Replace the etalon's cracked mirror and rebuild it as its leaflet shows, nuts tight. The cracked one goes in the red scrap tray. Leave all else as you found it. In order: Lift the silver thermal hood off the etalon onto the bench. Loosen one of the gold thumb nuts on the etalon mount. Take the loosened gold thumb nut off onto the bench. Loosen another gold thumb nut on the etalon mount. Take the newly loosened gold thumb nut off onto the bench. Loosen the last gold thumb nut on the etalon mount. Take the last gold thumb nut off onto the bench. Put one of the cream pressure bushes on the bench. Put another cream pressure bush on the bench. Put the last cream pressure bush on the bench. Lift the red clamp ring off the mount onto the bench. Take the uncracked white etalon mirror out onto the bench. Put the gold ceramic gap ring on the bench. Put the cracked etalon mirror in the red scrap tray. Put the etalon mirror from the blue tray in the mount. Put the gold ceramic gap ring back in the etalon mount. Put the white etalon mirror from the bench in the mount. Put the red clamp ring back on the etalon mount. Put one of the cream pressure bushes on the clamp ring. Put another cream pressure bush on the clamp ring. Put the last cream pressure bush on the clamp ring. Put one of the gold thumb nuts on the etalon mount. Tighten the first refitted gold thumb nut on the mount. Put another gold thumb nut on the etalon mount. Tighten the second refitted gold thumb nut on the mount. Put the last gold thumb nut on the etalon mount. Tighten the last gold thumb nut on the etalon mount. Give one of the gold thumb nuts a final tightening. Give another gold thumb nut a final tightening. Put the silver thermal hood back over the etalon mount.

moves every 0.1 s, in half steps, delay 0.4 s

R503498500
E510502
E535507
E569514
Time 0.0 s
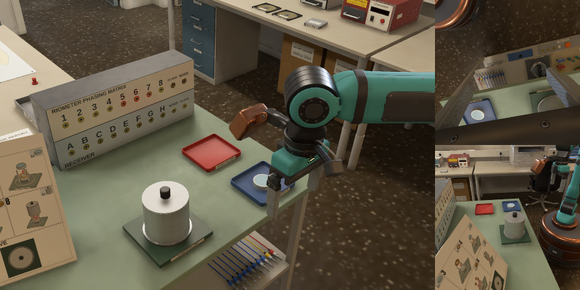C536 R539648404500600500424500434110

E602520
E621524
E623525
E606522
E573515
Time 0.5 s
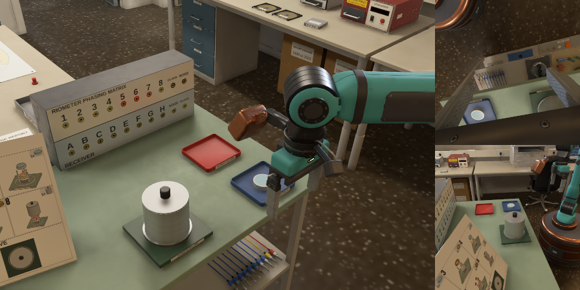C536 R539649404500600500424500434110

hold
hold
hold
hold
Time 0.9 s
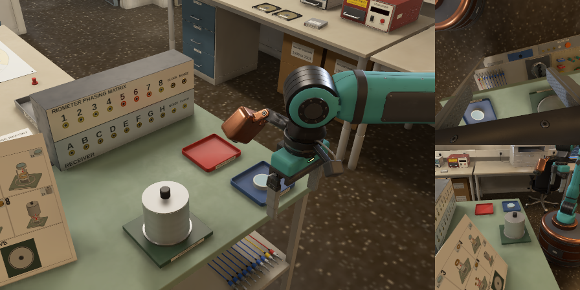C536 R539649404500600500424500434110

hold
hold
R492496503500500500460
R477494509500500500460
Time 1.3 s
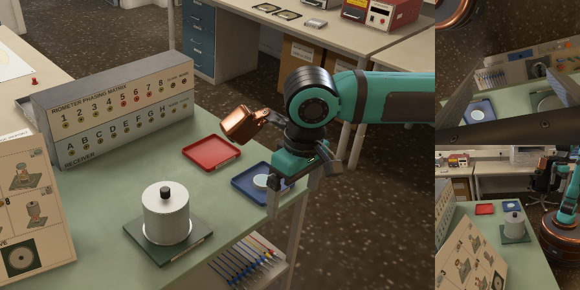C536 R539649404500600500424500434110

R452492519500500500460
R428490528500500500466
R406490535
R389492539
R384492543
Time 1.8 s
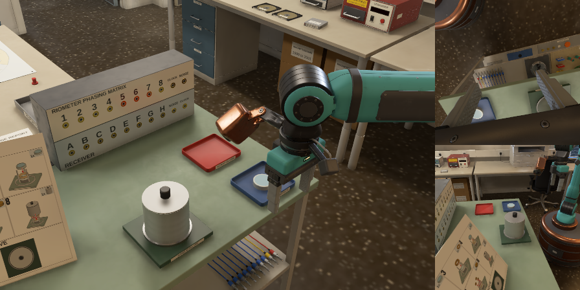C536 R537648404500600500424500434082

R383492545
R383494545
R381496543
R380500545
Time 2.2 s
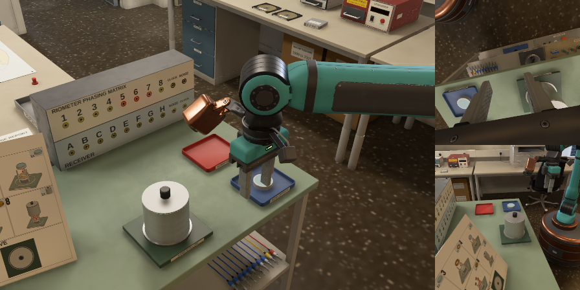C536 R521647410501600500424500434048

R384504543
R392508540
R408510534
R435508524
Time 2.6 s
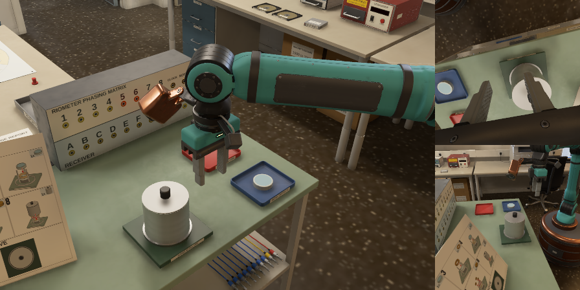C536 R496646420501600500424500434048

R461504514
R485500505
hold
R502498501
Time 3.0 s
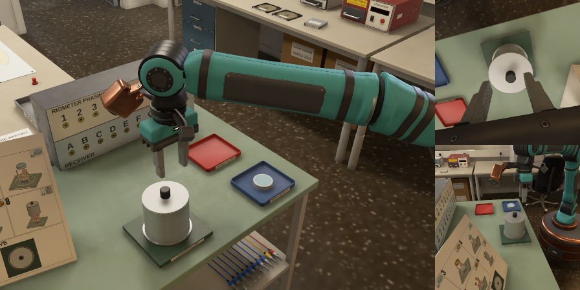C536 R476648427501600500424500434048

hold
hold
hold
hold
R506494500
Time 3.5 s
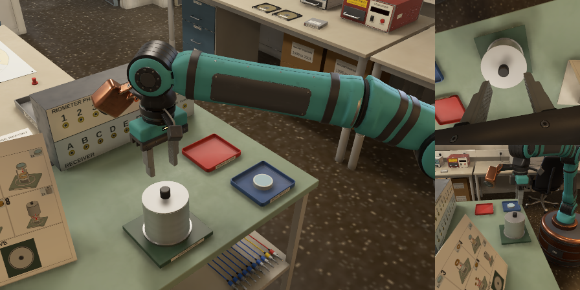C536 R472649428500600500424500434048

R506492500
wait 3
E495505
E477525
E447556
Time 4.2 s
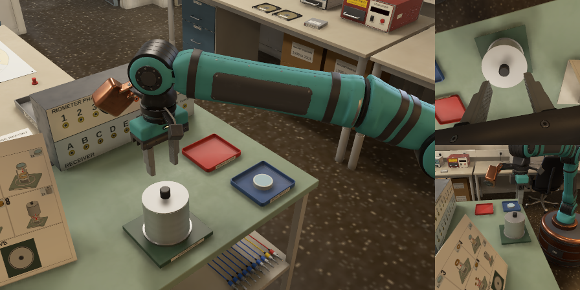C536 R473648428500600500424500434048

E414591
E389618
E376632
E379629
E398609
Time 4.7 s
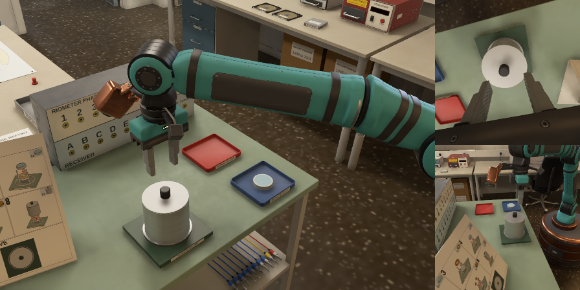C536 R473648428500600500424500434048

E429575
hold
hold
hold
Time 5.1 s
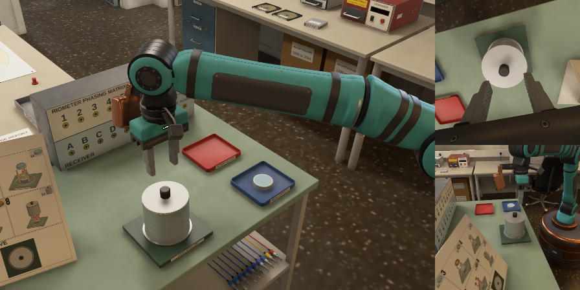C536 R473648428500600500424500434048

hold
hold
hold
R504498501
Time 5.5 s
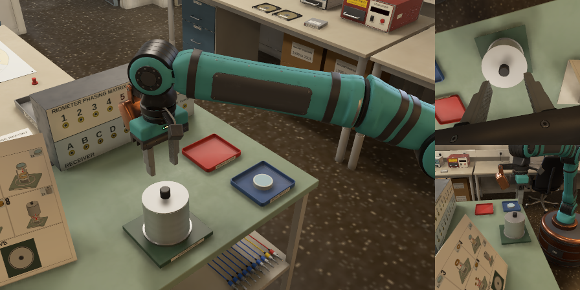C536 R473648428500600500424500434048

R504510511
R503524521
R502542525
R501550520
R502554510
R502556504
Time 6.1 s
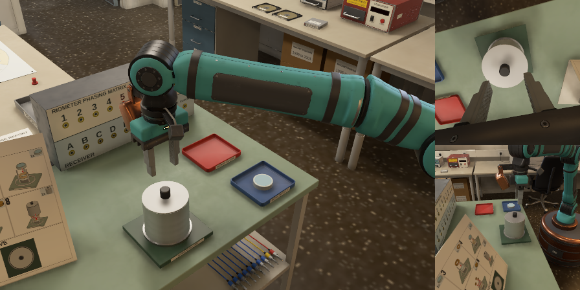C536 R473649429500600500424500434048

R503558503
R503556503
R503548500
R503538500
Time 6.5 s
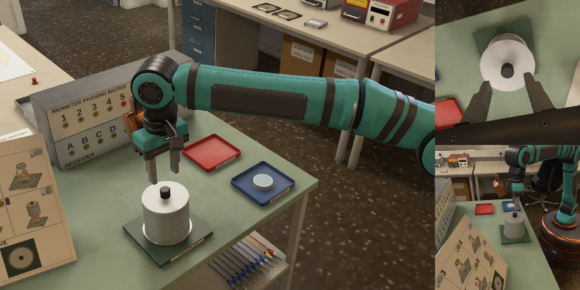C536 R472658432500600500424500434048

R503522500
hold
R503498500
hold
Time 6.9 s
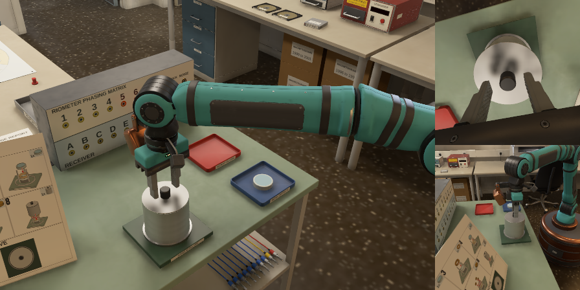C536 R472670433500600500424500434048

R503496500500500503470
hold
R503496500500500500500
hold
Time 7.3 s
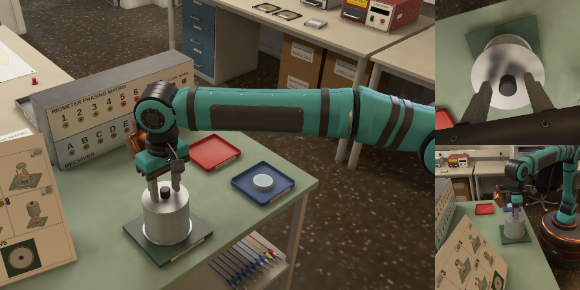C536 R472672433500600500424500434048

hold
R503498500500500500492
hold
hold
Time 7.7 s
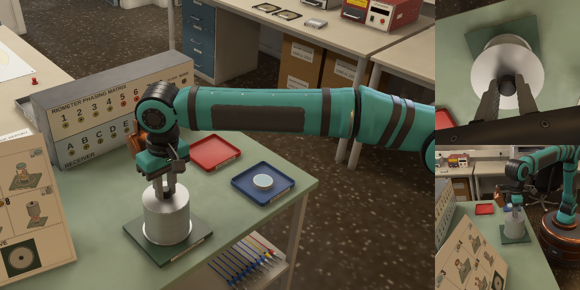C536 R472672433500600500424500434024

R503478500
R503456500
R503428500
R504410498
R503406500
R503406500
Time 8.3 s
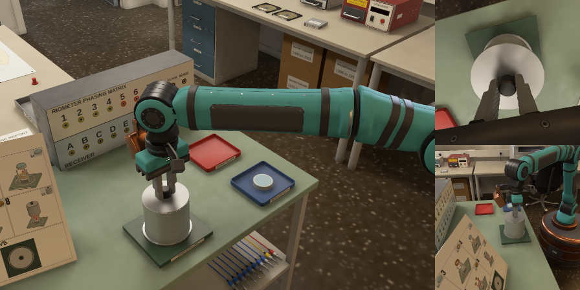C536 R472671433500600500424500434024

R503408500
R501410498
R494424489
R483444474
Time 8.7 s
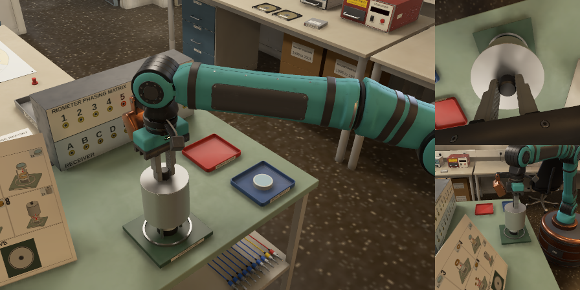C536 R473658433500600500424500434024

R462470449
R445488429
R434506414
R431518411
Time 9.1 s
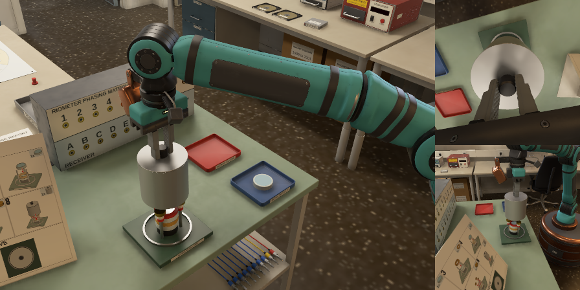C536 R472641432500600500424500435024

R433530413
R437544417
R442562426
R451576434
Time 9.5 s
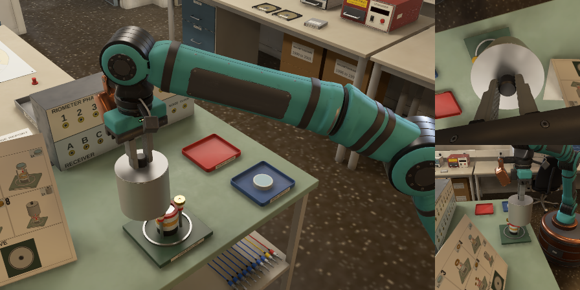C536 R461640419500600500424500434024

R462590449
R475598462
R486596480
R494584489
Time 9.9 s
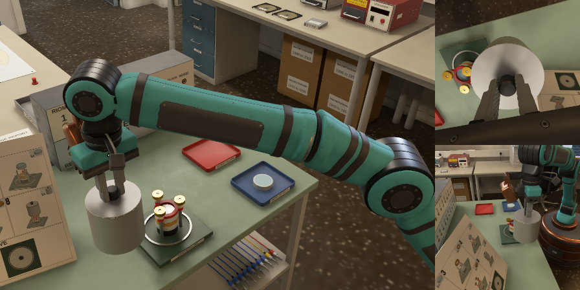C536 R449650404500600500424500435024

R500556494
R503530497
R503512500
R504504501
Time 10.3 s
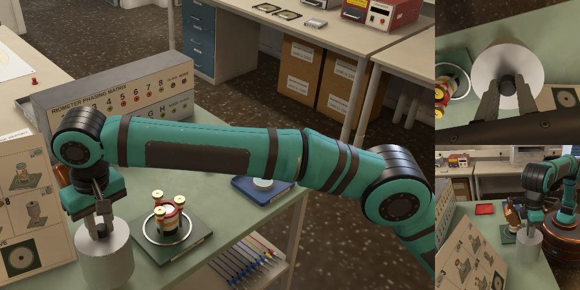C536 R444668397500600500424500434024

R502502501
R503498500
hold
hold
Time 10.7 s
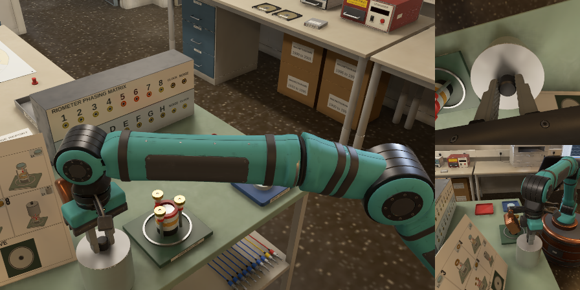C536 R444675397500600500424500434024

R503496500500500500525
hold
hold
hold
R503498500
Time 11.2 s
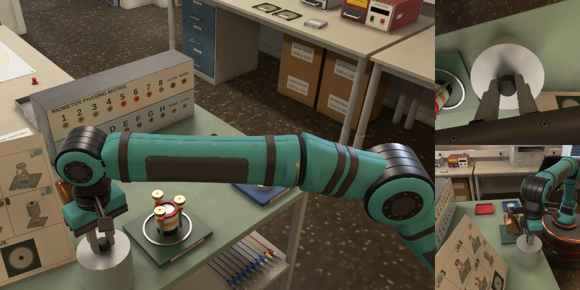C536 R444676397500600500424500434024

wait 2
R503470500
R504442501500504500500
R508424509499530502500
R514430520500560500500
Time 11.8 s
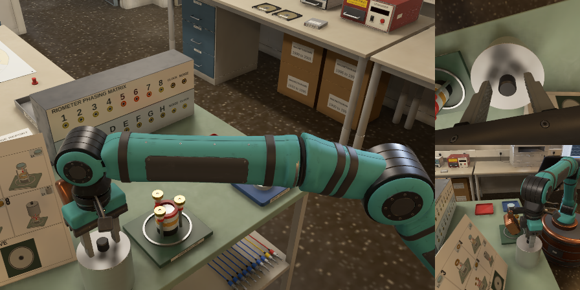C536 R444676397500600500424500434049

R527452544500586500500
R540474564500598500488
R551490585500608500500
R557492594500616500500
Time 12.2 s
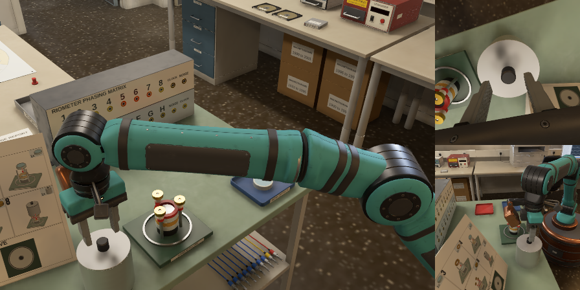C536 R444668397500600500421500439049

R556496596500622500500
R557496598502622500500
R558496597502622499500
R555502593502618499500
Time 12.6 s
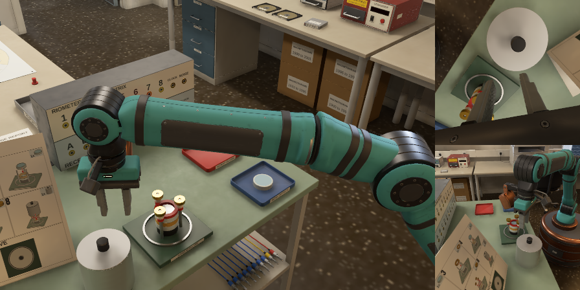C536 R450662408500600500400500494037

R547518579500610500500
R536538561500600500500
R522550535500584500500
R513550517500568500500
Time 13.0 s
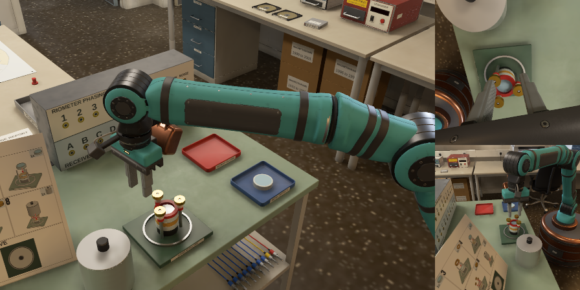C536 R461662428499600500431500573037

R505534505500542500500
hold
R504498500500504500500
hold
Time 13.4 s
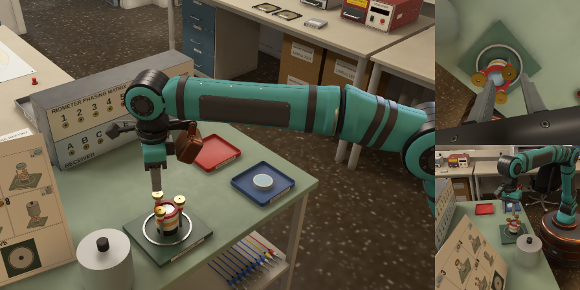C536 R467670438499600500486500599037

hold
R502502500
R502508500
R502516500
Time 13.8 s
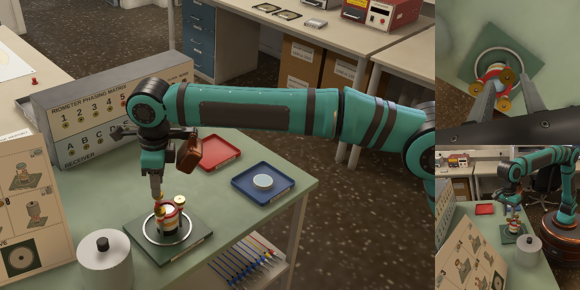C536 R467673439500600500499500600037

R502520498
R502522498
R502520500
R504512500
hold
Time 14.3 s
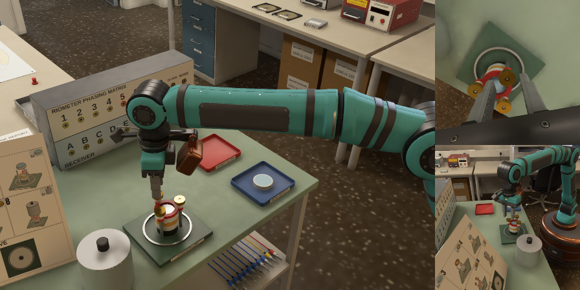C536 R467675439500600500499500600037

hold
hold
R502496500500500500480
hold
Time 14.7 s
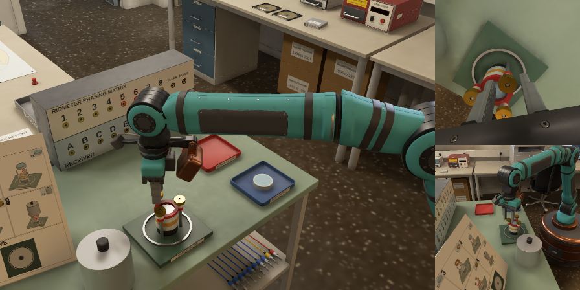C536 R467679439500600500499500600037

hold
hold
hold
hold
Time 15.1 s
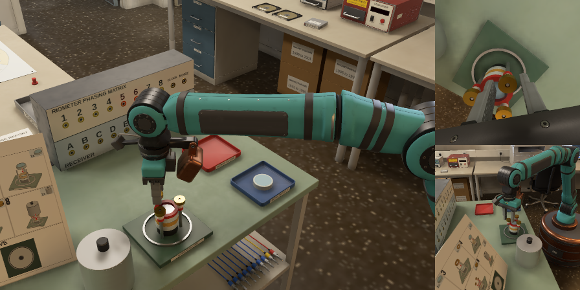C536 R467679439500600500499500600027

R502496500500454500500
R502496500500406500500
R502496500500374500500
R502496499500370500490
R503496499500368500500
R503496500502368501500
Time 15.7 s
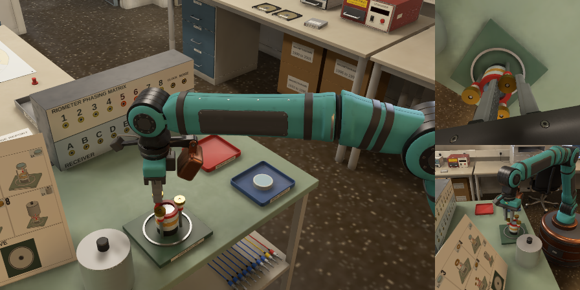C536 R467679439500600500484500599025

R504496499501370502500
R504496498500370500500
R504496499500370500500
R504496498500368500500
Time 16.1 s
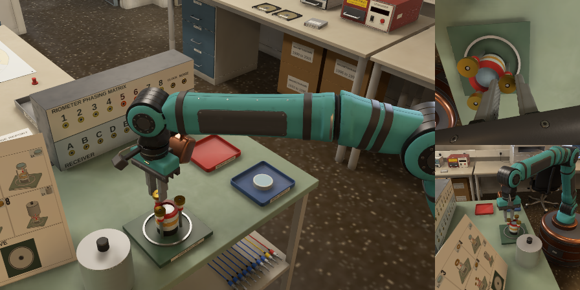C536 R467679439500600500416500554023

R504496499500370500500
R504496500500370500500
R504496498500370500500
R504496499500368500500
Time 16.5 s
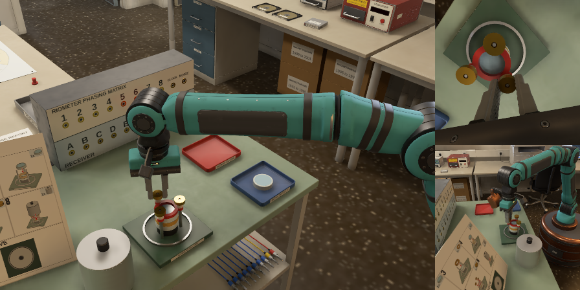C536 R467679439500600500401500484023

R504496499499368498500
R504496499499370498500
R504496499498370500500
R504496500498370500500
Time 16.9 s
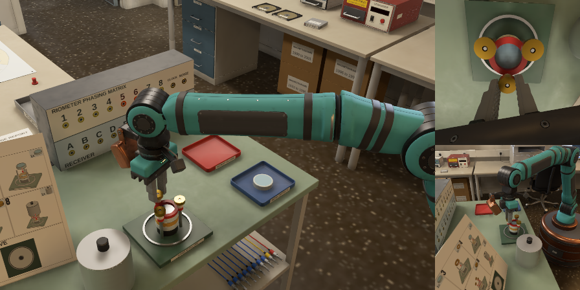C536 R467679439500600501454500411023

R504496499500370500500
R504496500500370500500
R504496498500370500500
R504496499499368498500
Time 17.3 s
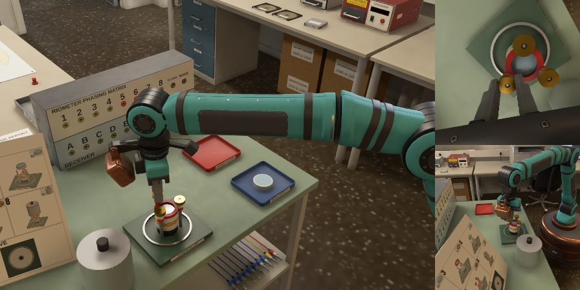C536 R467679439499600500535501406023

R504496500500368500500
R504496501500370500500
R504496500500370498500
R504496501500370498500
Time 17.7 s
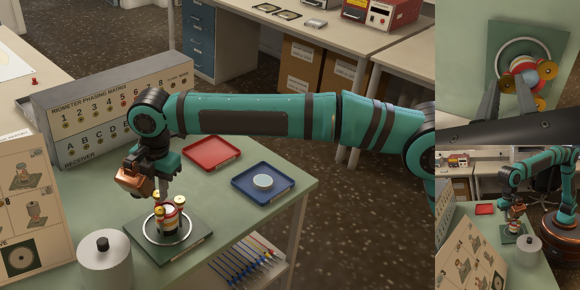C536 R467679439499600500593501463023

R504496500501370498500
R503496499502378501500
R503496500500416500500
R503496501500458500500
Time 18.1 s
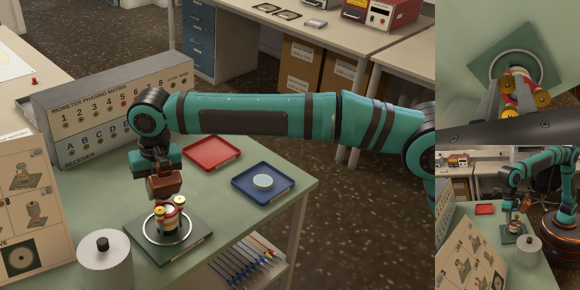C536 R467679439500600500589501545023

hold
hold
hold
R502496499502548499510
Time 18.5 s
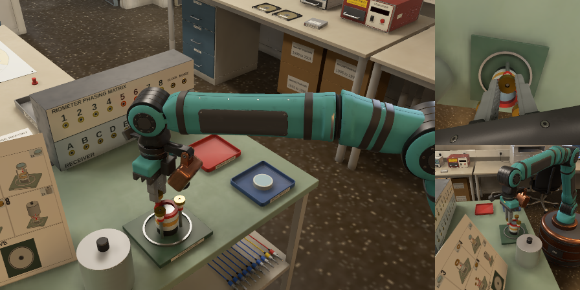C536 R467679439500600500542500591023

R502496499502594499508
R502496499500626500500
R503498500500630500500
R504498501500630500500
R504498500500630500500
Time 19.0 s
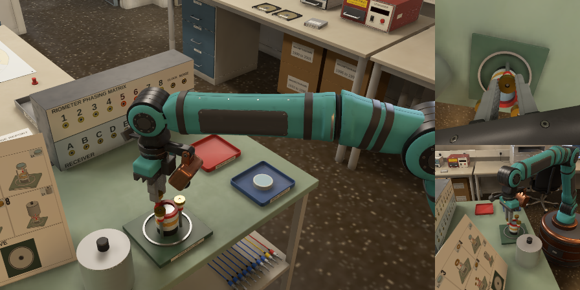C536 R467679439500600500546500589023

R502496499499630502500
R502496500500632502500
R502496500500632500500
R502496499500630500500
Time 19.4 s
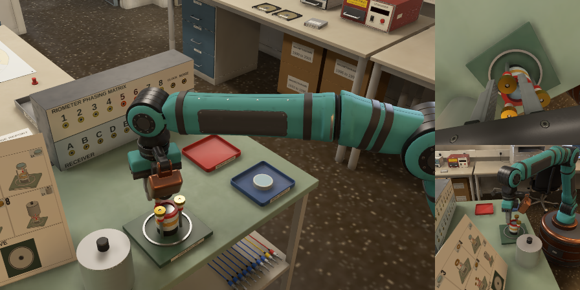C536 R467679439500600500596500527031

R502498499500630500500
R504496499501630501500
R504496501502630501500
R504496500500630500500
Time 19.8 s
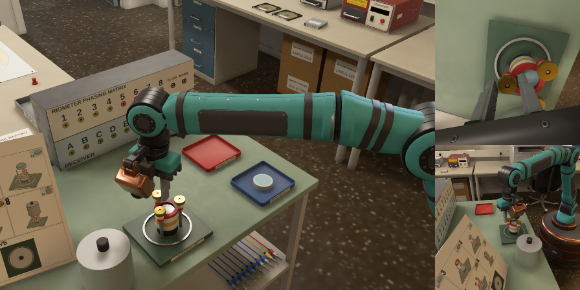C536 R467679439500600500584500446031

R502498500500630500500
R502498500500630500500
R502496500502630501500
R504496498501632502500
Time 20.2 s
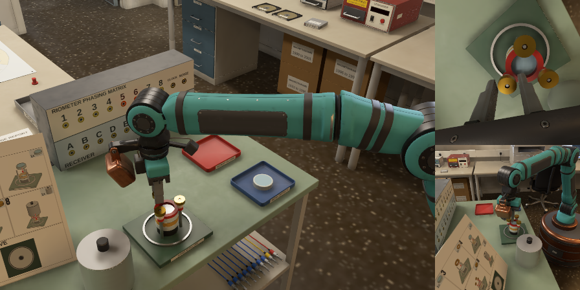C536 R467679439500600500527500404031

R502496499500632500500
R503498500500630500500
R502498501500630500500
R502498499500630500500
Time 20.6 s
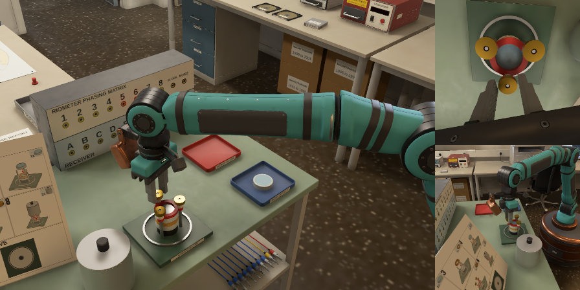C536 R467679439500600500439500421031

R502496500500630500500
R502496500500630500500
R503496501500630500500
R504496500500630500500
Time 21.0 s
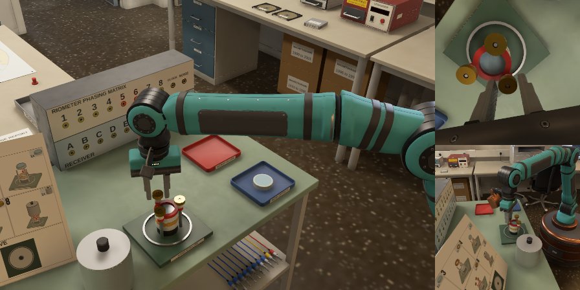C536 R467679439500600500400500493031

R503496500500630500500
R503498499500616500489
R503498499500538500500
R502498498500450500500
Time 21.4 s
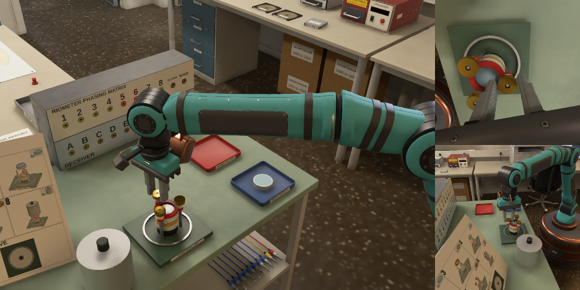C536 R467679439499600500428500569031

R502496498498388500500
R502496499500370500500
R503496499500368500495
R503496500500368500500
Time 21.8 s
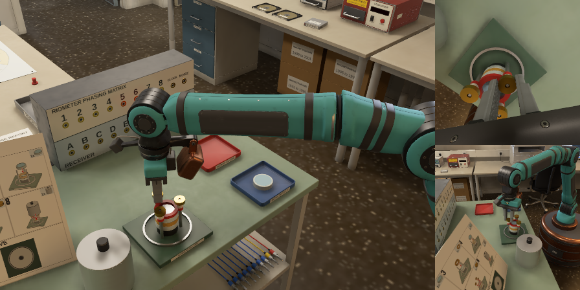C536 R467679439499600501486499599025

R502496499500370500500
R504496498500370500500
R504496499500370500500
R504496498500370500500
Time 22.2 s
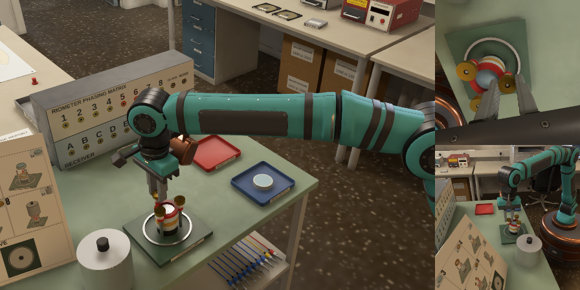C536 R467679439500600500422500563024

R504496499500368500500
R503496497500368500500
R504496498500370500500
R504496499500370500500
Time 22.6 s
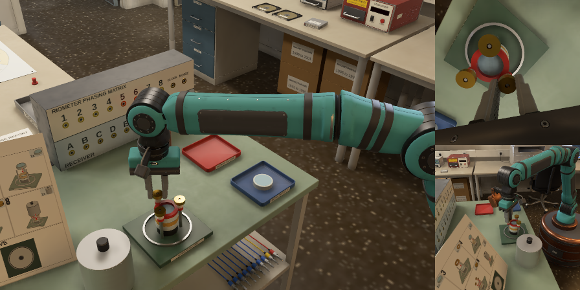C536 R467679439500600500400500495024

R504496499500370500500
R504496499500370500500
R504496499500370500500
R504496498500368500500
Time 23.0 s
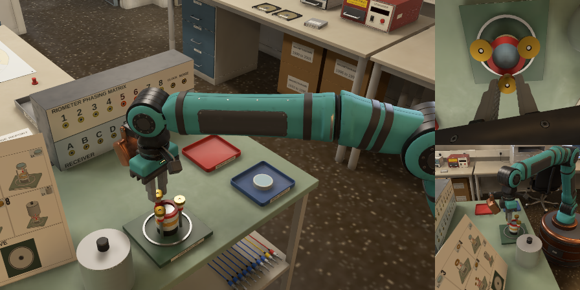C536 R467679439500600500437500422024

R504496499500368500500
R504496500500370500500
R504496501501370498500
R504496499502370499500
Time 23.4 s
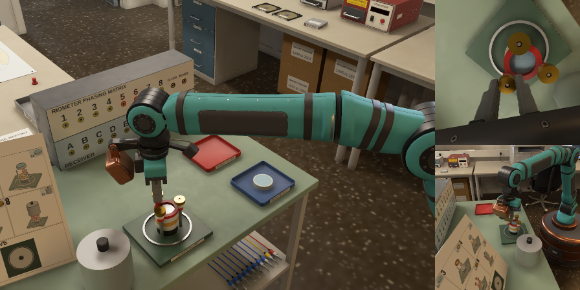C536 R467679439499600500525500403024

R504496500499370498500
R504496501499370498500
R504496500500370498500
R504496501500368500500
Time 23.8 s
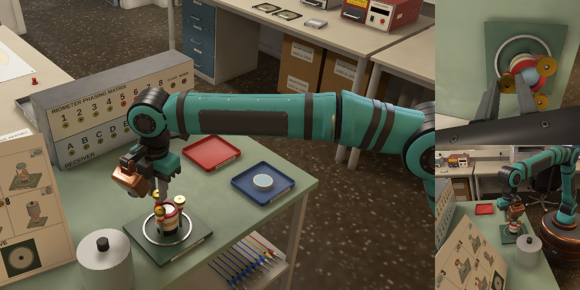C536 R467679439499600500589501454024

R504496501500368500500
R503496499500376500500
R503496500500416500500
hold
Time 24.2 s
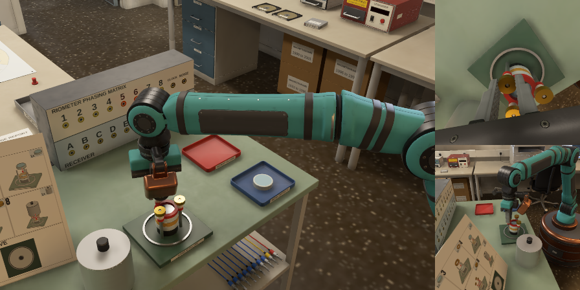C536 R467679439500600500597501525024

hold
hold
R503496501502546499510
R503496501502592499508
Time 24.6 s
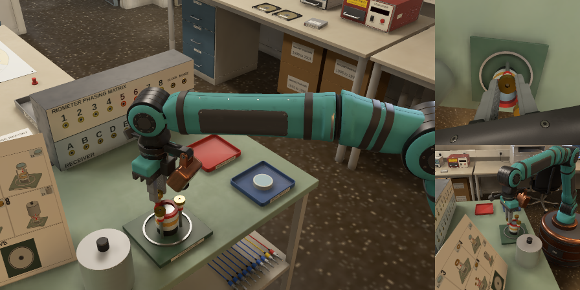C536 R467679439500600499544501590024

R502496499500624500500
R502496499500630500500
R503496500500632500500
R503498499500632500500
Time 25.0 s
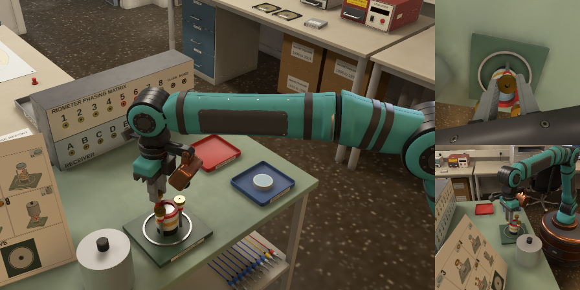C536 R467679439500600500547500588034

R504498499499630502500
R504496500500630502500
R504496499500630502500
R502496499500630500500
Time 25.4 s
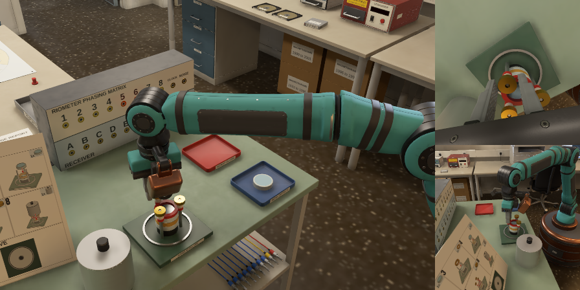C536 R467679439501600500596499527032

R502498499500630500500
R503496500500630500500
R503496499502630501500
R502496501502630501500
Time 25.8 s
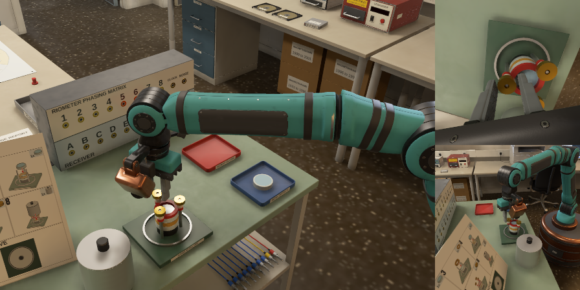C536 R467679439500600500585500447032

R502496500500630500500
R502498500500632500500
R504496499500632500500
R504496498500630500500
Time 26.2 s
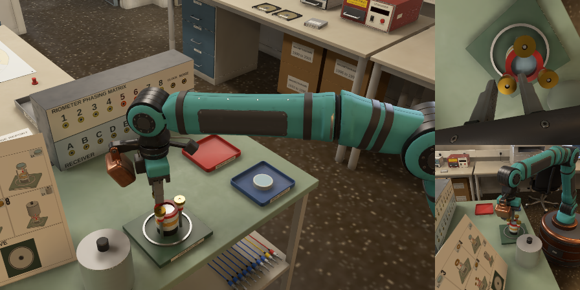C536 R467679439500600500517500402032

R503496500501630502500
R503498500502630501500
R503496499500630500500
R502496499500630500500
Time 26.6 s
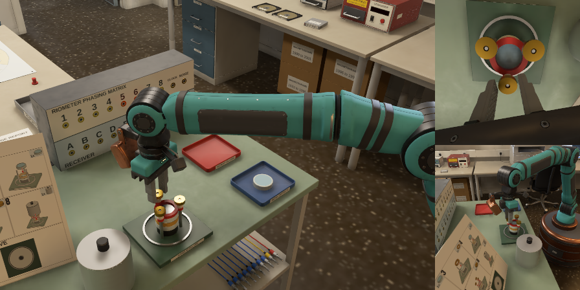C536 R467679439500600500438500421032

R502496500500630500500
R502498500500630500500
R502496499500630500500
R503496501499632498500
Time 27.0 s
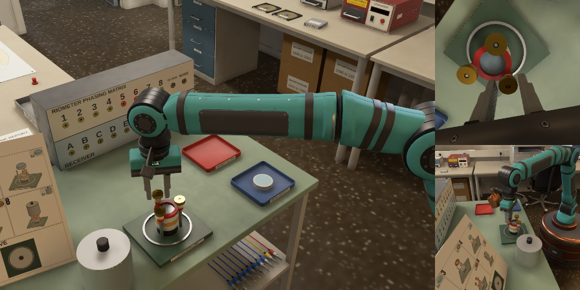C536 R467679439499600500400499493032

R503496500499632499500
R502498501500616500489
R503496499500538500500
R502496498500448500500
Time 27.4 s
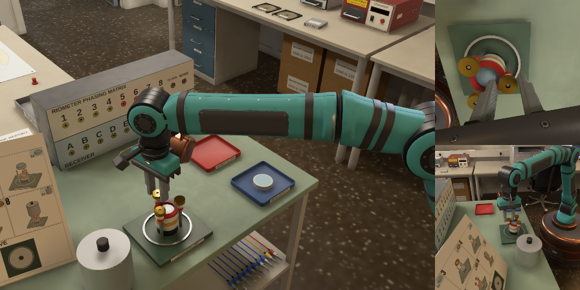C536 R467679439499600500428499569032

R502496498500388500493
R502496499500370500500
R503496499500368500500
R503496500500368500500
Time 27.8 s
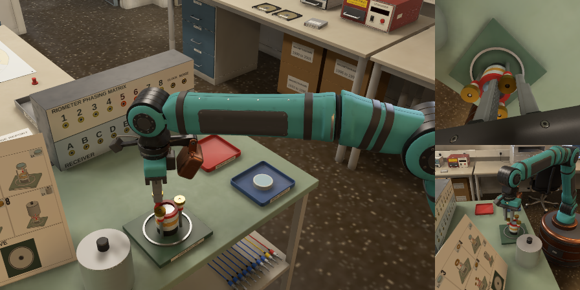C536 R467679439500600500486500599025

R503496500500370500500
R504496498500370500500
R504496499500370500500
R504496498500370500500
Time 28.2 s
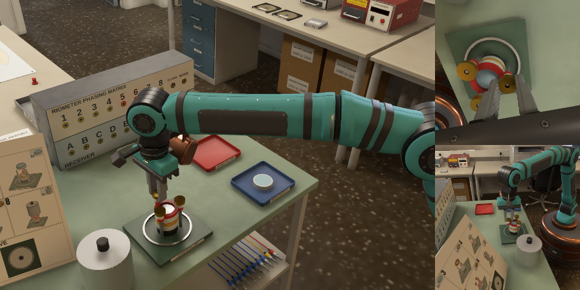C536 R467679439500600500422500563024

R504496499500370500500
R504496500500368500500
R504496498500368500500
R504496499500370500500
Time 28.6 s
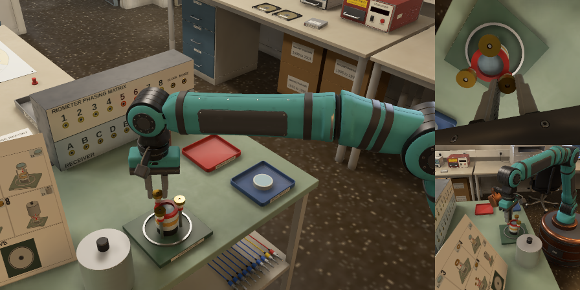C536 R467679439500600500401500484024

R504496500500370500500
R504496499500370500500
R504496499500368500500
R504496500500370500500
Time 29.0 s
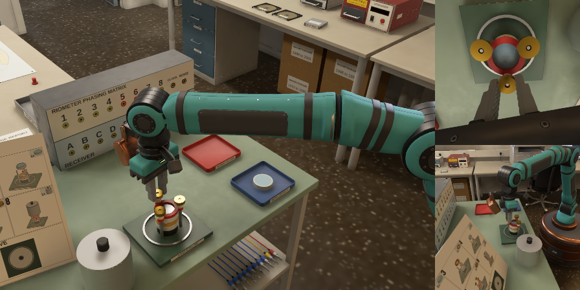C536 R467679439500600500446500416024

R504496499500370500500
R504496500500370500500
R504496501500368500500
R504496499500370500500
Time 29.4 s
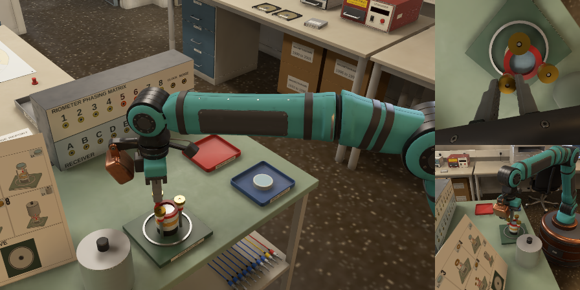C536 R467679439499600500526500403024

R504496500500370500500
R504496499500370500500
R504496500500368500500
R504496501500370500500
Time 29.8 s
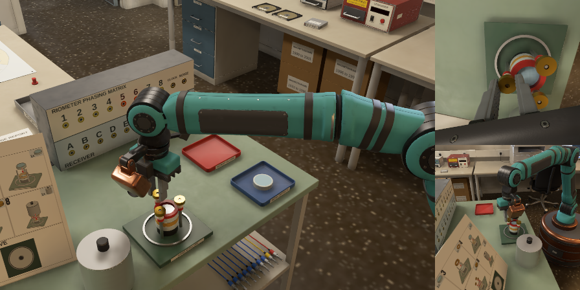C536 R467679439499600500589500454024

R504496501500370500500
R503496499500378500500
R503496500500416500500
R503496501500460500500
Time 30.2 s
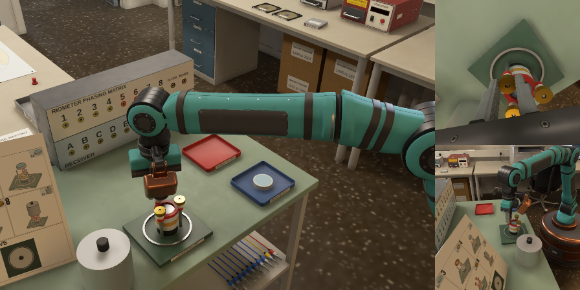C536 R467679439500600500594500535024

hold
hold
hold
R502496499500546500510
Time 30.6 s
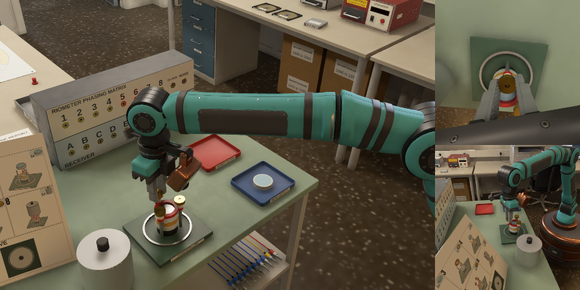C536 R467679439500600500545500589024

R502496499500592500508
R502496499500626500500
R503496500500630500500
R503496500500630500500
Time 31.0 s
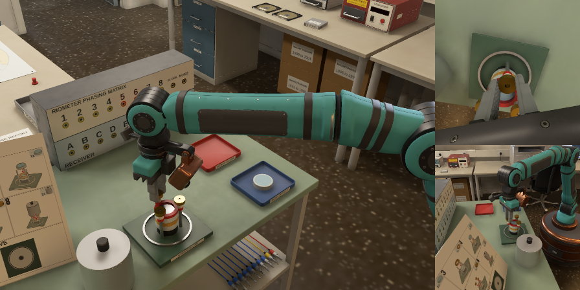C536 R467679439500600500541500591024

R504496500500630500500
R504496499500630500500
R504496500500630500500
R502498500500630500500
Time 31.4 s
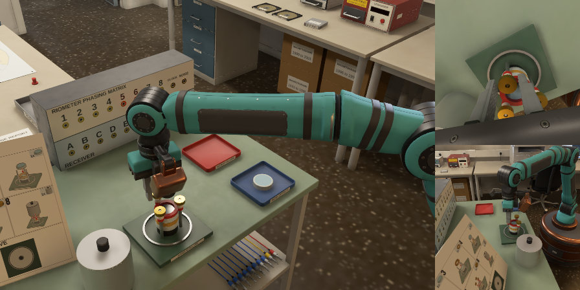C536 R467678439500600500593500537032

R502498499501632502500
R502498499501632502500
R503496500501630501500
R503496499500630500500
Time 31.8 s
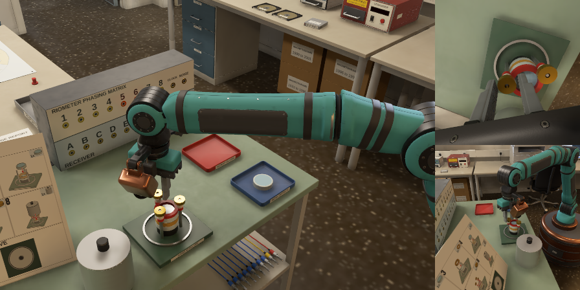C536 R467678439500600500594500466032

R503496499500630500500
R502496498500630500500
R502496500500630500500
R502496501500630500500
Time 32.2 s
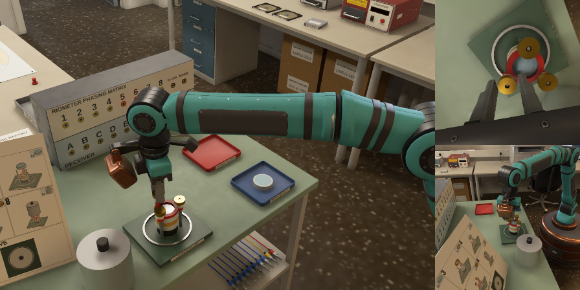C536 R467678439500600500527500404032

R503496501500630500500
R503496500502630499500
R503496500501632498500
R503498499502632501500
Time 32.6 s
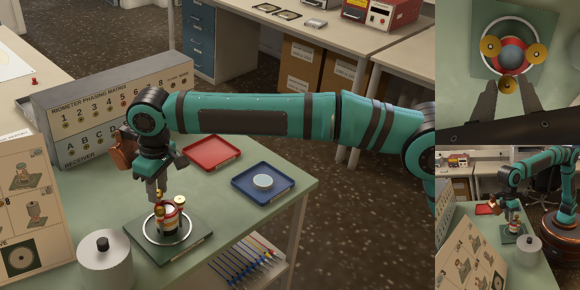C536 R467678439500600500456500410032

R502498499502630501500
R504496498500630500500
R502496500500630500500
R503496501500630500500
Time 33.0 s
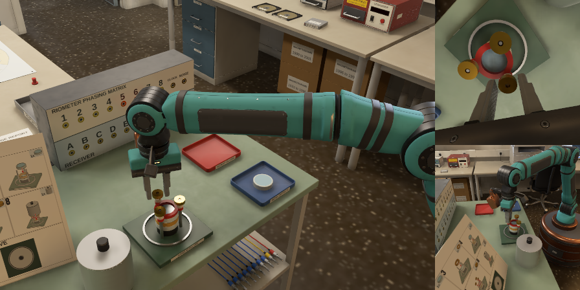C536 R467678439500600500401500483032

R502496499500630500500
R503496500500630500500
R503498499500616500489
R503498499500538500500
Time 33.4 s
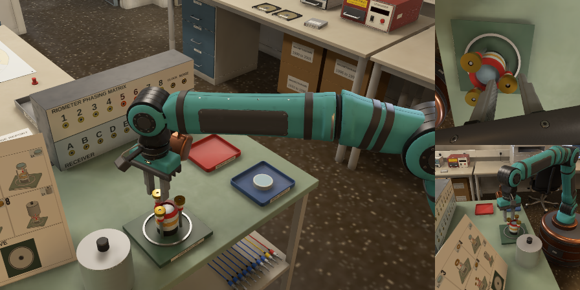C536 R467678439500600500421500561032

R502496500500450500500
R502496500500388500493
R502496499500370500500
R503496499500368500500
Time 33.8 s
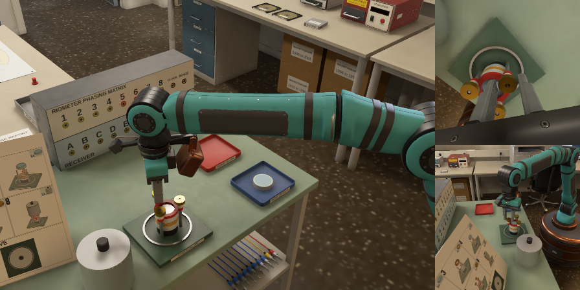C536 R467678439500600500486500599025

R503496500500368500500
R503496497500370500500
R504496498500370500500
R504496499500370500500
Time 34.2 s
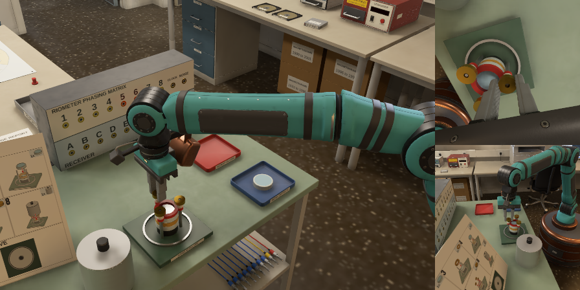C536 R467678439500600500429500570024

R504496498500370500500
R504496499500370500500
R504496500500370500500
R504496498500368500500
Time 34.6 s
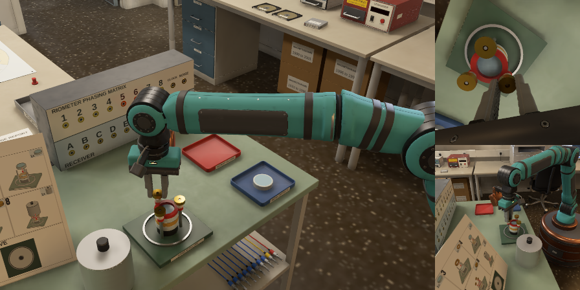C536 R467678439500600500400500505024

R504496499500368500500
R504496499500370500500
R504496499500370500500
R504496499500370500500
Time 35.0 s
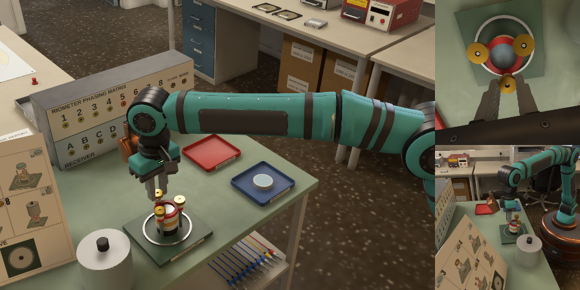C536 R467678439499600500437500423024

R504496500500370500500
R504496499500370500500
R504496500500368500500
R504496501500368500500
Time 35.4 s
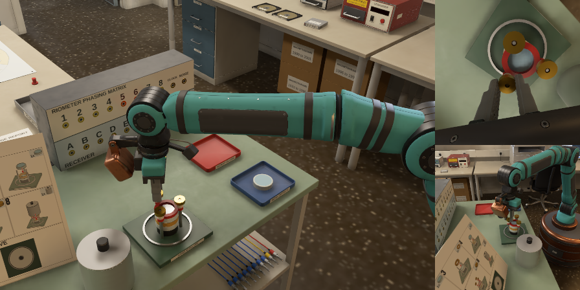C536 R467678439499600500515500401024

R504496499500370500500
R504496500500370500500
R504496499500370500500
R504496500500370500500
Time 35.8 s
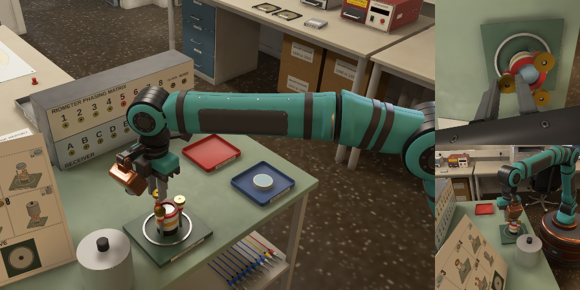C536 R467678439500600500584500445024

R504496501500370500500
R504496501500370500500
R503496499500376500500
R503496500500416500500
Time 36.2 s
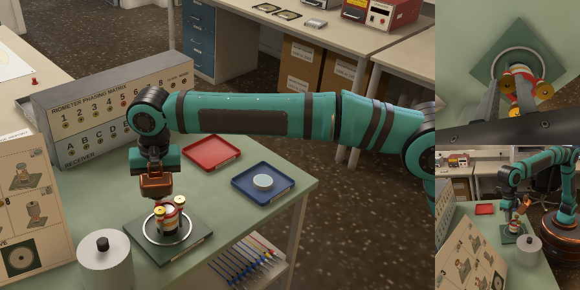C536 R467678439500600500599500515024

R503496501500460500500
hold
hold
hold
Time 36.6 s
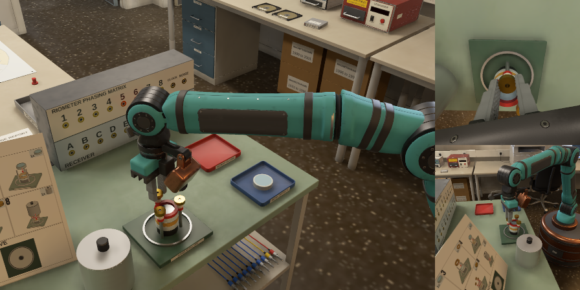C536 R467678439500600500549500587024

R502496499500546500510
R502496499500592500508
R502496499500626500500
R503496500501630502500
R503496500502630501500
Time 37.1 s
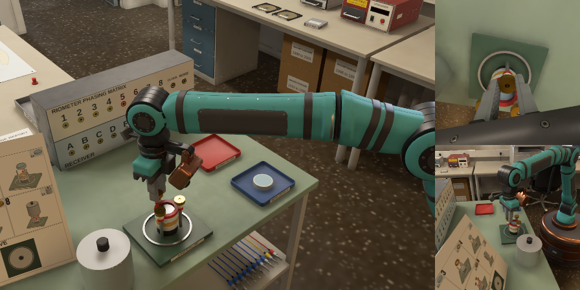C536 R467678439500600500541500591024

R504496500500630500500
R502498499500630500500
R502498500500632502500
R502498500500630502500
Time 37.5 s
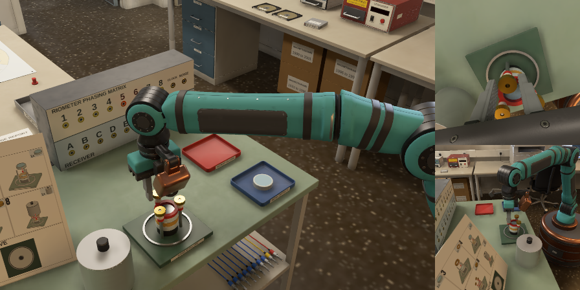C536 R467678439500600500589500546032

R504496500501630502500
R504496500500630500500
R503496500500632500500
R503496499500630500500
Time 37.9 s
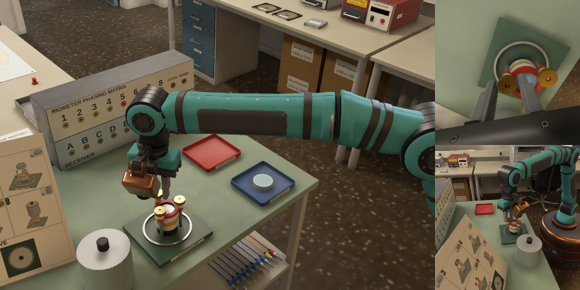C536 R467678439500600500594500465032

R503498499499630502500
R502498498500630502500
R502496500500630500500
R502496500502630500500
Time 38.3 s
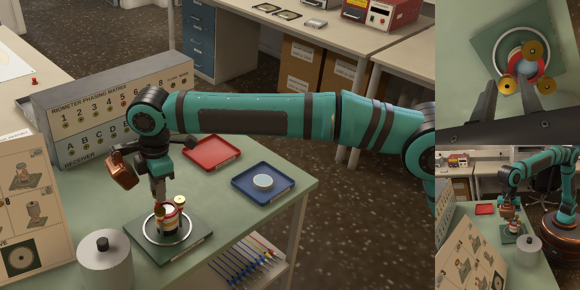C536 R467678439500600500537500407032

R503498501502630499500
R503498500500632500500
R503496500500632500500
R503496499500630500500
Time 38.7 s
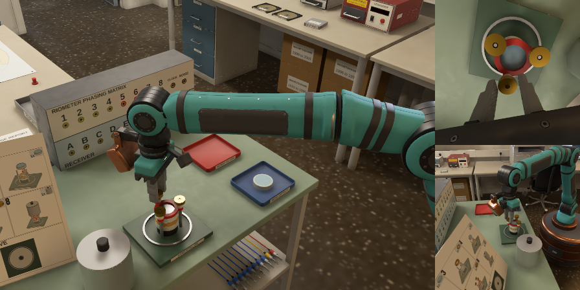C536 R467678439500600499466499406032

R502496499502630501500
R502498500500630500500
R502498500500630500500
R502498499500630500500
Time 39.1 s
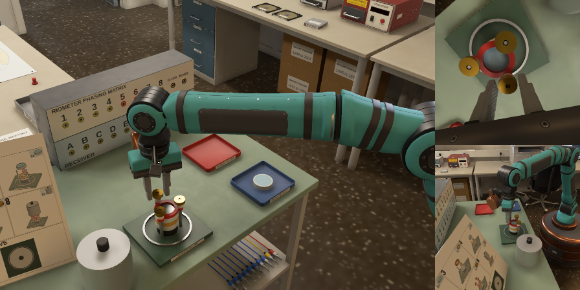C536 R467678439500600500407500463032

R502496499500630500500
R503496500500630500500
R503496499500616500489
R504496500500538500500
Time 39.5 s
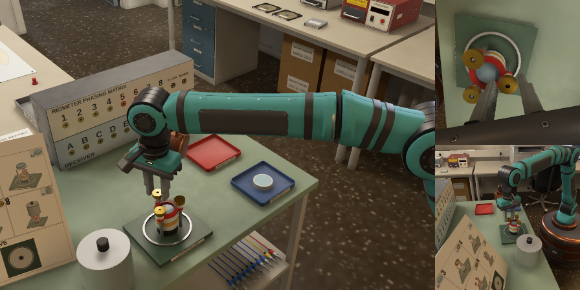C536 R467678439500600500415500553032

R502496498500450500500
R502496500498388500494
R502496499500370500500
R503496499500368500500
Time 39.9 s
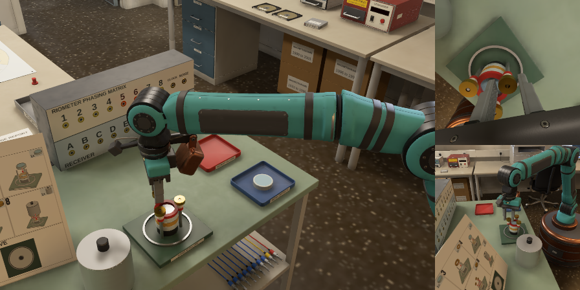C536 R467678439500600500480500598025

R503496500500368500500
R504496499500368500500
R504496498500368500500
R504496499500370500500
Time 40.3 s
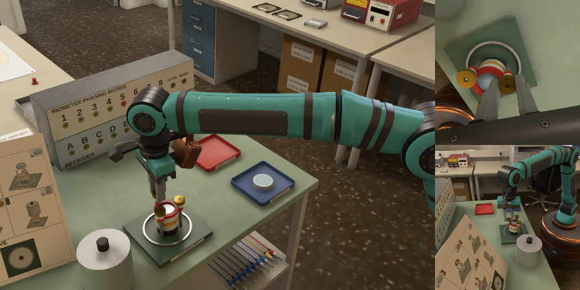C536 R467678439500600500437500578024

R504496498500370500500
R504496499500370500500
R504496500500370500500
R504496498500370500500
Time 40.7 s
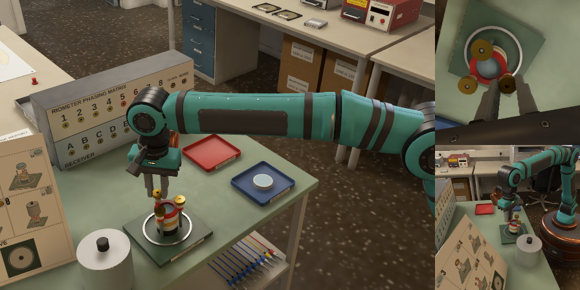C536 R467678439500600500400500505024

R504496499500368500500
R504496499500368500500
R504496499500370500500
R504496499500370500500
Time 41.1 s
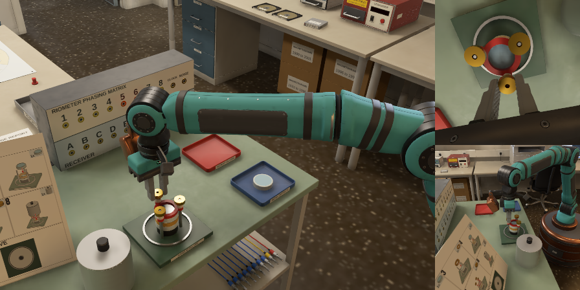C536 R467678439500600500429500429024

R504496500500370500500
R504494499500370500500
R503492499500376500500
R503492500498416499500
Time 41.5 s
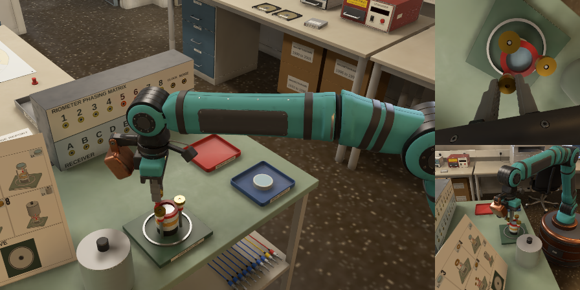C536 R467678439500600500505500400024

R503494500499460498500
hold
hold
hold
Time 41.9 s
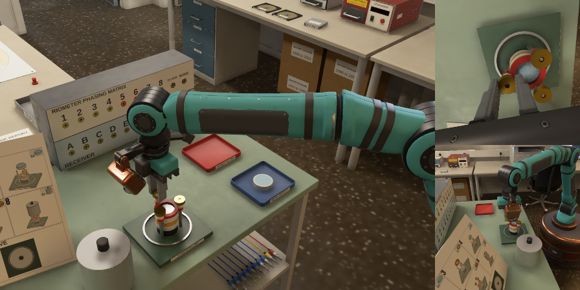C536 R467678439499600500577501436024

R504470500
R501446502500506500500
R493436508501532502500
R481450518500564500500
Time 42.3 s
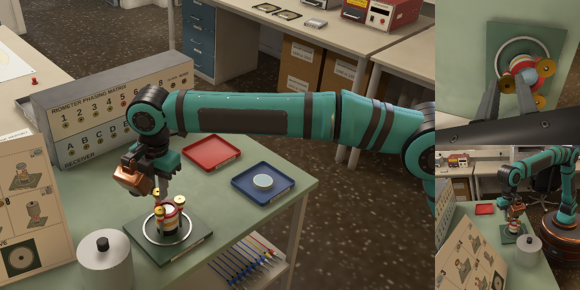C536 R467678439500600500587500450024

R463474534500596500500
R448494547500614500500
R440514554500624500500
R442528554502626501500
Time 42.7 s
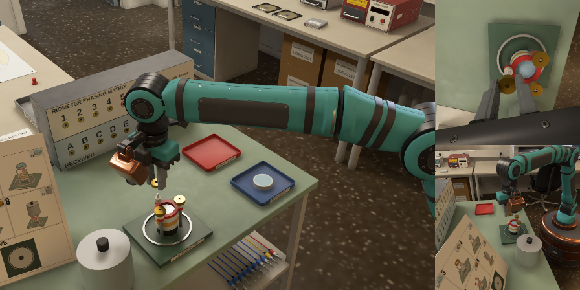C536 R466669440500600500581500441024

R449542548502626501500
R455552541502624500500
R463564534500624500500
R471572528500626500500
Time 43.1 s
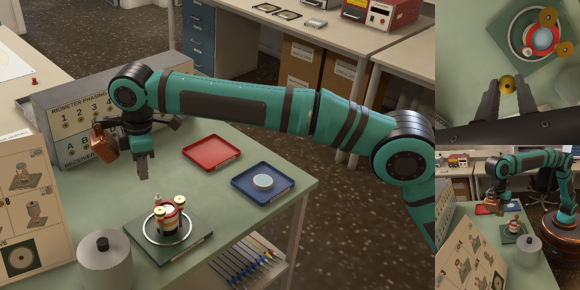C536 R456669448500600499521499402024

R481578519501626502500
R487582513501626502500
R494580508502622501500
R495576504500612500500
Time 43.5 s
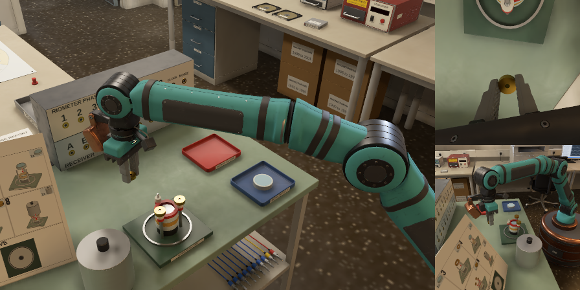C536 R448680456500600499445500417024

R499554502500576500500
R502532500500536500500
R504512500
R502506500
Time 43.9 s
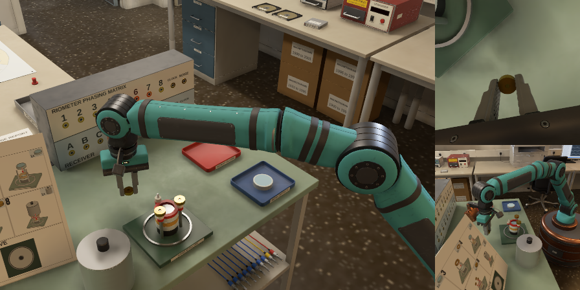C536 R445696458500600500402500481024

hold
R502500500
hold
hold
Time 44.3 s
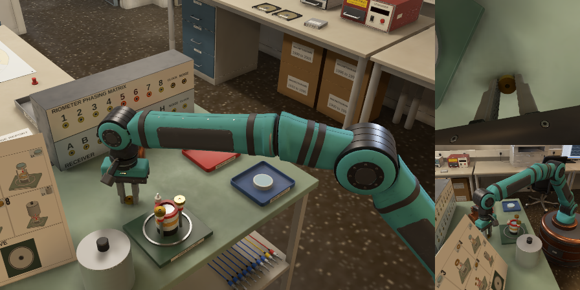C536 R445702458500600500400500506024

R502496500500500500513
hold
hold
hold
hold
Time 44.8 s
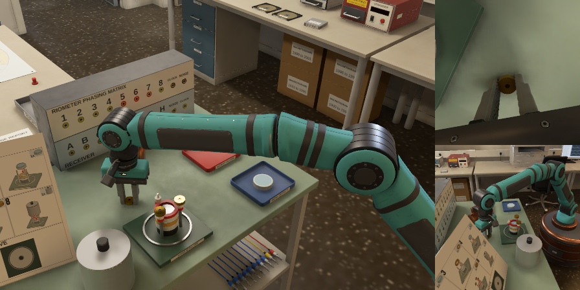C536 R445703458500600500400500506024

hold
R502480500
R504458498500504500500
R506428494500528500500
R511406487500554500500
R523396473500576500500
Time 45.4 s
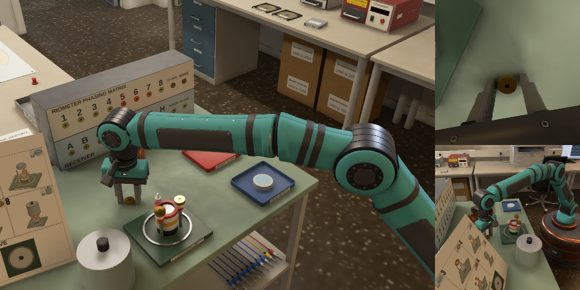C536 R445703458500600500400500506037

R537396455500584500500
R551410435500586500500
R562426423500586500500
R568448415500586500500
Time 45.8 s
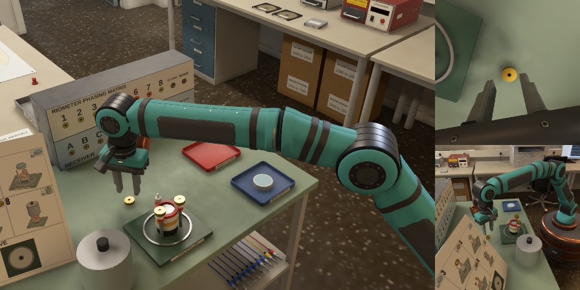C536 R445690457500600500404500527037

R571462409500586500500
R571478408498584499500
R569486413498578499500
R552500435498562499500
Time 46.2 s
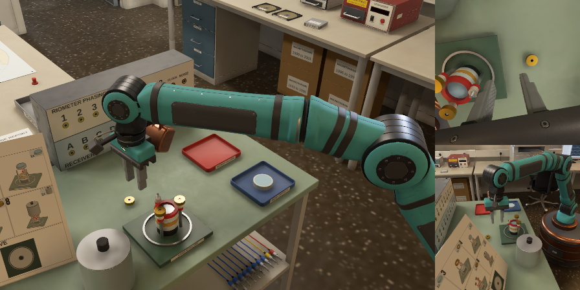C536 R455675445499600500432500573037

R535508456500544500500
R518510481500524500500
hold
hold
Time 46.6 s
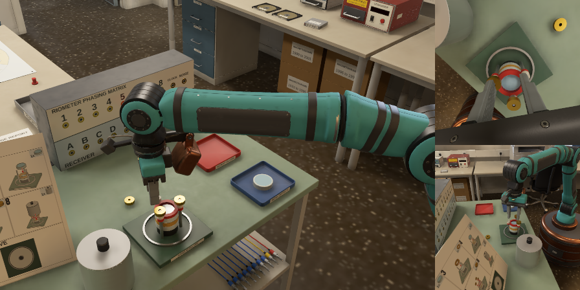C536 R467671429500600500478500597037

hold
R502502498
R502508498
R502516498
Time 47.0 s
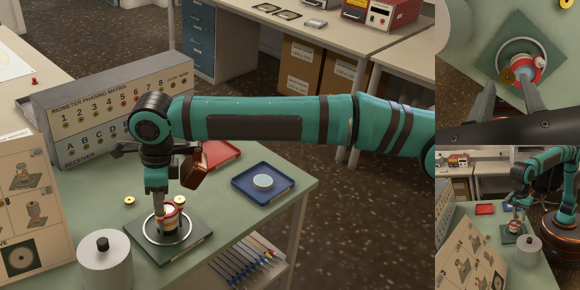C536 R470673425500600500493500600037

R502520500
R502522500
R502520500
hold
hold
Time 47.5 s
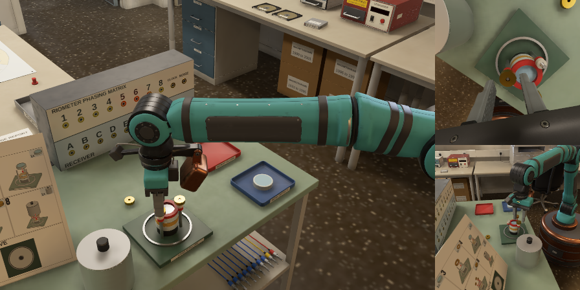C536 R470674425500600500492500600037

hold
R504498500500500500480
hold
hold
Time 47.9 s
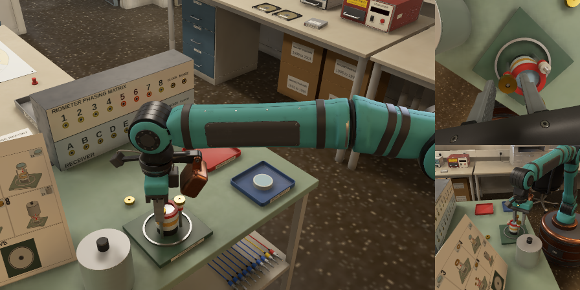C536 R470679425500600500492500600037

hold
hold
hold
R502496498500454500500
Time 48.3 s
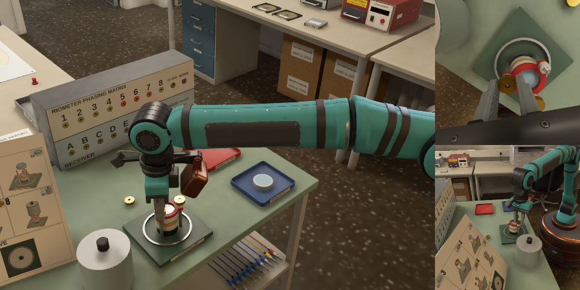C536 R470679425500600500492500600025

R502496498500408500500
R502496498500374500500
R503496499500370500490
R503496499500366500500
R503496500500368500500
R503496498500368500500
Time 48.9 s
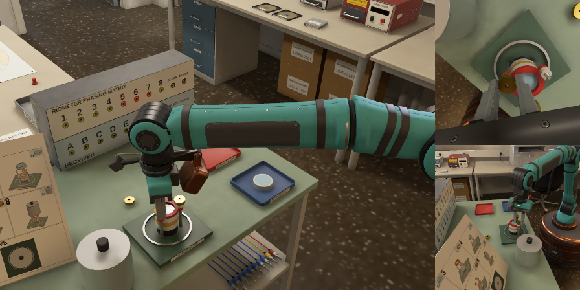C536 R470679425500600500468500595024

R504496498500368500500
R504496497500368500500
R504496498500368500500
R504496499500370500500
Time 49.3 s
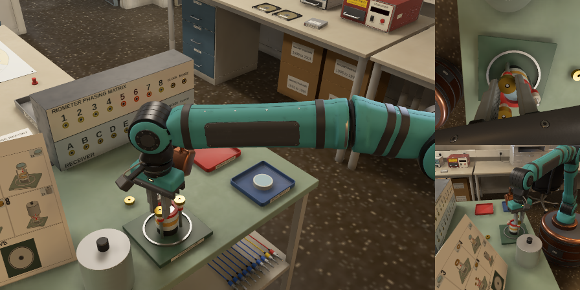C536 R470679425500600500408500540023

R505496498498370499500
R504496498498370499500
R504496499499368499500
R503496498500368500500
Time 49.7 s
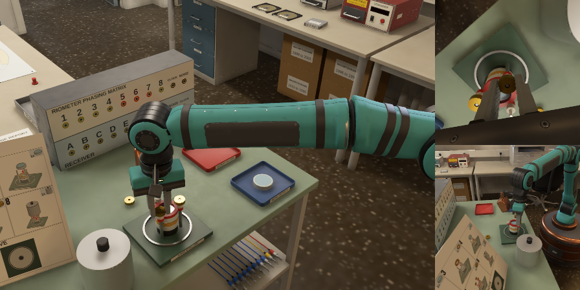C536 R470679425500600500409500458023

R504496499500368500500
R504496500500370500500
R504496498500370500500
R504496499498368499500
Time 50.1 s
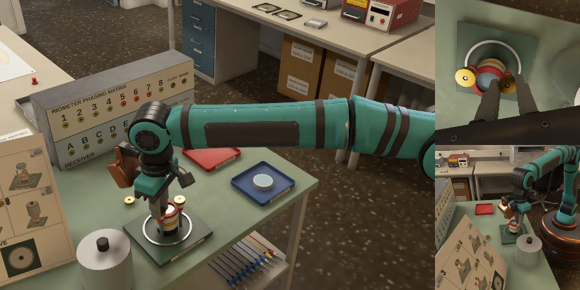C536 R470679425500600500460500408023

R504496500498368499500
R504496498500368500500
R504496499500370500500
R504496500500370500500
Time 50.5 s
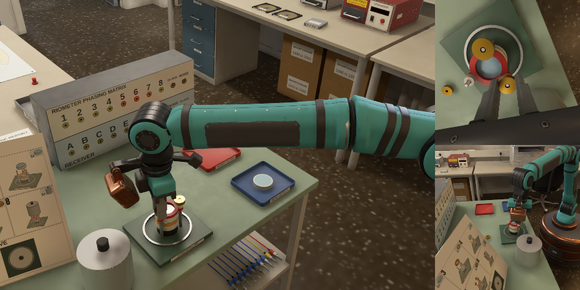C536 R470679425500600500550500413023

R504496499500370500500
R504496500500370500500
R504496501500370500500
R503496499500370500500
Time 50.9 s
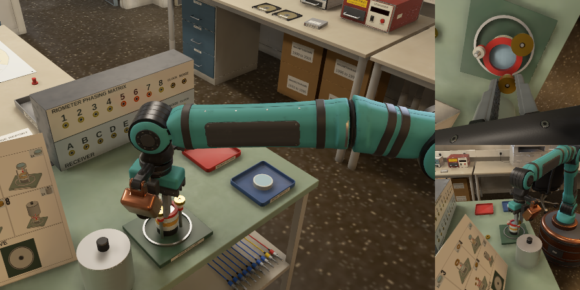C536 R470679425500600500598500480023

R503496500500376500500
R503496500500416500500
R503496501500460500500
hold
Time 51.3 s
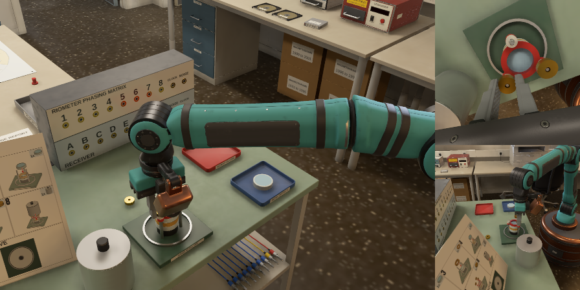C536 R470679425500600500581500559023

hold
hold
R502496499500546500510
R502496499500592500508
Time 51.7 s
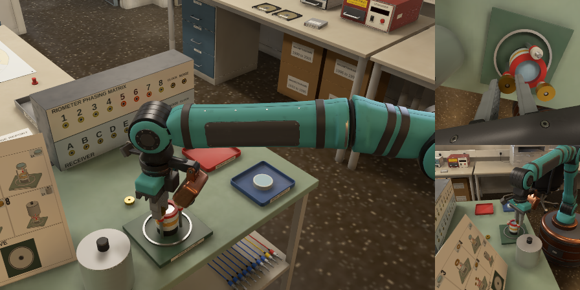C536 R470679425500600500536500593023

R502496499500626500500
R504496499500630500500
R503496500500630500500
R503496499500630500500
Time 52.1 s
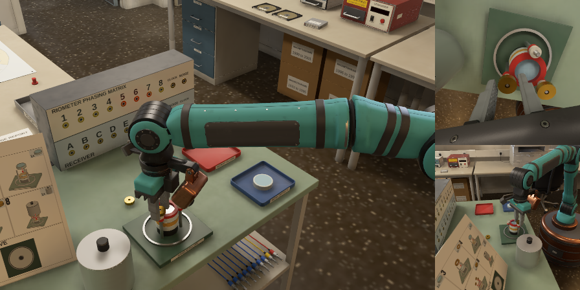C536 R470679425500600500549500587032

R503498499500632500500
R504498501500632500500
R504496500500630500500
R502496501500630500500
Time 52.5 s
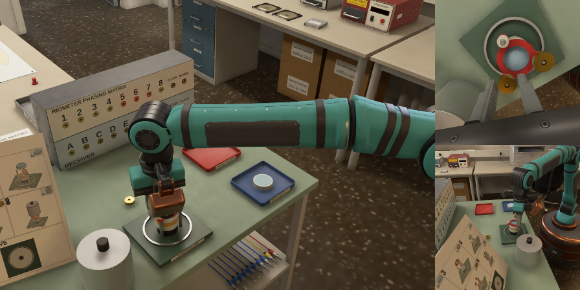C536 R470679425500600500597500523031

R502496499500630500500
R503496500501630502500
R503496500502630501500
R503496499502630501500
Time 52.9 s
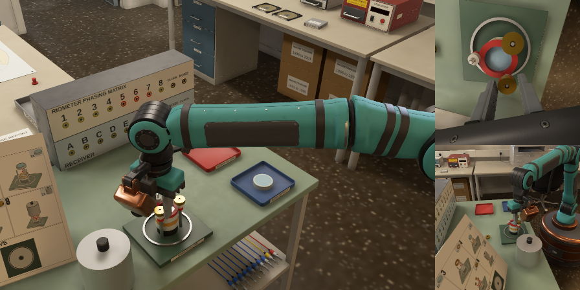C536 R470679425500600500582500443031

R502498499500630500500
R502498500500630500500
R504496499500632500500
R503496501500632500500
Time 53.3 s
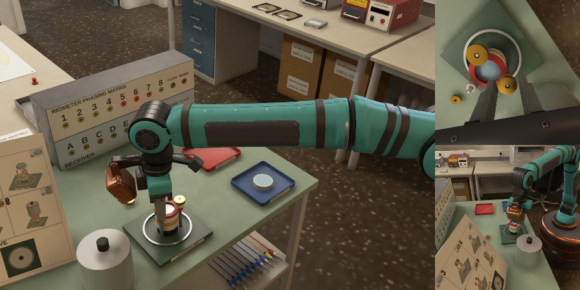C536 R470679425500600500513500401031

R502496499502630499500
R503496500501630499500
R503496499500630500500
R504496499502630501500
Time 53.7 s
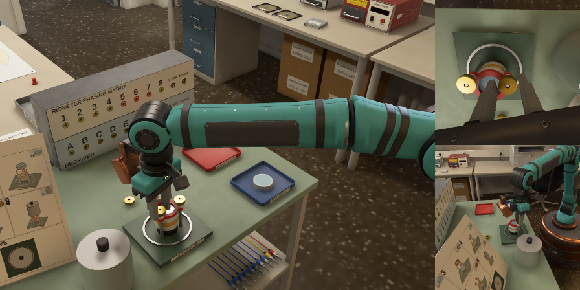C536 R470679425500600500435500424031

R502496500502630500500
R502498500500630500500
R502498499500630500500
R503496501500630500500
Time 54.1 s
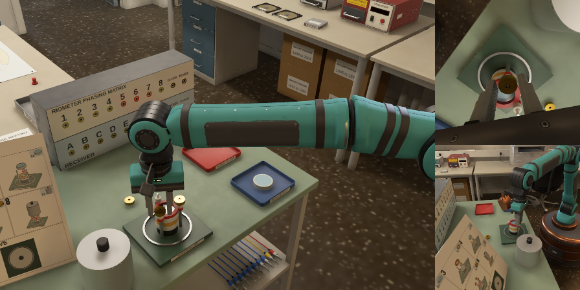C536 R470679425500600499400500497031

R502496499500630500500
R503496500500616500489
R503496499500538500500
R502496499500450500500
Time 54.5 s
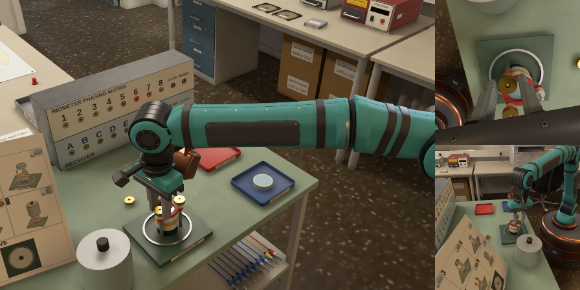C536 R470679425500600500431500572031

R502496498498388500500
R503496499498372499494
R503496499500368500500
R503496500500370500500
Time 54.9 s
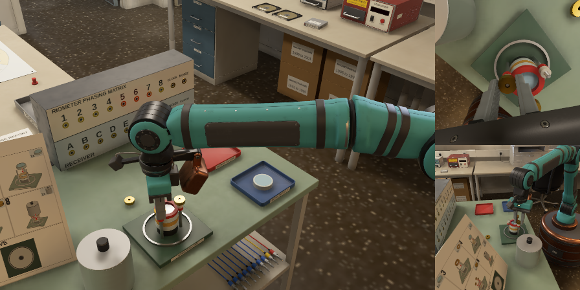C536 R470679425500600500475500597024

R504496499500368500500
R504496498500370500500
R504496499500370500500
R504496498500370500500
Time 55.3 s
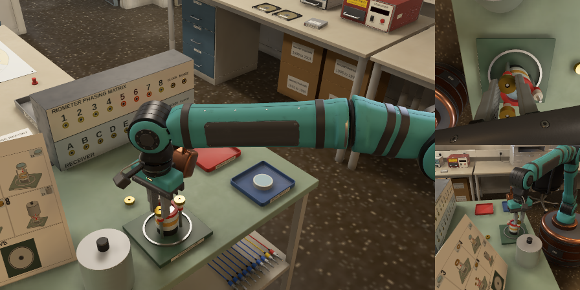C536 R470679425500600500413500549024

R504496499498368500500
R503496499498368499500
R504496498500370500500
R504496499500370500500
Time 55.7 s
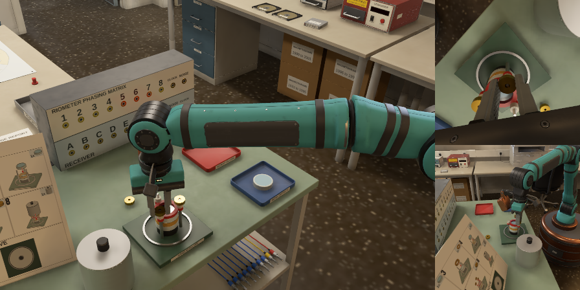C536 R470679425500600500402500478024

R503496498498370501500
R504496499498370501500
R504496500498370500500
R504496498498370500500
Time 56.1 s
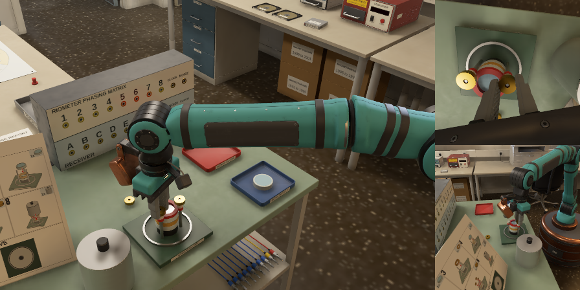C536 R470679425500600500460500408024

R504496499498368499500
R504496500498368499500
R504496498499370499500
R504496499499370498500
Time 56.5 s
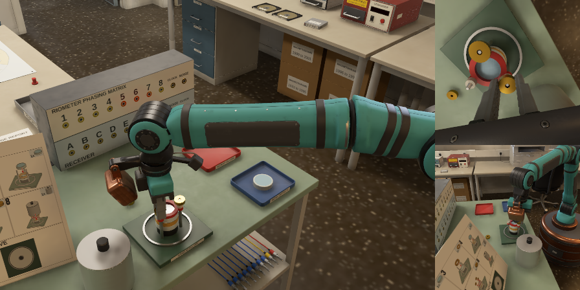C536 R470679425500600500541501409024

R504496500499370498500
R504496499500370498500
R504496500500370498500
R504496501500370500500
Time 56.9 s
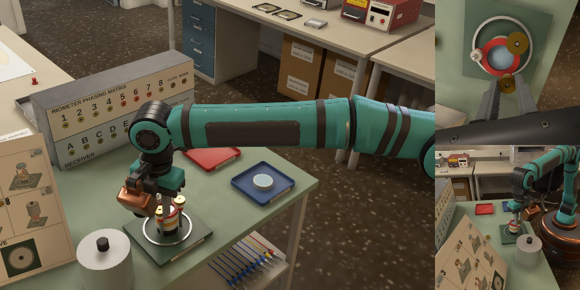C536 R470679425499600500595501469024

R504496500500368500500
R503496500500376500500
R503496500500416500500
R503496501500460500500
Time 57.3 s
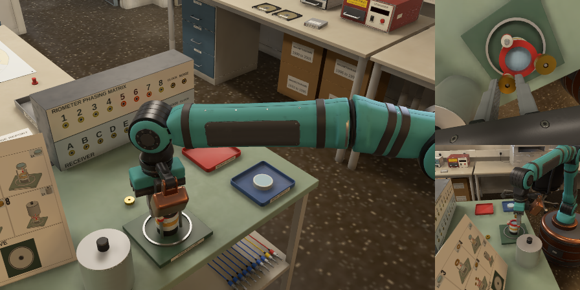C536 R470679425500600500587500550024

hold
hold
hold
R504496499500546500510
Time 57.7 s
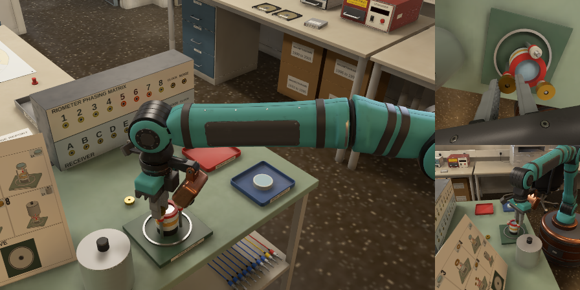C536 R470679425500600500536500593024

R504496499500594500508
R504496498500626500500
R503496501500632500500
R503496500500632500500
R503496499500632500500
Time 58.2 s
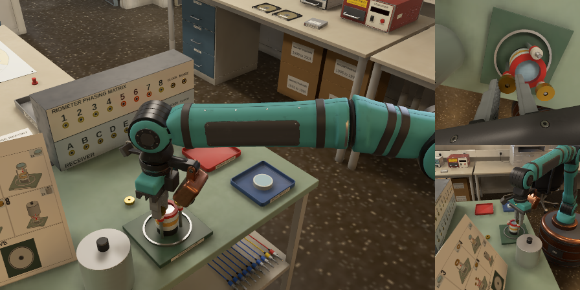C536 R470679425500600500541500591024

R503498499500630500500
R502498500500630500500
R502498500500630500500
R502496499500630500500
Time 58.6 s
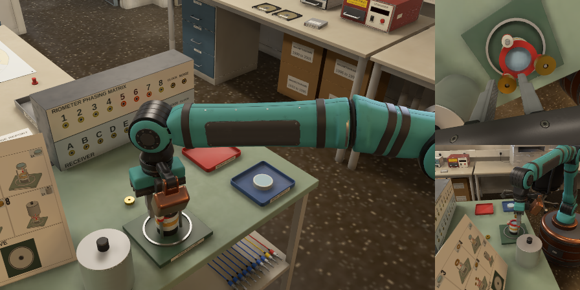C536 R470679425500600500595500533032

R504496500500630500500
R503496500500630500500
R503496500500630500500
R503496499502630501500
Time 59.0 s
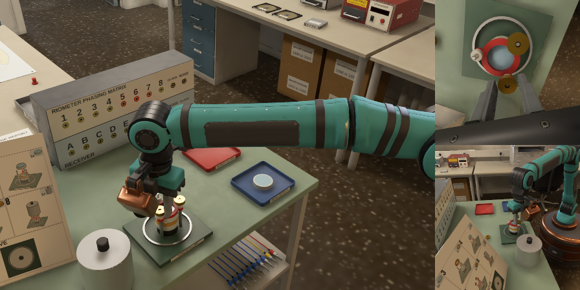C536 R470679425500600500588500452032

R502498499502630500500
R504498500502630500500
R502498500500632500500
R503496501500632500500
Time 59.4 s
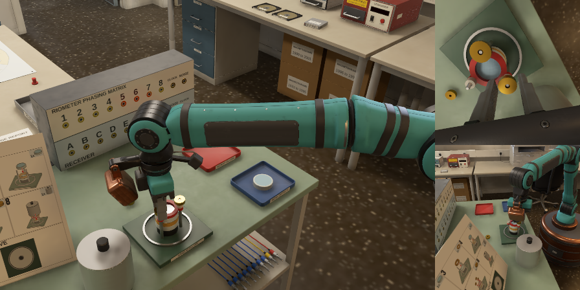C536 R470679425500600499523499403032

R502496499500630500500
R503496500501630501500
R503496499502630501500
R504496499500630500500
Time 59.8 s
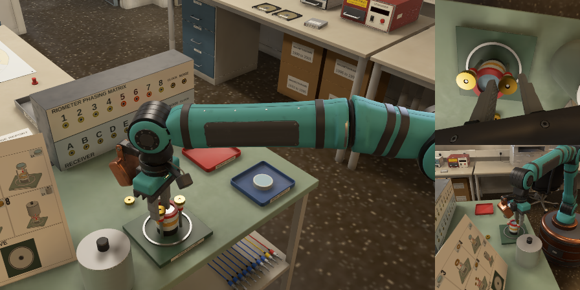C536 R470679425500600500453500412032

R502498500500630498500
R502498500500630498500
R502498499500630500500
R504496498500630500500
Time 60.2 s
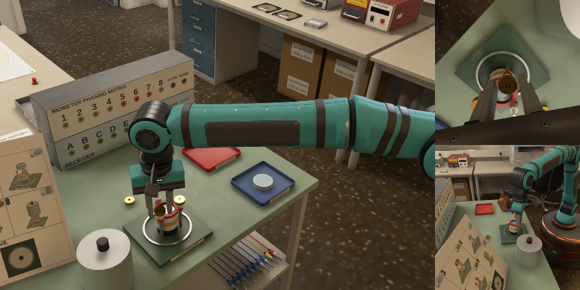C536 R470679425500600500403500476032

R503496500500630500500
R503496500500616500489
R502498501500538500500
R502496499500450500500
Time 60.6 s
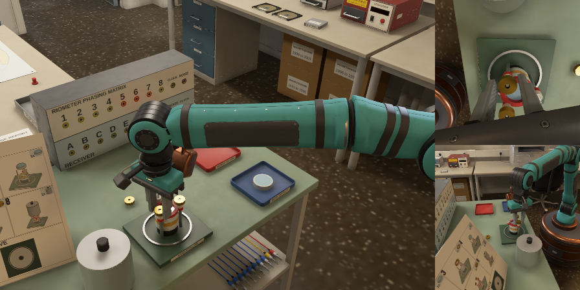C536 R470679425500600500423500564032

R502496498500388500492
R503496499500370500500
R503496499500368500500
R503496500500368500500
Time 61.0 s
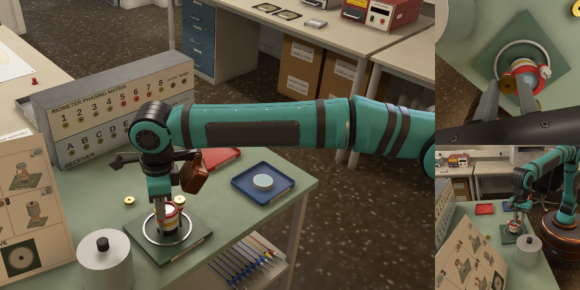C536 R470679425500600500480500598026

R504496499500370500500
R504496498500370500500
R504496499500370500500
R504496498500370500500
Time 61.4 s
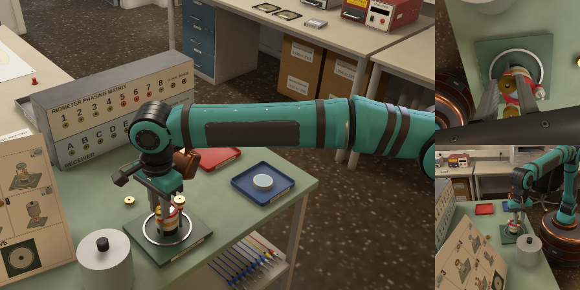C536 R470679425500600500425500566025

R504496499500370500500
R503496499500368500500
R504496498500368500500
R504496499500370500500
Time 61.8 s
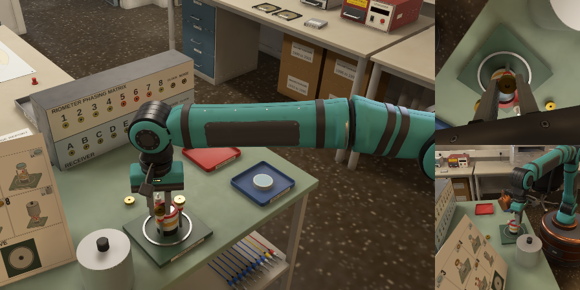C536 R470679425500600500402500478025

R504496500500370500500
R504496499500370500500
R504496500500368500500
R504496498500370500500
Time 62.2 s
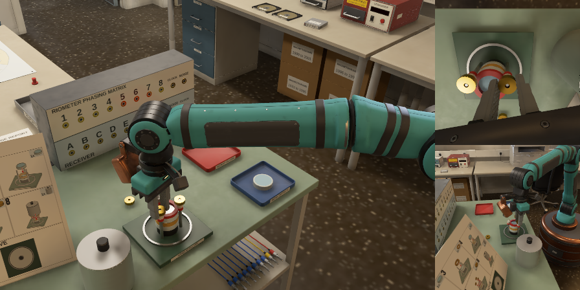C536 R470679425500600500442500418025

R504496499500370500500
R504496500500370500500
R504496498500368500500
R504496499500370500500
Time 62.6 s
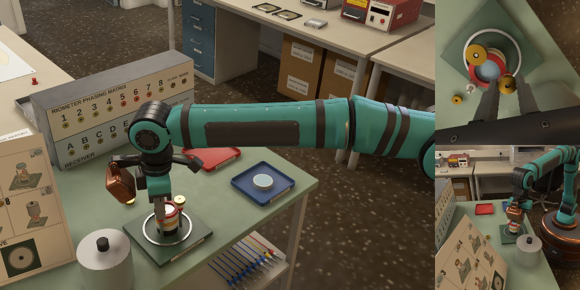C536 R470679425500600500532500405025

R504496500500370500500
R504496499500370500500
R504496500500368500500
R504496501500370500500
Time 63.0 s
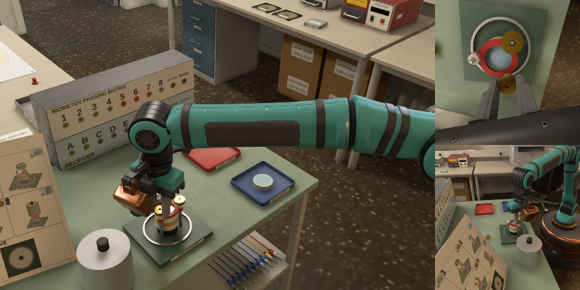C536 R470679425500600500592500460025

R503496499500370500500
R503496500500378500500
R503496500500416500500
R503496501500460500500
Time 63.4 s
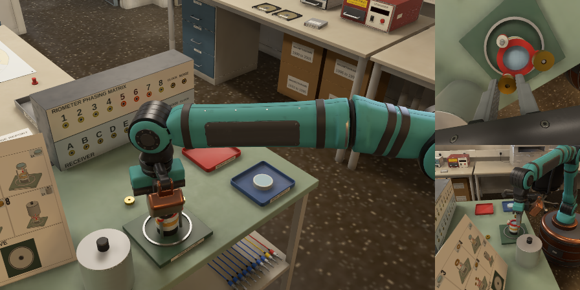C536 R470679425500600500591500541025

R502496499500490500500
hold
hold
R502496499500546500510
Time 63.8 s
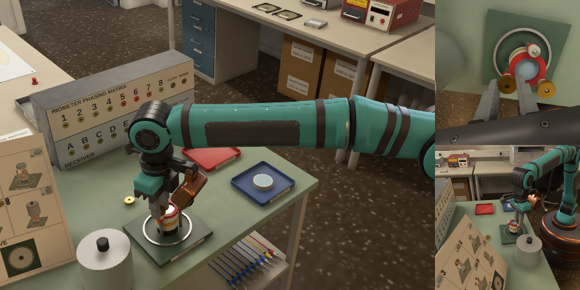C536 R470679425500600500539500592025

R502496499500592500506
R504496500500626500500
R504496499500630500500
R503496500500632500500
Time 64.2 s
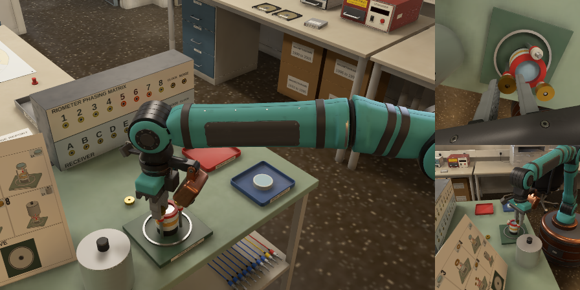C536 R470679425500600500535500594025

R503496499500630500500
R502498501500630500500
R504496501500630502500
R502496500500632502500
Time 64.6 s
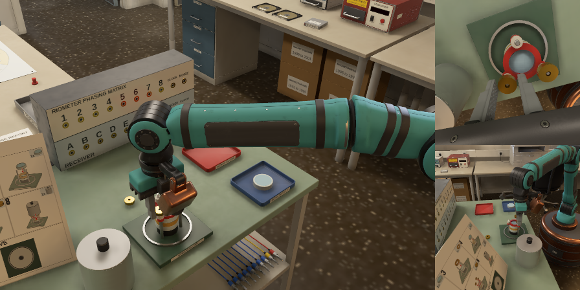C536 R470679425500600500585500552031

R502496499501630502500
R502496499500630500500
R503498500500630500500
R504496501500630500500
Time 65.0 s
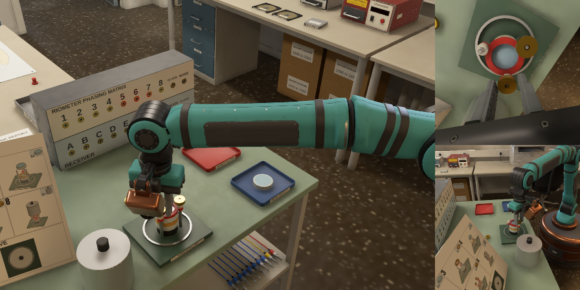C536 R470679425500600500596499471031

R504496500500630500500
R502496499500630500500
R502498500502632500500
R502498500502632500500
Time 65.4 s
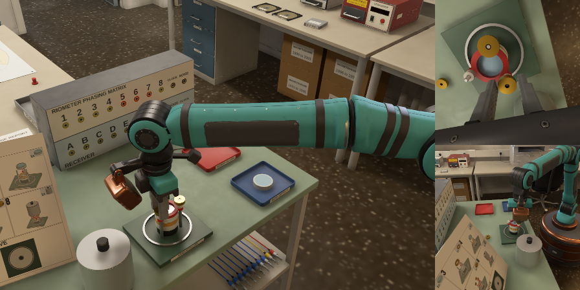C536 R470679425500600500543500410031

R502496499502630499500
R502496499500630500500
R503496500500630500500
R503496499500630500500
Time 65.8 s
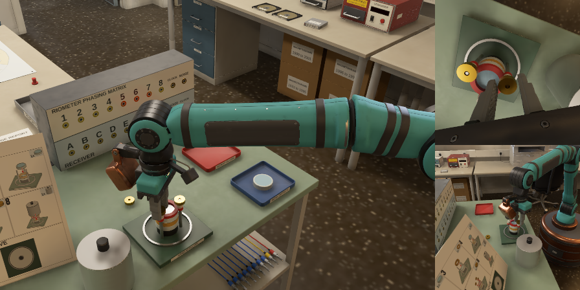C536 R470679425500600500462500408031

R504496499500630500500
R502496500502630500500
R502498500502630500500
R502496499500630500500
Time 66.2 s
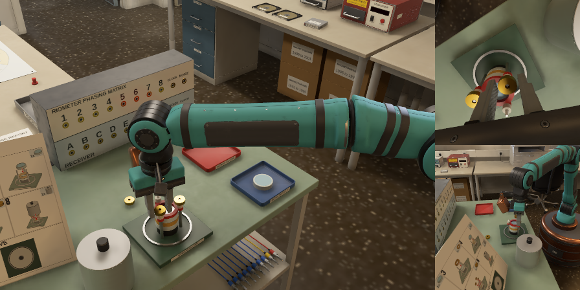C536 R470679425500600500406500466031

R502498499500630500500
R503496500500632500500
R503496500500616500489
R503496499498538499500
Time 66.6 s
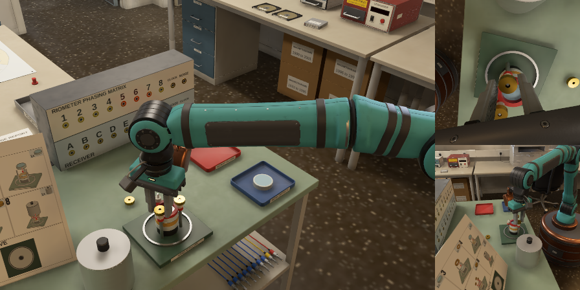C536 R470678425500600500412500547031

R504496501498450499500
R504496499500388500500
R504496499500370500500
R503496499500368500495
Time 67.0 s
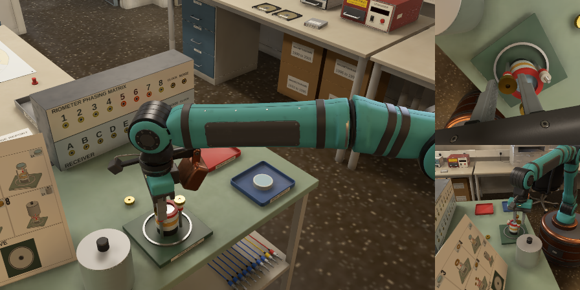C536 R470679425500600500466500594031

R503496500500368500500
R504496499500368500500
R504496498500370500500
R504496499500370500500
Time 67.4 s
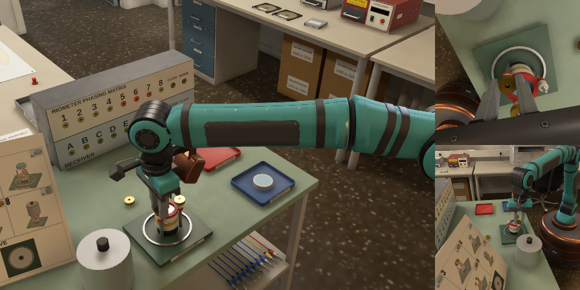C536 R470679425500600500432500574024

R504496500500370500500
R504496499500368500500
R503496499498370499500
R503496500498370499500
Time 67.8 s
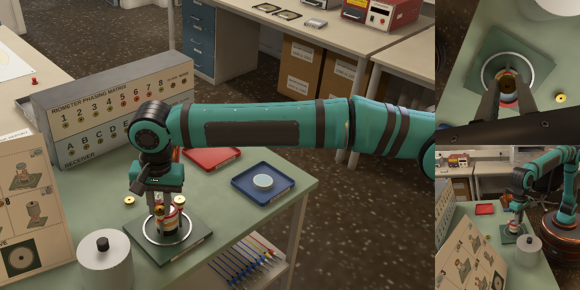C536 R470679425500600500400500509024

R504496499499370501500
R504496500498368501500
R504496499498370501500
R504496500500370500500
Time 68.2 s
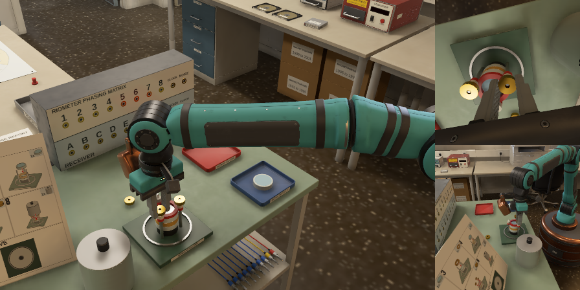C536 R470678425500600500434500425024

R504496498500370500500
R504496499498368499500
R504496500498368499500
R503496500499370499500
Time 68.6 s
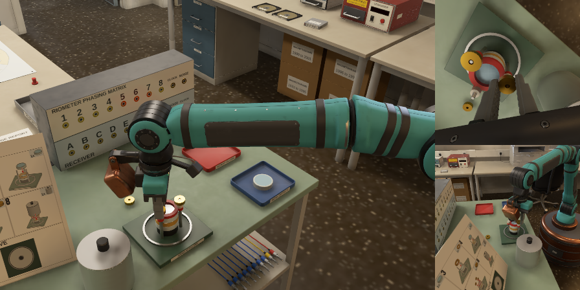C536 R470678425500600500511500401024

R504496499500370500500
R504496500500370500500
R504496499500370500500
R504496500500370498500
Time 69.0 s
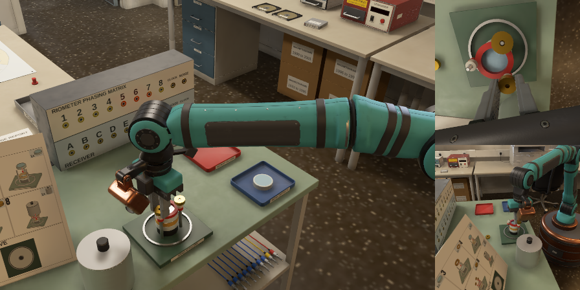C536 R470678425500600500581500442024

R504496499500370498500
R504496500500368500500
R503496500500376500500
R503496500500416500500
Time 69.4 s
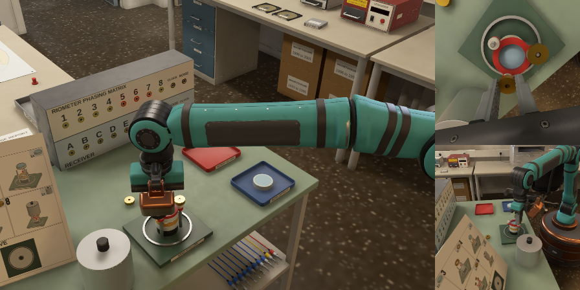C536 R470678425499600500598501521024

R504496500500460500500
hold
hold
hold
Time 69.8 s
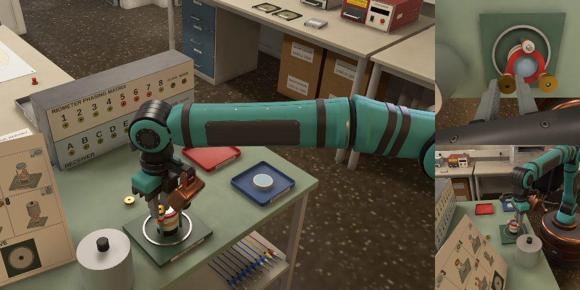C536 R470678425500600500559501581024

R502496499500500500500
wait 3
R504496501500544500510
R504496501500586500508
R504496500500618500500
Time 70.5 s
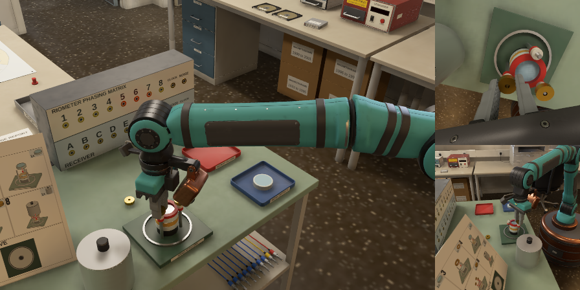C536 R470678425500600500534500594024

R502496499500626500500
R501496499500630500500
R503496499500630500500
R502498501500630500500
R502496500500630500500
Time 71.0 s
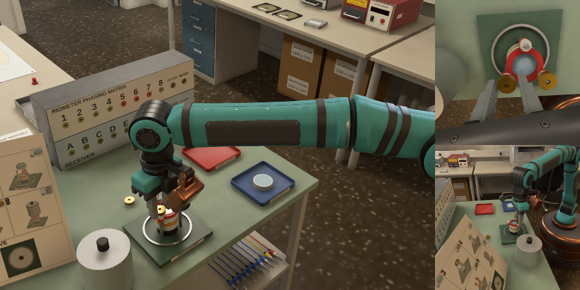C536 R470678425500600500570500571032

R502496500500632500500
R504496499500632500500
R504498500501630502500
R503498500501630502500
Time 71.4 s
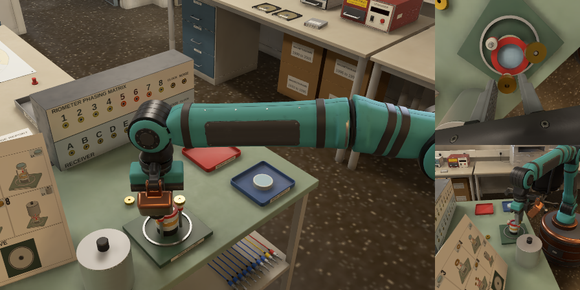C536 R470678425500600500600500496032

R503496500502630501500
R503496499500630500500
R502496499500630500500
R502496500500630500500
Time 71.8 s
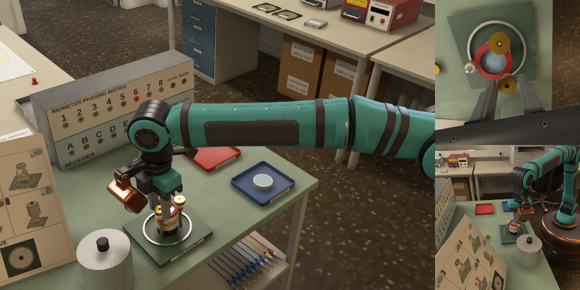C536 R470678425500600500564500423032

R502496500500630500500
R502496499500630500500
R503496501502630499500
R503496500501630499500
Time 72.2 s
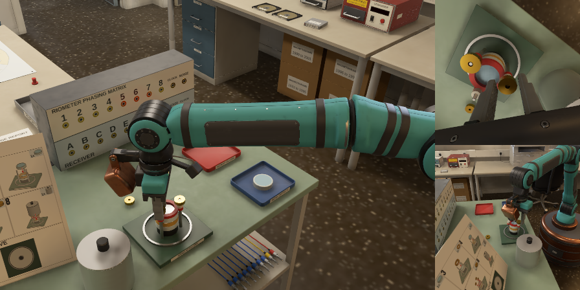C536 R470678425500600500486500401032

R503498499502632501500
R503498499502632501500
R502496498500630500500
R502496500500630500500
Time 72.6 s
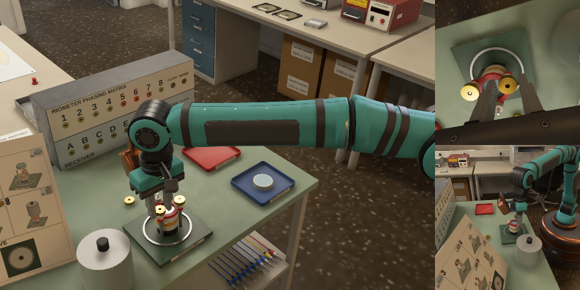C536 R470678425500600499417500444032

R502496500500630500500
R504496500500630500500
R503496500500630500500
R503498500500624500489
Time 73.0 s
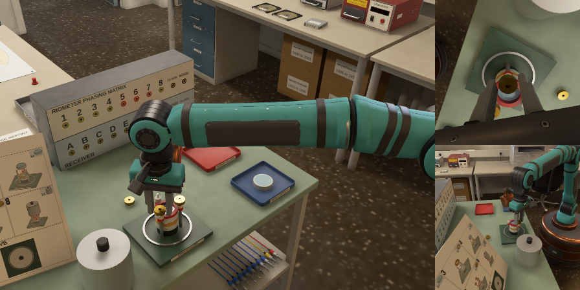C536 R470678425500600500403500524032

R503498499500556500500
R502498499500466500494
R502498498498396500500
R503498499500372500500
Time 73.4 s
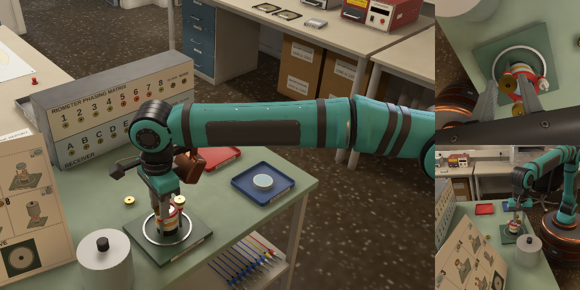C536 R470678425500600500453500588032

R503498499500368500500
R503496500500370500500
R503496500500370500500
R504496498500370500500
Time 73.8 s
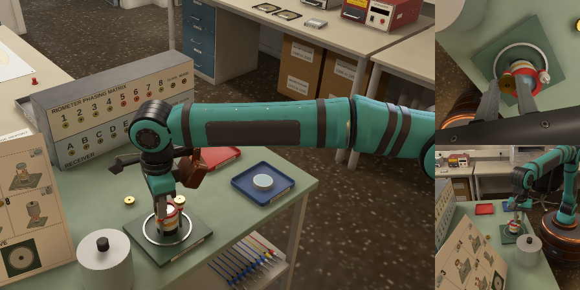C536 R470678425500600500453500588024

R504496499500368500500
R504496498500368500500
R504496499500370500500
R504496500500370500500
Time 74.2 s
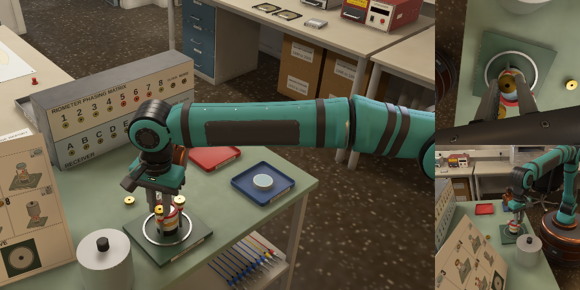C536 R470678425500600500403500524024

R504496498500370500500
R504496499500368500500
R504496500500370500500
R504496499500370500500
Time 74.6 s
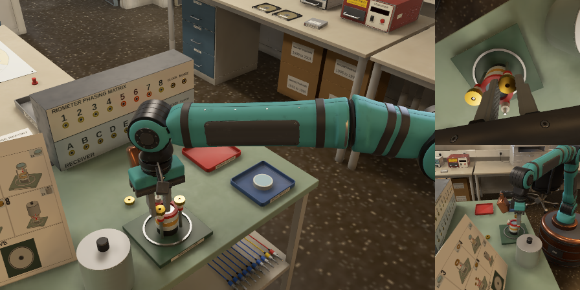C536 R470678425500600500417500444024

R504496499500370500500
R504496500498368500500
R504496499498368499500
R504494500500372500500
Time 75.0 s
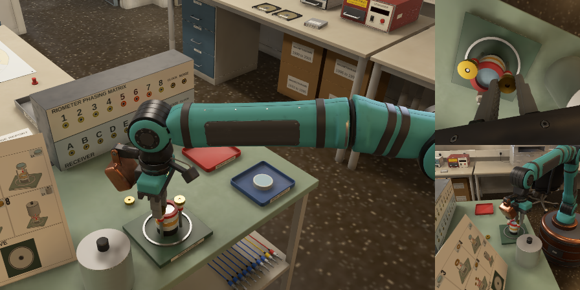C536 R470678425500600500486500401024

R503492500500408500500
R503492500500452500500
hold
hold
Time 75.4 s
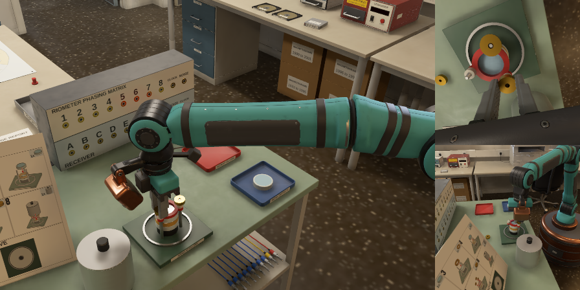C536 R470678425500600500565500424024

hold
R504478500
R501460502500506500500
R496450515500532500500
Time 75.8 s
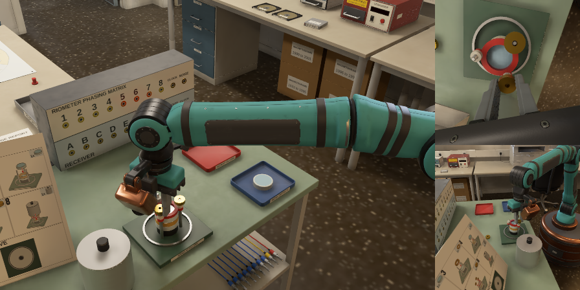C536 R470677425500600500590500456024

R488456535500564500500
R478474563500598500500
R469490583502618499500
R463506595501628499500
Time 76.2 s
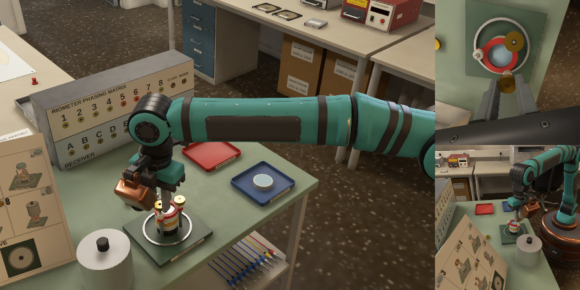C536 R470673425500600500589500454024

R462516597502630501500
R464526593502630501500
R466536590502630500500
R468552582502630500500
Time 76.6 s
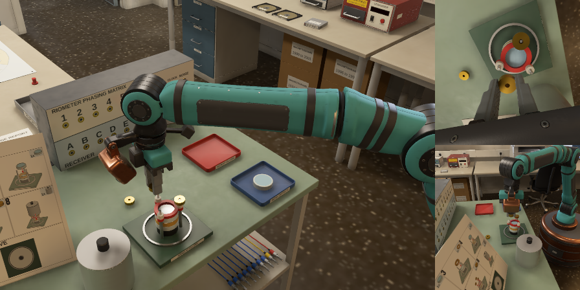C536 R465669437500600500545499411024

R472564574502630499500
R480578557503630501500
R486586543501630502500
R491590526502624501500
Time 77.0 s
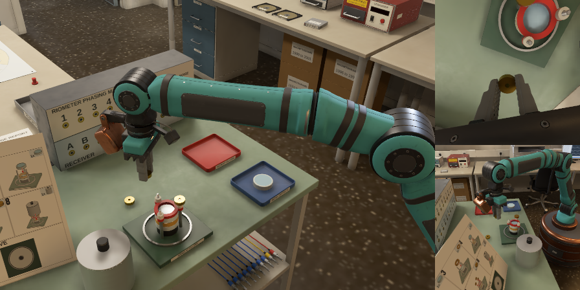C536 R458675454500600499464500407024

R497586514500612500500
R500562506500574500500
R502536502500536500500
R502512500
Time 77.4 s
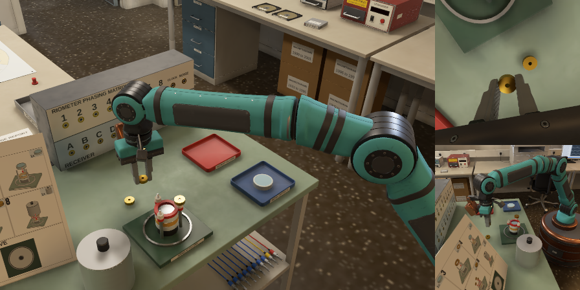C536 R454690464500600500407500464024

R502506500
R502502500
hold
hold
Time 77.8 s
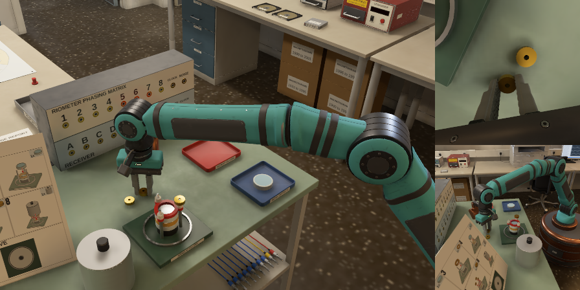C536 R453701466500600500400500505024

hold
R502496500500500500513
hold
hold
hold
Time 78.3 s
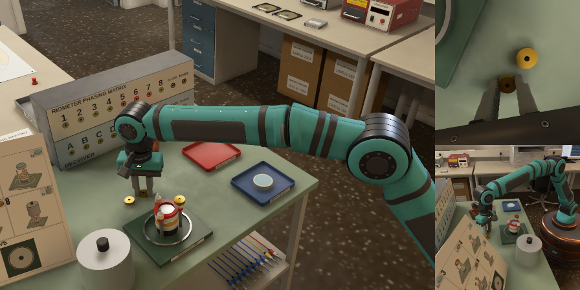C536 R453703466500600500400500506024

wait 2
R502480500
R504460500500504500500
R508428496500528500500
R513408489500556500500
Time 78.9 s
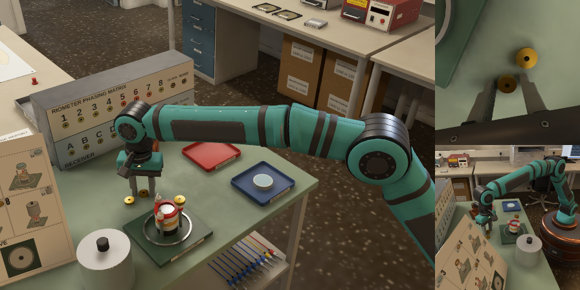C536 R453703466500600500400500506037

R523396473500578500500
R538398457500586500500
R555410440500588500500
R565426427502590499500
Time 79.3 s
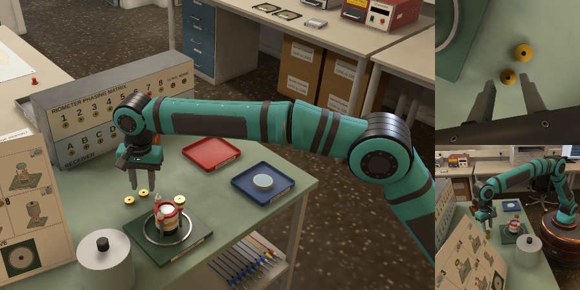C536 R453695465500600500401500516037

R574448418500590500500
R577464413500590500500
R578476413498586499500
R574486420498580499500
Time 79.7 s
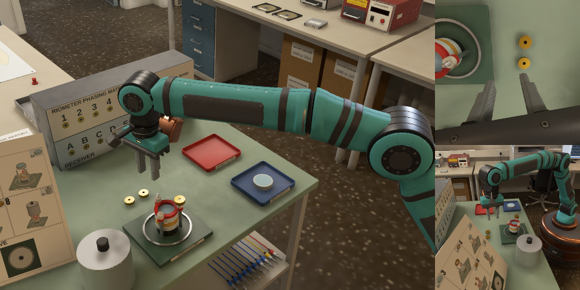C536 R461677457500600500424500565037

R556500438498564499500
R539510460500546500500
R519510480500524498500
R509506493500510498500
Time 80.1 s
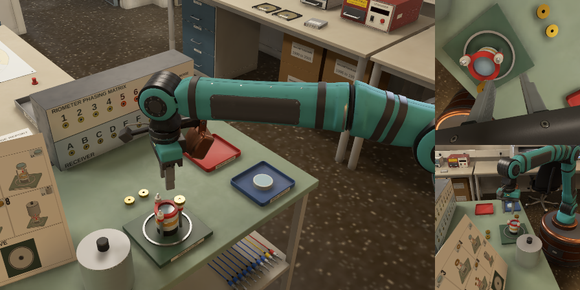C536 R474671441500600500471500596037

hold
hold
hold
R502500500
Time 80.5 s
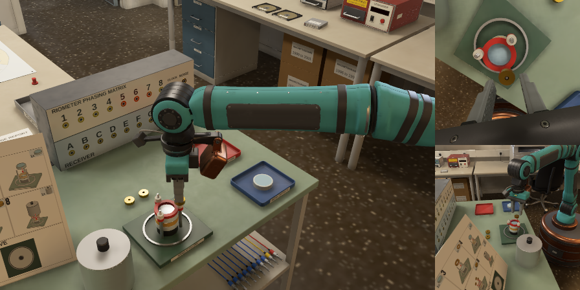C536 R480673434500600500497500600037

R502506500
R502516500
R502520500
R502522498
R502520498
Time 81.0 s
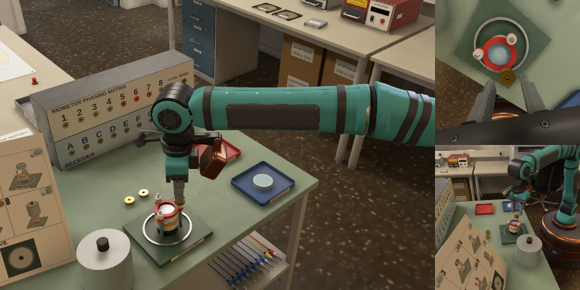C536 R480674434500600500498500600037

R502512500500500502500
hold
hold
hold
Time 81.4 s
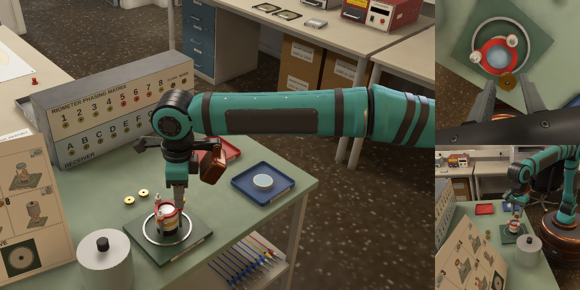C536 R480678434501600500498500600037

R504496498500500500480
hold
hold
hold
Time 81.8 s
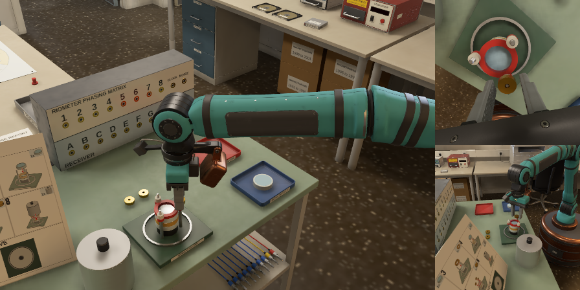C536 R480679434500600500498500600037

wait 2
R502496500500454500500
R502496500500408500500
R502496500500374500500
R502496499500370500490
R503496499500368500500
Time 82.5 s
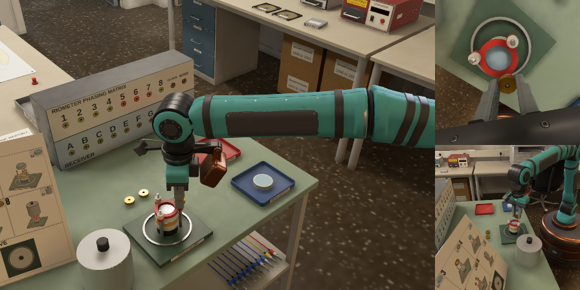C536 R480679434500600500498500600025

R503496500500370500500
R503496500498370501500
R503496501498370501500
R504496499500368500500
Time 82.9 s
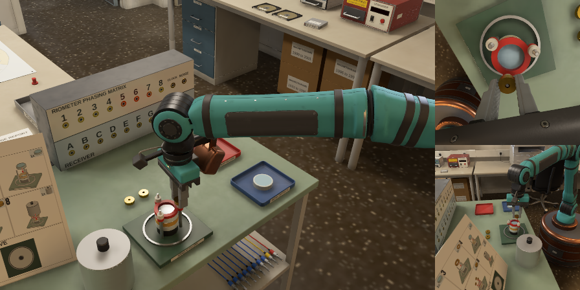C536 R480679434500600500436500577023

R504496500500368500500
R502496498500370500500
R503496499499370502500
R503496499499370502500
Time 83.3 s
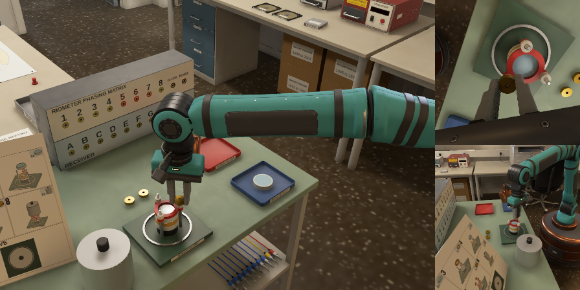C536 R480679434500600500401500515023

R503496500499370501500
R503496501498370501500
R504496499498370501500
R504496499500368500500
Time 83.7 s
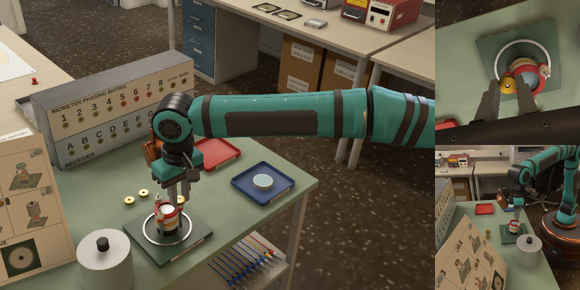C536 R480679434500600500430500429023

R504496500498368500500
R504496499498370499500
R503496499500370500500
R503496500500370500500
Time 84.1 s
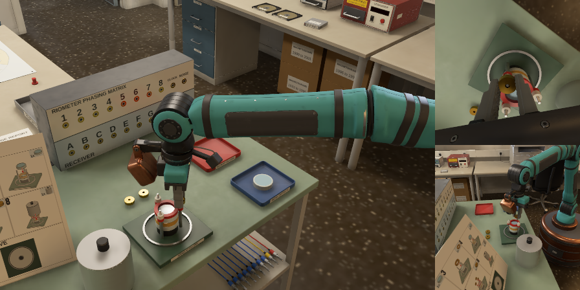C536 R480679434500600500495500400023

R503496500500370500500
R503496501500370500500
R504496499500370500500
R504496500500368500500
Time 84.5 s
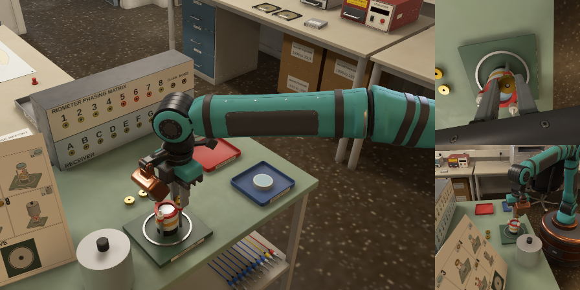C536 R480679434500600500571500430023

R504496501500368500500
R503496499500370500500
R503496499500378500500
R503496500500416500500
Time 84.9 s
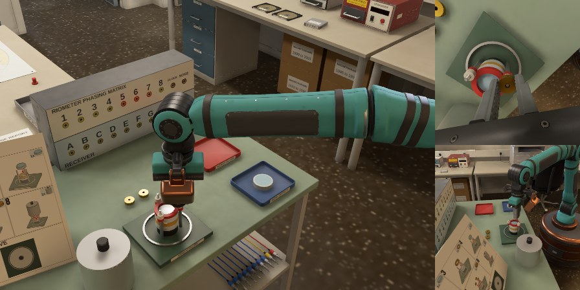C536 R480679434500600500600500505023

R503496501500460500500
R503496501500490500500
hold
hold
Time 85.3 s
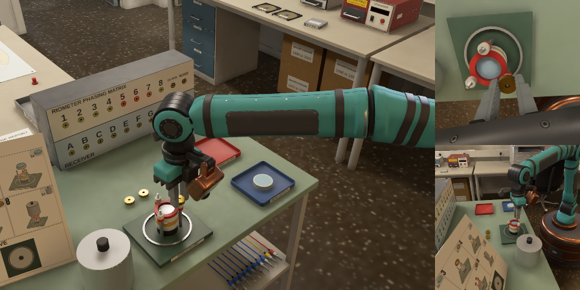C536 R480679434500600500556500583023

R504496498500546500510
R504496498500594500508
R502496499500626500500
R503496500500630500500
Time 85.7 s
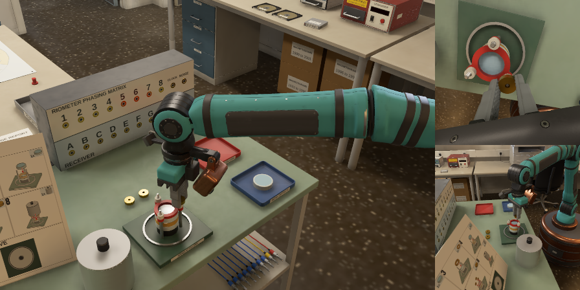C536 R480679434500600500540500592023

R503498500500630500500
R504498500500630500500
R502498501500630500500
R502496500500632500500
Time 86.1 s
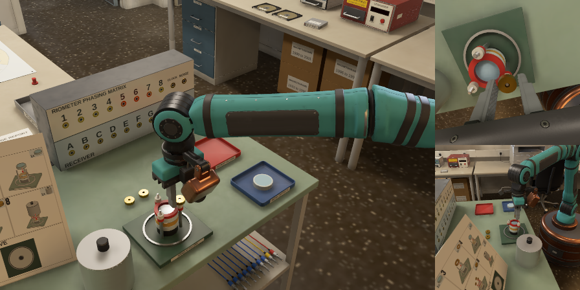C536 R480679434500600500583500556031

R502496500500632500500
R504496499500630500500
R503498501501630502500
R503498500501630501500
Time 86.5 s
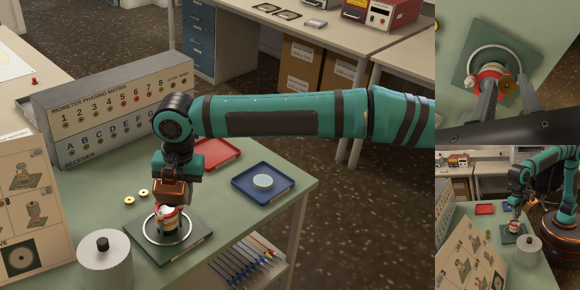C536 R480679434500600500597500477031

R503496499500630500500
R503496499500630500500
R502496500500630500500
R502498500502630502500
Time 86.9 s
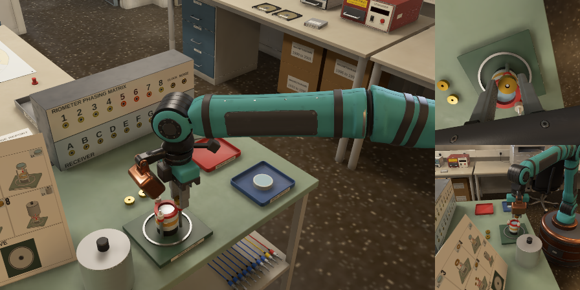C536 R480679434500600500547500412031

R502498500500630502500
R504498498500630500500
R503496500500632500500
R503496500501632498500
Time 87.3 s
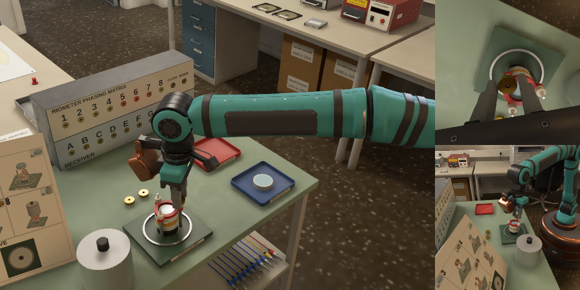C536 R480679434500600500467500406031

R503496499501630498500
R502498499500630500500
R502498500500630500500
R502496500500630500500
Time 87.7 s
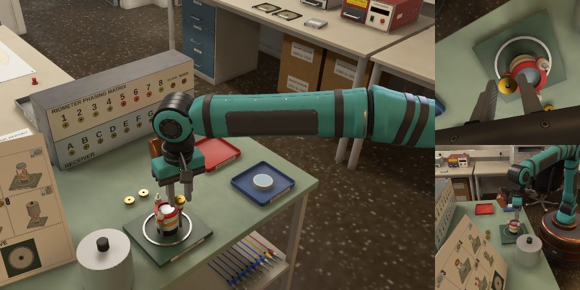C536 R480679434500600500408500462031

R502496499500630500500
R502496499500630500500
R503498500500630500500
R503498500500616500489
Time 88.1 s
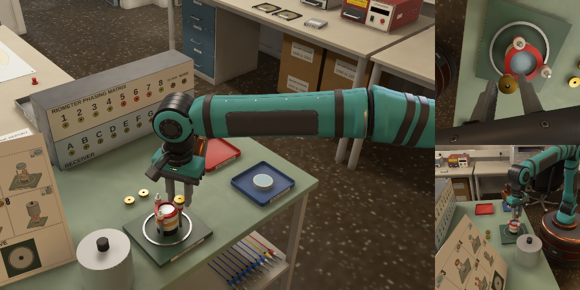C536 R480679434500600500410500543031

R504498500500538500500
R502496500500450500500
R502496500500388500500
R502496501500370500500
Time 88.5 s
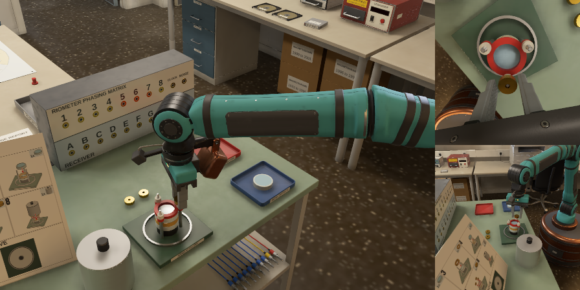C536 R480679434500600500471500596031

R503496499500368500495
R503496500500368500500
R502496499500370500500
R502496499500370500500
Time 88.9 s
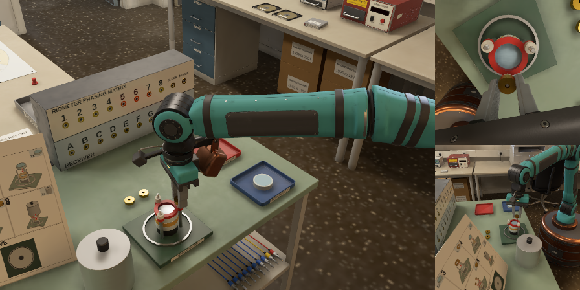C536 R480679434500600500445500583024

R504496499500370500500
R504496498500370500500
R504496499500370500500
R503496499500370500500
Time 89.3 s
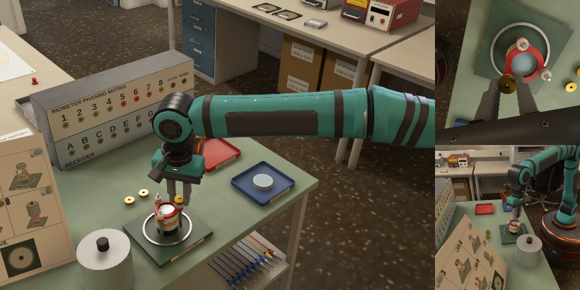C536 R480679434500600500401500515024

R503496499500368500500
R504496499500368500500
R504496500498370501500
R504496499498370501500
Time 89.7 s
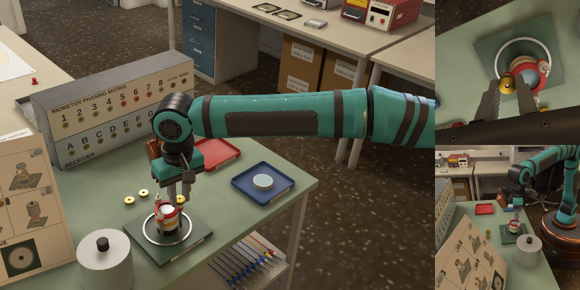C536 R480679434500600500423500437024

R504496499498370500500
R504496500500368500500
R504496499500370500500
R504496500500370500500
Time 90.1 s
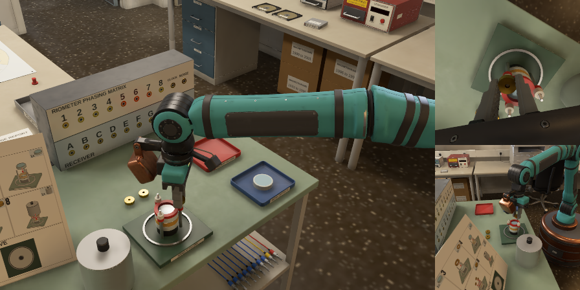C536 R480679434500600500495500400024

R504496501500370500500
R503496500500370500500
R503496501500370500500
R504496501500370500500
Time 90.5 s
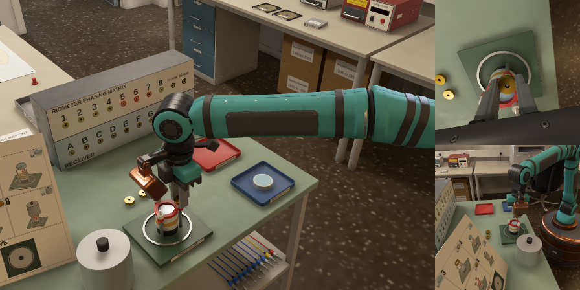C536 R480679434499600500564501423024

R504494500500368500500
R504494501500368500500
R502494501500370500500
R502494501500378500500
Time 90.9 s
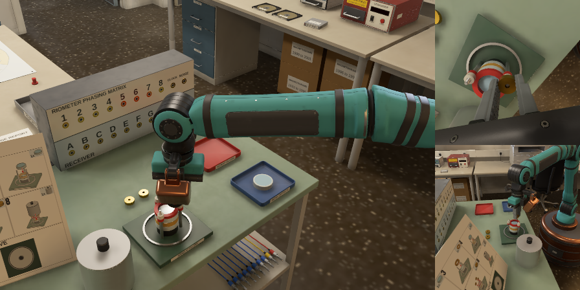C536 R480679434499600500600501505024

R503494500501416501500
hold
R503496501500490500500
R503496501500498500500
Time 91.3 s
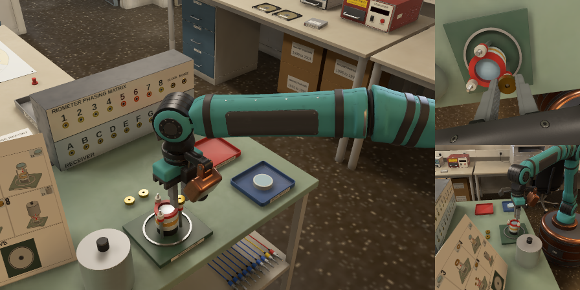C536 R480679434500600499563501578024

hold
R503496501500508500510
R502496499500546500508
R502496499502590499500
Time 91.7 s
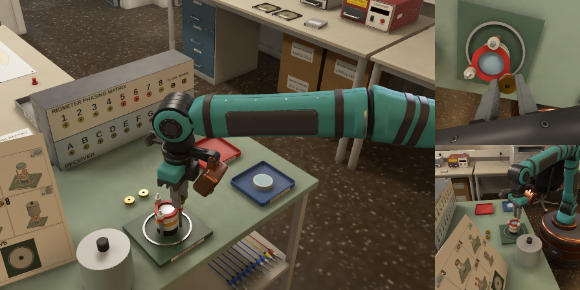C536 R480679434500600499540501592024

R502496499502622499500
R503496500500630500500
R503496500500632500500
R503496499500630500500
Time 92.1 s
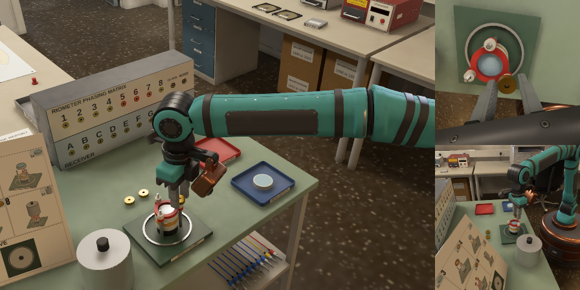C536 R480679434500600499554501584032

R502498499500630500500
R502498500500630502500
R504496501500632502500
R504496501500630500500
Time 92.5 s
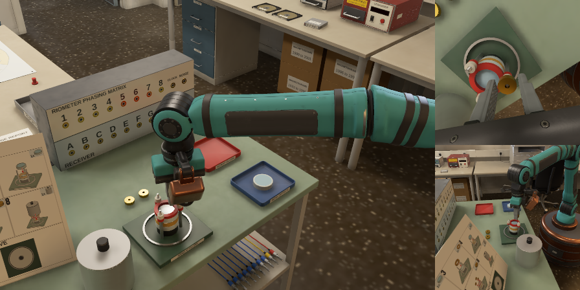C536 R480679434500600500598500518032

R503496501500630500500
R501498499500630500500
R503496499500630500500
R503496499500630500500
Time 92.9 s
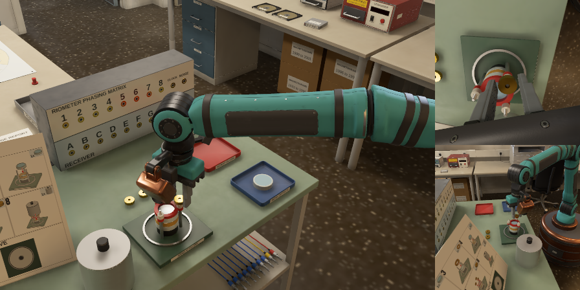C536 R480679434500600500585500447032

R502496500502630500500
R502496500502632500500
R504496499500630500500
R504496498500630500500
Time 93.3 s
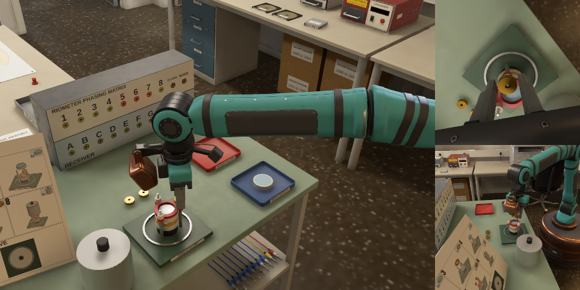C536 R480679434500600499518499402032

R503498500500630500500
R501498498501632498500
R503498499500630500500
R502496499500630500500
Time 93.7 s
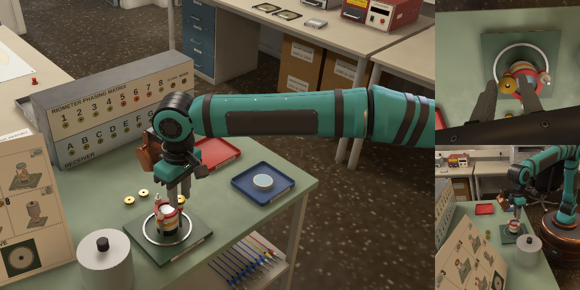C536 R480679434500600499431500427032

R504496500500630500500
R502496500500630500500
R502496499500630500500
R502496499500630500500
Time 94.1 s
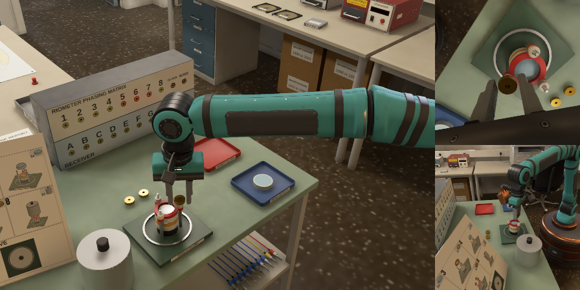C536 R480679434500600500400500502032

R503496500499632499500
R502498501498616499489
R502498501500538500500
R502498500500450500500
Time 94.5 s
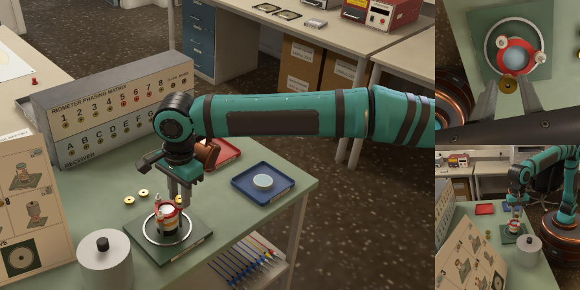C536 R480679434499600500435500576032

R502498500500388500494
R502498499500370500500
R503498499500368500500
R503498500500370500500
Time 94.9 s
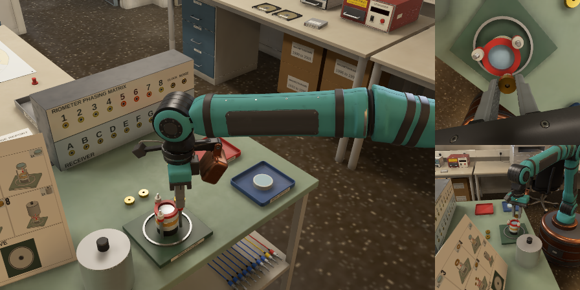C536 R480679434500600500480500598024

R503498500500370500500
R503496501501370502500
R504496499501368502500
R504496500500368502500
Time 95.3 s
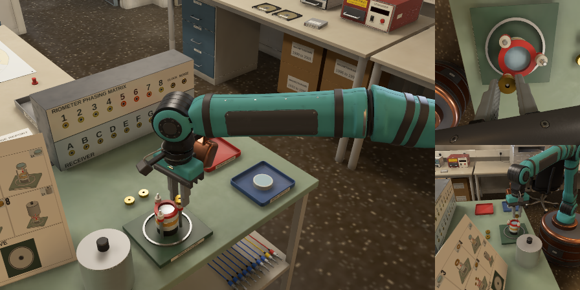C536 R480679434500600500415500553024

R502496500500370502500
R503496499499370502500
R503496499499370502500
R503496500499370501500
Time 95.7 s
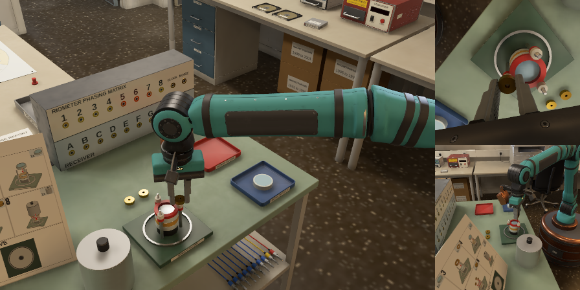C536 R480679434500600500404500473024

R503496501498370501500
R504496499498370501500
R504496499498368500500
R504496500498368500500
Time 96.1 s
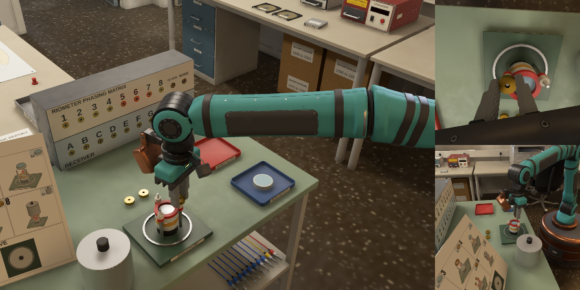C536 R480679434500600500455500411024

R502496499500370500500
R503496499500370500500
R503496500498370499500
R503496500499370498500
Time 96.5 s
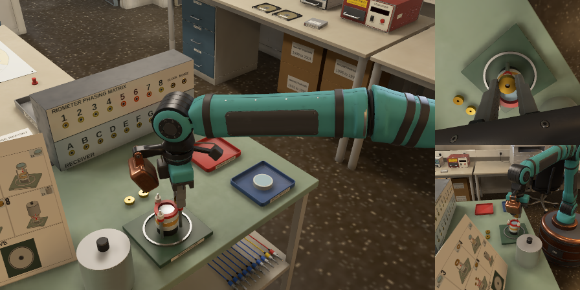C536 R480679434500600500537500407024

R503496501500370500500
R504496499500368500500
R504496500500368500500
R504496501500370500500
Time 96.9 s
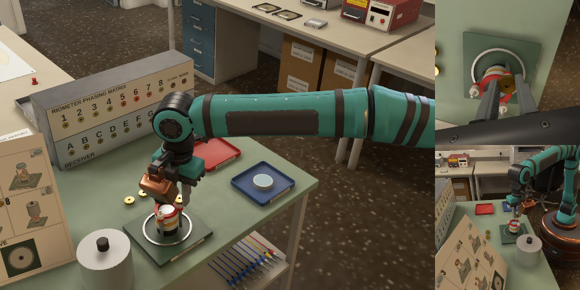C536 R480678434500600500593500464024

R503496499500370500500
R503496499500378500500
R503496500500416500500
R503496501500460500500
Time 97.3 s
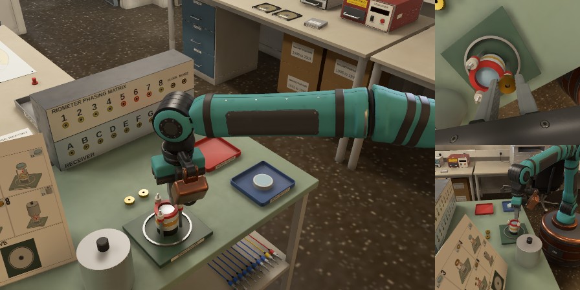C536 R480678434500600500589500546024

hold
hold
hold
R502496499500546500510
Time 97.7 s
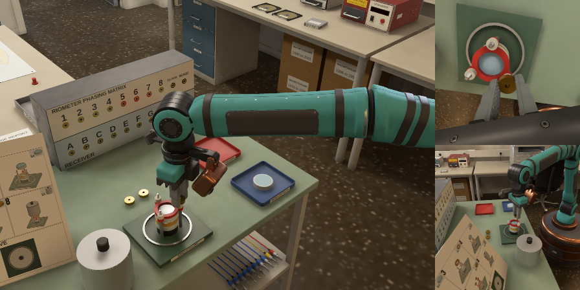C536 R480678434500600500541500591024

R502496499500592500508
R503496501500626500500
R503498500500630500500
R503498500500630500500
R503498499500630500500
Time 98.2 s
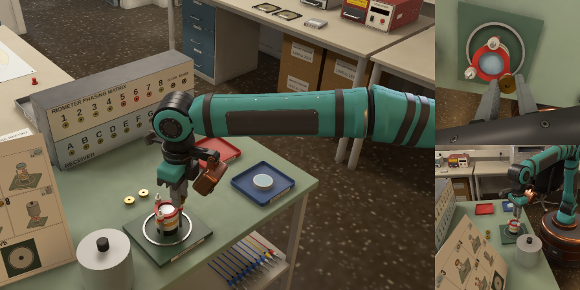C536 R480678434500600500541500591024

R504496499500632500500
R504496500500632500500
R502496500500630500500
R502496499501630502500
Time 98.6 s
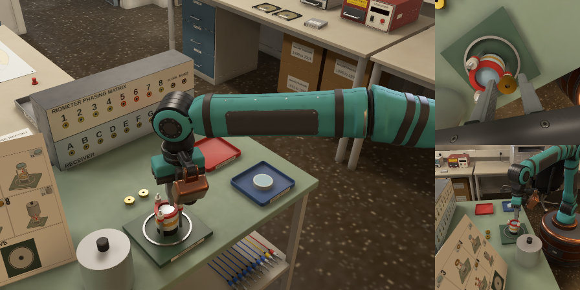C536 R480678434500600500596500528032

R502496499501630502500
R504496499500630500500
R503496499500630500500
R502498501500630500500
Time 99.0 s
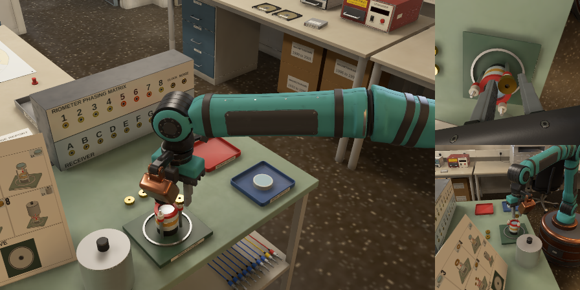C536 R480678434500600500590500456032

R502496500502630500500
R504496500500630500500
R504496499500630500500
R502498499501632502500
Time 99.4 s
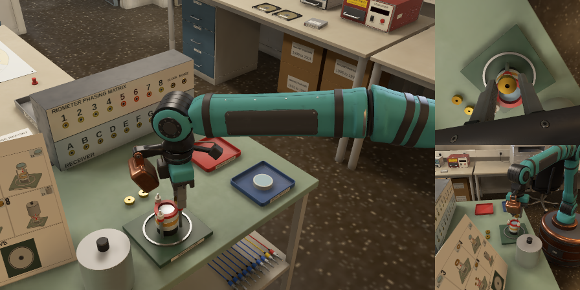C536 R480678434501600500518500402032

R502498499503632500500
R503496500501630498500
R503496499500630500500
R502496501500630500500
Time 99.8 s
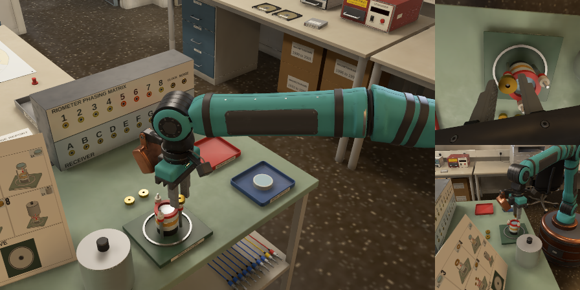C536 R480678434500600499448500415032

R502496500500630500500
R502496500500630500500
R502498499500630500500
R503498498500630500500
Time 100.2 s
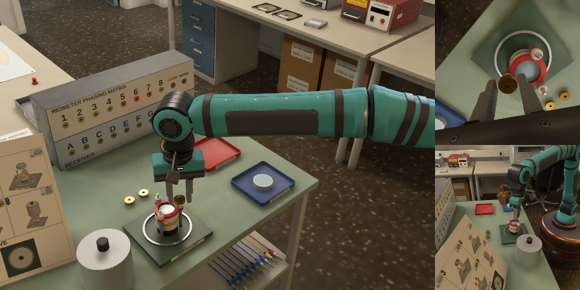C536 R480678434500600500400500492032

R503498500500630500500
R504496501500616500489
R502496501500538500500
R502496500498450500500
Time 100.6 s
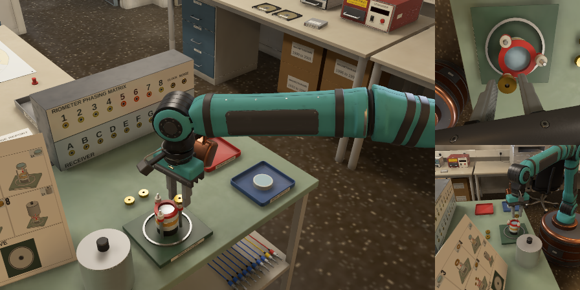C536 R480678434500600500427500568032

R502496500500388500494
R502496501500370500500
R503496499500368500500
R503496500500370500500
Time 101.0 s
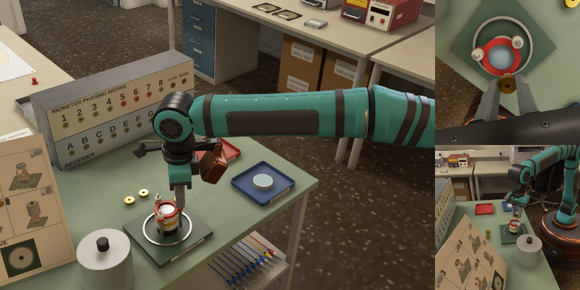C536 R480678434500600500485500599024

R503496500500370500500
R502496499500370500500
R504496499500370502500
R504496500500370502500
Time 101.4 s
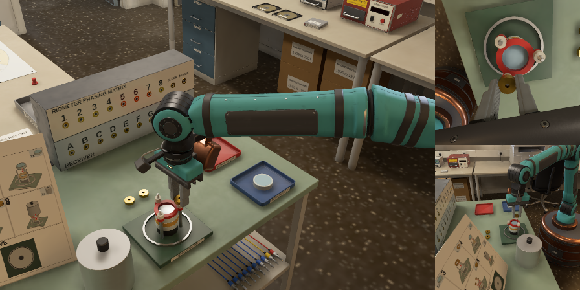C536 R480678434500600500421500562024

R504496499500368500500
R503496499500368500500
R503496499500370500500
R503496500499370501500
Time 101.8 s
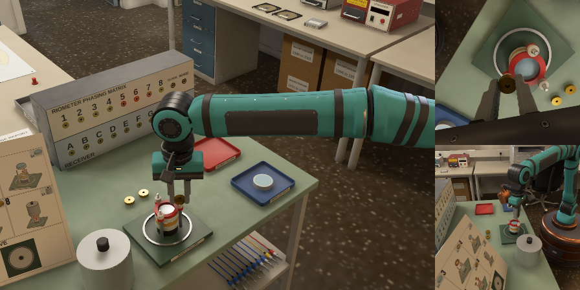C536 R480678434500600500401500484024

R503496501498370501500
R504496500498368501500
R504496499500370500500
R504496500500370500500
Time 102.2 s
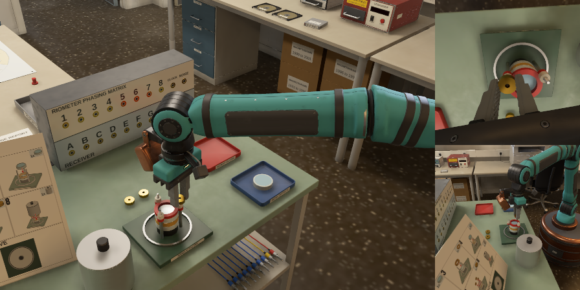C536 R480678434500600500446500416024

R504496499500370500500
R503496499498368499500
R503496500498370499500
R503496500500370500500
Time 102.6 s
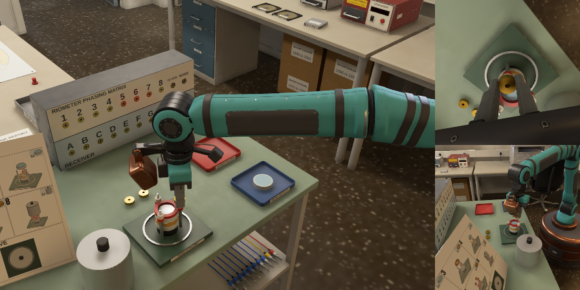C536 R480678434500600500527500404024

R503496501500370500500
R504496501500368500500
R504496500500370500500
R504496501500370500500
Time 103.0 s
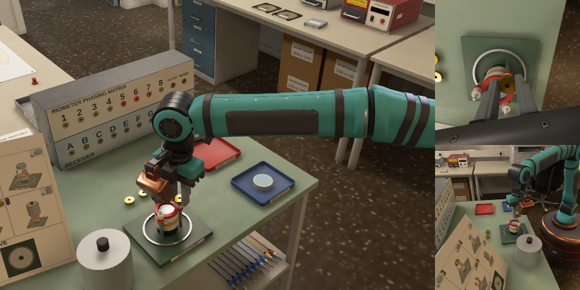C536 R480678434500600500589500455024

R502496501500370500500
R503496499500376500500
R503496500500416500500
R503496501500460500500
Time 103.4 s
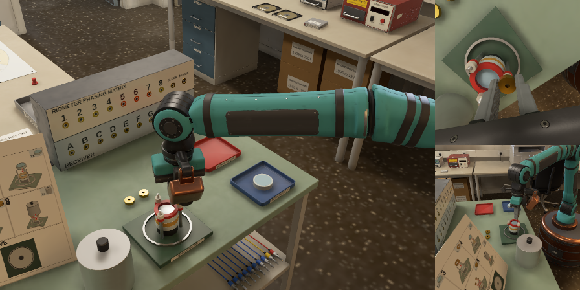C536 R480678434500600500593500536024

hold
hold
hold
R503496501500546500510
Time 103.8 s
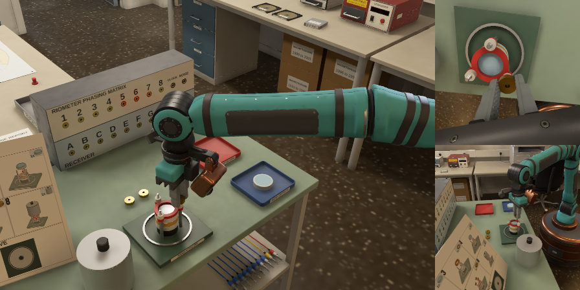C536 R480678434500600500548500588024

R502496499500592500508
R502496499500626500500
R502496499500630500500
R503496500500632500500
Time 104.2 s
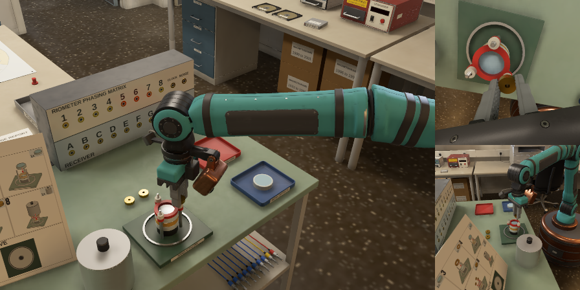C536 R480678434500600500541500591024

R504496500500630500500
R504496499500630500500
R502496500500630500500
R502496500500632500500
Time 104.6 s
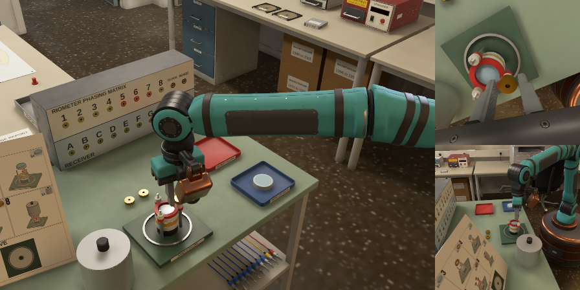C536 R480678434500600500593500538032

R502498499500630500500
R503498501501630502500
R503496500501630501500
R503496499502630501500
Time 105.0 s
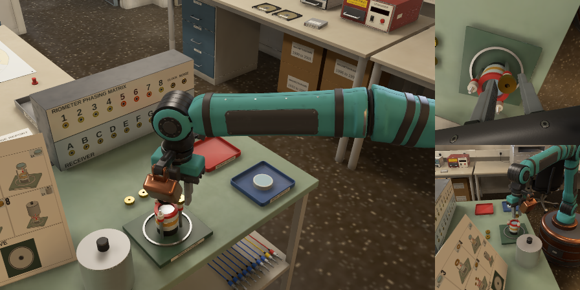C536 R480678434500600500590500457032

R503496499500630500500
R502498498500630500500
R504496500500632500500
R504496499500632500500
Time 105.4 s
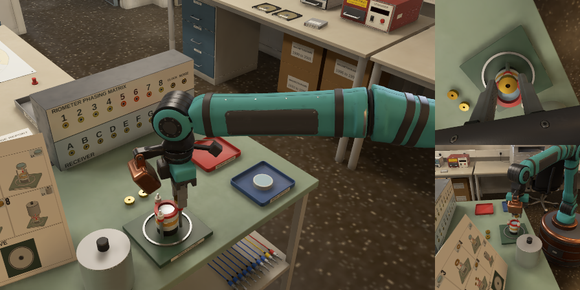C536 R480678434500600500528500404032

R503496501500630500500
R503498500500630500500
R503498500501630498500
R503496499501630498500
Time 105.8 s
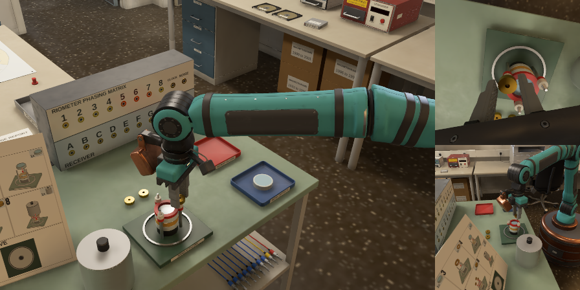C536 R480678434500600500448500415032

R502496499500630500500
R502496500500630500500
R502496500500630500500
R502496499502630499500
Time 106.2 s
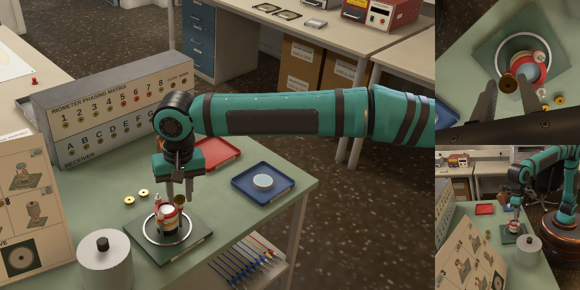C536 R480678434500600499404500472032

R502498499502630499500
R503496500500630500500
R503496500498616499489
R504496502498538499500
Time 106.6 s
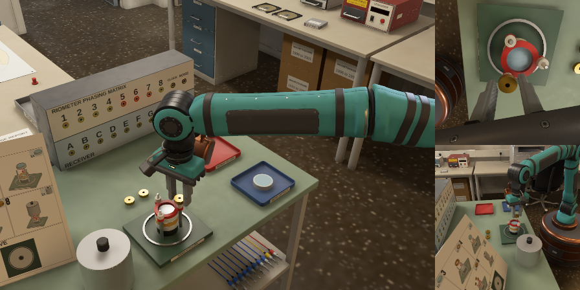C536 R480678434500600500420500560032

R502498500500450500500
R502498500500388500494
R502498499500372500500
R503498499499368502500
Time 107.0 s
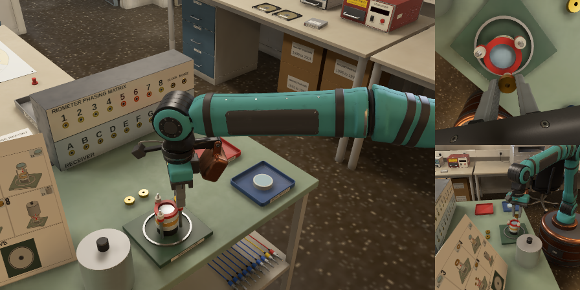C536 R480678434500600500485500599024

R503498500499370502500
R503498500498370501500
R502496499500370500500
R502496499501368502500
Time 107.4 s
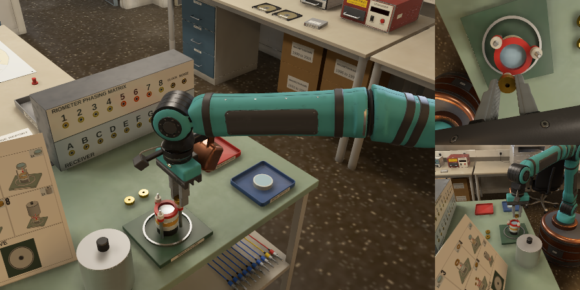C536 R480678434500600500429500570024

R502496500500368502500
R502496498500370502500
R503496499499370502500
R503496499499370502500
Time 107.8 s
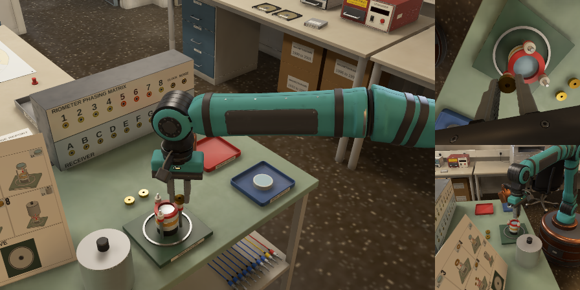C536 R480678434500600500400500494024

R503496500499368501500
R504496500498370501500
R504496499498370501500
R504496499498370500500
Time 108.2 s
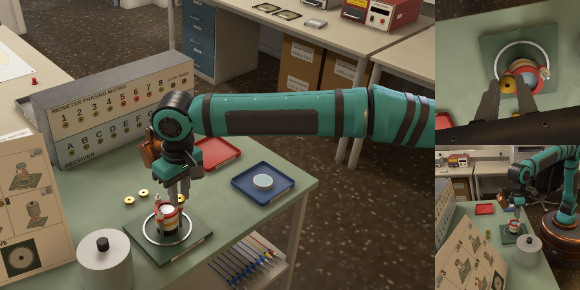C536 R480678434500600500438500422024

R504496500498368500500
R504494499498368499500
R503494499500378500500
R503494500500416500500
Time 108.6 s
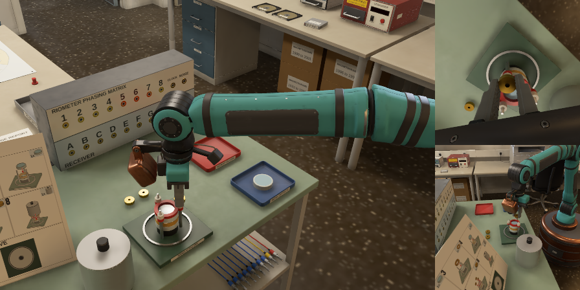C536 R480678434500600500516500401024

R503494500500460500500
hold
hold
hold
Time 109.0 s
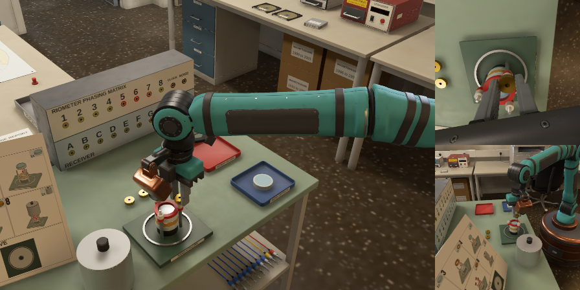C536 R480678434500600500582500443024

R503478501
R501460502500502500500
R494450515500514500500
R486456533500528500500
R470474567500544500500
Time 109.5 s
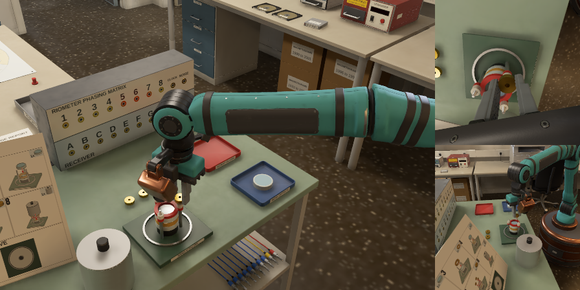C536 R480677434500600500587500451024

R458494593500554500500
R449514610500562500500
R448528611501564501500
R450546605502566501500
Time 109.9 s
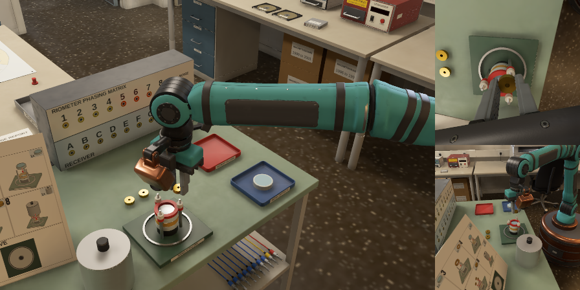C536 R480671436500600500585500447024

R455564598503566500500
R463586580502566501500
R473602560502566501500
R485604535502560501500
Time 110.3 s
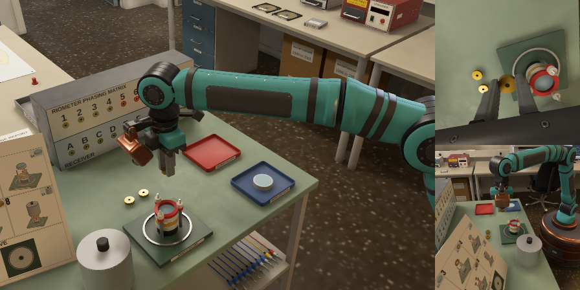C536 R470672455500600499557499418024

R494596519502552500500
R499566508500532500500
R502536502
R502514500
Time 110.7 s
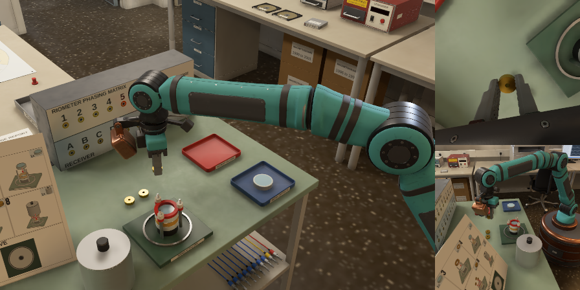C536 R462687471500600499518499402024

R502506498
R502502498
hold
hold
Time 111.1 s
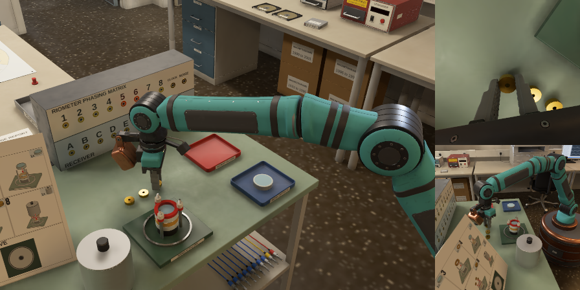C536 R461701473500600500494500400024

hold
R502496500500500502513
hold
hold
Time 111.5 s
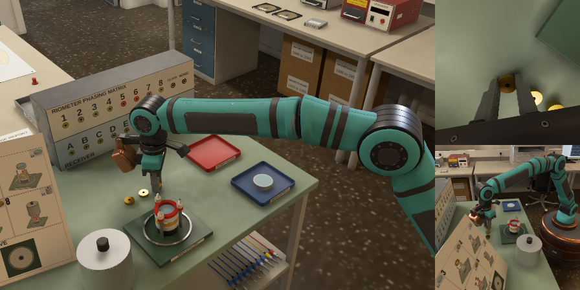C536 R461702473500600500495500400024

hold
hold
hold
R504480500
R504462500500506500500
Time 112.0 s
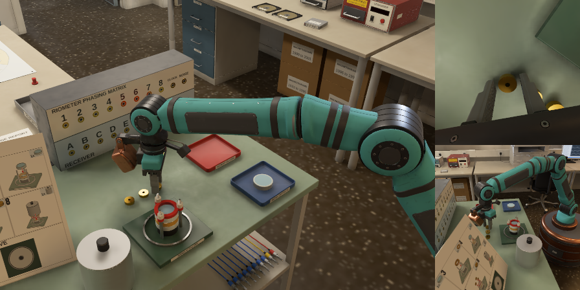C536 R461702473500600500495500400037

R504432496500536500500
R503414490500570500500
R505402475500598500500
R510402458500608500492
R514412437500612500500
R517426421502612499500
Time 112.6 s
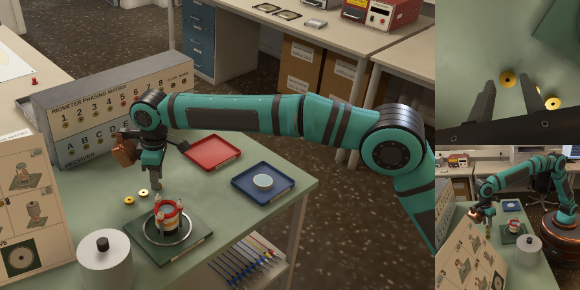C536 R461697473500600500488500401037

R518446407500612497500
R519460401498610499500
R518476400500606500500
R518484408500598500500
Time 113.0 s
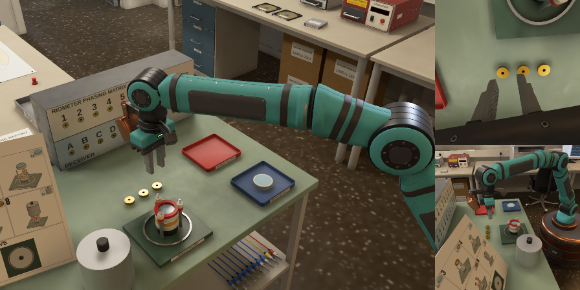C536 R462680466499600500430499429029

R514500431500578500500
R509508455498554500500
R506510480500530500500
hold
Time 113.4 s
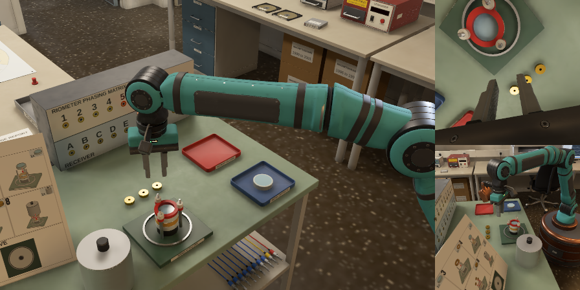C536 R465672449500600500400500491029

R504498499500502500500
hold
hold
R502502499
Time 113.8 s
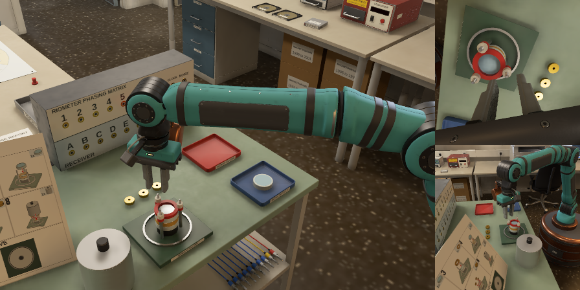C536 R467673439500600500405500531029

R502508499
R502520499
R502530499
R502534499
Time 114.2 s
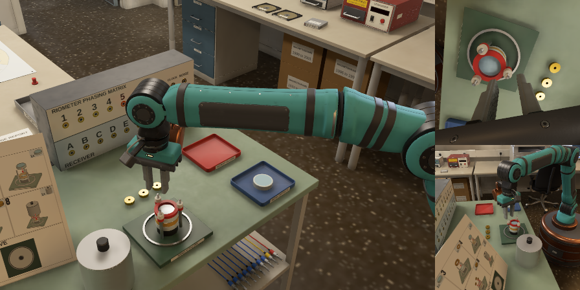C536 R467673439500600500405500531029

R504530499
R504518499
hold
hold
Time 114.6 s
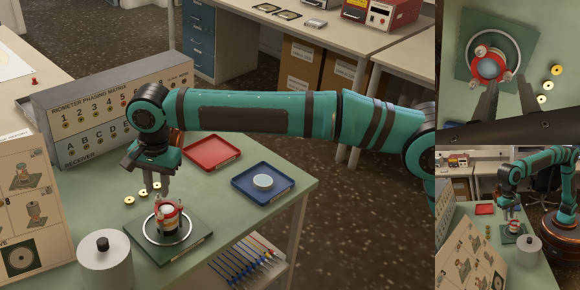C536 R467677439500600500405500531029

R502496499500500500483
hold
hold
R503498501500500500496
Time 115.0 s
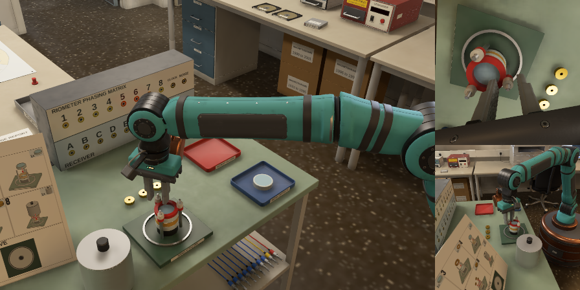C536 R467682439500600500405500531029

hold
hold
hold
hold
R502480499
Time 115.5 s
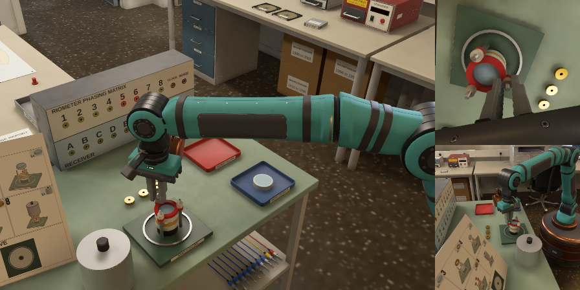C536 R467682439500600500405500531014

R502464499
R504442499
R504436501
R505438515
R509452533
R512472563
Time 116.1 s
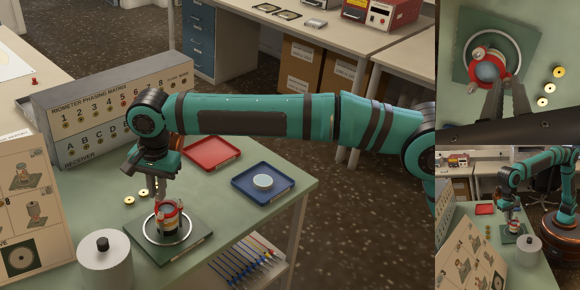C536 R467679439500600500405500531014

R519490589
R521506609
R523516615
R523528615
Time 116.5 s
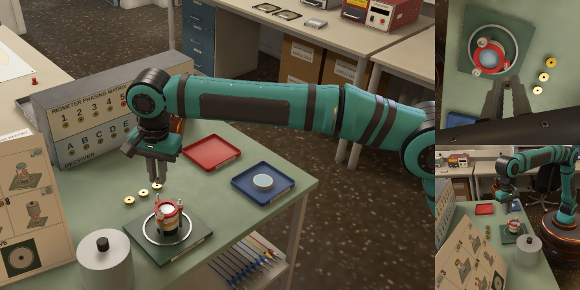C536 R468668442500600500405500531014

R523538608
R522556600
R519572589
R514590569
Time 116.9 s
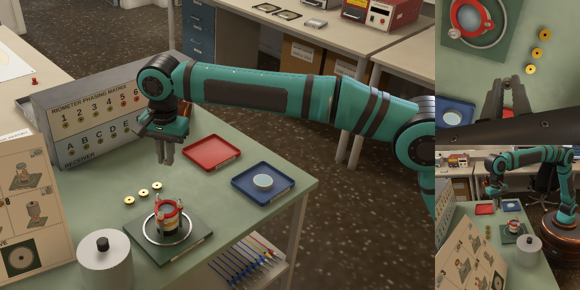C536 R470669459500600499405500531014

R511600551
R508598531
R506584517
R504558507
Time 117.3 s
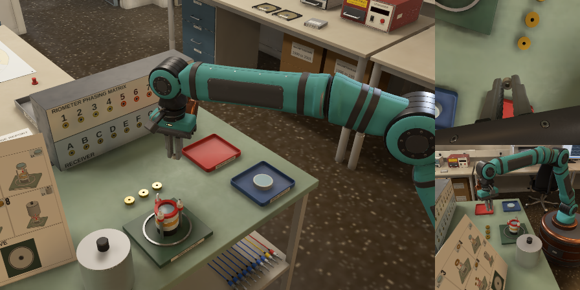C536 R474681480500600500405500531014

R503532501
R502514499
R502508499
hold
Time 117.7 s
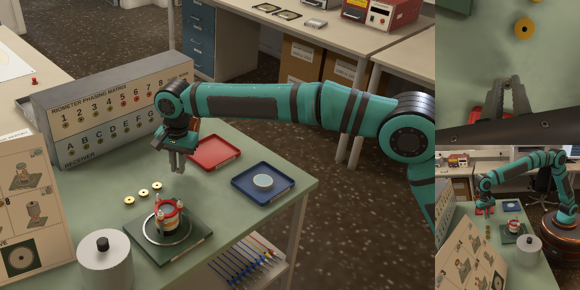C536 R475699485500600500405500531014

hold
hold
R502498499500500500515
hold
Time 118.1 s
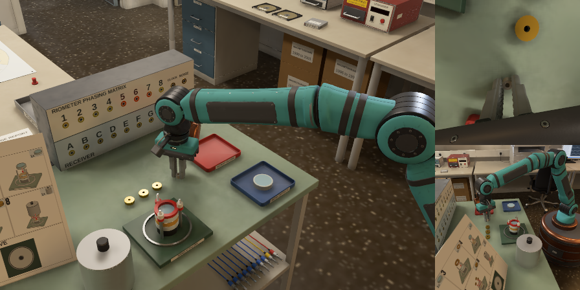C536 R475703486500600500405500531014

hold
hold
hold
hold
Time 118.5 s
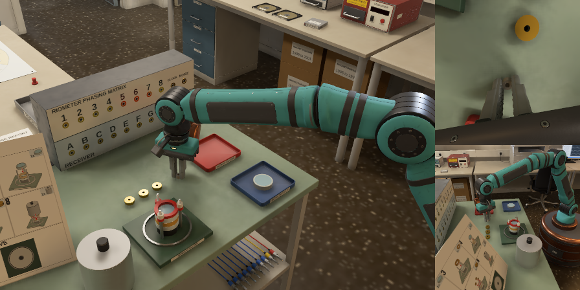C536 R475703486500600500405500531024

R504480499
R504462499
R503428491
R501406477
R496396451
R494402426
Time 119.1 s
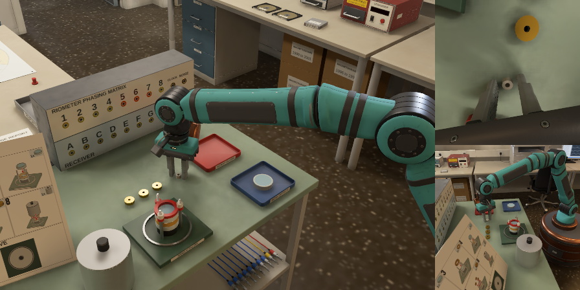C536 R475702486500600500405500531029

R493420403
R493434389
R492452380
R493462376
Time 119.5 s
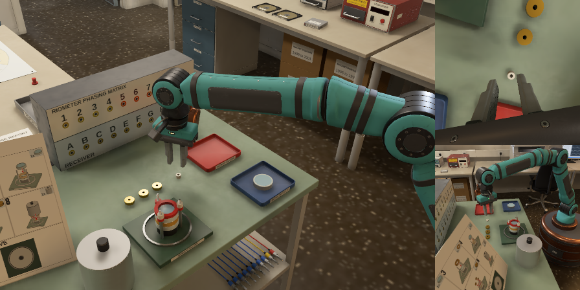C536 R475688482500600500405500531029

R492476374
R491482372
R492486374
R492492380
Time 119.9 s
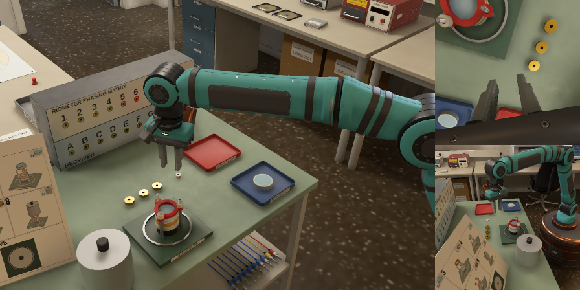C536 R473675459500600500405500531029

R494502405
R496510436
R500508468
R503502489
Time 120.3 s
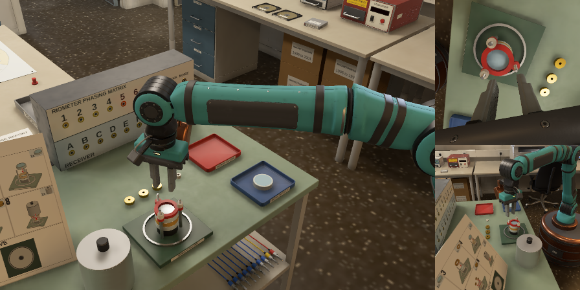C536 R471672436500600501405500531029

hold
hold
hold
R502502499
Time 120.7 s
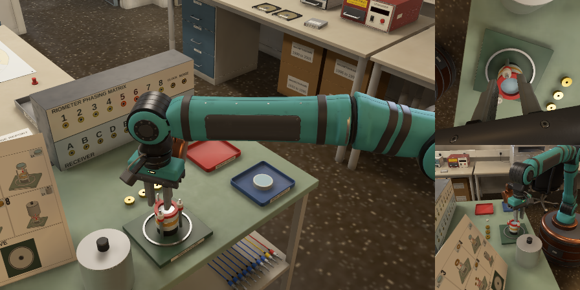C536 R470674425500600500405500531029

R502508499
R502520499
R504528499
R504534499
R502530499
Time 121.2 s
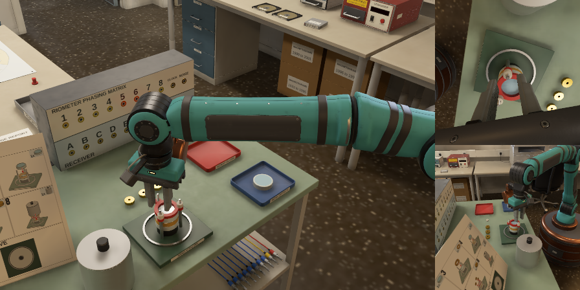C536 R470674425500600500405500531029

R503518501
hold
hold
R502496499500500500483
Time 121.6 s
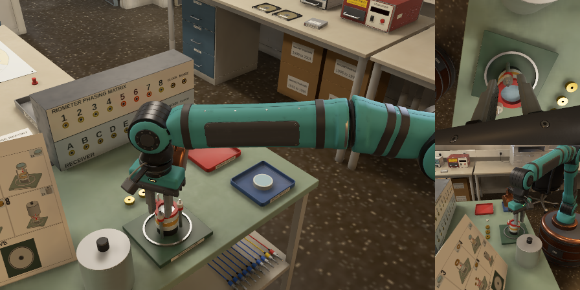C536 R470680425500600500405500531029

hold
hold
R504496499501500502496
hold
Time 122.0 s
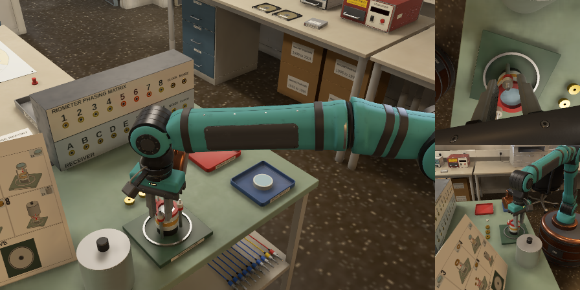C536 R470682425500600500405500531029

R504496499500500500496
hold
hold
hold
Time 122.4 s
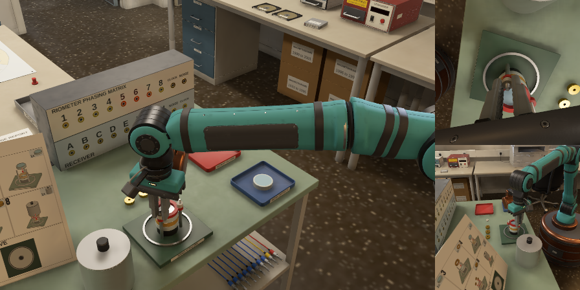C536 R470682425500600500405500531014

R503480501
R503464501
R503444501
R503438503
R508438516
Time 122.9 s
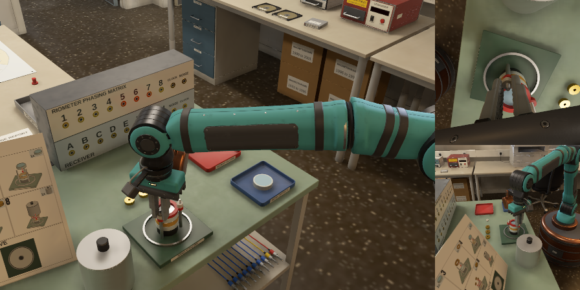C536 R470682425500600500405500531014

R512450536
R519470570
R526490599
R533504618
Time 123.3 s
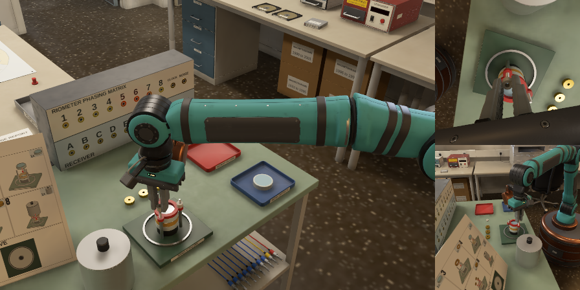C536 R470674425500600500405500531014

R534514622
R531526620
R531538618
R530554610
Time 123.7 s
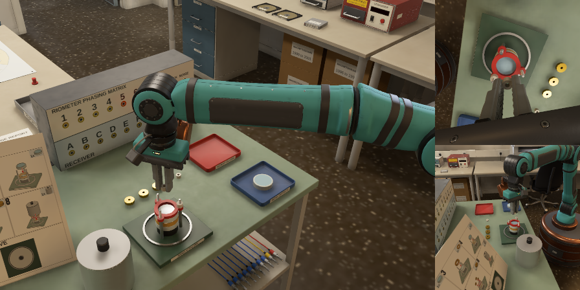C536 R473668436500600500405501531014

R529568600501500502500
R524588580
R519600563
R511602541
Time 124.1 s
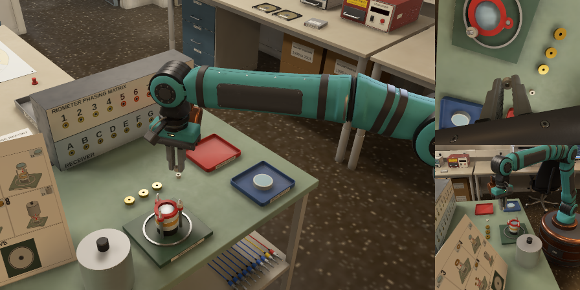C536 R478673458500600499405501531014

R507592521
R504564507
R504534501
R503514501
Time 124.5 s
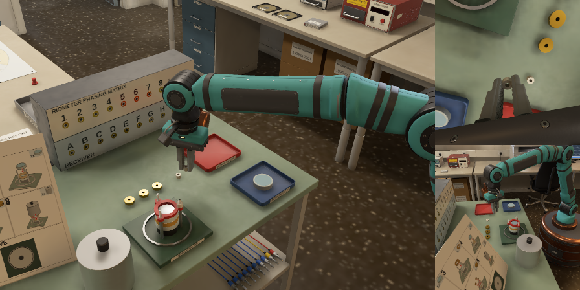C536 R482688474500600499405500531014

R503506501
R502504499
hold
hold
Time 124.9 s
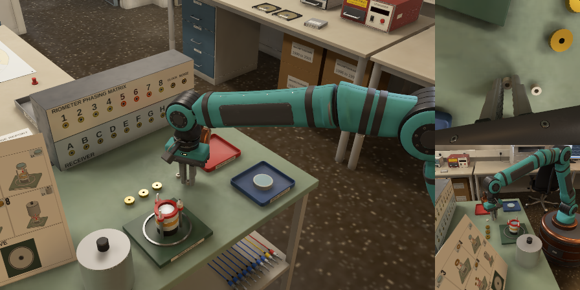C536 R483702477500600500405500531014

R502498499500500500514
hold
hold
hold
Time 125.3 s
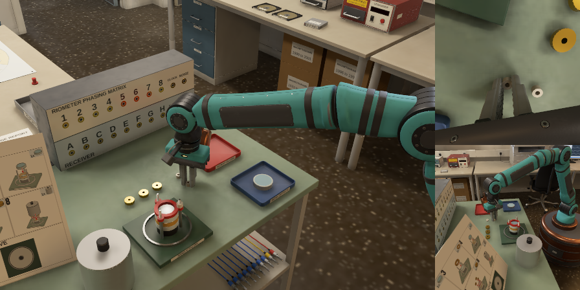C536 R483703477500600500405500531014

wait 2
R503482501
R502462499
R502430493
R501406485
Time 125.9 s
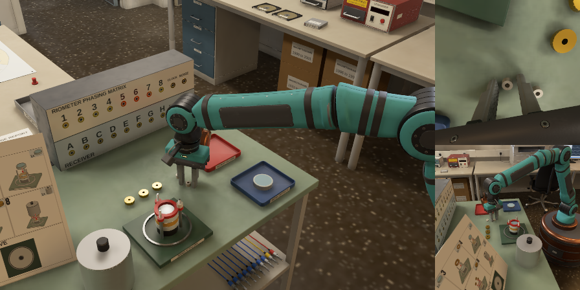C536 R483703477500600500405500531028

R501394464
R500398443
R498414417
R496430400
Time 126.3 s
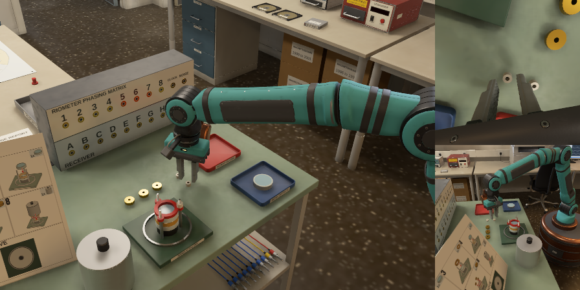C536 R483696477500600500405500531028

R495448388
R495462384
R495476384
R497486389
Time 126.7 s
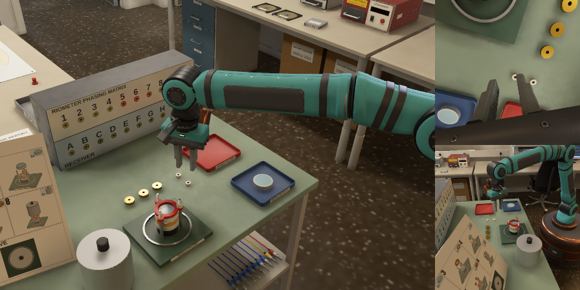C536 R482678465500600500405500531028

R497500415
R500510443
R502510474
hold
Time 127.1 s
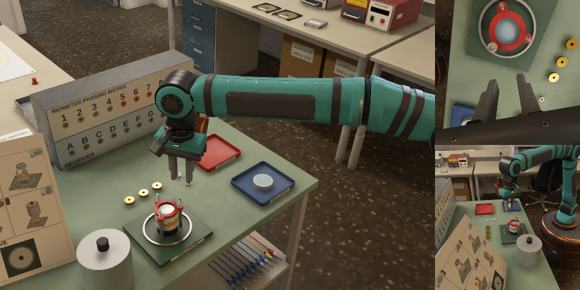C536 R481672444500600500405500531028

hold
R502496499
hold
hold
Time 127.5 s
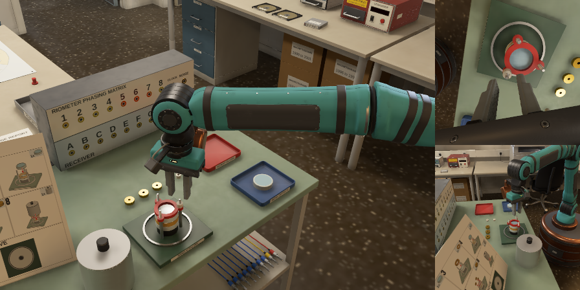C536 R480674434500600500405500531028

hold
R503502501
R503508501
R502520499
R502528499
R502534499
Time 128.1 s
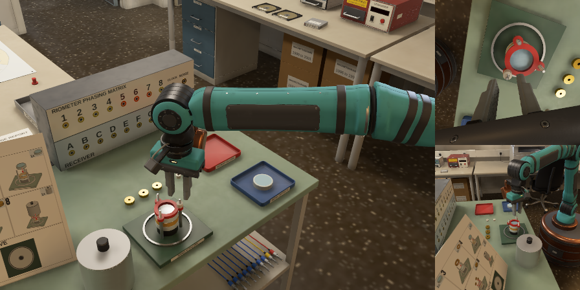C536 R480674434500600500405500531028

R503530501
R504518499
hold
hold
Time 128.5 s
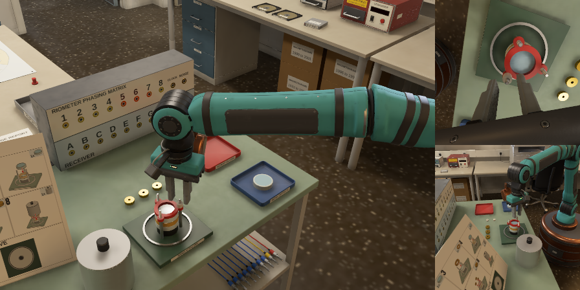C536 R480677434500600500405500531028

hold
R503496501500500500483
hold
hold
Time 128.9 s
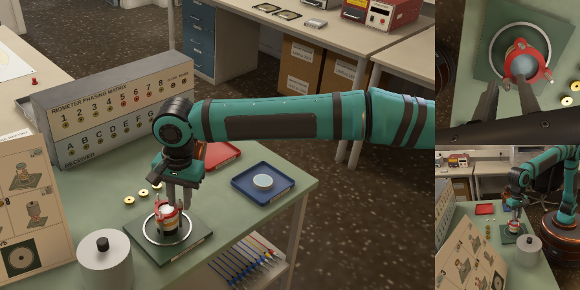C536 R480682434500600500405500531028

R502498499
hold
R502498499500500500496
hold
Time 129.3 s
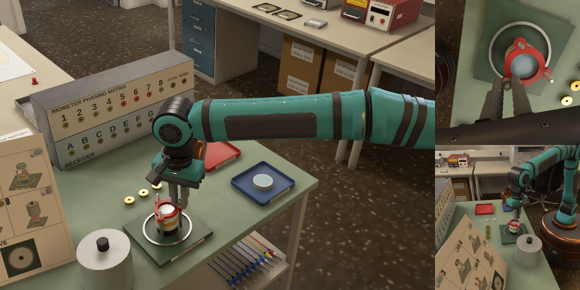C536 R480682434500600500405500531014

hold
R502482499
R502464499
R503442501
R503434503
R507438515
R512452530
R519474559
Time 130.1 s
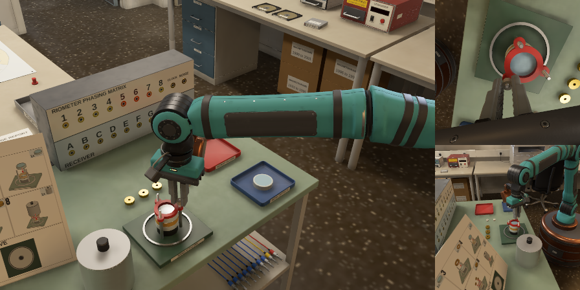C536 R480678434500600500405500531014

R528494585
R533518605
R536536608
R532560597
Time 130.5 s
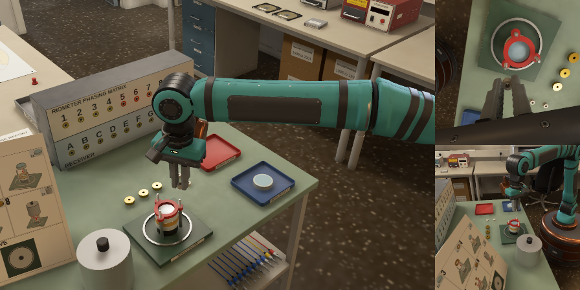C536 R481668438500600500405500531014

R528578584
R521596565
R516606547
R511604526
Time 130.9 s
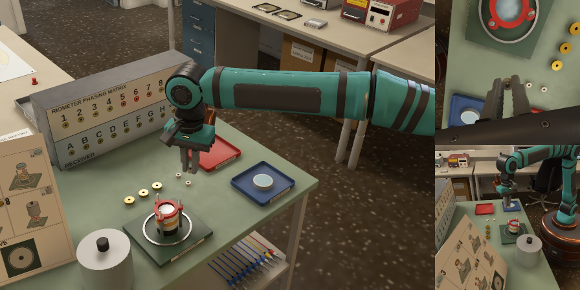C536 R487673456500600499405500531014

R506592513
R506562504
R505534503
R503512501
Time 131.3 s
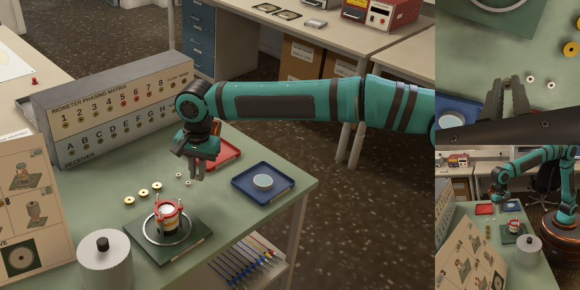C536 R490691468500600499405500531014

R502506499
hold
hold
R502500499500500500515
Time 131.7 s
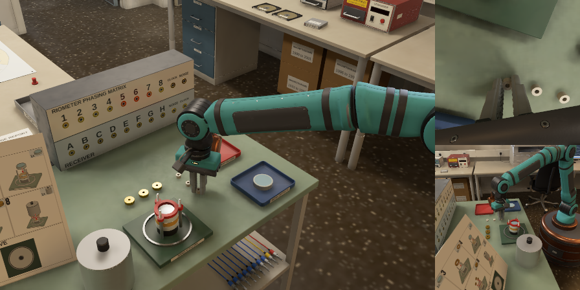C536 R490702469500600500405500531014

hold
hold
hold
hold
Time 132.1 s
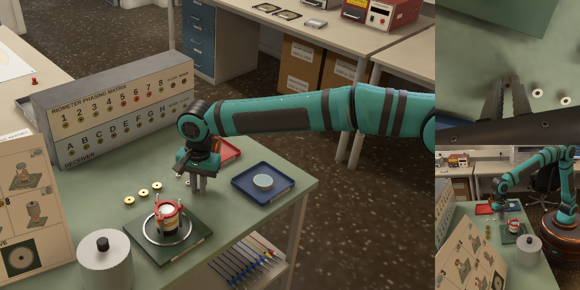C536 R490703469500600500405500531016

hold
R502480499
R502460499
R501430496
R498410488
R488396470
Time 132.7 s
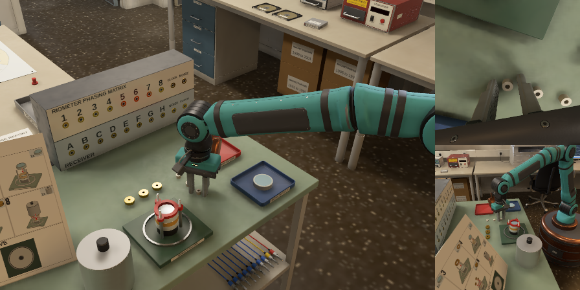C536 R490703469500600500405500531029

R477398451500500500540
R466412429500500500540
R459428415500500500540
R455448403498500501520
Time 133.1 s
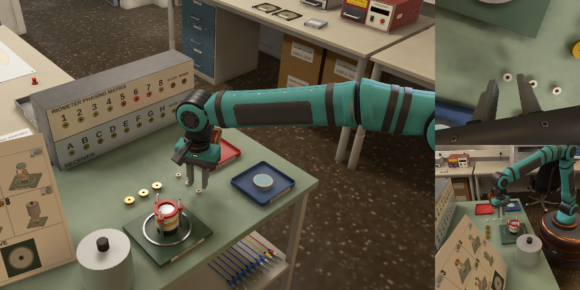C536 R490693468500600500405500531029

R452462398
R453476397
R455486403
R467500427500500500500
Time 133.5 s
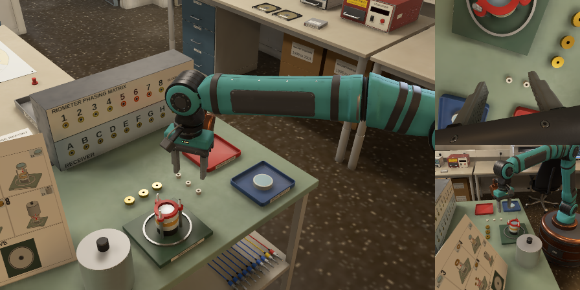C536 R484677457500600500405500531069

R478510453
R491510478
hold
hold
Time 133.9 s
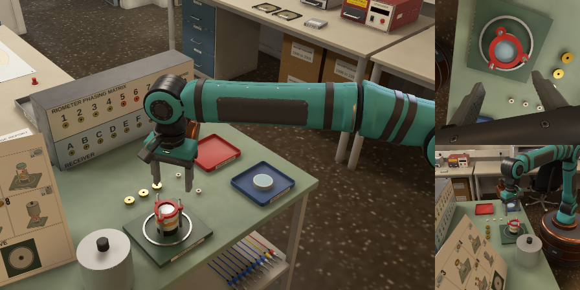C536 R476672440500600500405500531070

R504496499
hold
R504498499
R502502499
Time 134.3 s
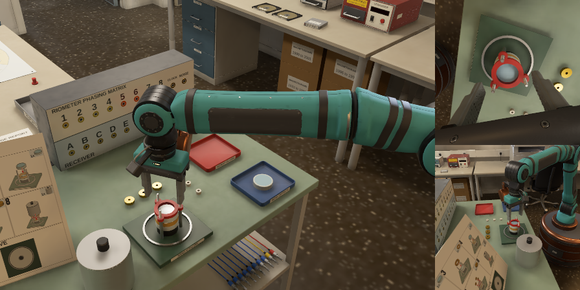C536 R472674432500600500405500531070

R502508499
R502524499
R503538501
R503544501
R503540501
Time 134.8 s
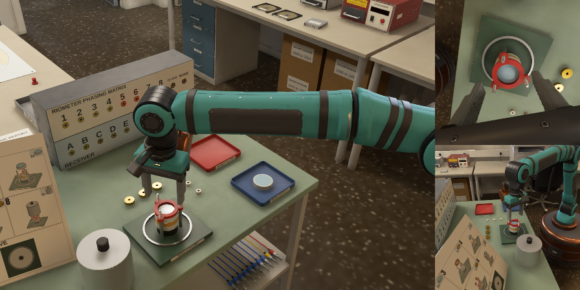C536 R472674432500600500405500531070

R504524499
R504510499
hold
hold
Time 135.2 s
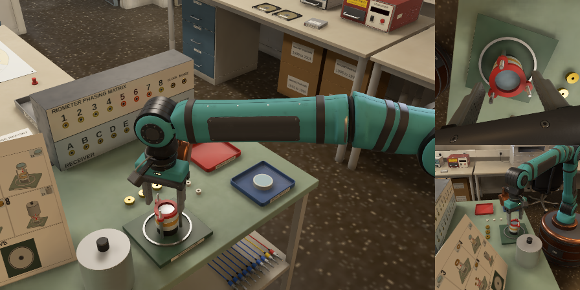C536 R472681432500600500405501531070

R502496499500500500481
hold
hold
hold
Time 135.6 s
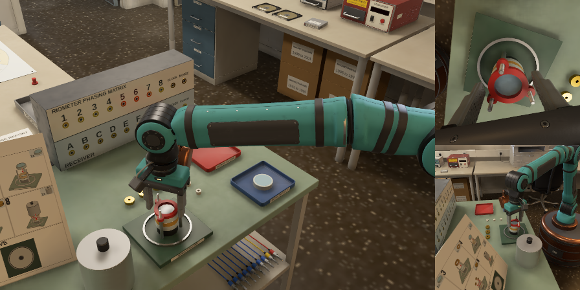C536 R472684432500600500405500531070

hold
R503496501501500502492
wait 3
R502476499
R502454499
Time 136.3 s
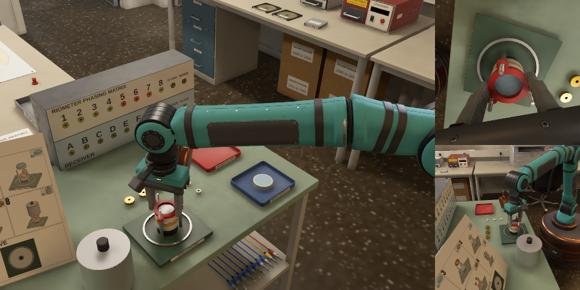C536 R472684432500600500405500531056

R502430499500500500500
R501424502
R493432511
R481448525
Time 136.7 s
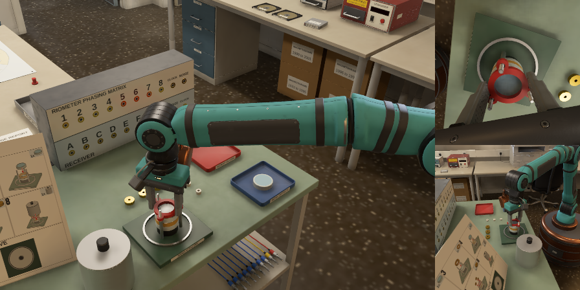C536 R472682432500600500405500531056

R459470549
R441488570
R427502585
R424510588
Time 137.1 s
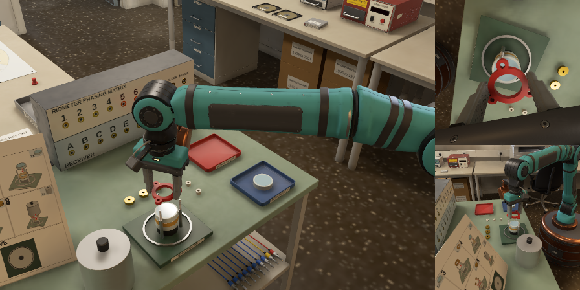C536 R471670433500600500405500531056

R424514588
R425520586
R425532586
R428544583
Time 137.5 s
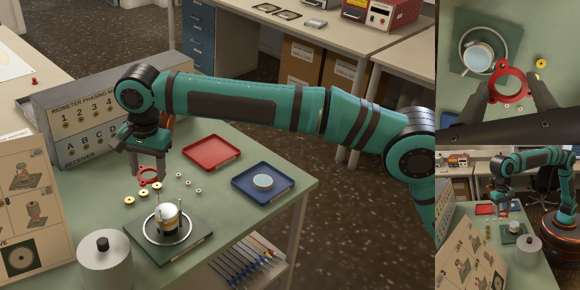C536 R460668446500600500405500531056

R435558576
R441570570
R453586556
R464596544
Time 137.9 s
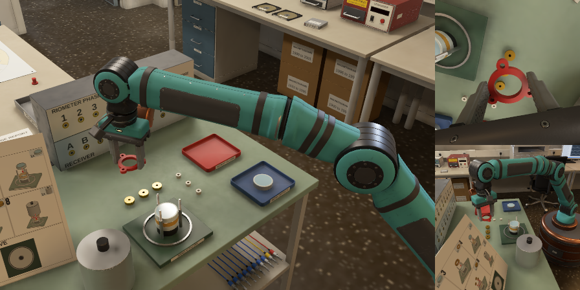C536 R445673461500600500405500531056

R480596528
R489584516
R497558505
R500532500
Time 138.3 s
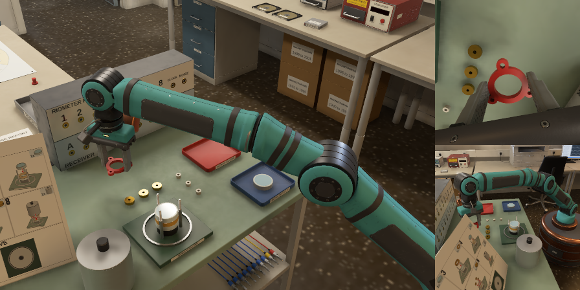C536 R434687474500600500405500531056

R504512499
R504506499
hold
hold
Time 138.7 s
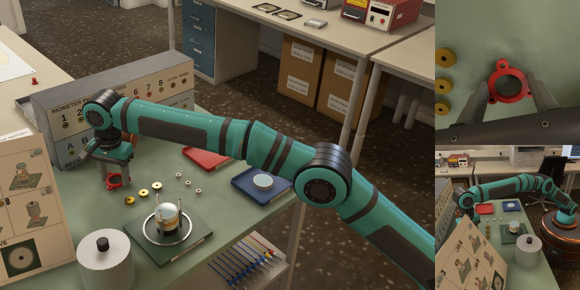C536 R432702477500600500405500531056

R502500499500500500514
hold
hold
R502496499
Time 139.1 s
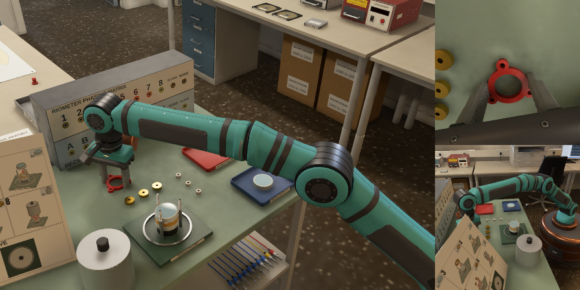C536 R432703477500600500405500531056

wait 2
R504482499
R504464499
R508430493
R518406484
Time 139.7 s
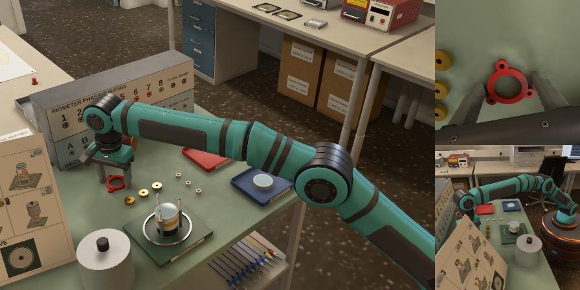C536 R432704477500600500405500531070

R535394465
R550398448
R565414430
R577432420
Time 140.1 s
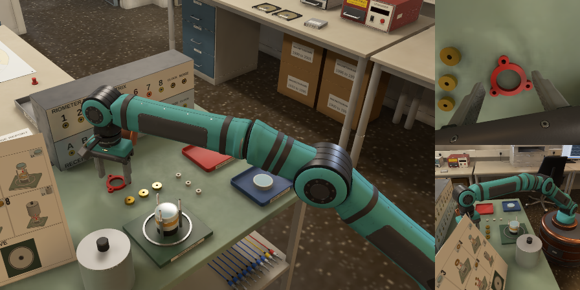C536 R432698476500600500405500531070

R582450412
R586460408
R587472406
R589478405
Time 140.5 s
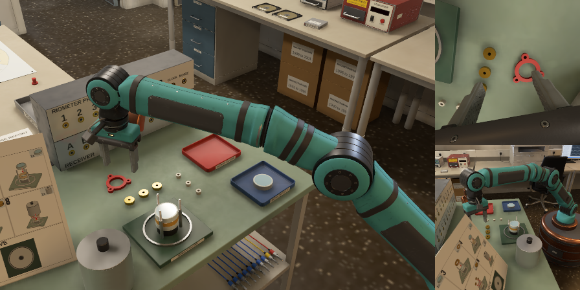C536 R441679466500600500405500531070

R589484405
R582490412
R565502430
R546510453
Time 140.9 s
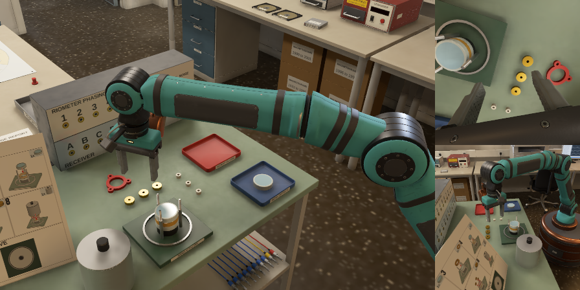C536 R455673451500600500405500531070

R523510475
hold
hold
hold
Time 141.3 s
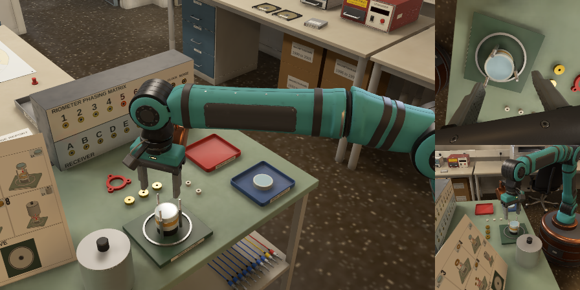C536 R470672434500600500405500531070

R504500501
R504508501
R503520501
R502532499
R502544499
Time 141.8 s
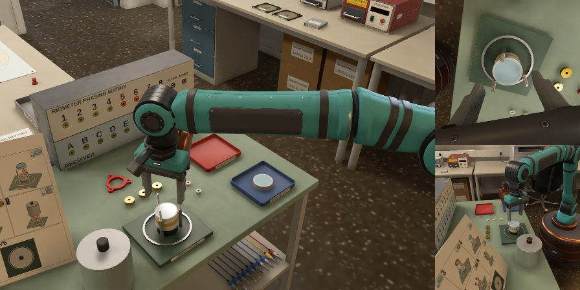C536 R472674432500600500405500531070

R504548499
R502544499
R502534499
R502520499
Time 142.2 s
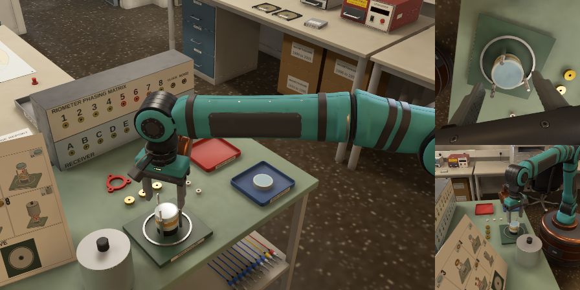C536 R472678432500600500405500531070

hold
hold
hold
R503498501500500500481
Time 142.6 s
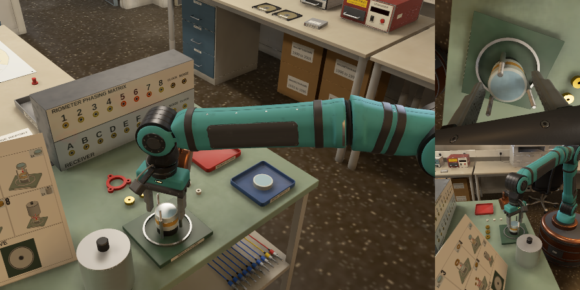C536 R472687432500600500405500531070

hold
hold
hold
hold
R504496499500500500495
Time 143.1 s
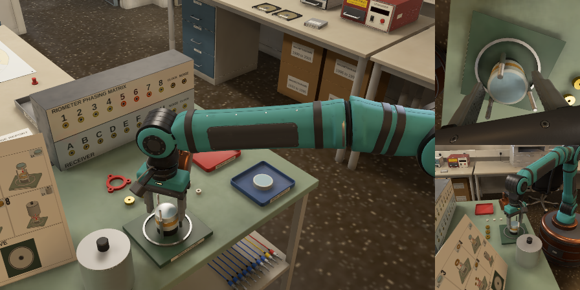C536 R472687432500600500405500531066

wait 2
R502482499
R502464499
R502444499
R503434501
R503428501
R501430504
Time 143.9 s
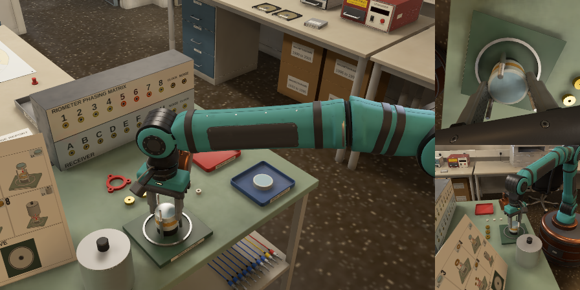C536 R472687432500600500405500531055

R499438515
R495452535
R487470568
R479488595
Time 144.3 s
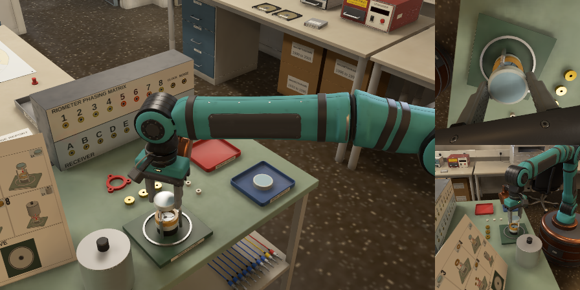C536 R472676432500600500405500531055

R474502614
R474508620
R474512620
R474518618
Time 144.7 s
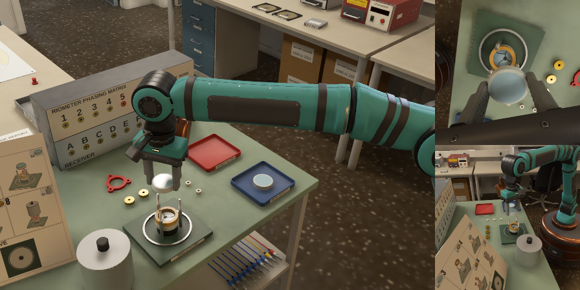C536 R471667438500600500405500531055

R475530616
R476540613
R478554604
R479566595
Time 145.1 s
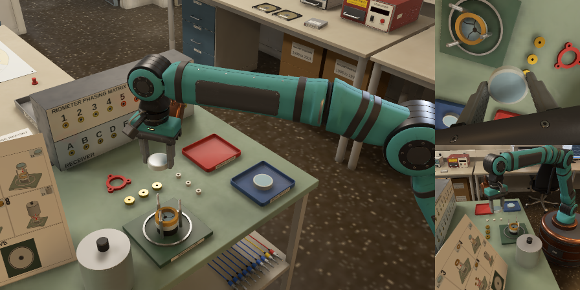C536 R466668457501600499405501531055

R482584580
R487596563
R494598540
R499588521
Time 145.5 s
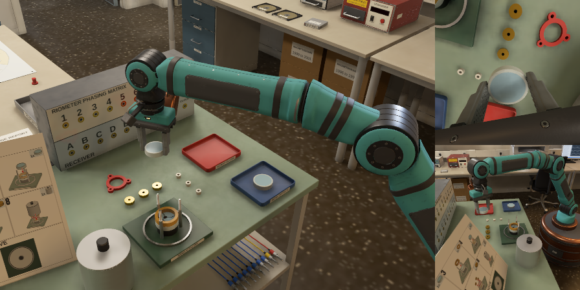C536 R461675478501600500405501531055

R501558508501500502500
R501532502
R502512499
R504508499
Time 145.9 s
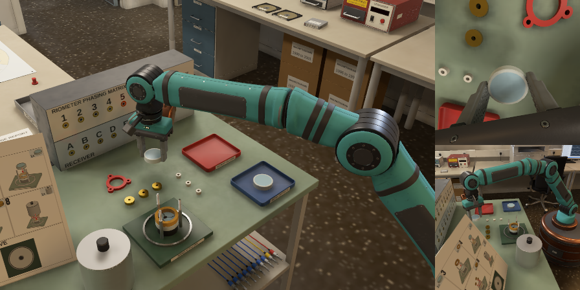C536 R457694493501600500405501531055

hold
hold
hold
R502500499500500500515
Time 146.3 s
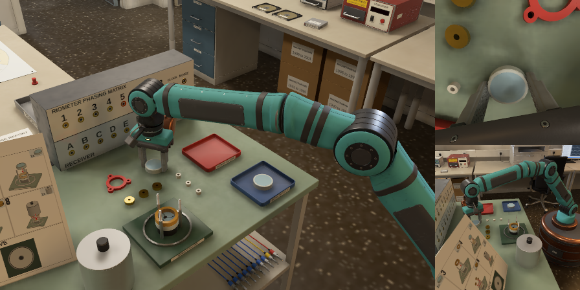C536 R457702494500600500405500531055

hold
hold
R502496499
hold
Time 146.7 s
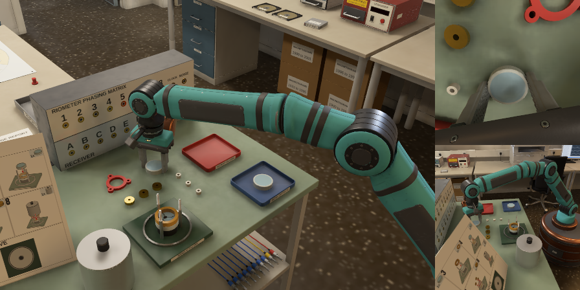C536 R457703494500600500405500531055

hold
hold
R502476499
R504452499
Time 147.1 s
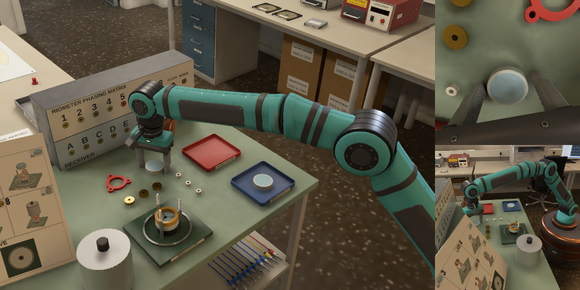C536 R457703494500600500405500531070

R505418490
R508400474
R514396447
R522406421
R527422398
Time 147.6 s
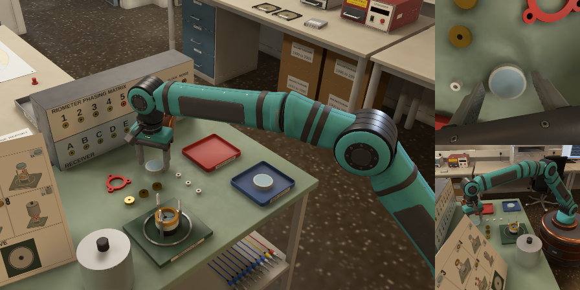C536 R457700494500600500405500531070

R532440386
R531456378
R533466375
R534474373
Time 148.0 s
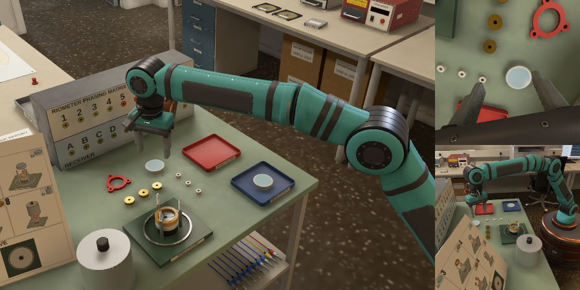C536 R460681483500600500405500531070

R534482373
R534488373
R532492380
R527500405
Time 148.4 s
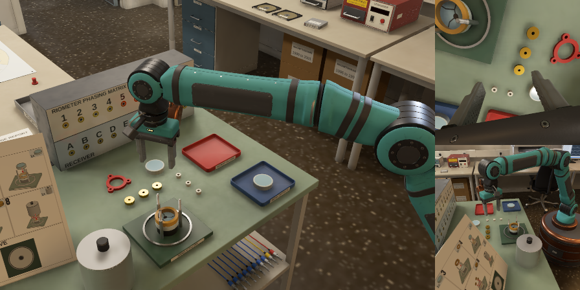C536 R465673461500600500405500531070

R518508435
R510512467
hold
hold
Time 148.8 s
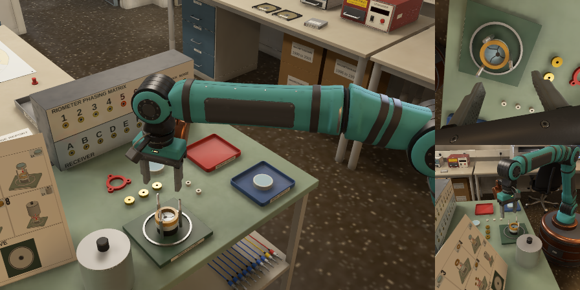C536 R471672438500600500405500531070

hold
R502496499
hold
R502500499
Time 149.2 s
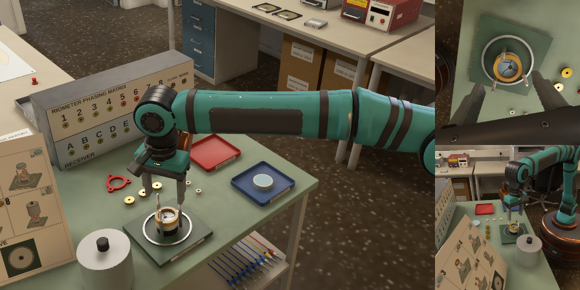C536 R472674432500600500405500531070

R502508499
R502524499
R502540499
R503554501
R504558501
R503554501
R504546499
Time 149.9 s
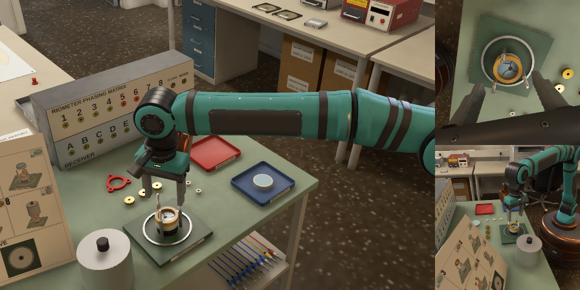C536 R472675432500600500405500531070

R502528499
hold
hold
hold
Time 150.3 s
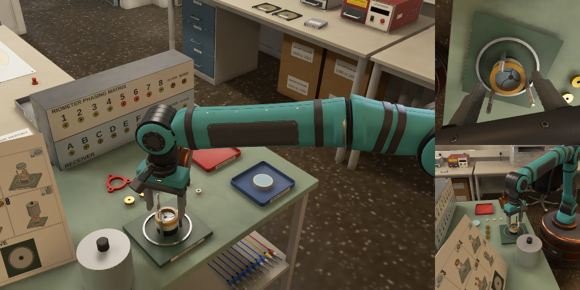C536 R472687432500600500405500531070

R502496499500500500482
hold
hold
R503496501501500502494
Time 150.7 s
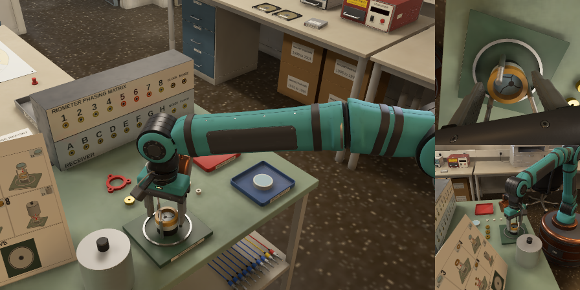C536 R472690432500600500405500531070

hold
hold
hold
R502478499
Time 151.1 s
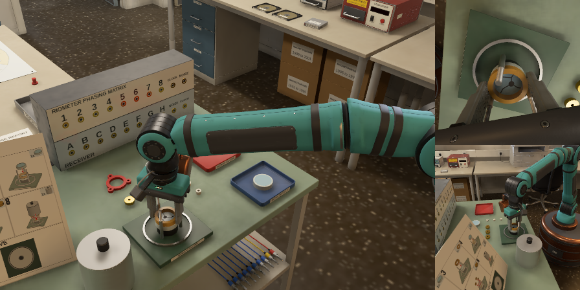C536 R472690432500600500405500531055

R502458499
R502434499
R503424501
R503418501
R504420501
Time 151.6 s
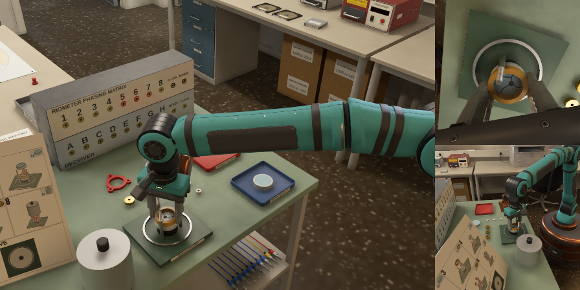C536 R472690432500600500405500531055

R515432508500498500500
R530448520500494500500
R557472538500490500500
R580494554500488500500
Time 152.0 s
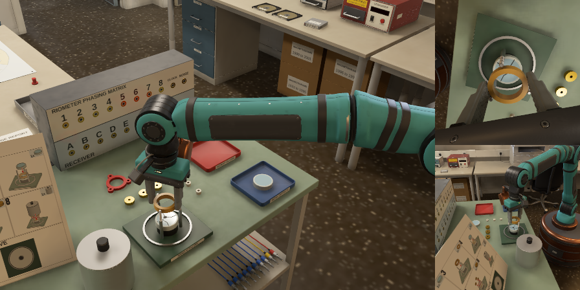C536 R472677432500600500405500531055

R594516564500486500500
R597534567500484500500
R590558562500484500500
R580578554502484500500
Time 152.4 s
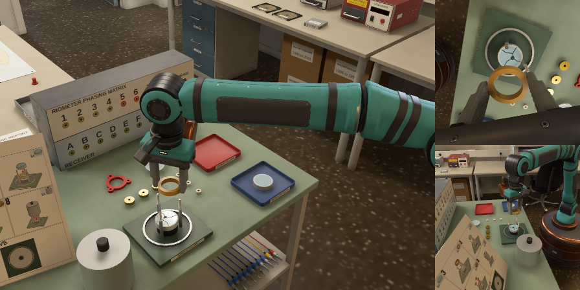C536 R476668436500600500404500528055

R561596541502484500500
R543606529502484498500
R527606518500486500500
R517594510500488500500
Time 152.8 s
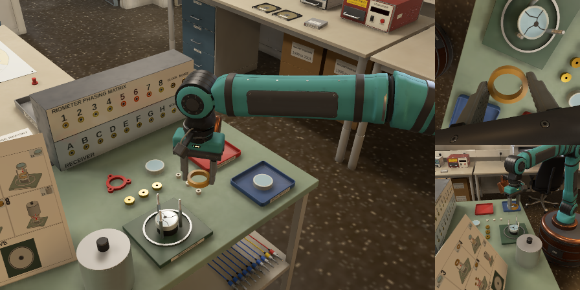C536 R493674447499600499402500519055

R508562503
R504534500
R502514498
R502508498
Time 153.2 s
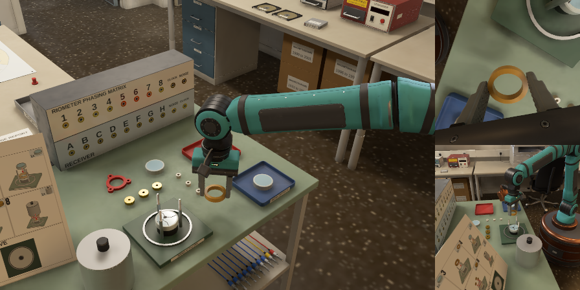C536 R502693454500600500400500509055

hold
hold
hold
R504498500500500500515
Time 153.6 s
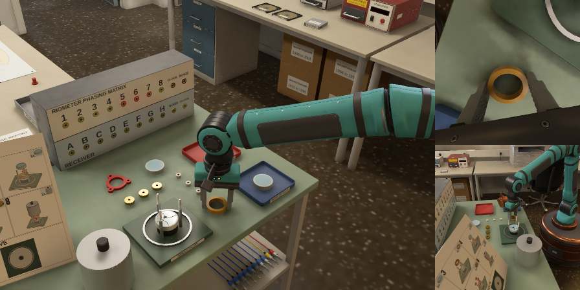C536 R503702454500600500400500506055

hold
hold
hold
hold
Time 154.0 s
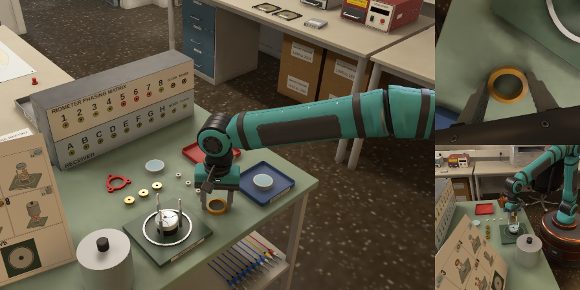C536 R503703454500600500400500506055

hold
R502478500
R500458500
R498430498500504500500
R492412492500510500500
R479400483500514500500
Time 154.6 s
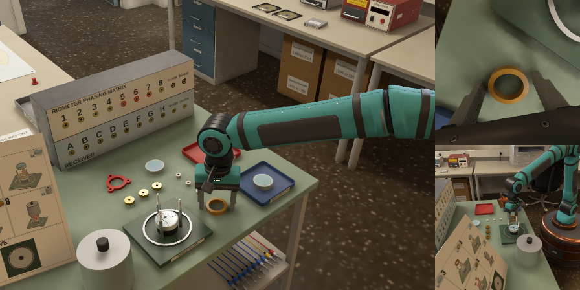C536 R503703454500600500400500506070

R464400473500516500500
R445412460500516500500
R431428449500516500500
R419448440500516500500
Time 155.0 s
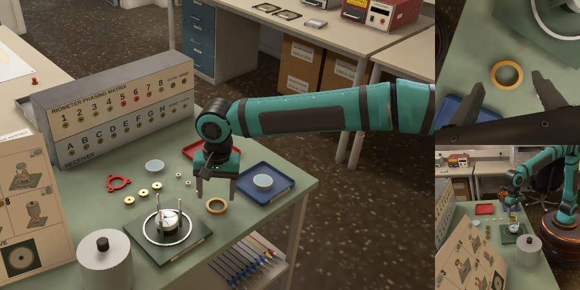C536 R501691453500600500400500510070

R415462437500516500500
R417478436498516502500
R422488441499514502500
R443500457499510502500
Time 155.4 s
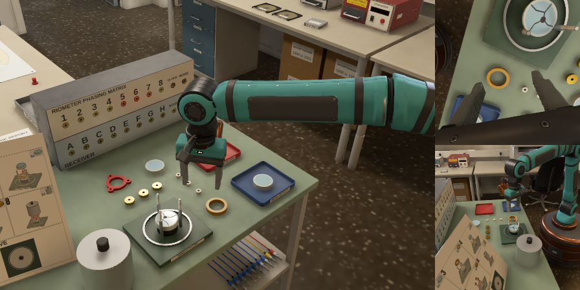C536 R491675446500600500402500520070

R462510472500508500500
R486508488
hold
R502498499
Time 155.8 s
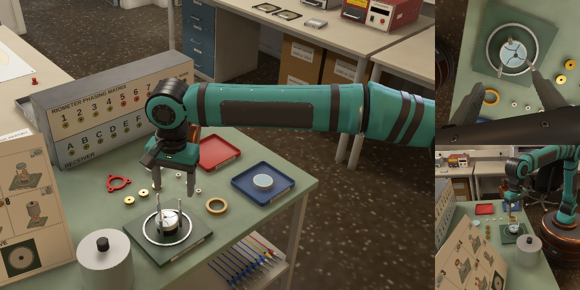C536 R476672435500600500404500529070

hold
hold
hold
R502502499
R502508499
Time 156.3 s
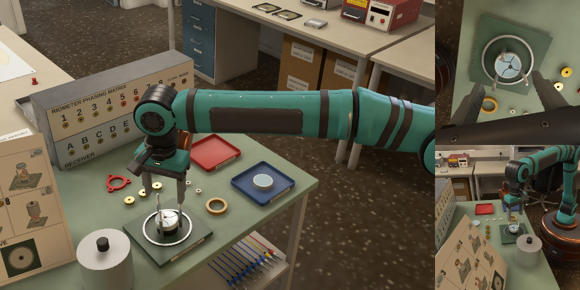C536 R472673432500600500405500532070

R502522499
R503534501
R503546501
R503554501
R502558499
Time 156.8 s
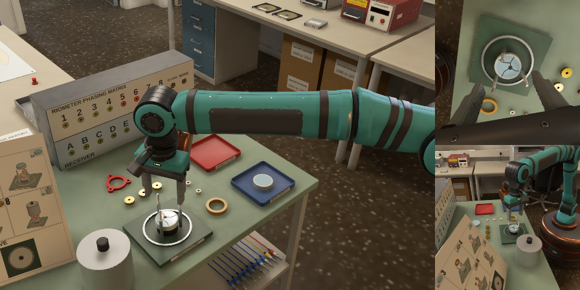C536 R472674432500600500405500532070

R504556499
R502548499
R504538499
R502522499
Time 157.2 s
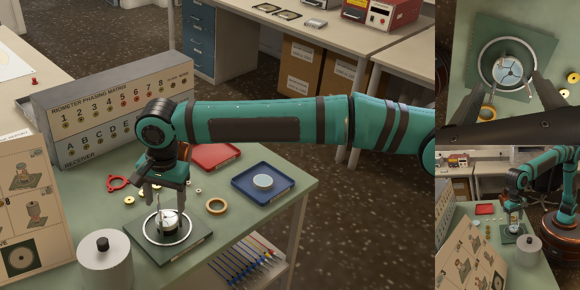C536 R472681432500600500405500532070

hold
hold
hold
R502496499500500500481
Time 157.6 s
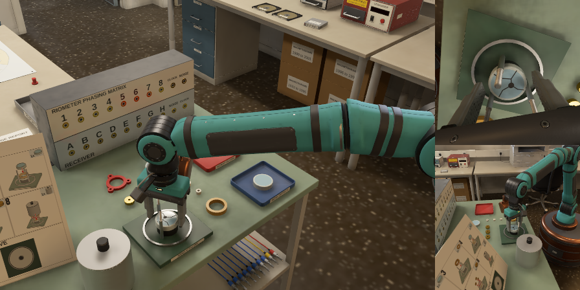C536 R472692432500600500405500532070

hold
hold
R503498501
hold
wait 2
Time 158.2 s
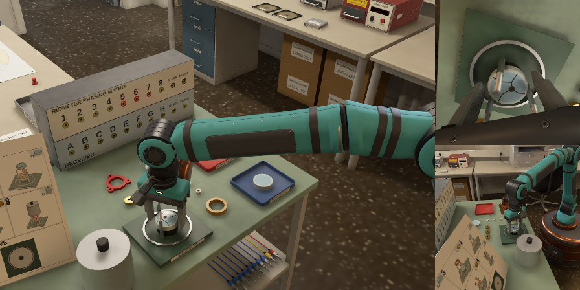C536 R472694432500600500405500532070

R502498499500500500494
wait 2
R503482501
R503466501
R503444501
R503434501
R502426499
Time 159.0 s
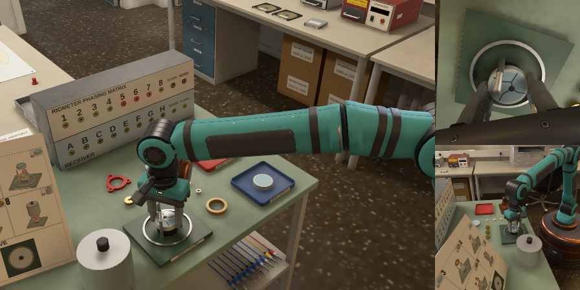C536 R472694432500600500405500532055

R503424501
R503424501
R503428503
R510438518
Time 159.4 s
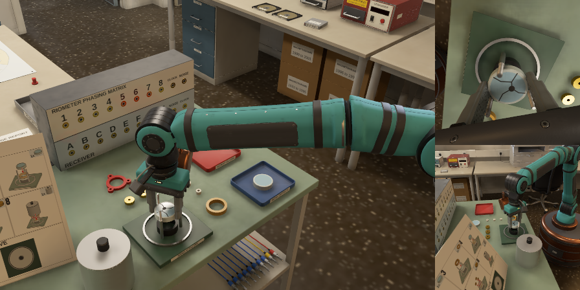C536 R472685432500600500405501532055

R518452540
R527468575
R536484602
R542496619
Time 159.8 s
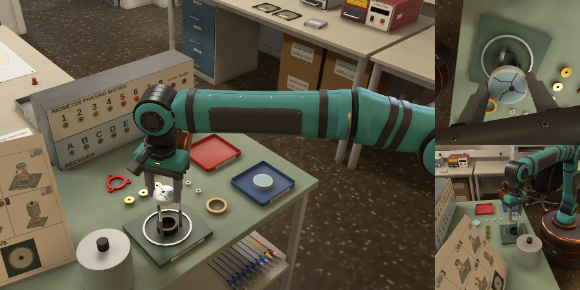C536 R472672433500600500405500532055

R543500623
R543504623
R543506623
R544510625
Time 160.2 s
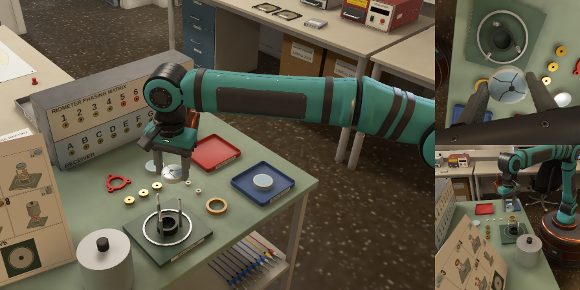C536 R477667447500600499405500532055

R544514625
R543520623
R542526621
R541536617
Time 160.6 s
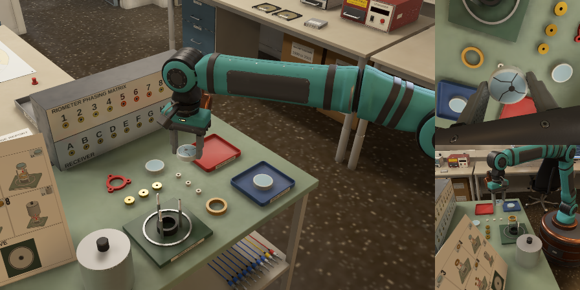C536 R484669470500600499405500532055

R540546613
R535564600
R530578585
R521580556
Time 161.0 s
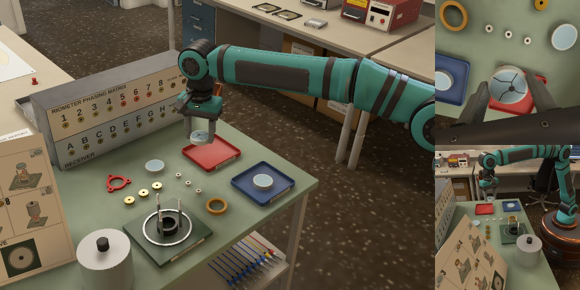C536 R492673492500600499405500532055

R513568532
R506542511
hold
hold
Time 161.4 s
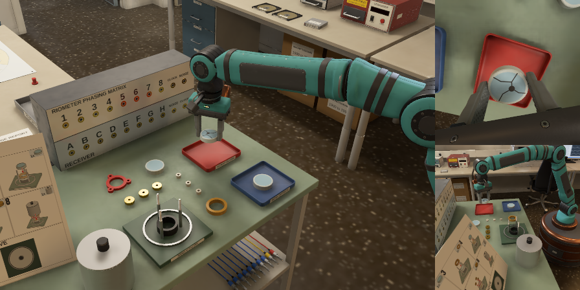C536 R497686510500600499405500532055

hold
hold
R502512499
R502528499
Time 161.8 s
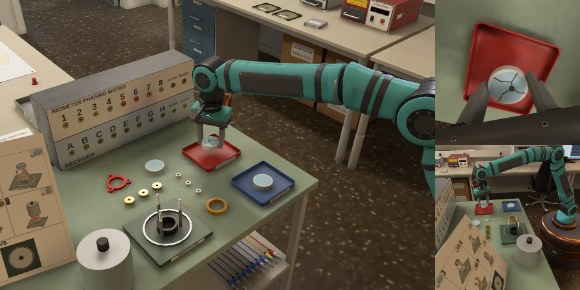C536 R498694513500600500405500532055

R502538499
R502532499
R504522499
R504512499
hold
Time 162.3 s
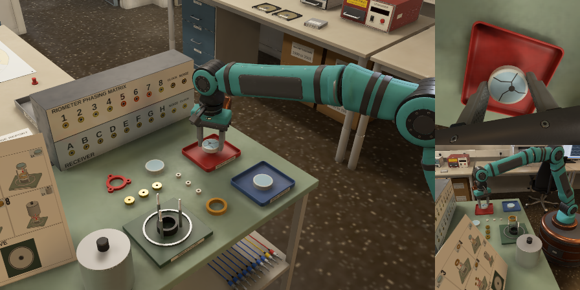C536 R498697513500600500405500532055

hold
R502498499500500500515
hold
hold
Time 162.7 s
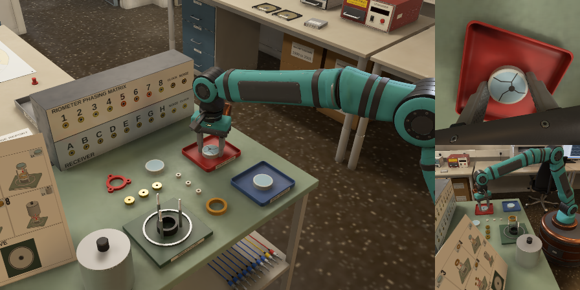C536 R498702513500600500405500532055

hold
hold
hold
R503472501
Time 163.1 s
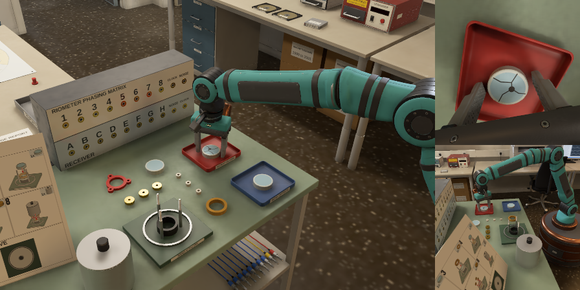C536 R498702513500600500405500532070

R504446499
R515432489
R531442473
R555456450
R575468433
R587480420
R590490417
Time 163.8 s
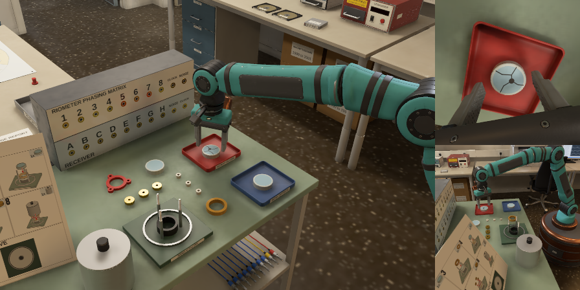C536 R499695512500600500405500532070

R590496417
R590502417
R587510420
R580520425
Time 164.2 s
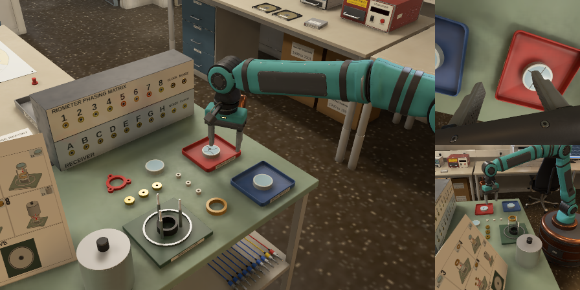C536 R510689501500600500405500532070

R561530444
R540532463
R518524485
hold
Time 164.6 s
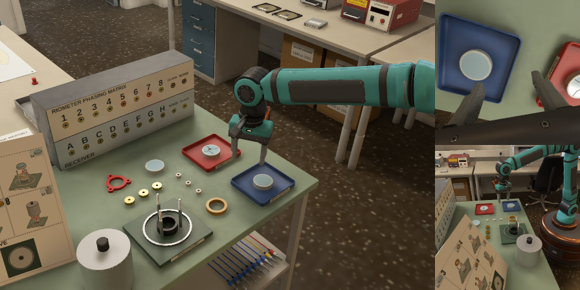C536 R527689486500600500405500532070

hold
hold
R504502499
R504508499
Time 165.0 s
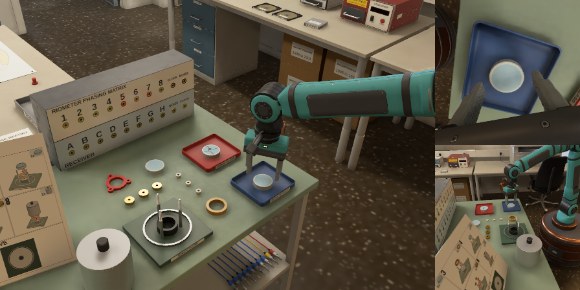C536 R535695478500600500405500532070

R502518499
R502522499
R502524499
R502522499
R502514499
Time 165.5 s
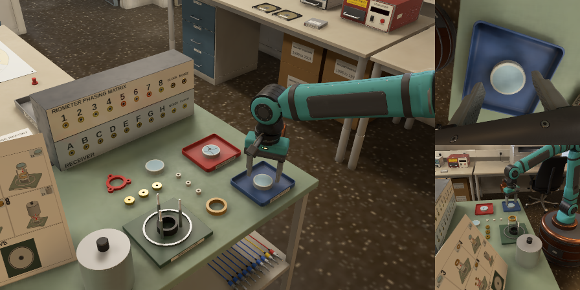C536 R535696478500600500405500532070

hold
hold
R502496499501500502482
hold
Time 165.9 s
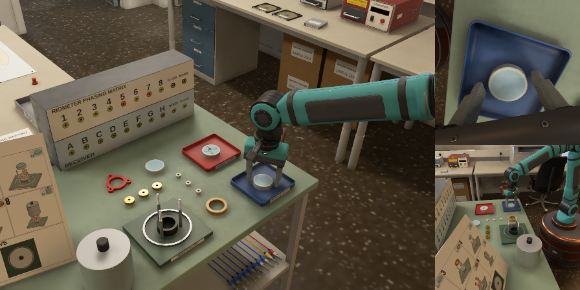C536 R535701478500600500405500532070

hold
R503498501500500500494
hold
hold
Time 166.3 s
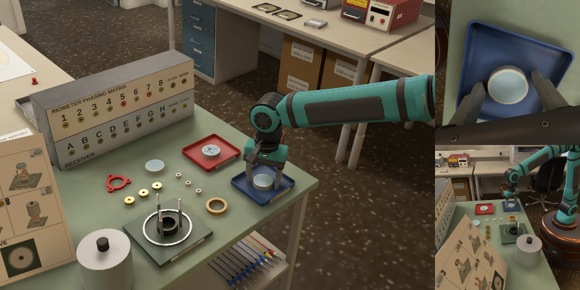C536 R535702478500600500405500532063

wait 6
R502484499
R499464498
R491430492
R478406484
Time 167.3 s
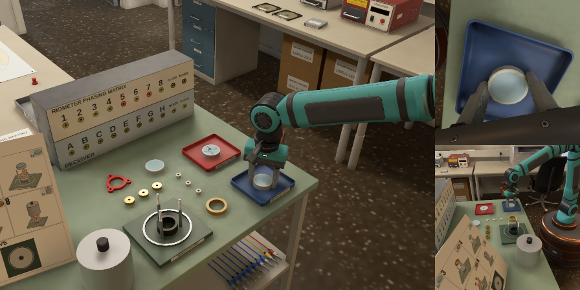C536 R535702478500600500405500532055

R455398467
R435408450
R415428436
R406442428
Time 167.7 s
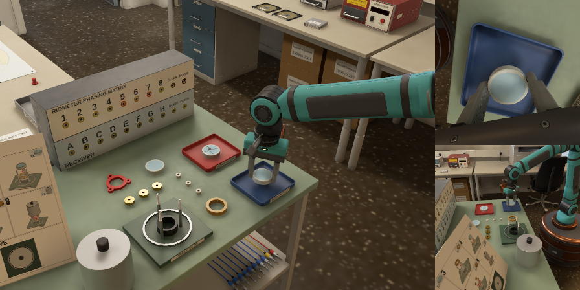C536 R534694477500600500405500532055

R401456425
R399464424498500501500
R396474423
R396480423
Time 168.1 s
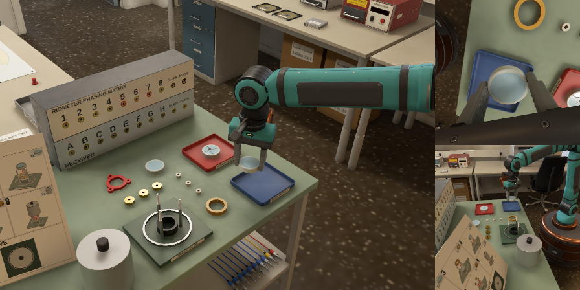C536 R524680470500600501405500532055

R396484421
R397488420
R396492421
R401496425
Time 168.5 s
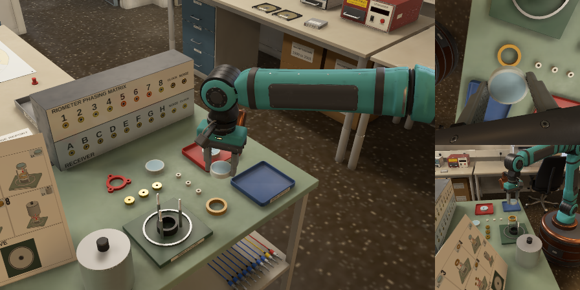C536 R502673454500600500405500532055

R418504439
R443510456
R471510476
R489506491
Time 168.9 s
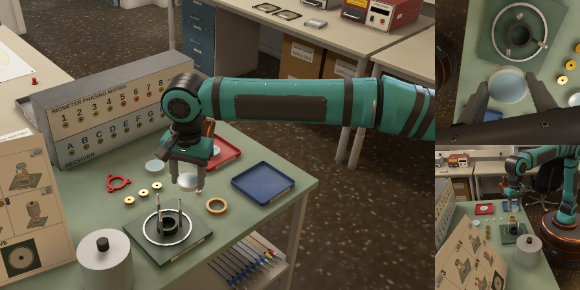C536 R483671440500600500405500532055

hold
hold
hold
hold
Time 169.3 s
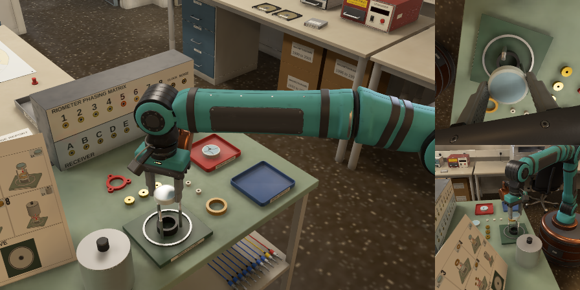C536 R472673432500600500405500532055

hold
R504502499
R504508501
R504520501
R503528501
R502534499
R502536499
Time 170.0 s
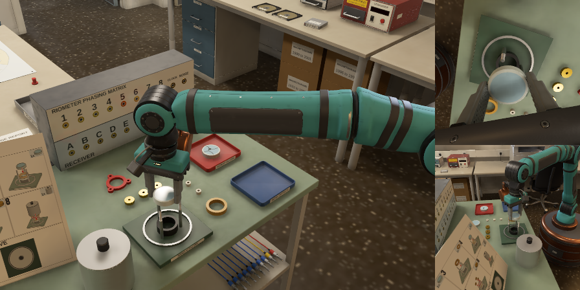C536 R472674432500600500405500532055

R502538499
R502538499
R504538499
R502536499
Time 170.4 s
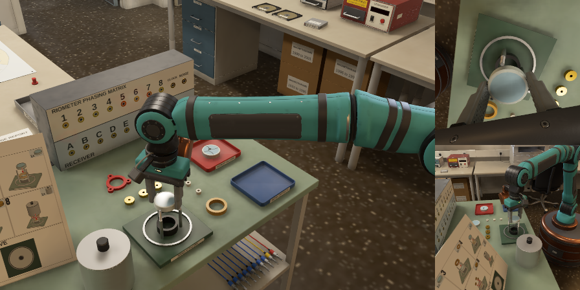C536 R472679432500600500405500532055

R504534499
R502532499
R503520501
R503512501
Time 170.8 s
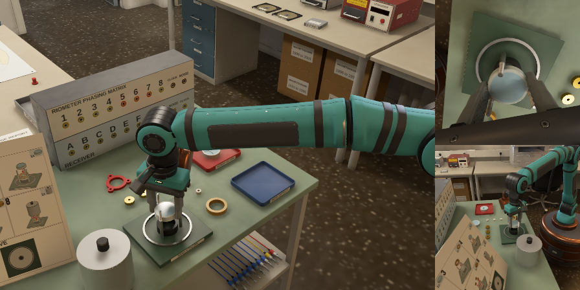C536 R472687432500600500405500532055

hold
hold
hold
R502498499500500500516
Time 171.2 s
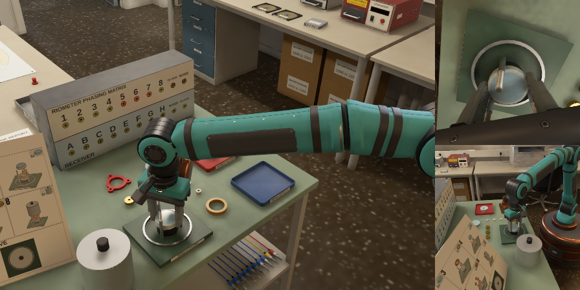C536 R472693432500600500405500532055

hold
hold
hold
hold
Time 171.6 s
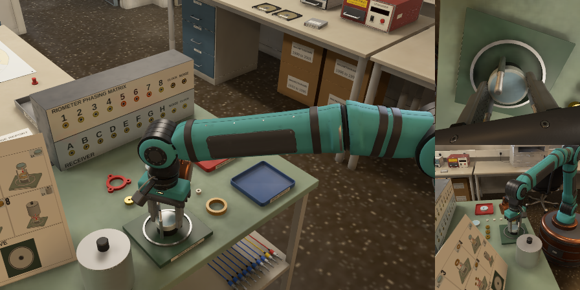C536 R472694432500600500405500532055

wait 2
R504476499
R504454499
R502430499
R503420501
R503412501
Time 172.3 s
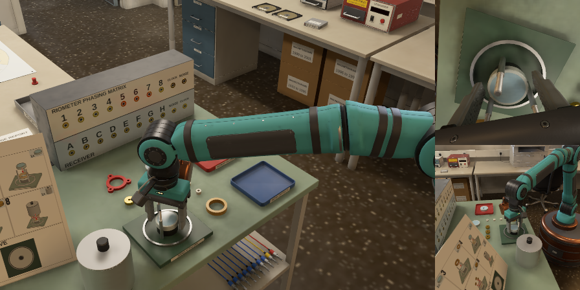C536 R472694432500600500405500532071

R505414503
R515428508500496500500
R529446518500492500500
R554470537500490500500
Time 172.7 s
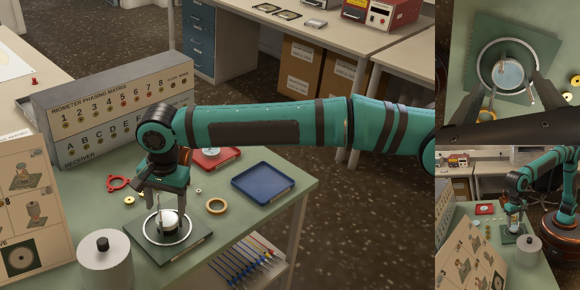C536 R472682432500600500405500532071

R577492554500488500500
R592512567500486500500
R595528567500484500500
R589548562500482500500
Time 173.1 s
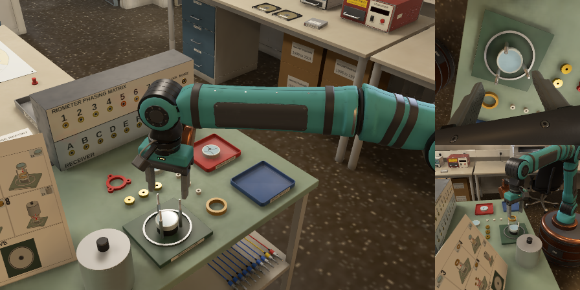C536 R475670434500600500404500529071

R580566556500482500500
R563586543500484500500
R545596531502486500500
R526590517502488500500
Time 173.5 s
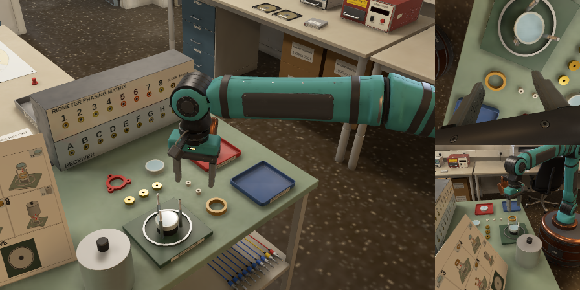C536 R491673446500600500402500520071

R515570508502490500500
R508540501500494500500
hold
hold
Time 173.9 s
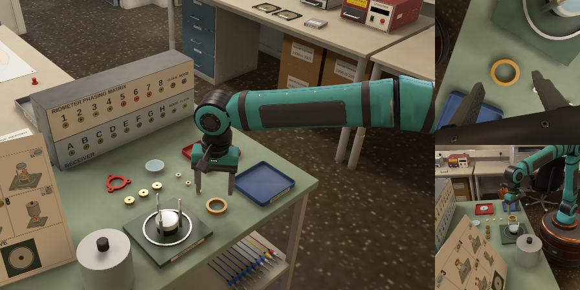C536 R502690453500600500400500510071

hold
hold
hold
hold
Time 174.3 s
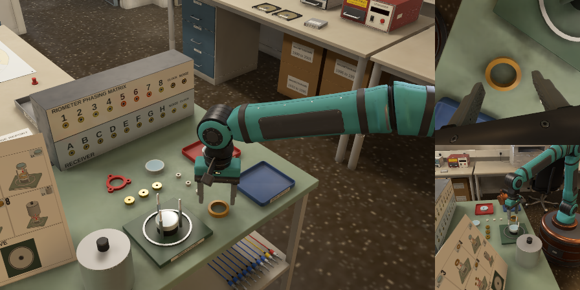C536 R503697454500600500400500506071

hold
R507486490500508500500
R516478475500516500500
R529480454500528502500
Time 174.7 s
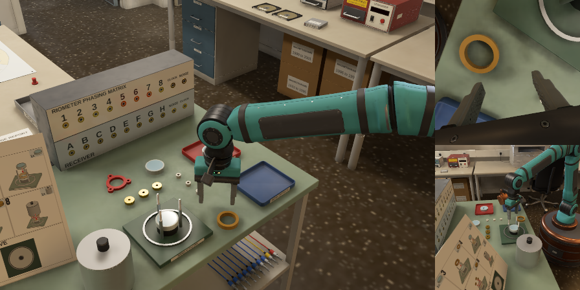C536 R503697454500600500400500506071

R538490440500532502500
R534506446500532500500
R524514460500524500500
R514514482499514498500
R506506494
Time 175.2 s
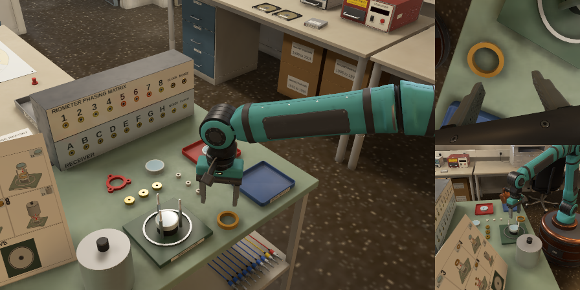C536 R505695450500600500401500515071

R504498499
hold
hold
hold
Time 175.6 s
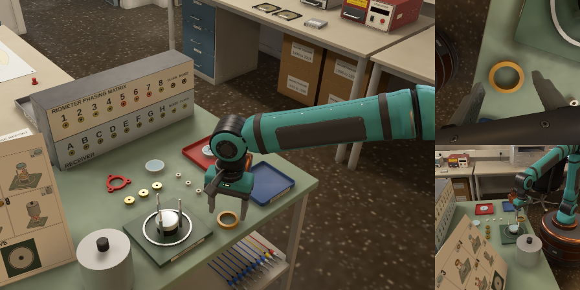C536 R509697442500600500405500531071

R502502499
R502508499
R502516499
R502520499
R502522499
R502518499
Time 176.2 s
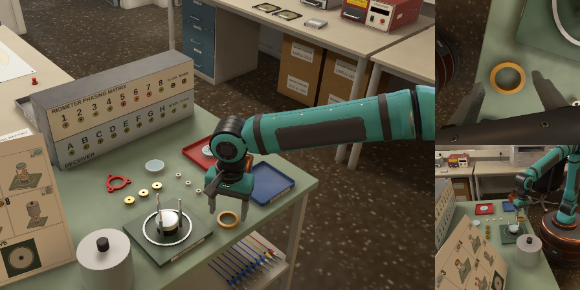C536 R510697442500600500405500531071

R503510501
hold
hold
R502498499501500502481
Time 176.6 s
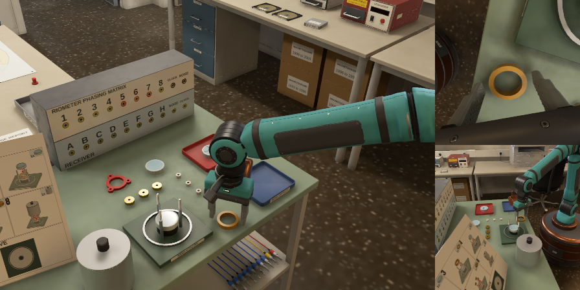C536 R510701442500600500405500531071

hold
hold
R502498499500500500496
hold
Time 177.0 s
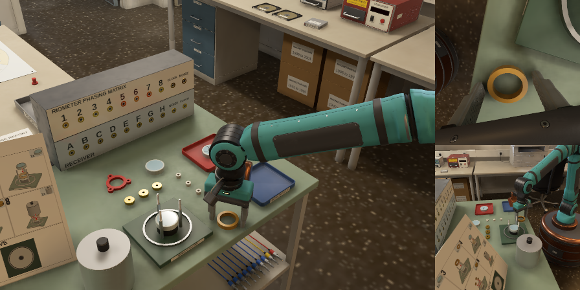C536 R510703442500600500405500531071

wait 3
R502490499
R502478499
R499448498
R495422497
R479400494
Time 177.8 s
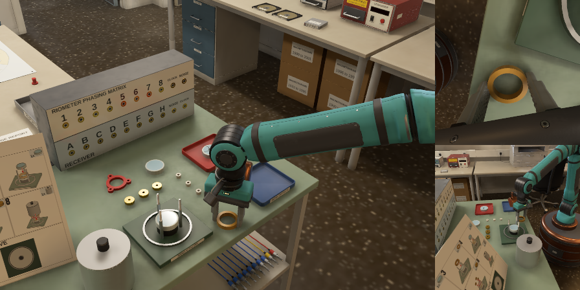C536 R509703442500600500405500531054

R463394491
R442400483
R424414479
R407436474
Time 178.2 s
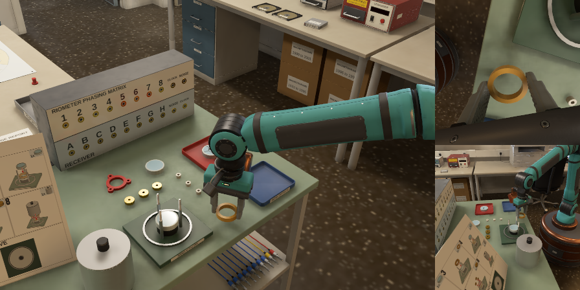C536 R509693442500600500405500531054

R396452473
R393470470
R396482473
R419498478
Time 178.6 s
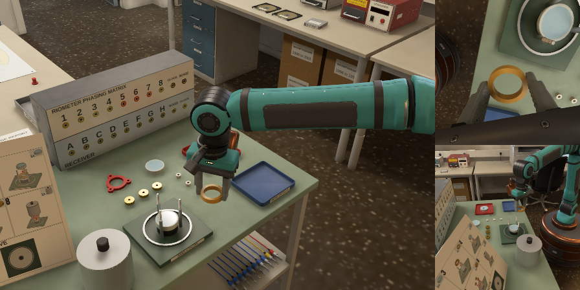C536 R497676439500600500405500531054

R444510485
R474514492
R491510497
hold
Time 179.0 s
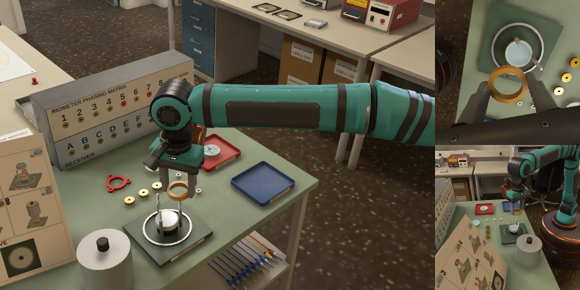C536 R480671434500600500405500531054

hold
hold
R502502499
R502508499
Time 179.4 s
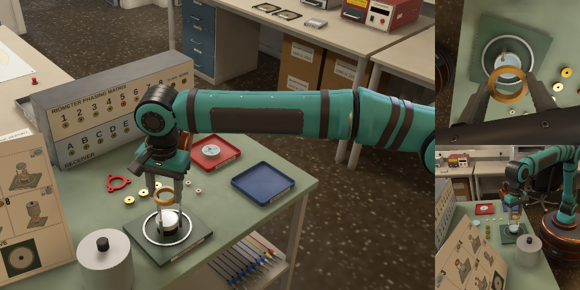C536 R472674432500600500405500531054

R502520499
R502528499
R502536499
R503538501
R503538501
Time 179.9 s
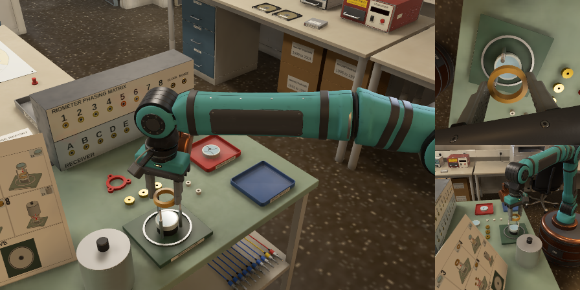C536 R472675432500600500405500531054

R504536501
R504536499
R502530499
R502522499
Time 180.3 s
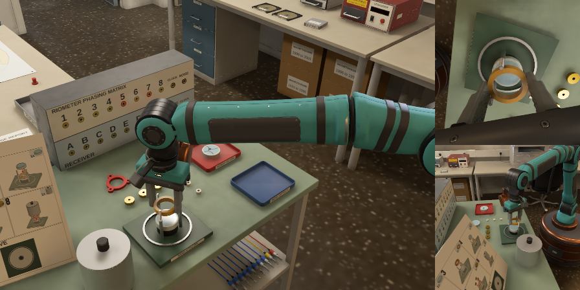C536 R472682432500600500405500531054

R502512499
hold
hold
hold
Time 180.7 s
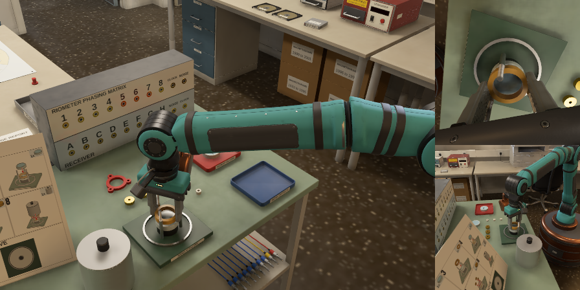C536 R472689432500600500405500531054

R502498499500500500516
hold
hold
hold
hold
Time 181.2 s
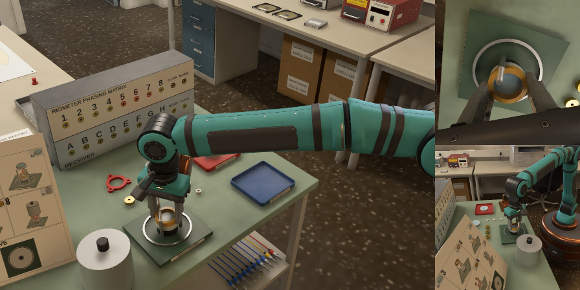C536 R472690432500600500405500531054

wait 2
R503480501
R503462501
R503442501
R504432499
R504426499
R503426501
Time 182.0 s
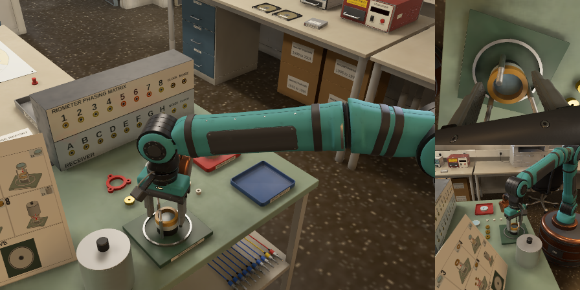C536 R472691432500600500405500531070

R497438518
R493452536
R487472568
R480486593
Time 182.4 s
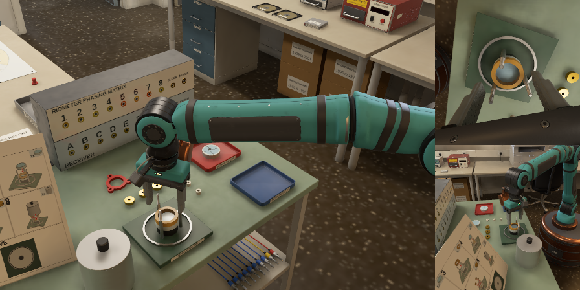C536 R472679432500600500405500531070

R476498611
R474504618
R476508618
R475514616
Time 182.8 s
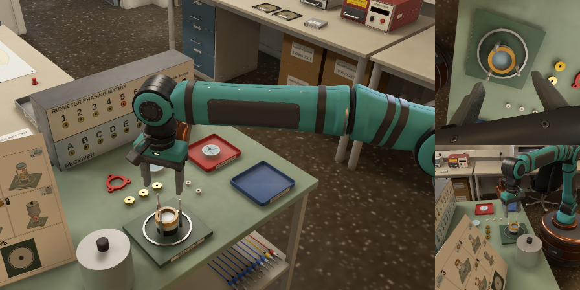C536 R471670438500600500405500531070

R475522616
R476532613
R477544609
R478556600
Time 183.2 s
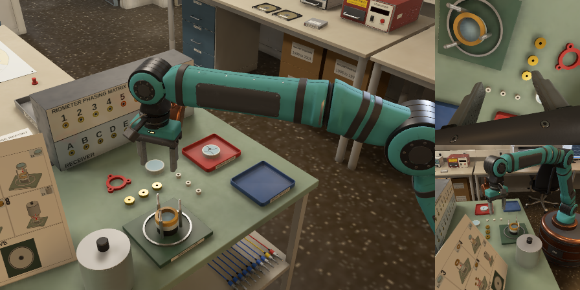C536 R466670456500600500405500531070

R481574584
R488584565
R492580540
R499566521
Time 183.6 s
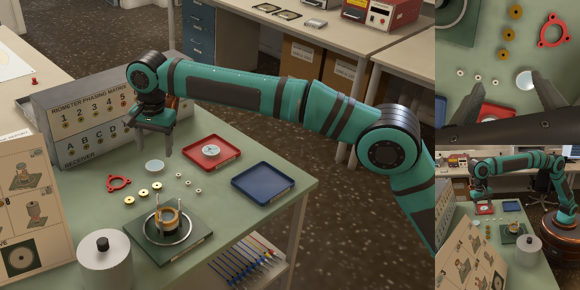C536 R461676480500600500405500531070

R500538506
hold
R502500499
hold
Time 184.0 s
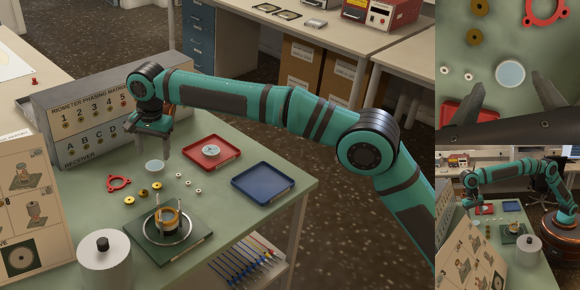C536 R457691493500600500405500531070

hold
R502500499
R502506499
R502516499
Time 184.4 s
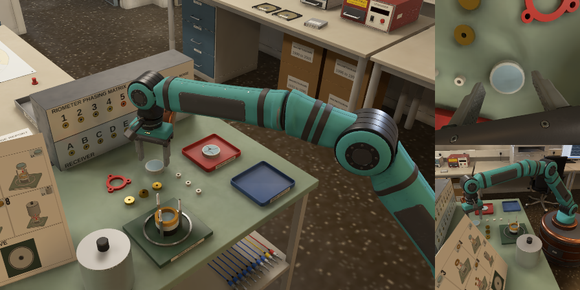C536 R457697494500600500405500531070

R504522499
R504524499
R502520499
R503512501
hold
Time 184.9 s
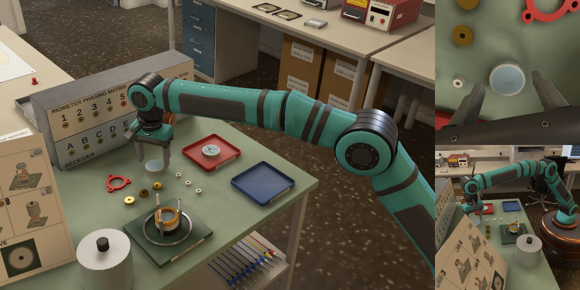C536 R457698494500600500405500531070

hold
R502496499
R502496499500500500482
hold
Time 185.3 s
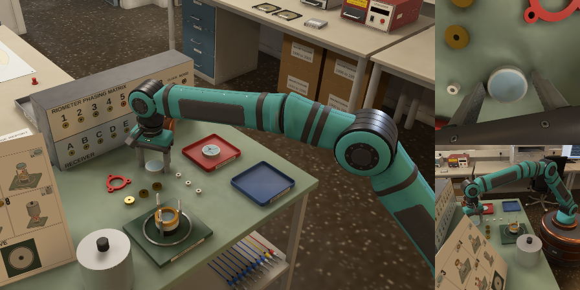C536 R457703494500600500405500531070

hold
R502496499500500500494
hold
hold
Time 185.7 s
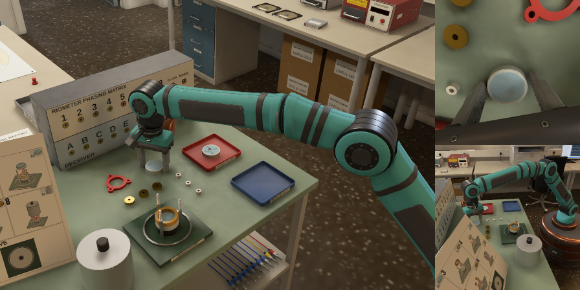C536 R457703494500600500405500531063

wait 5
R504494499
hold
hold
hold
hold
R502482499
R504462499
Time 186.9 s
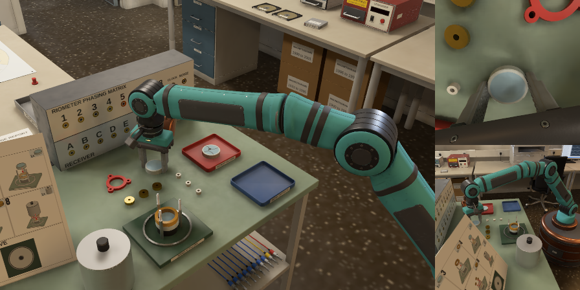C536 R457703494500600500405500531055

R505428490
R509402476
R513392451
R520398426
R525416403
R529434389
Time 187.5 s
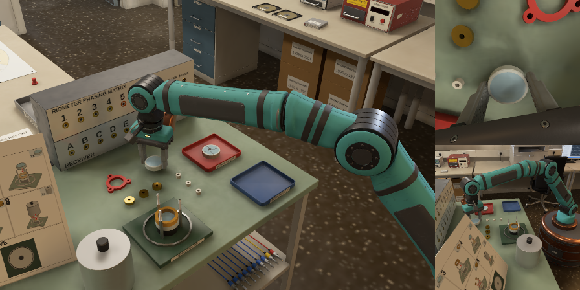C536 R457699494500600500405500531055

R532452380
R533462377
R534472375
R534478373
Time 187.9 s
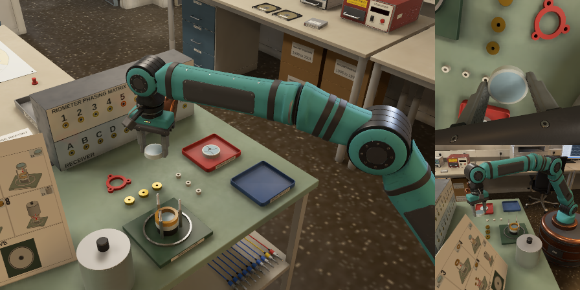C536 R460679482500600500405500531055

R533484371
R531490378
R527500398
R520510428
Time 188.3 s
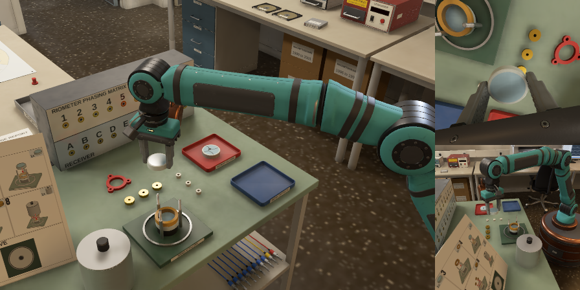C536 R466672459500600501405500531055

R512514460
R506510485
hold
R504498499
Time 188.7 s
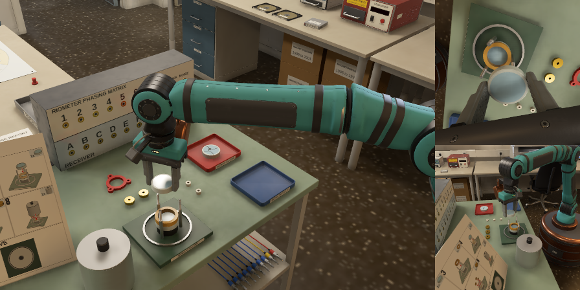C536 R471671437500600501405500531055

hold
hold
hold
R503502501
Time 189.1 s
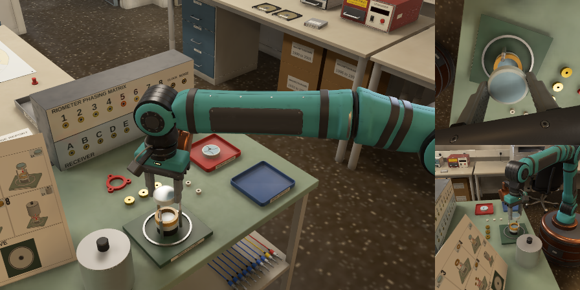C536 R472674432500600500405500531055

R503508501
R503516501
R502522499
R502526499
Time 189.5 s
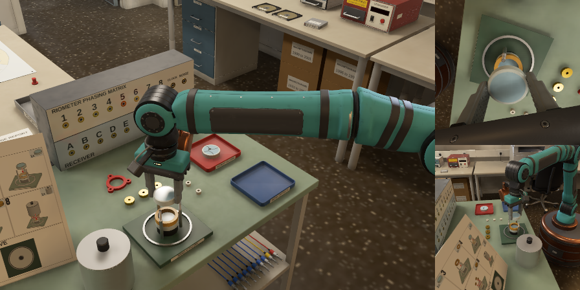C536 R472674432500600500405500531055

R502530499
R503530501
R503530501
R502526499
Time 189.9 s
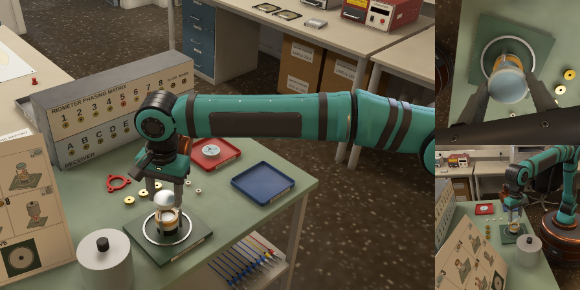C536 R472677432500600500405500531055

R504524499
R502516499
R503508501
R502502499
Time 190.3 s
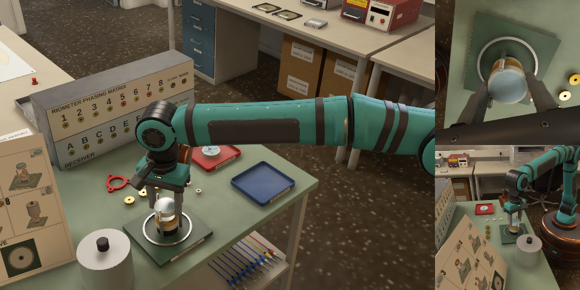C536 R472684432500600500405500531055

hold
hold
hold
R503496501500500500516
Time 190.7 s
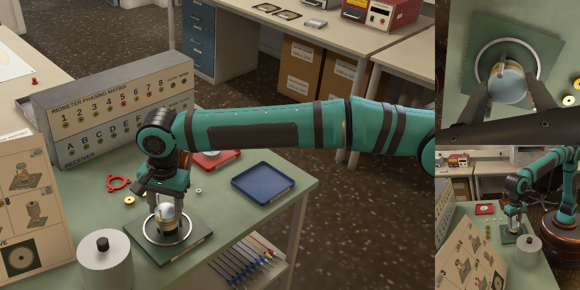C536 R472687432500600500405500531055

hold
hold
R504498499
hold
hold
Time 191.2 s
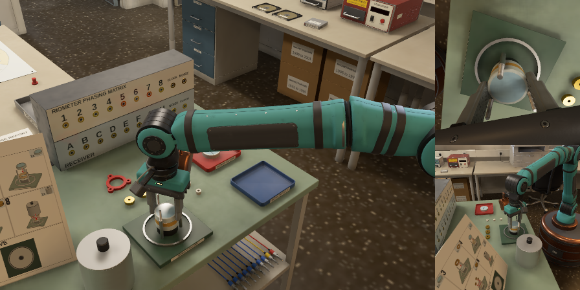C536 R472687432500600500405500531061

hold
R502472499
R502448499
R503422501
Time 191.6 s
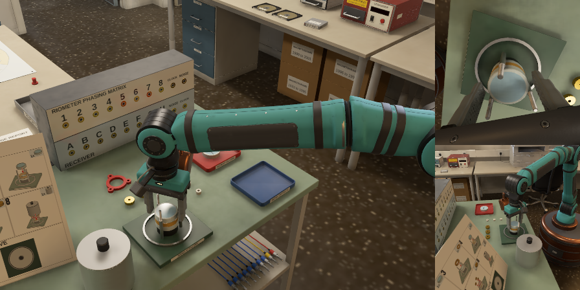C536 R472687432500600500405500531071

R501416502
R492428513
R479446526
R459472549
R440488568
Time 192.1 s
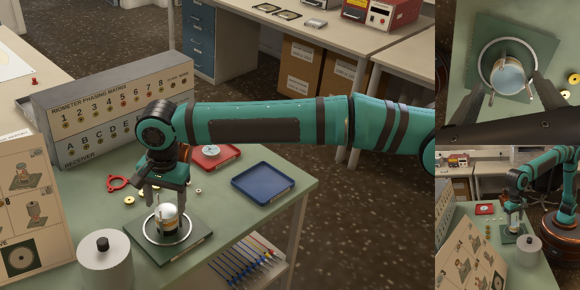C536 R472682432500600500405500531071

R428500583
R425506586
R424512588
R423518586
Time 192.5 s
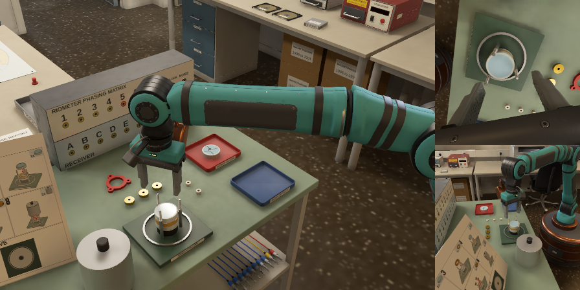C536 R468669436500600500405500531071

R425528586
R428536583
R433550577
R438564573
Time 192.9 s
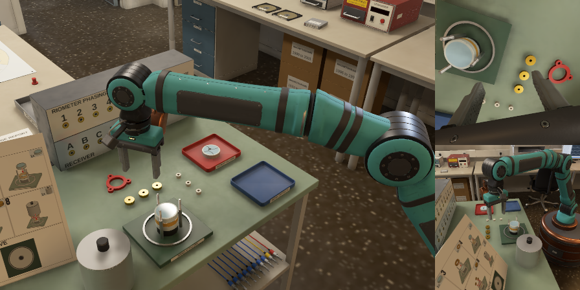C536 R456670450500600500405501531071

R450580559
R462590544
R479582526
R492566513
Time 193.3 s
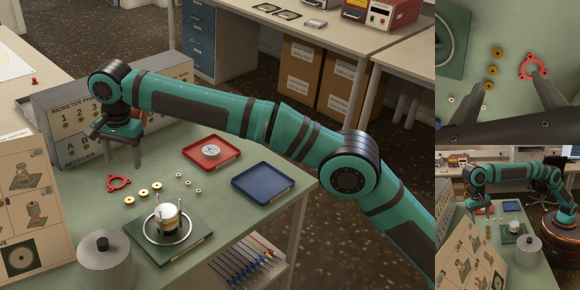C536 R441677467500600500405500531071

R499538504
hold
hold
hold
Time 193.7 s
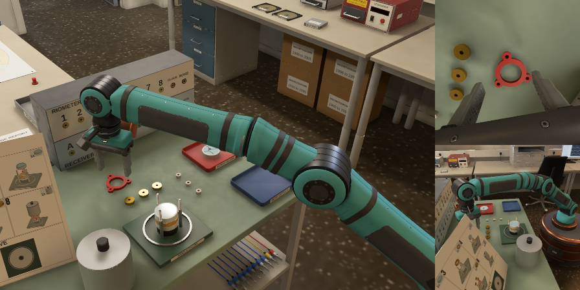C536 R432693476501600500405501531071

R502502499
R502508499
R502520499
R504526499
R504520499
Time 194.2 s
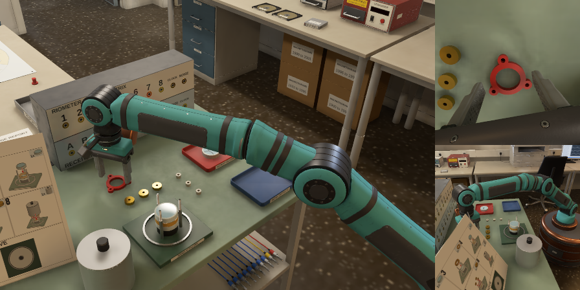C536 R432698477500600500405500531071

hold
hold
hold
R502496499501500502481
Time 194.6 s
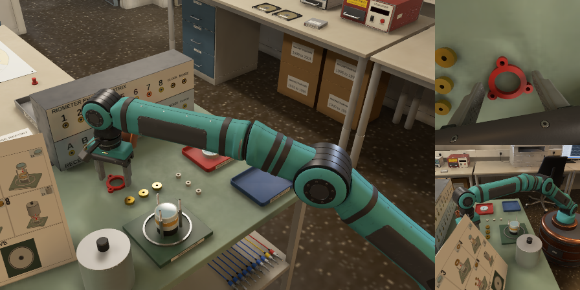C536 R432702477500600500405500531071

hold
hold
R504496501500500500492
hold
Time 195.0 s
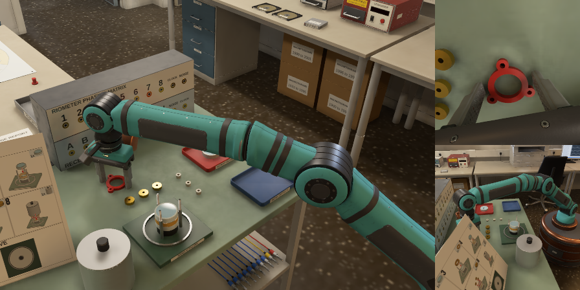C536 R432703477500600500405500531071

hold
R502496499
hold
hold
R504488499
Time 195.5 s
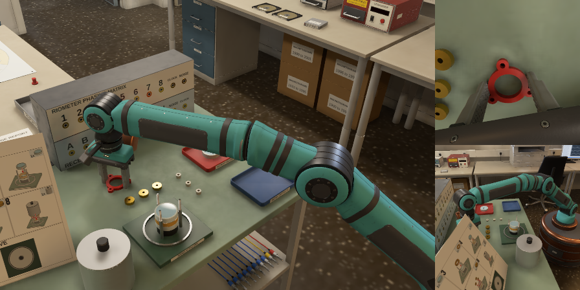C536 R432703477500600500405500531056

R504476499
R507444496
R513416487
R530396469
R545394451
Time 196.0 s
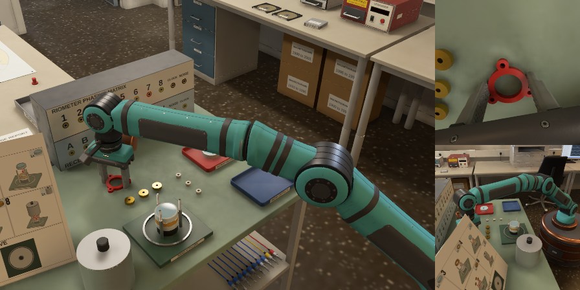C536 R432703477500600500405500531056

R562406433
R573424421
R583444412
R585456407
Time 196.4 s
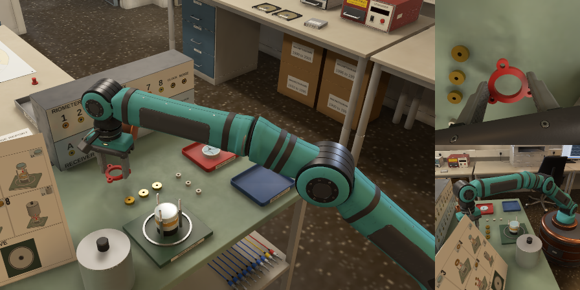C536 R433693475500600500405500531056

R589468405
R588474404
R588482403
R585488407
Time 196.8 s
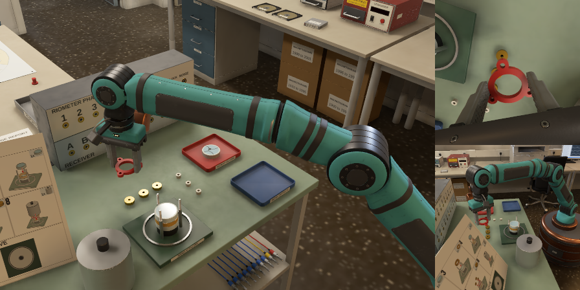C536 R446676461500600500405500531056

R570500424
R551508445
R529512472
R513510487
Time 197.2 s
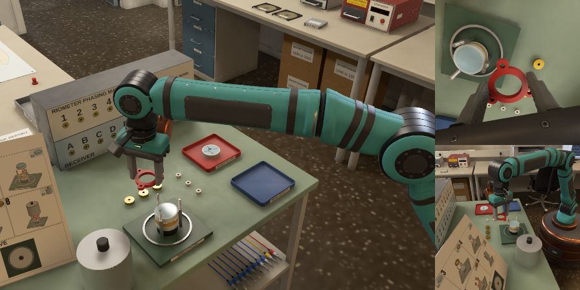C536 R462672443499600500405499531056

hold
hold
hold
hold
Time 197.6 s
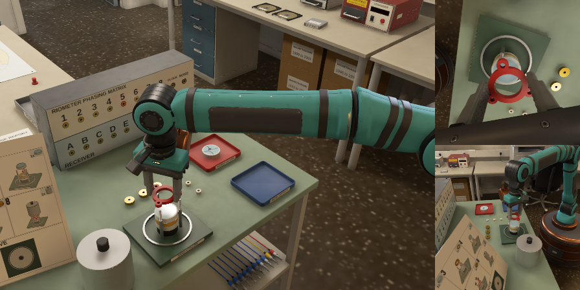C536 R472673432500600500405500531056

R503500501
R503504501
R503508501
R502508499
R502508499
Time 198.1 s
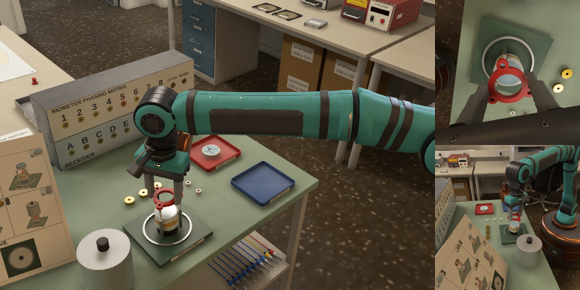C536 R472674431500600500405500531056

R502508499
R503508501
R504508501
R504510499
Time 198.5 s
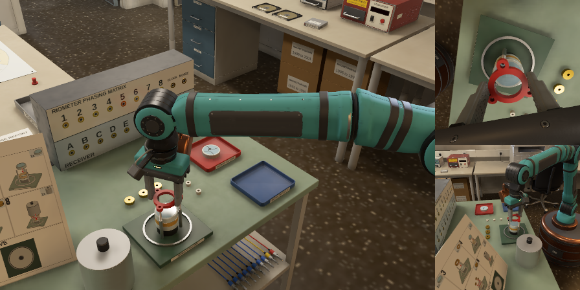C536 R472676432500600500405500531056

R504510499
R502508499
R503508501
R502508499
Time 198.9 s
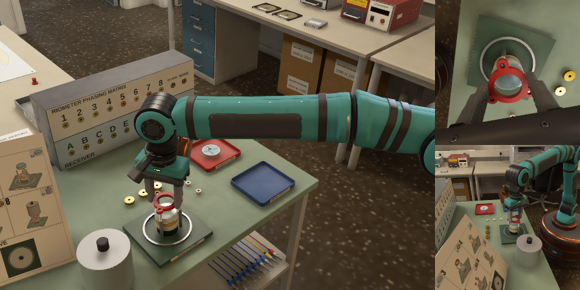C536 R472678432500600500405500531056

R502508499
R502508499
R503508501
R504508501
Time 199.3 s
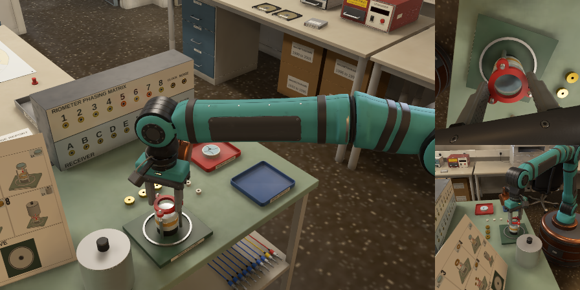C536 R472680432500600500405500531056

R504508499
hold
R502500499
hold
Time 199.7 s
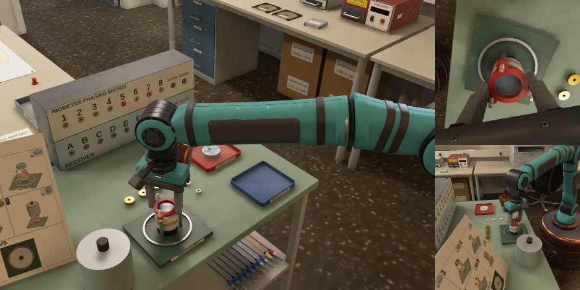C536 R472682432500600500405500531056

hold
R502498499500500500514
hold
hold
hold
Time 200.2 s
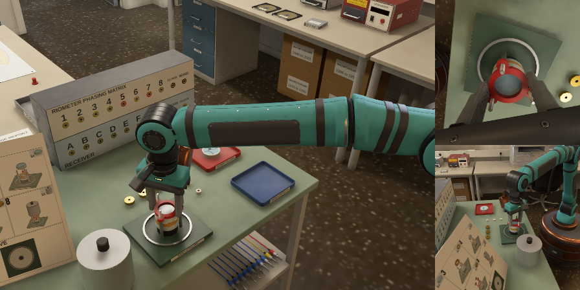C536 R472684432500600500405500531056

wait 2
R503480501
R503462501
R503442501
R503436501
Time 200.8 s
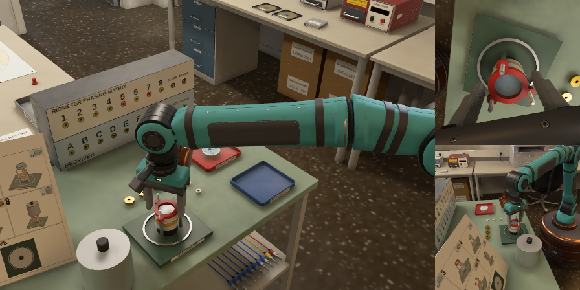C536 R472684432500600500405500531070

R503438516
R506450538
R507470573
R509488602498500501460
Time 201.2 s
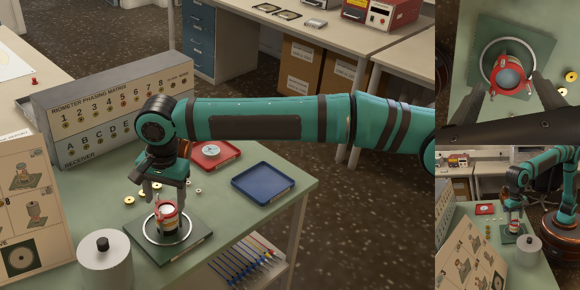C536 R472677432500600500405500531070

R510504619500502500460
R512512625500502500462
R511520623
R509530621
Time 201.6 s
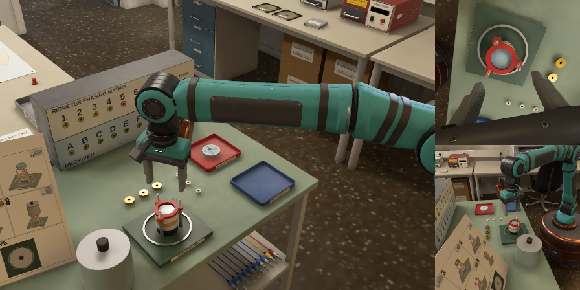C536 R472669440500600500405500531070

R509546615
R508562605
R508580586
R508590567
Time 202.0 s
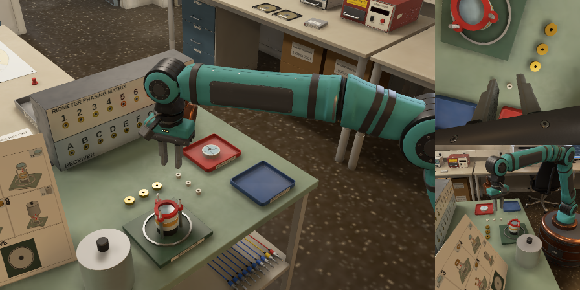C536 R474673463500600499405500532028

R505590540
R505572521
R504542505
hold
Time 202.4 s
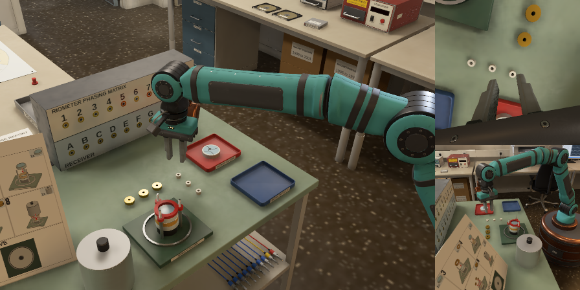C536 R475685481500600499405500532028

hold
hold
R500502500
R501508502
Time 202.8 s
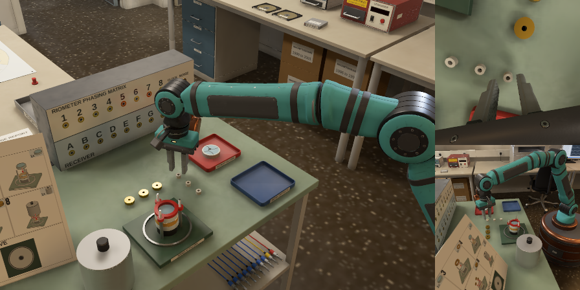C536 R475698486500600500405500532028

R503522501
R503528501
R504522499
R502510499
hold
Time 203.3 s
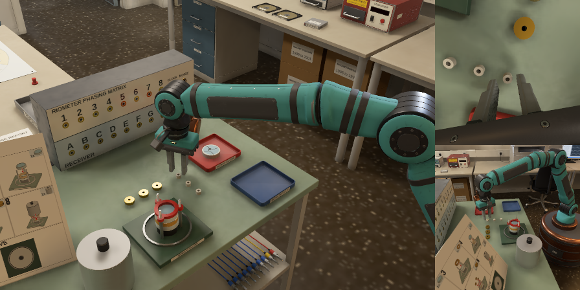C536 R475698486500600500405500532028

hold
R502496499500500500483
hold
hold
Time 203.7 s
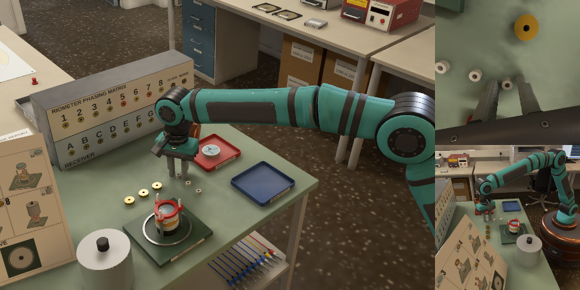C536 R475703486500600500405500532028

hold
hold
R502496499501500502497
R502496499501500502497
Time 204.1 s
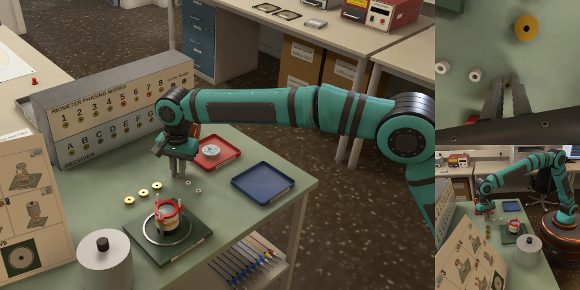C536 R475703486500600500405500532014

R504496499500500500497
R503498501500500500497
R503498501500500500497
R503496501500500500497
R502494499500500500506
R502482499
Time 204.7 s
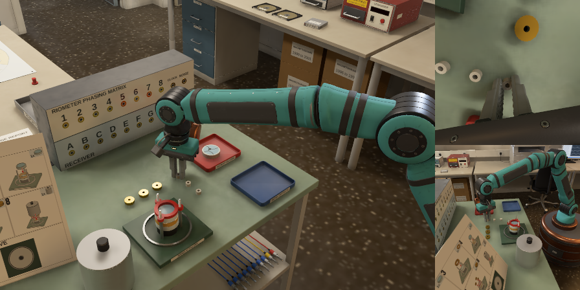C536 R475703486500600500405500532014

R501462497
R502430493
R500404481
R497392459
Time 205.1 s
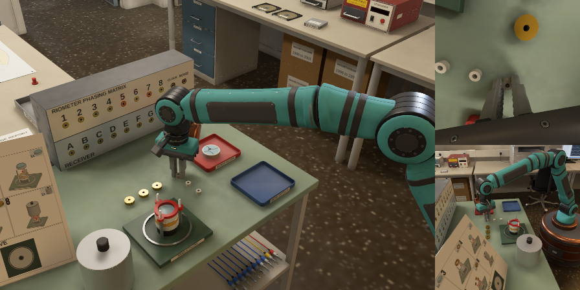C536 R475703486500600500405500532014

R491394436
R488410413
R484430398
R482450384
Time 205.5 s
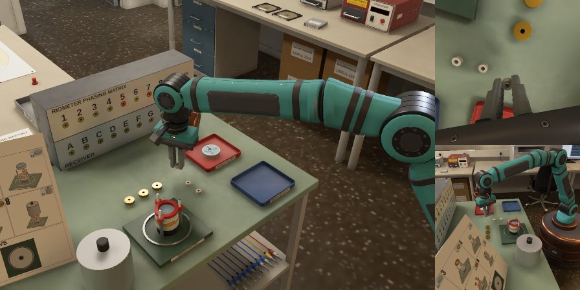C536 R475690484500600500405500532014

R480464378
R481476376
R483486381
R486498403
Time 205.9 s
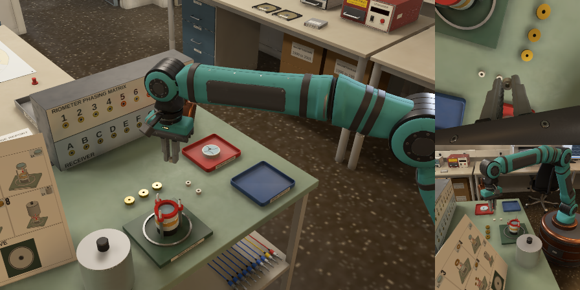C536 R472676470500600500405500532014

R490508432
R496514463
R499510485
R503504497
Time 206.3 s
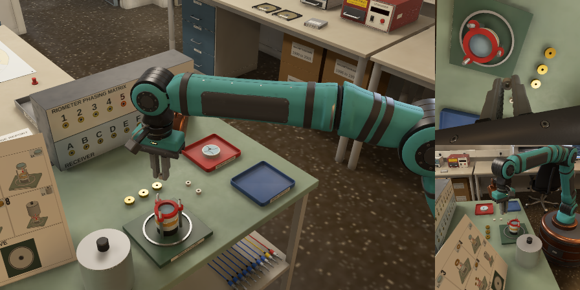C536 R468671445500600501405500532014

hold
hold
hold
R502498499
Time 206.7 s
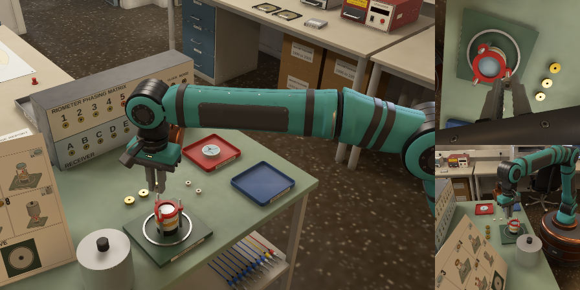C536 R467674439500600500405500532014

R502502499
R502506499
R502510499
R502510499
R503510501
R504508501
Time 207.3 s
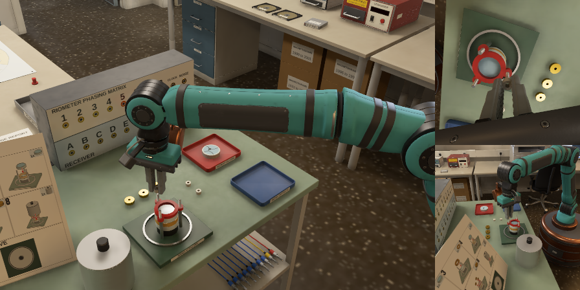C536 R467674439500600500405500532014

R504508499
R502508499
R502508499
R503510501
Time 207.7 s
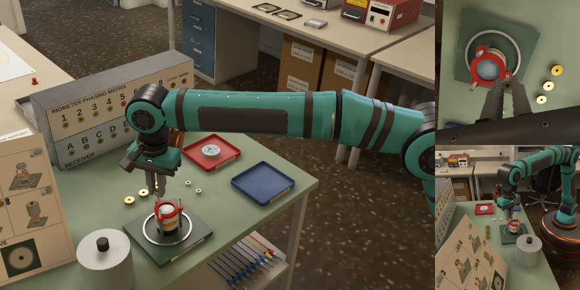C536 R467677439500600500405500532014

R502510499
R502508499
R502508499
R504506499
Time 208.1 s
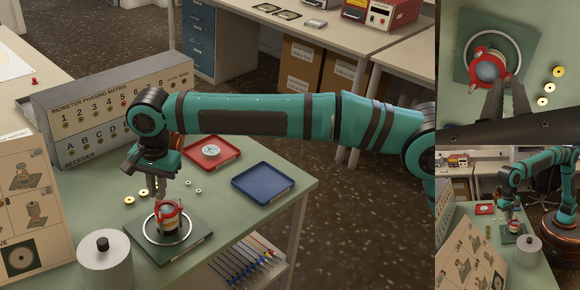C536 R467679439500600500405500532014

hold
hold
R503498501
hold
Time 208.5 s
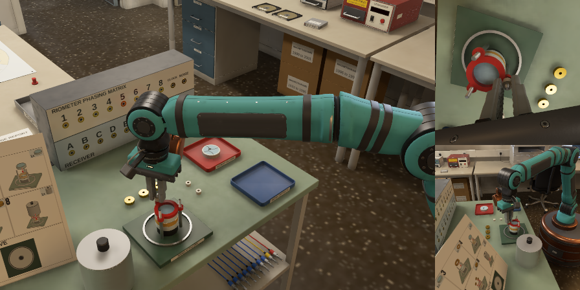C536 R467681439500600500405500532014

hold
hold
R502498499500500500515
hold
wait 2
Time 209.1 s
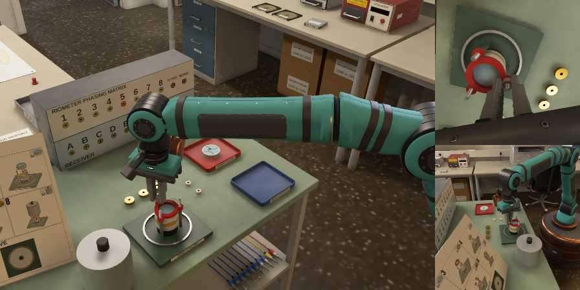C536 R467682439500600500405500532014

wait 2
R502482499
R502468499
R504452499
R505446503
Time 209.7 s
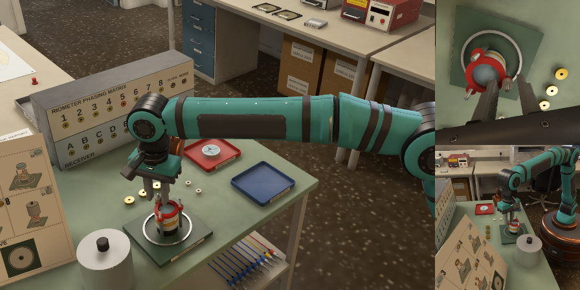C536 R467682439500600500405500532029

R510446516
R517454537
R529474568
R540492594
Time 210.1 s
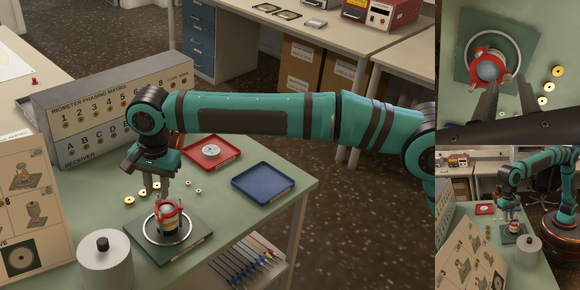C536 R467677439500600500405500532029

R548510610
R551524614
R549546608
R543566597
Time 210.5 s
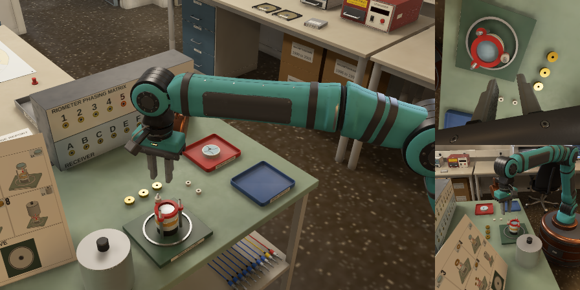C536 R470670447500600500405500532029

R534586577
R526598557
R515594533
R508576516
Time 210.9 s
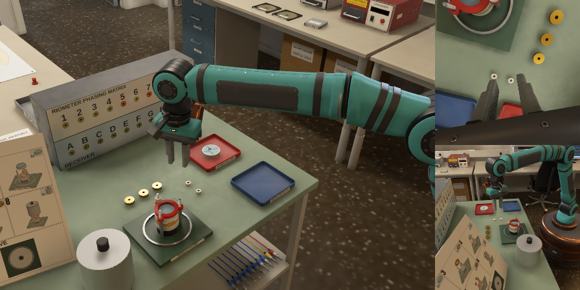C536 R478674465500600499405500532029

R504542505
hold
hold
R504496499
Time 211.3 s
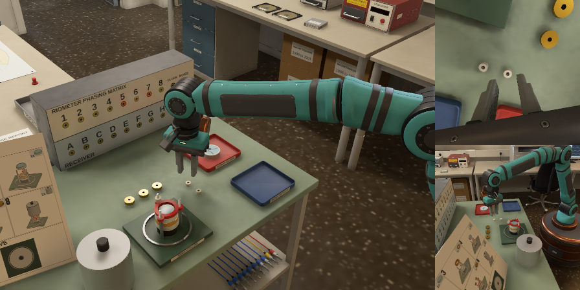C536 R482694477500600499405500532029

hold
hold
hold
R502502499
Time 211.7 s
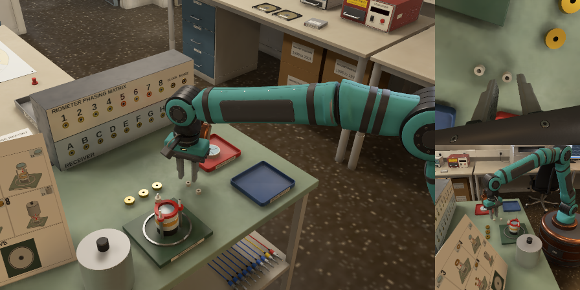C536 R483698477500600500405500532029

R502508499
R502522499
R502530499
R502524499
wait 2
R504496501500498500483
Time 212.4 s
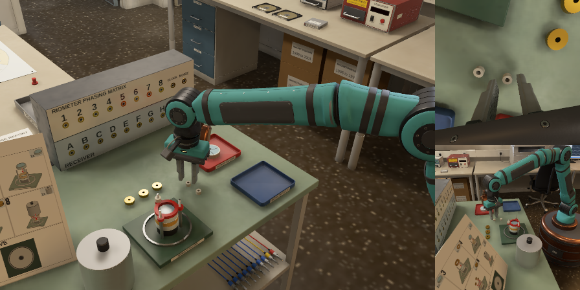C536 R483700477500600500405500532029

hold
hold
hold
hold
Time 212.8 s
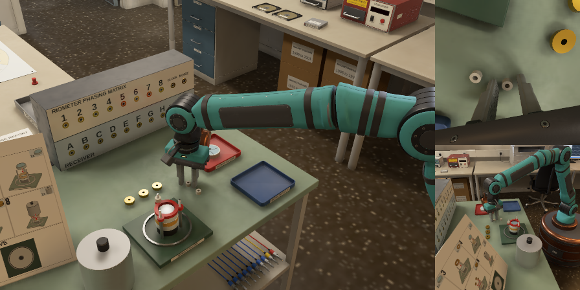C536 R483703477500600500405500532029

R502496499501500502496
hold
hold
hold
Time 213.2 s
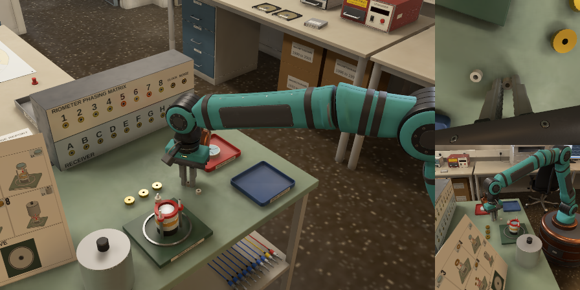C536 R483703477500600500405500531014

R502490499
R502478499
R501448496
R500422487
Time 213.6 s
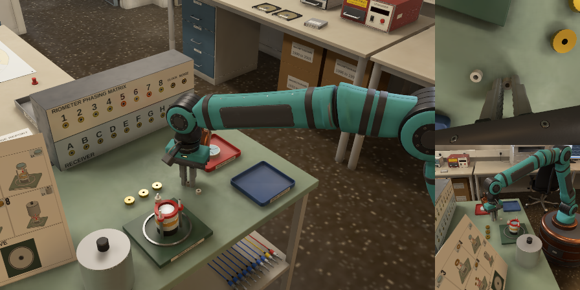C536 R483703477500600500405500531014

R494400468
R489398449
R484408425
R481422411
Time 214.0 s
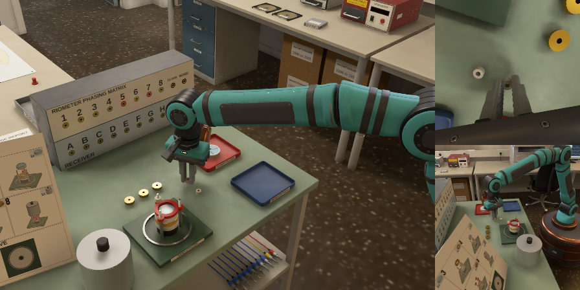C536 R482698477500600500405500531014

R477440398
R474452390
R474466384
R474474382
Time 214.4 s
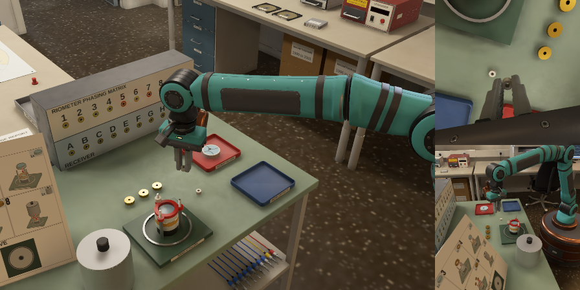C536 R481682469499600501405499531014

R474482382
R476490388
R481502409
R488510437
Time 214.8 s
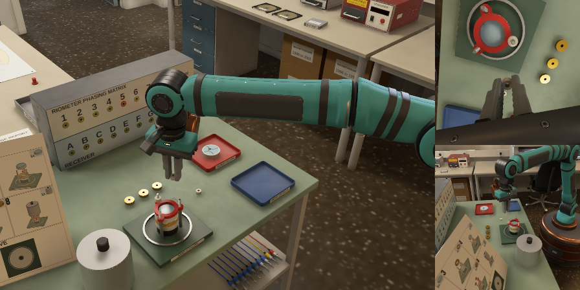C536 R475673446500600501405499531014

R494512468
R498508488
hold
hold
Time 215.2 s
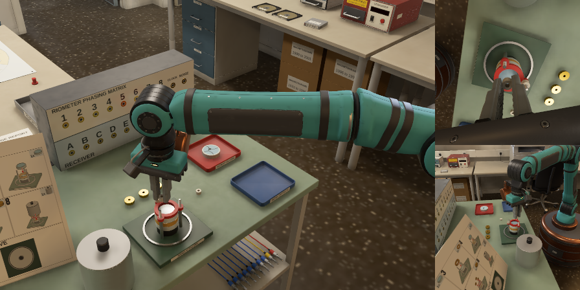C536 R470672427500600501405499531014

hold
hold
R504500501
R504504501500502500500
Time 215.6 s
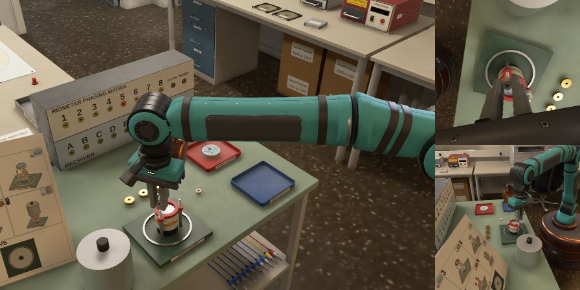C536 R470674425500600500405499531014

R504508501
R502510499
R502510499
R502508499
R502508499
R502508499
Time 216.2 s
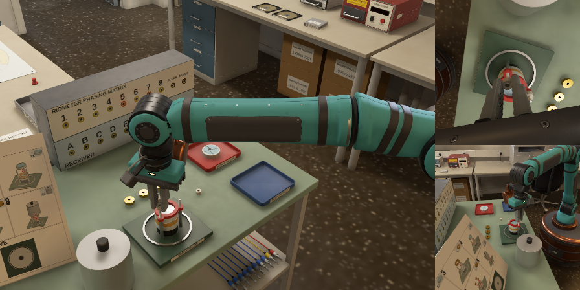C536 R470675425500600500405500532014

R502510499
R504510501
R504510501
R504508501
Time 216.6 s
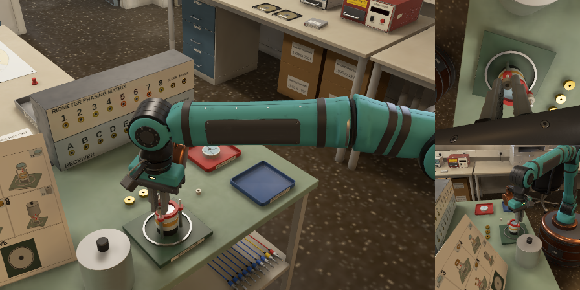C536 R470677425500600500405500532014

R502508499
R502508499
hold
hold
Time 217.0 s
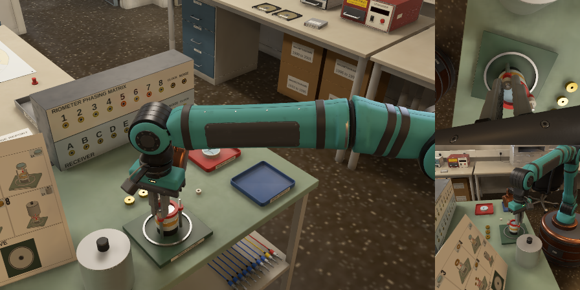C536 R470680425500600500405500532014

hold
R502496499500500500514
hold
hold
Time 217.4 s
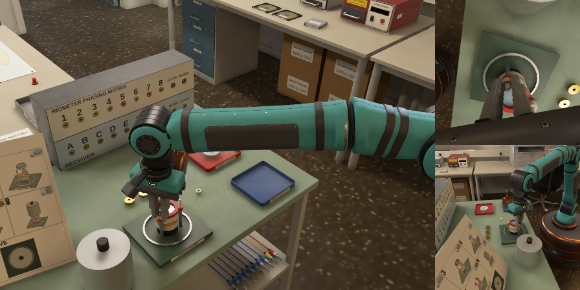C536 R470682425500600500405500532014

hold
hold
hold
R504484501
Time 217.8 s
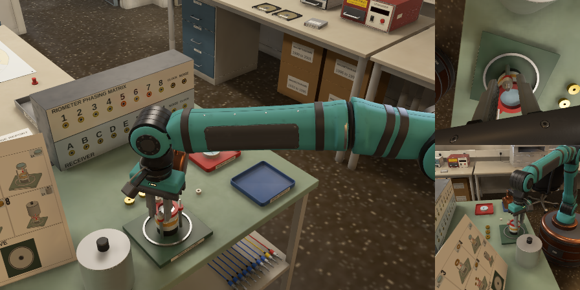C536 R470682425500600500405500532027

R504470501
R502452499
R503446501
R509446514
R517454532
R531470559
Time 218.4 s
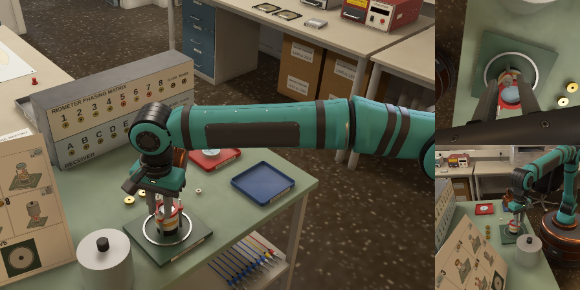C536 R470679425500600500405500532028

R541488583
R549504602
R553512607
R552522605
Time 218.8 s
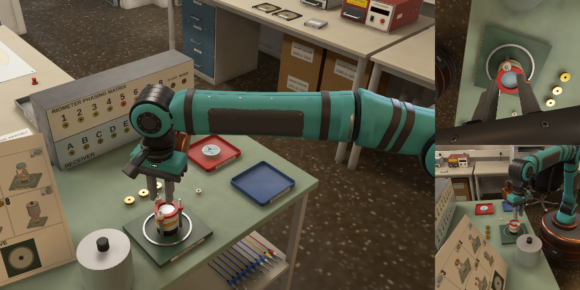C536 R471670428500600500405500532028

R551532601
R547550594
R542566587
R534582569
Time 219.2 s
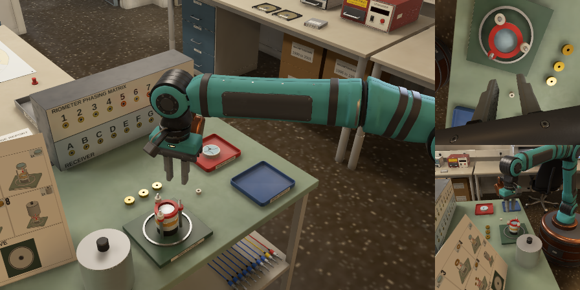C536 R480671446500600500405500532028

R525590550
R516586528
R511568513
R506540504
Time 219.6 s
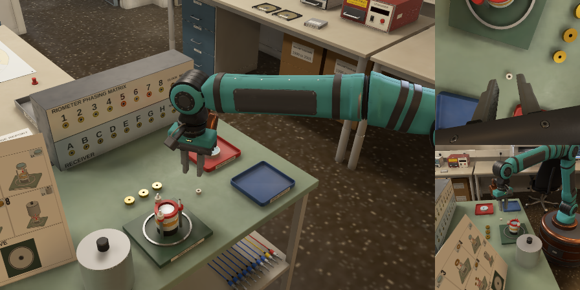C536 R487680462500600500405500532028

hold
hold
hold
R502500499
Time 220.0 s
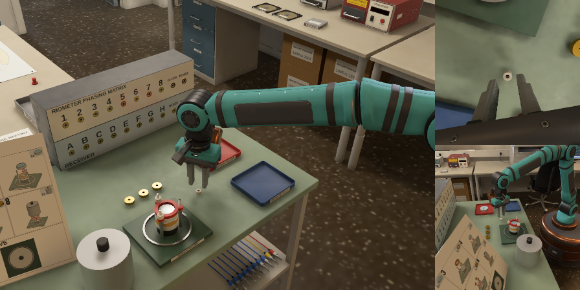C536 R490696469500600500405500532028

R502508499
R503522501
R503530501
R503522501
hold
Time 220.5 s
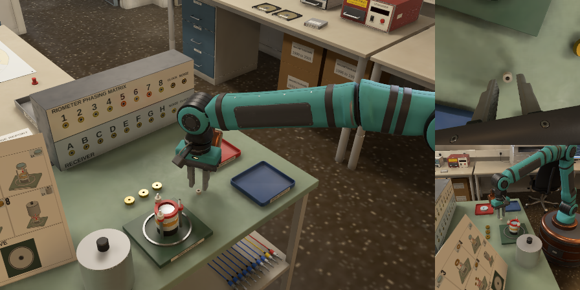C536 R490698469500600500405500532028

R504498499
R504496499500498500483
R502498499
hold
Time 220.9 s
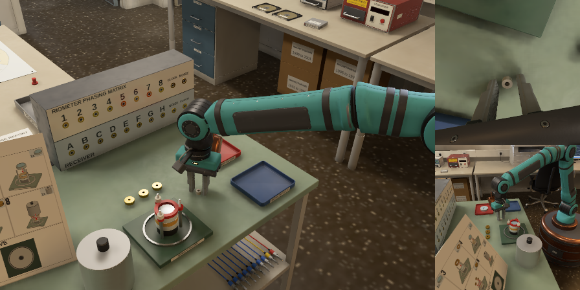C536 R490703469500600500405500532028

hold
hold
R502496499500500500497
R502496499500500500506
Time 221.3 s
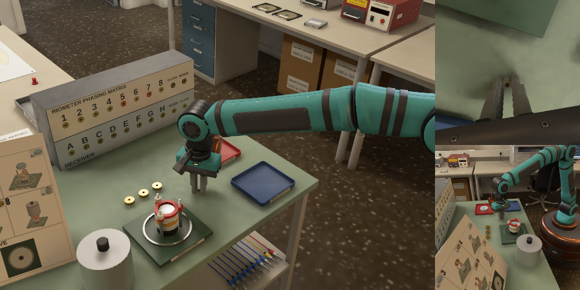C536 R490703469500600500405500531014

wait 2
R504474499
R502448499
R502414493
R497396484
R491390461500502500500
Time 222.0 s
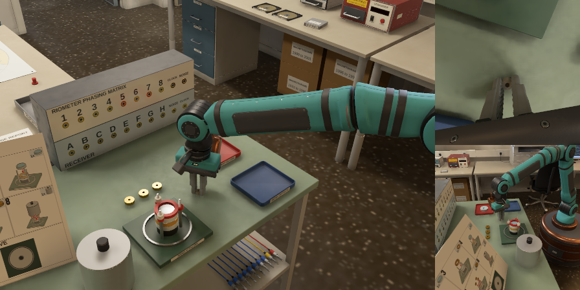C536 R490703469500600500405500531014

R484394438
R477414411
R473434395
R470458386
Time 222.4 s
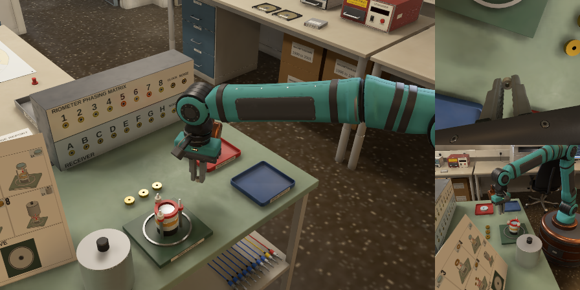C536 R490688467500600500405500531014

R470474386
R477494407
R484506434
R493512467
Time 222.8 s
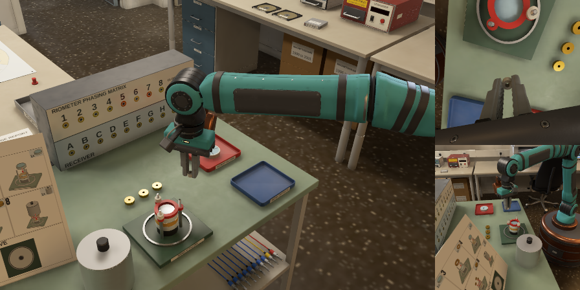C536 R485673451500600501405500532014

R497508486
hold
hold
R504498501
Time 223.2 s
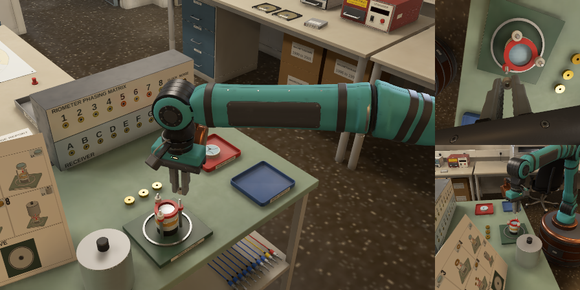C536 R481673435500600500405500532014

hold
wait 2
R502500499
R503504501
R503508501
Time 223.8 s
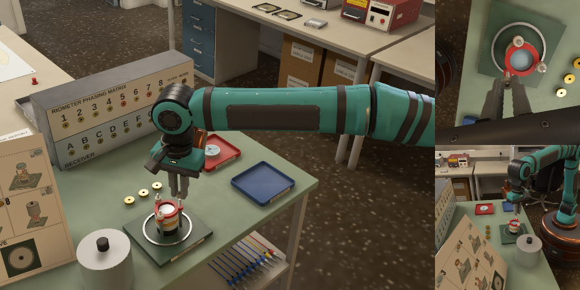C536 R480674434500600500405500532014

R503510501
R502510499
R502510499
R504508499
R504508499
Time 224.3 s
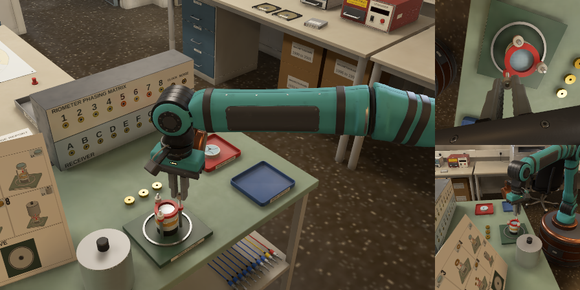C536 R480675434500600500405500532014

R502508499
R502508499
R503510501
R504510501
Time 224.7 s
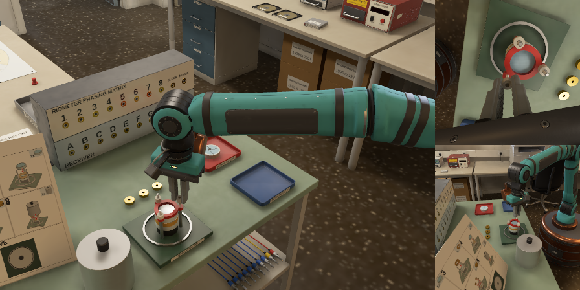C536 R480678434500600500405500532014

R503510501
R502508499
R502504499
hold
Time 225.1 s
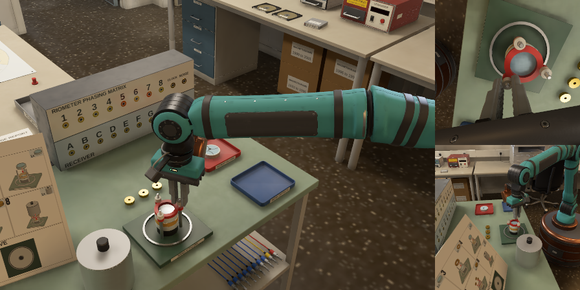C536 R480680434500600500405500532014

hold
hold
R502496499500500500515
hold
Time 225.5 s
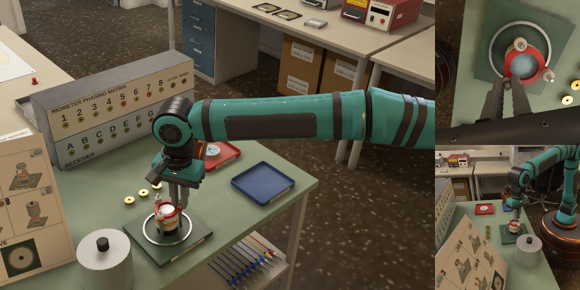C536 R480682434500600500405500532014

hold
hold
hold
hold
R502484499
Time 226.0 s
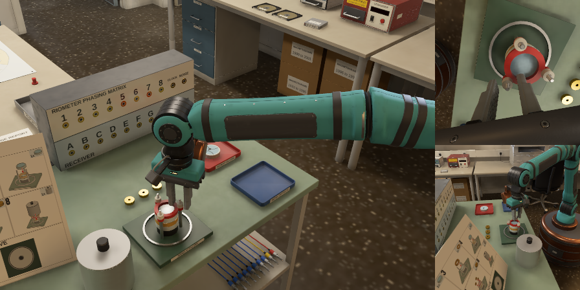C536 R480682434500600500405500532029

R502470499
R504454501
R503446501500498500500
R489446510500478500500
R469454521500454500500
R439474541498424501500
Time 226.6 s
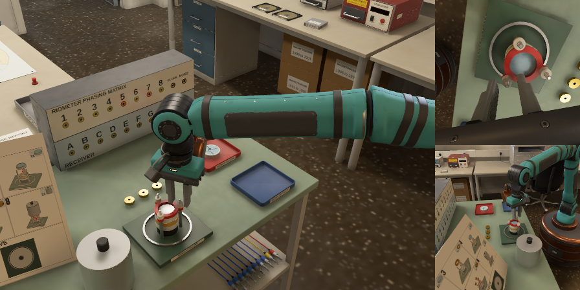C536 R480679434500600500405500532029

R418492558498406500508
R403512568500392502500
R400526572500388502500
R404544568499386502500
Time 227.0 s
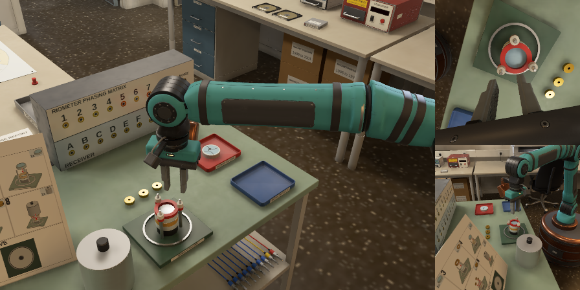C536 R478670436500600500402500520029

R411562562500386500500
R428586549502386501500
R447598537500390503500
R471594521499406503500
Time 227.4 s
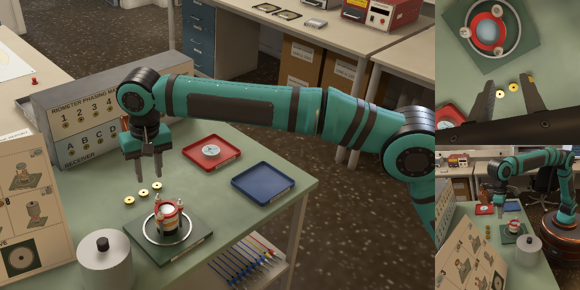C536 R459672449500600500414500449037

R488576512499426503500
R497544503501456502500
hold
hold
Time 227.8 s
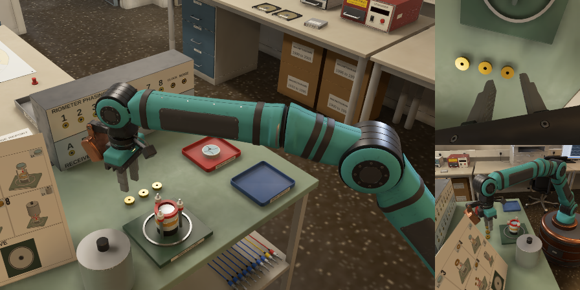C536 R446688457500600500468500405037

hold
R502502500
R502508500
R502516498
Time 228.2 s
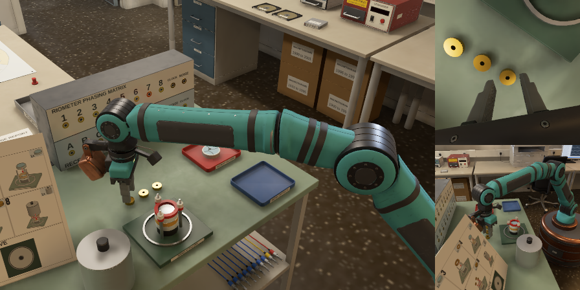C536 R445697458500600500494500400037

R504520498
R504522500
R504520500
R502510500
hold
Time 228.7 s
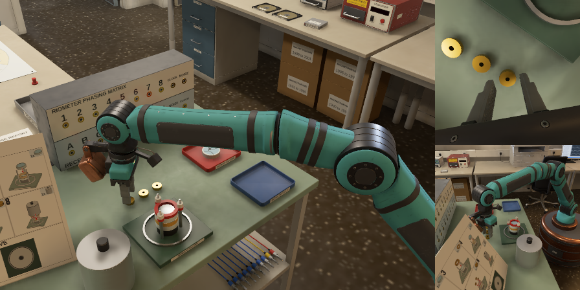C536 R445698458500600500494500400037

hold
R502498500500500500484
hold
hold
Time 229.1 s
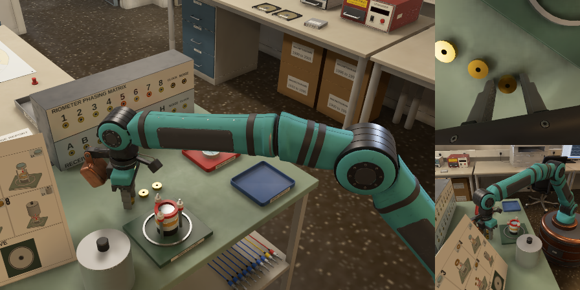C536 R445703458500600500494500400037

R502496500500500500495
hold
hold
R504488500
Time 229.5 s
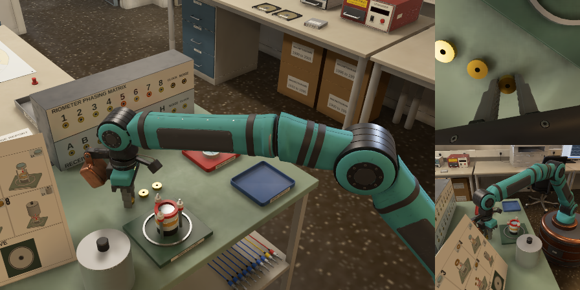C536 R445703458500600500494500400024

R504478500500492500500
R504454500500454500500
R506432498500410500500
R510418492500380502500
R514416489500372502500
R522420483500372500500
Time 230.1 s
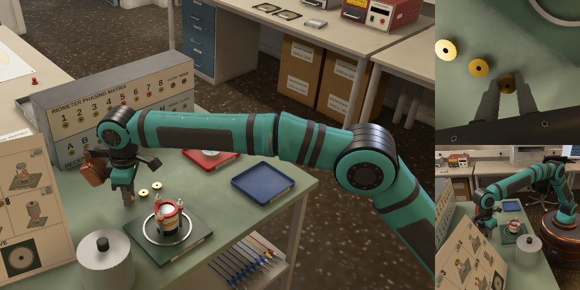C536 R445702458500600500495500400024

R528424478500372500500
R536432468500370500500
R543440464500370500500
R551450458500370500500
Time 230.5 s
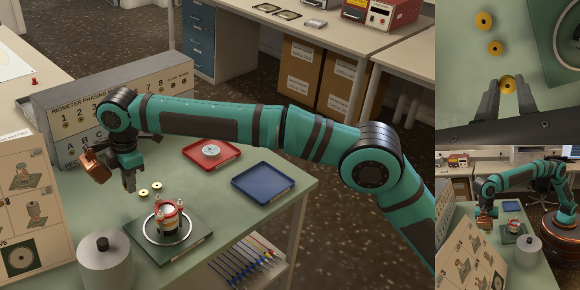C536 R446687457499600500565500424024

R556460454500370498500
R560470450500370498500
R560480449500372500500
R553496456500384500500
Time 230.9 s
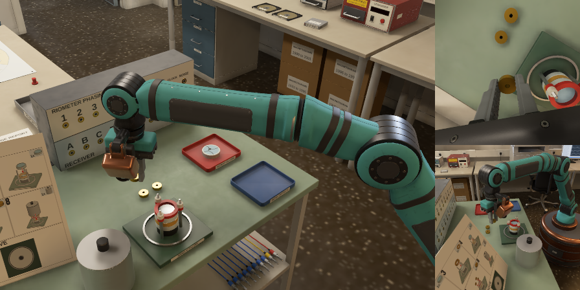C536 R452677452499600500599501486024

R542508468500404500500
R524512482500440500500
R511508491500472500500
hold
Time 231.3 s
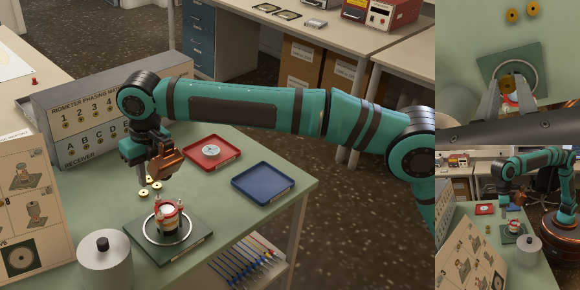C536 R463671442499600500570500571024

hold
hold
hold
R503498501
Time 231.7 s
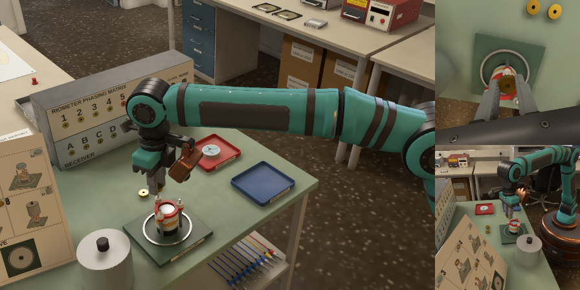C536 R467673439500600500541500591024

R503502501
R503506501
R503508501
R504508498
R504508498
R504506498
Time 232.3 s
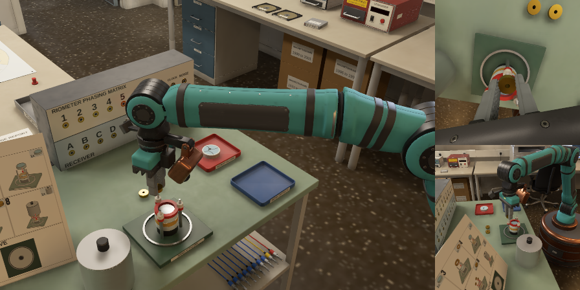C536 R467674439500600500541500591024

R503506501
R503506501
R503504501
R502502499
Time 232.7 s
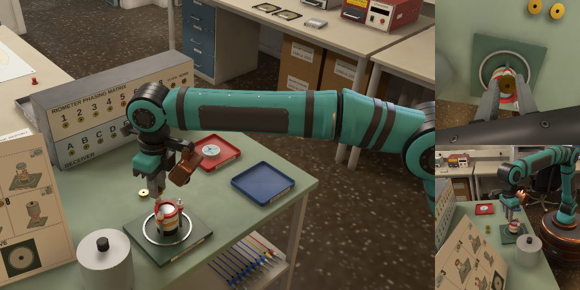C536 R467676439500600500541500591024

hold
hold
hold
hold
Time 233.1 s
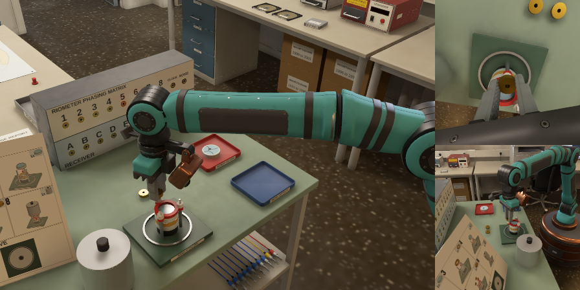C536 R467678439500600500541500591024

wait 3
R503496501500546500500
R503496501500592500500
R503496501500626500500
R503496500500630500500
R503496500500630500500
R503496499500630500500
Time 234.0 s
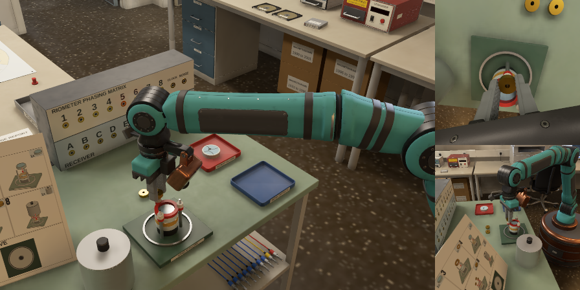C536 R467678439500600500554500584024

R502496499500630500500
R502496500500630500500
R502496500500630500500
R503496501500630500500
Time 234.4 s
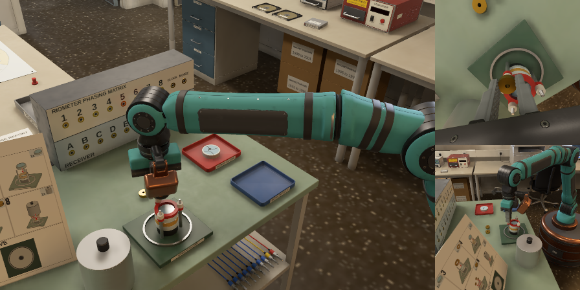C536 R467678439500600500599500517024

R503496501500630500500
R503496500500632500500
R503496499500632500500
R503496499500630500500
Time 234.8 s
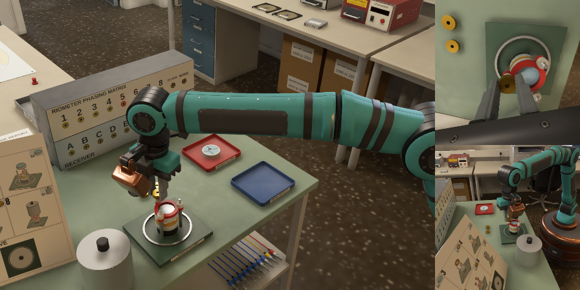C536 R467678439500600500579500438024

R502496500500630500500
R502496500500630500500
R502496500500630500500
R503496501500630500500
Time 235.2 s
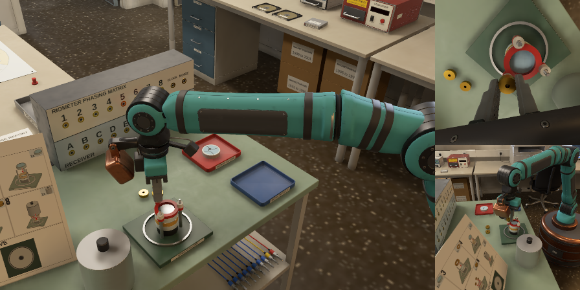C536 R467678439500600500507500400024

R503496500500630500500
R503496500500632500500
R503496499500630500500
R502496499500630500500
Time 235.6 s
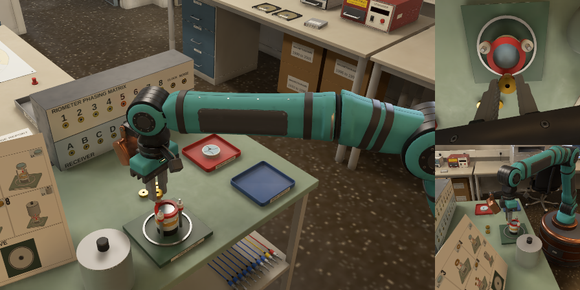C536 R467678439500600500431500428024

R502496500500630498500
R502498500500632498500
R502498499500630500500
R503498501500630500500
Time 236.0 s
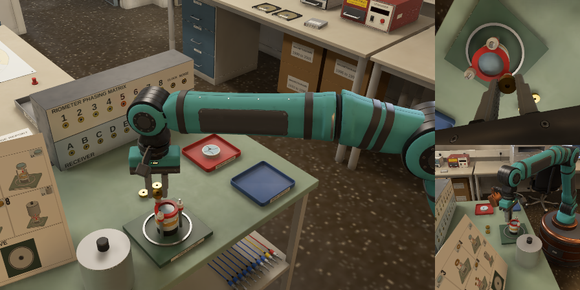C536 R467678439500600500400500503024

R503498500500630500500
R503498499500624500500
R503498499500584500500
R502498500500540500500
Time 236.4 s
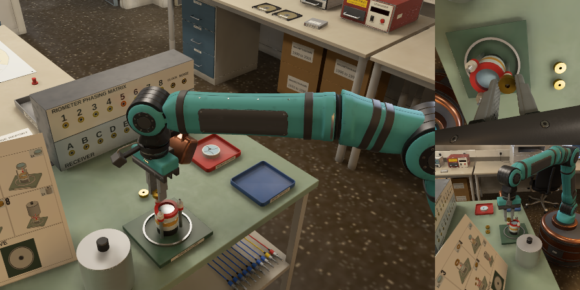C536 R467678439500600500435500576024

hold
hold
hold
R502498500500456500510
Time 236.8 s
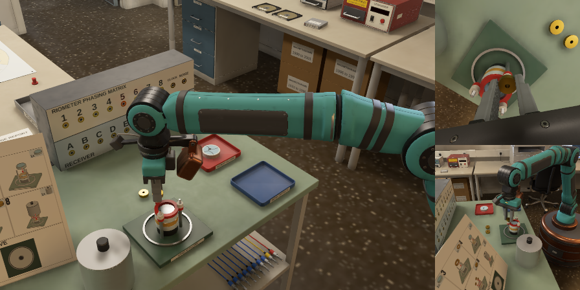C536 R467678439500600500496500600024

R502498500500408500508
R504496500500376500500
R504494499500370500500
R503496499500370500500
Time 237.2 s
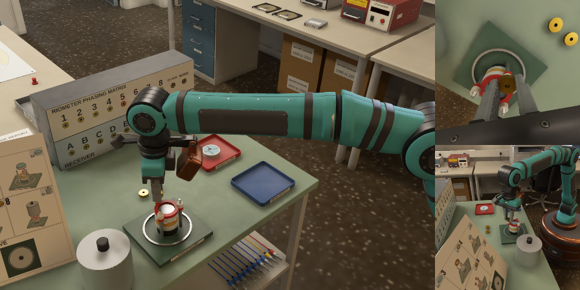C536 R467678439500600500497500600025

R501496498500368500500
R503498500500368500500
R504496500501370502500
R504496499501370502500
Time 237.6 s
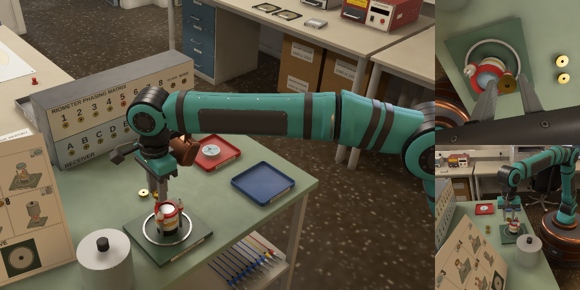C536 R467678439500600500437500578032

R502496500500370502500
R502496500500370500500
R502498501500370500500
R503496499500370500500
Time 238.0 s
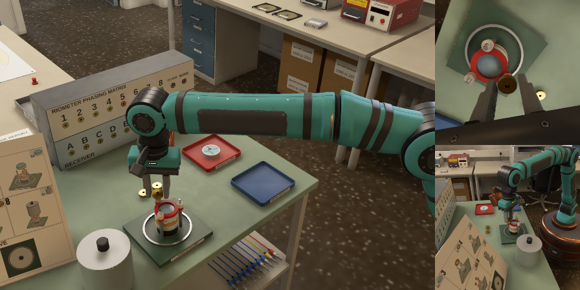C536 R467678439500600500400500495032

R504496499499368501500
R504496499498370501500
R503496501498370501500
R502496500500370500500
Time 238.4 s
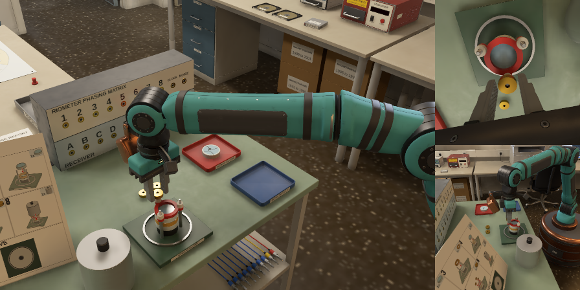C536 R467678439500600500437500423032

R502498500500370500500
R502496499500370500500
R503496499500370500500
R503496500499368502500
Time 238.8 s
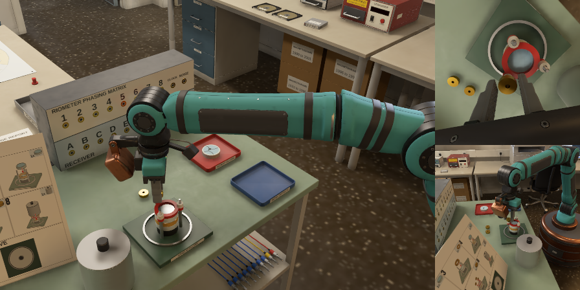C536 R467678439500600500515500401032

R503498500498368501500
R503496501500370500500
R502496499500370500500
R502496500500370500500
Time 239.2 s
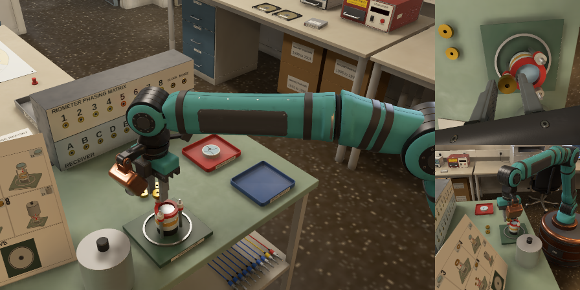C536 R467678439500600500583500445032

R502498500500370500500
R502498501500370500500
R503496499500384500489
R503496500500462500500
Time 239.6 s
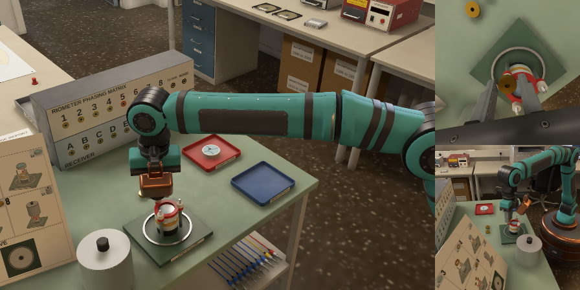C536 R467678439500600500597500525032

R503496500500550500494
R503496501500612500500
R503496500500630500500
R503496500500632500500
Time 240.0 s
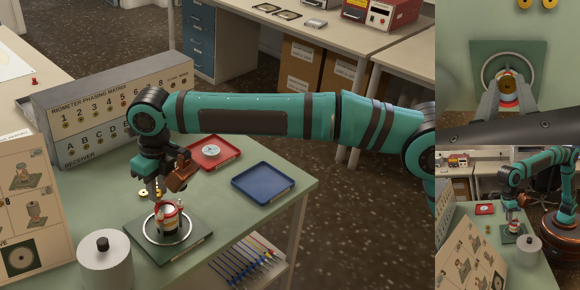C536 R467678439500600500552500586024

R503496499500630500500
R502496499500630500500
R502496500500630500500
R502496500500630500500
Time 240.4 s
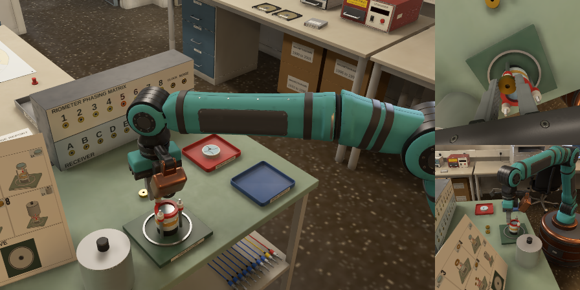C536 R467678439500600500593500537024

R502496499500630500500
R503496501500632500500
R503496500500632500500
R503496499500630500500
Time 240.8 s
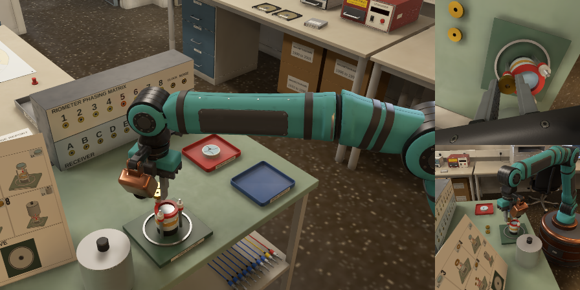C536 R467679439500600500594500465024

R503496499500630500500
R502496500500630500500
R502496500500630500500
R502496500500630500500
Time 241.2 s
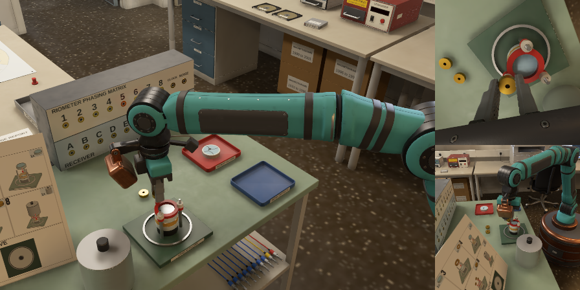C536 R467679439500600500537500407024

R503496501500632500500
R503496500500632500500
R503496500500630500500
R503498499500630500500
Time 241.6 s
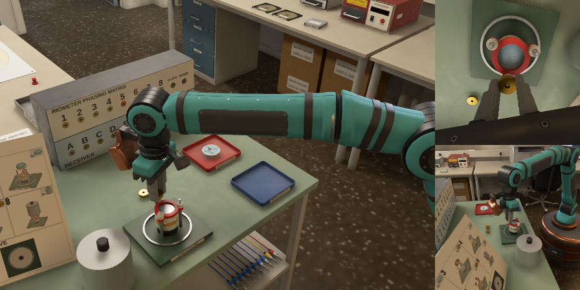C536 R467679439500600500447500415024

R502498501500630500500
R502498500500632500500
R502498500500630500500
R503498501500630500500
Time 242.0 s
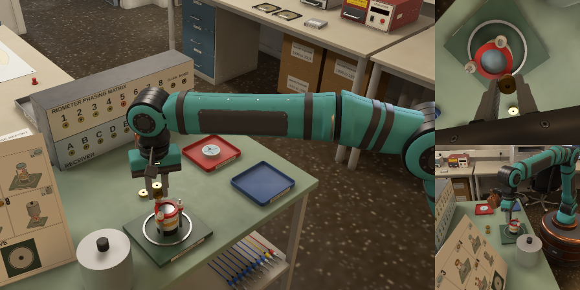C536 R467679439500600500402500482024

R503498501500630500500
R503498500500632500500
R503498499500624500500
R503498499500584500500
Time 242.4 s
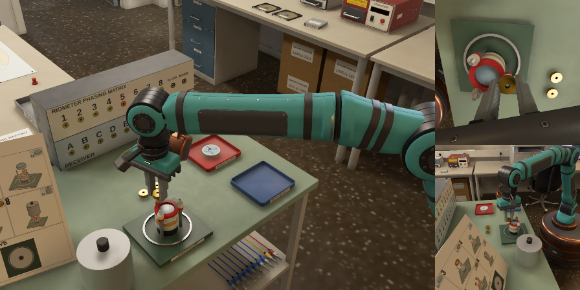C536 R467679439500600500415500553024

R504498501500540500500
hold
hold
hold
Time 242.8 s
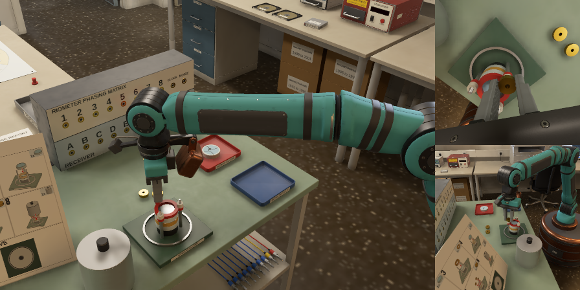C536 R467679439500600500490500599024

R504498500500452500510
R504498500500406500508
R502496500500374500500
R502496499500370500500
R503496499500370500500
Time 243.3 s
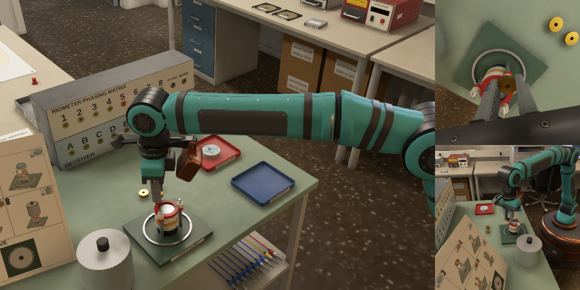C536 R467679439500600500499500600024

R503496500499368502500
R503496500498368501500
R502496499501370502500
R502496499501370502500
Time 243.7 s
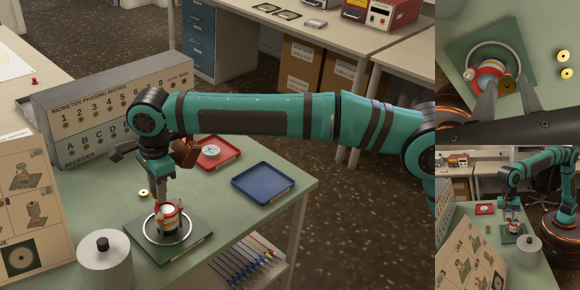C536 R467679439500600500437500578032

R504496500500370502500
R504496501500370500500
R503498499500370500500
R501496498500370500500
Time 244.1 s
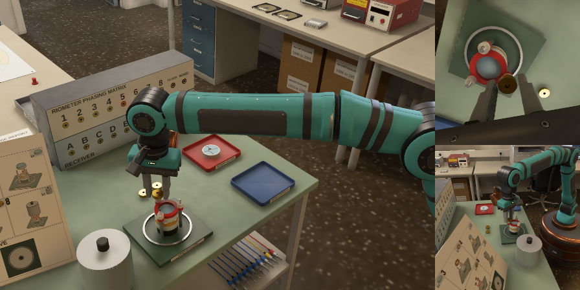C536 R467679439500600500400500505032

R503498500499370501500
R503496501498370501500
R504496500499368503500
R502496500500368502500
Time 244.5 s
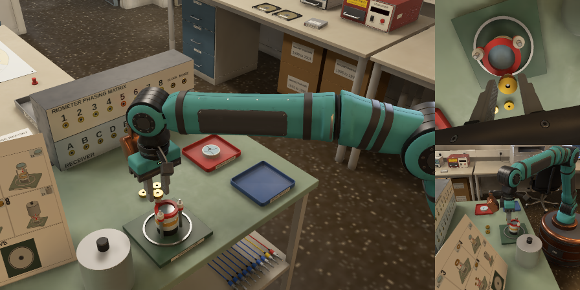C536 R467679439500600500429500430032

R502496500500370502500
R502496501500370500500
R503498499500370500500
R503496500500370500500
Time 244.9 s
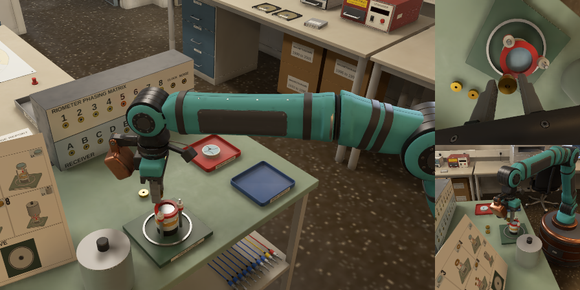C536 R467679439500600500505500400032

R503496500500370500500
R503496501500370500500
R502498499500370500500
R502498500500370500500
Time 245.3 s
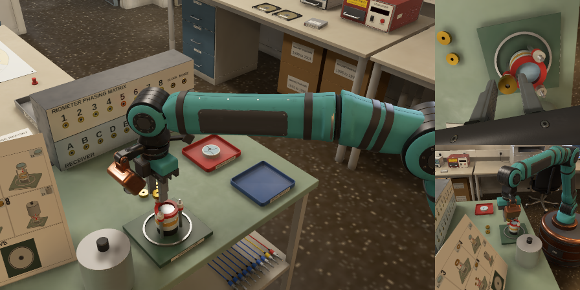C536 R467679439500600500577500437032

R502496500500370500500
R503496499500368500500
R503496499500384500489
R503496500500462500500
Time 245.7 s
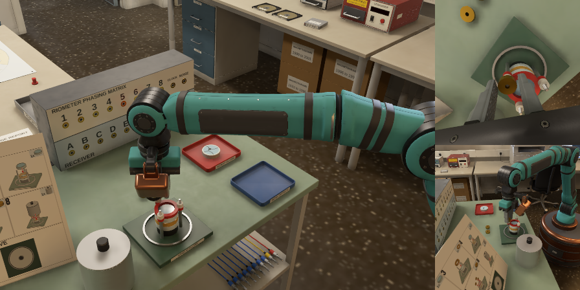C536 R467679439500600500599500515032

R503496501500550500500
R503498501500612500493
R503498500500630500500
R503498500500632500500
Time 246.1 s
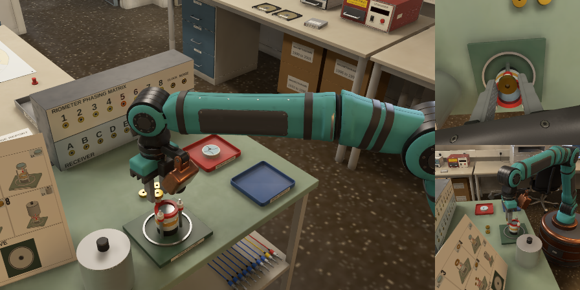C536 R467679439500600500557500582030

R503498499500632500500
R502498499500630500500
R502498500500630500500
R502498500500630500500
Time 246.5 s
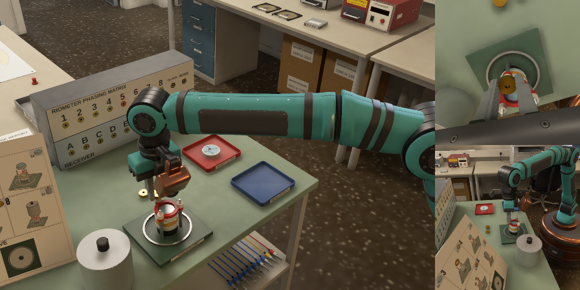C536 R467679439500600500589500546024

R502498499500630500500
R503498501500630500500
R503498500500630500500
R503498499500632500500
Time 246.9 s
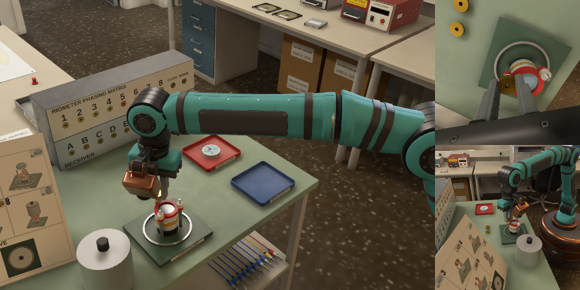C536 R467679439500600500594500465024

R503498499500632500500
R502498500500630500500
R502498500500630500500
R502498500500630500500
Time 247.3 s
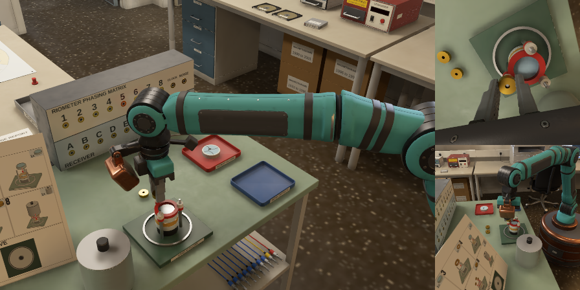C536 R467679439500600500547500412024

R503498501500632500500
R503498500500630500500
R503498500500630500500
R503498499500630500500
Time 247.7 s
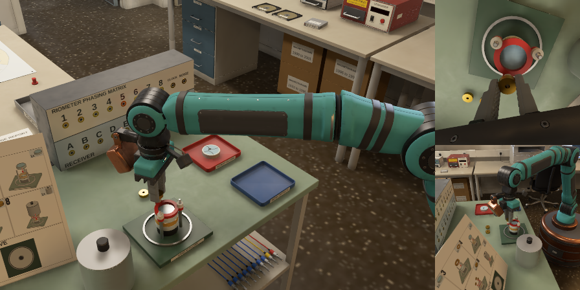C536 R467679439500600500456500410024

R502498501500632500500
R502498500500632500500
R502498500500630500500
R503498501500630500500
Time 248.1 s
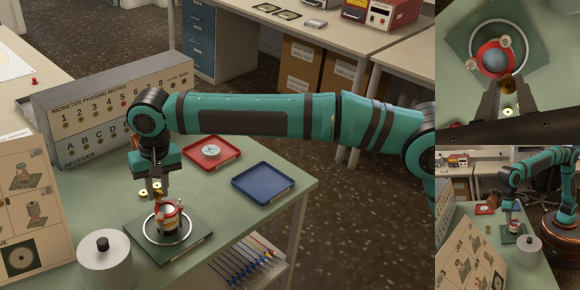C536 R467679439500600500404500472024

R503498501500630500500
R503498500500630500500
R503498499500622500500
R503498499500584500500
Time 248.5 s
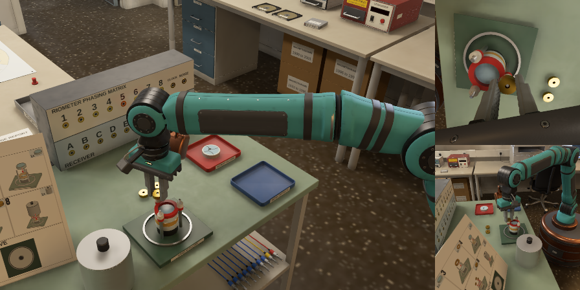C536 R467679439500600500410500544024

R504498501500540500500
R504498500500510500500
hold
hold
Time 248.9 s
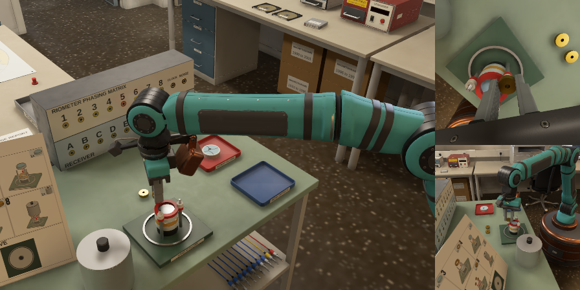C536 R467679439500600500481500598024

R504498500500454500510
R504498500500406500508
R502498500500374500500
R502496499500368500500
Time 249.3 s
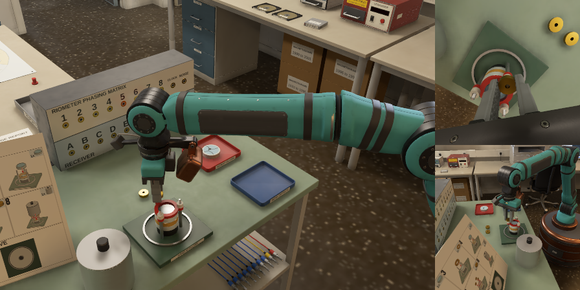C536 R467679439500600500499500600024

R503496499500370500500
R503496500500370500500
R503496500500370500500
R502496499501368502500
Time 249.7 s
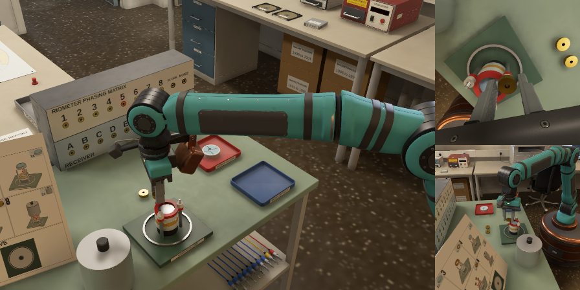C536 R467679439500600500454500589032

R502496499501368502500
R504496500500370502500
R504498501500370500500
R503498499500370500500
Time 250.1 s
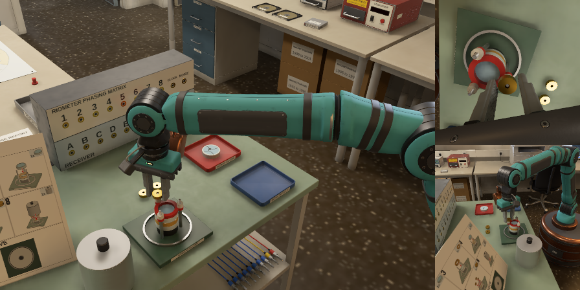C536 R467679439500600500403500526032

R503496499500370500500
R503496500499370501500
R503496501498370501500
R503496501498370501500
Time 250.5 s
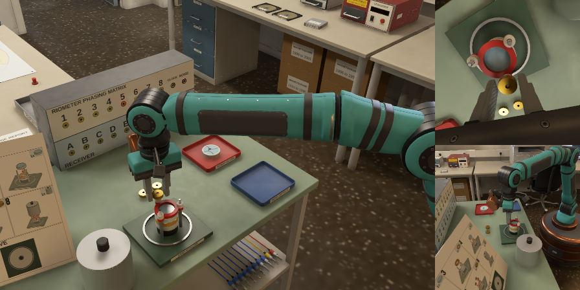C536 R467679439500600500416500446032

R502496500500370500500
R502496500500370500500
R502496499499368502500
R503496499499368502500
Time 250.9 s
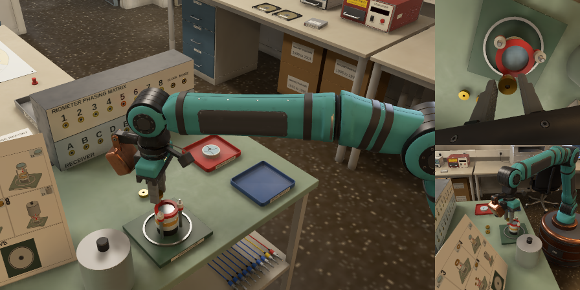C536 R467679439500600500484500401032

R503496500500370500500
R503498500500370500500
R503498501500370500500
R502498501500370500500
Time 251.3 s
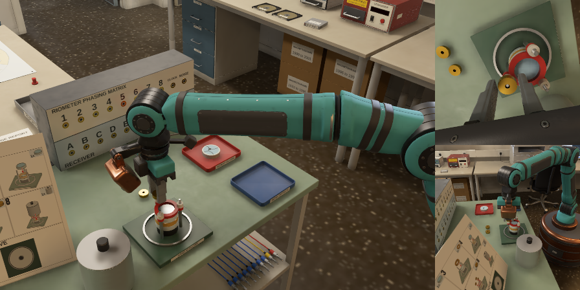C536 R467679439500600500562500422032

R502496500500370500500
R502496498500370500500
R503496499500370500500
R503496499500384500489
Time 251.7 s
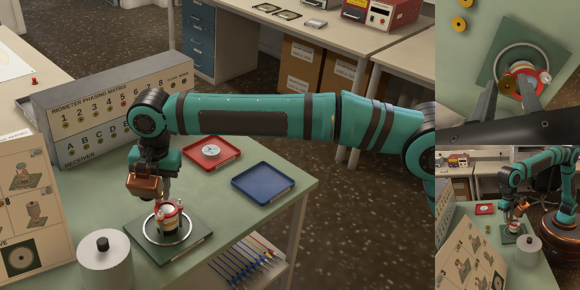C536 R467679439500600500600500494032

R503496500500462500500
R503498500500550500500
R503498501500612500494
R503498500500630500500
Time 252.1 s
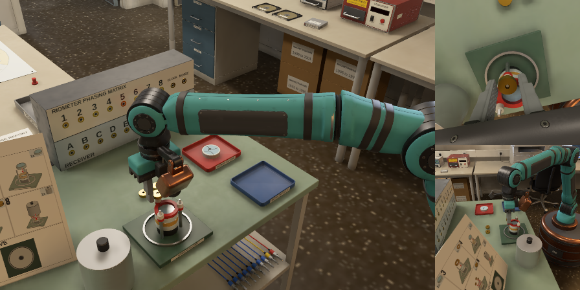C536 R467679439500600500572500570032

R503498500500632500500
R503498499500630500500
R502498501500630500500
R502498500500630500500
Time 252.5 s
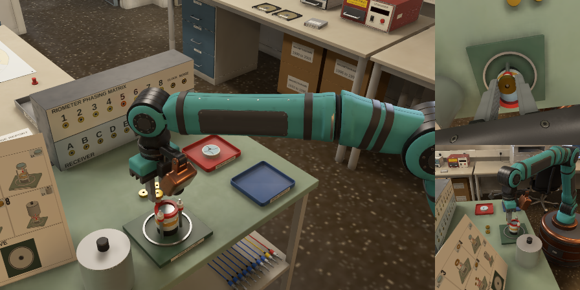C536 R467679439500600500577500564024

R502498500500630500500
R503498501500630500500
R503498501500630500500
R503498500500632500500
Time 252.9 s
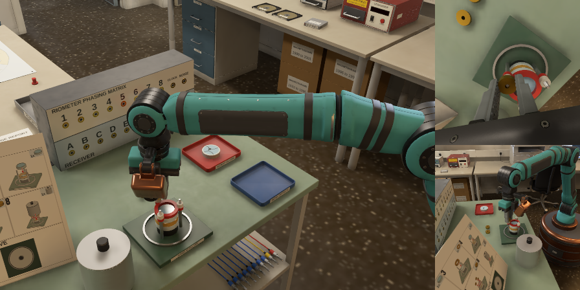C536 R467679439500600500599500486024

R503498499500632500500
R503498499500630500500
R504498501500630500500
R504498500500630500500
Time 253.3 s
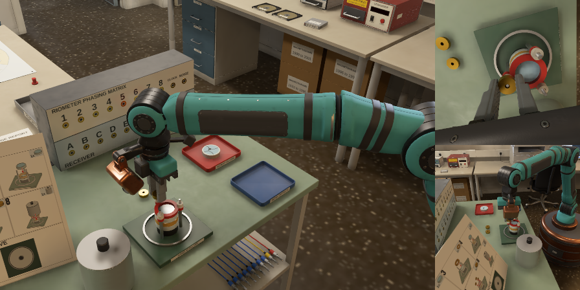C536 R467679439500600500556500417024

R504498499500632500500
R503498501500630500500
R503498500500630500500
R503498500500630500500
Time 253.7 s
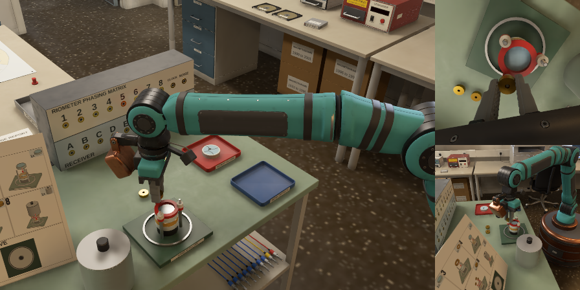C536 R467679439500600500476500403024

R503498499500632500500
R502498499500630500500
R502498500500630500500
R502498500500630500500
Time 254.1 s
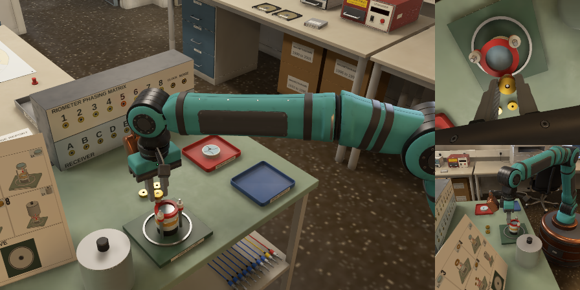C536 R467679439500600500417500444024

R502498499500632500500
R503498501500630500500
R503498500500630500500
R503498499500622500500
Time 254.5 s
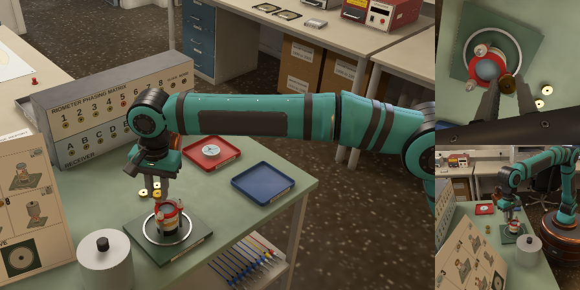C536 R467679439500600500403500524024

R503498499500584500500
R502498500500540500500
hold
hold
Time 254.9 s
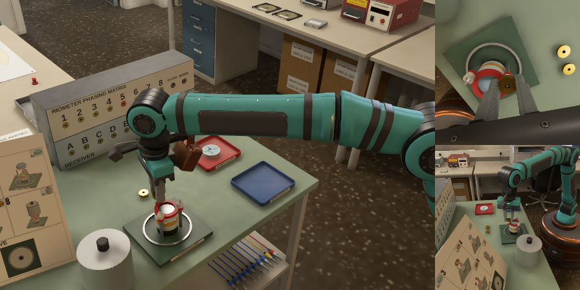C536 R467679439500600500453500588024

hold
R502498500500454500510
R502498500500408500508
R502498500500374500500
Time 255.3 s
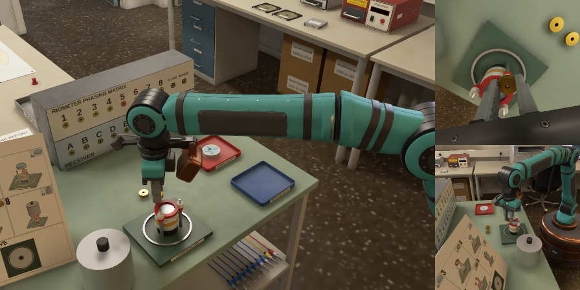C536 R467679439500600500498500600024

R504496499499370502500
R503494499499370502500
R504494498500370500500
R503496500500370500500
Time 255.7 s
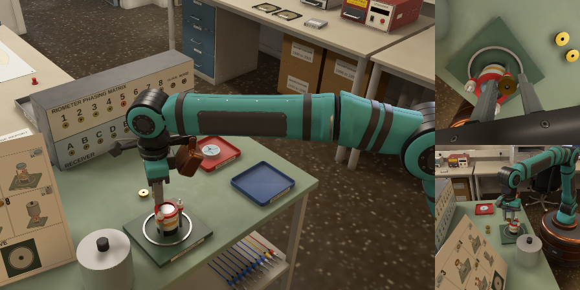C536 R467680439500600500464500593032

R502498499500368500500
R502496499501368502500
R502496500500370502500
R504496501500370502500
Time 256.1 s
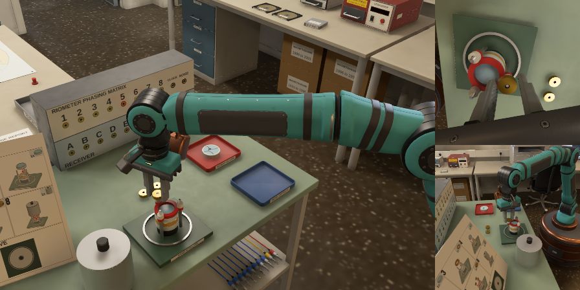C536 R467679439500600500407500536032

R504496500500370500500
R503496499500370500500
R503496500500370500500
R503496501498370501500
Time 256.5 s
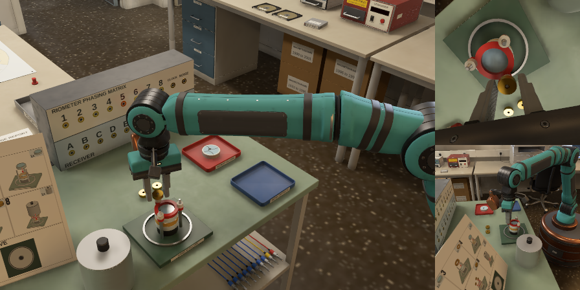C536 R467679439500600500411500455032

R502496499498370501500
R502496500500370502500
R502496500500370502500
R504496501500368500500
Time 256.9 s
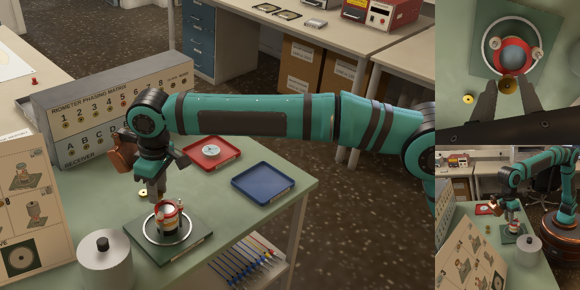C536 R467679439500600500474500404032

R503496499500368500500
R503498500500370500500
R502496499500370500500
R503496501500370500500
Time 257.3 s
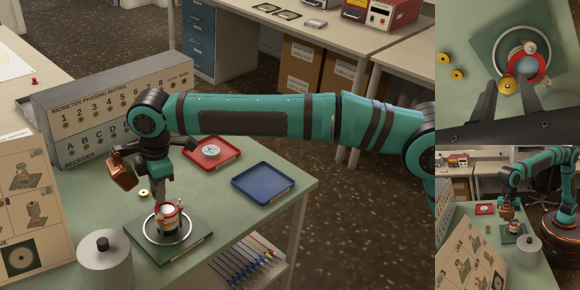C536 R467679439500600500554500416032

R502496499500370500500
R504496500500370500500
R502496500500370500500
R503496499500370500500
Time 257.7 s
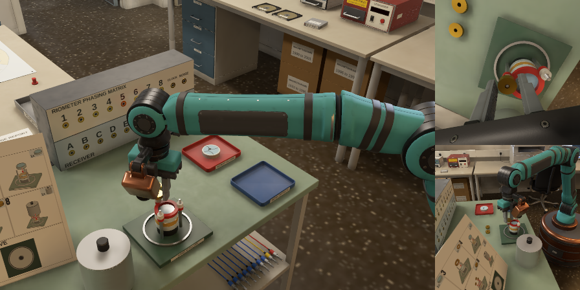C536 R467679439500600500599500484032

R503498499500384500489
R503496500500462500500
R503496500500550500500
R503496501500612500493
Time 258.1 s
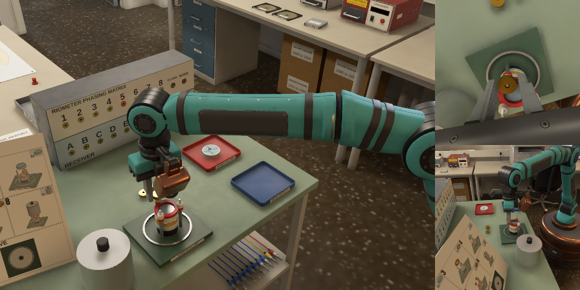C536 R467679439500600500584500554032

R503496500500630500500
R503496500500632500500
R503496499500632500500
R502496499500630500500
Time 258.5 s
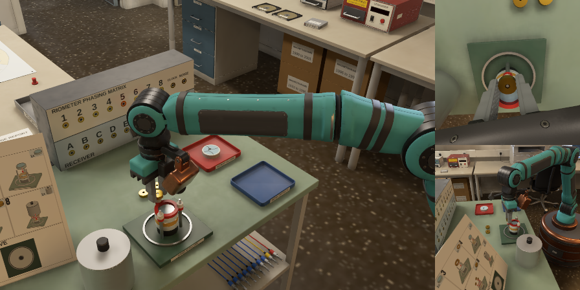C536 R467679439500600500570500571024

R502496500500630500500
R502496500500630500500
R502496499500630500500
R503496501500630500500
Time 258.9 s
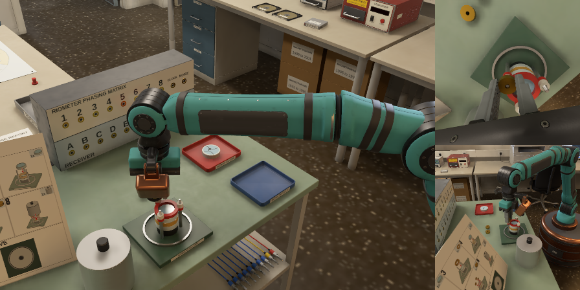C536 R467679439500600500600500495024

R503496500500630500500
R503496499500632500500
R503496499500632500500
R502496500500630500500
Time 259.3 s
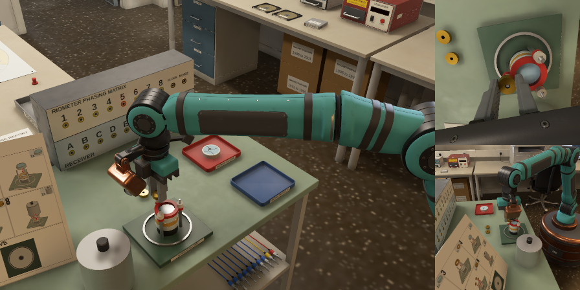C536 R467679439500600500572500430024

R502496500500630500500
R502496500500630500500
R503496501500632500500
R503496500500630500500
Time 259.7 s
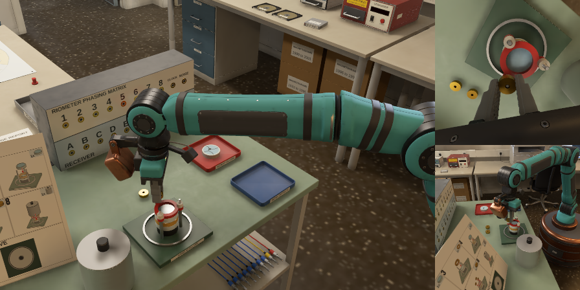C536 R467679439500600500485500401024

R503496500500624500500
R503496499500584500500
R502496499500540500500
hold
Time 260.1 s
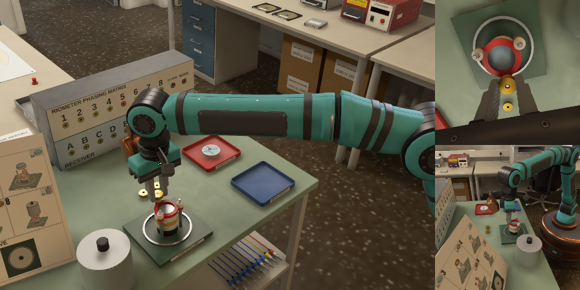C536 R467679439500600500417500444024

hold
hold
R502496500500500500513
hold
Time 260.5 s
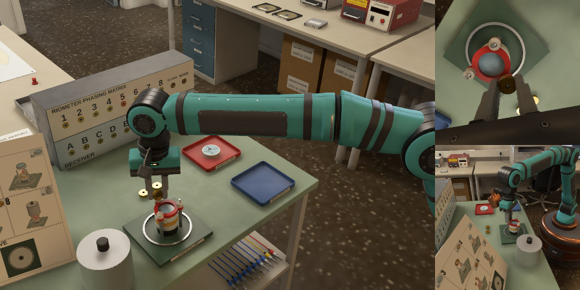C536 R467679439500600500401500489024

hold
R504498500
hold
hold
hold
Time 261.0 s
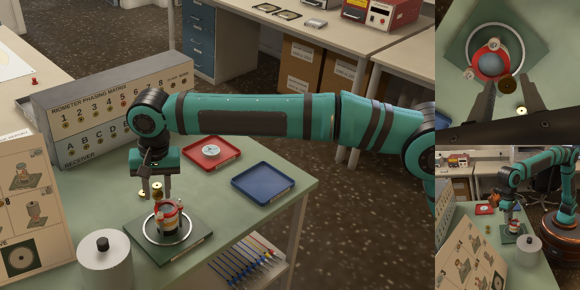C536 R467679439500600500401500489037

R502478500
R502462502500496500500
R494452513500476500500
R486456531500450500500
R470478560500420500500
R460498585500400500500
R455528594500388500500
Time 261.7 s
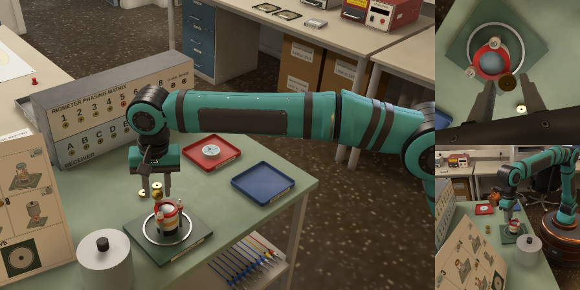C536 R467677439500600500401500488037

R456548593499382502500
R465572577499380501500
R474590559500380503500
R484596536501390502500
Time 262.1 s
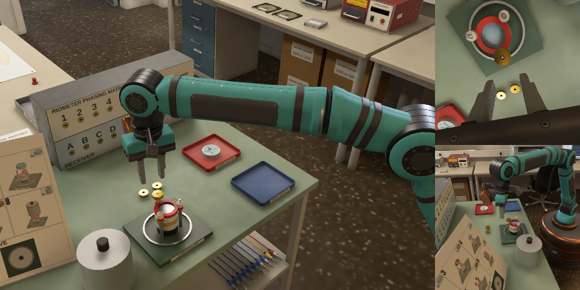C536 R462672448500600500415500447037

R491584519501408502500
R499556508500438500500
R502528502500468500500
hold
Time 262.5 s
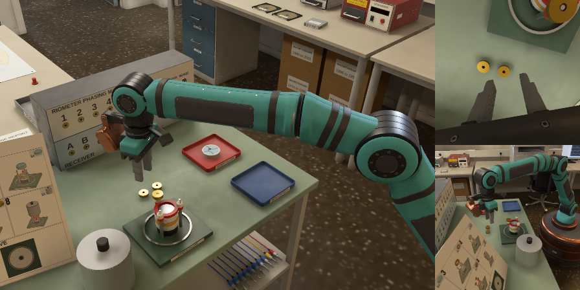C536 R455682462500600499466500406037

hold
hold
hold
R502500500
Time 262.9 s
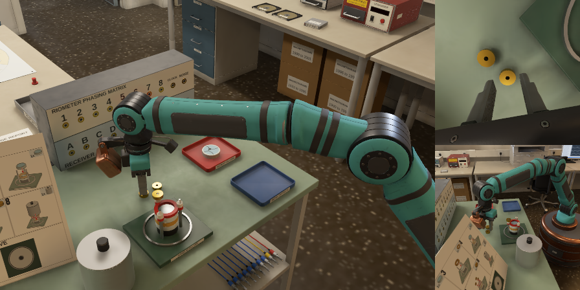C536 R453697466500600500518500402037

R502506500
R502514500
R502520498
R502522498
R502520498
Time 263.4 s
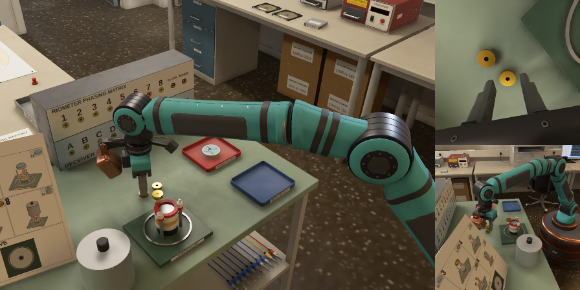C536 R453697466500600500520500402037

hold
R502502500
hold
R502496500500500502484
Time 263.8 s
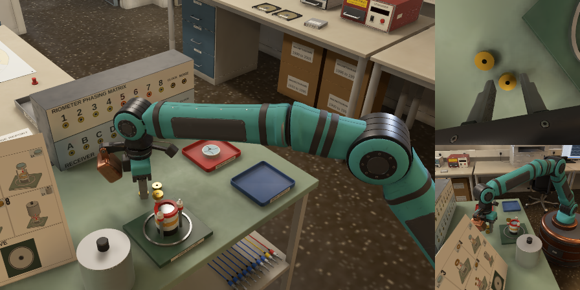C536 R453701466500600500520500402037

hold
hold
R502496500500500500492
hold
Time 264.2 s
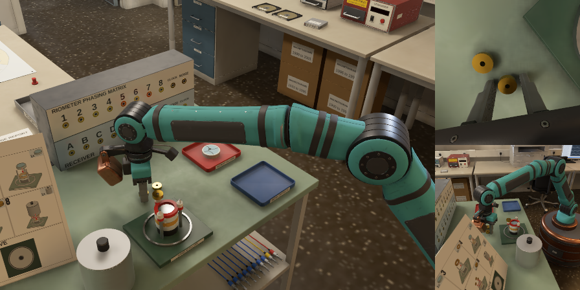C536 R453703466500600500520500402037

hold
R502496498502500500504
hold
hold
hold
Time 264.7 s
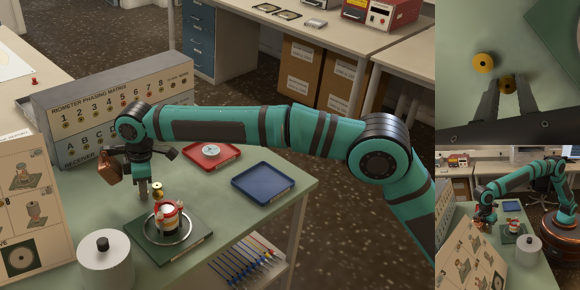C536 R453703466500600500520500402025

hold
hold
R504488501
R504476499500494500500
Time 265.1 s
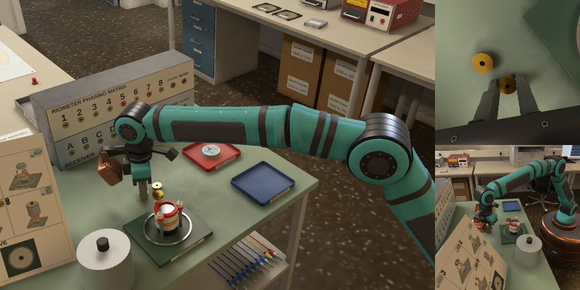C536 R453703465500600500520500402025

R505450497500460500500
R506426491500422500500
R510408480500392500500
R516404465498380499500
R523412450498376499500
R528422437500376500500
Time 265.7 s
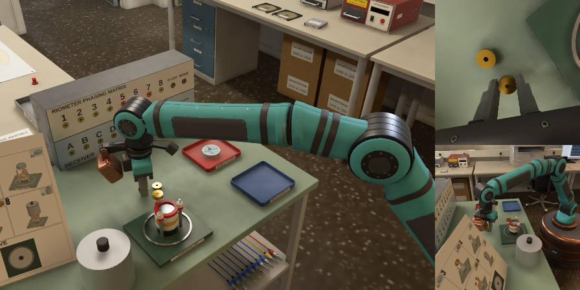C536 R453698465500600500534500406025

R533436425500376500500
R537448417500376500500
R537462410500376498500
R541470409498376500500
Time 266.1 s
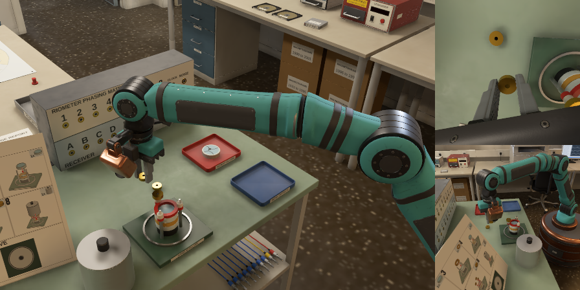C536 R455683460500600500584500446025

R541480405498376500500
R540486408500380500500
R534498423500394500500
R525510444500416500500
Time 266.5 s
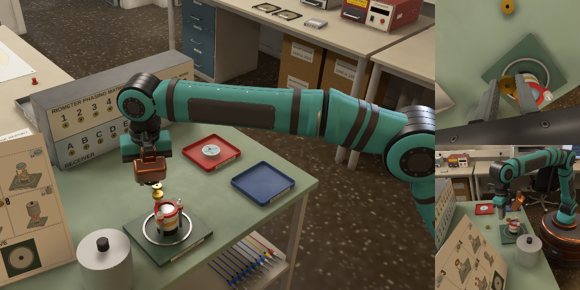C536 R461674445500600501597500523025

R515512471499450498500
R507510488
R503502497500496500500
R504498499
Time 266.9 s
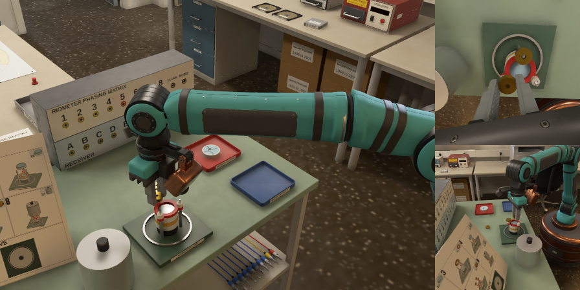C536 R468671429499600500555500584025

hold
hold
hold
hold
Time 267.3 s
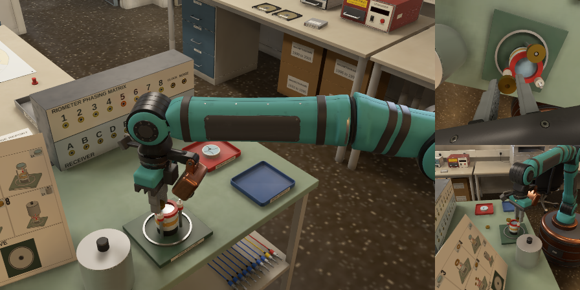C536 R470674425500600500535500594025

R503500501
R503504501
R503508501
R502508499
R502508499
R502506499
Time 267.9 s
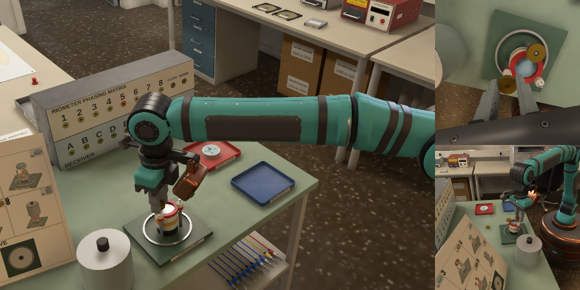C536 R470674425500600500535500594025

R504506499
R504506499
R502506499
R503504501
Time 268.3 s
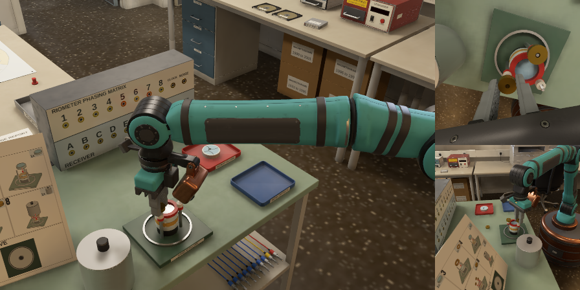C536 R470676425500600500535500594025

hold
hold
hold
hold
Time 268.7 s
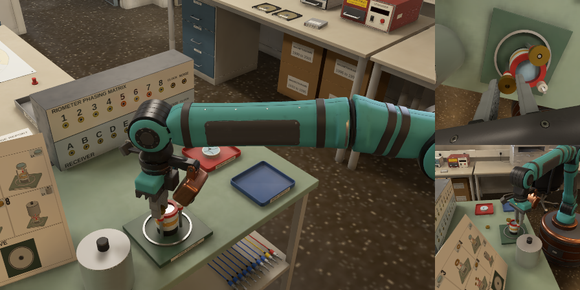C536 R470678425500600500535500594025

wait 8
R502498499500546500500
R502498499500592500500
R502500499500626500500
R503500500500630500500
R503500500500630500500
R503500499500630500500
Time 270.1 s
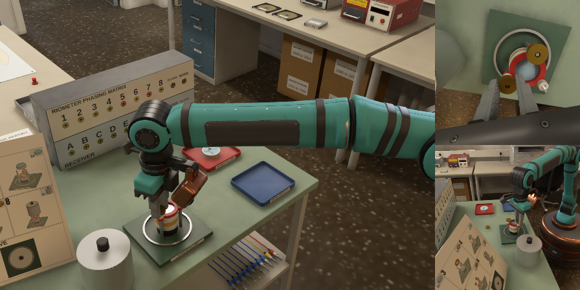C536 R470678425500600500549500587025

R502500501500630500500
R502500500500632500500
R502500500500632502500
R502500499501630502500
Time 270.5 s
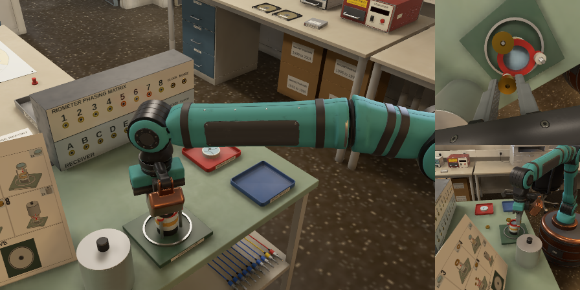C536 R470678425500600500597500523025

R502500499501630502500
R503500500500630500500
R503500500500630500500
R502500501500630500500
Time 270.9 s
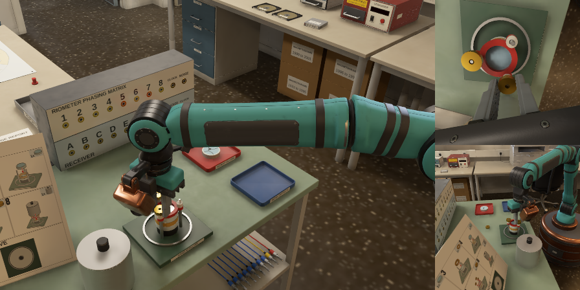C536 R470678425500600500582500443025

R502500500500632500500
R502500500500632500500
R502500500502630500500
R502500499502630499500
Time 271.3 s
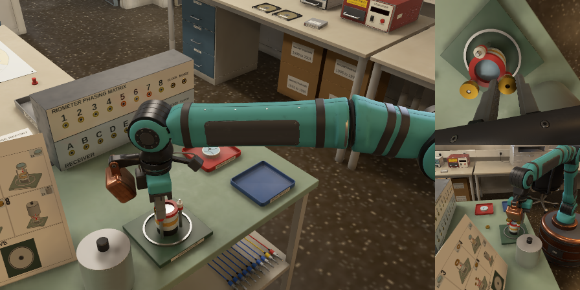C536 R470678425500600500513500401025

R503500501500630500500
R503500500500630500500
R502500501500630500500
R502500501501632498500
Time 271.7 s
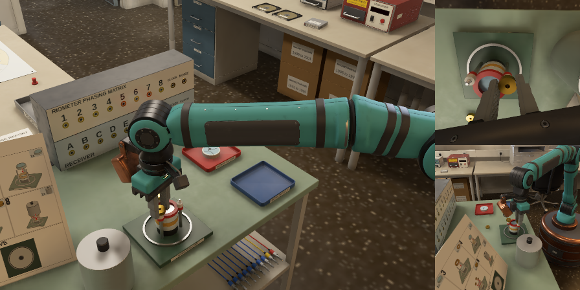C536 R470678425500600500435500424025

R502500500500632500500
R502498500500630500500
R502498499500630500500
R502498499500630500500
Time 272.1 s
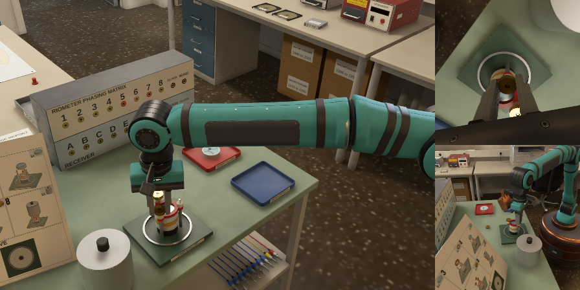C536 R470678425500600500400500497025

R502498499500630500500
R503498500500622500500
R502498501500584500500
R502498501500540500500
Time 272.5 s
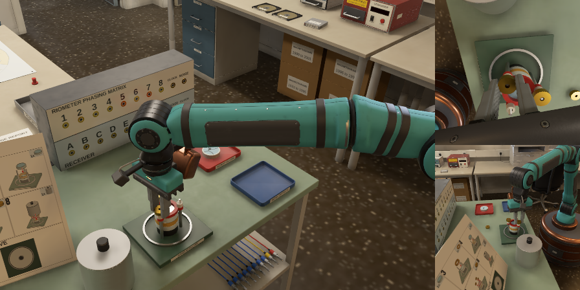C536 R470679425500600500431500572024

R502498500500510500500
hold
hold
hold
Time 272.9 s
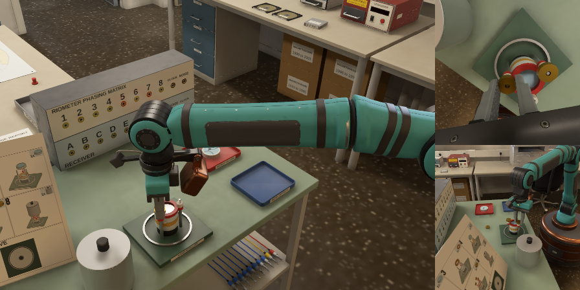C536 R470679425500600500491500600024

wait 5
R502498500500454500510
R502498500500406500508
R502498500500374500500
R503496499500368500500
R503496499500370500500
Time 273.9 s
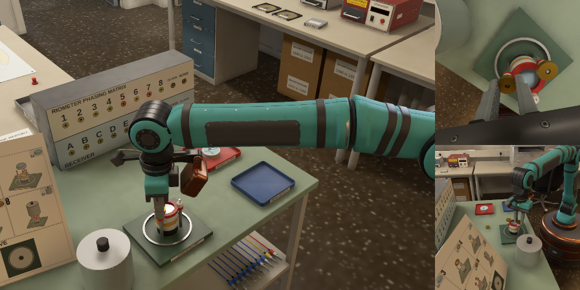C536 R470679425500600500492500600024

R503496500500370500500
R503496500501370502500
R502496499501368502500
R504496499500368502500
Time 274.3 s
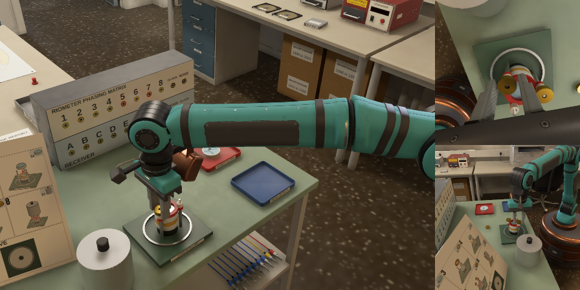C536 R470679425500600500425500566032

R504496500500370500500
R504496501500370500500
R503496499500370500500
R503496500499370502500
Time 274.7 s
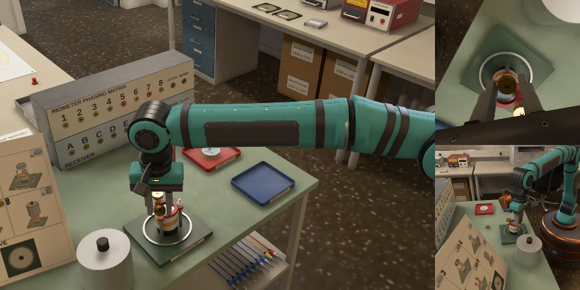C536 R470679425500600500400500499032

R503496500499370501500
R503496501498370501500
R502496499500370500500
R502496500500370500500
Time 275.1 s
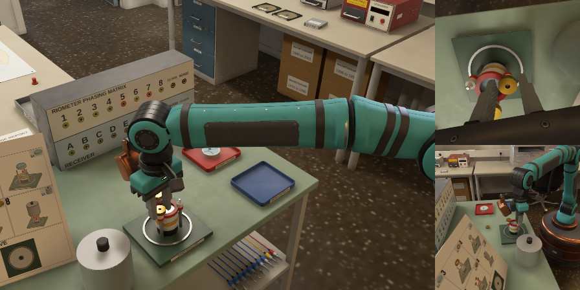C536 R470679425500600500442500419032

R502496500500370500500
R502496501499368502500
R503498499499368502500
R503496500500370500500
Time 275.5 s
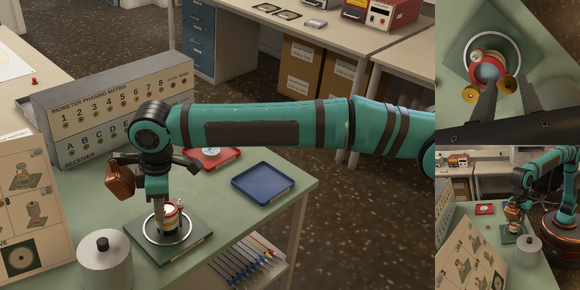C536 R470679425500600500521500402032

R503496500500370500500
R502496499500370500500
R504496499500370500500
R502496500500370500500
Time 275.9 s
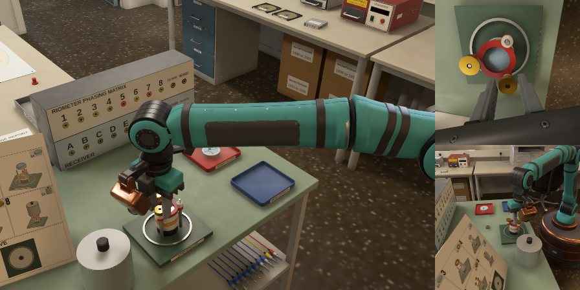C536 R470679425500600500587500451032

R502496500500370500500
R502498501500370500500
R503498500500384500489
R504496499500462500500
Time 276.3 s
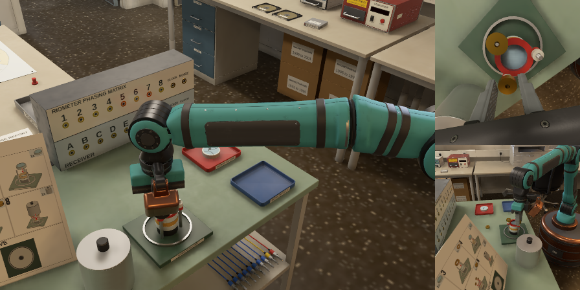C536 R470678425500600500595500531032

R504496500500550500500
R503496501502612499494
R503496500500630500500
R503496500500634500500
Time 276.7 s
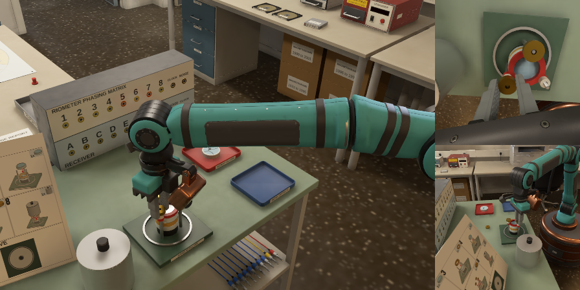C536 R470679425500600500546501589024

R503496499500632500500
R503496499500630500500
R502496498500630500500
R502496500500630500500
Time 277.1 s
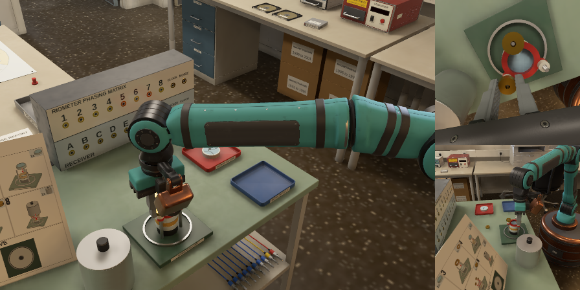C536 R470679425500600500591500542024

R502496499500630500500
R502496499500630500500
R502496499500630500500
R503496500500630500500
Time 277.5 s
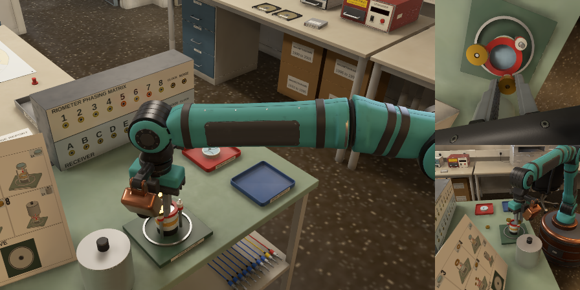C536 R470679425500600500592500461024

R502496501500632500500
R502496500500632500500
R502496500500630500500
R502496500500630500500
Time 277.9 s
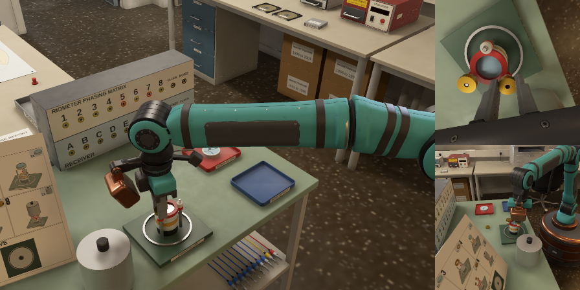C536 R470679425500600500533500406024

R502496499500630500500
R503496501500632500500
R501496501500630500500
R502496501500630500500
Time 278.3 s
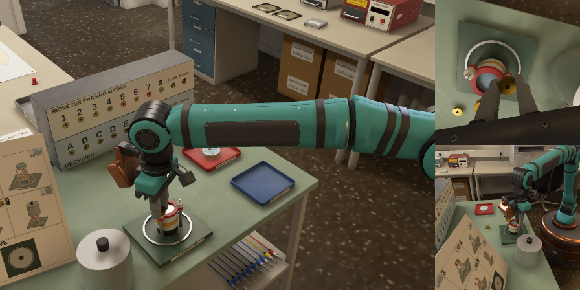C536 R470679425500600500452500412024

R502496501500630500500
R502496500500632500500
R502496500500632500500
R502498501500630500500
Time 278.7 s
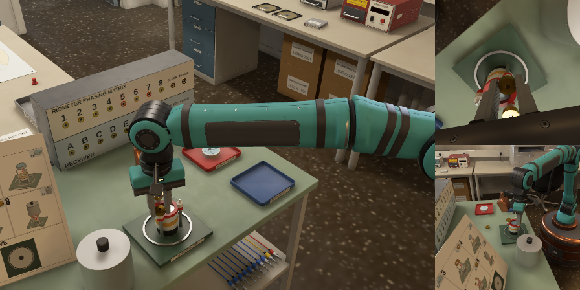C536 R470679425500600500406500467024

R503498501500630500500
R503498500500630500500
R503498500500624500500
R503498499500584500500
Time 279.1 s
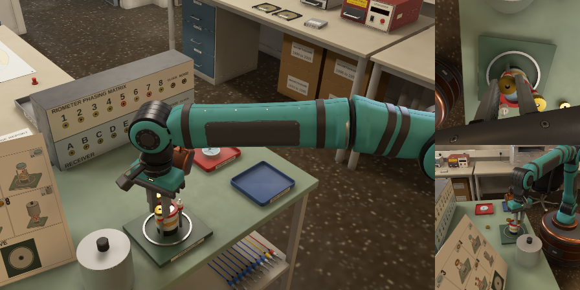C536 R470679425500600500412500548024

R504496501500540500500
hold
hold
hold
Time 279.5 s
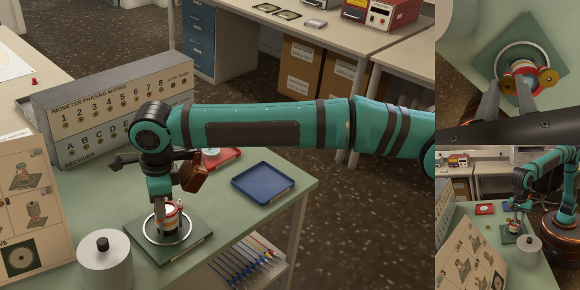C536 R470679425499600500484500599024

R504496500500454500510
R504496500500406500508
R502496500500374500500
R503498499500368500500
R503498499500370500500
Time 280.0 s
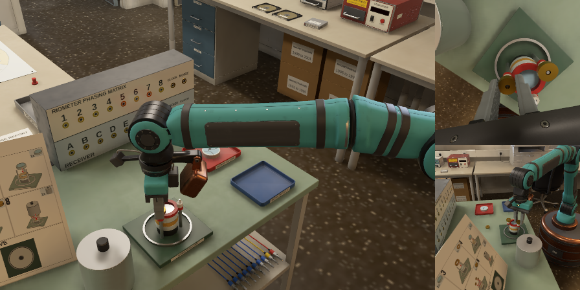C536 R470679425499600500493500600024

R503498500500370500500
R503496500500370500500
R502496499501368502500
R502496500500368502500
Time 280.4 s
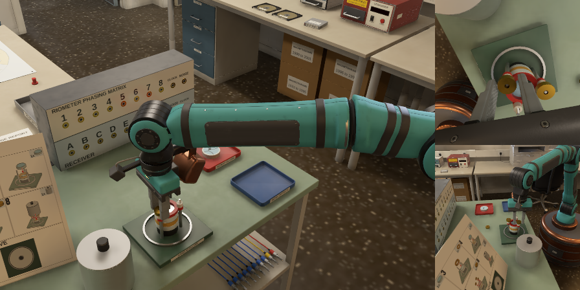C536 R470679425500600500432500574032

R502496500500370502500
R502496500500370500500
R503496499500370500500
R504496498500370500500
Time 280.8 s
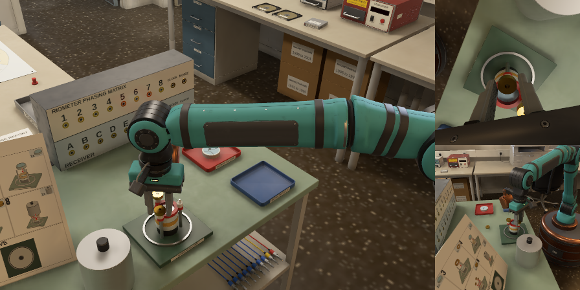C536 R470679425500600500400500499032

R504498499499370501500
R503496501498370501500
R503496501499370503500
R502496500500370502500
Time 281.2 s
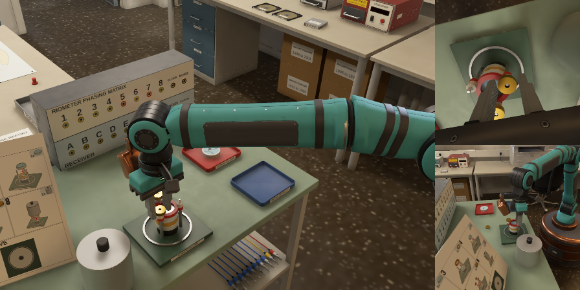C536 R470679425500600500434500425032

R504496500500370500500
R503498499500370500500
R503498499500368500500
R503498500500368500500
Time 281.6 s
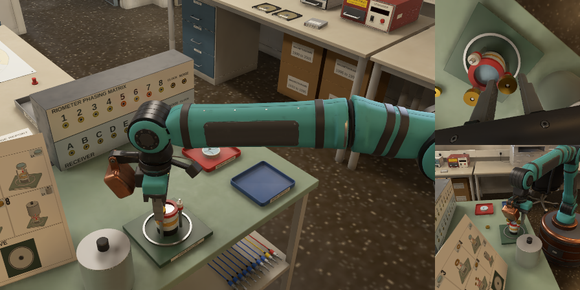C536 R470679425500600500511500401032

R503496500500370500500
R503496501500370500500
R502496500500370500500
R502496500500370500500
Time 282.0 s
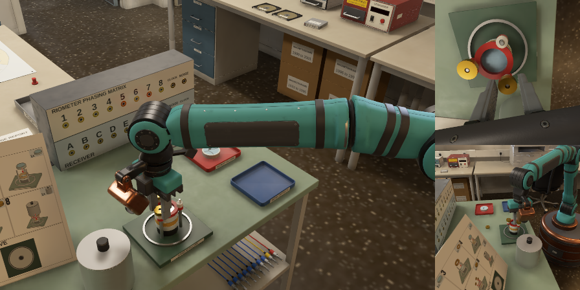C536 R470679425500600500581500441032

R502496498500370500500
R503496499500370500500
R503496500500384500489
R503496500500462500500
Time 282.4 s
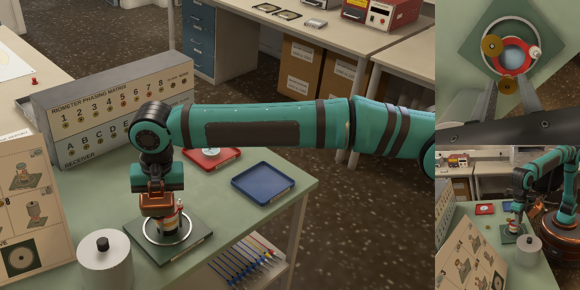C536 R470679425500600500598500521032

R503498501500550500500
R503498501500612500494
R503498500500630500500
R503498500500632500500
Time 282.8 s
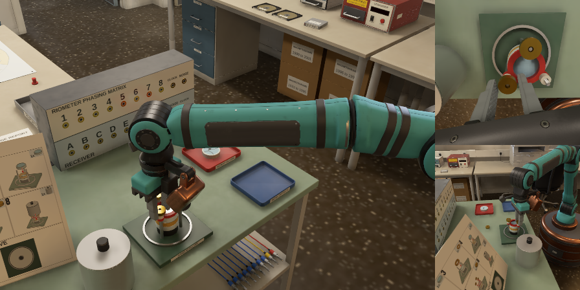C536 R470679425500600500552500585025

R503498499500630500500
R502498501500630500500
R502498500500630500500
R502498500500630500500
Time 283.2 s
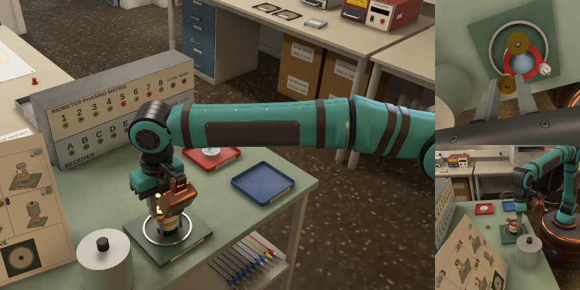C536 R470679425500600500586500552024

R502498499500630500500
R503498501500630500500
R503498500500632500500
R503498500500632500500
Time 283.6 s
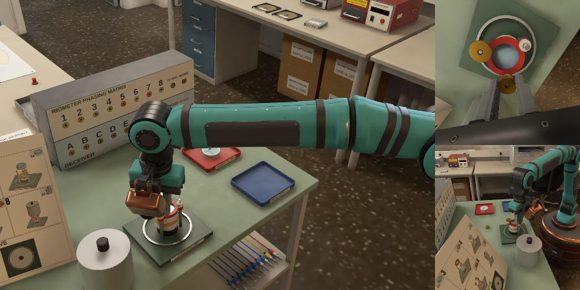C536 R470679425500600500596500471024

R503498499500632500500
R502498500500630500500
R502498500500630500500
R502498500500630500500
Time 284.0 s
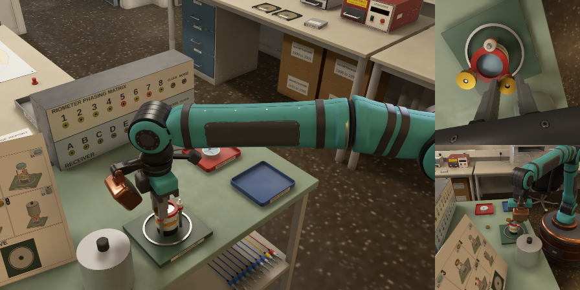C536 R470679425500600500543500410024

R503498501500630500500
R503498501500630500500
R503498500500630500500
R503498499500630500500
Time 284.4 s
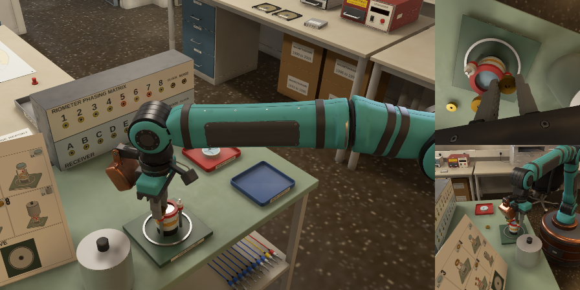C536 R470679425500600500462500408024

R502498501500630500500
R502498500500632500500
R502498500500632500500
R502498499500630500500
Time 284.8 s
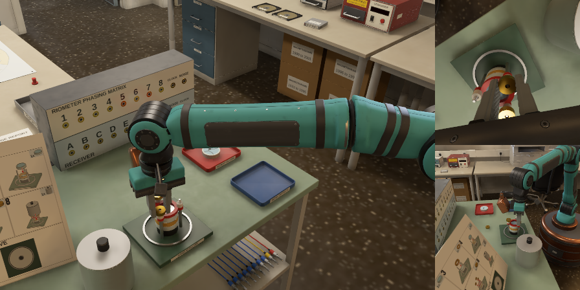C536 R470679425500600500406500466024

R503498501500630500500
R503498500500630500500
R503498500500624500500
R502498501500584500500
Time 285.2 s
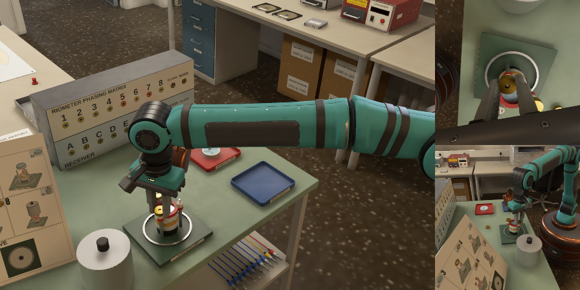C536 R470679425500600500412500548024

R502498500500540500500
hold
hold
hold
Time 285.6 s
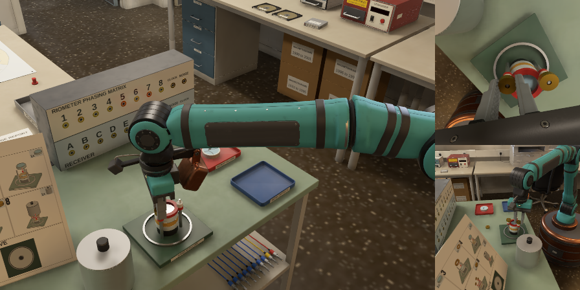C536 R470679425500600500475500597024

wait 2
R502498500500454500510
R502498500500406500508
R502498500500374500500
R503496499500368500500
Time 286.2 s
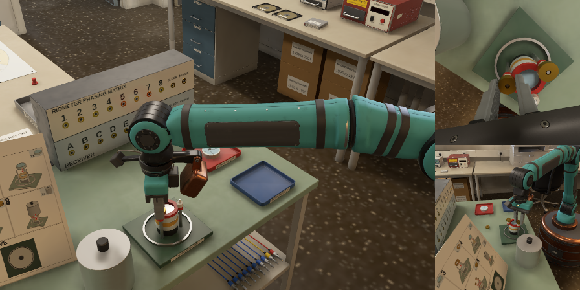C536 R470679425500600500493500600024

R503496499500370500500
R503496500500370500500
R503496500500370500500
R504496498501368502500
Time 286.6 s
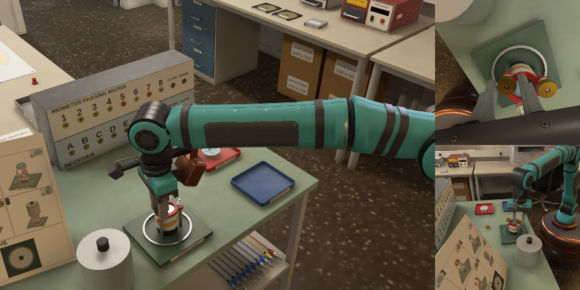C536 R470679425500600500440500580032

R504496499500368502500
R504496500500370502500
R502496500500370500500
R503496499500370500500
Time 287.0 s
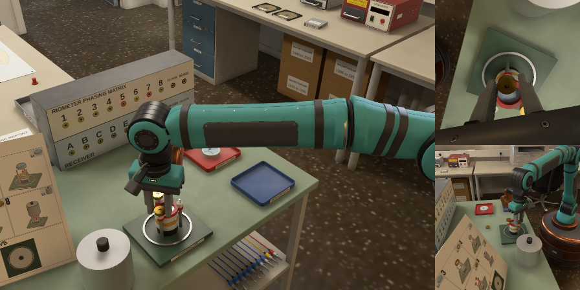C536 R470679425501600500400501510032

R503496500500370500500
R503496500499370501500
R503496501498370501500
R502496499498370501500
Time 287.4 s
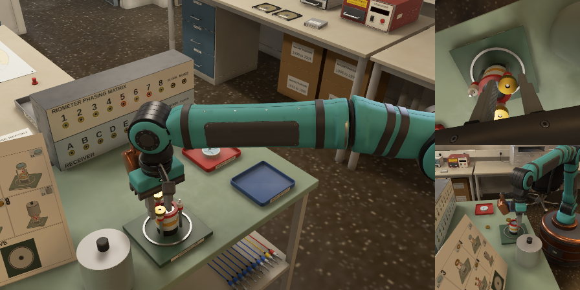C536 R470679425500600500426500432032

R502496500500370500500
R502496500500370500500
R503496499500370500500
R503496499499368502500
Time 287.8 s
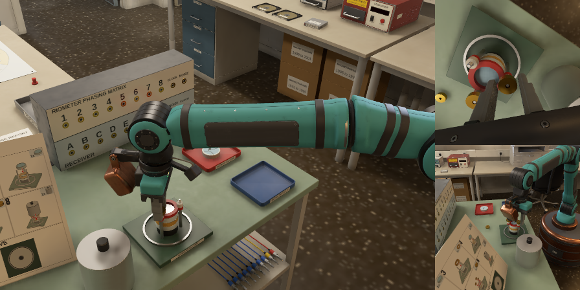C536 R470679425500600500500500400032

R503496500499368501500
R503496500500370500500
R503496501500370500500
R502498500500370500500
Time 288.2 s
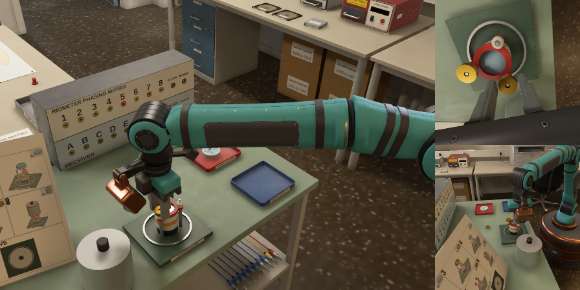C536 R470679425500600500574500433032

R504496500500370500500
R502496498500370500500
R503496499500370500500
R503498500500384500489
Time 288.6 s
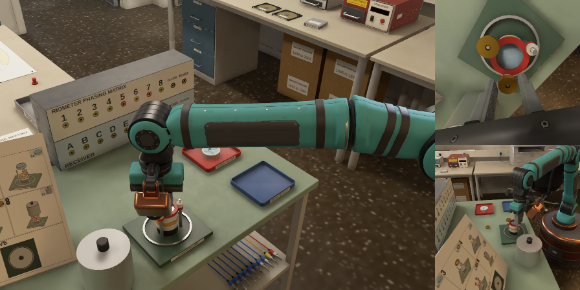C536 R470679425500600500600500500032

R503498500500462500500
R503496501500550500500
R503496501500612500494
R503496500500630500500
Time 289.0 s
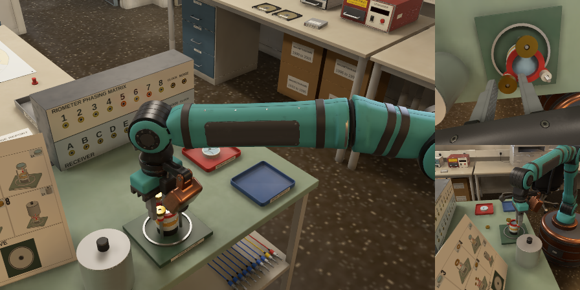C536 R470679425500600500567500574032

R503496500500632500500
R503496499500630500500
R503496499500630500500
R502496500500630500500
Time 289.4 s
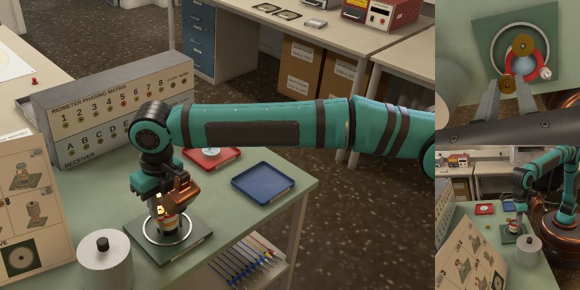C536 R470679425500600500580500560024

R502496500500630500500
R502496499500630500500
R503496501500632500500
R503496500500632500500
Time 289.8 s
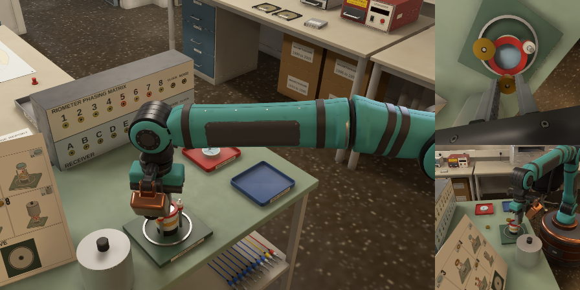C536 R470679425500600500598500481024

R503496500500630500500
R503496499500630500500
R502498500500630500500
R502498500500630500500
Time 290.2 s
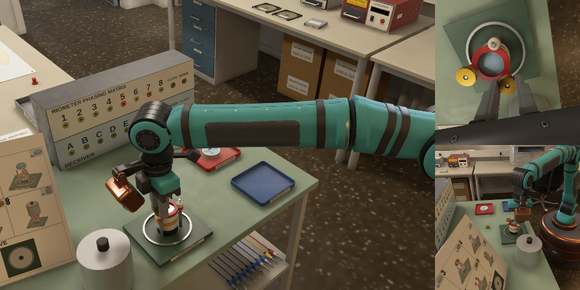C536 R470679425500600500552500414024

R502498500500630500500
R502498499500632500500
R503498501500632500500
R503498500500630500500
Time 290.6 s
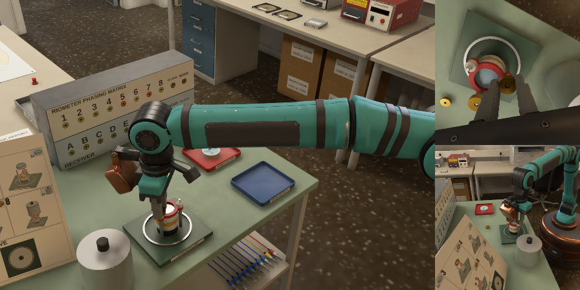C536 R470679425500600500472500404024

R502498501500630500500
R502498501500630500500
R502498500500630500500
R502498500500630500500
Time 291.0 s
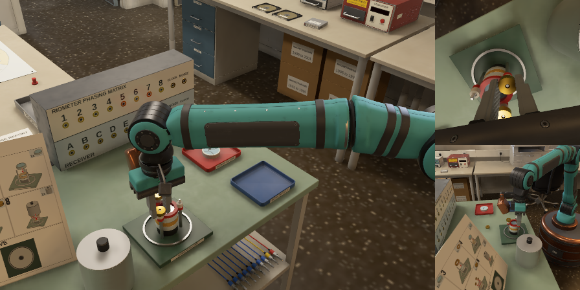C536 R470679425500600500410500457024

R502498499500632500500
R503498501500632500500
R503498500500630500500
R503498500500622500500
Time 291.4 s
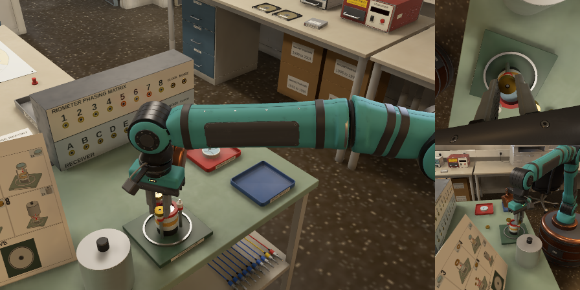C536 R470679425500600500407500538024

R502498501500584500500
R502498500500540500500
hold
hold
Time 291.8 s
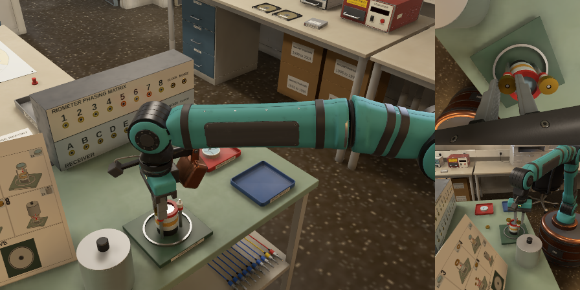C536 R470679425500600500466500594024

R502498500500500500500
R502498500500492500510
R502498500500454500508
R502496500500410500500
R504494499500380500500
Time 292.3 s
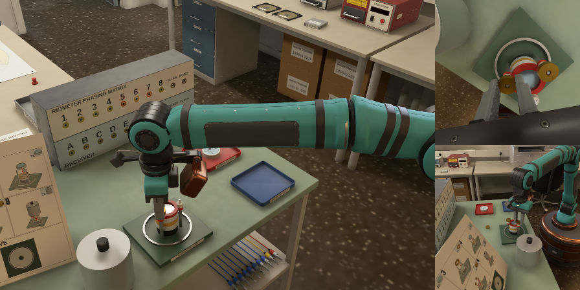C536 R470679425500600500493500600024

R504496499499370502500
R503496499499368502500
R503496500500368500500
R502496499501370502500
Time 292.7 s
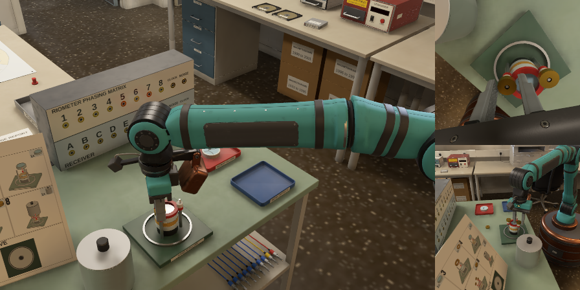C536 R470679425500600500468500595032

R502498499501370502500
R504496499500370502500
R504496500500370500500
R504496501500370500500
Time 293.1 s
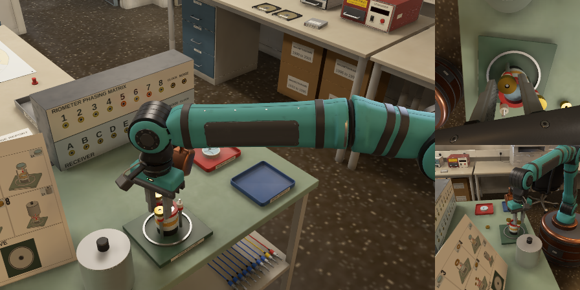C536 R470679425500600499408500539032

R502496501500370500500
R503496500499370502500
R501496499499370501500
R503498501498368501500
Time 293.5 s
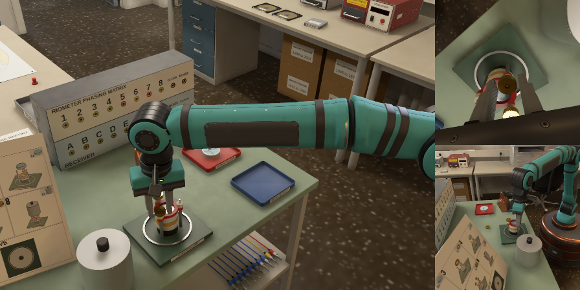C536 R470679425500600500409500459032

R503498501500368500500
R504498500500370502500
R502496498500370502500
R503496499500370500500
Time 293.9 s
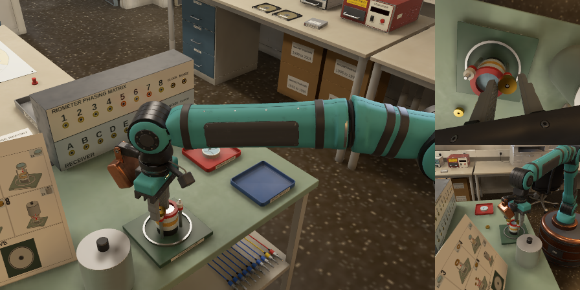C536 R470679425500600500469500405032

R502496501500370500500
R503496500500370500500
R503496500500370500500
R502496499500370500500
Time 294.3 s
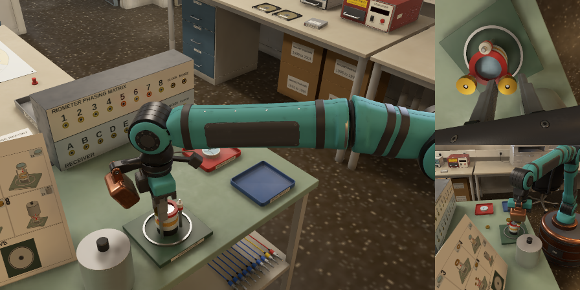C536 R470679425500600500550500414032

R502498500500370500500
R502496500500370500500
R504496501500368500500
R503496499500368500500
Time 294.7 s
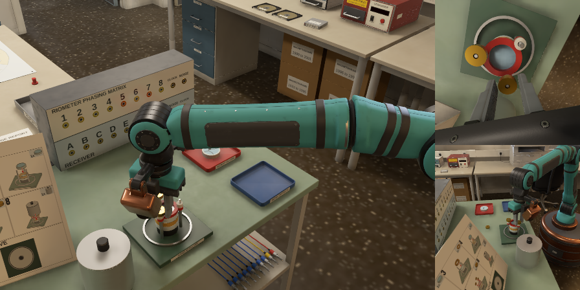C536 R470679425500600500598500479032

R503498500500384500489
R503496500500462500500
R503496501500552500500
R503496501500612500493
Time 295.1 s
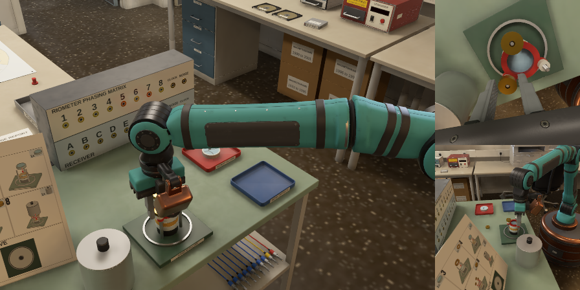C536 R470679425500600500581500559032

R503498500500630500500
R503498500500632500500
R503498499500632500500
R503498499500630500500
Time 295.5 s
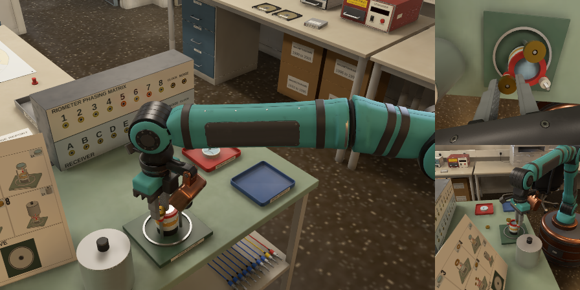C536 R470679425500600500558500582024

R502498500500630500500
R502498500500630500500
R502498499500630500500
R503498501500630500500
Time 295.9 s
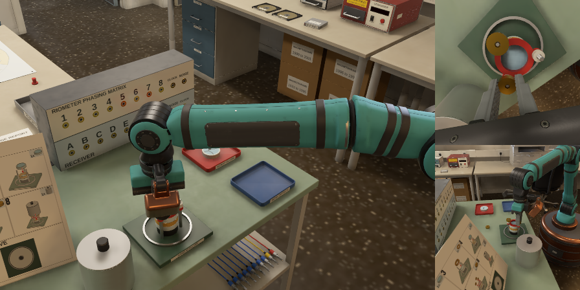C536 R470679425500600500599500512024

R503498500500632500500
R503498500500632500500
R503498499500630500500
R502498500500630500500
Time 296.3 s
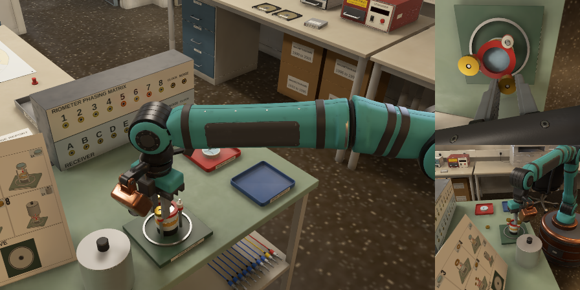C536 R470679425500600500576500435024

R502498500500630500500
R502498500500632500500
R502498499500632500500
R503498501500630500500
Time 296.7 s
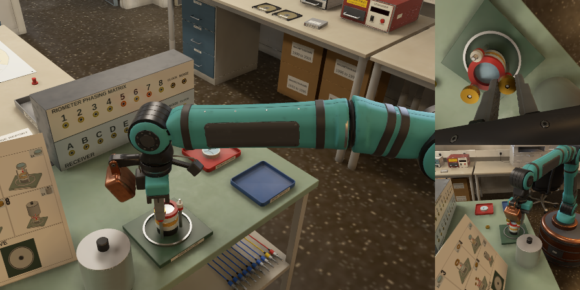C536 R470679425500600500502500400024

R503498500500622500500
R502498501500584500500
R502498501500542500500
hold
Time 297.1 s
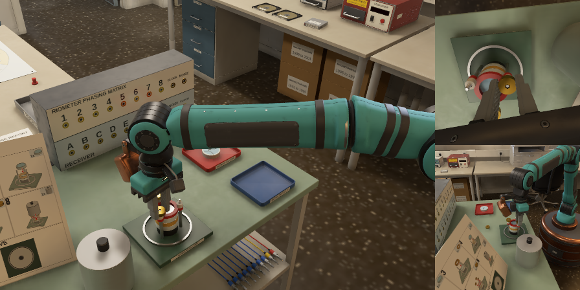C536 R470679425500600500435500424024

hold
hold
R502498500500498500513
hold
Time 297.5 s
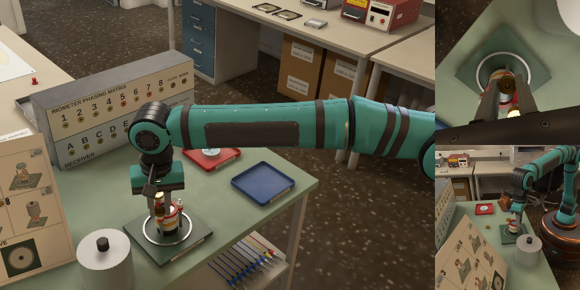C536 R470679425500600500402500481024

hold
hold
hold
hold
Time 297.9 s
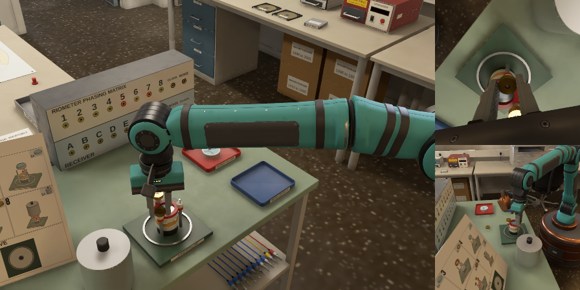C536 R470679425500600500401500483036

R502478498
R502460502500498500500
R502450514500484500500
R498456534500466502500
R491472564500446500500
R486486589500432500500
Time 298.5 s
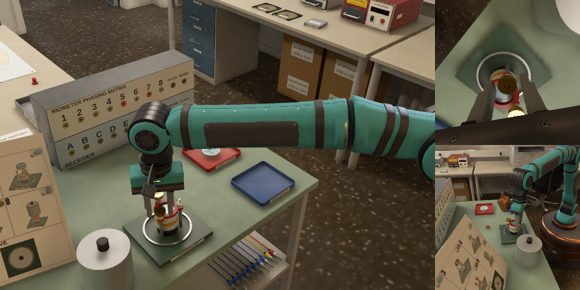C536 R470679425500600500402500483037

R484502607500422500500
R485510613500418500500
R484518612501416503500
R483528611501416501500
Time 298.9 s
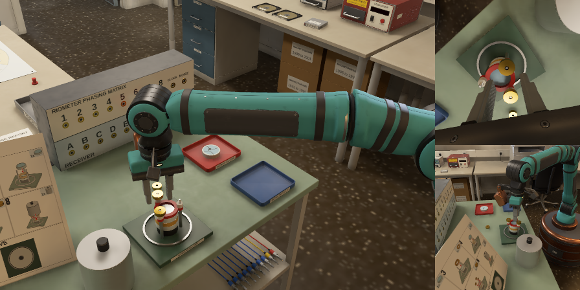C536 R469672429500600500405500470037

R486542604501416502500
R487558596500416500500
R489576578500418500500
R493586559500422500500
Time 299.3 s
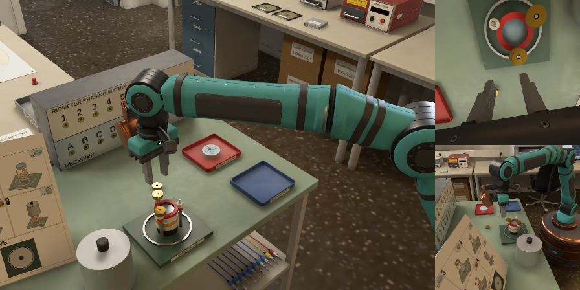C536 R466673448500600500431500428037

R495580533500434502500
R501562516500448502500
R504534506500470502500
hold
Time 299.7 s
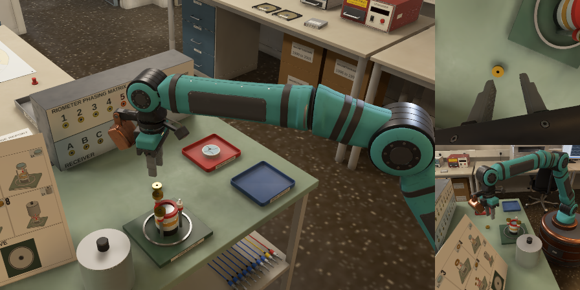C536 R462684469500600500484500401037

R502500500
hold
hold
hold
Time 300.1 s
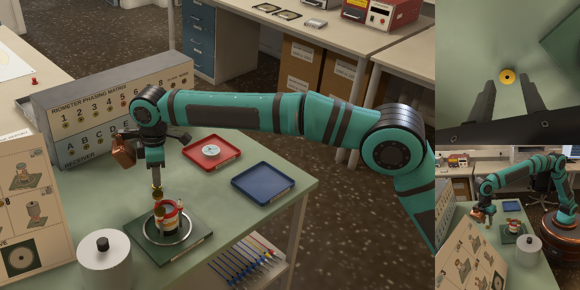C536 R461696473500600500519500402037

R502502498
R502508498
R502516498
R502520500
R502522500
R502518500
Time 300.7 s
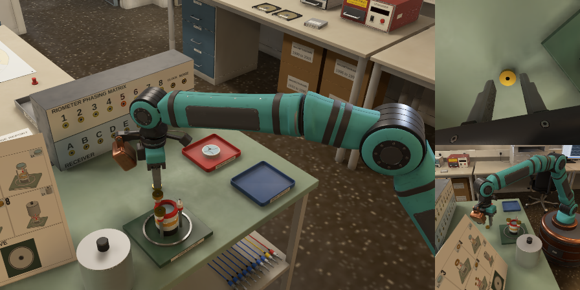C536 R461697473500600499520500402037

R502510500
hold
hold
R504498499502500500484
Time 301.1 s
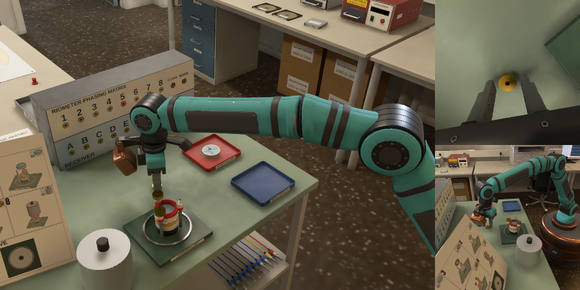C536 R461701473500600499520500402037

hold
hold
R502496500500500500492
hold
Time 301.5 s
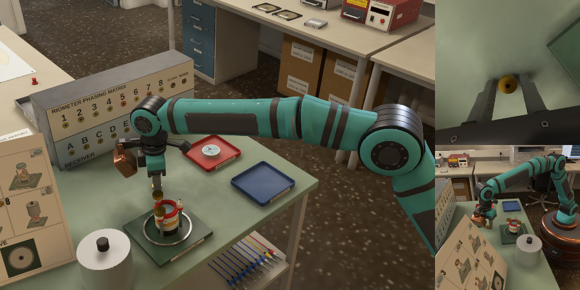C536 R461703473500600500520500402037

hold
R502488500500500500504
R502478498500494500500
R503450496500460500500
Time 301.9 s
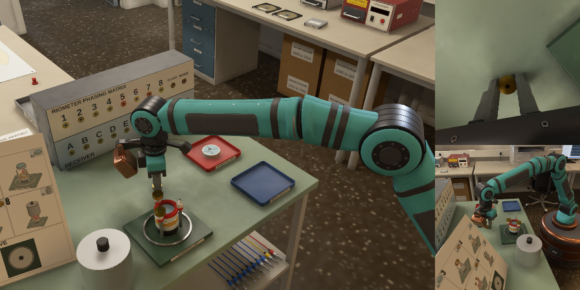C536 R461703473500600500520500402025

R506426491500422500500
R512406480500394500500
R518404469500384500500
R524410454500380500500
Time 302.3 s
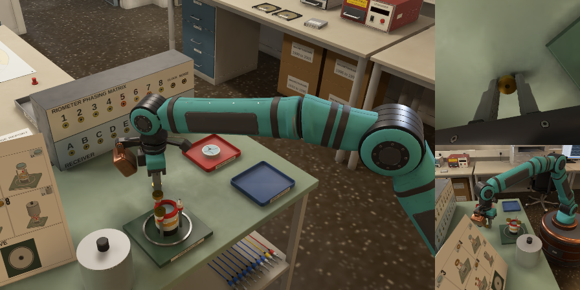C536 R461701473500600500522500402025

R531422441499378499500
R538436427499376498500
R543448420499376498500
R544460414500378500500
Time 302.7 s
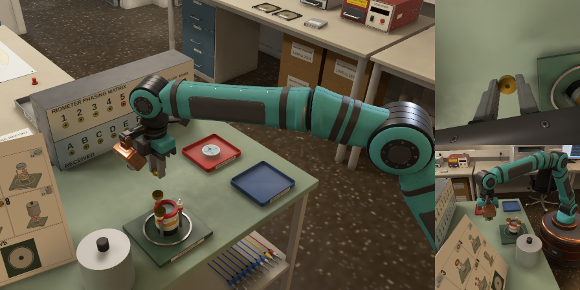C536 R463685469500600501577501437025

R547470410500378500500
R547480410498378500500
R545488413498382499500
R537500428498398499500
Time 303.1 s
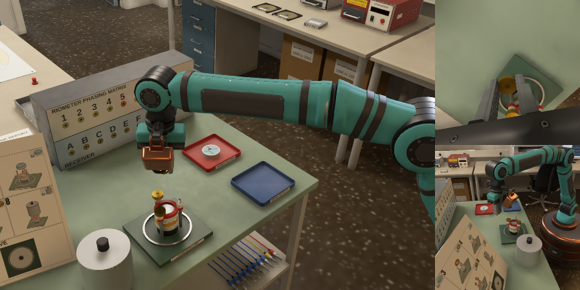C536 R470674456500600500599500511025

R528508446500420500500
R516512471500452500500
R509508488
R504502498
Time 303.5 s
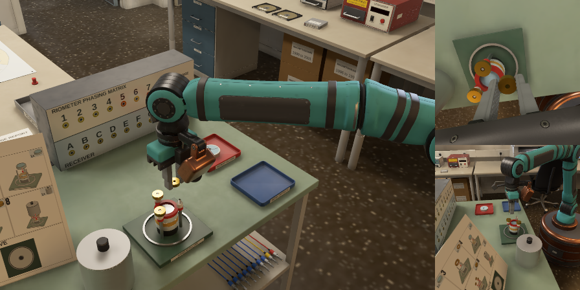C536 R478672440500600500564500577025

hold
hold
R502498499
R502502499
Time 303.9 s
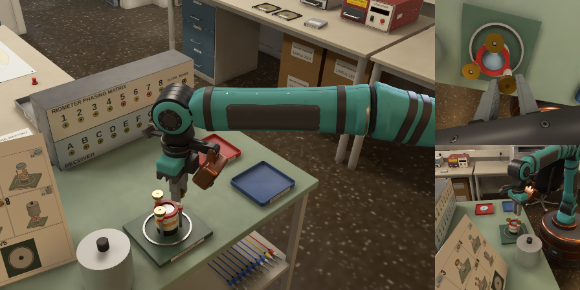C536 R480674434500600500540500592025

R502506499
R504508500
R504508500
R503508501
R502506499
R502506499
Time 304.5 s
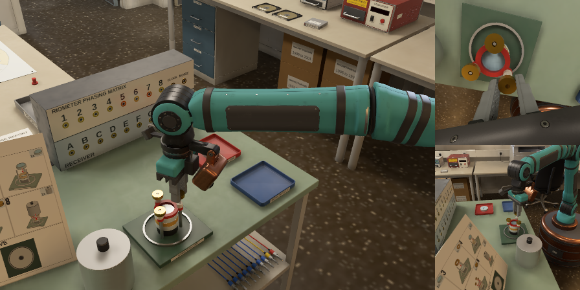C536 R480675434500600500540500592025

R502506499
R502504499
R503502501
hold
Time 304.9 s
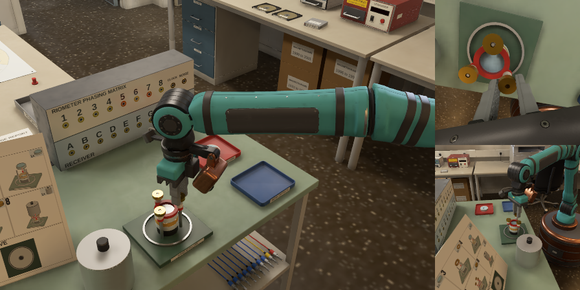C536 R480677434500600500540500592025

hold
R502500499500546500500
R502500499500592500500
R502500499500626500500
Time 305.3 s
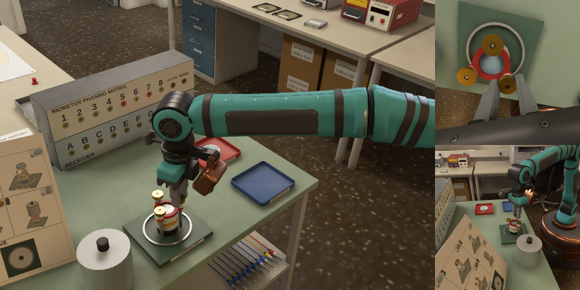C536 R480678434500600500540500592025

R503500500500630500500
R503500500500632500500
R503500499500632500500
R502500499500632500500
R502500500500632500500
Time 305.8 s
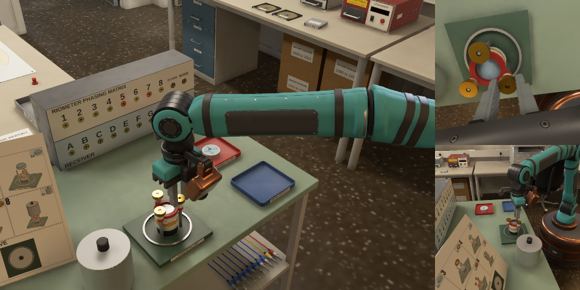C536 R480678434500600500576500565025

R502500500500632500500
R502500499501632502500
R502500499501632502500
R501500499501632501500
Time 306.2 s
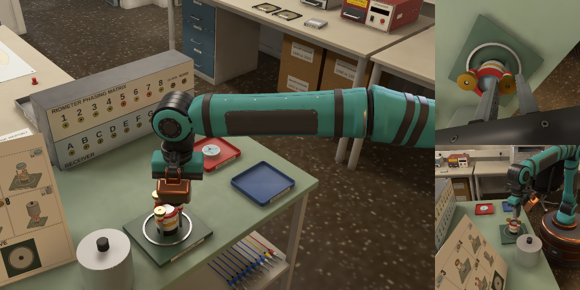C536 R480678434500600500599500487025

R503500499500632500500
R502500501500632500500
R502500500500632500500
R502500500500632500500
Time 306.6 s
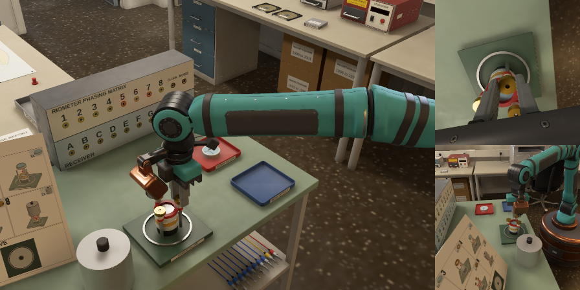C536 R480678434500600500557500418025

R502500500502632500500
R502500499502632499500
R503498500502632499500
R503498500500632500500
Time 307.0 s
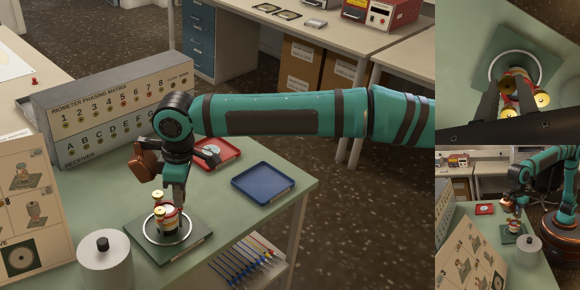C536 R480678434500600500477500403025

R503498499500632500500
R502498501500630500500
R502498500500630498500
R502498500500630500500
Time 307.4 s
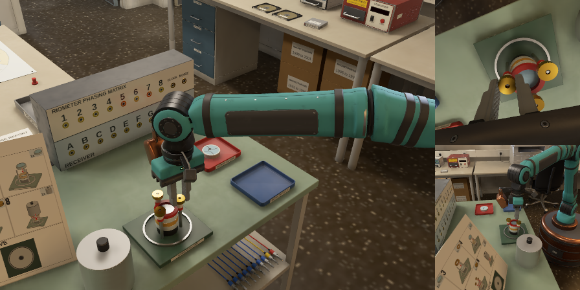C536 R480679434500600500418500443024

R502498499500630500500
R502498499500630500500
R503498500500630500500
R503500499500624500500
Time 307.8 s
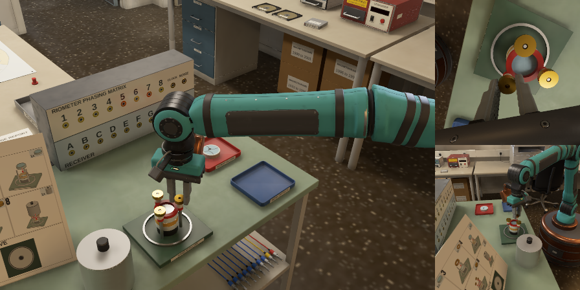C536 R480679434500600500406500533024

R502498501500584500500
R502498500500540500500
hold
hold
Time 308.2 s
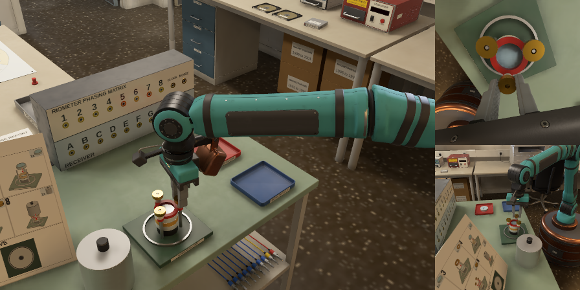C536 R480679434500600500452500588024

hold
R502498500500454500510
R502498500500408500508
R502498500500374500500
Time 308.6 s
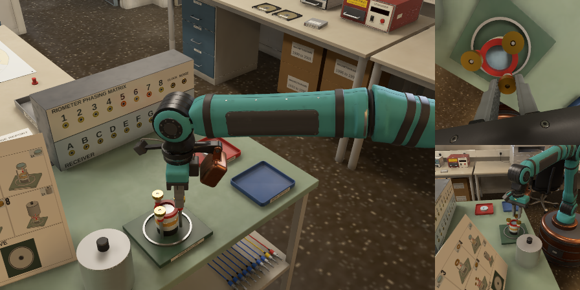C536 R480679434500600500498500600024

R502496499500370500500
R503496499500368500500
R503496500500368500500
R503496500500370500500
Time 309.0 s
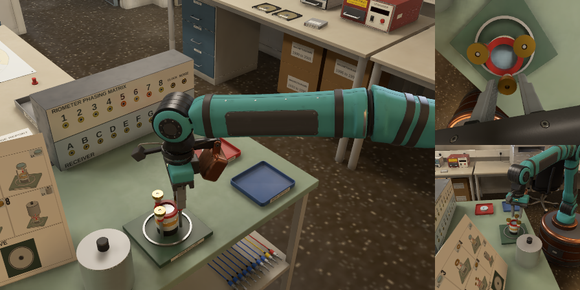C536 R480679434500600500464500593032

R504496500501370502500
R504496499501370502500
R504496500500370502500
R502496500500370500500
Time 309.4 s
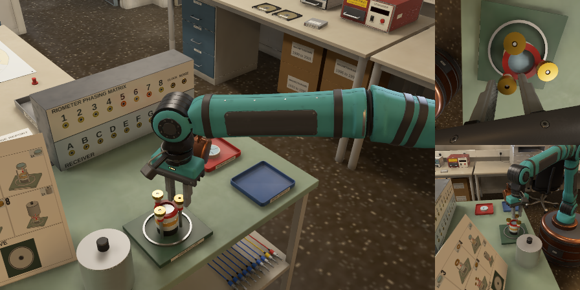C536 R480679434500600500406500535032

R502498501500370500500
R503498499500368500500
R503496500499370501500
R502496499498370501500
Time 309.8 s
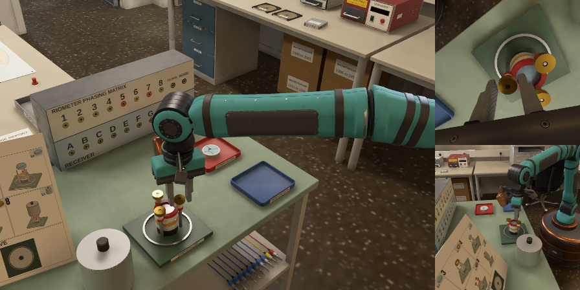C536 R480679434500600500411500454032

R502496499500370500500
R502496500500368500500
R504496500500370500500
R504496501500370500500
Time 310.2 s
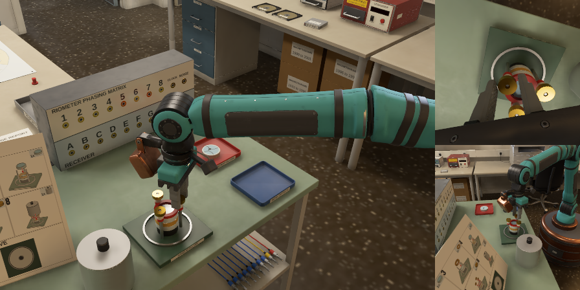C536 R480679434500600500465500406032

R503496499500370500500
R503496500499370502500
R503496500498370501500
R503496501500370500500
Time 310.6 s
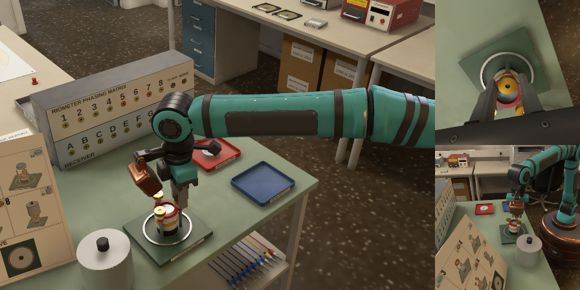C536 R480679434500600500555500416032

R502496499500368500500
R502498498500368498500
R502498500500370500500
R502496501500370500500
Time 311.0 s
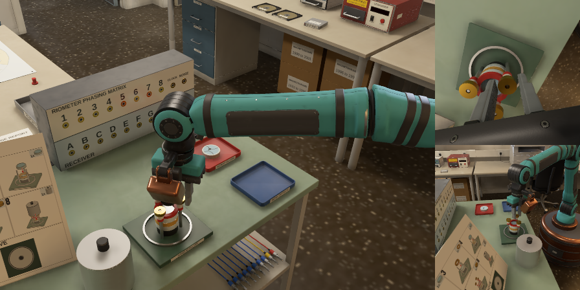C536 R480679434499600500599501484032

R503496499500386500489
R503496500500462500500
R503498501500550500500
R503498501500612500494
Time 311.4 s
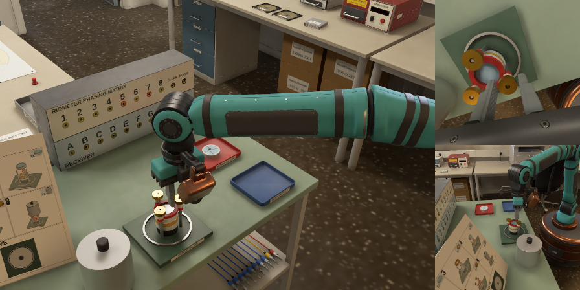C536 R480679434500600500578500563032

R503498500500630500500
R503498500500632500500
R503498499500630500500
R502498499500630500500
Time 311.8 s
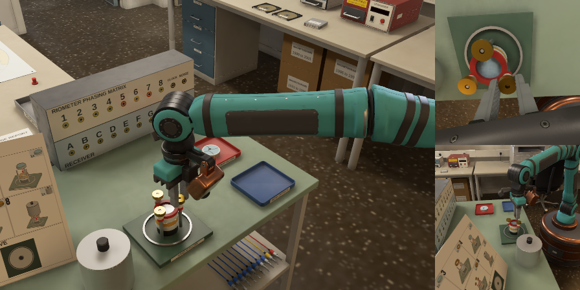C536 R480678434500600500569500572024

R502498500500630500500
R502498500500630500500
R502498499500630500500
R502498499500632500500
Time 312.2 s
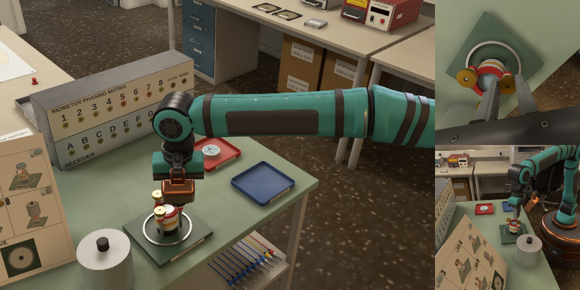C536 R480679434500600500600500507024

R503498500500632500500
R503498499500630500500
R502498501500630500500
R502498500500630500500
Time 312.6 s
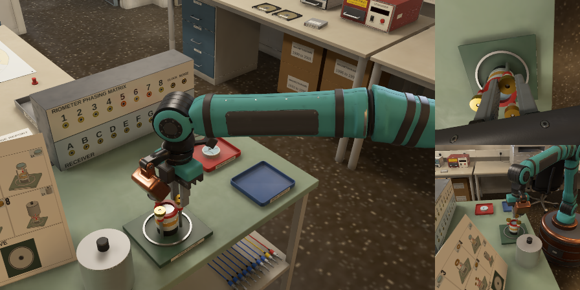C536 R480679434500600500565500424024

R502498500500630500500
R502498500500630500500
R502498499500632500500
R503498500500632500500
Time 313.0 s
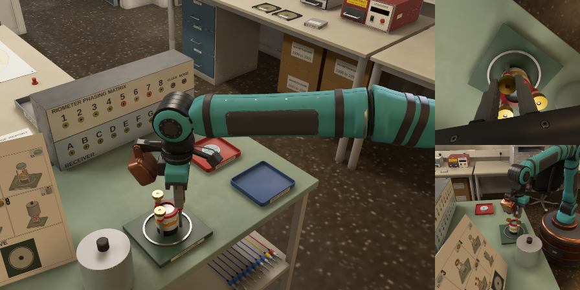C536 R480679434500600500487500401024

R503498500500630500500
R502498501500630500500
R502498501500630500500
R502498500500630500500
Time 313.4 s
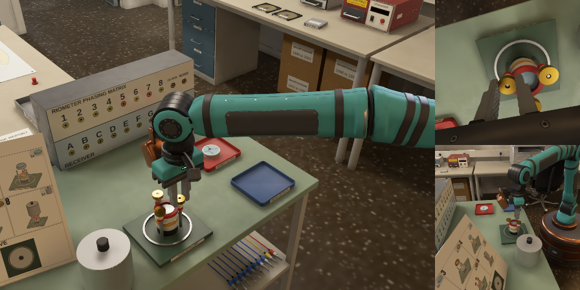C536 R480679434500600500417500444024

R502498500500630500500
R502498499500630500500
R503498501500632500500
R503498500500632500500
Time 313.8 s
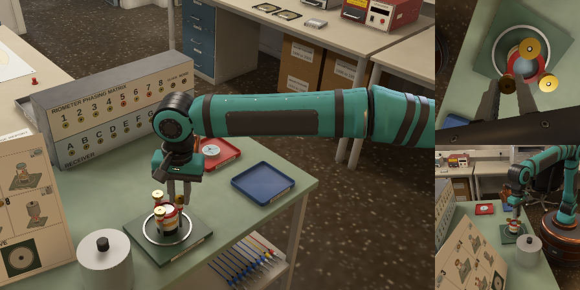C536 R480679434500600500403500523024

R503498499500624500500
R502498501500584500500
hold
hold
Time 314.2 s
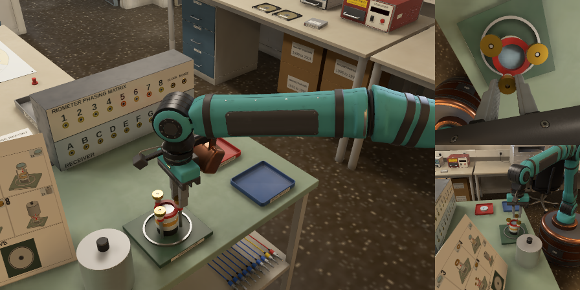C536 R480679434500600500452500588024

hold
R502498500500454500510
R502498500500408500508
R502498500500374500500
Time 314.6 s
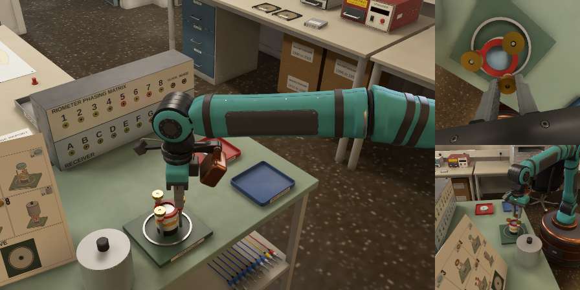C536 R480679434500600500498500600024

R504496499500370500500
R503496499500370500500
R503496500500370500500
R503496500500368500500
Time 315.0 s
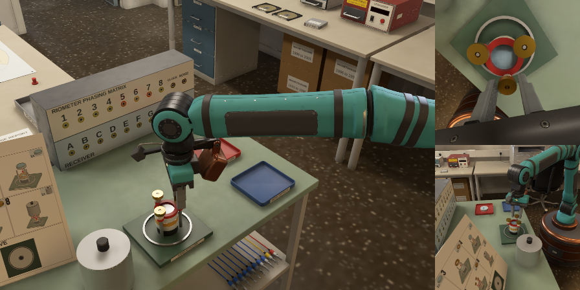C536 R480679434500600500463500593032

R504496498501368502500
R504496499501370502500
R502496500500370502500
R502498500500370500500
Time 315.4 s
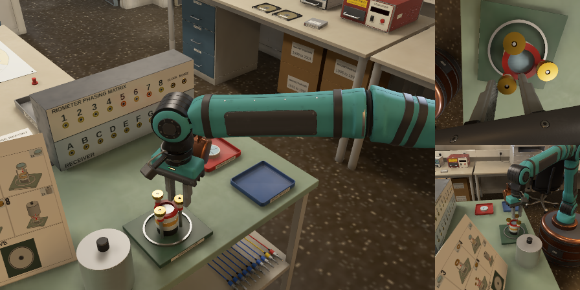C536 R480679434501600500406501535032

R502498501500370500500
R503498499500370500500
R503496500499370501500
R504496500498370501500
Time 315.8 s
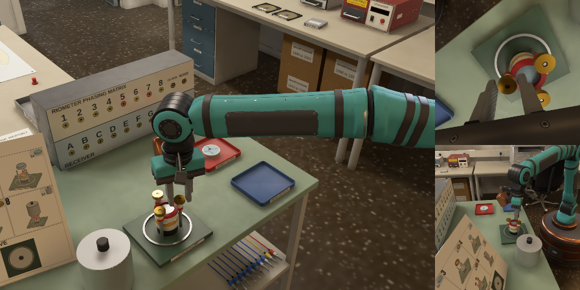C536 R480679434500600500411500454032

R504496500498370501500
R504496499500370500500
R502496500500370500500
R502496499500368500500
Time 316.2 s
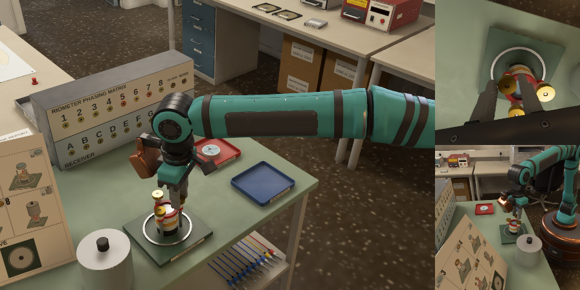C536 R480679434500600500465500407032

R502498501500368500500
R503498500500370500500
R503496500500370500500
R502496499500370500500
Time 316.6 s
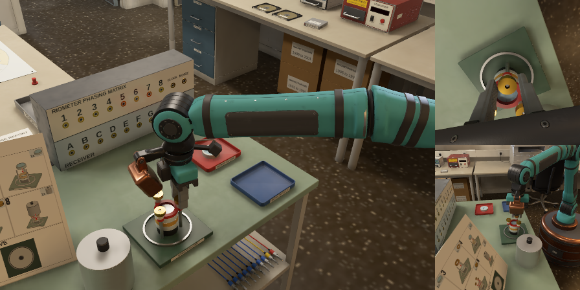C536 R480679434500600500554500416032

R502496499500370500500
R502498500500370500500
R502496500500370500500
R502496501500370500500
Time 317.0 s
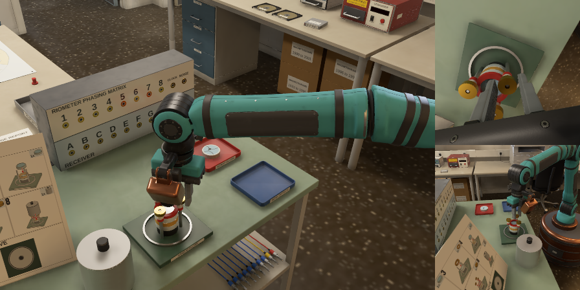C536 R480679434500600500599500484032

R503496499500384500489
R503498500500462500500
R503498501500550500500
R503498501499612498493
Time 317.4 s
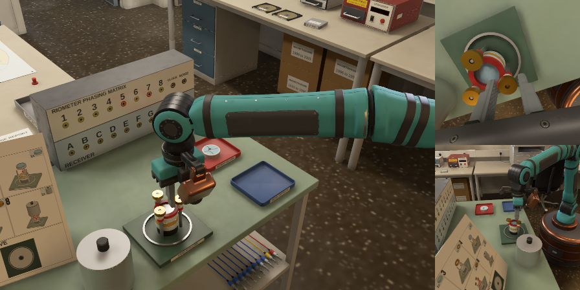C536 R480679434499600500584500554032

R503498500499630498500
R503498500500632500500
R503498499500630500500
R502498499500630500500
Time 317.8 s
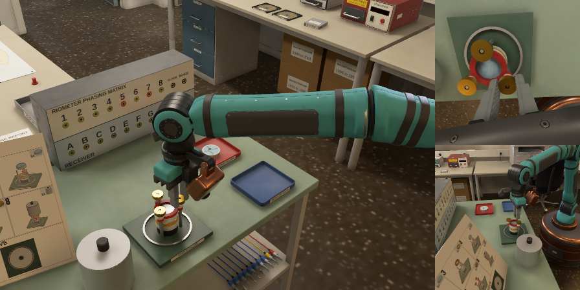C536 R480679434499600500569500572024

R502498500500630500500
R502498500500630500500
R502498499500630500500
R502498499500630500500
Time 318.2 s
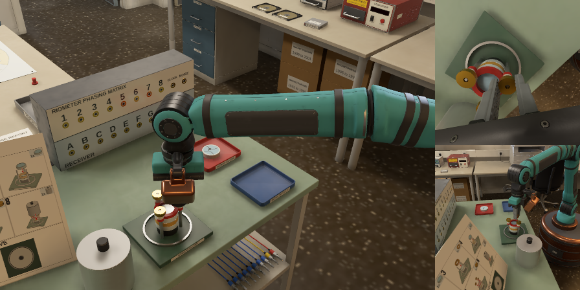C536 R480679434500600500600500497024

R503498500500632500500
R503498499500632500500
R502498501500630500500
R502498500500630500500
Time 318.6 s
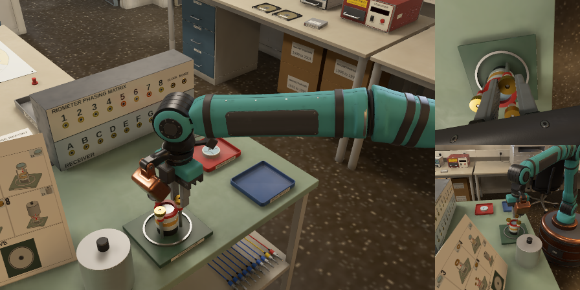C536 R480679434500600500565500424024

R502498500500630500500
R502498500500630500500
R502498499500630500500
R503498500500630500500
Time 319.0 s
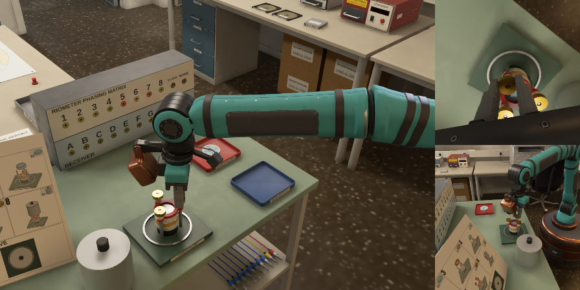C536 R480679434500600500487500401024

R503498500500632500500
R502498501500632500500
R502498501500630500500
R502498500500630500500
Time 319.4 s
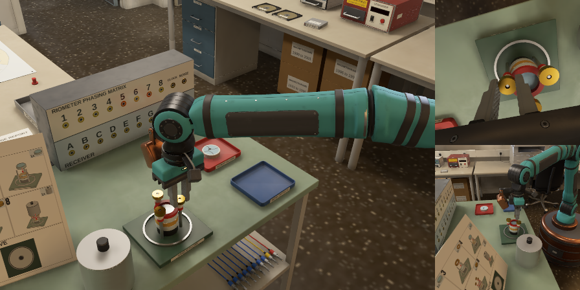C536 R480679434500600500418500443024

R502498500500630500500
R503498501500632500500
R503498501500630500500
R503498500500630500500
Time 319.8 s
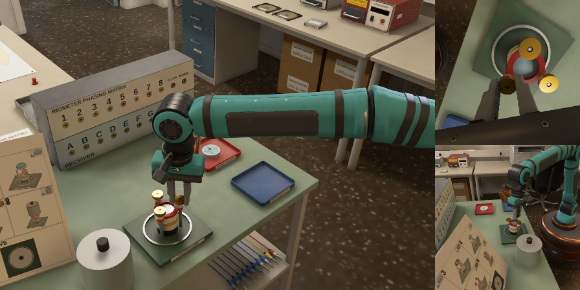C536 R480679434500600500403500523024

R503498499500622500500
R503498499500584500500
R502498500500540500500
hold
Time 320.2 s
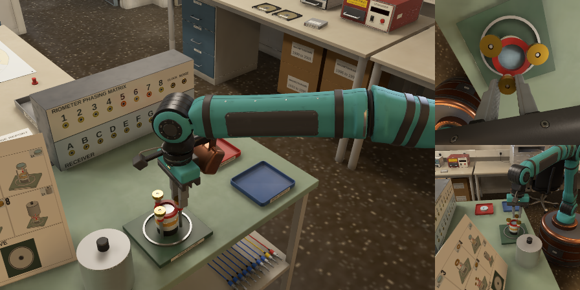C536 R480679434500600500452500588024

R502498500500502500500
hold
hold
R502498500500454500510
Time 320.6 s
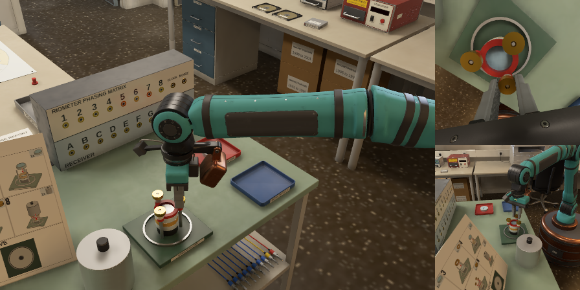C536 R480679434500600500497500600024

R502498500500406500508
R502498500500374500500
R504496499500370500500
R504496500500370500500
R503496500500370500500
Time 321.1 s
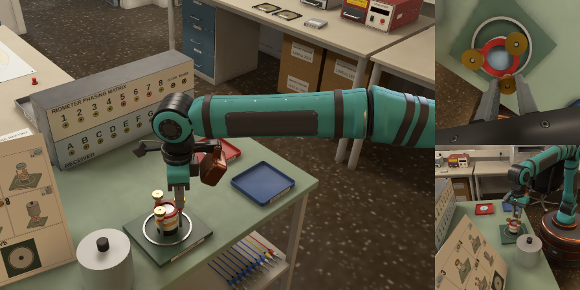C536 R480679434500600500483500599032

R503496500500370500500
R502496499500370500500
R504496499498368501500
R502496500500368502500
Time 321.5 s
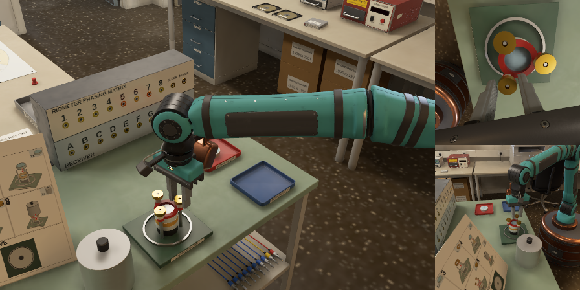C536 R480679434500600500422500562032

R502496500500370502500
R503496499499370502500
R503496499500370500500
R503496500500370500500
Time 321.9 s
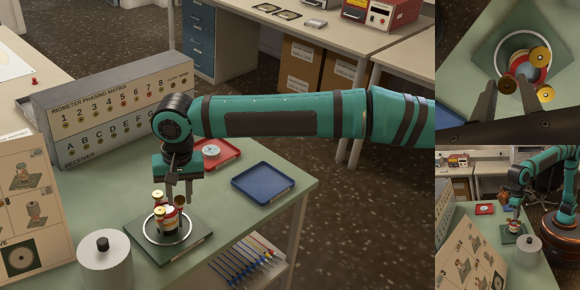C536 R480679434501600500404501473032

R503496501500370500500
R504496500498370501500
R504496499498370500500
R502496500500370500500
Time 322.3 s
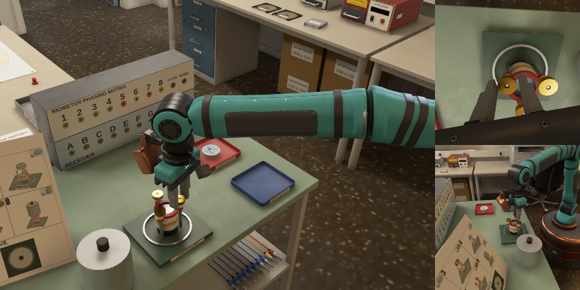C536 R480679434500600500455500411032

R502496499500370500500
R503498499500368500500
R503496500499368502500
R503496500498370501500
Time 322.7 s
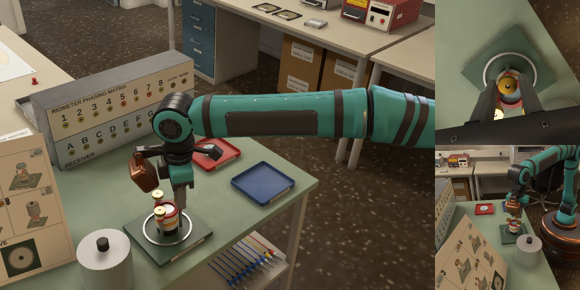C536 R480679434500600500526500403032

R503496501500370500500
R502498499500370500500
R502498500500370500500
R502496500500370500500
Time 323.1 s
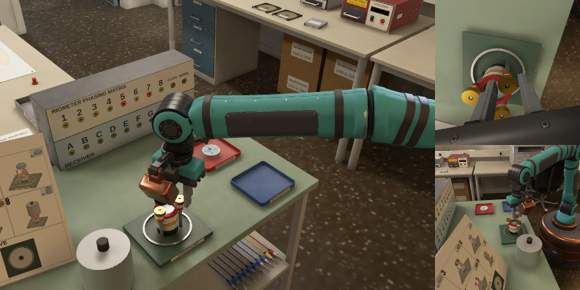C536 R480679434500600500594500465032

R502496501500370500500
R503496499500384500489
R503496500500462500500
R503496501500550500500
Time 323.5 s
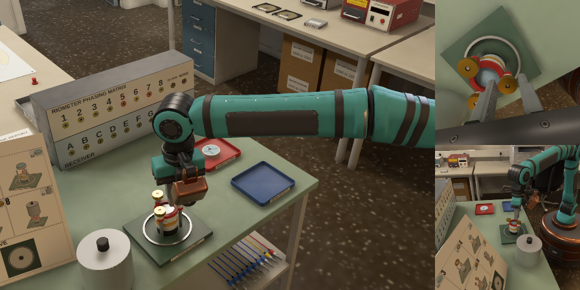C536 R480679434500600500589500545032

R503496501502612499494
R503496500500630500500
R503496500500632500500
R503496499500630500500
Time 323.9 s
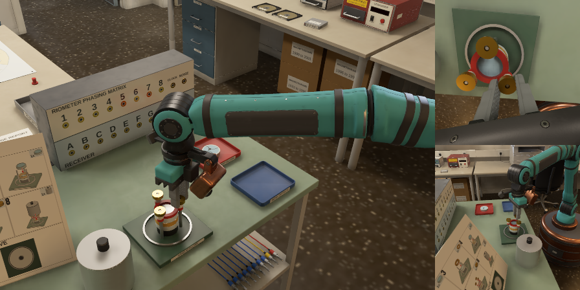C536 R480679434500600500556500583024

R502496499500630500500
R502496500500630500500
R502496500500630500500
R502496499500630500500
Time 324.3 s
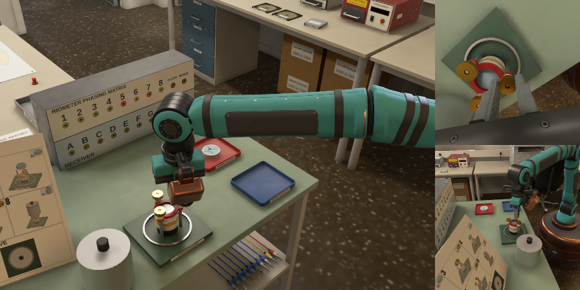C536 R480679434500600500599500517024

R502498499500632500500
R503498500500632500500
R503498499500630500500
R502498501500630500500
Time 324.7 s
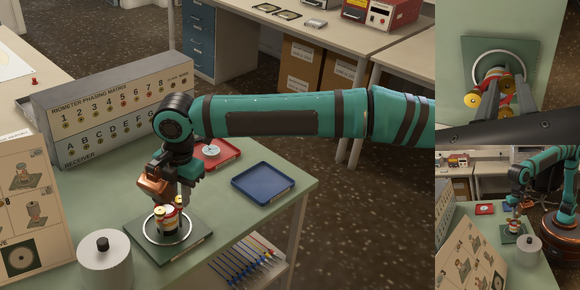C536 R480679434500600500579500439024

R502498500500630500500
R502498500500630500500
R502498500500630500500
R502498499500632500500
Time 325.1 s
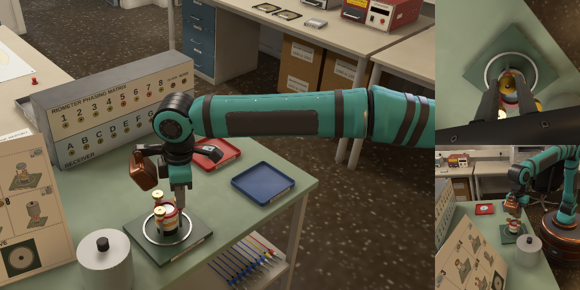C536 R480679434500600500507500400024

R503498500500632500500
R503498500500630500500
R502498501500630500500
R502498501500630500500
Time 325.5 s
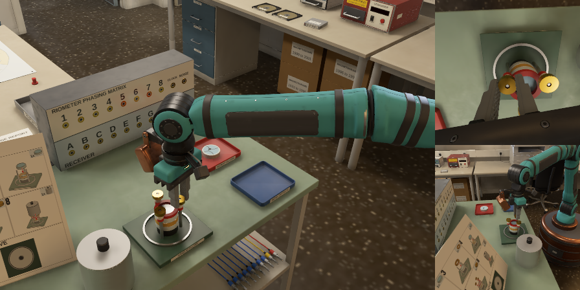C536 R480679434500600500431500427024

R502498500500630500500
R502498500500630500500
R503498501500630500500
R503498501500632500500
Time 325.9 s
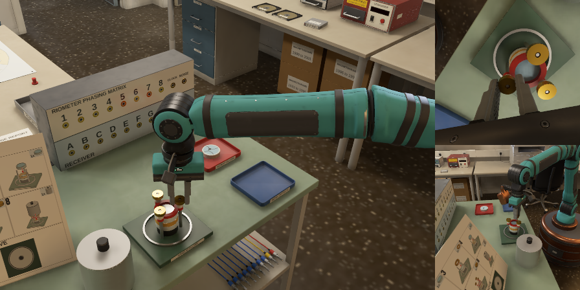C536 R480679434500600500400500503024

R503498500500632500500
R503498499500624500500
R503498499500584500500
hold
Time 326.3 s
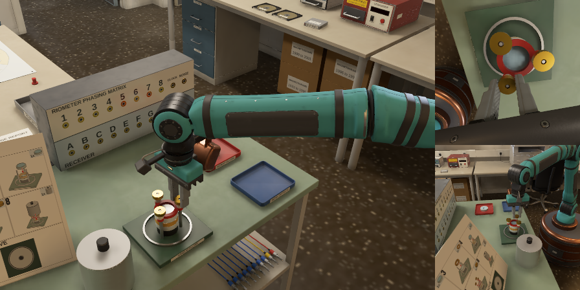C536 R480679434500600500435500576024

hold
hold
R502498500500454500510
R502498500500408500508
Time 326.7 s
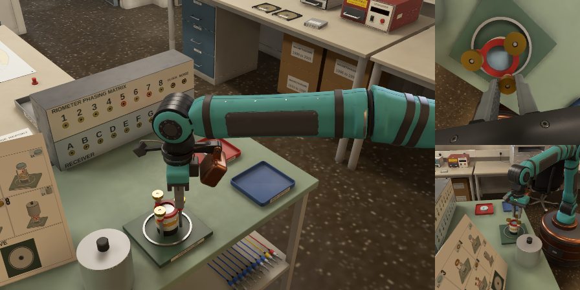C536 R480679434500600500494500600024

R502498500500376500500
R504496501500370500500
R504496500500368500500
R503496500500368500500
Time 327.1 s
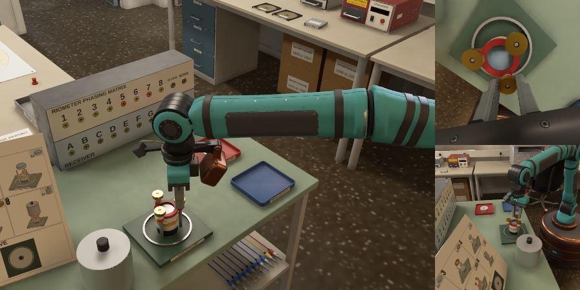C536 R480679434500600500491500600025

R502496499500370500500
R502496499500370500500
R504496499500370500500
R504496500500370502500
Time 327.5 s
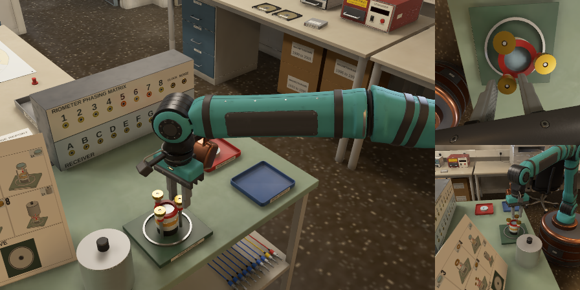C536 R480679434500600500416500554032

R504496501500370502500
R502496501499370502500
R503498499500370500500
R503498500500370500500
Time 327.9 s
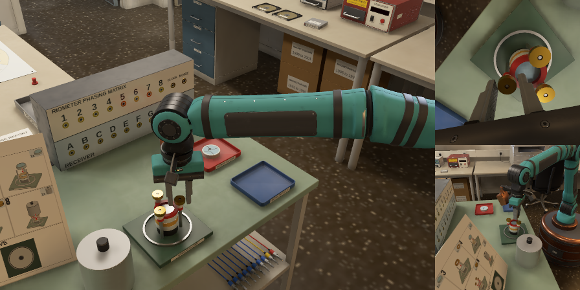C536 R480679434501600500404501473032

R503496501500368500500
R503496501498368501500
R502496500498370500500
R502498498500370500500
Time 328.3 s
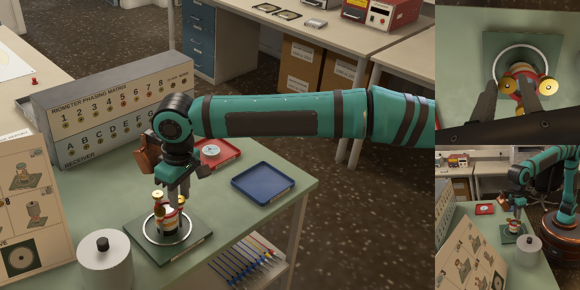C536 R480679434500600500455500411032

R502496499500370500500
R503496499500370500500
R504496501499370502500
R503498500498370501500
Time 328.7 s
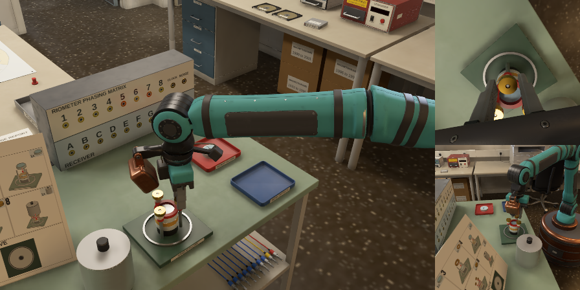C536 R480679434500600500536500407032

R503496501500370500500
R502496499500370500500
R502496500500368500500
R502498500500368500500
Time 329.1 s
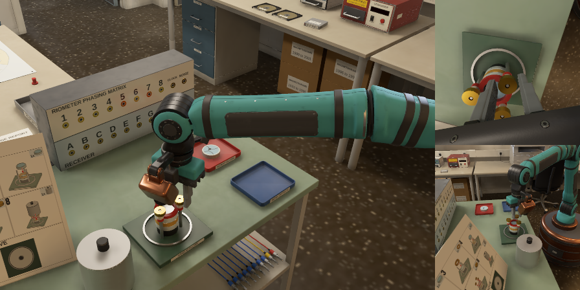C536 R480679434500600500593500464032

R502498501500370500500
R503498499500386500489
R503496500500462500500
R503496501502550499500
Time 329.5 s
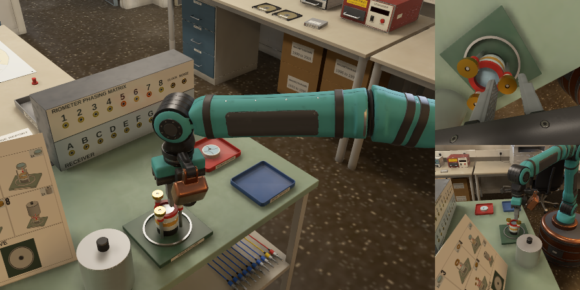C536 R480679434500600500589500545032

R502496499502612499494
R503496500500630500500
R503496500500632500500
R503496499500630500500
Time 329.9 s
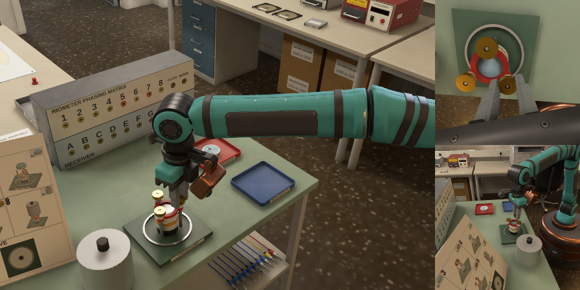C536 R480679434500600500551500586024

R502496499500630500500
R502496498500630500500
R502496500500632500500
R502496499500632500500
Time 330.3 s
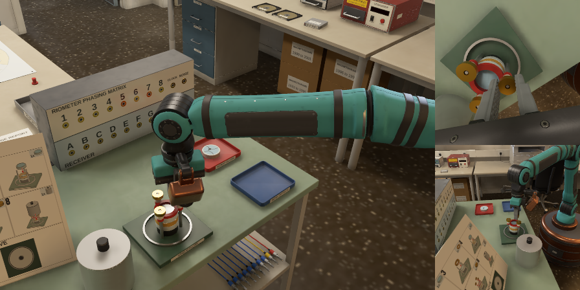C536 R480679434500600500599500517024

R502496499500630500500
R501496499500630500500
R503496499500630500500
R502496501500630500500
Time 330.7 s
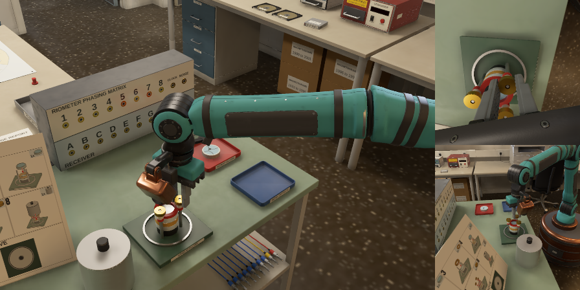C536 R480679434500600500585500447024

R502496500500630500500
R502496500502632500500
R502496500502632500500
R502496499502630499500
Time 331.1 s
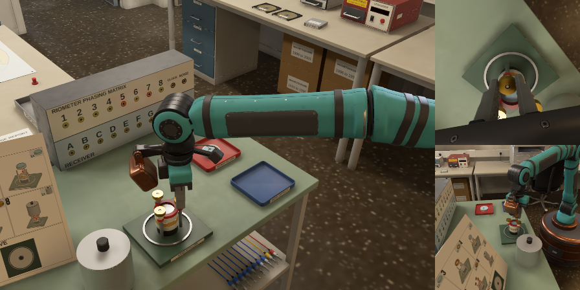C536 R480679434500600500507500400024

R502496499500630500500
R502496501500624500500
R502496501500584500500
R502496501500540500500
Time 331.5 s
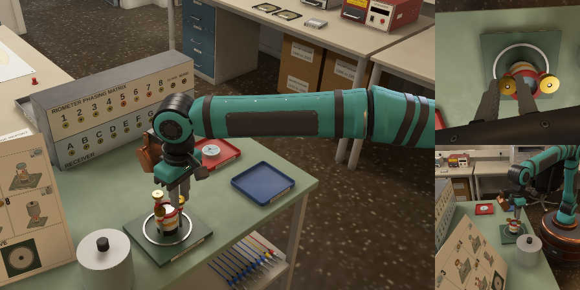C536 R480679434500600500431500428024

hold
hold
hold
R502496500500456500510
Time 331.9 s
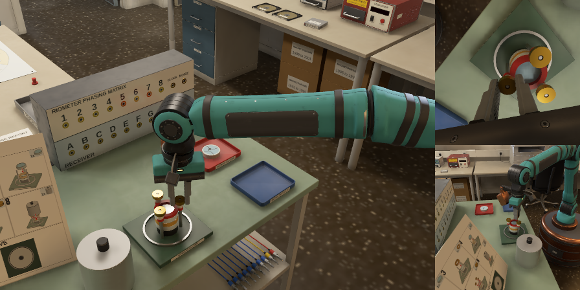C536 R480680434500600500401500486024

R502496500500412500508
R502496500500382500500
R503498499500378500500
R503496499500376500500
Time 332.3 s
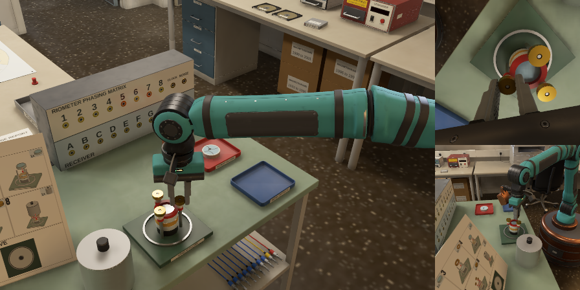C536 R480680434500600500401500487026

R503496500500376500500
R503496500500376500500
R504498500499378503500
R504498499498378502500
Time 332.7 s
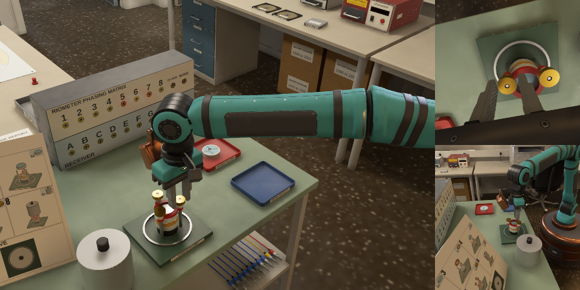C536 R480679434500600500434500425032

R504496500500378500500
R502496500500376500500
R502496501500376500500
R502496501500376500500
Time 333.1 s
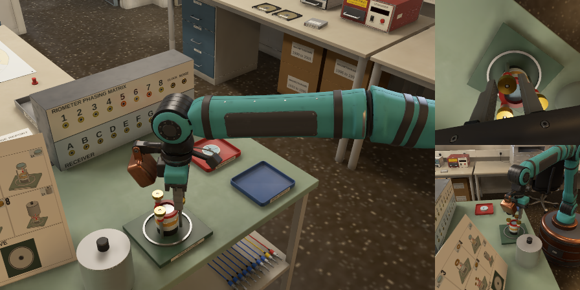C536 R480680434500600500507500400032

R503496500500378500500
R502496499500378500500
R502496499500384500484
R502496500500420500500
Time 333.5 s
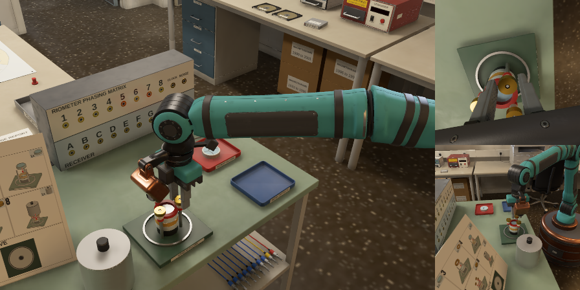C536 R480679434500600500569500428032

hold
hold
R502496500500508500500
R502496500500546500500
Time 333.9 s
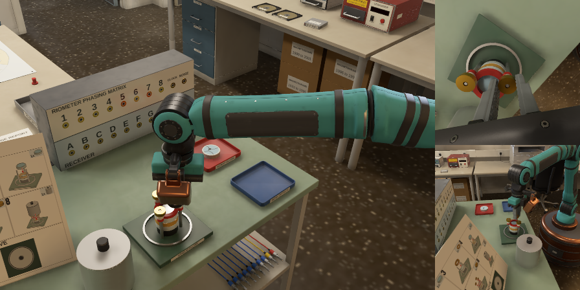C536 R480679434500600500600500505025

R502496500500590500490
R502498500500622500500
R502498500500630500500
R503498501500632500500
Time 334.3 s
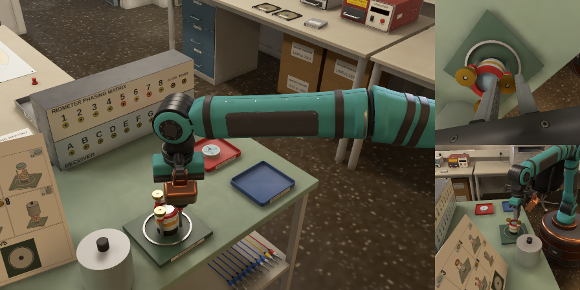C536 R480679434500600500599500512023

R503498501500632500500
R503498500500632500500
R503498500500626500500
R503498499500606500500
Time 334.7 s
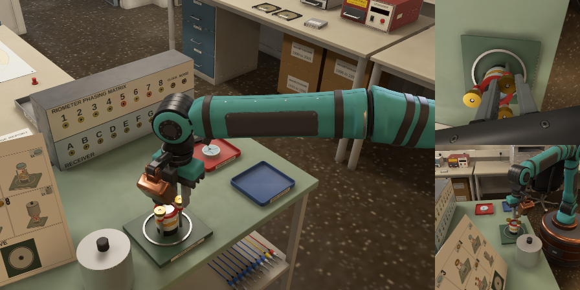C536 R480679434500600500580500440023

R502498500500584500500
R502498500500568500500
R502498500500562500500
R502496500500562500500
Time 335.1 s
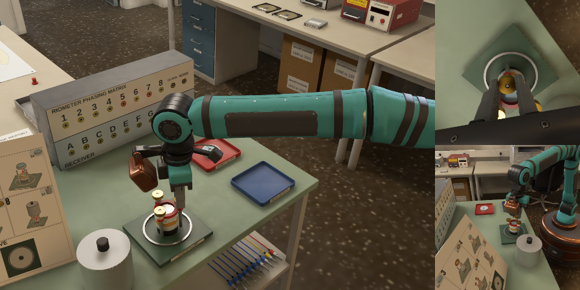C536 R480679434500600500520500402023

R502496499500562500500
R502496499500562500500
R503496501500562500500
R503496501500562500500
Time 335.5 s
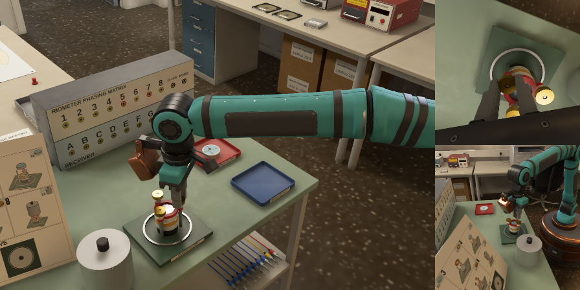C536 R480679434500600500472500404023

R503496500500562500500
R503496500500562500500
R503496500500562500500
R503496499500562500500
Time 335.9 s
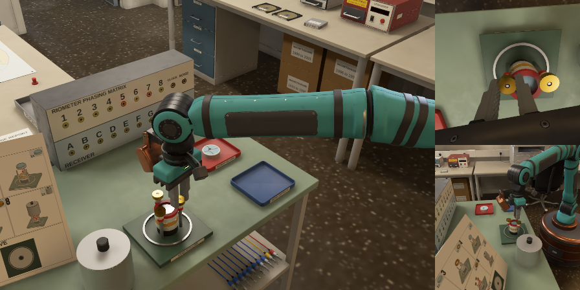C536 R480679434500600500433500425023

R503496499500560500500
R503496499500548500500
R503496499500534500500
R502496499500524500500
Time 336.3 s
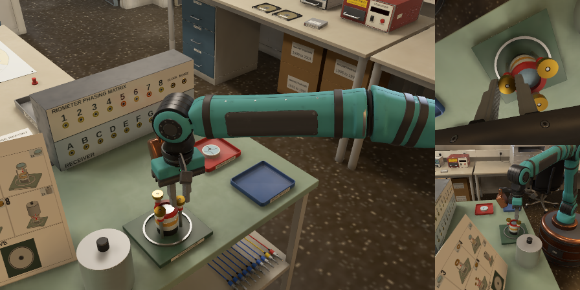C536 R480679434500600500410500456023

R502496498500522500500
R502496500500522500500
R502496500500522500500
R502496500500522500500
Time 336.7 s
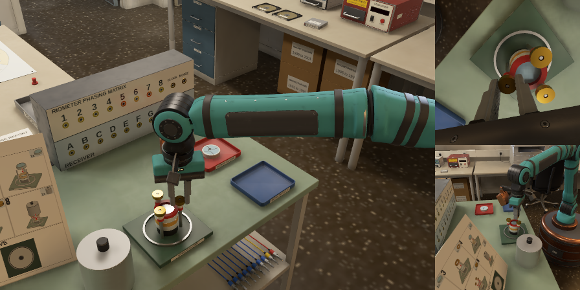C536 R480679434500600500402500483023

R502496500500524500500
R502496500500524500500
R502496500500522500500
R502496500500522500500
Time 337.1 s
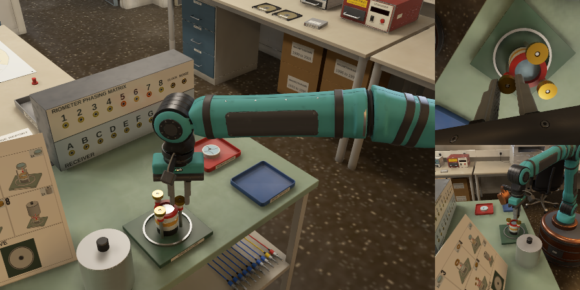C536 R480679434500600500400500494023

R502496500500522500500
R502496500500522500500
R502496500500522500500
R502496500500524500500
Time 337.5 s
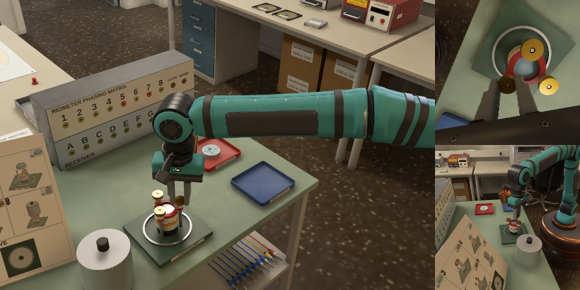C536 R480679434500600500400500509023

R502496500500524500500
R502496500500522500500
R502496499500522500500
R502496499500522500500
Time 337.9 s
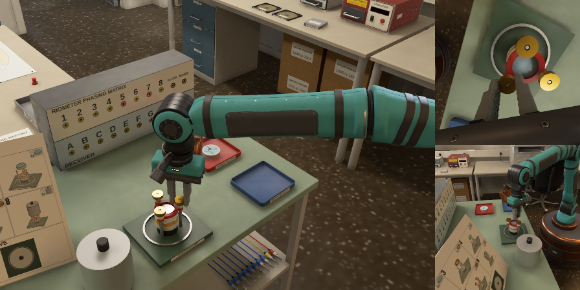C536 R480679434500600500402500520023

R502496499500524500500
R502496499500522500500
R502496499500522500500
R502496499500522500500
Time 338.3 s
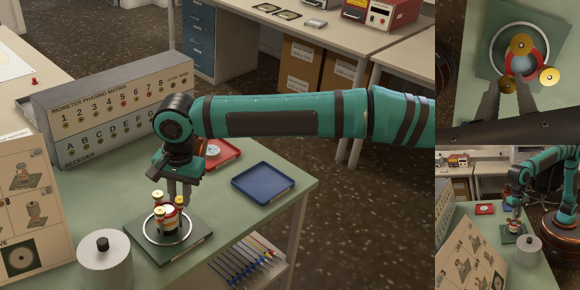C536 R480679434500600500405500533023

R502496499500524500500
R502496499500524500500
R502496499500524500500
R502496499500524500500
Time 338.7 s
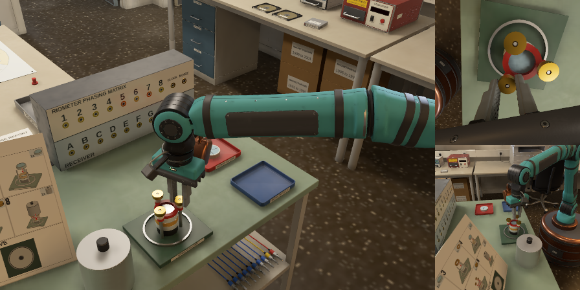C536 R480679434500600500411500546023

R503496501500494500500
hold
hold
hold
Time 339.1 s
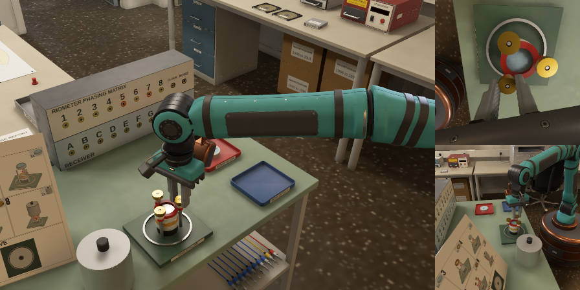C536 R480679434500600500418500557024

hold
hold
R503496501500500500513
hold
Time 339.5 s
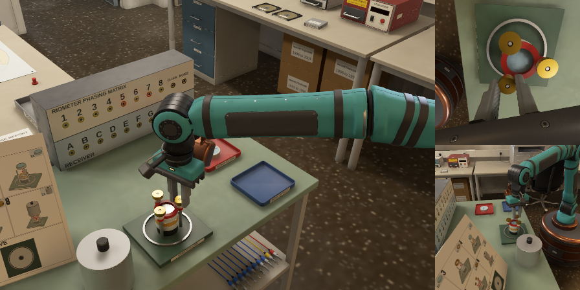C536 R480679434500600500415500553023

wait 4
R502480499
R502464499501492502500
R502458499501458502500
R503466501501418502500
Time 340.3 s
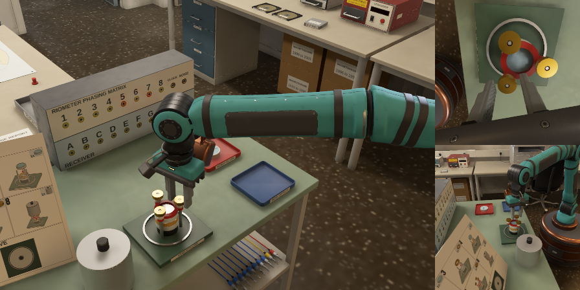C536 R480679434500600500415500553036

R499474503500390500500
R495478504500380500500
R490480503500380500500
R488482503500380500500
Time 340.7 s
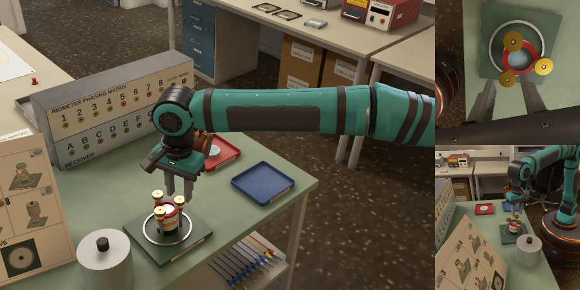C536 R480674434500600500408499540036

R486486505500380500500
R484486506500380500500
R483490507499380502500
R481492506499380501500
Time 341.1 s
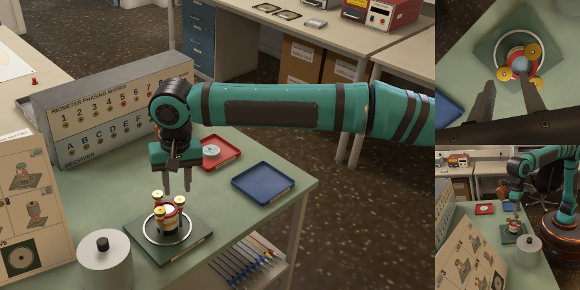C536 R479671435500600500406500467036

R483494506500380500500
R483496506501382502500
R483498507500382502500
R482498508500380500500
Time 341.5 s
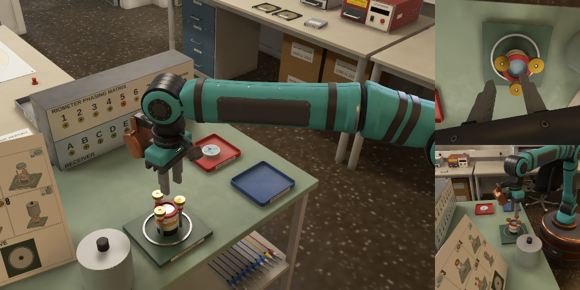C536 R476669436500600500447500415036

R482502507500380500500
R482504506500380500500
R487508506500382500500
R487510504500380500500
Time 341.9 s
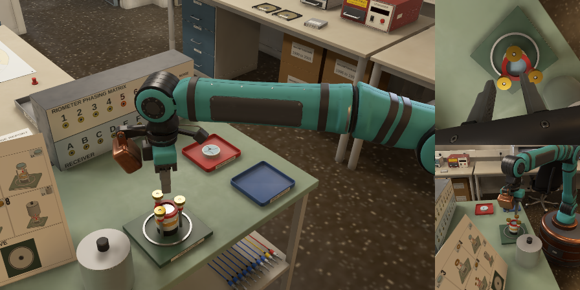C536 R472669437500600500529500404036

R492514503500380500500
R496516502500388500500
R500510502500424500500
R502502500500464500500
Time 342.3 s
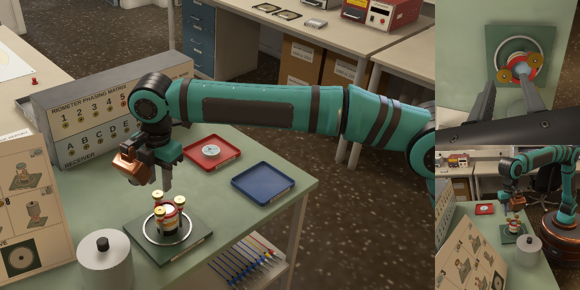C536 R468670438500600500583500444036

R502498500
hold
hold
R502502500
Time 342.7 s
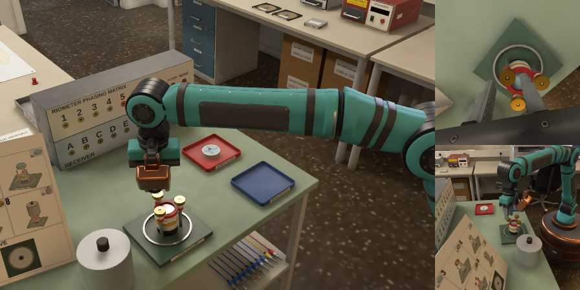C536 R467673439500600500600500509036

R502506500
R502516500
R504522499
R504524499
R504520499
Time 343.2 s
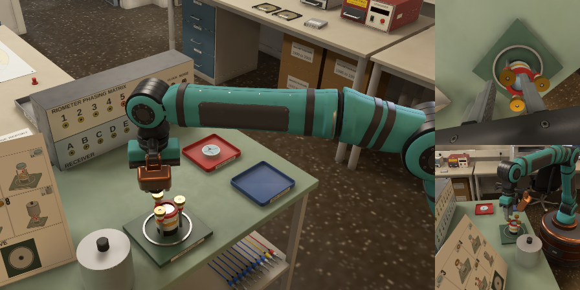C536 R467673439500600500599500513036

R502510500
hold
hold
R502496500500500500479
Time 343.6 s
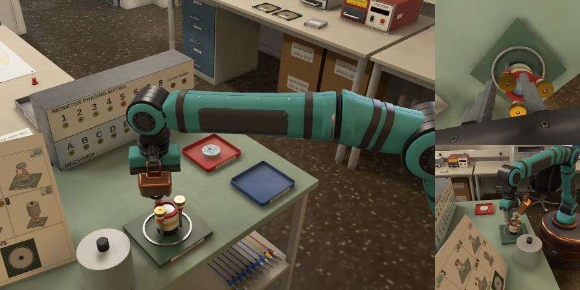C536 R467678439500600500599500512036

hold
hold
hold
hold
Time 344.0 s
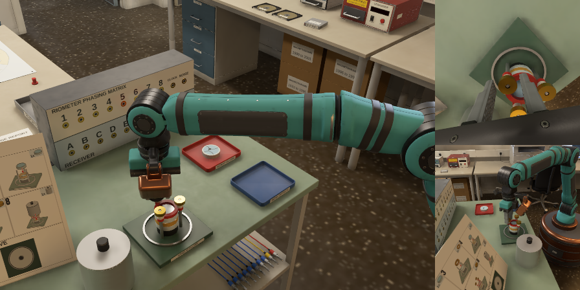C536 R467679439500600500599500512036

hold
R502498500500546500490
R502498500500592500500
R502498500500626500500
R502498500500630500500
R502498499500632500500
R502498499500632500500
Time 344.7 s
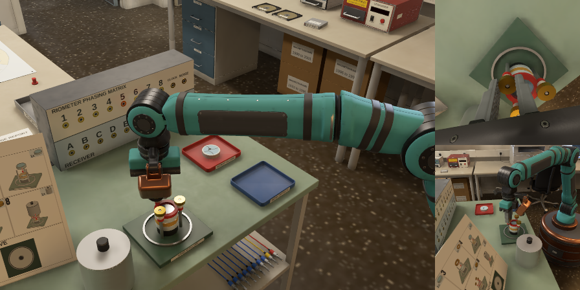C536 R467679439500600500600500506023

R503498500500632500500
R503498500500626500500
R502498501500592500500
R502498500500556500500
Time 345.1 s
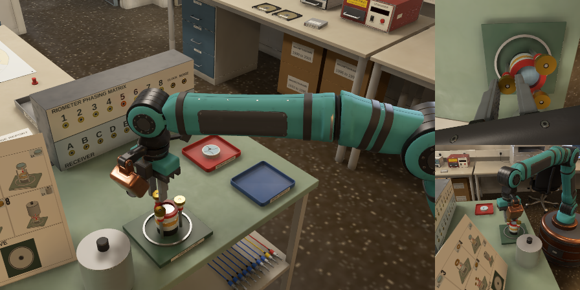C536 R467679439500600500573500432023

R502498500500530500500
R502498500500524500500
R502498500500522500500
R502498500500522500500
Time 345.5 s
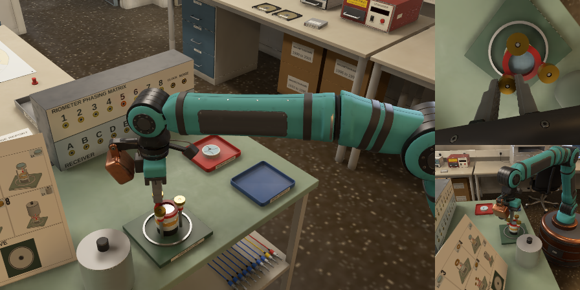C536 R467679439500600500506500400023

R502498500500522500500
R502498500500522500500
R502498500500522500500
R502498500500522500500
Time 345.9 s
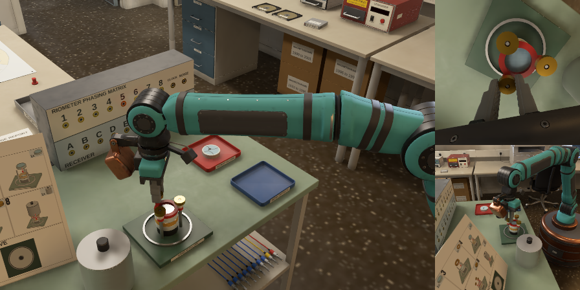C536 R467679439500600500489500401023

R502498500500522500500
R502498499500522500500
R502498499500524500500
R502498499501524502500
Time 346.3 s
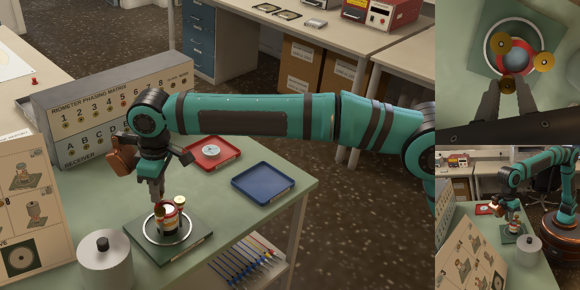C536 R467679439500600499477499403023

R502498499501522502500
R503498501500522500500
R503498501500522500500
R503498501500524500500
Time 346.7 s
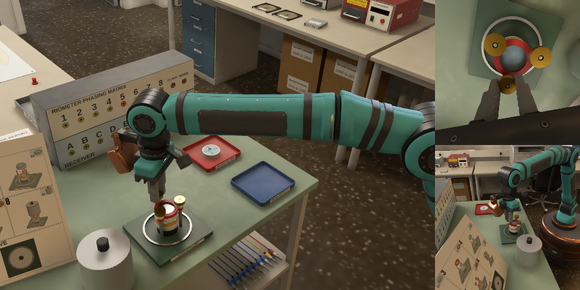C536 R467679439500600499464499407023

R502498499500522500500
R502498499500522500500
R502498499500522500500
R503498501500524500500
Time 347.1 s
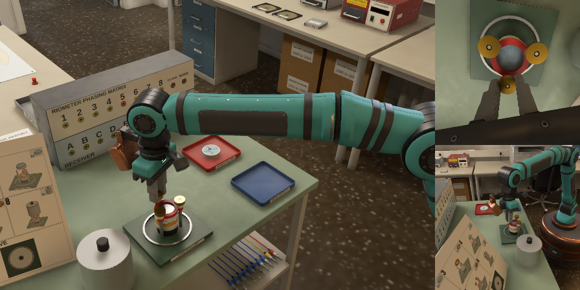C536 R467679439500600500452499412023

R503498500500524500500
R503498500500524500500
R503498500500522500500
R503498500500522500500
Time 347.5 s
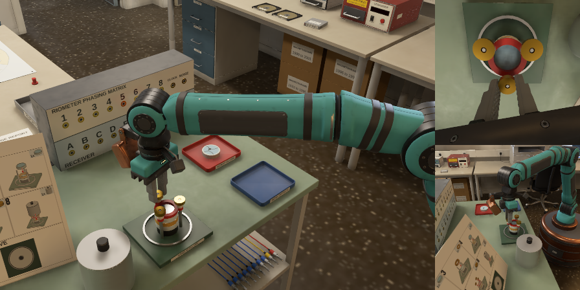C536 R467679439500600500441499419023

R503496500500498500500
hold
hold
hold
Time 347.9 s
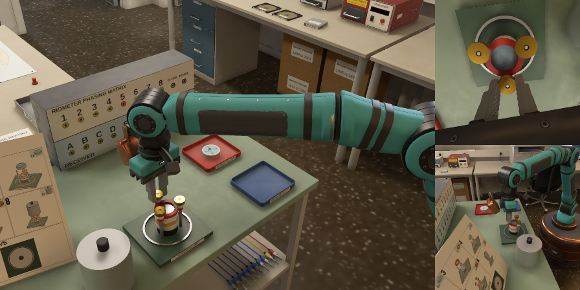C536 R467679439500600500431499428023

hold
R503496500500498500513
hold
hold
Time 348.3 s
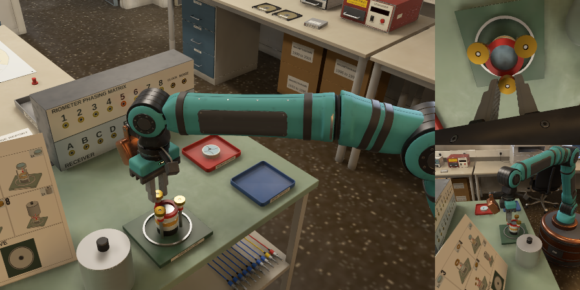C536 R467679439500600499431500428023

hold
hold
hold
R503480500
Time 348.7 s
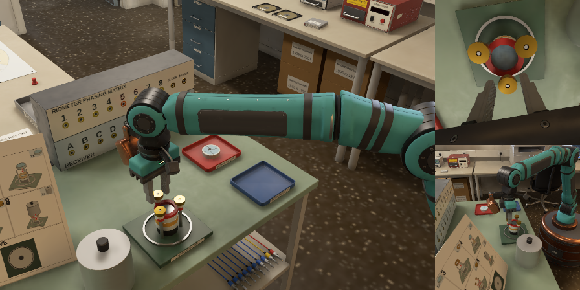C536 R467679439500600499432500427036

R503464500501494501500
R503454497501460501500
R505460493501422501500
R506468488500394500500
R506472483500388500500
R507476478500386500500
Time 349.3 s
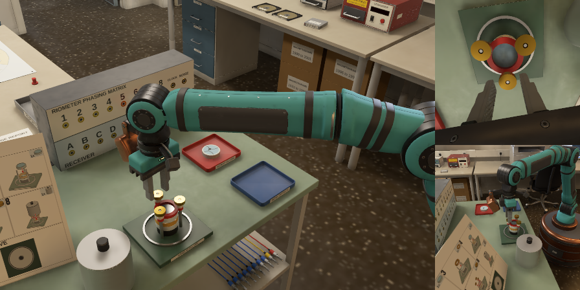C536 R467676439500600500434500425036

R508482474500386500500
R510488472500386500500
R510492469500388500500
R510496470500388500500
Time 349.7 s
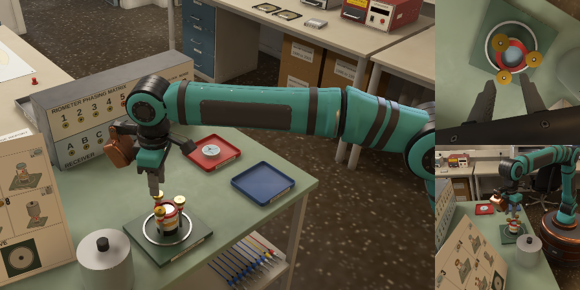C536 R467670437500600500492500400036

R507500469500388500500
R507506471500386500500
R508510474500388500500
R508516480500390500500
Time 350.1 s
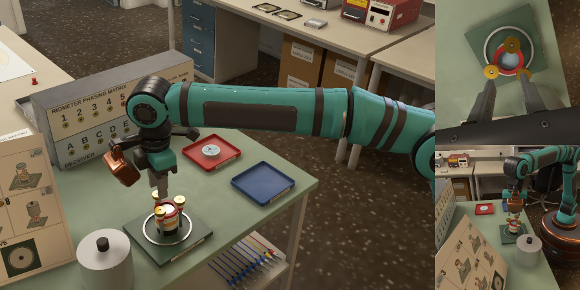C536 R469669431500600500560501420036

R507520488499398498500
R503514494500430498500
hold
R502498498
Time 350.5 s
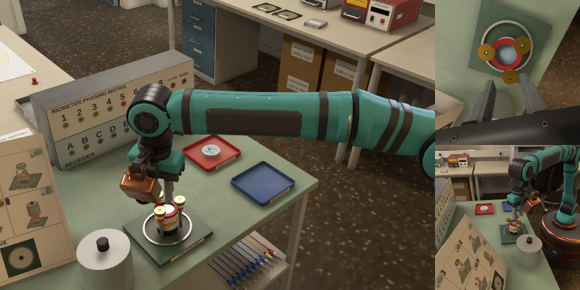C536 R470670426499600501598501480036

hold
R502498500500500502500
R502496500
hold
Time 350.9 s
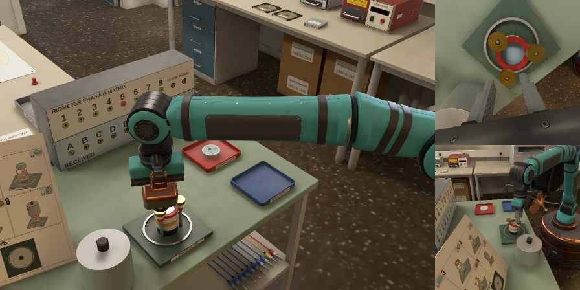C536 R470673425500600500598500520036

R504496499
R502502498
R502508498500502500500
R502516500
R504520501
R504522501
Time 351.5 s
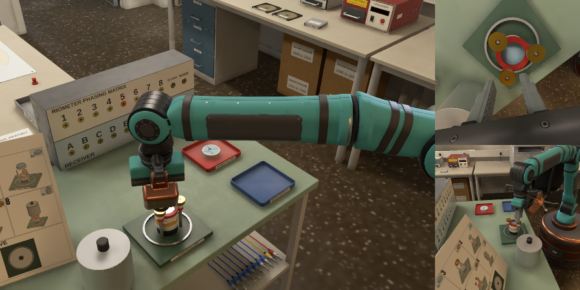C536 R470673425499600500598500520036

R502518500
R502510500
hold
hold
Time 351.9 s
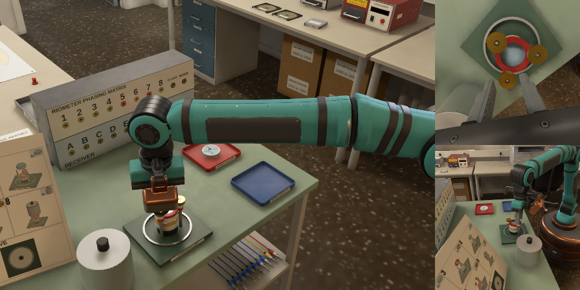C536 R470676425500600500598500519036

R502496498500500500479
hold
hold
hold
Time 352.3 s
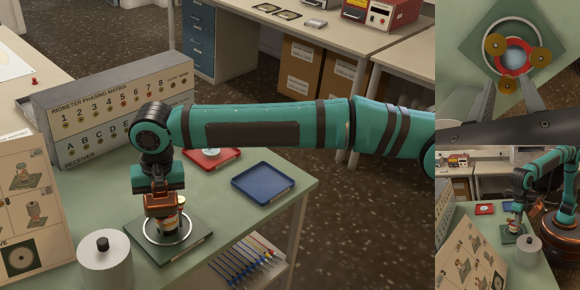C536 R470679425500600500598500519036

hold
hold
R504498501500546500500
R504498501500592500500
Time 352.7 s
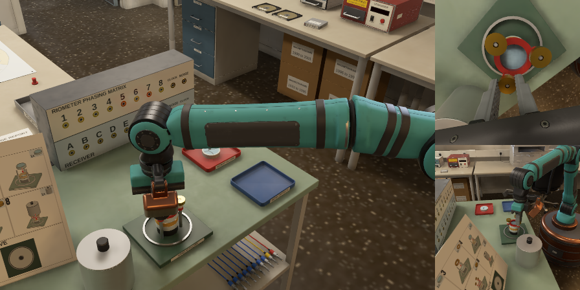C536 R470679425500600500598500519024

R504498500500626500500
R504498500500630500500
R504498499500632500500
R503498501500630500500
R503498500500632500500
R503498500500626500500
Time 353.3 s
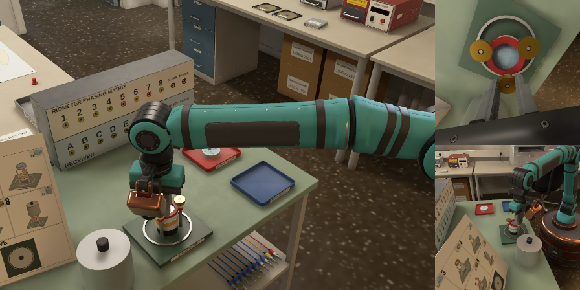C536 R470679425500600500596500474023

R503498499500606500500
R502498501500584500500
R502498500500568500500
R504498500500562500500
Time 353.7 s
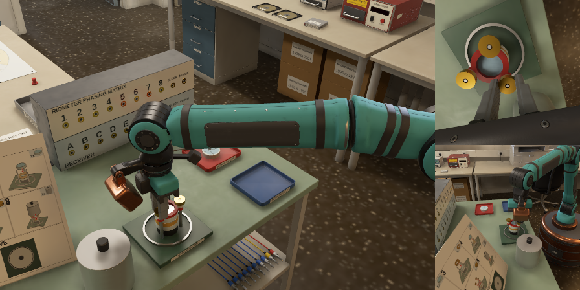C536 R470679425500600500554500416023

R504498499500562500500
R502498500500560500500
R503498501500548500500
R503498501500534500500
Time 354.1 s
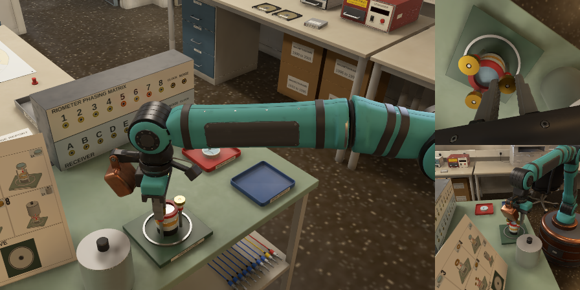C536 R470679425500600500487500401023

R503498501500524500500
R503498501500522500500
R503498501500522500500
R503498501500522500500
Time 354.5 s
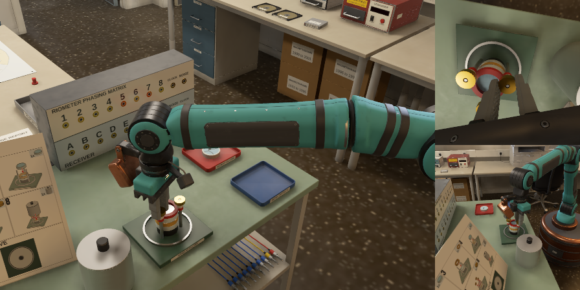C536 R470679425500600500453500412023

R503498500500522500500
R503498500500522500500
R503498500501522502500
R503498500501522501500
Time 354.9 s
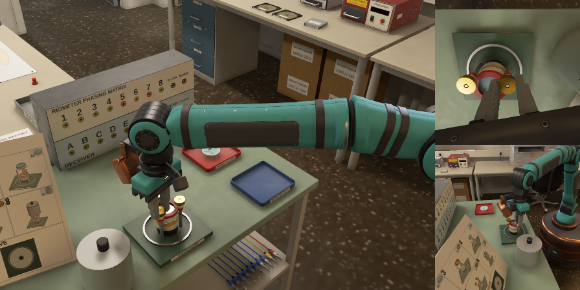C536 R470679425500600500441500420023

R503498500500522500500
R503498500500522500500
R503498500500522500500
R503498500500522500500
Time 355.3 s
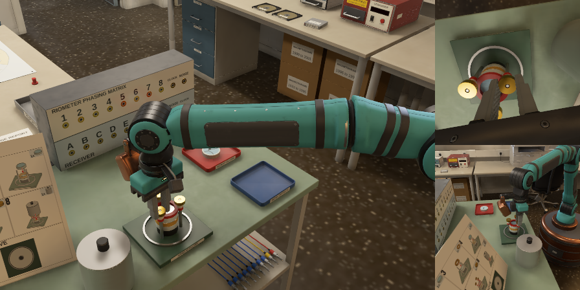C536 R470679425500600500431500428023

R503498500500522500500
R503498500500522500500
R503498500500522500500
R503498499500522500500
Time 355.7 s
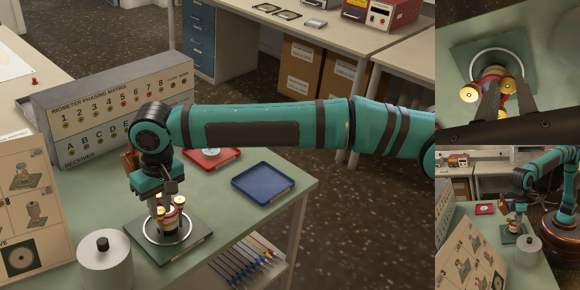C536 R470679425500600500422500438023

R503498499500522500500
R504498500500522500500
R504498500500522500500
R504498502500524500500
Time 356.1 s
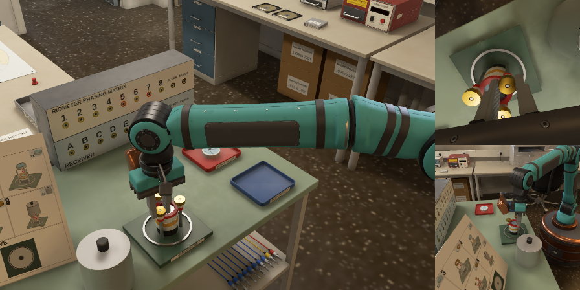C536 R470679425500600500415500448023

R502498501500524500500
R502498501500524500500
R502498501500522500500
R502498501500522500500
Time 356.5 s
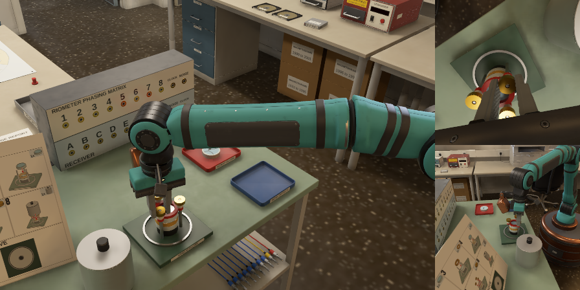C536 R470679425500600500409500459023

R504498501500522500500
R502496501500498500500
hold
hold
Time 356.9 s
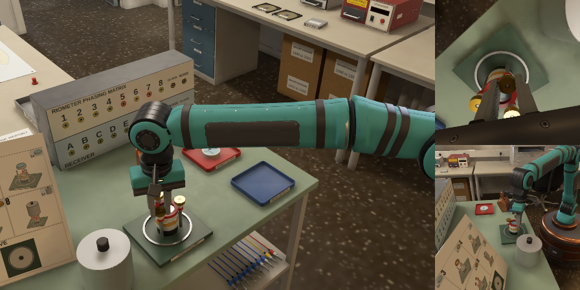C536 R470679425500600500404500472023

hold
hold
R502496499500498500513
hold
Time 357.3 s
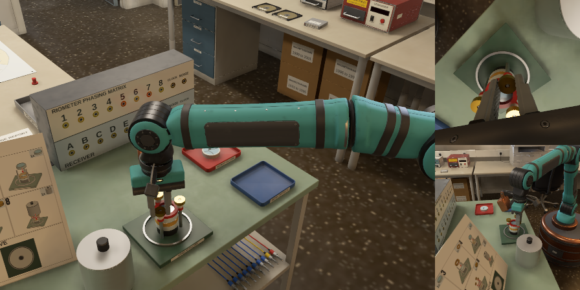C536 R470679425500600500403500475024

hold
hold
hold
hold
R504480501
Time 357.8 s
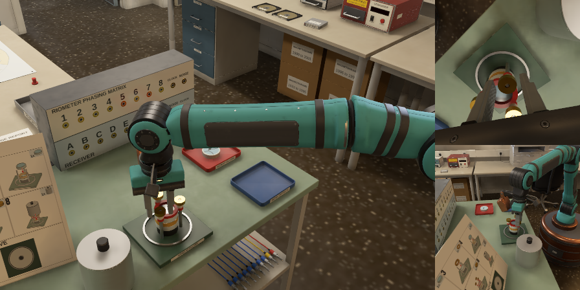C536 R470679425500600500403500475036

R502462499
R492440490502496501500
R479432476501492502500
R457438451500486500500
R440450433500484500512
R425468418500484500500
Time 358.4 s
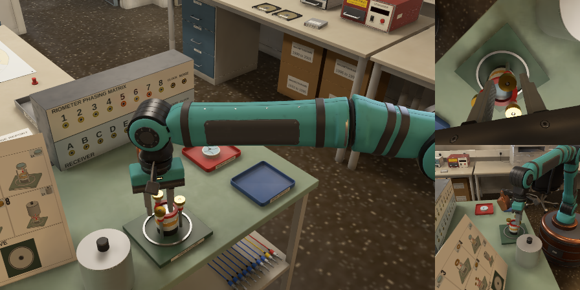C536 R470677425500600500403500474036

R422480412500484500500
R423494414500484500500
R429504420500486500500
R448518438497488501500
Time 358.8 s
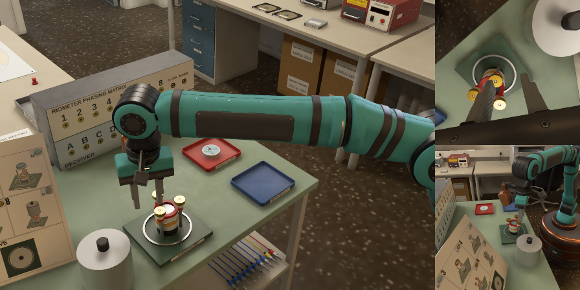C536 R463666418500600500405500467048

R467524461497492501500
R488518483
hold
hold
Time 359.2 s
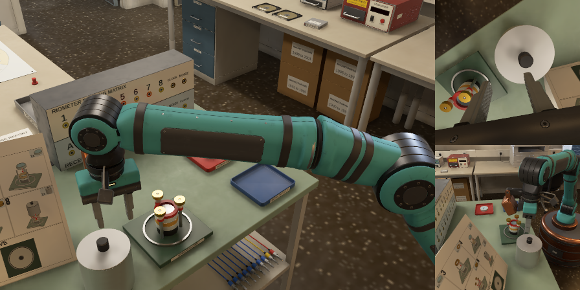C536 R448664402500600501409501458048

R503496499
hold
hold
R503502499
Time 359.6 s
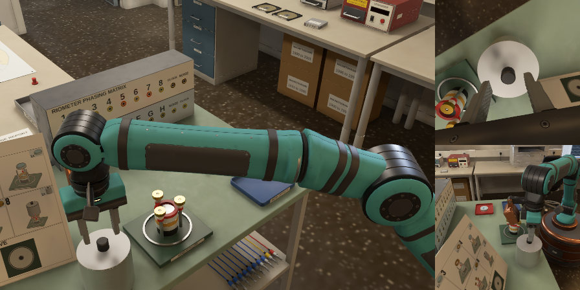C536 R444668397500600500411500455048

R502508501
R502520501
R502530501
R503534499
R503530499
R503518499
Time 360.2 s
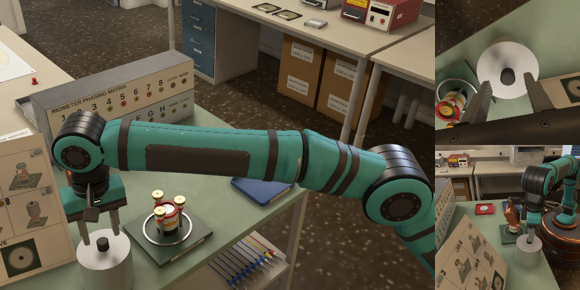C536 R444669397500600500411500455048

hold
hold
R503496499502500501470
hold
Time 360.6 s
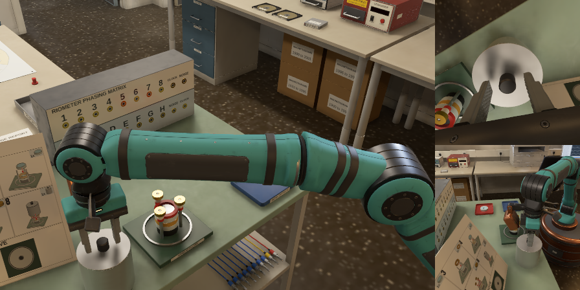C536 R444674397500600500411500455048

hold
hold
hold
R502496501500500500492
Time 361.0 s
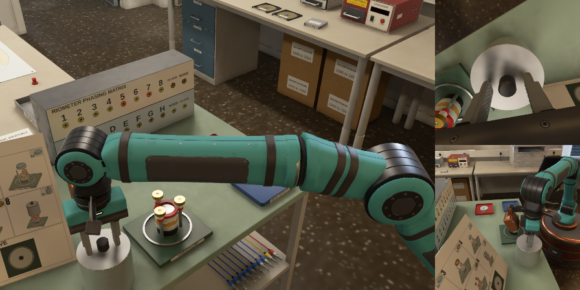C536 R444676397500600500411500455036

hold
hold
R504496500
hold
R504492500
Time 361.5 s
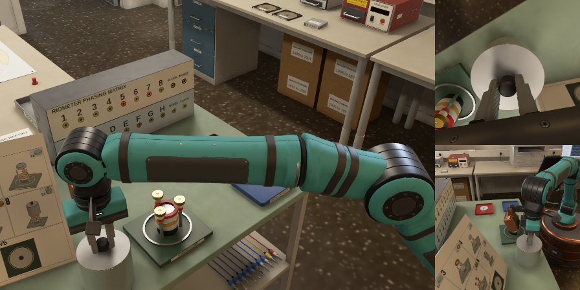C536 R444676397500600500411500455023

R503474499
R503448499
R507414504
R512392511
R524382528
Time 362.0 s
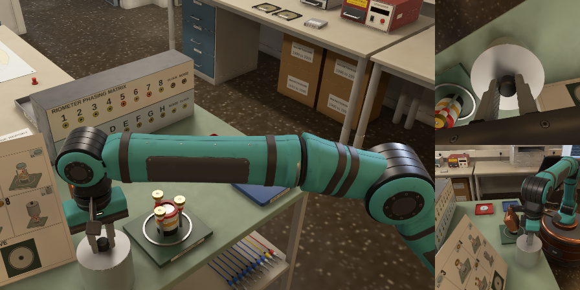C536 R444676397500600500411500455023

R537386543
R555404564
R568424579
R577450592
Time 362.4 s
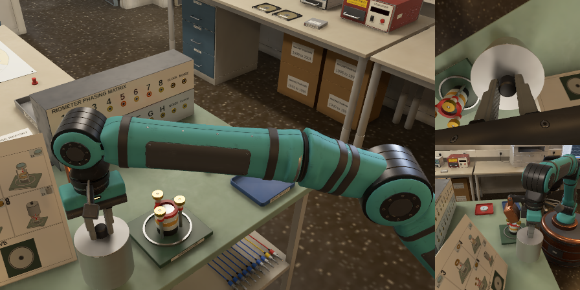C536 R444664398500600500411500455023

R581468597
R581484597
R577492592
R561502574
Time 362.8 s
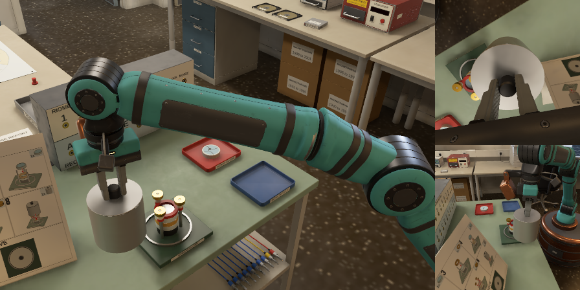C536 R453646408500600500411500455023

R544510551
R523516525
R511514510
R504508502
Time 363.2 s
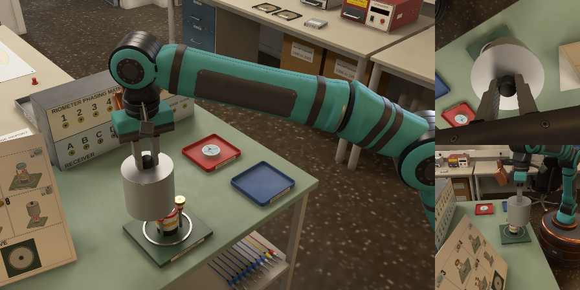C536 R465643424500600500411500455023

hold
hold
hold
R505500498
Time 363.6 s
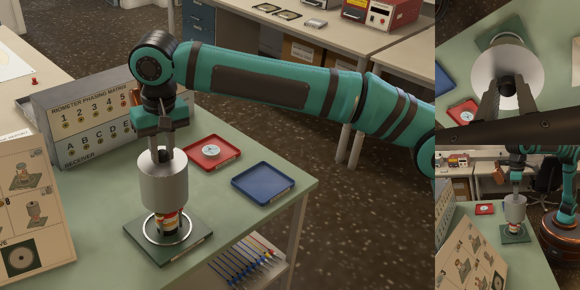C536 R472646432500600500411500455023

R505508498
R505522498
R503536499
R503548499
R502556501
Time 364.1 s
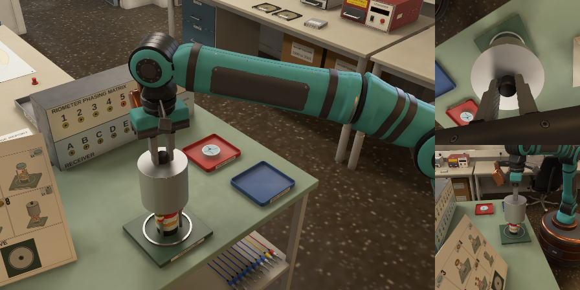C536 R472647433500600500411500455023

R504558500
R504558500
R504550500
R503540499
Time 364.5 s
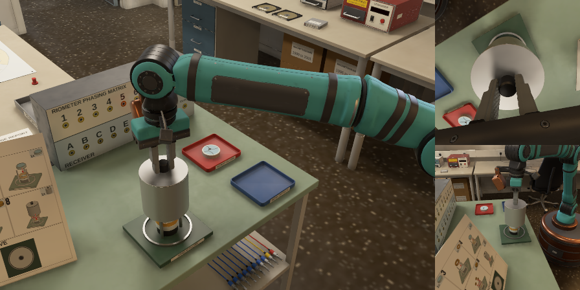C536 R472654432500600500411500455023

R503522499
R503506499
hold
hold
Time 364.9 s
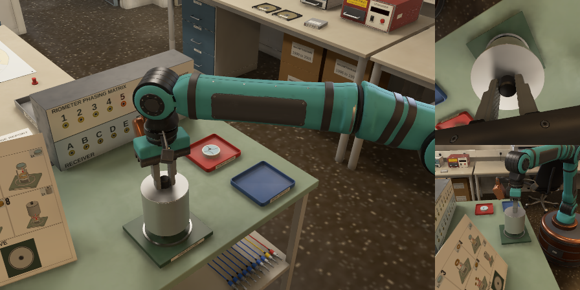C536 R472665433500600500411500455023

hold
R502498501
R502504501
R502508501
R503508499
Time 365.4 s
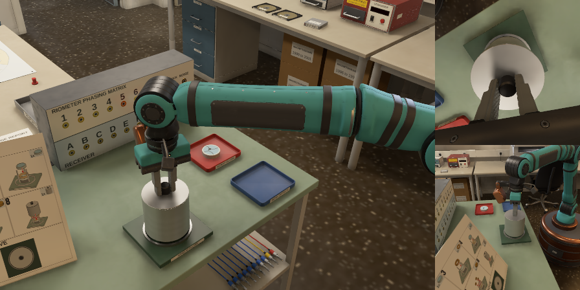C536 R472669432500600500411500455023

R503506499
R503506499
hold
hold
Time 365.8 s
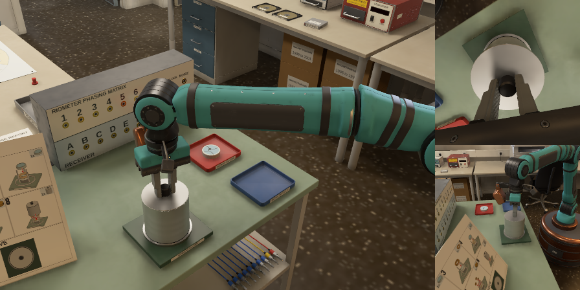C536 R472671433500600500411500455023

hold
R504498500500500500525
hold
hold
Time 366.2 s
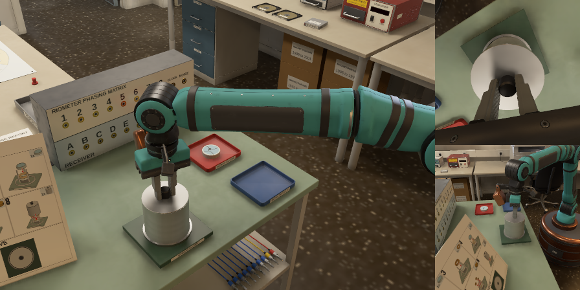C536 R472672433500600500411500455023

hold
hold
hold
R503478499
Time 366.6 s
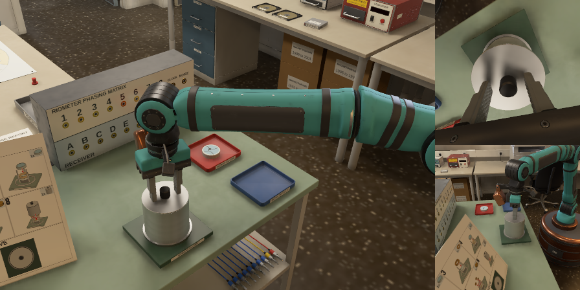C536 R472672433500600500411500455048

R503458499
R503448499
R507450499
R517444497
R534432495
R556428490
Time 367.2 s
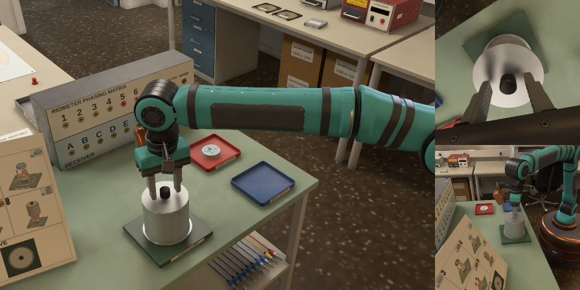C536 R472670432500600500411500455048

R576438487
R579454486
R571470489
R551484492
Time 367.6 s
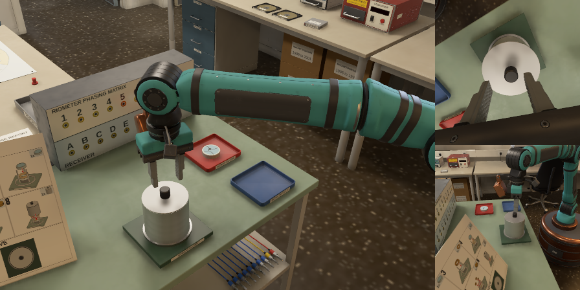C536 R475660432500600500411500455048

R534492495
R518494496
hold
hold
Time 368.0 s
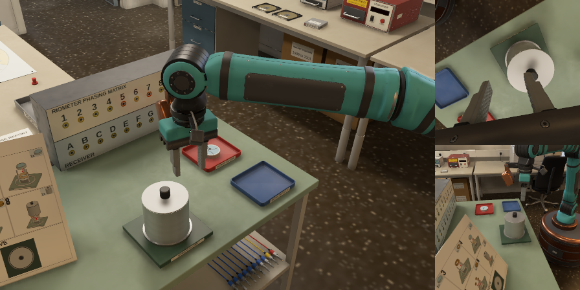C536 R488651430499600500411500455048

hold
hold
hold
hold
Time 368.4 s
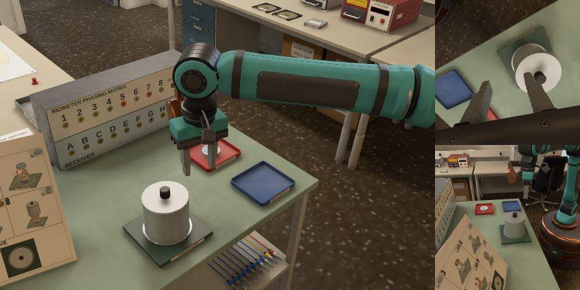C536 R492650429500600500411500455048

hold
hold
hold
hold
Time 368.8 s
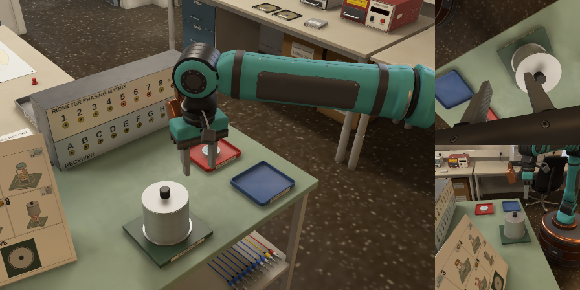C536 R492650429500600500411500455048

hold
hold
hold
hold
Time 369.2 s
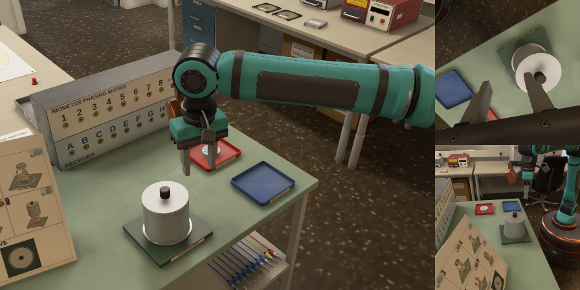C536 R492650429500600500411500455048

done
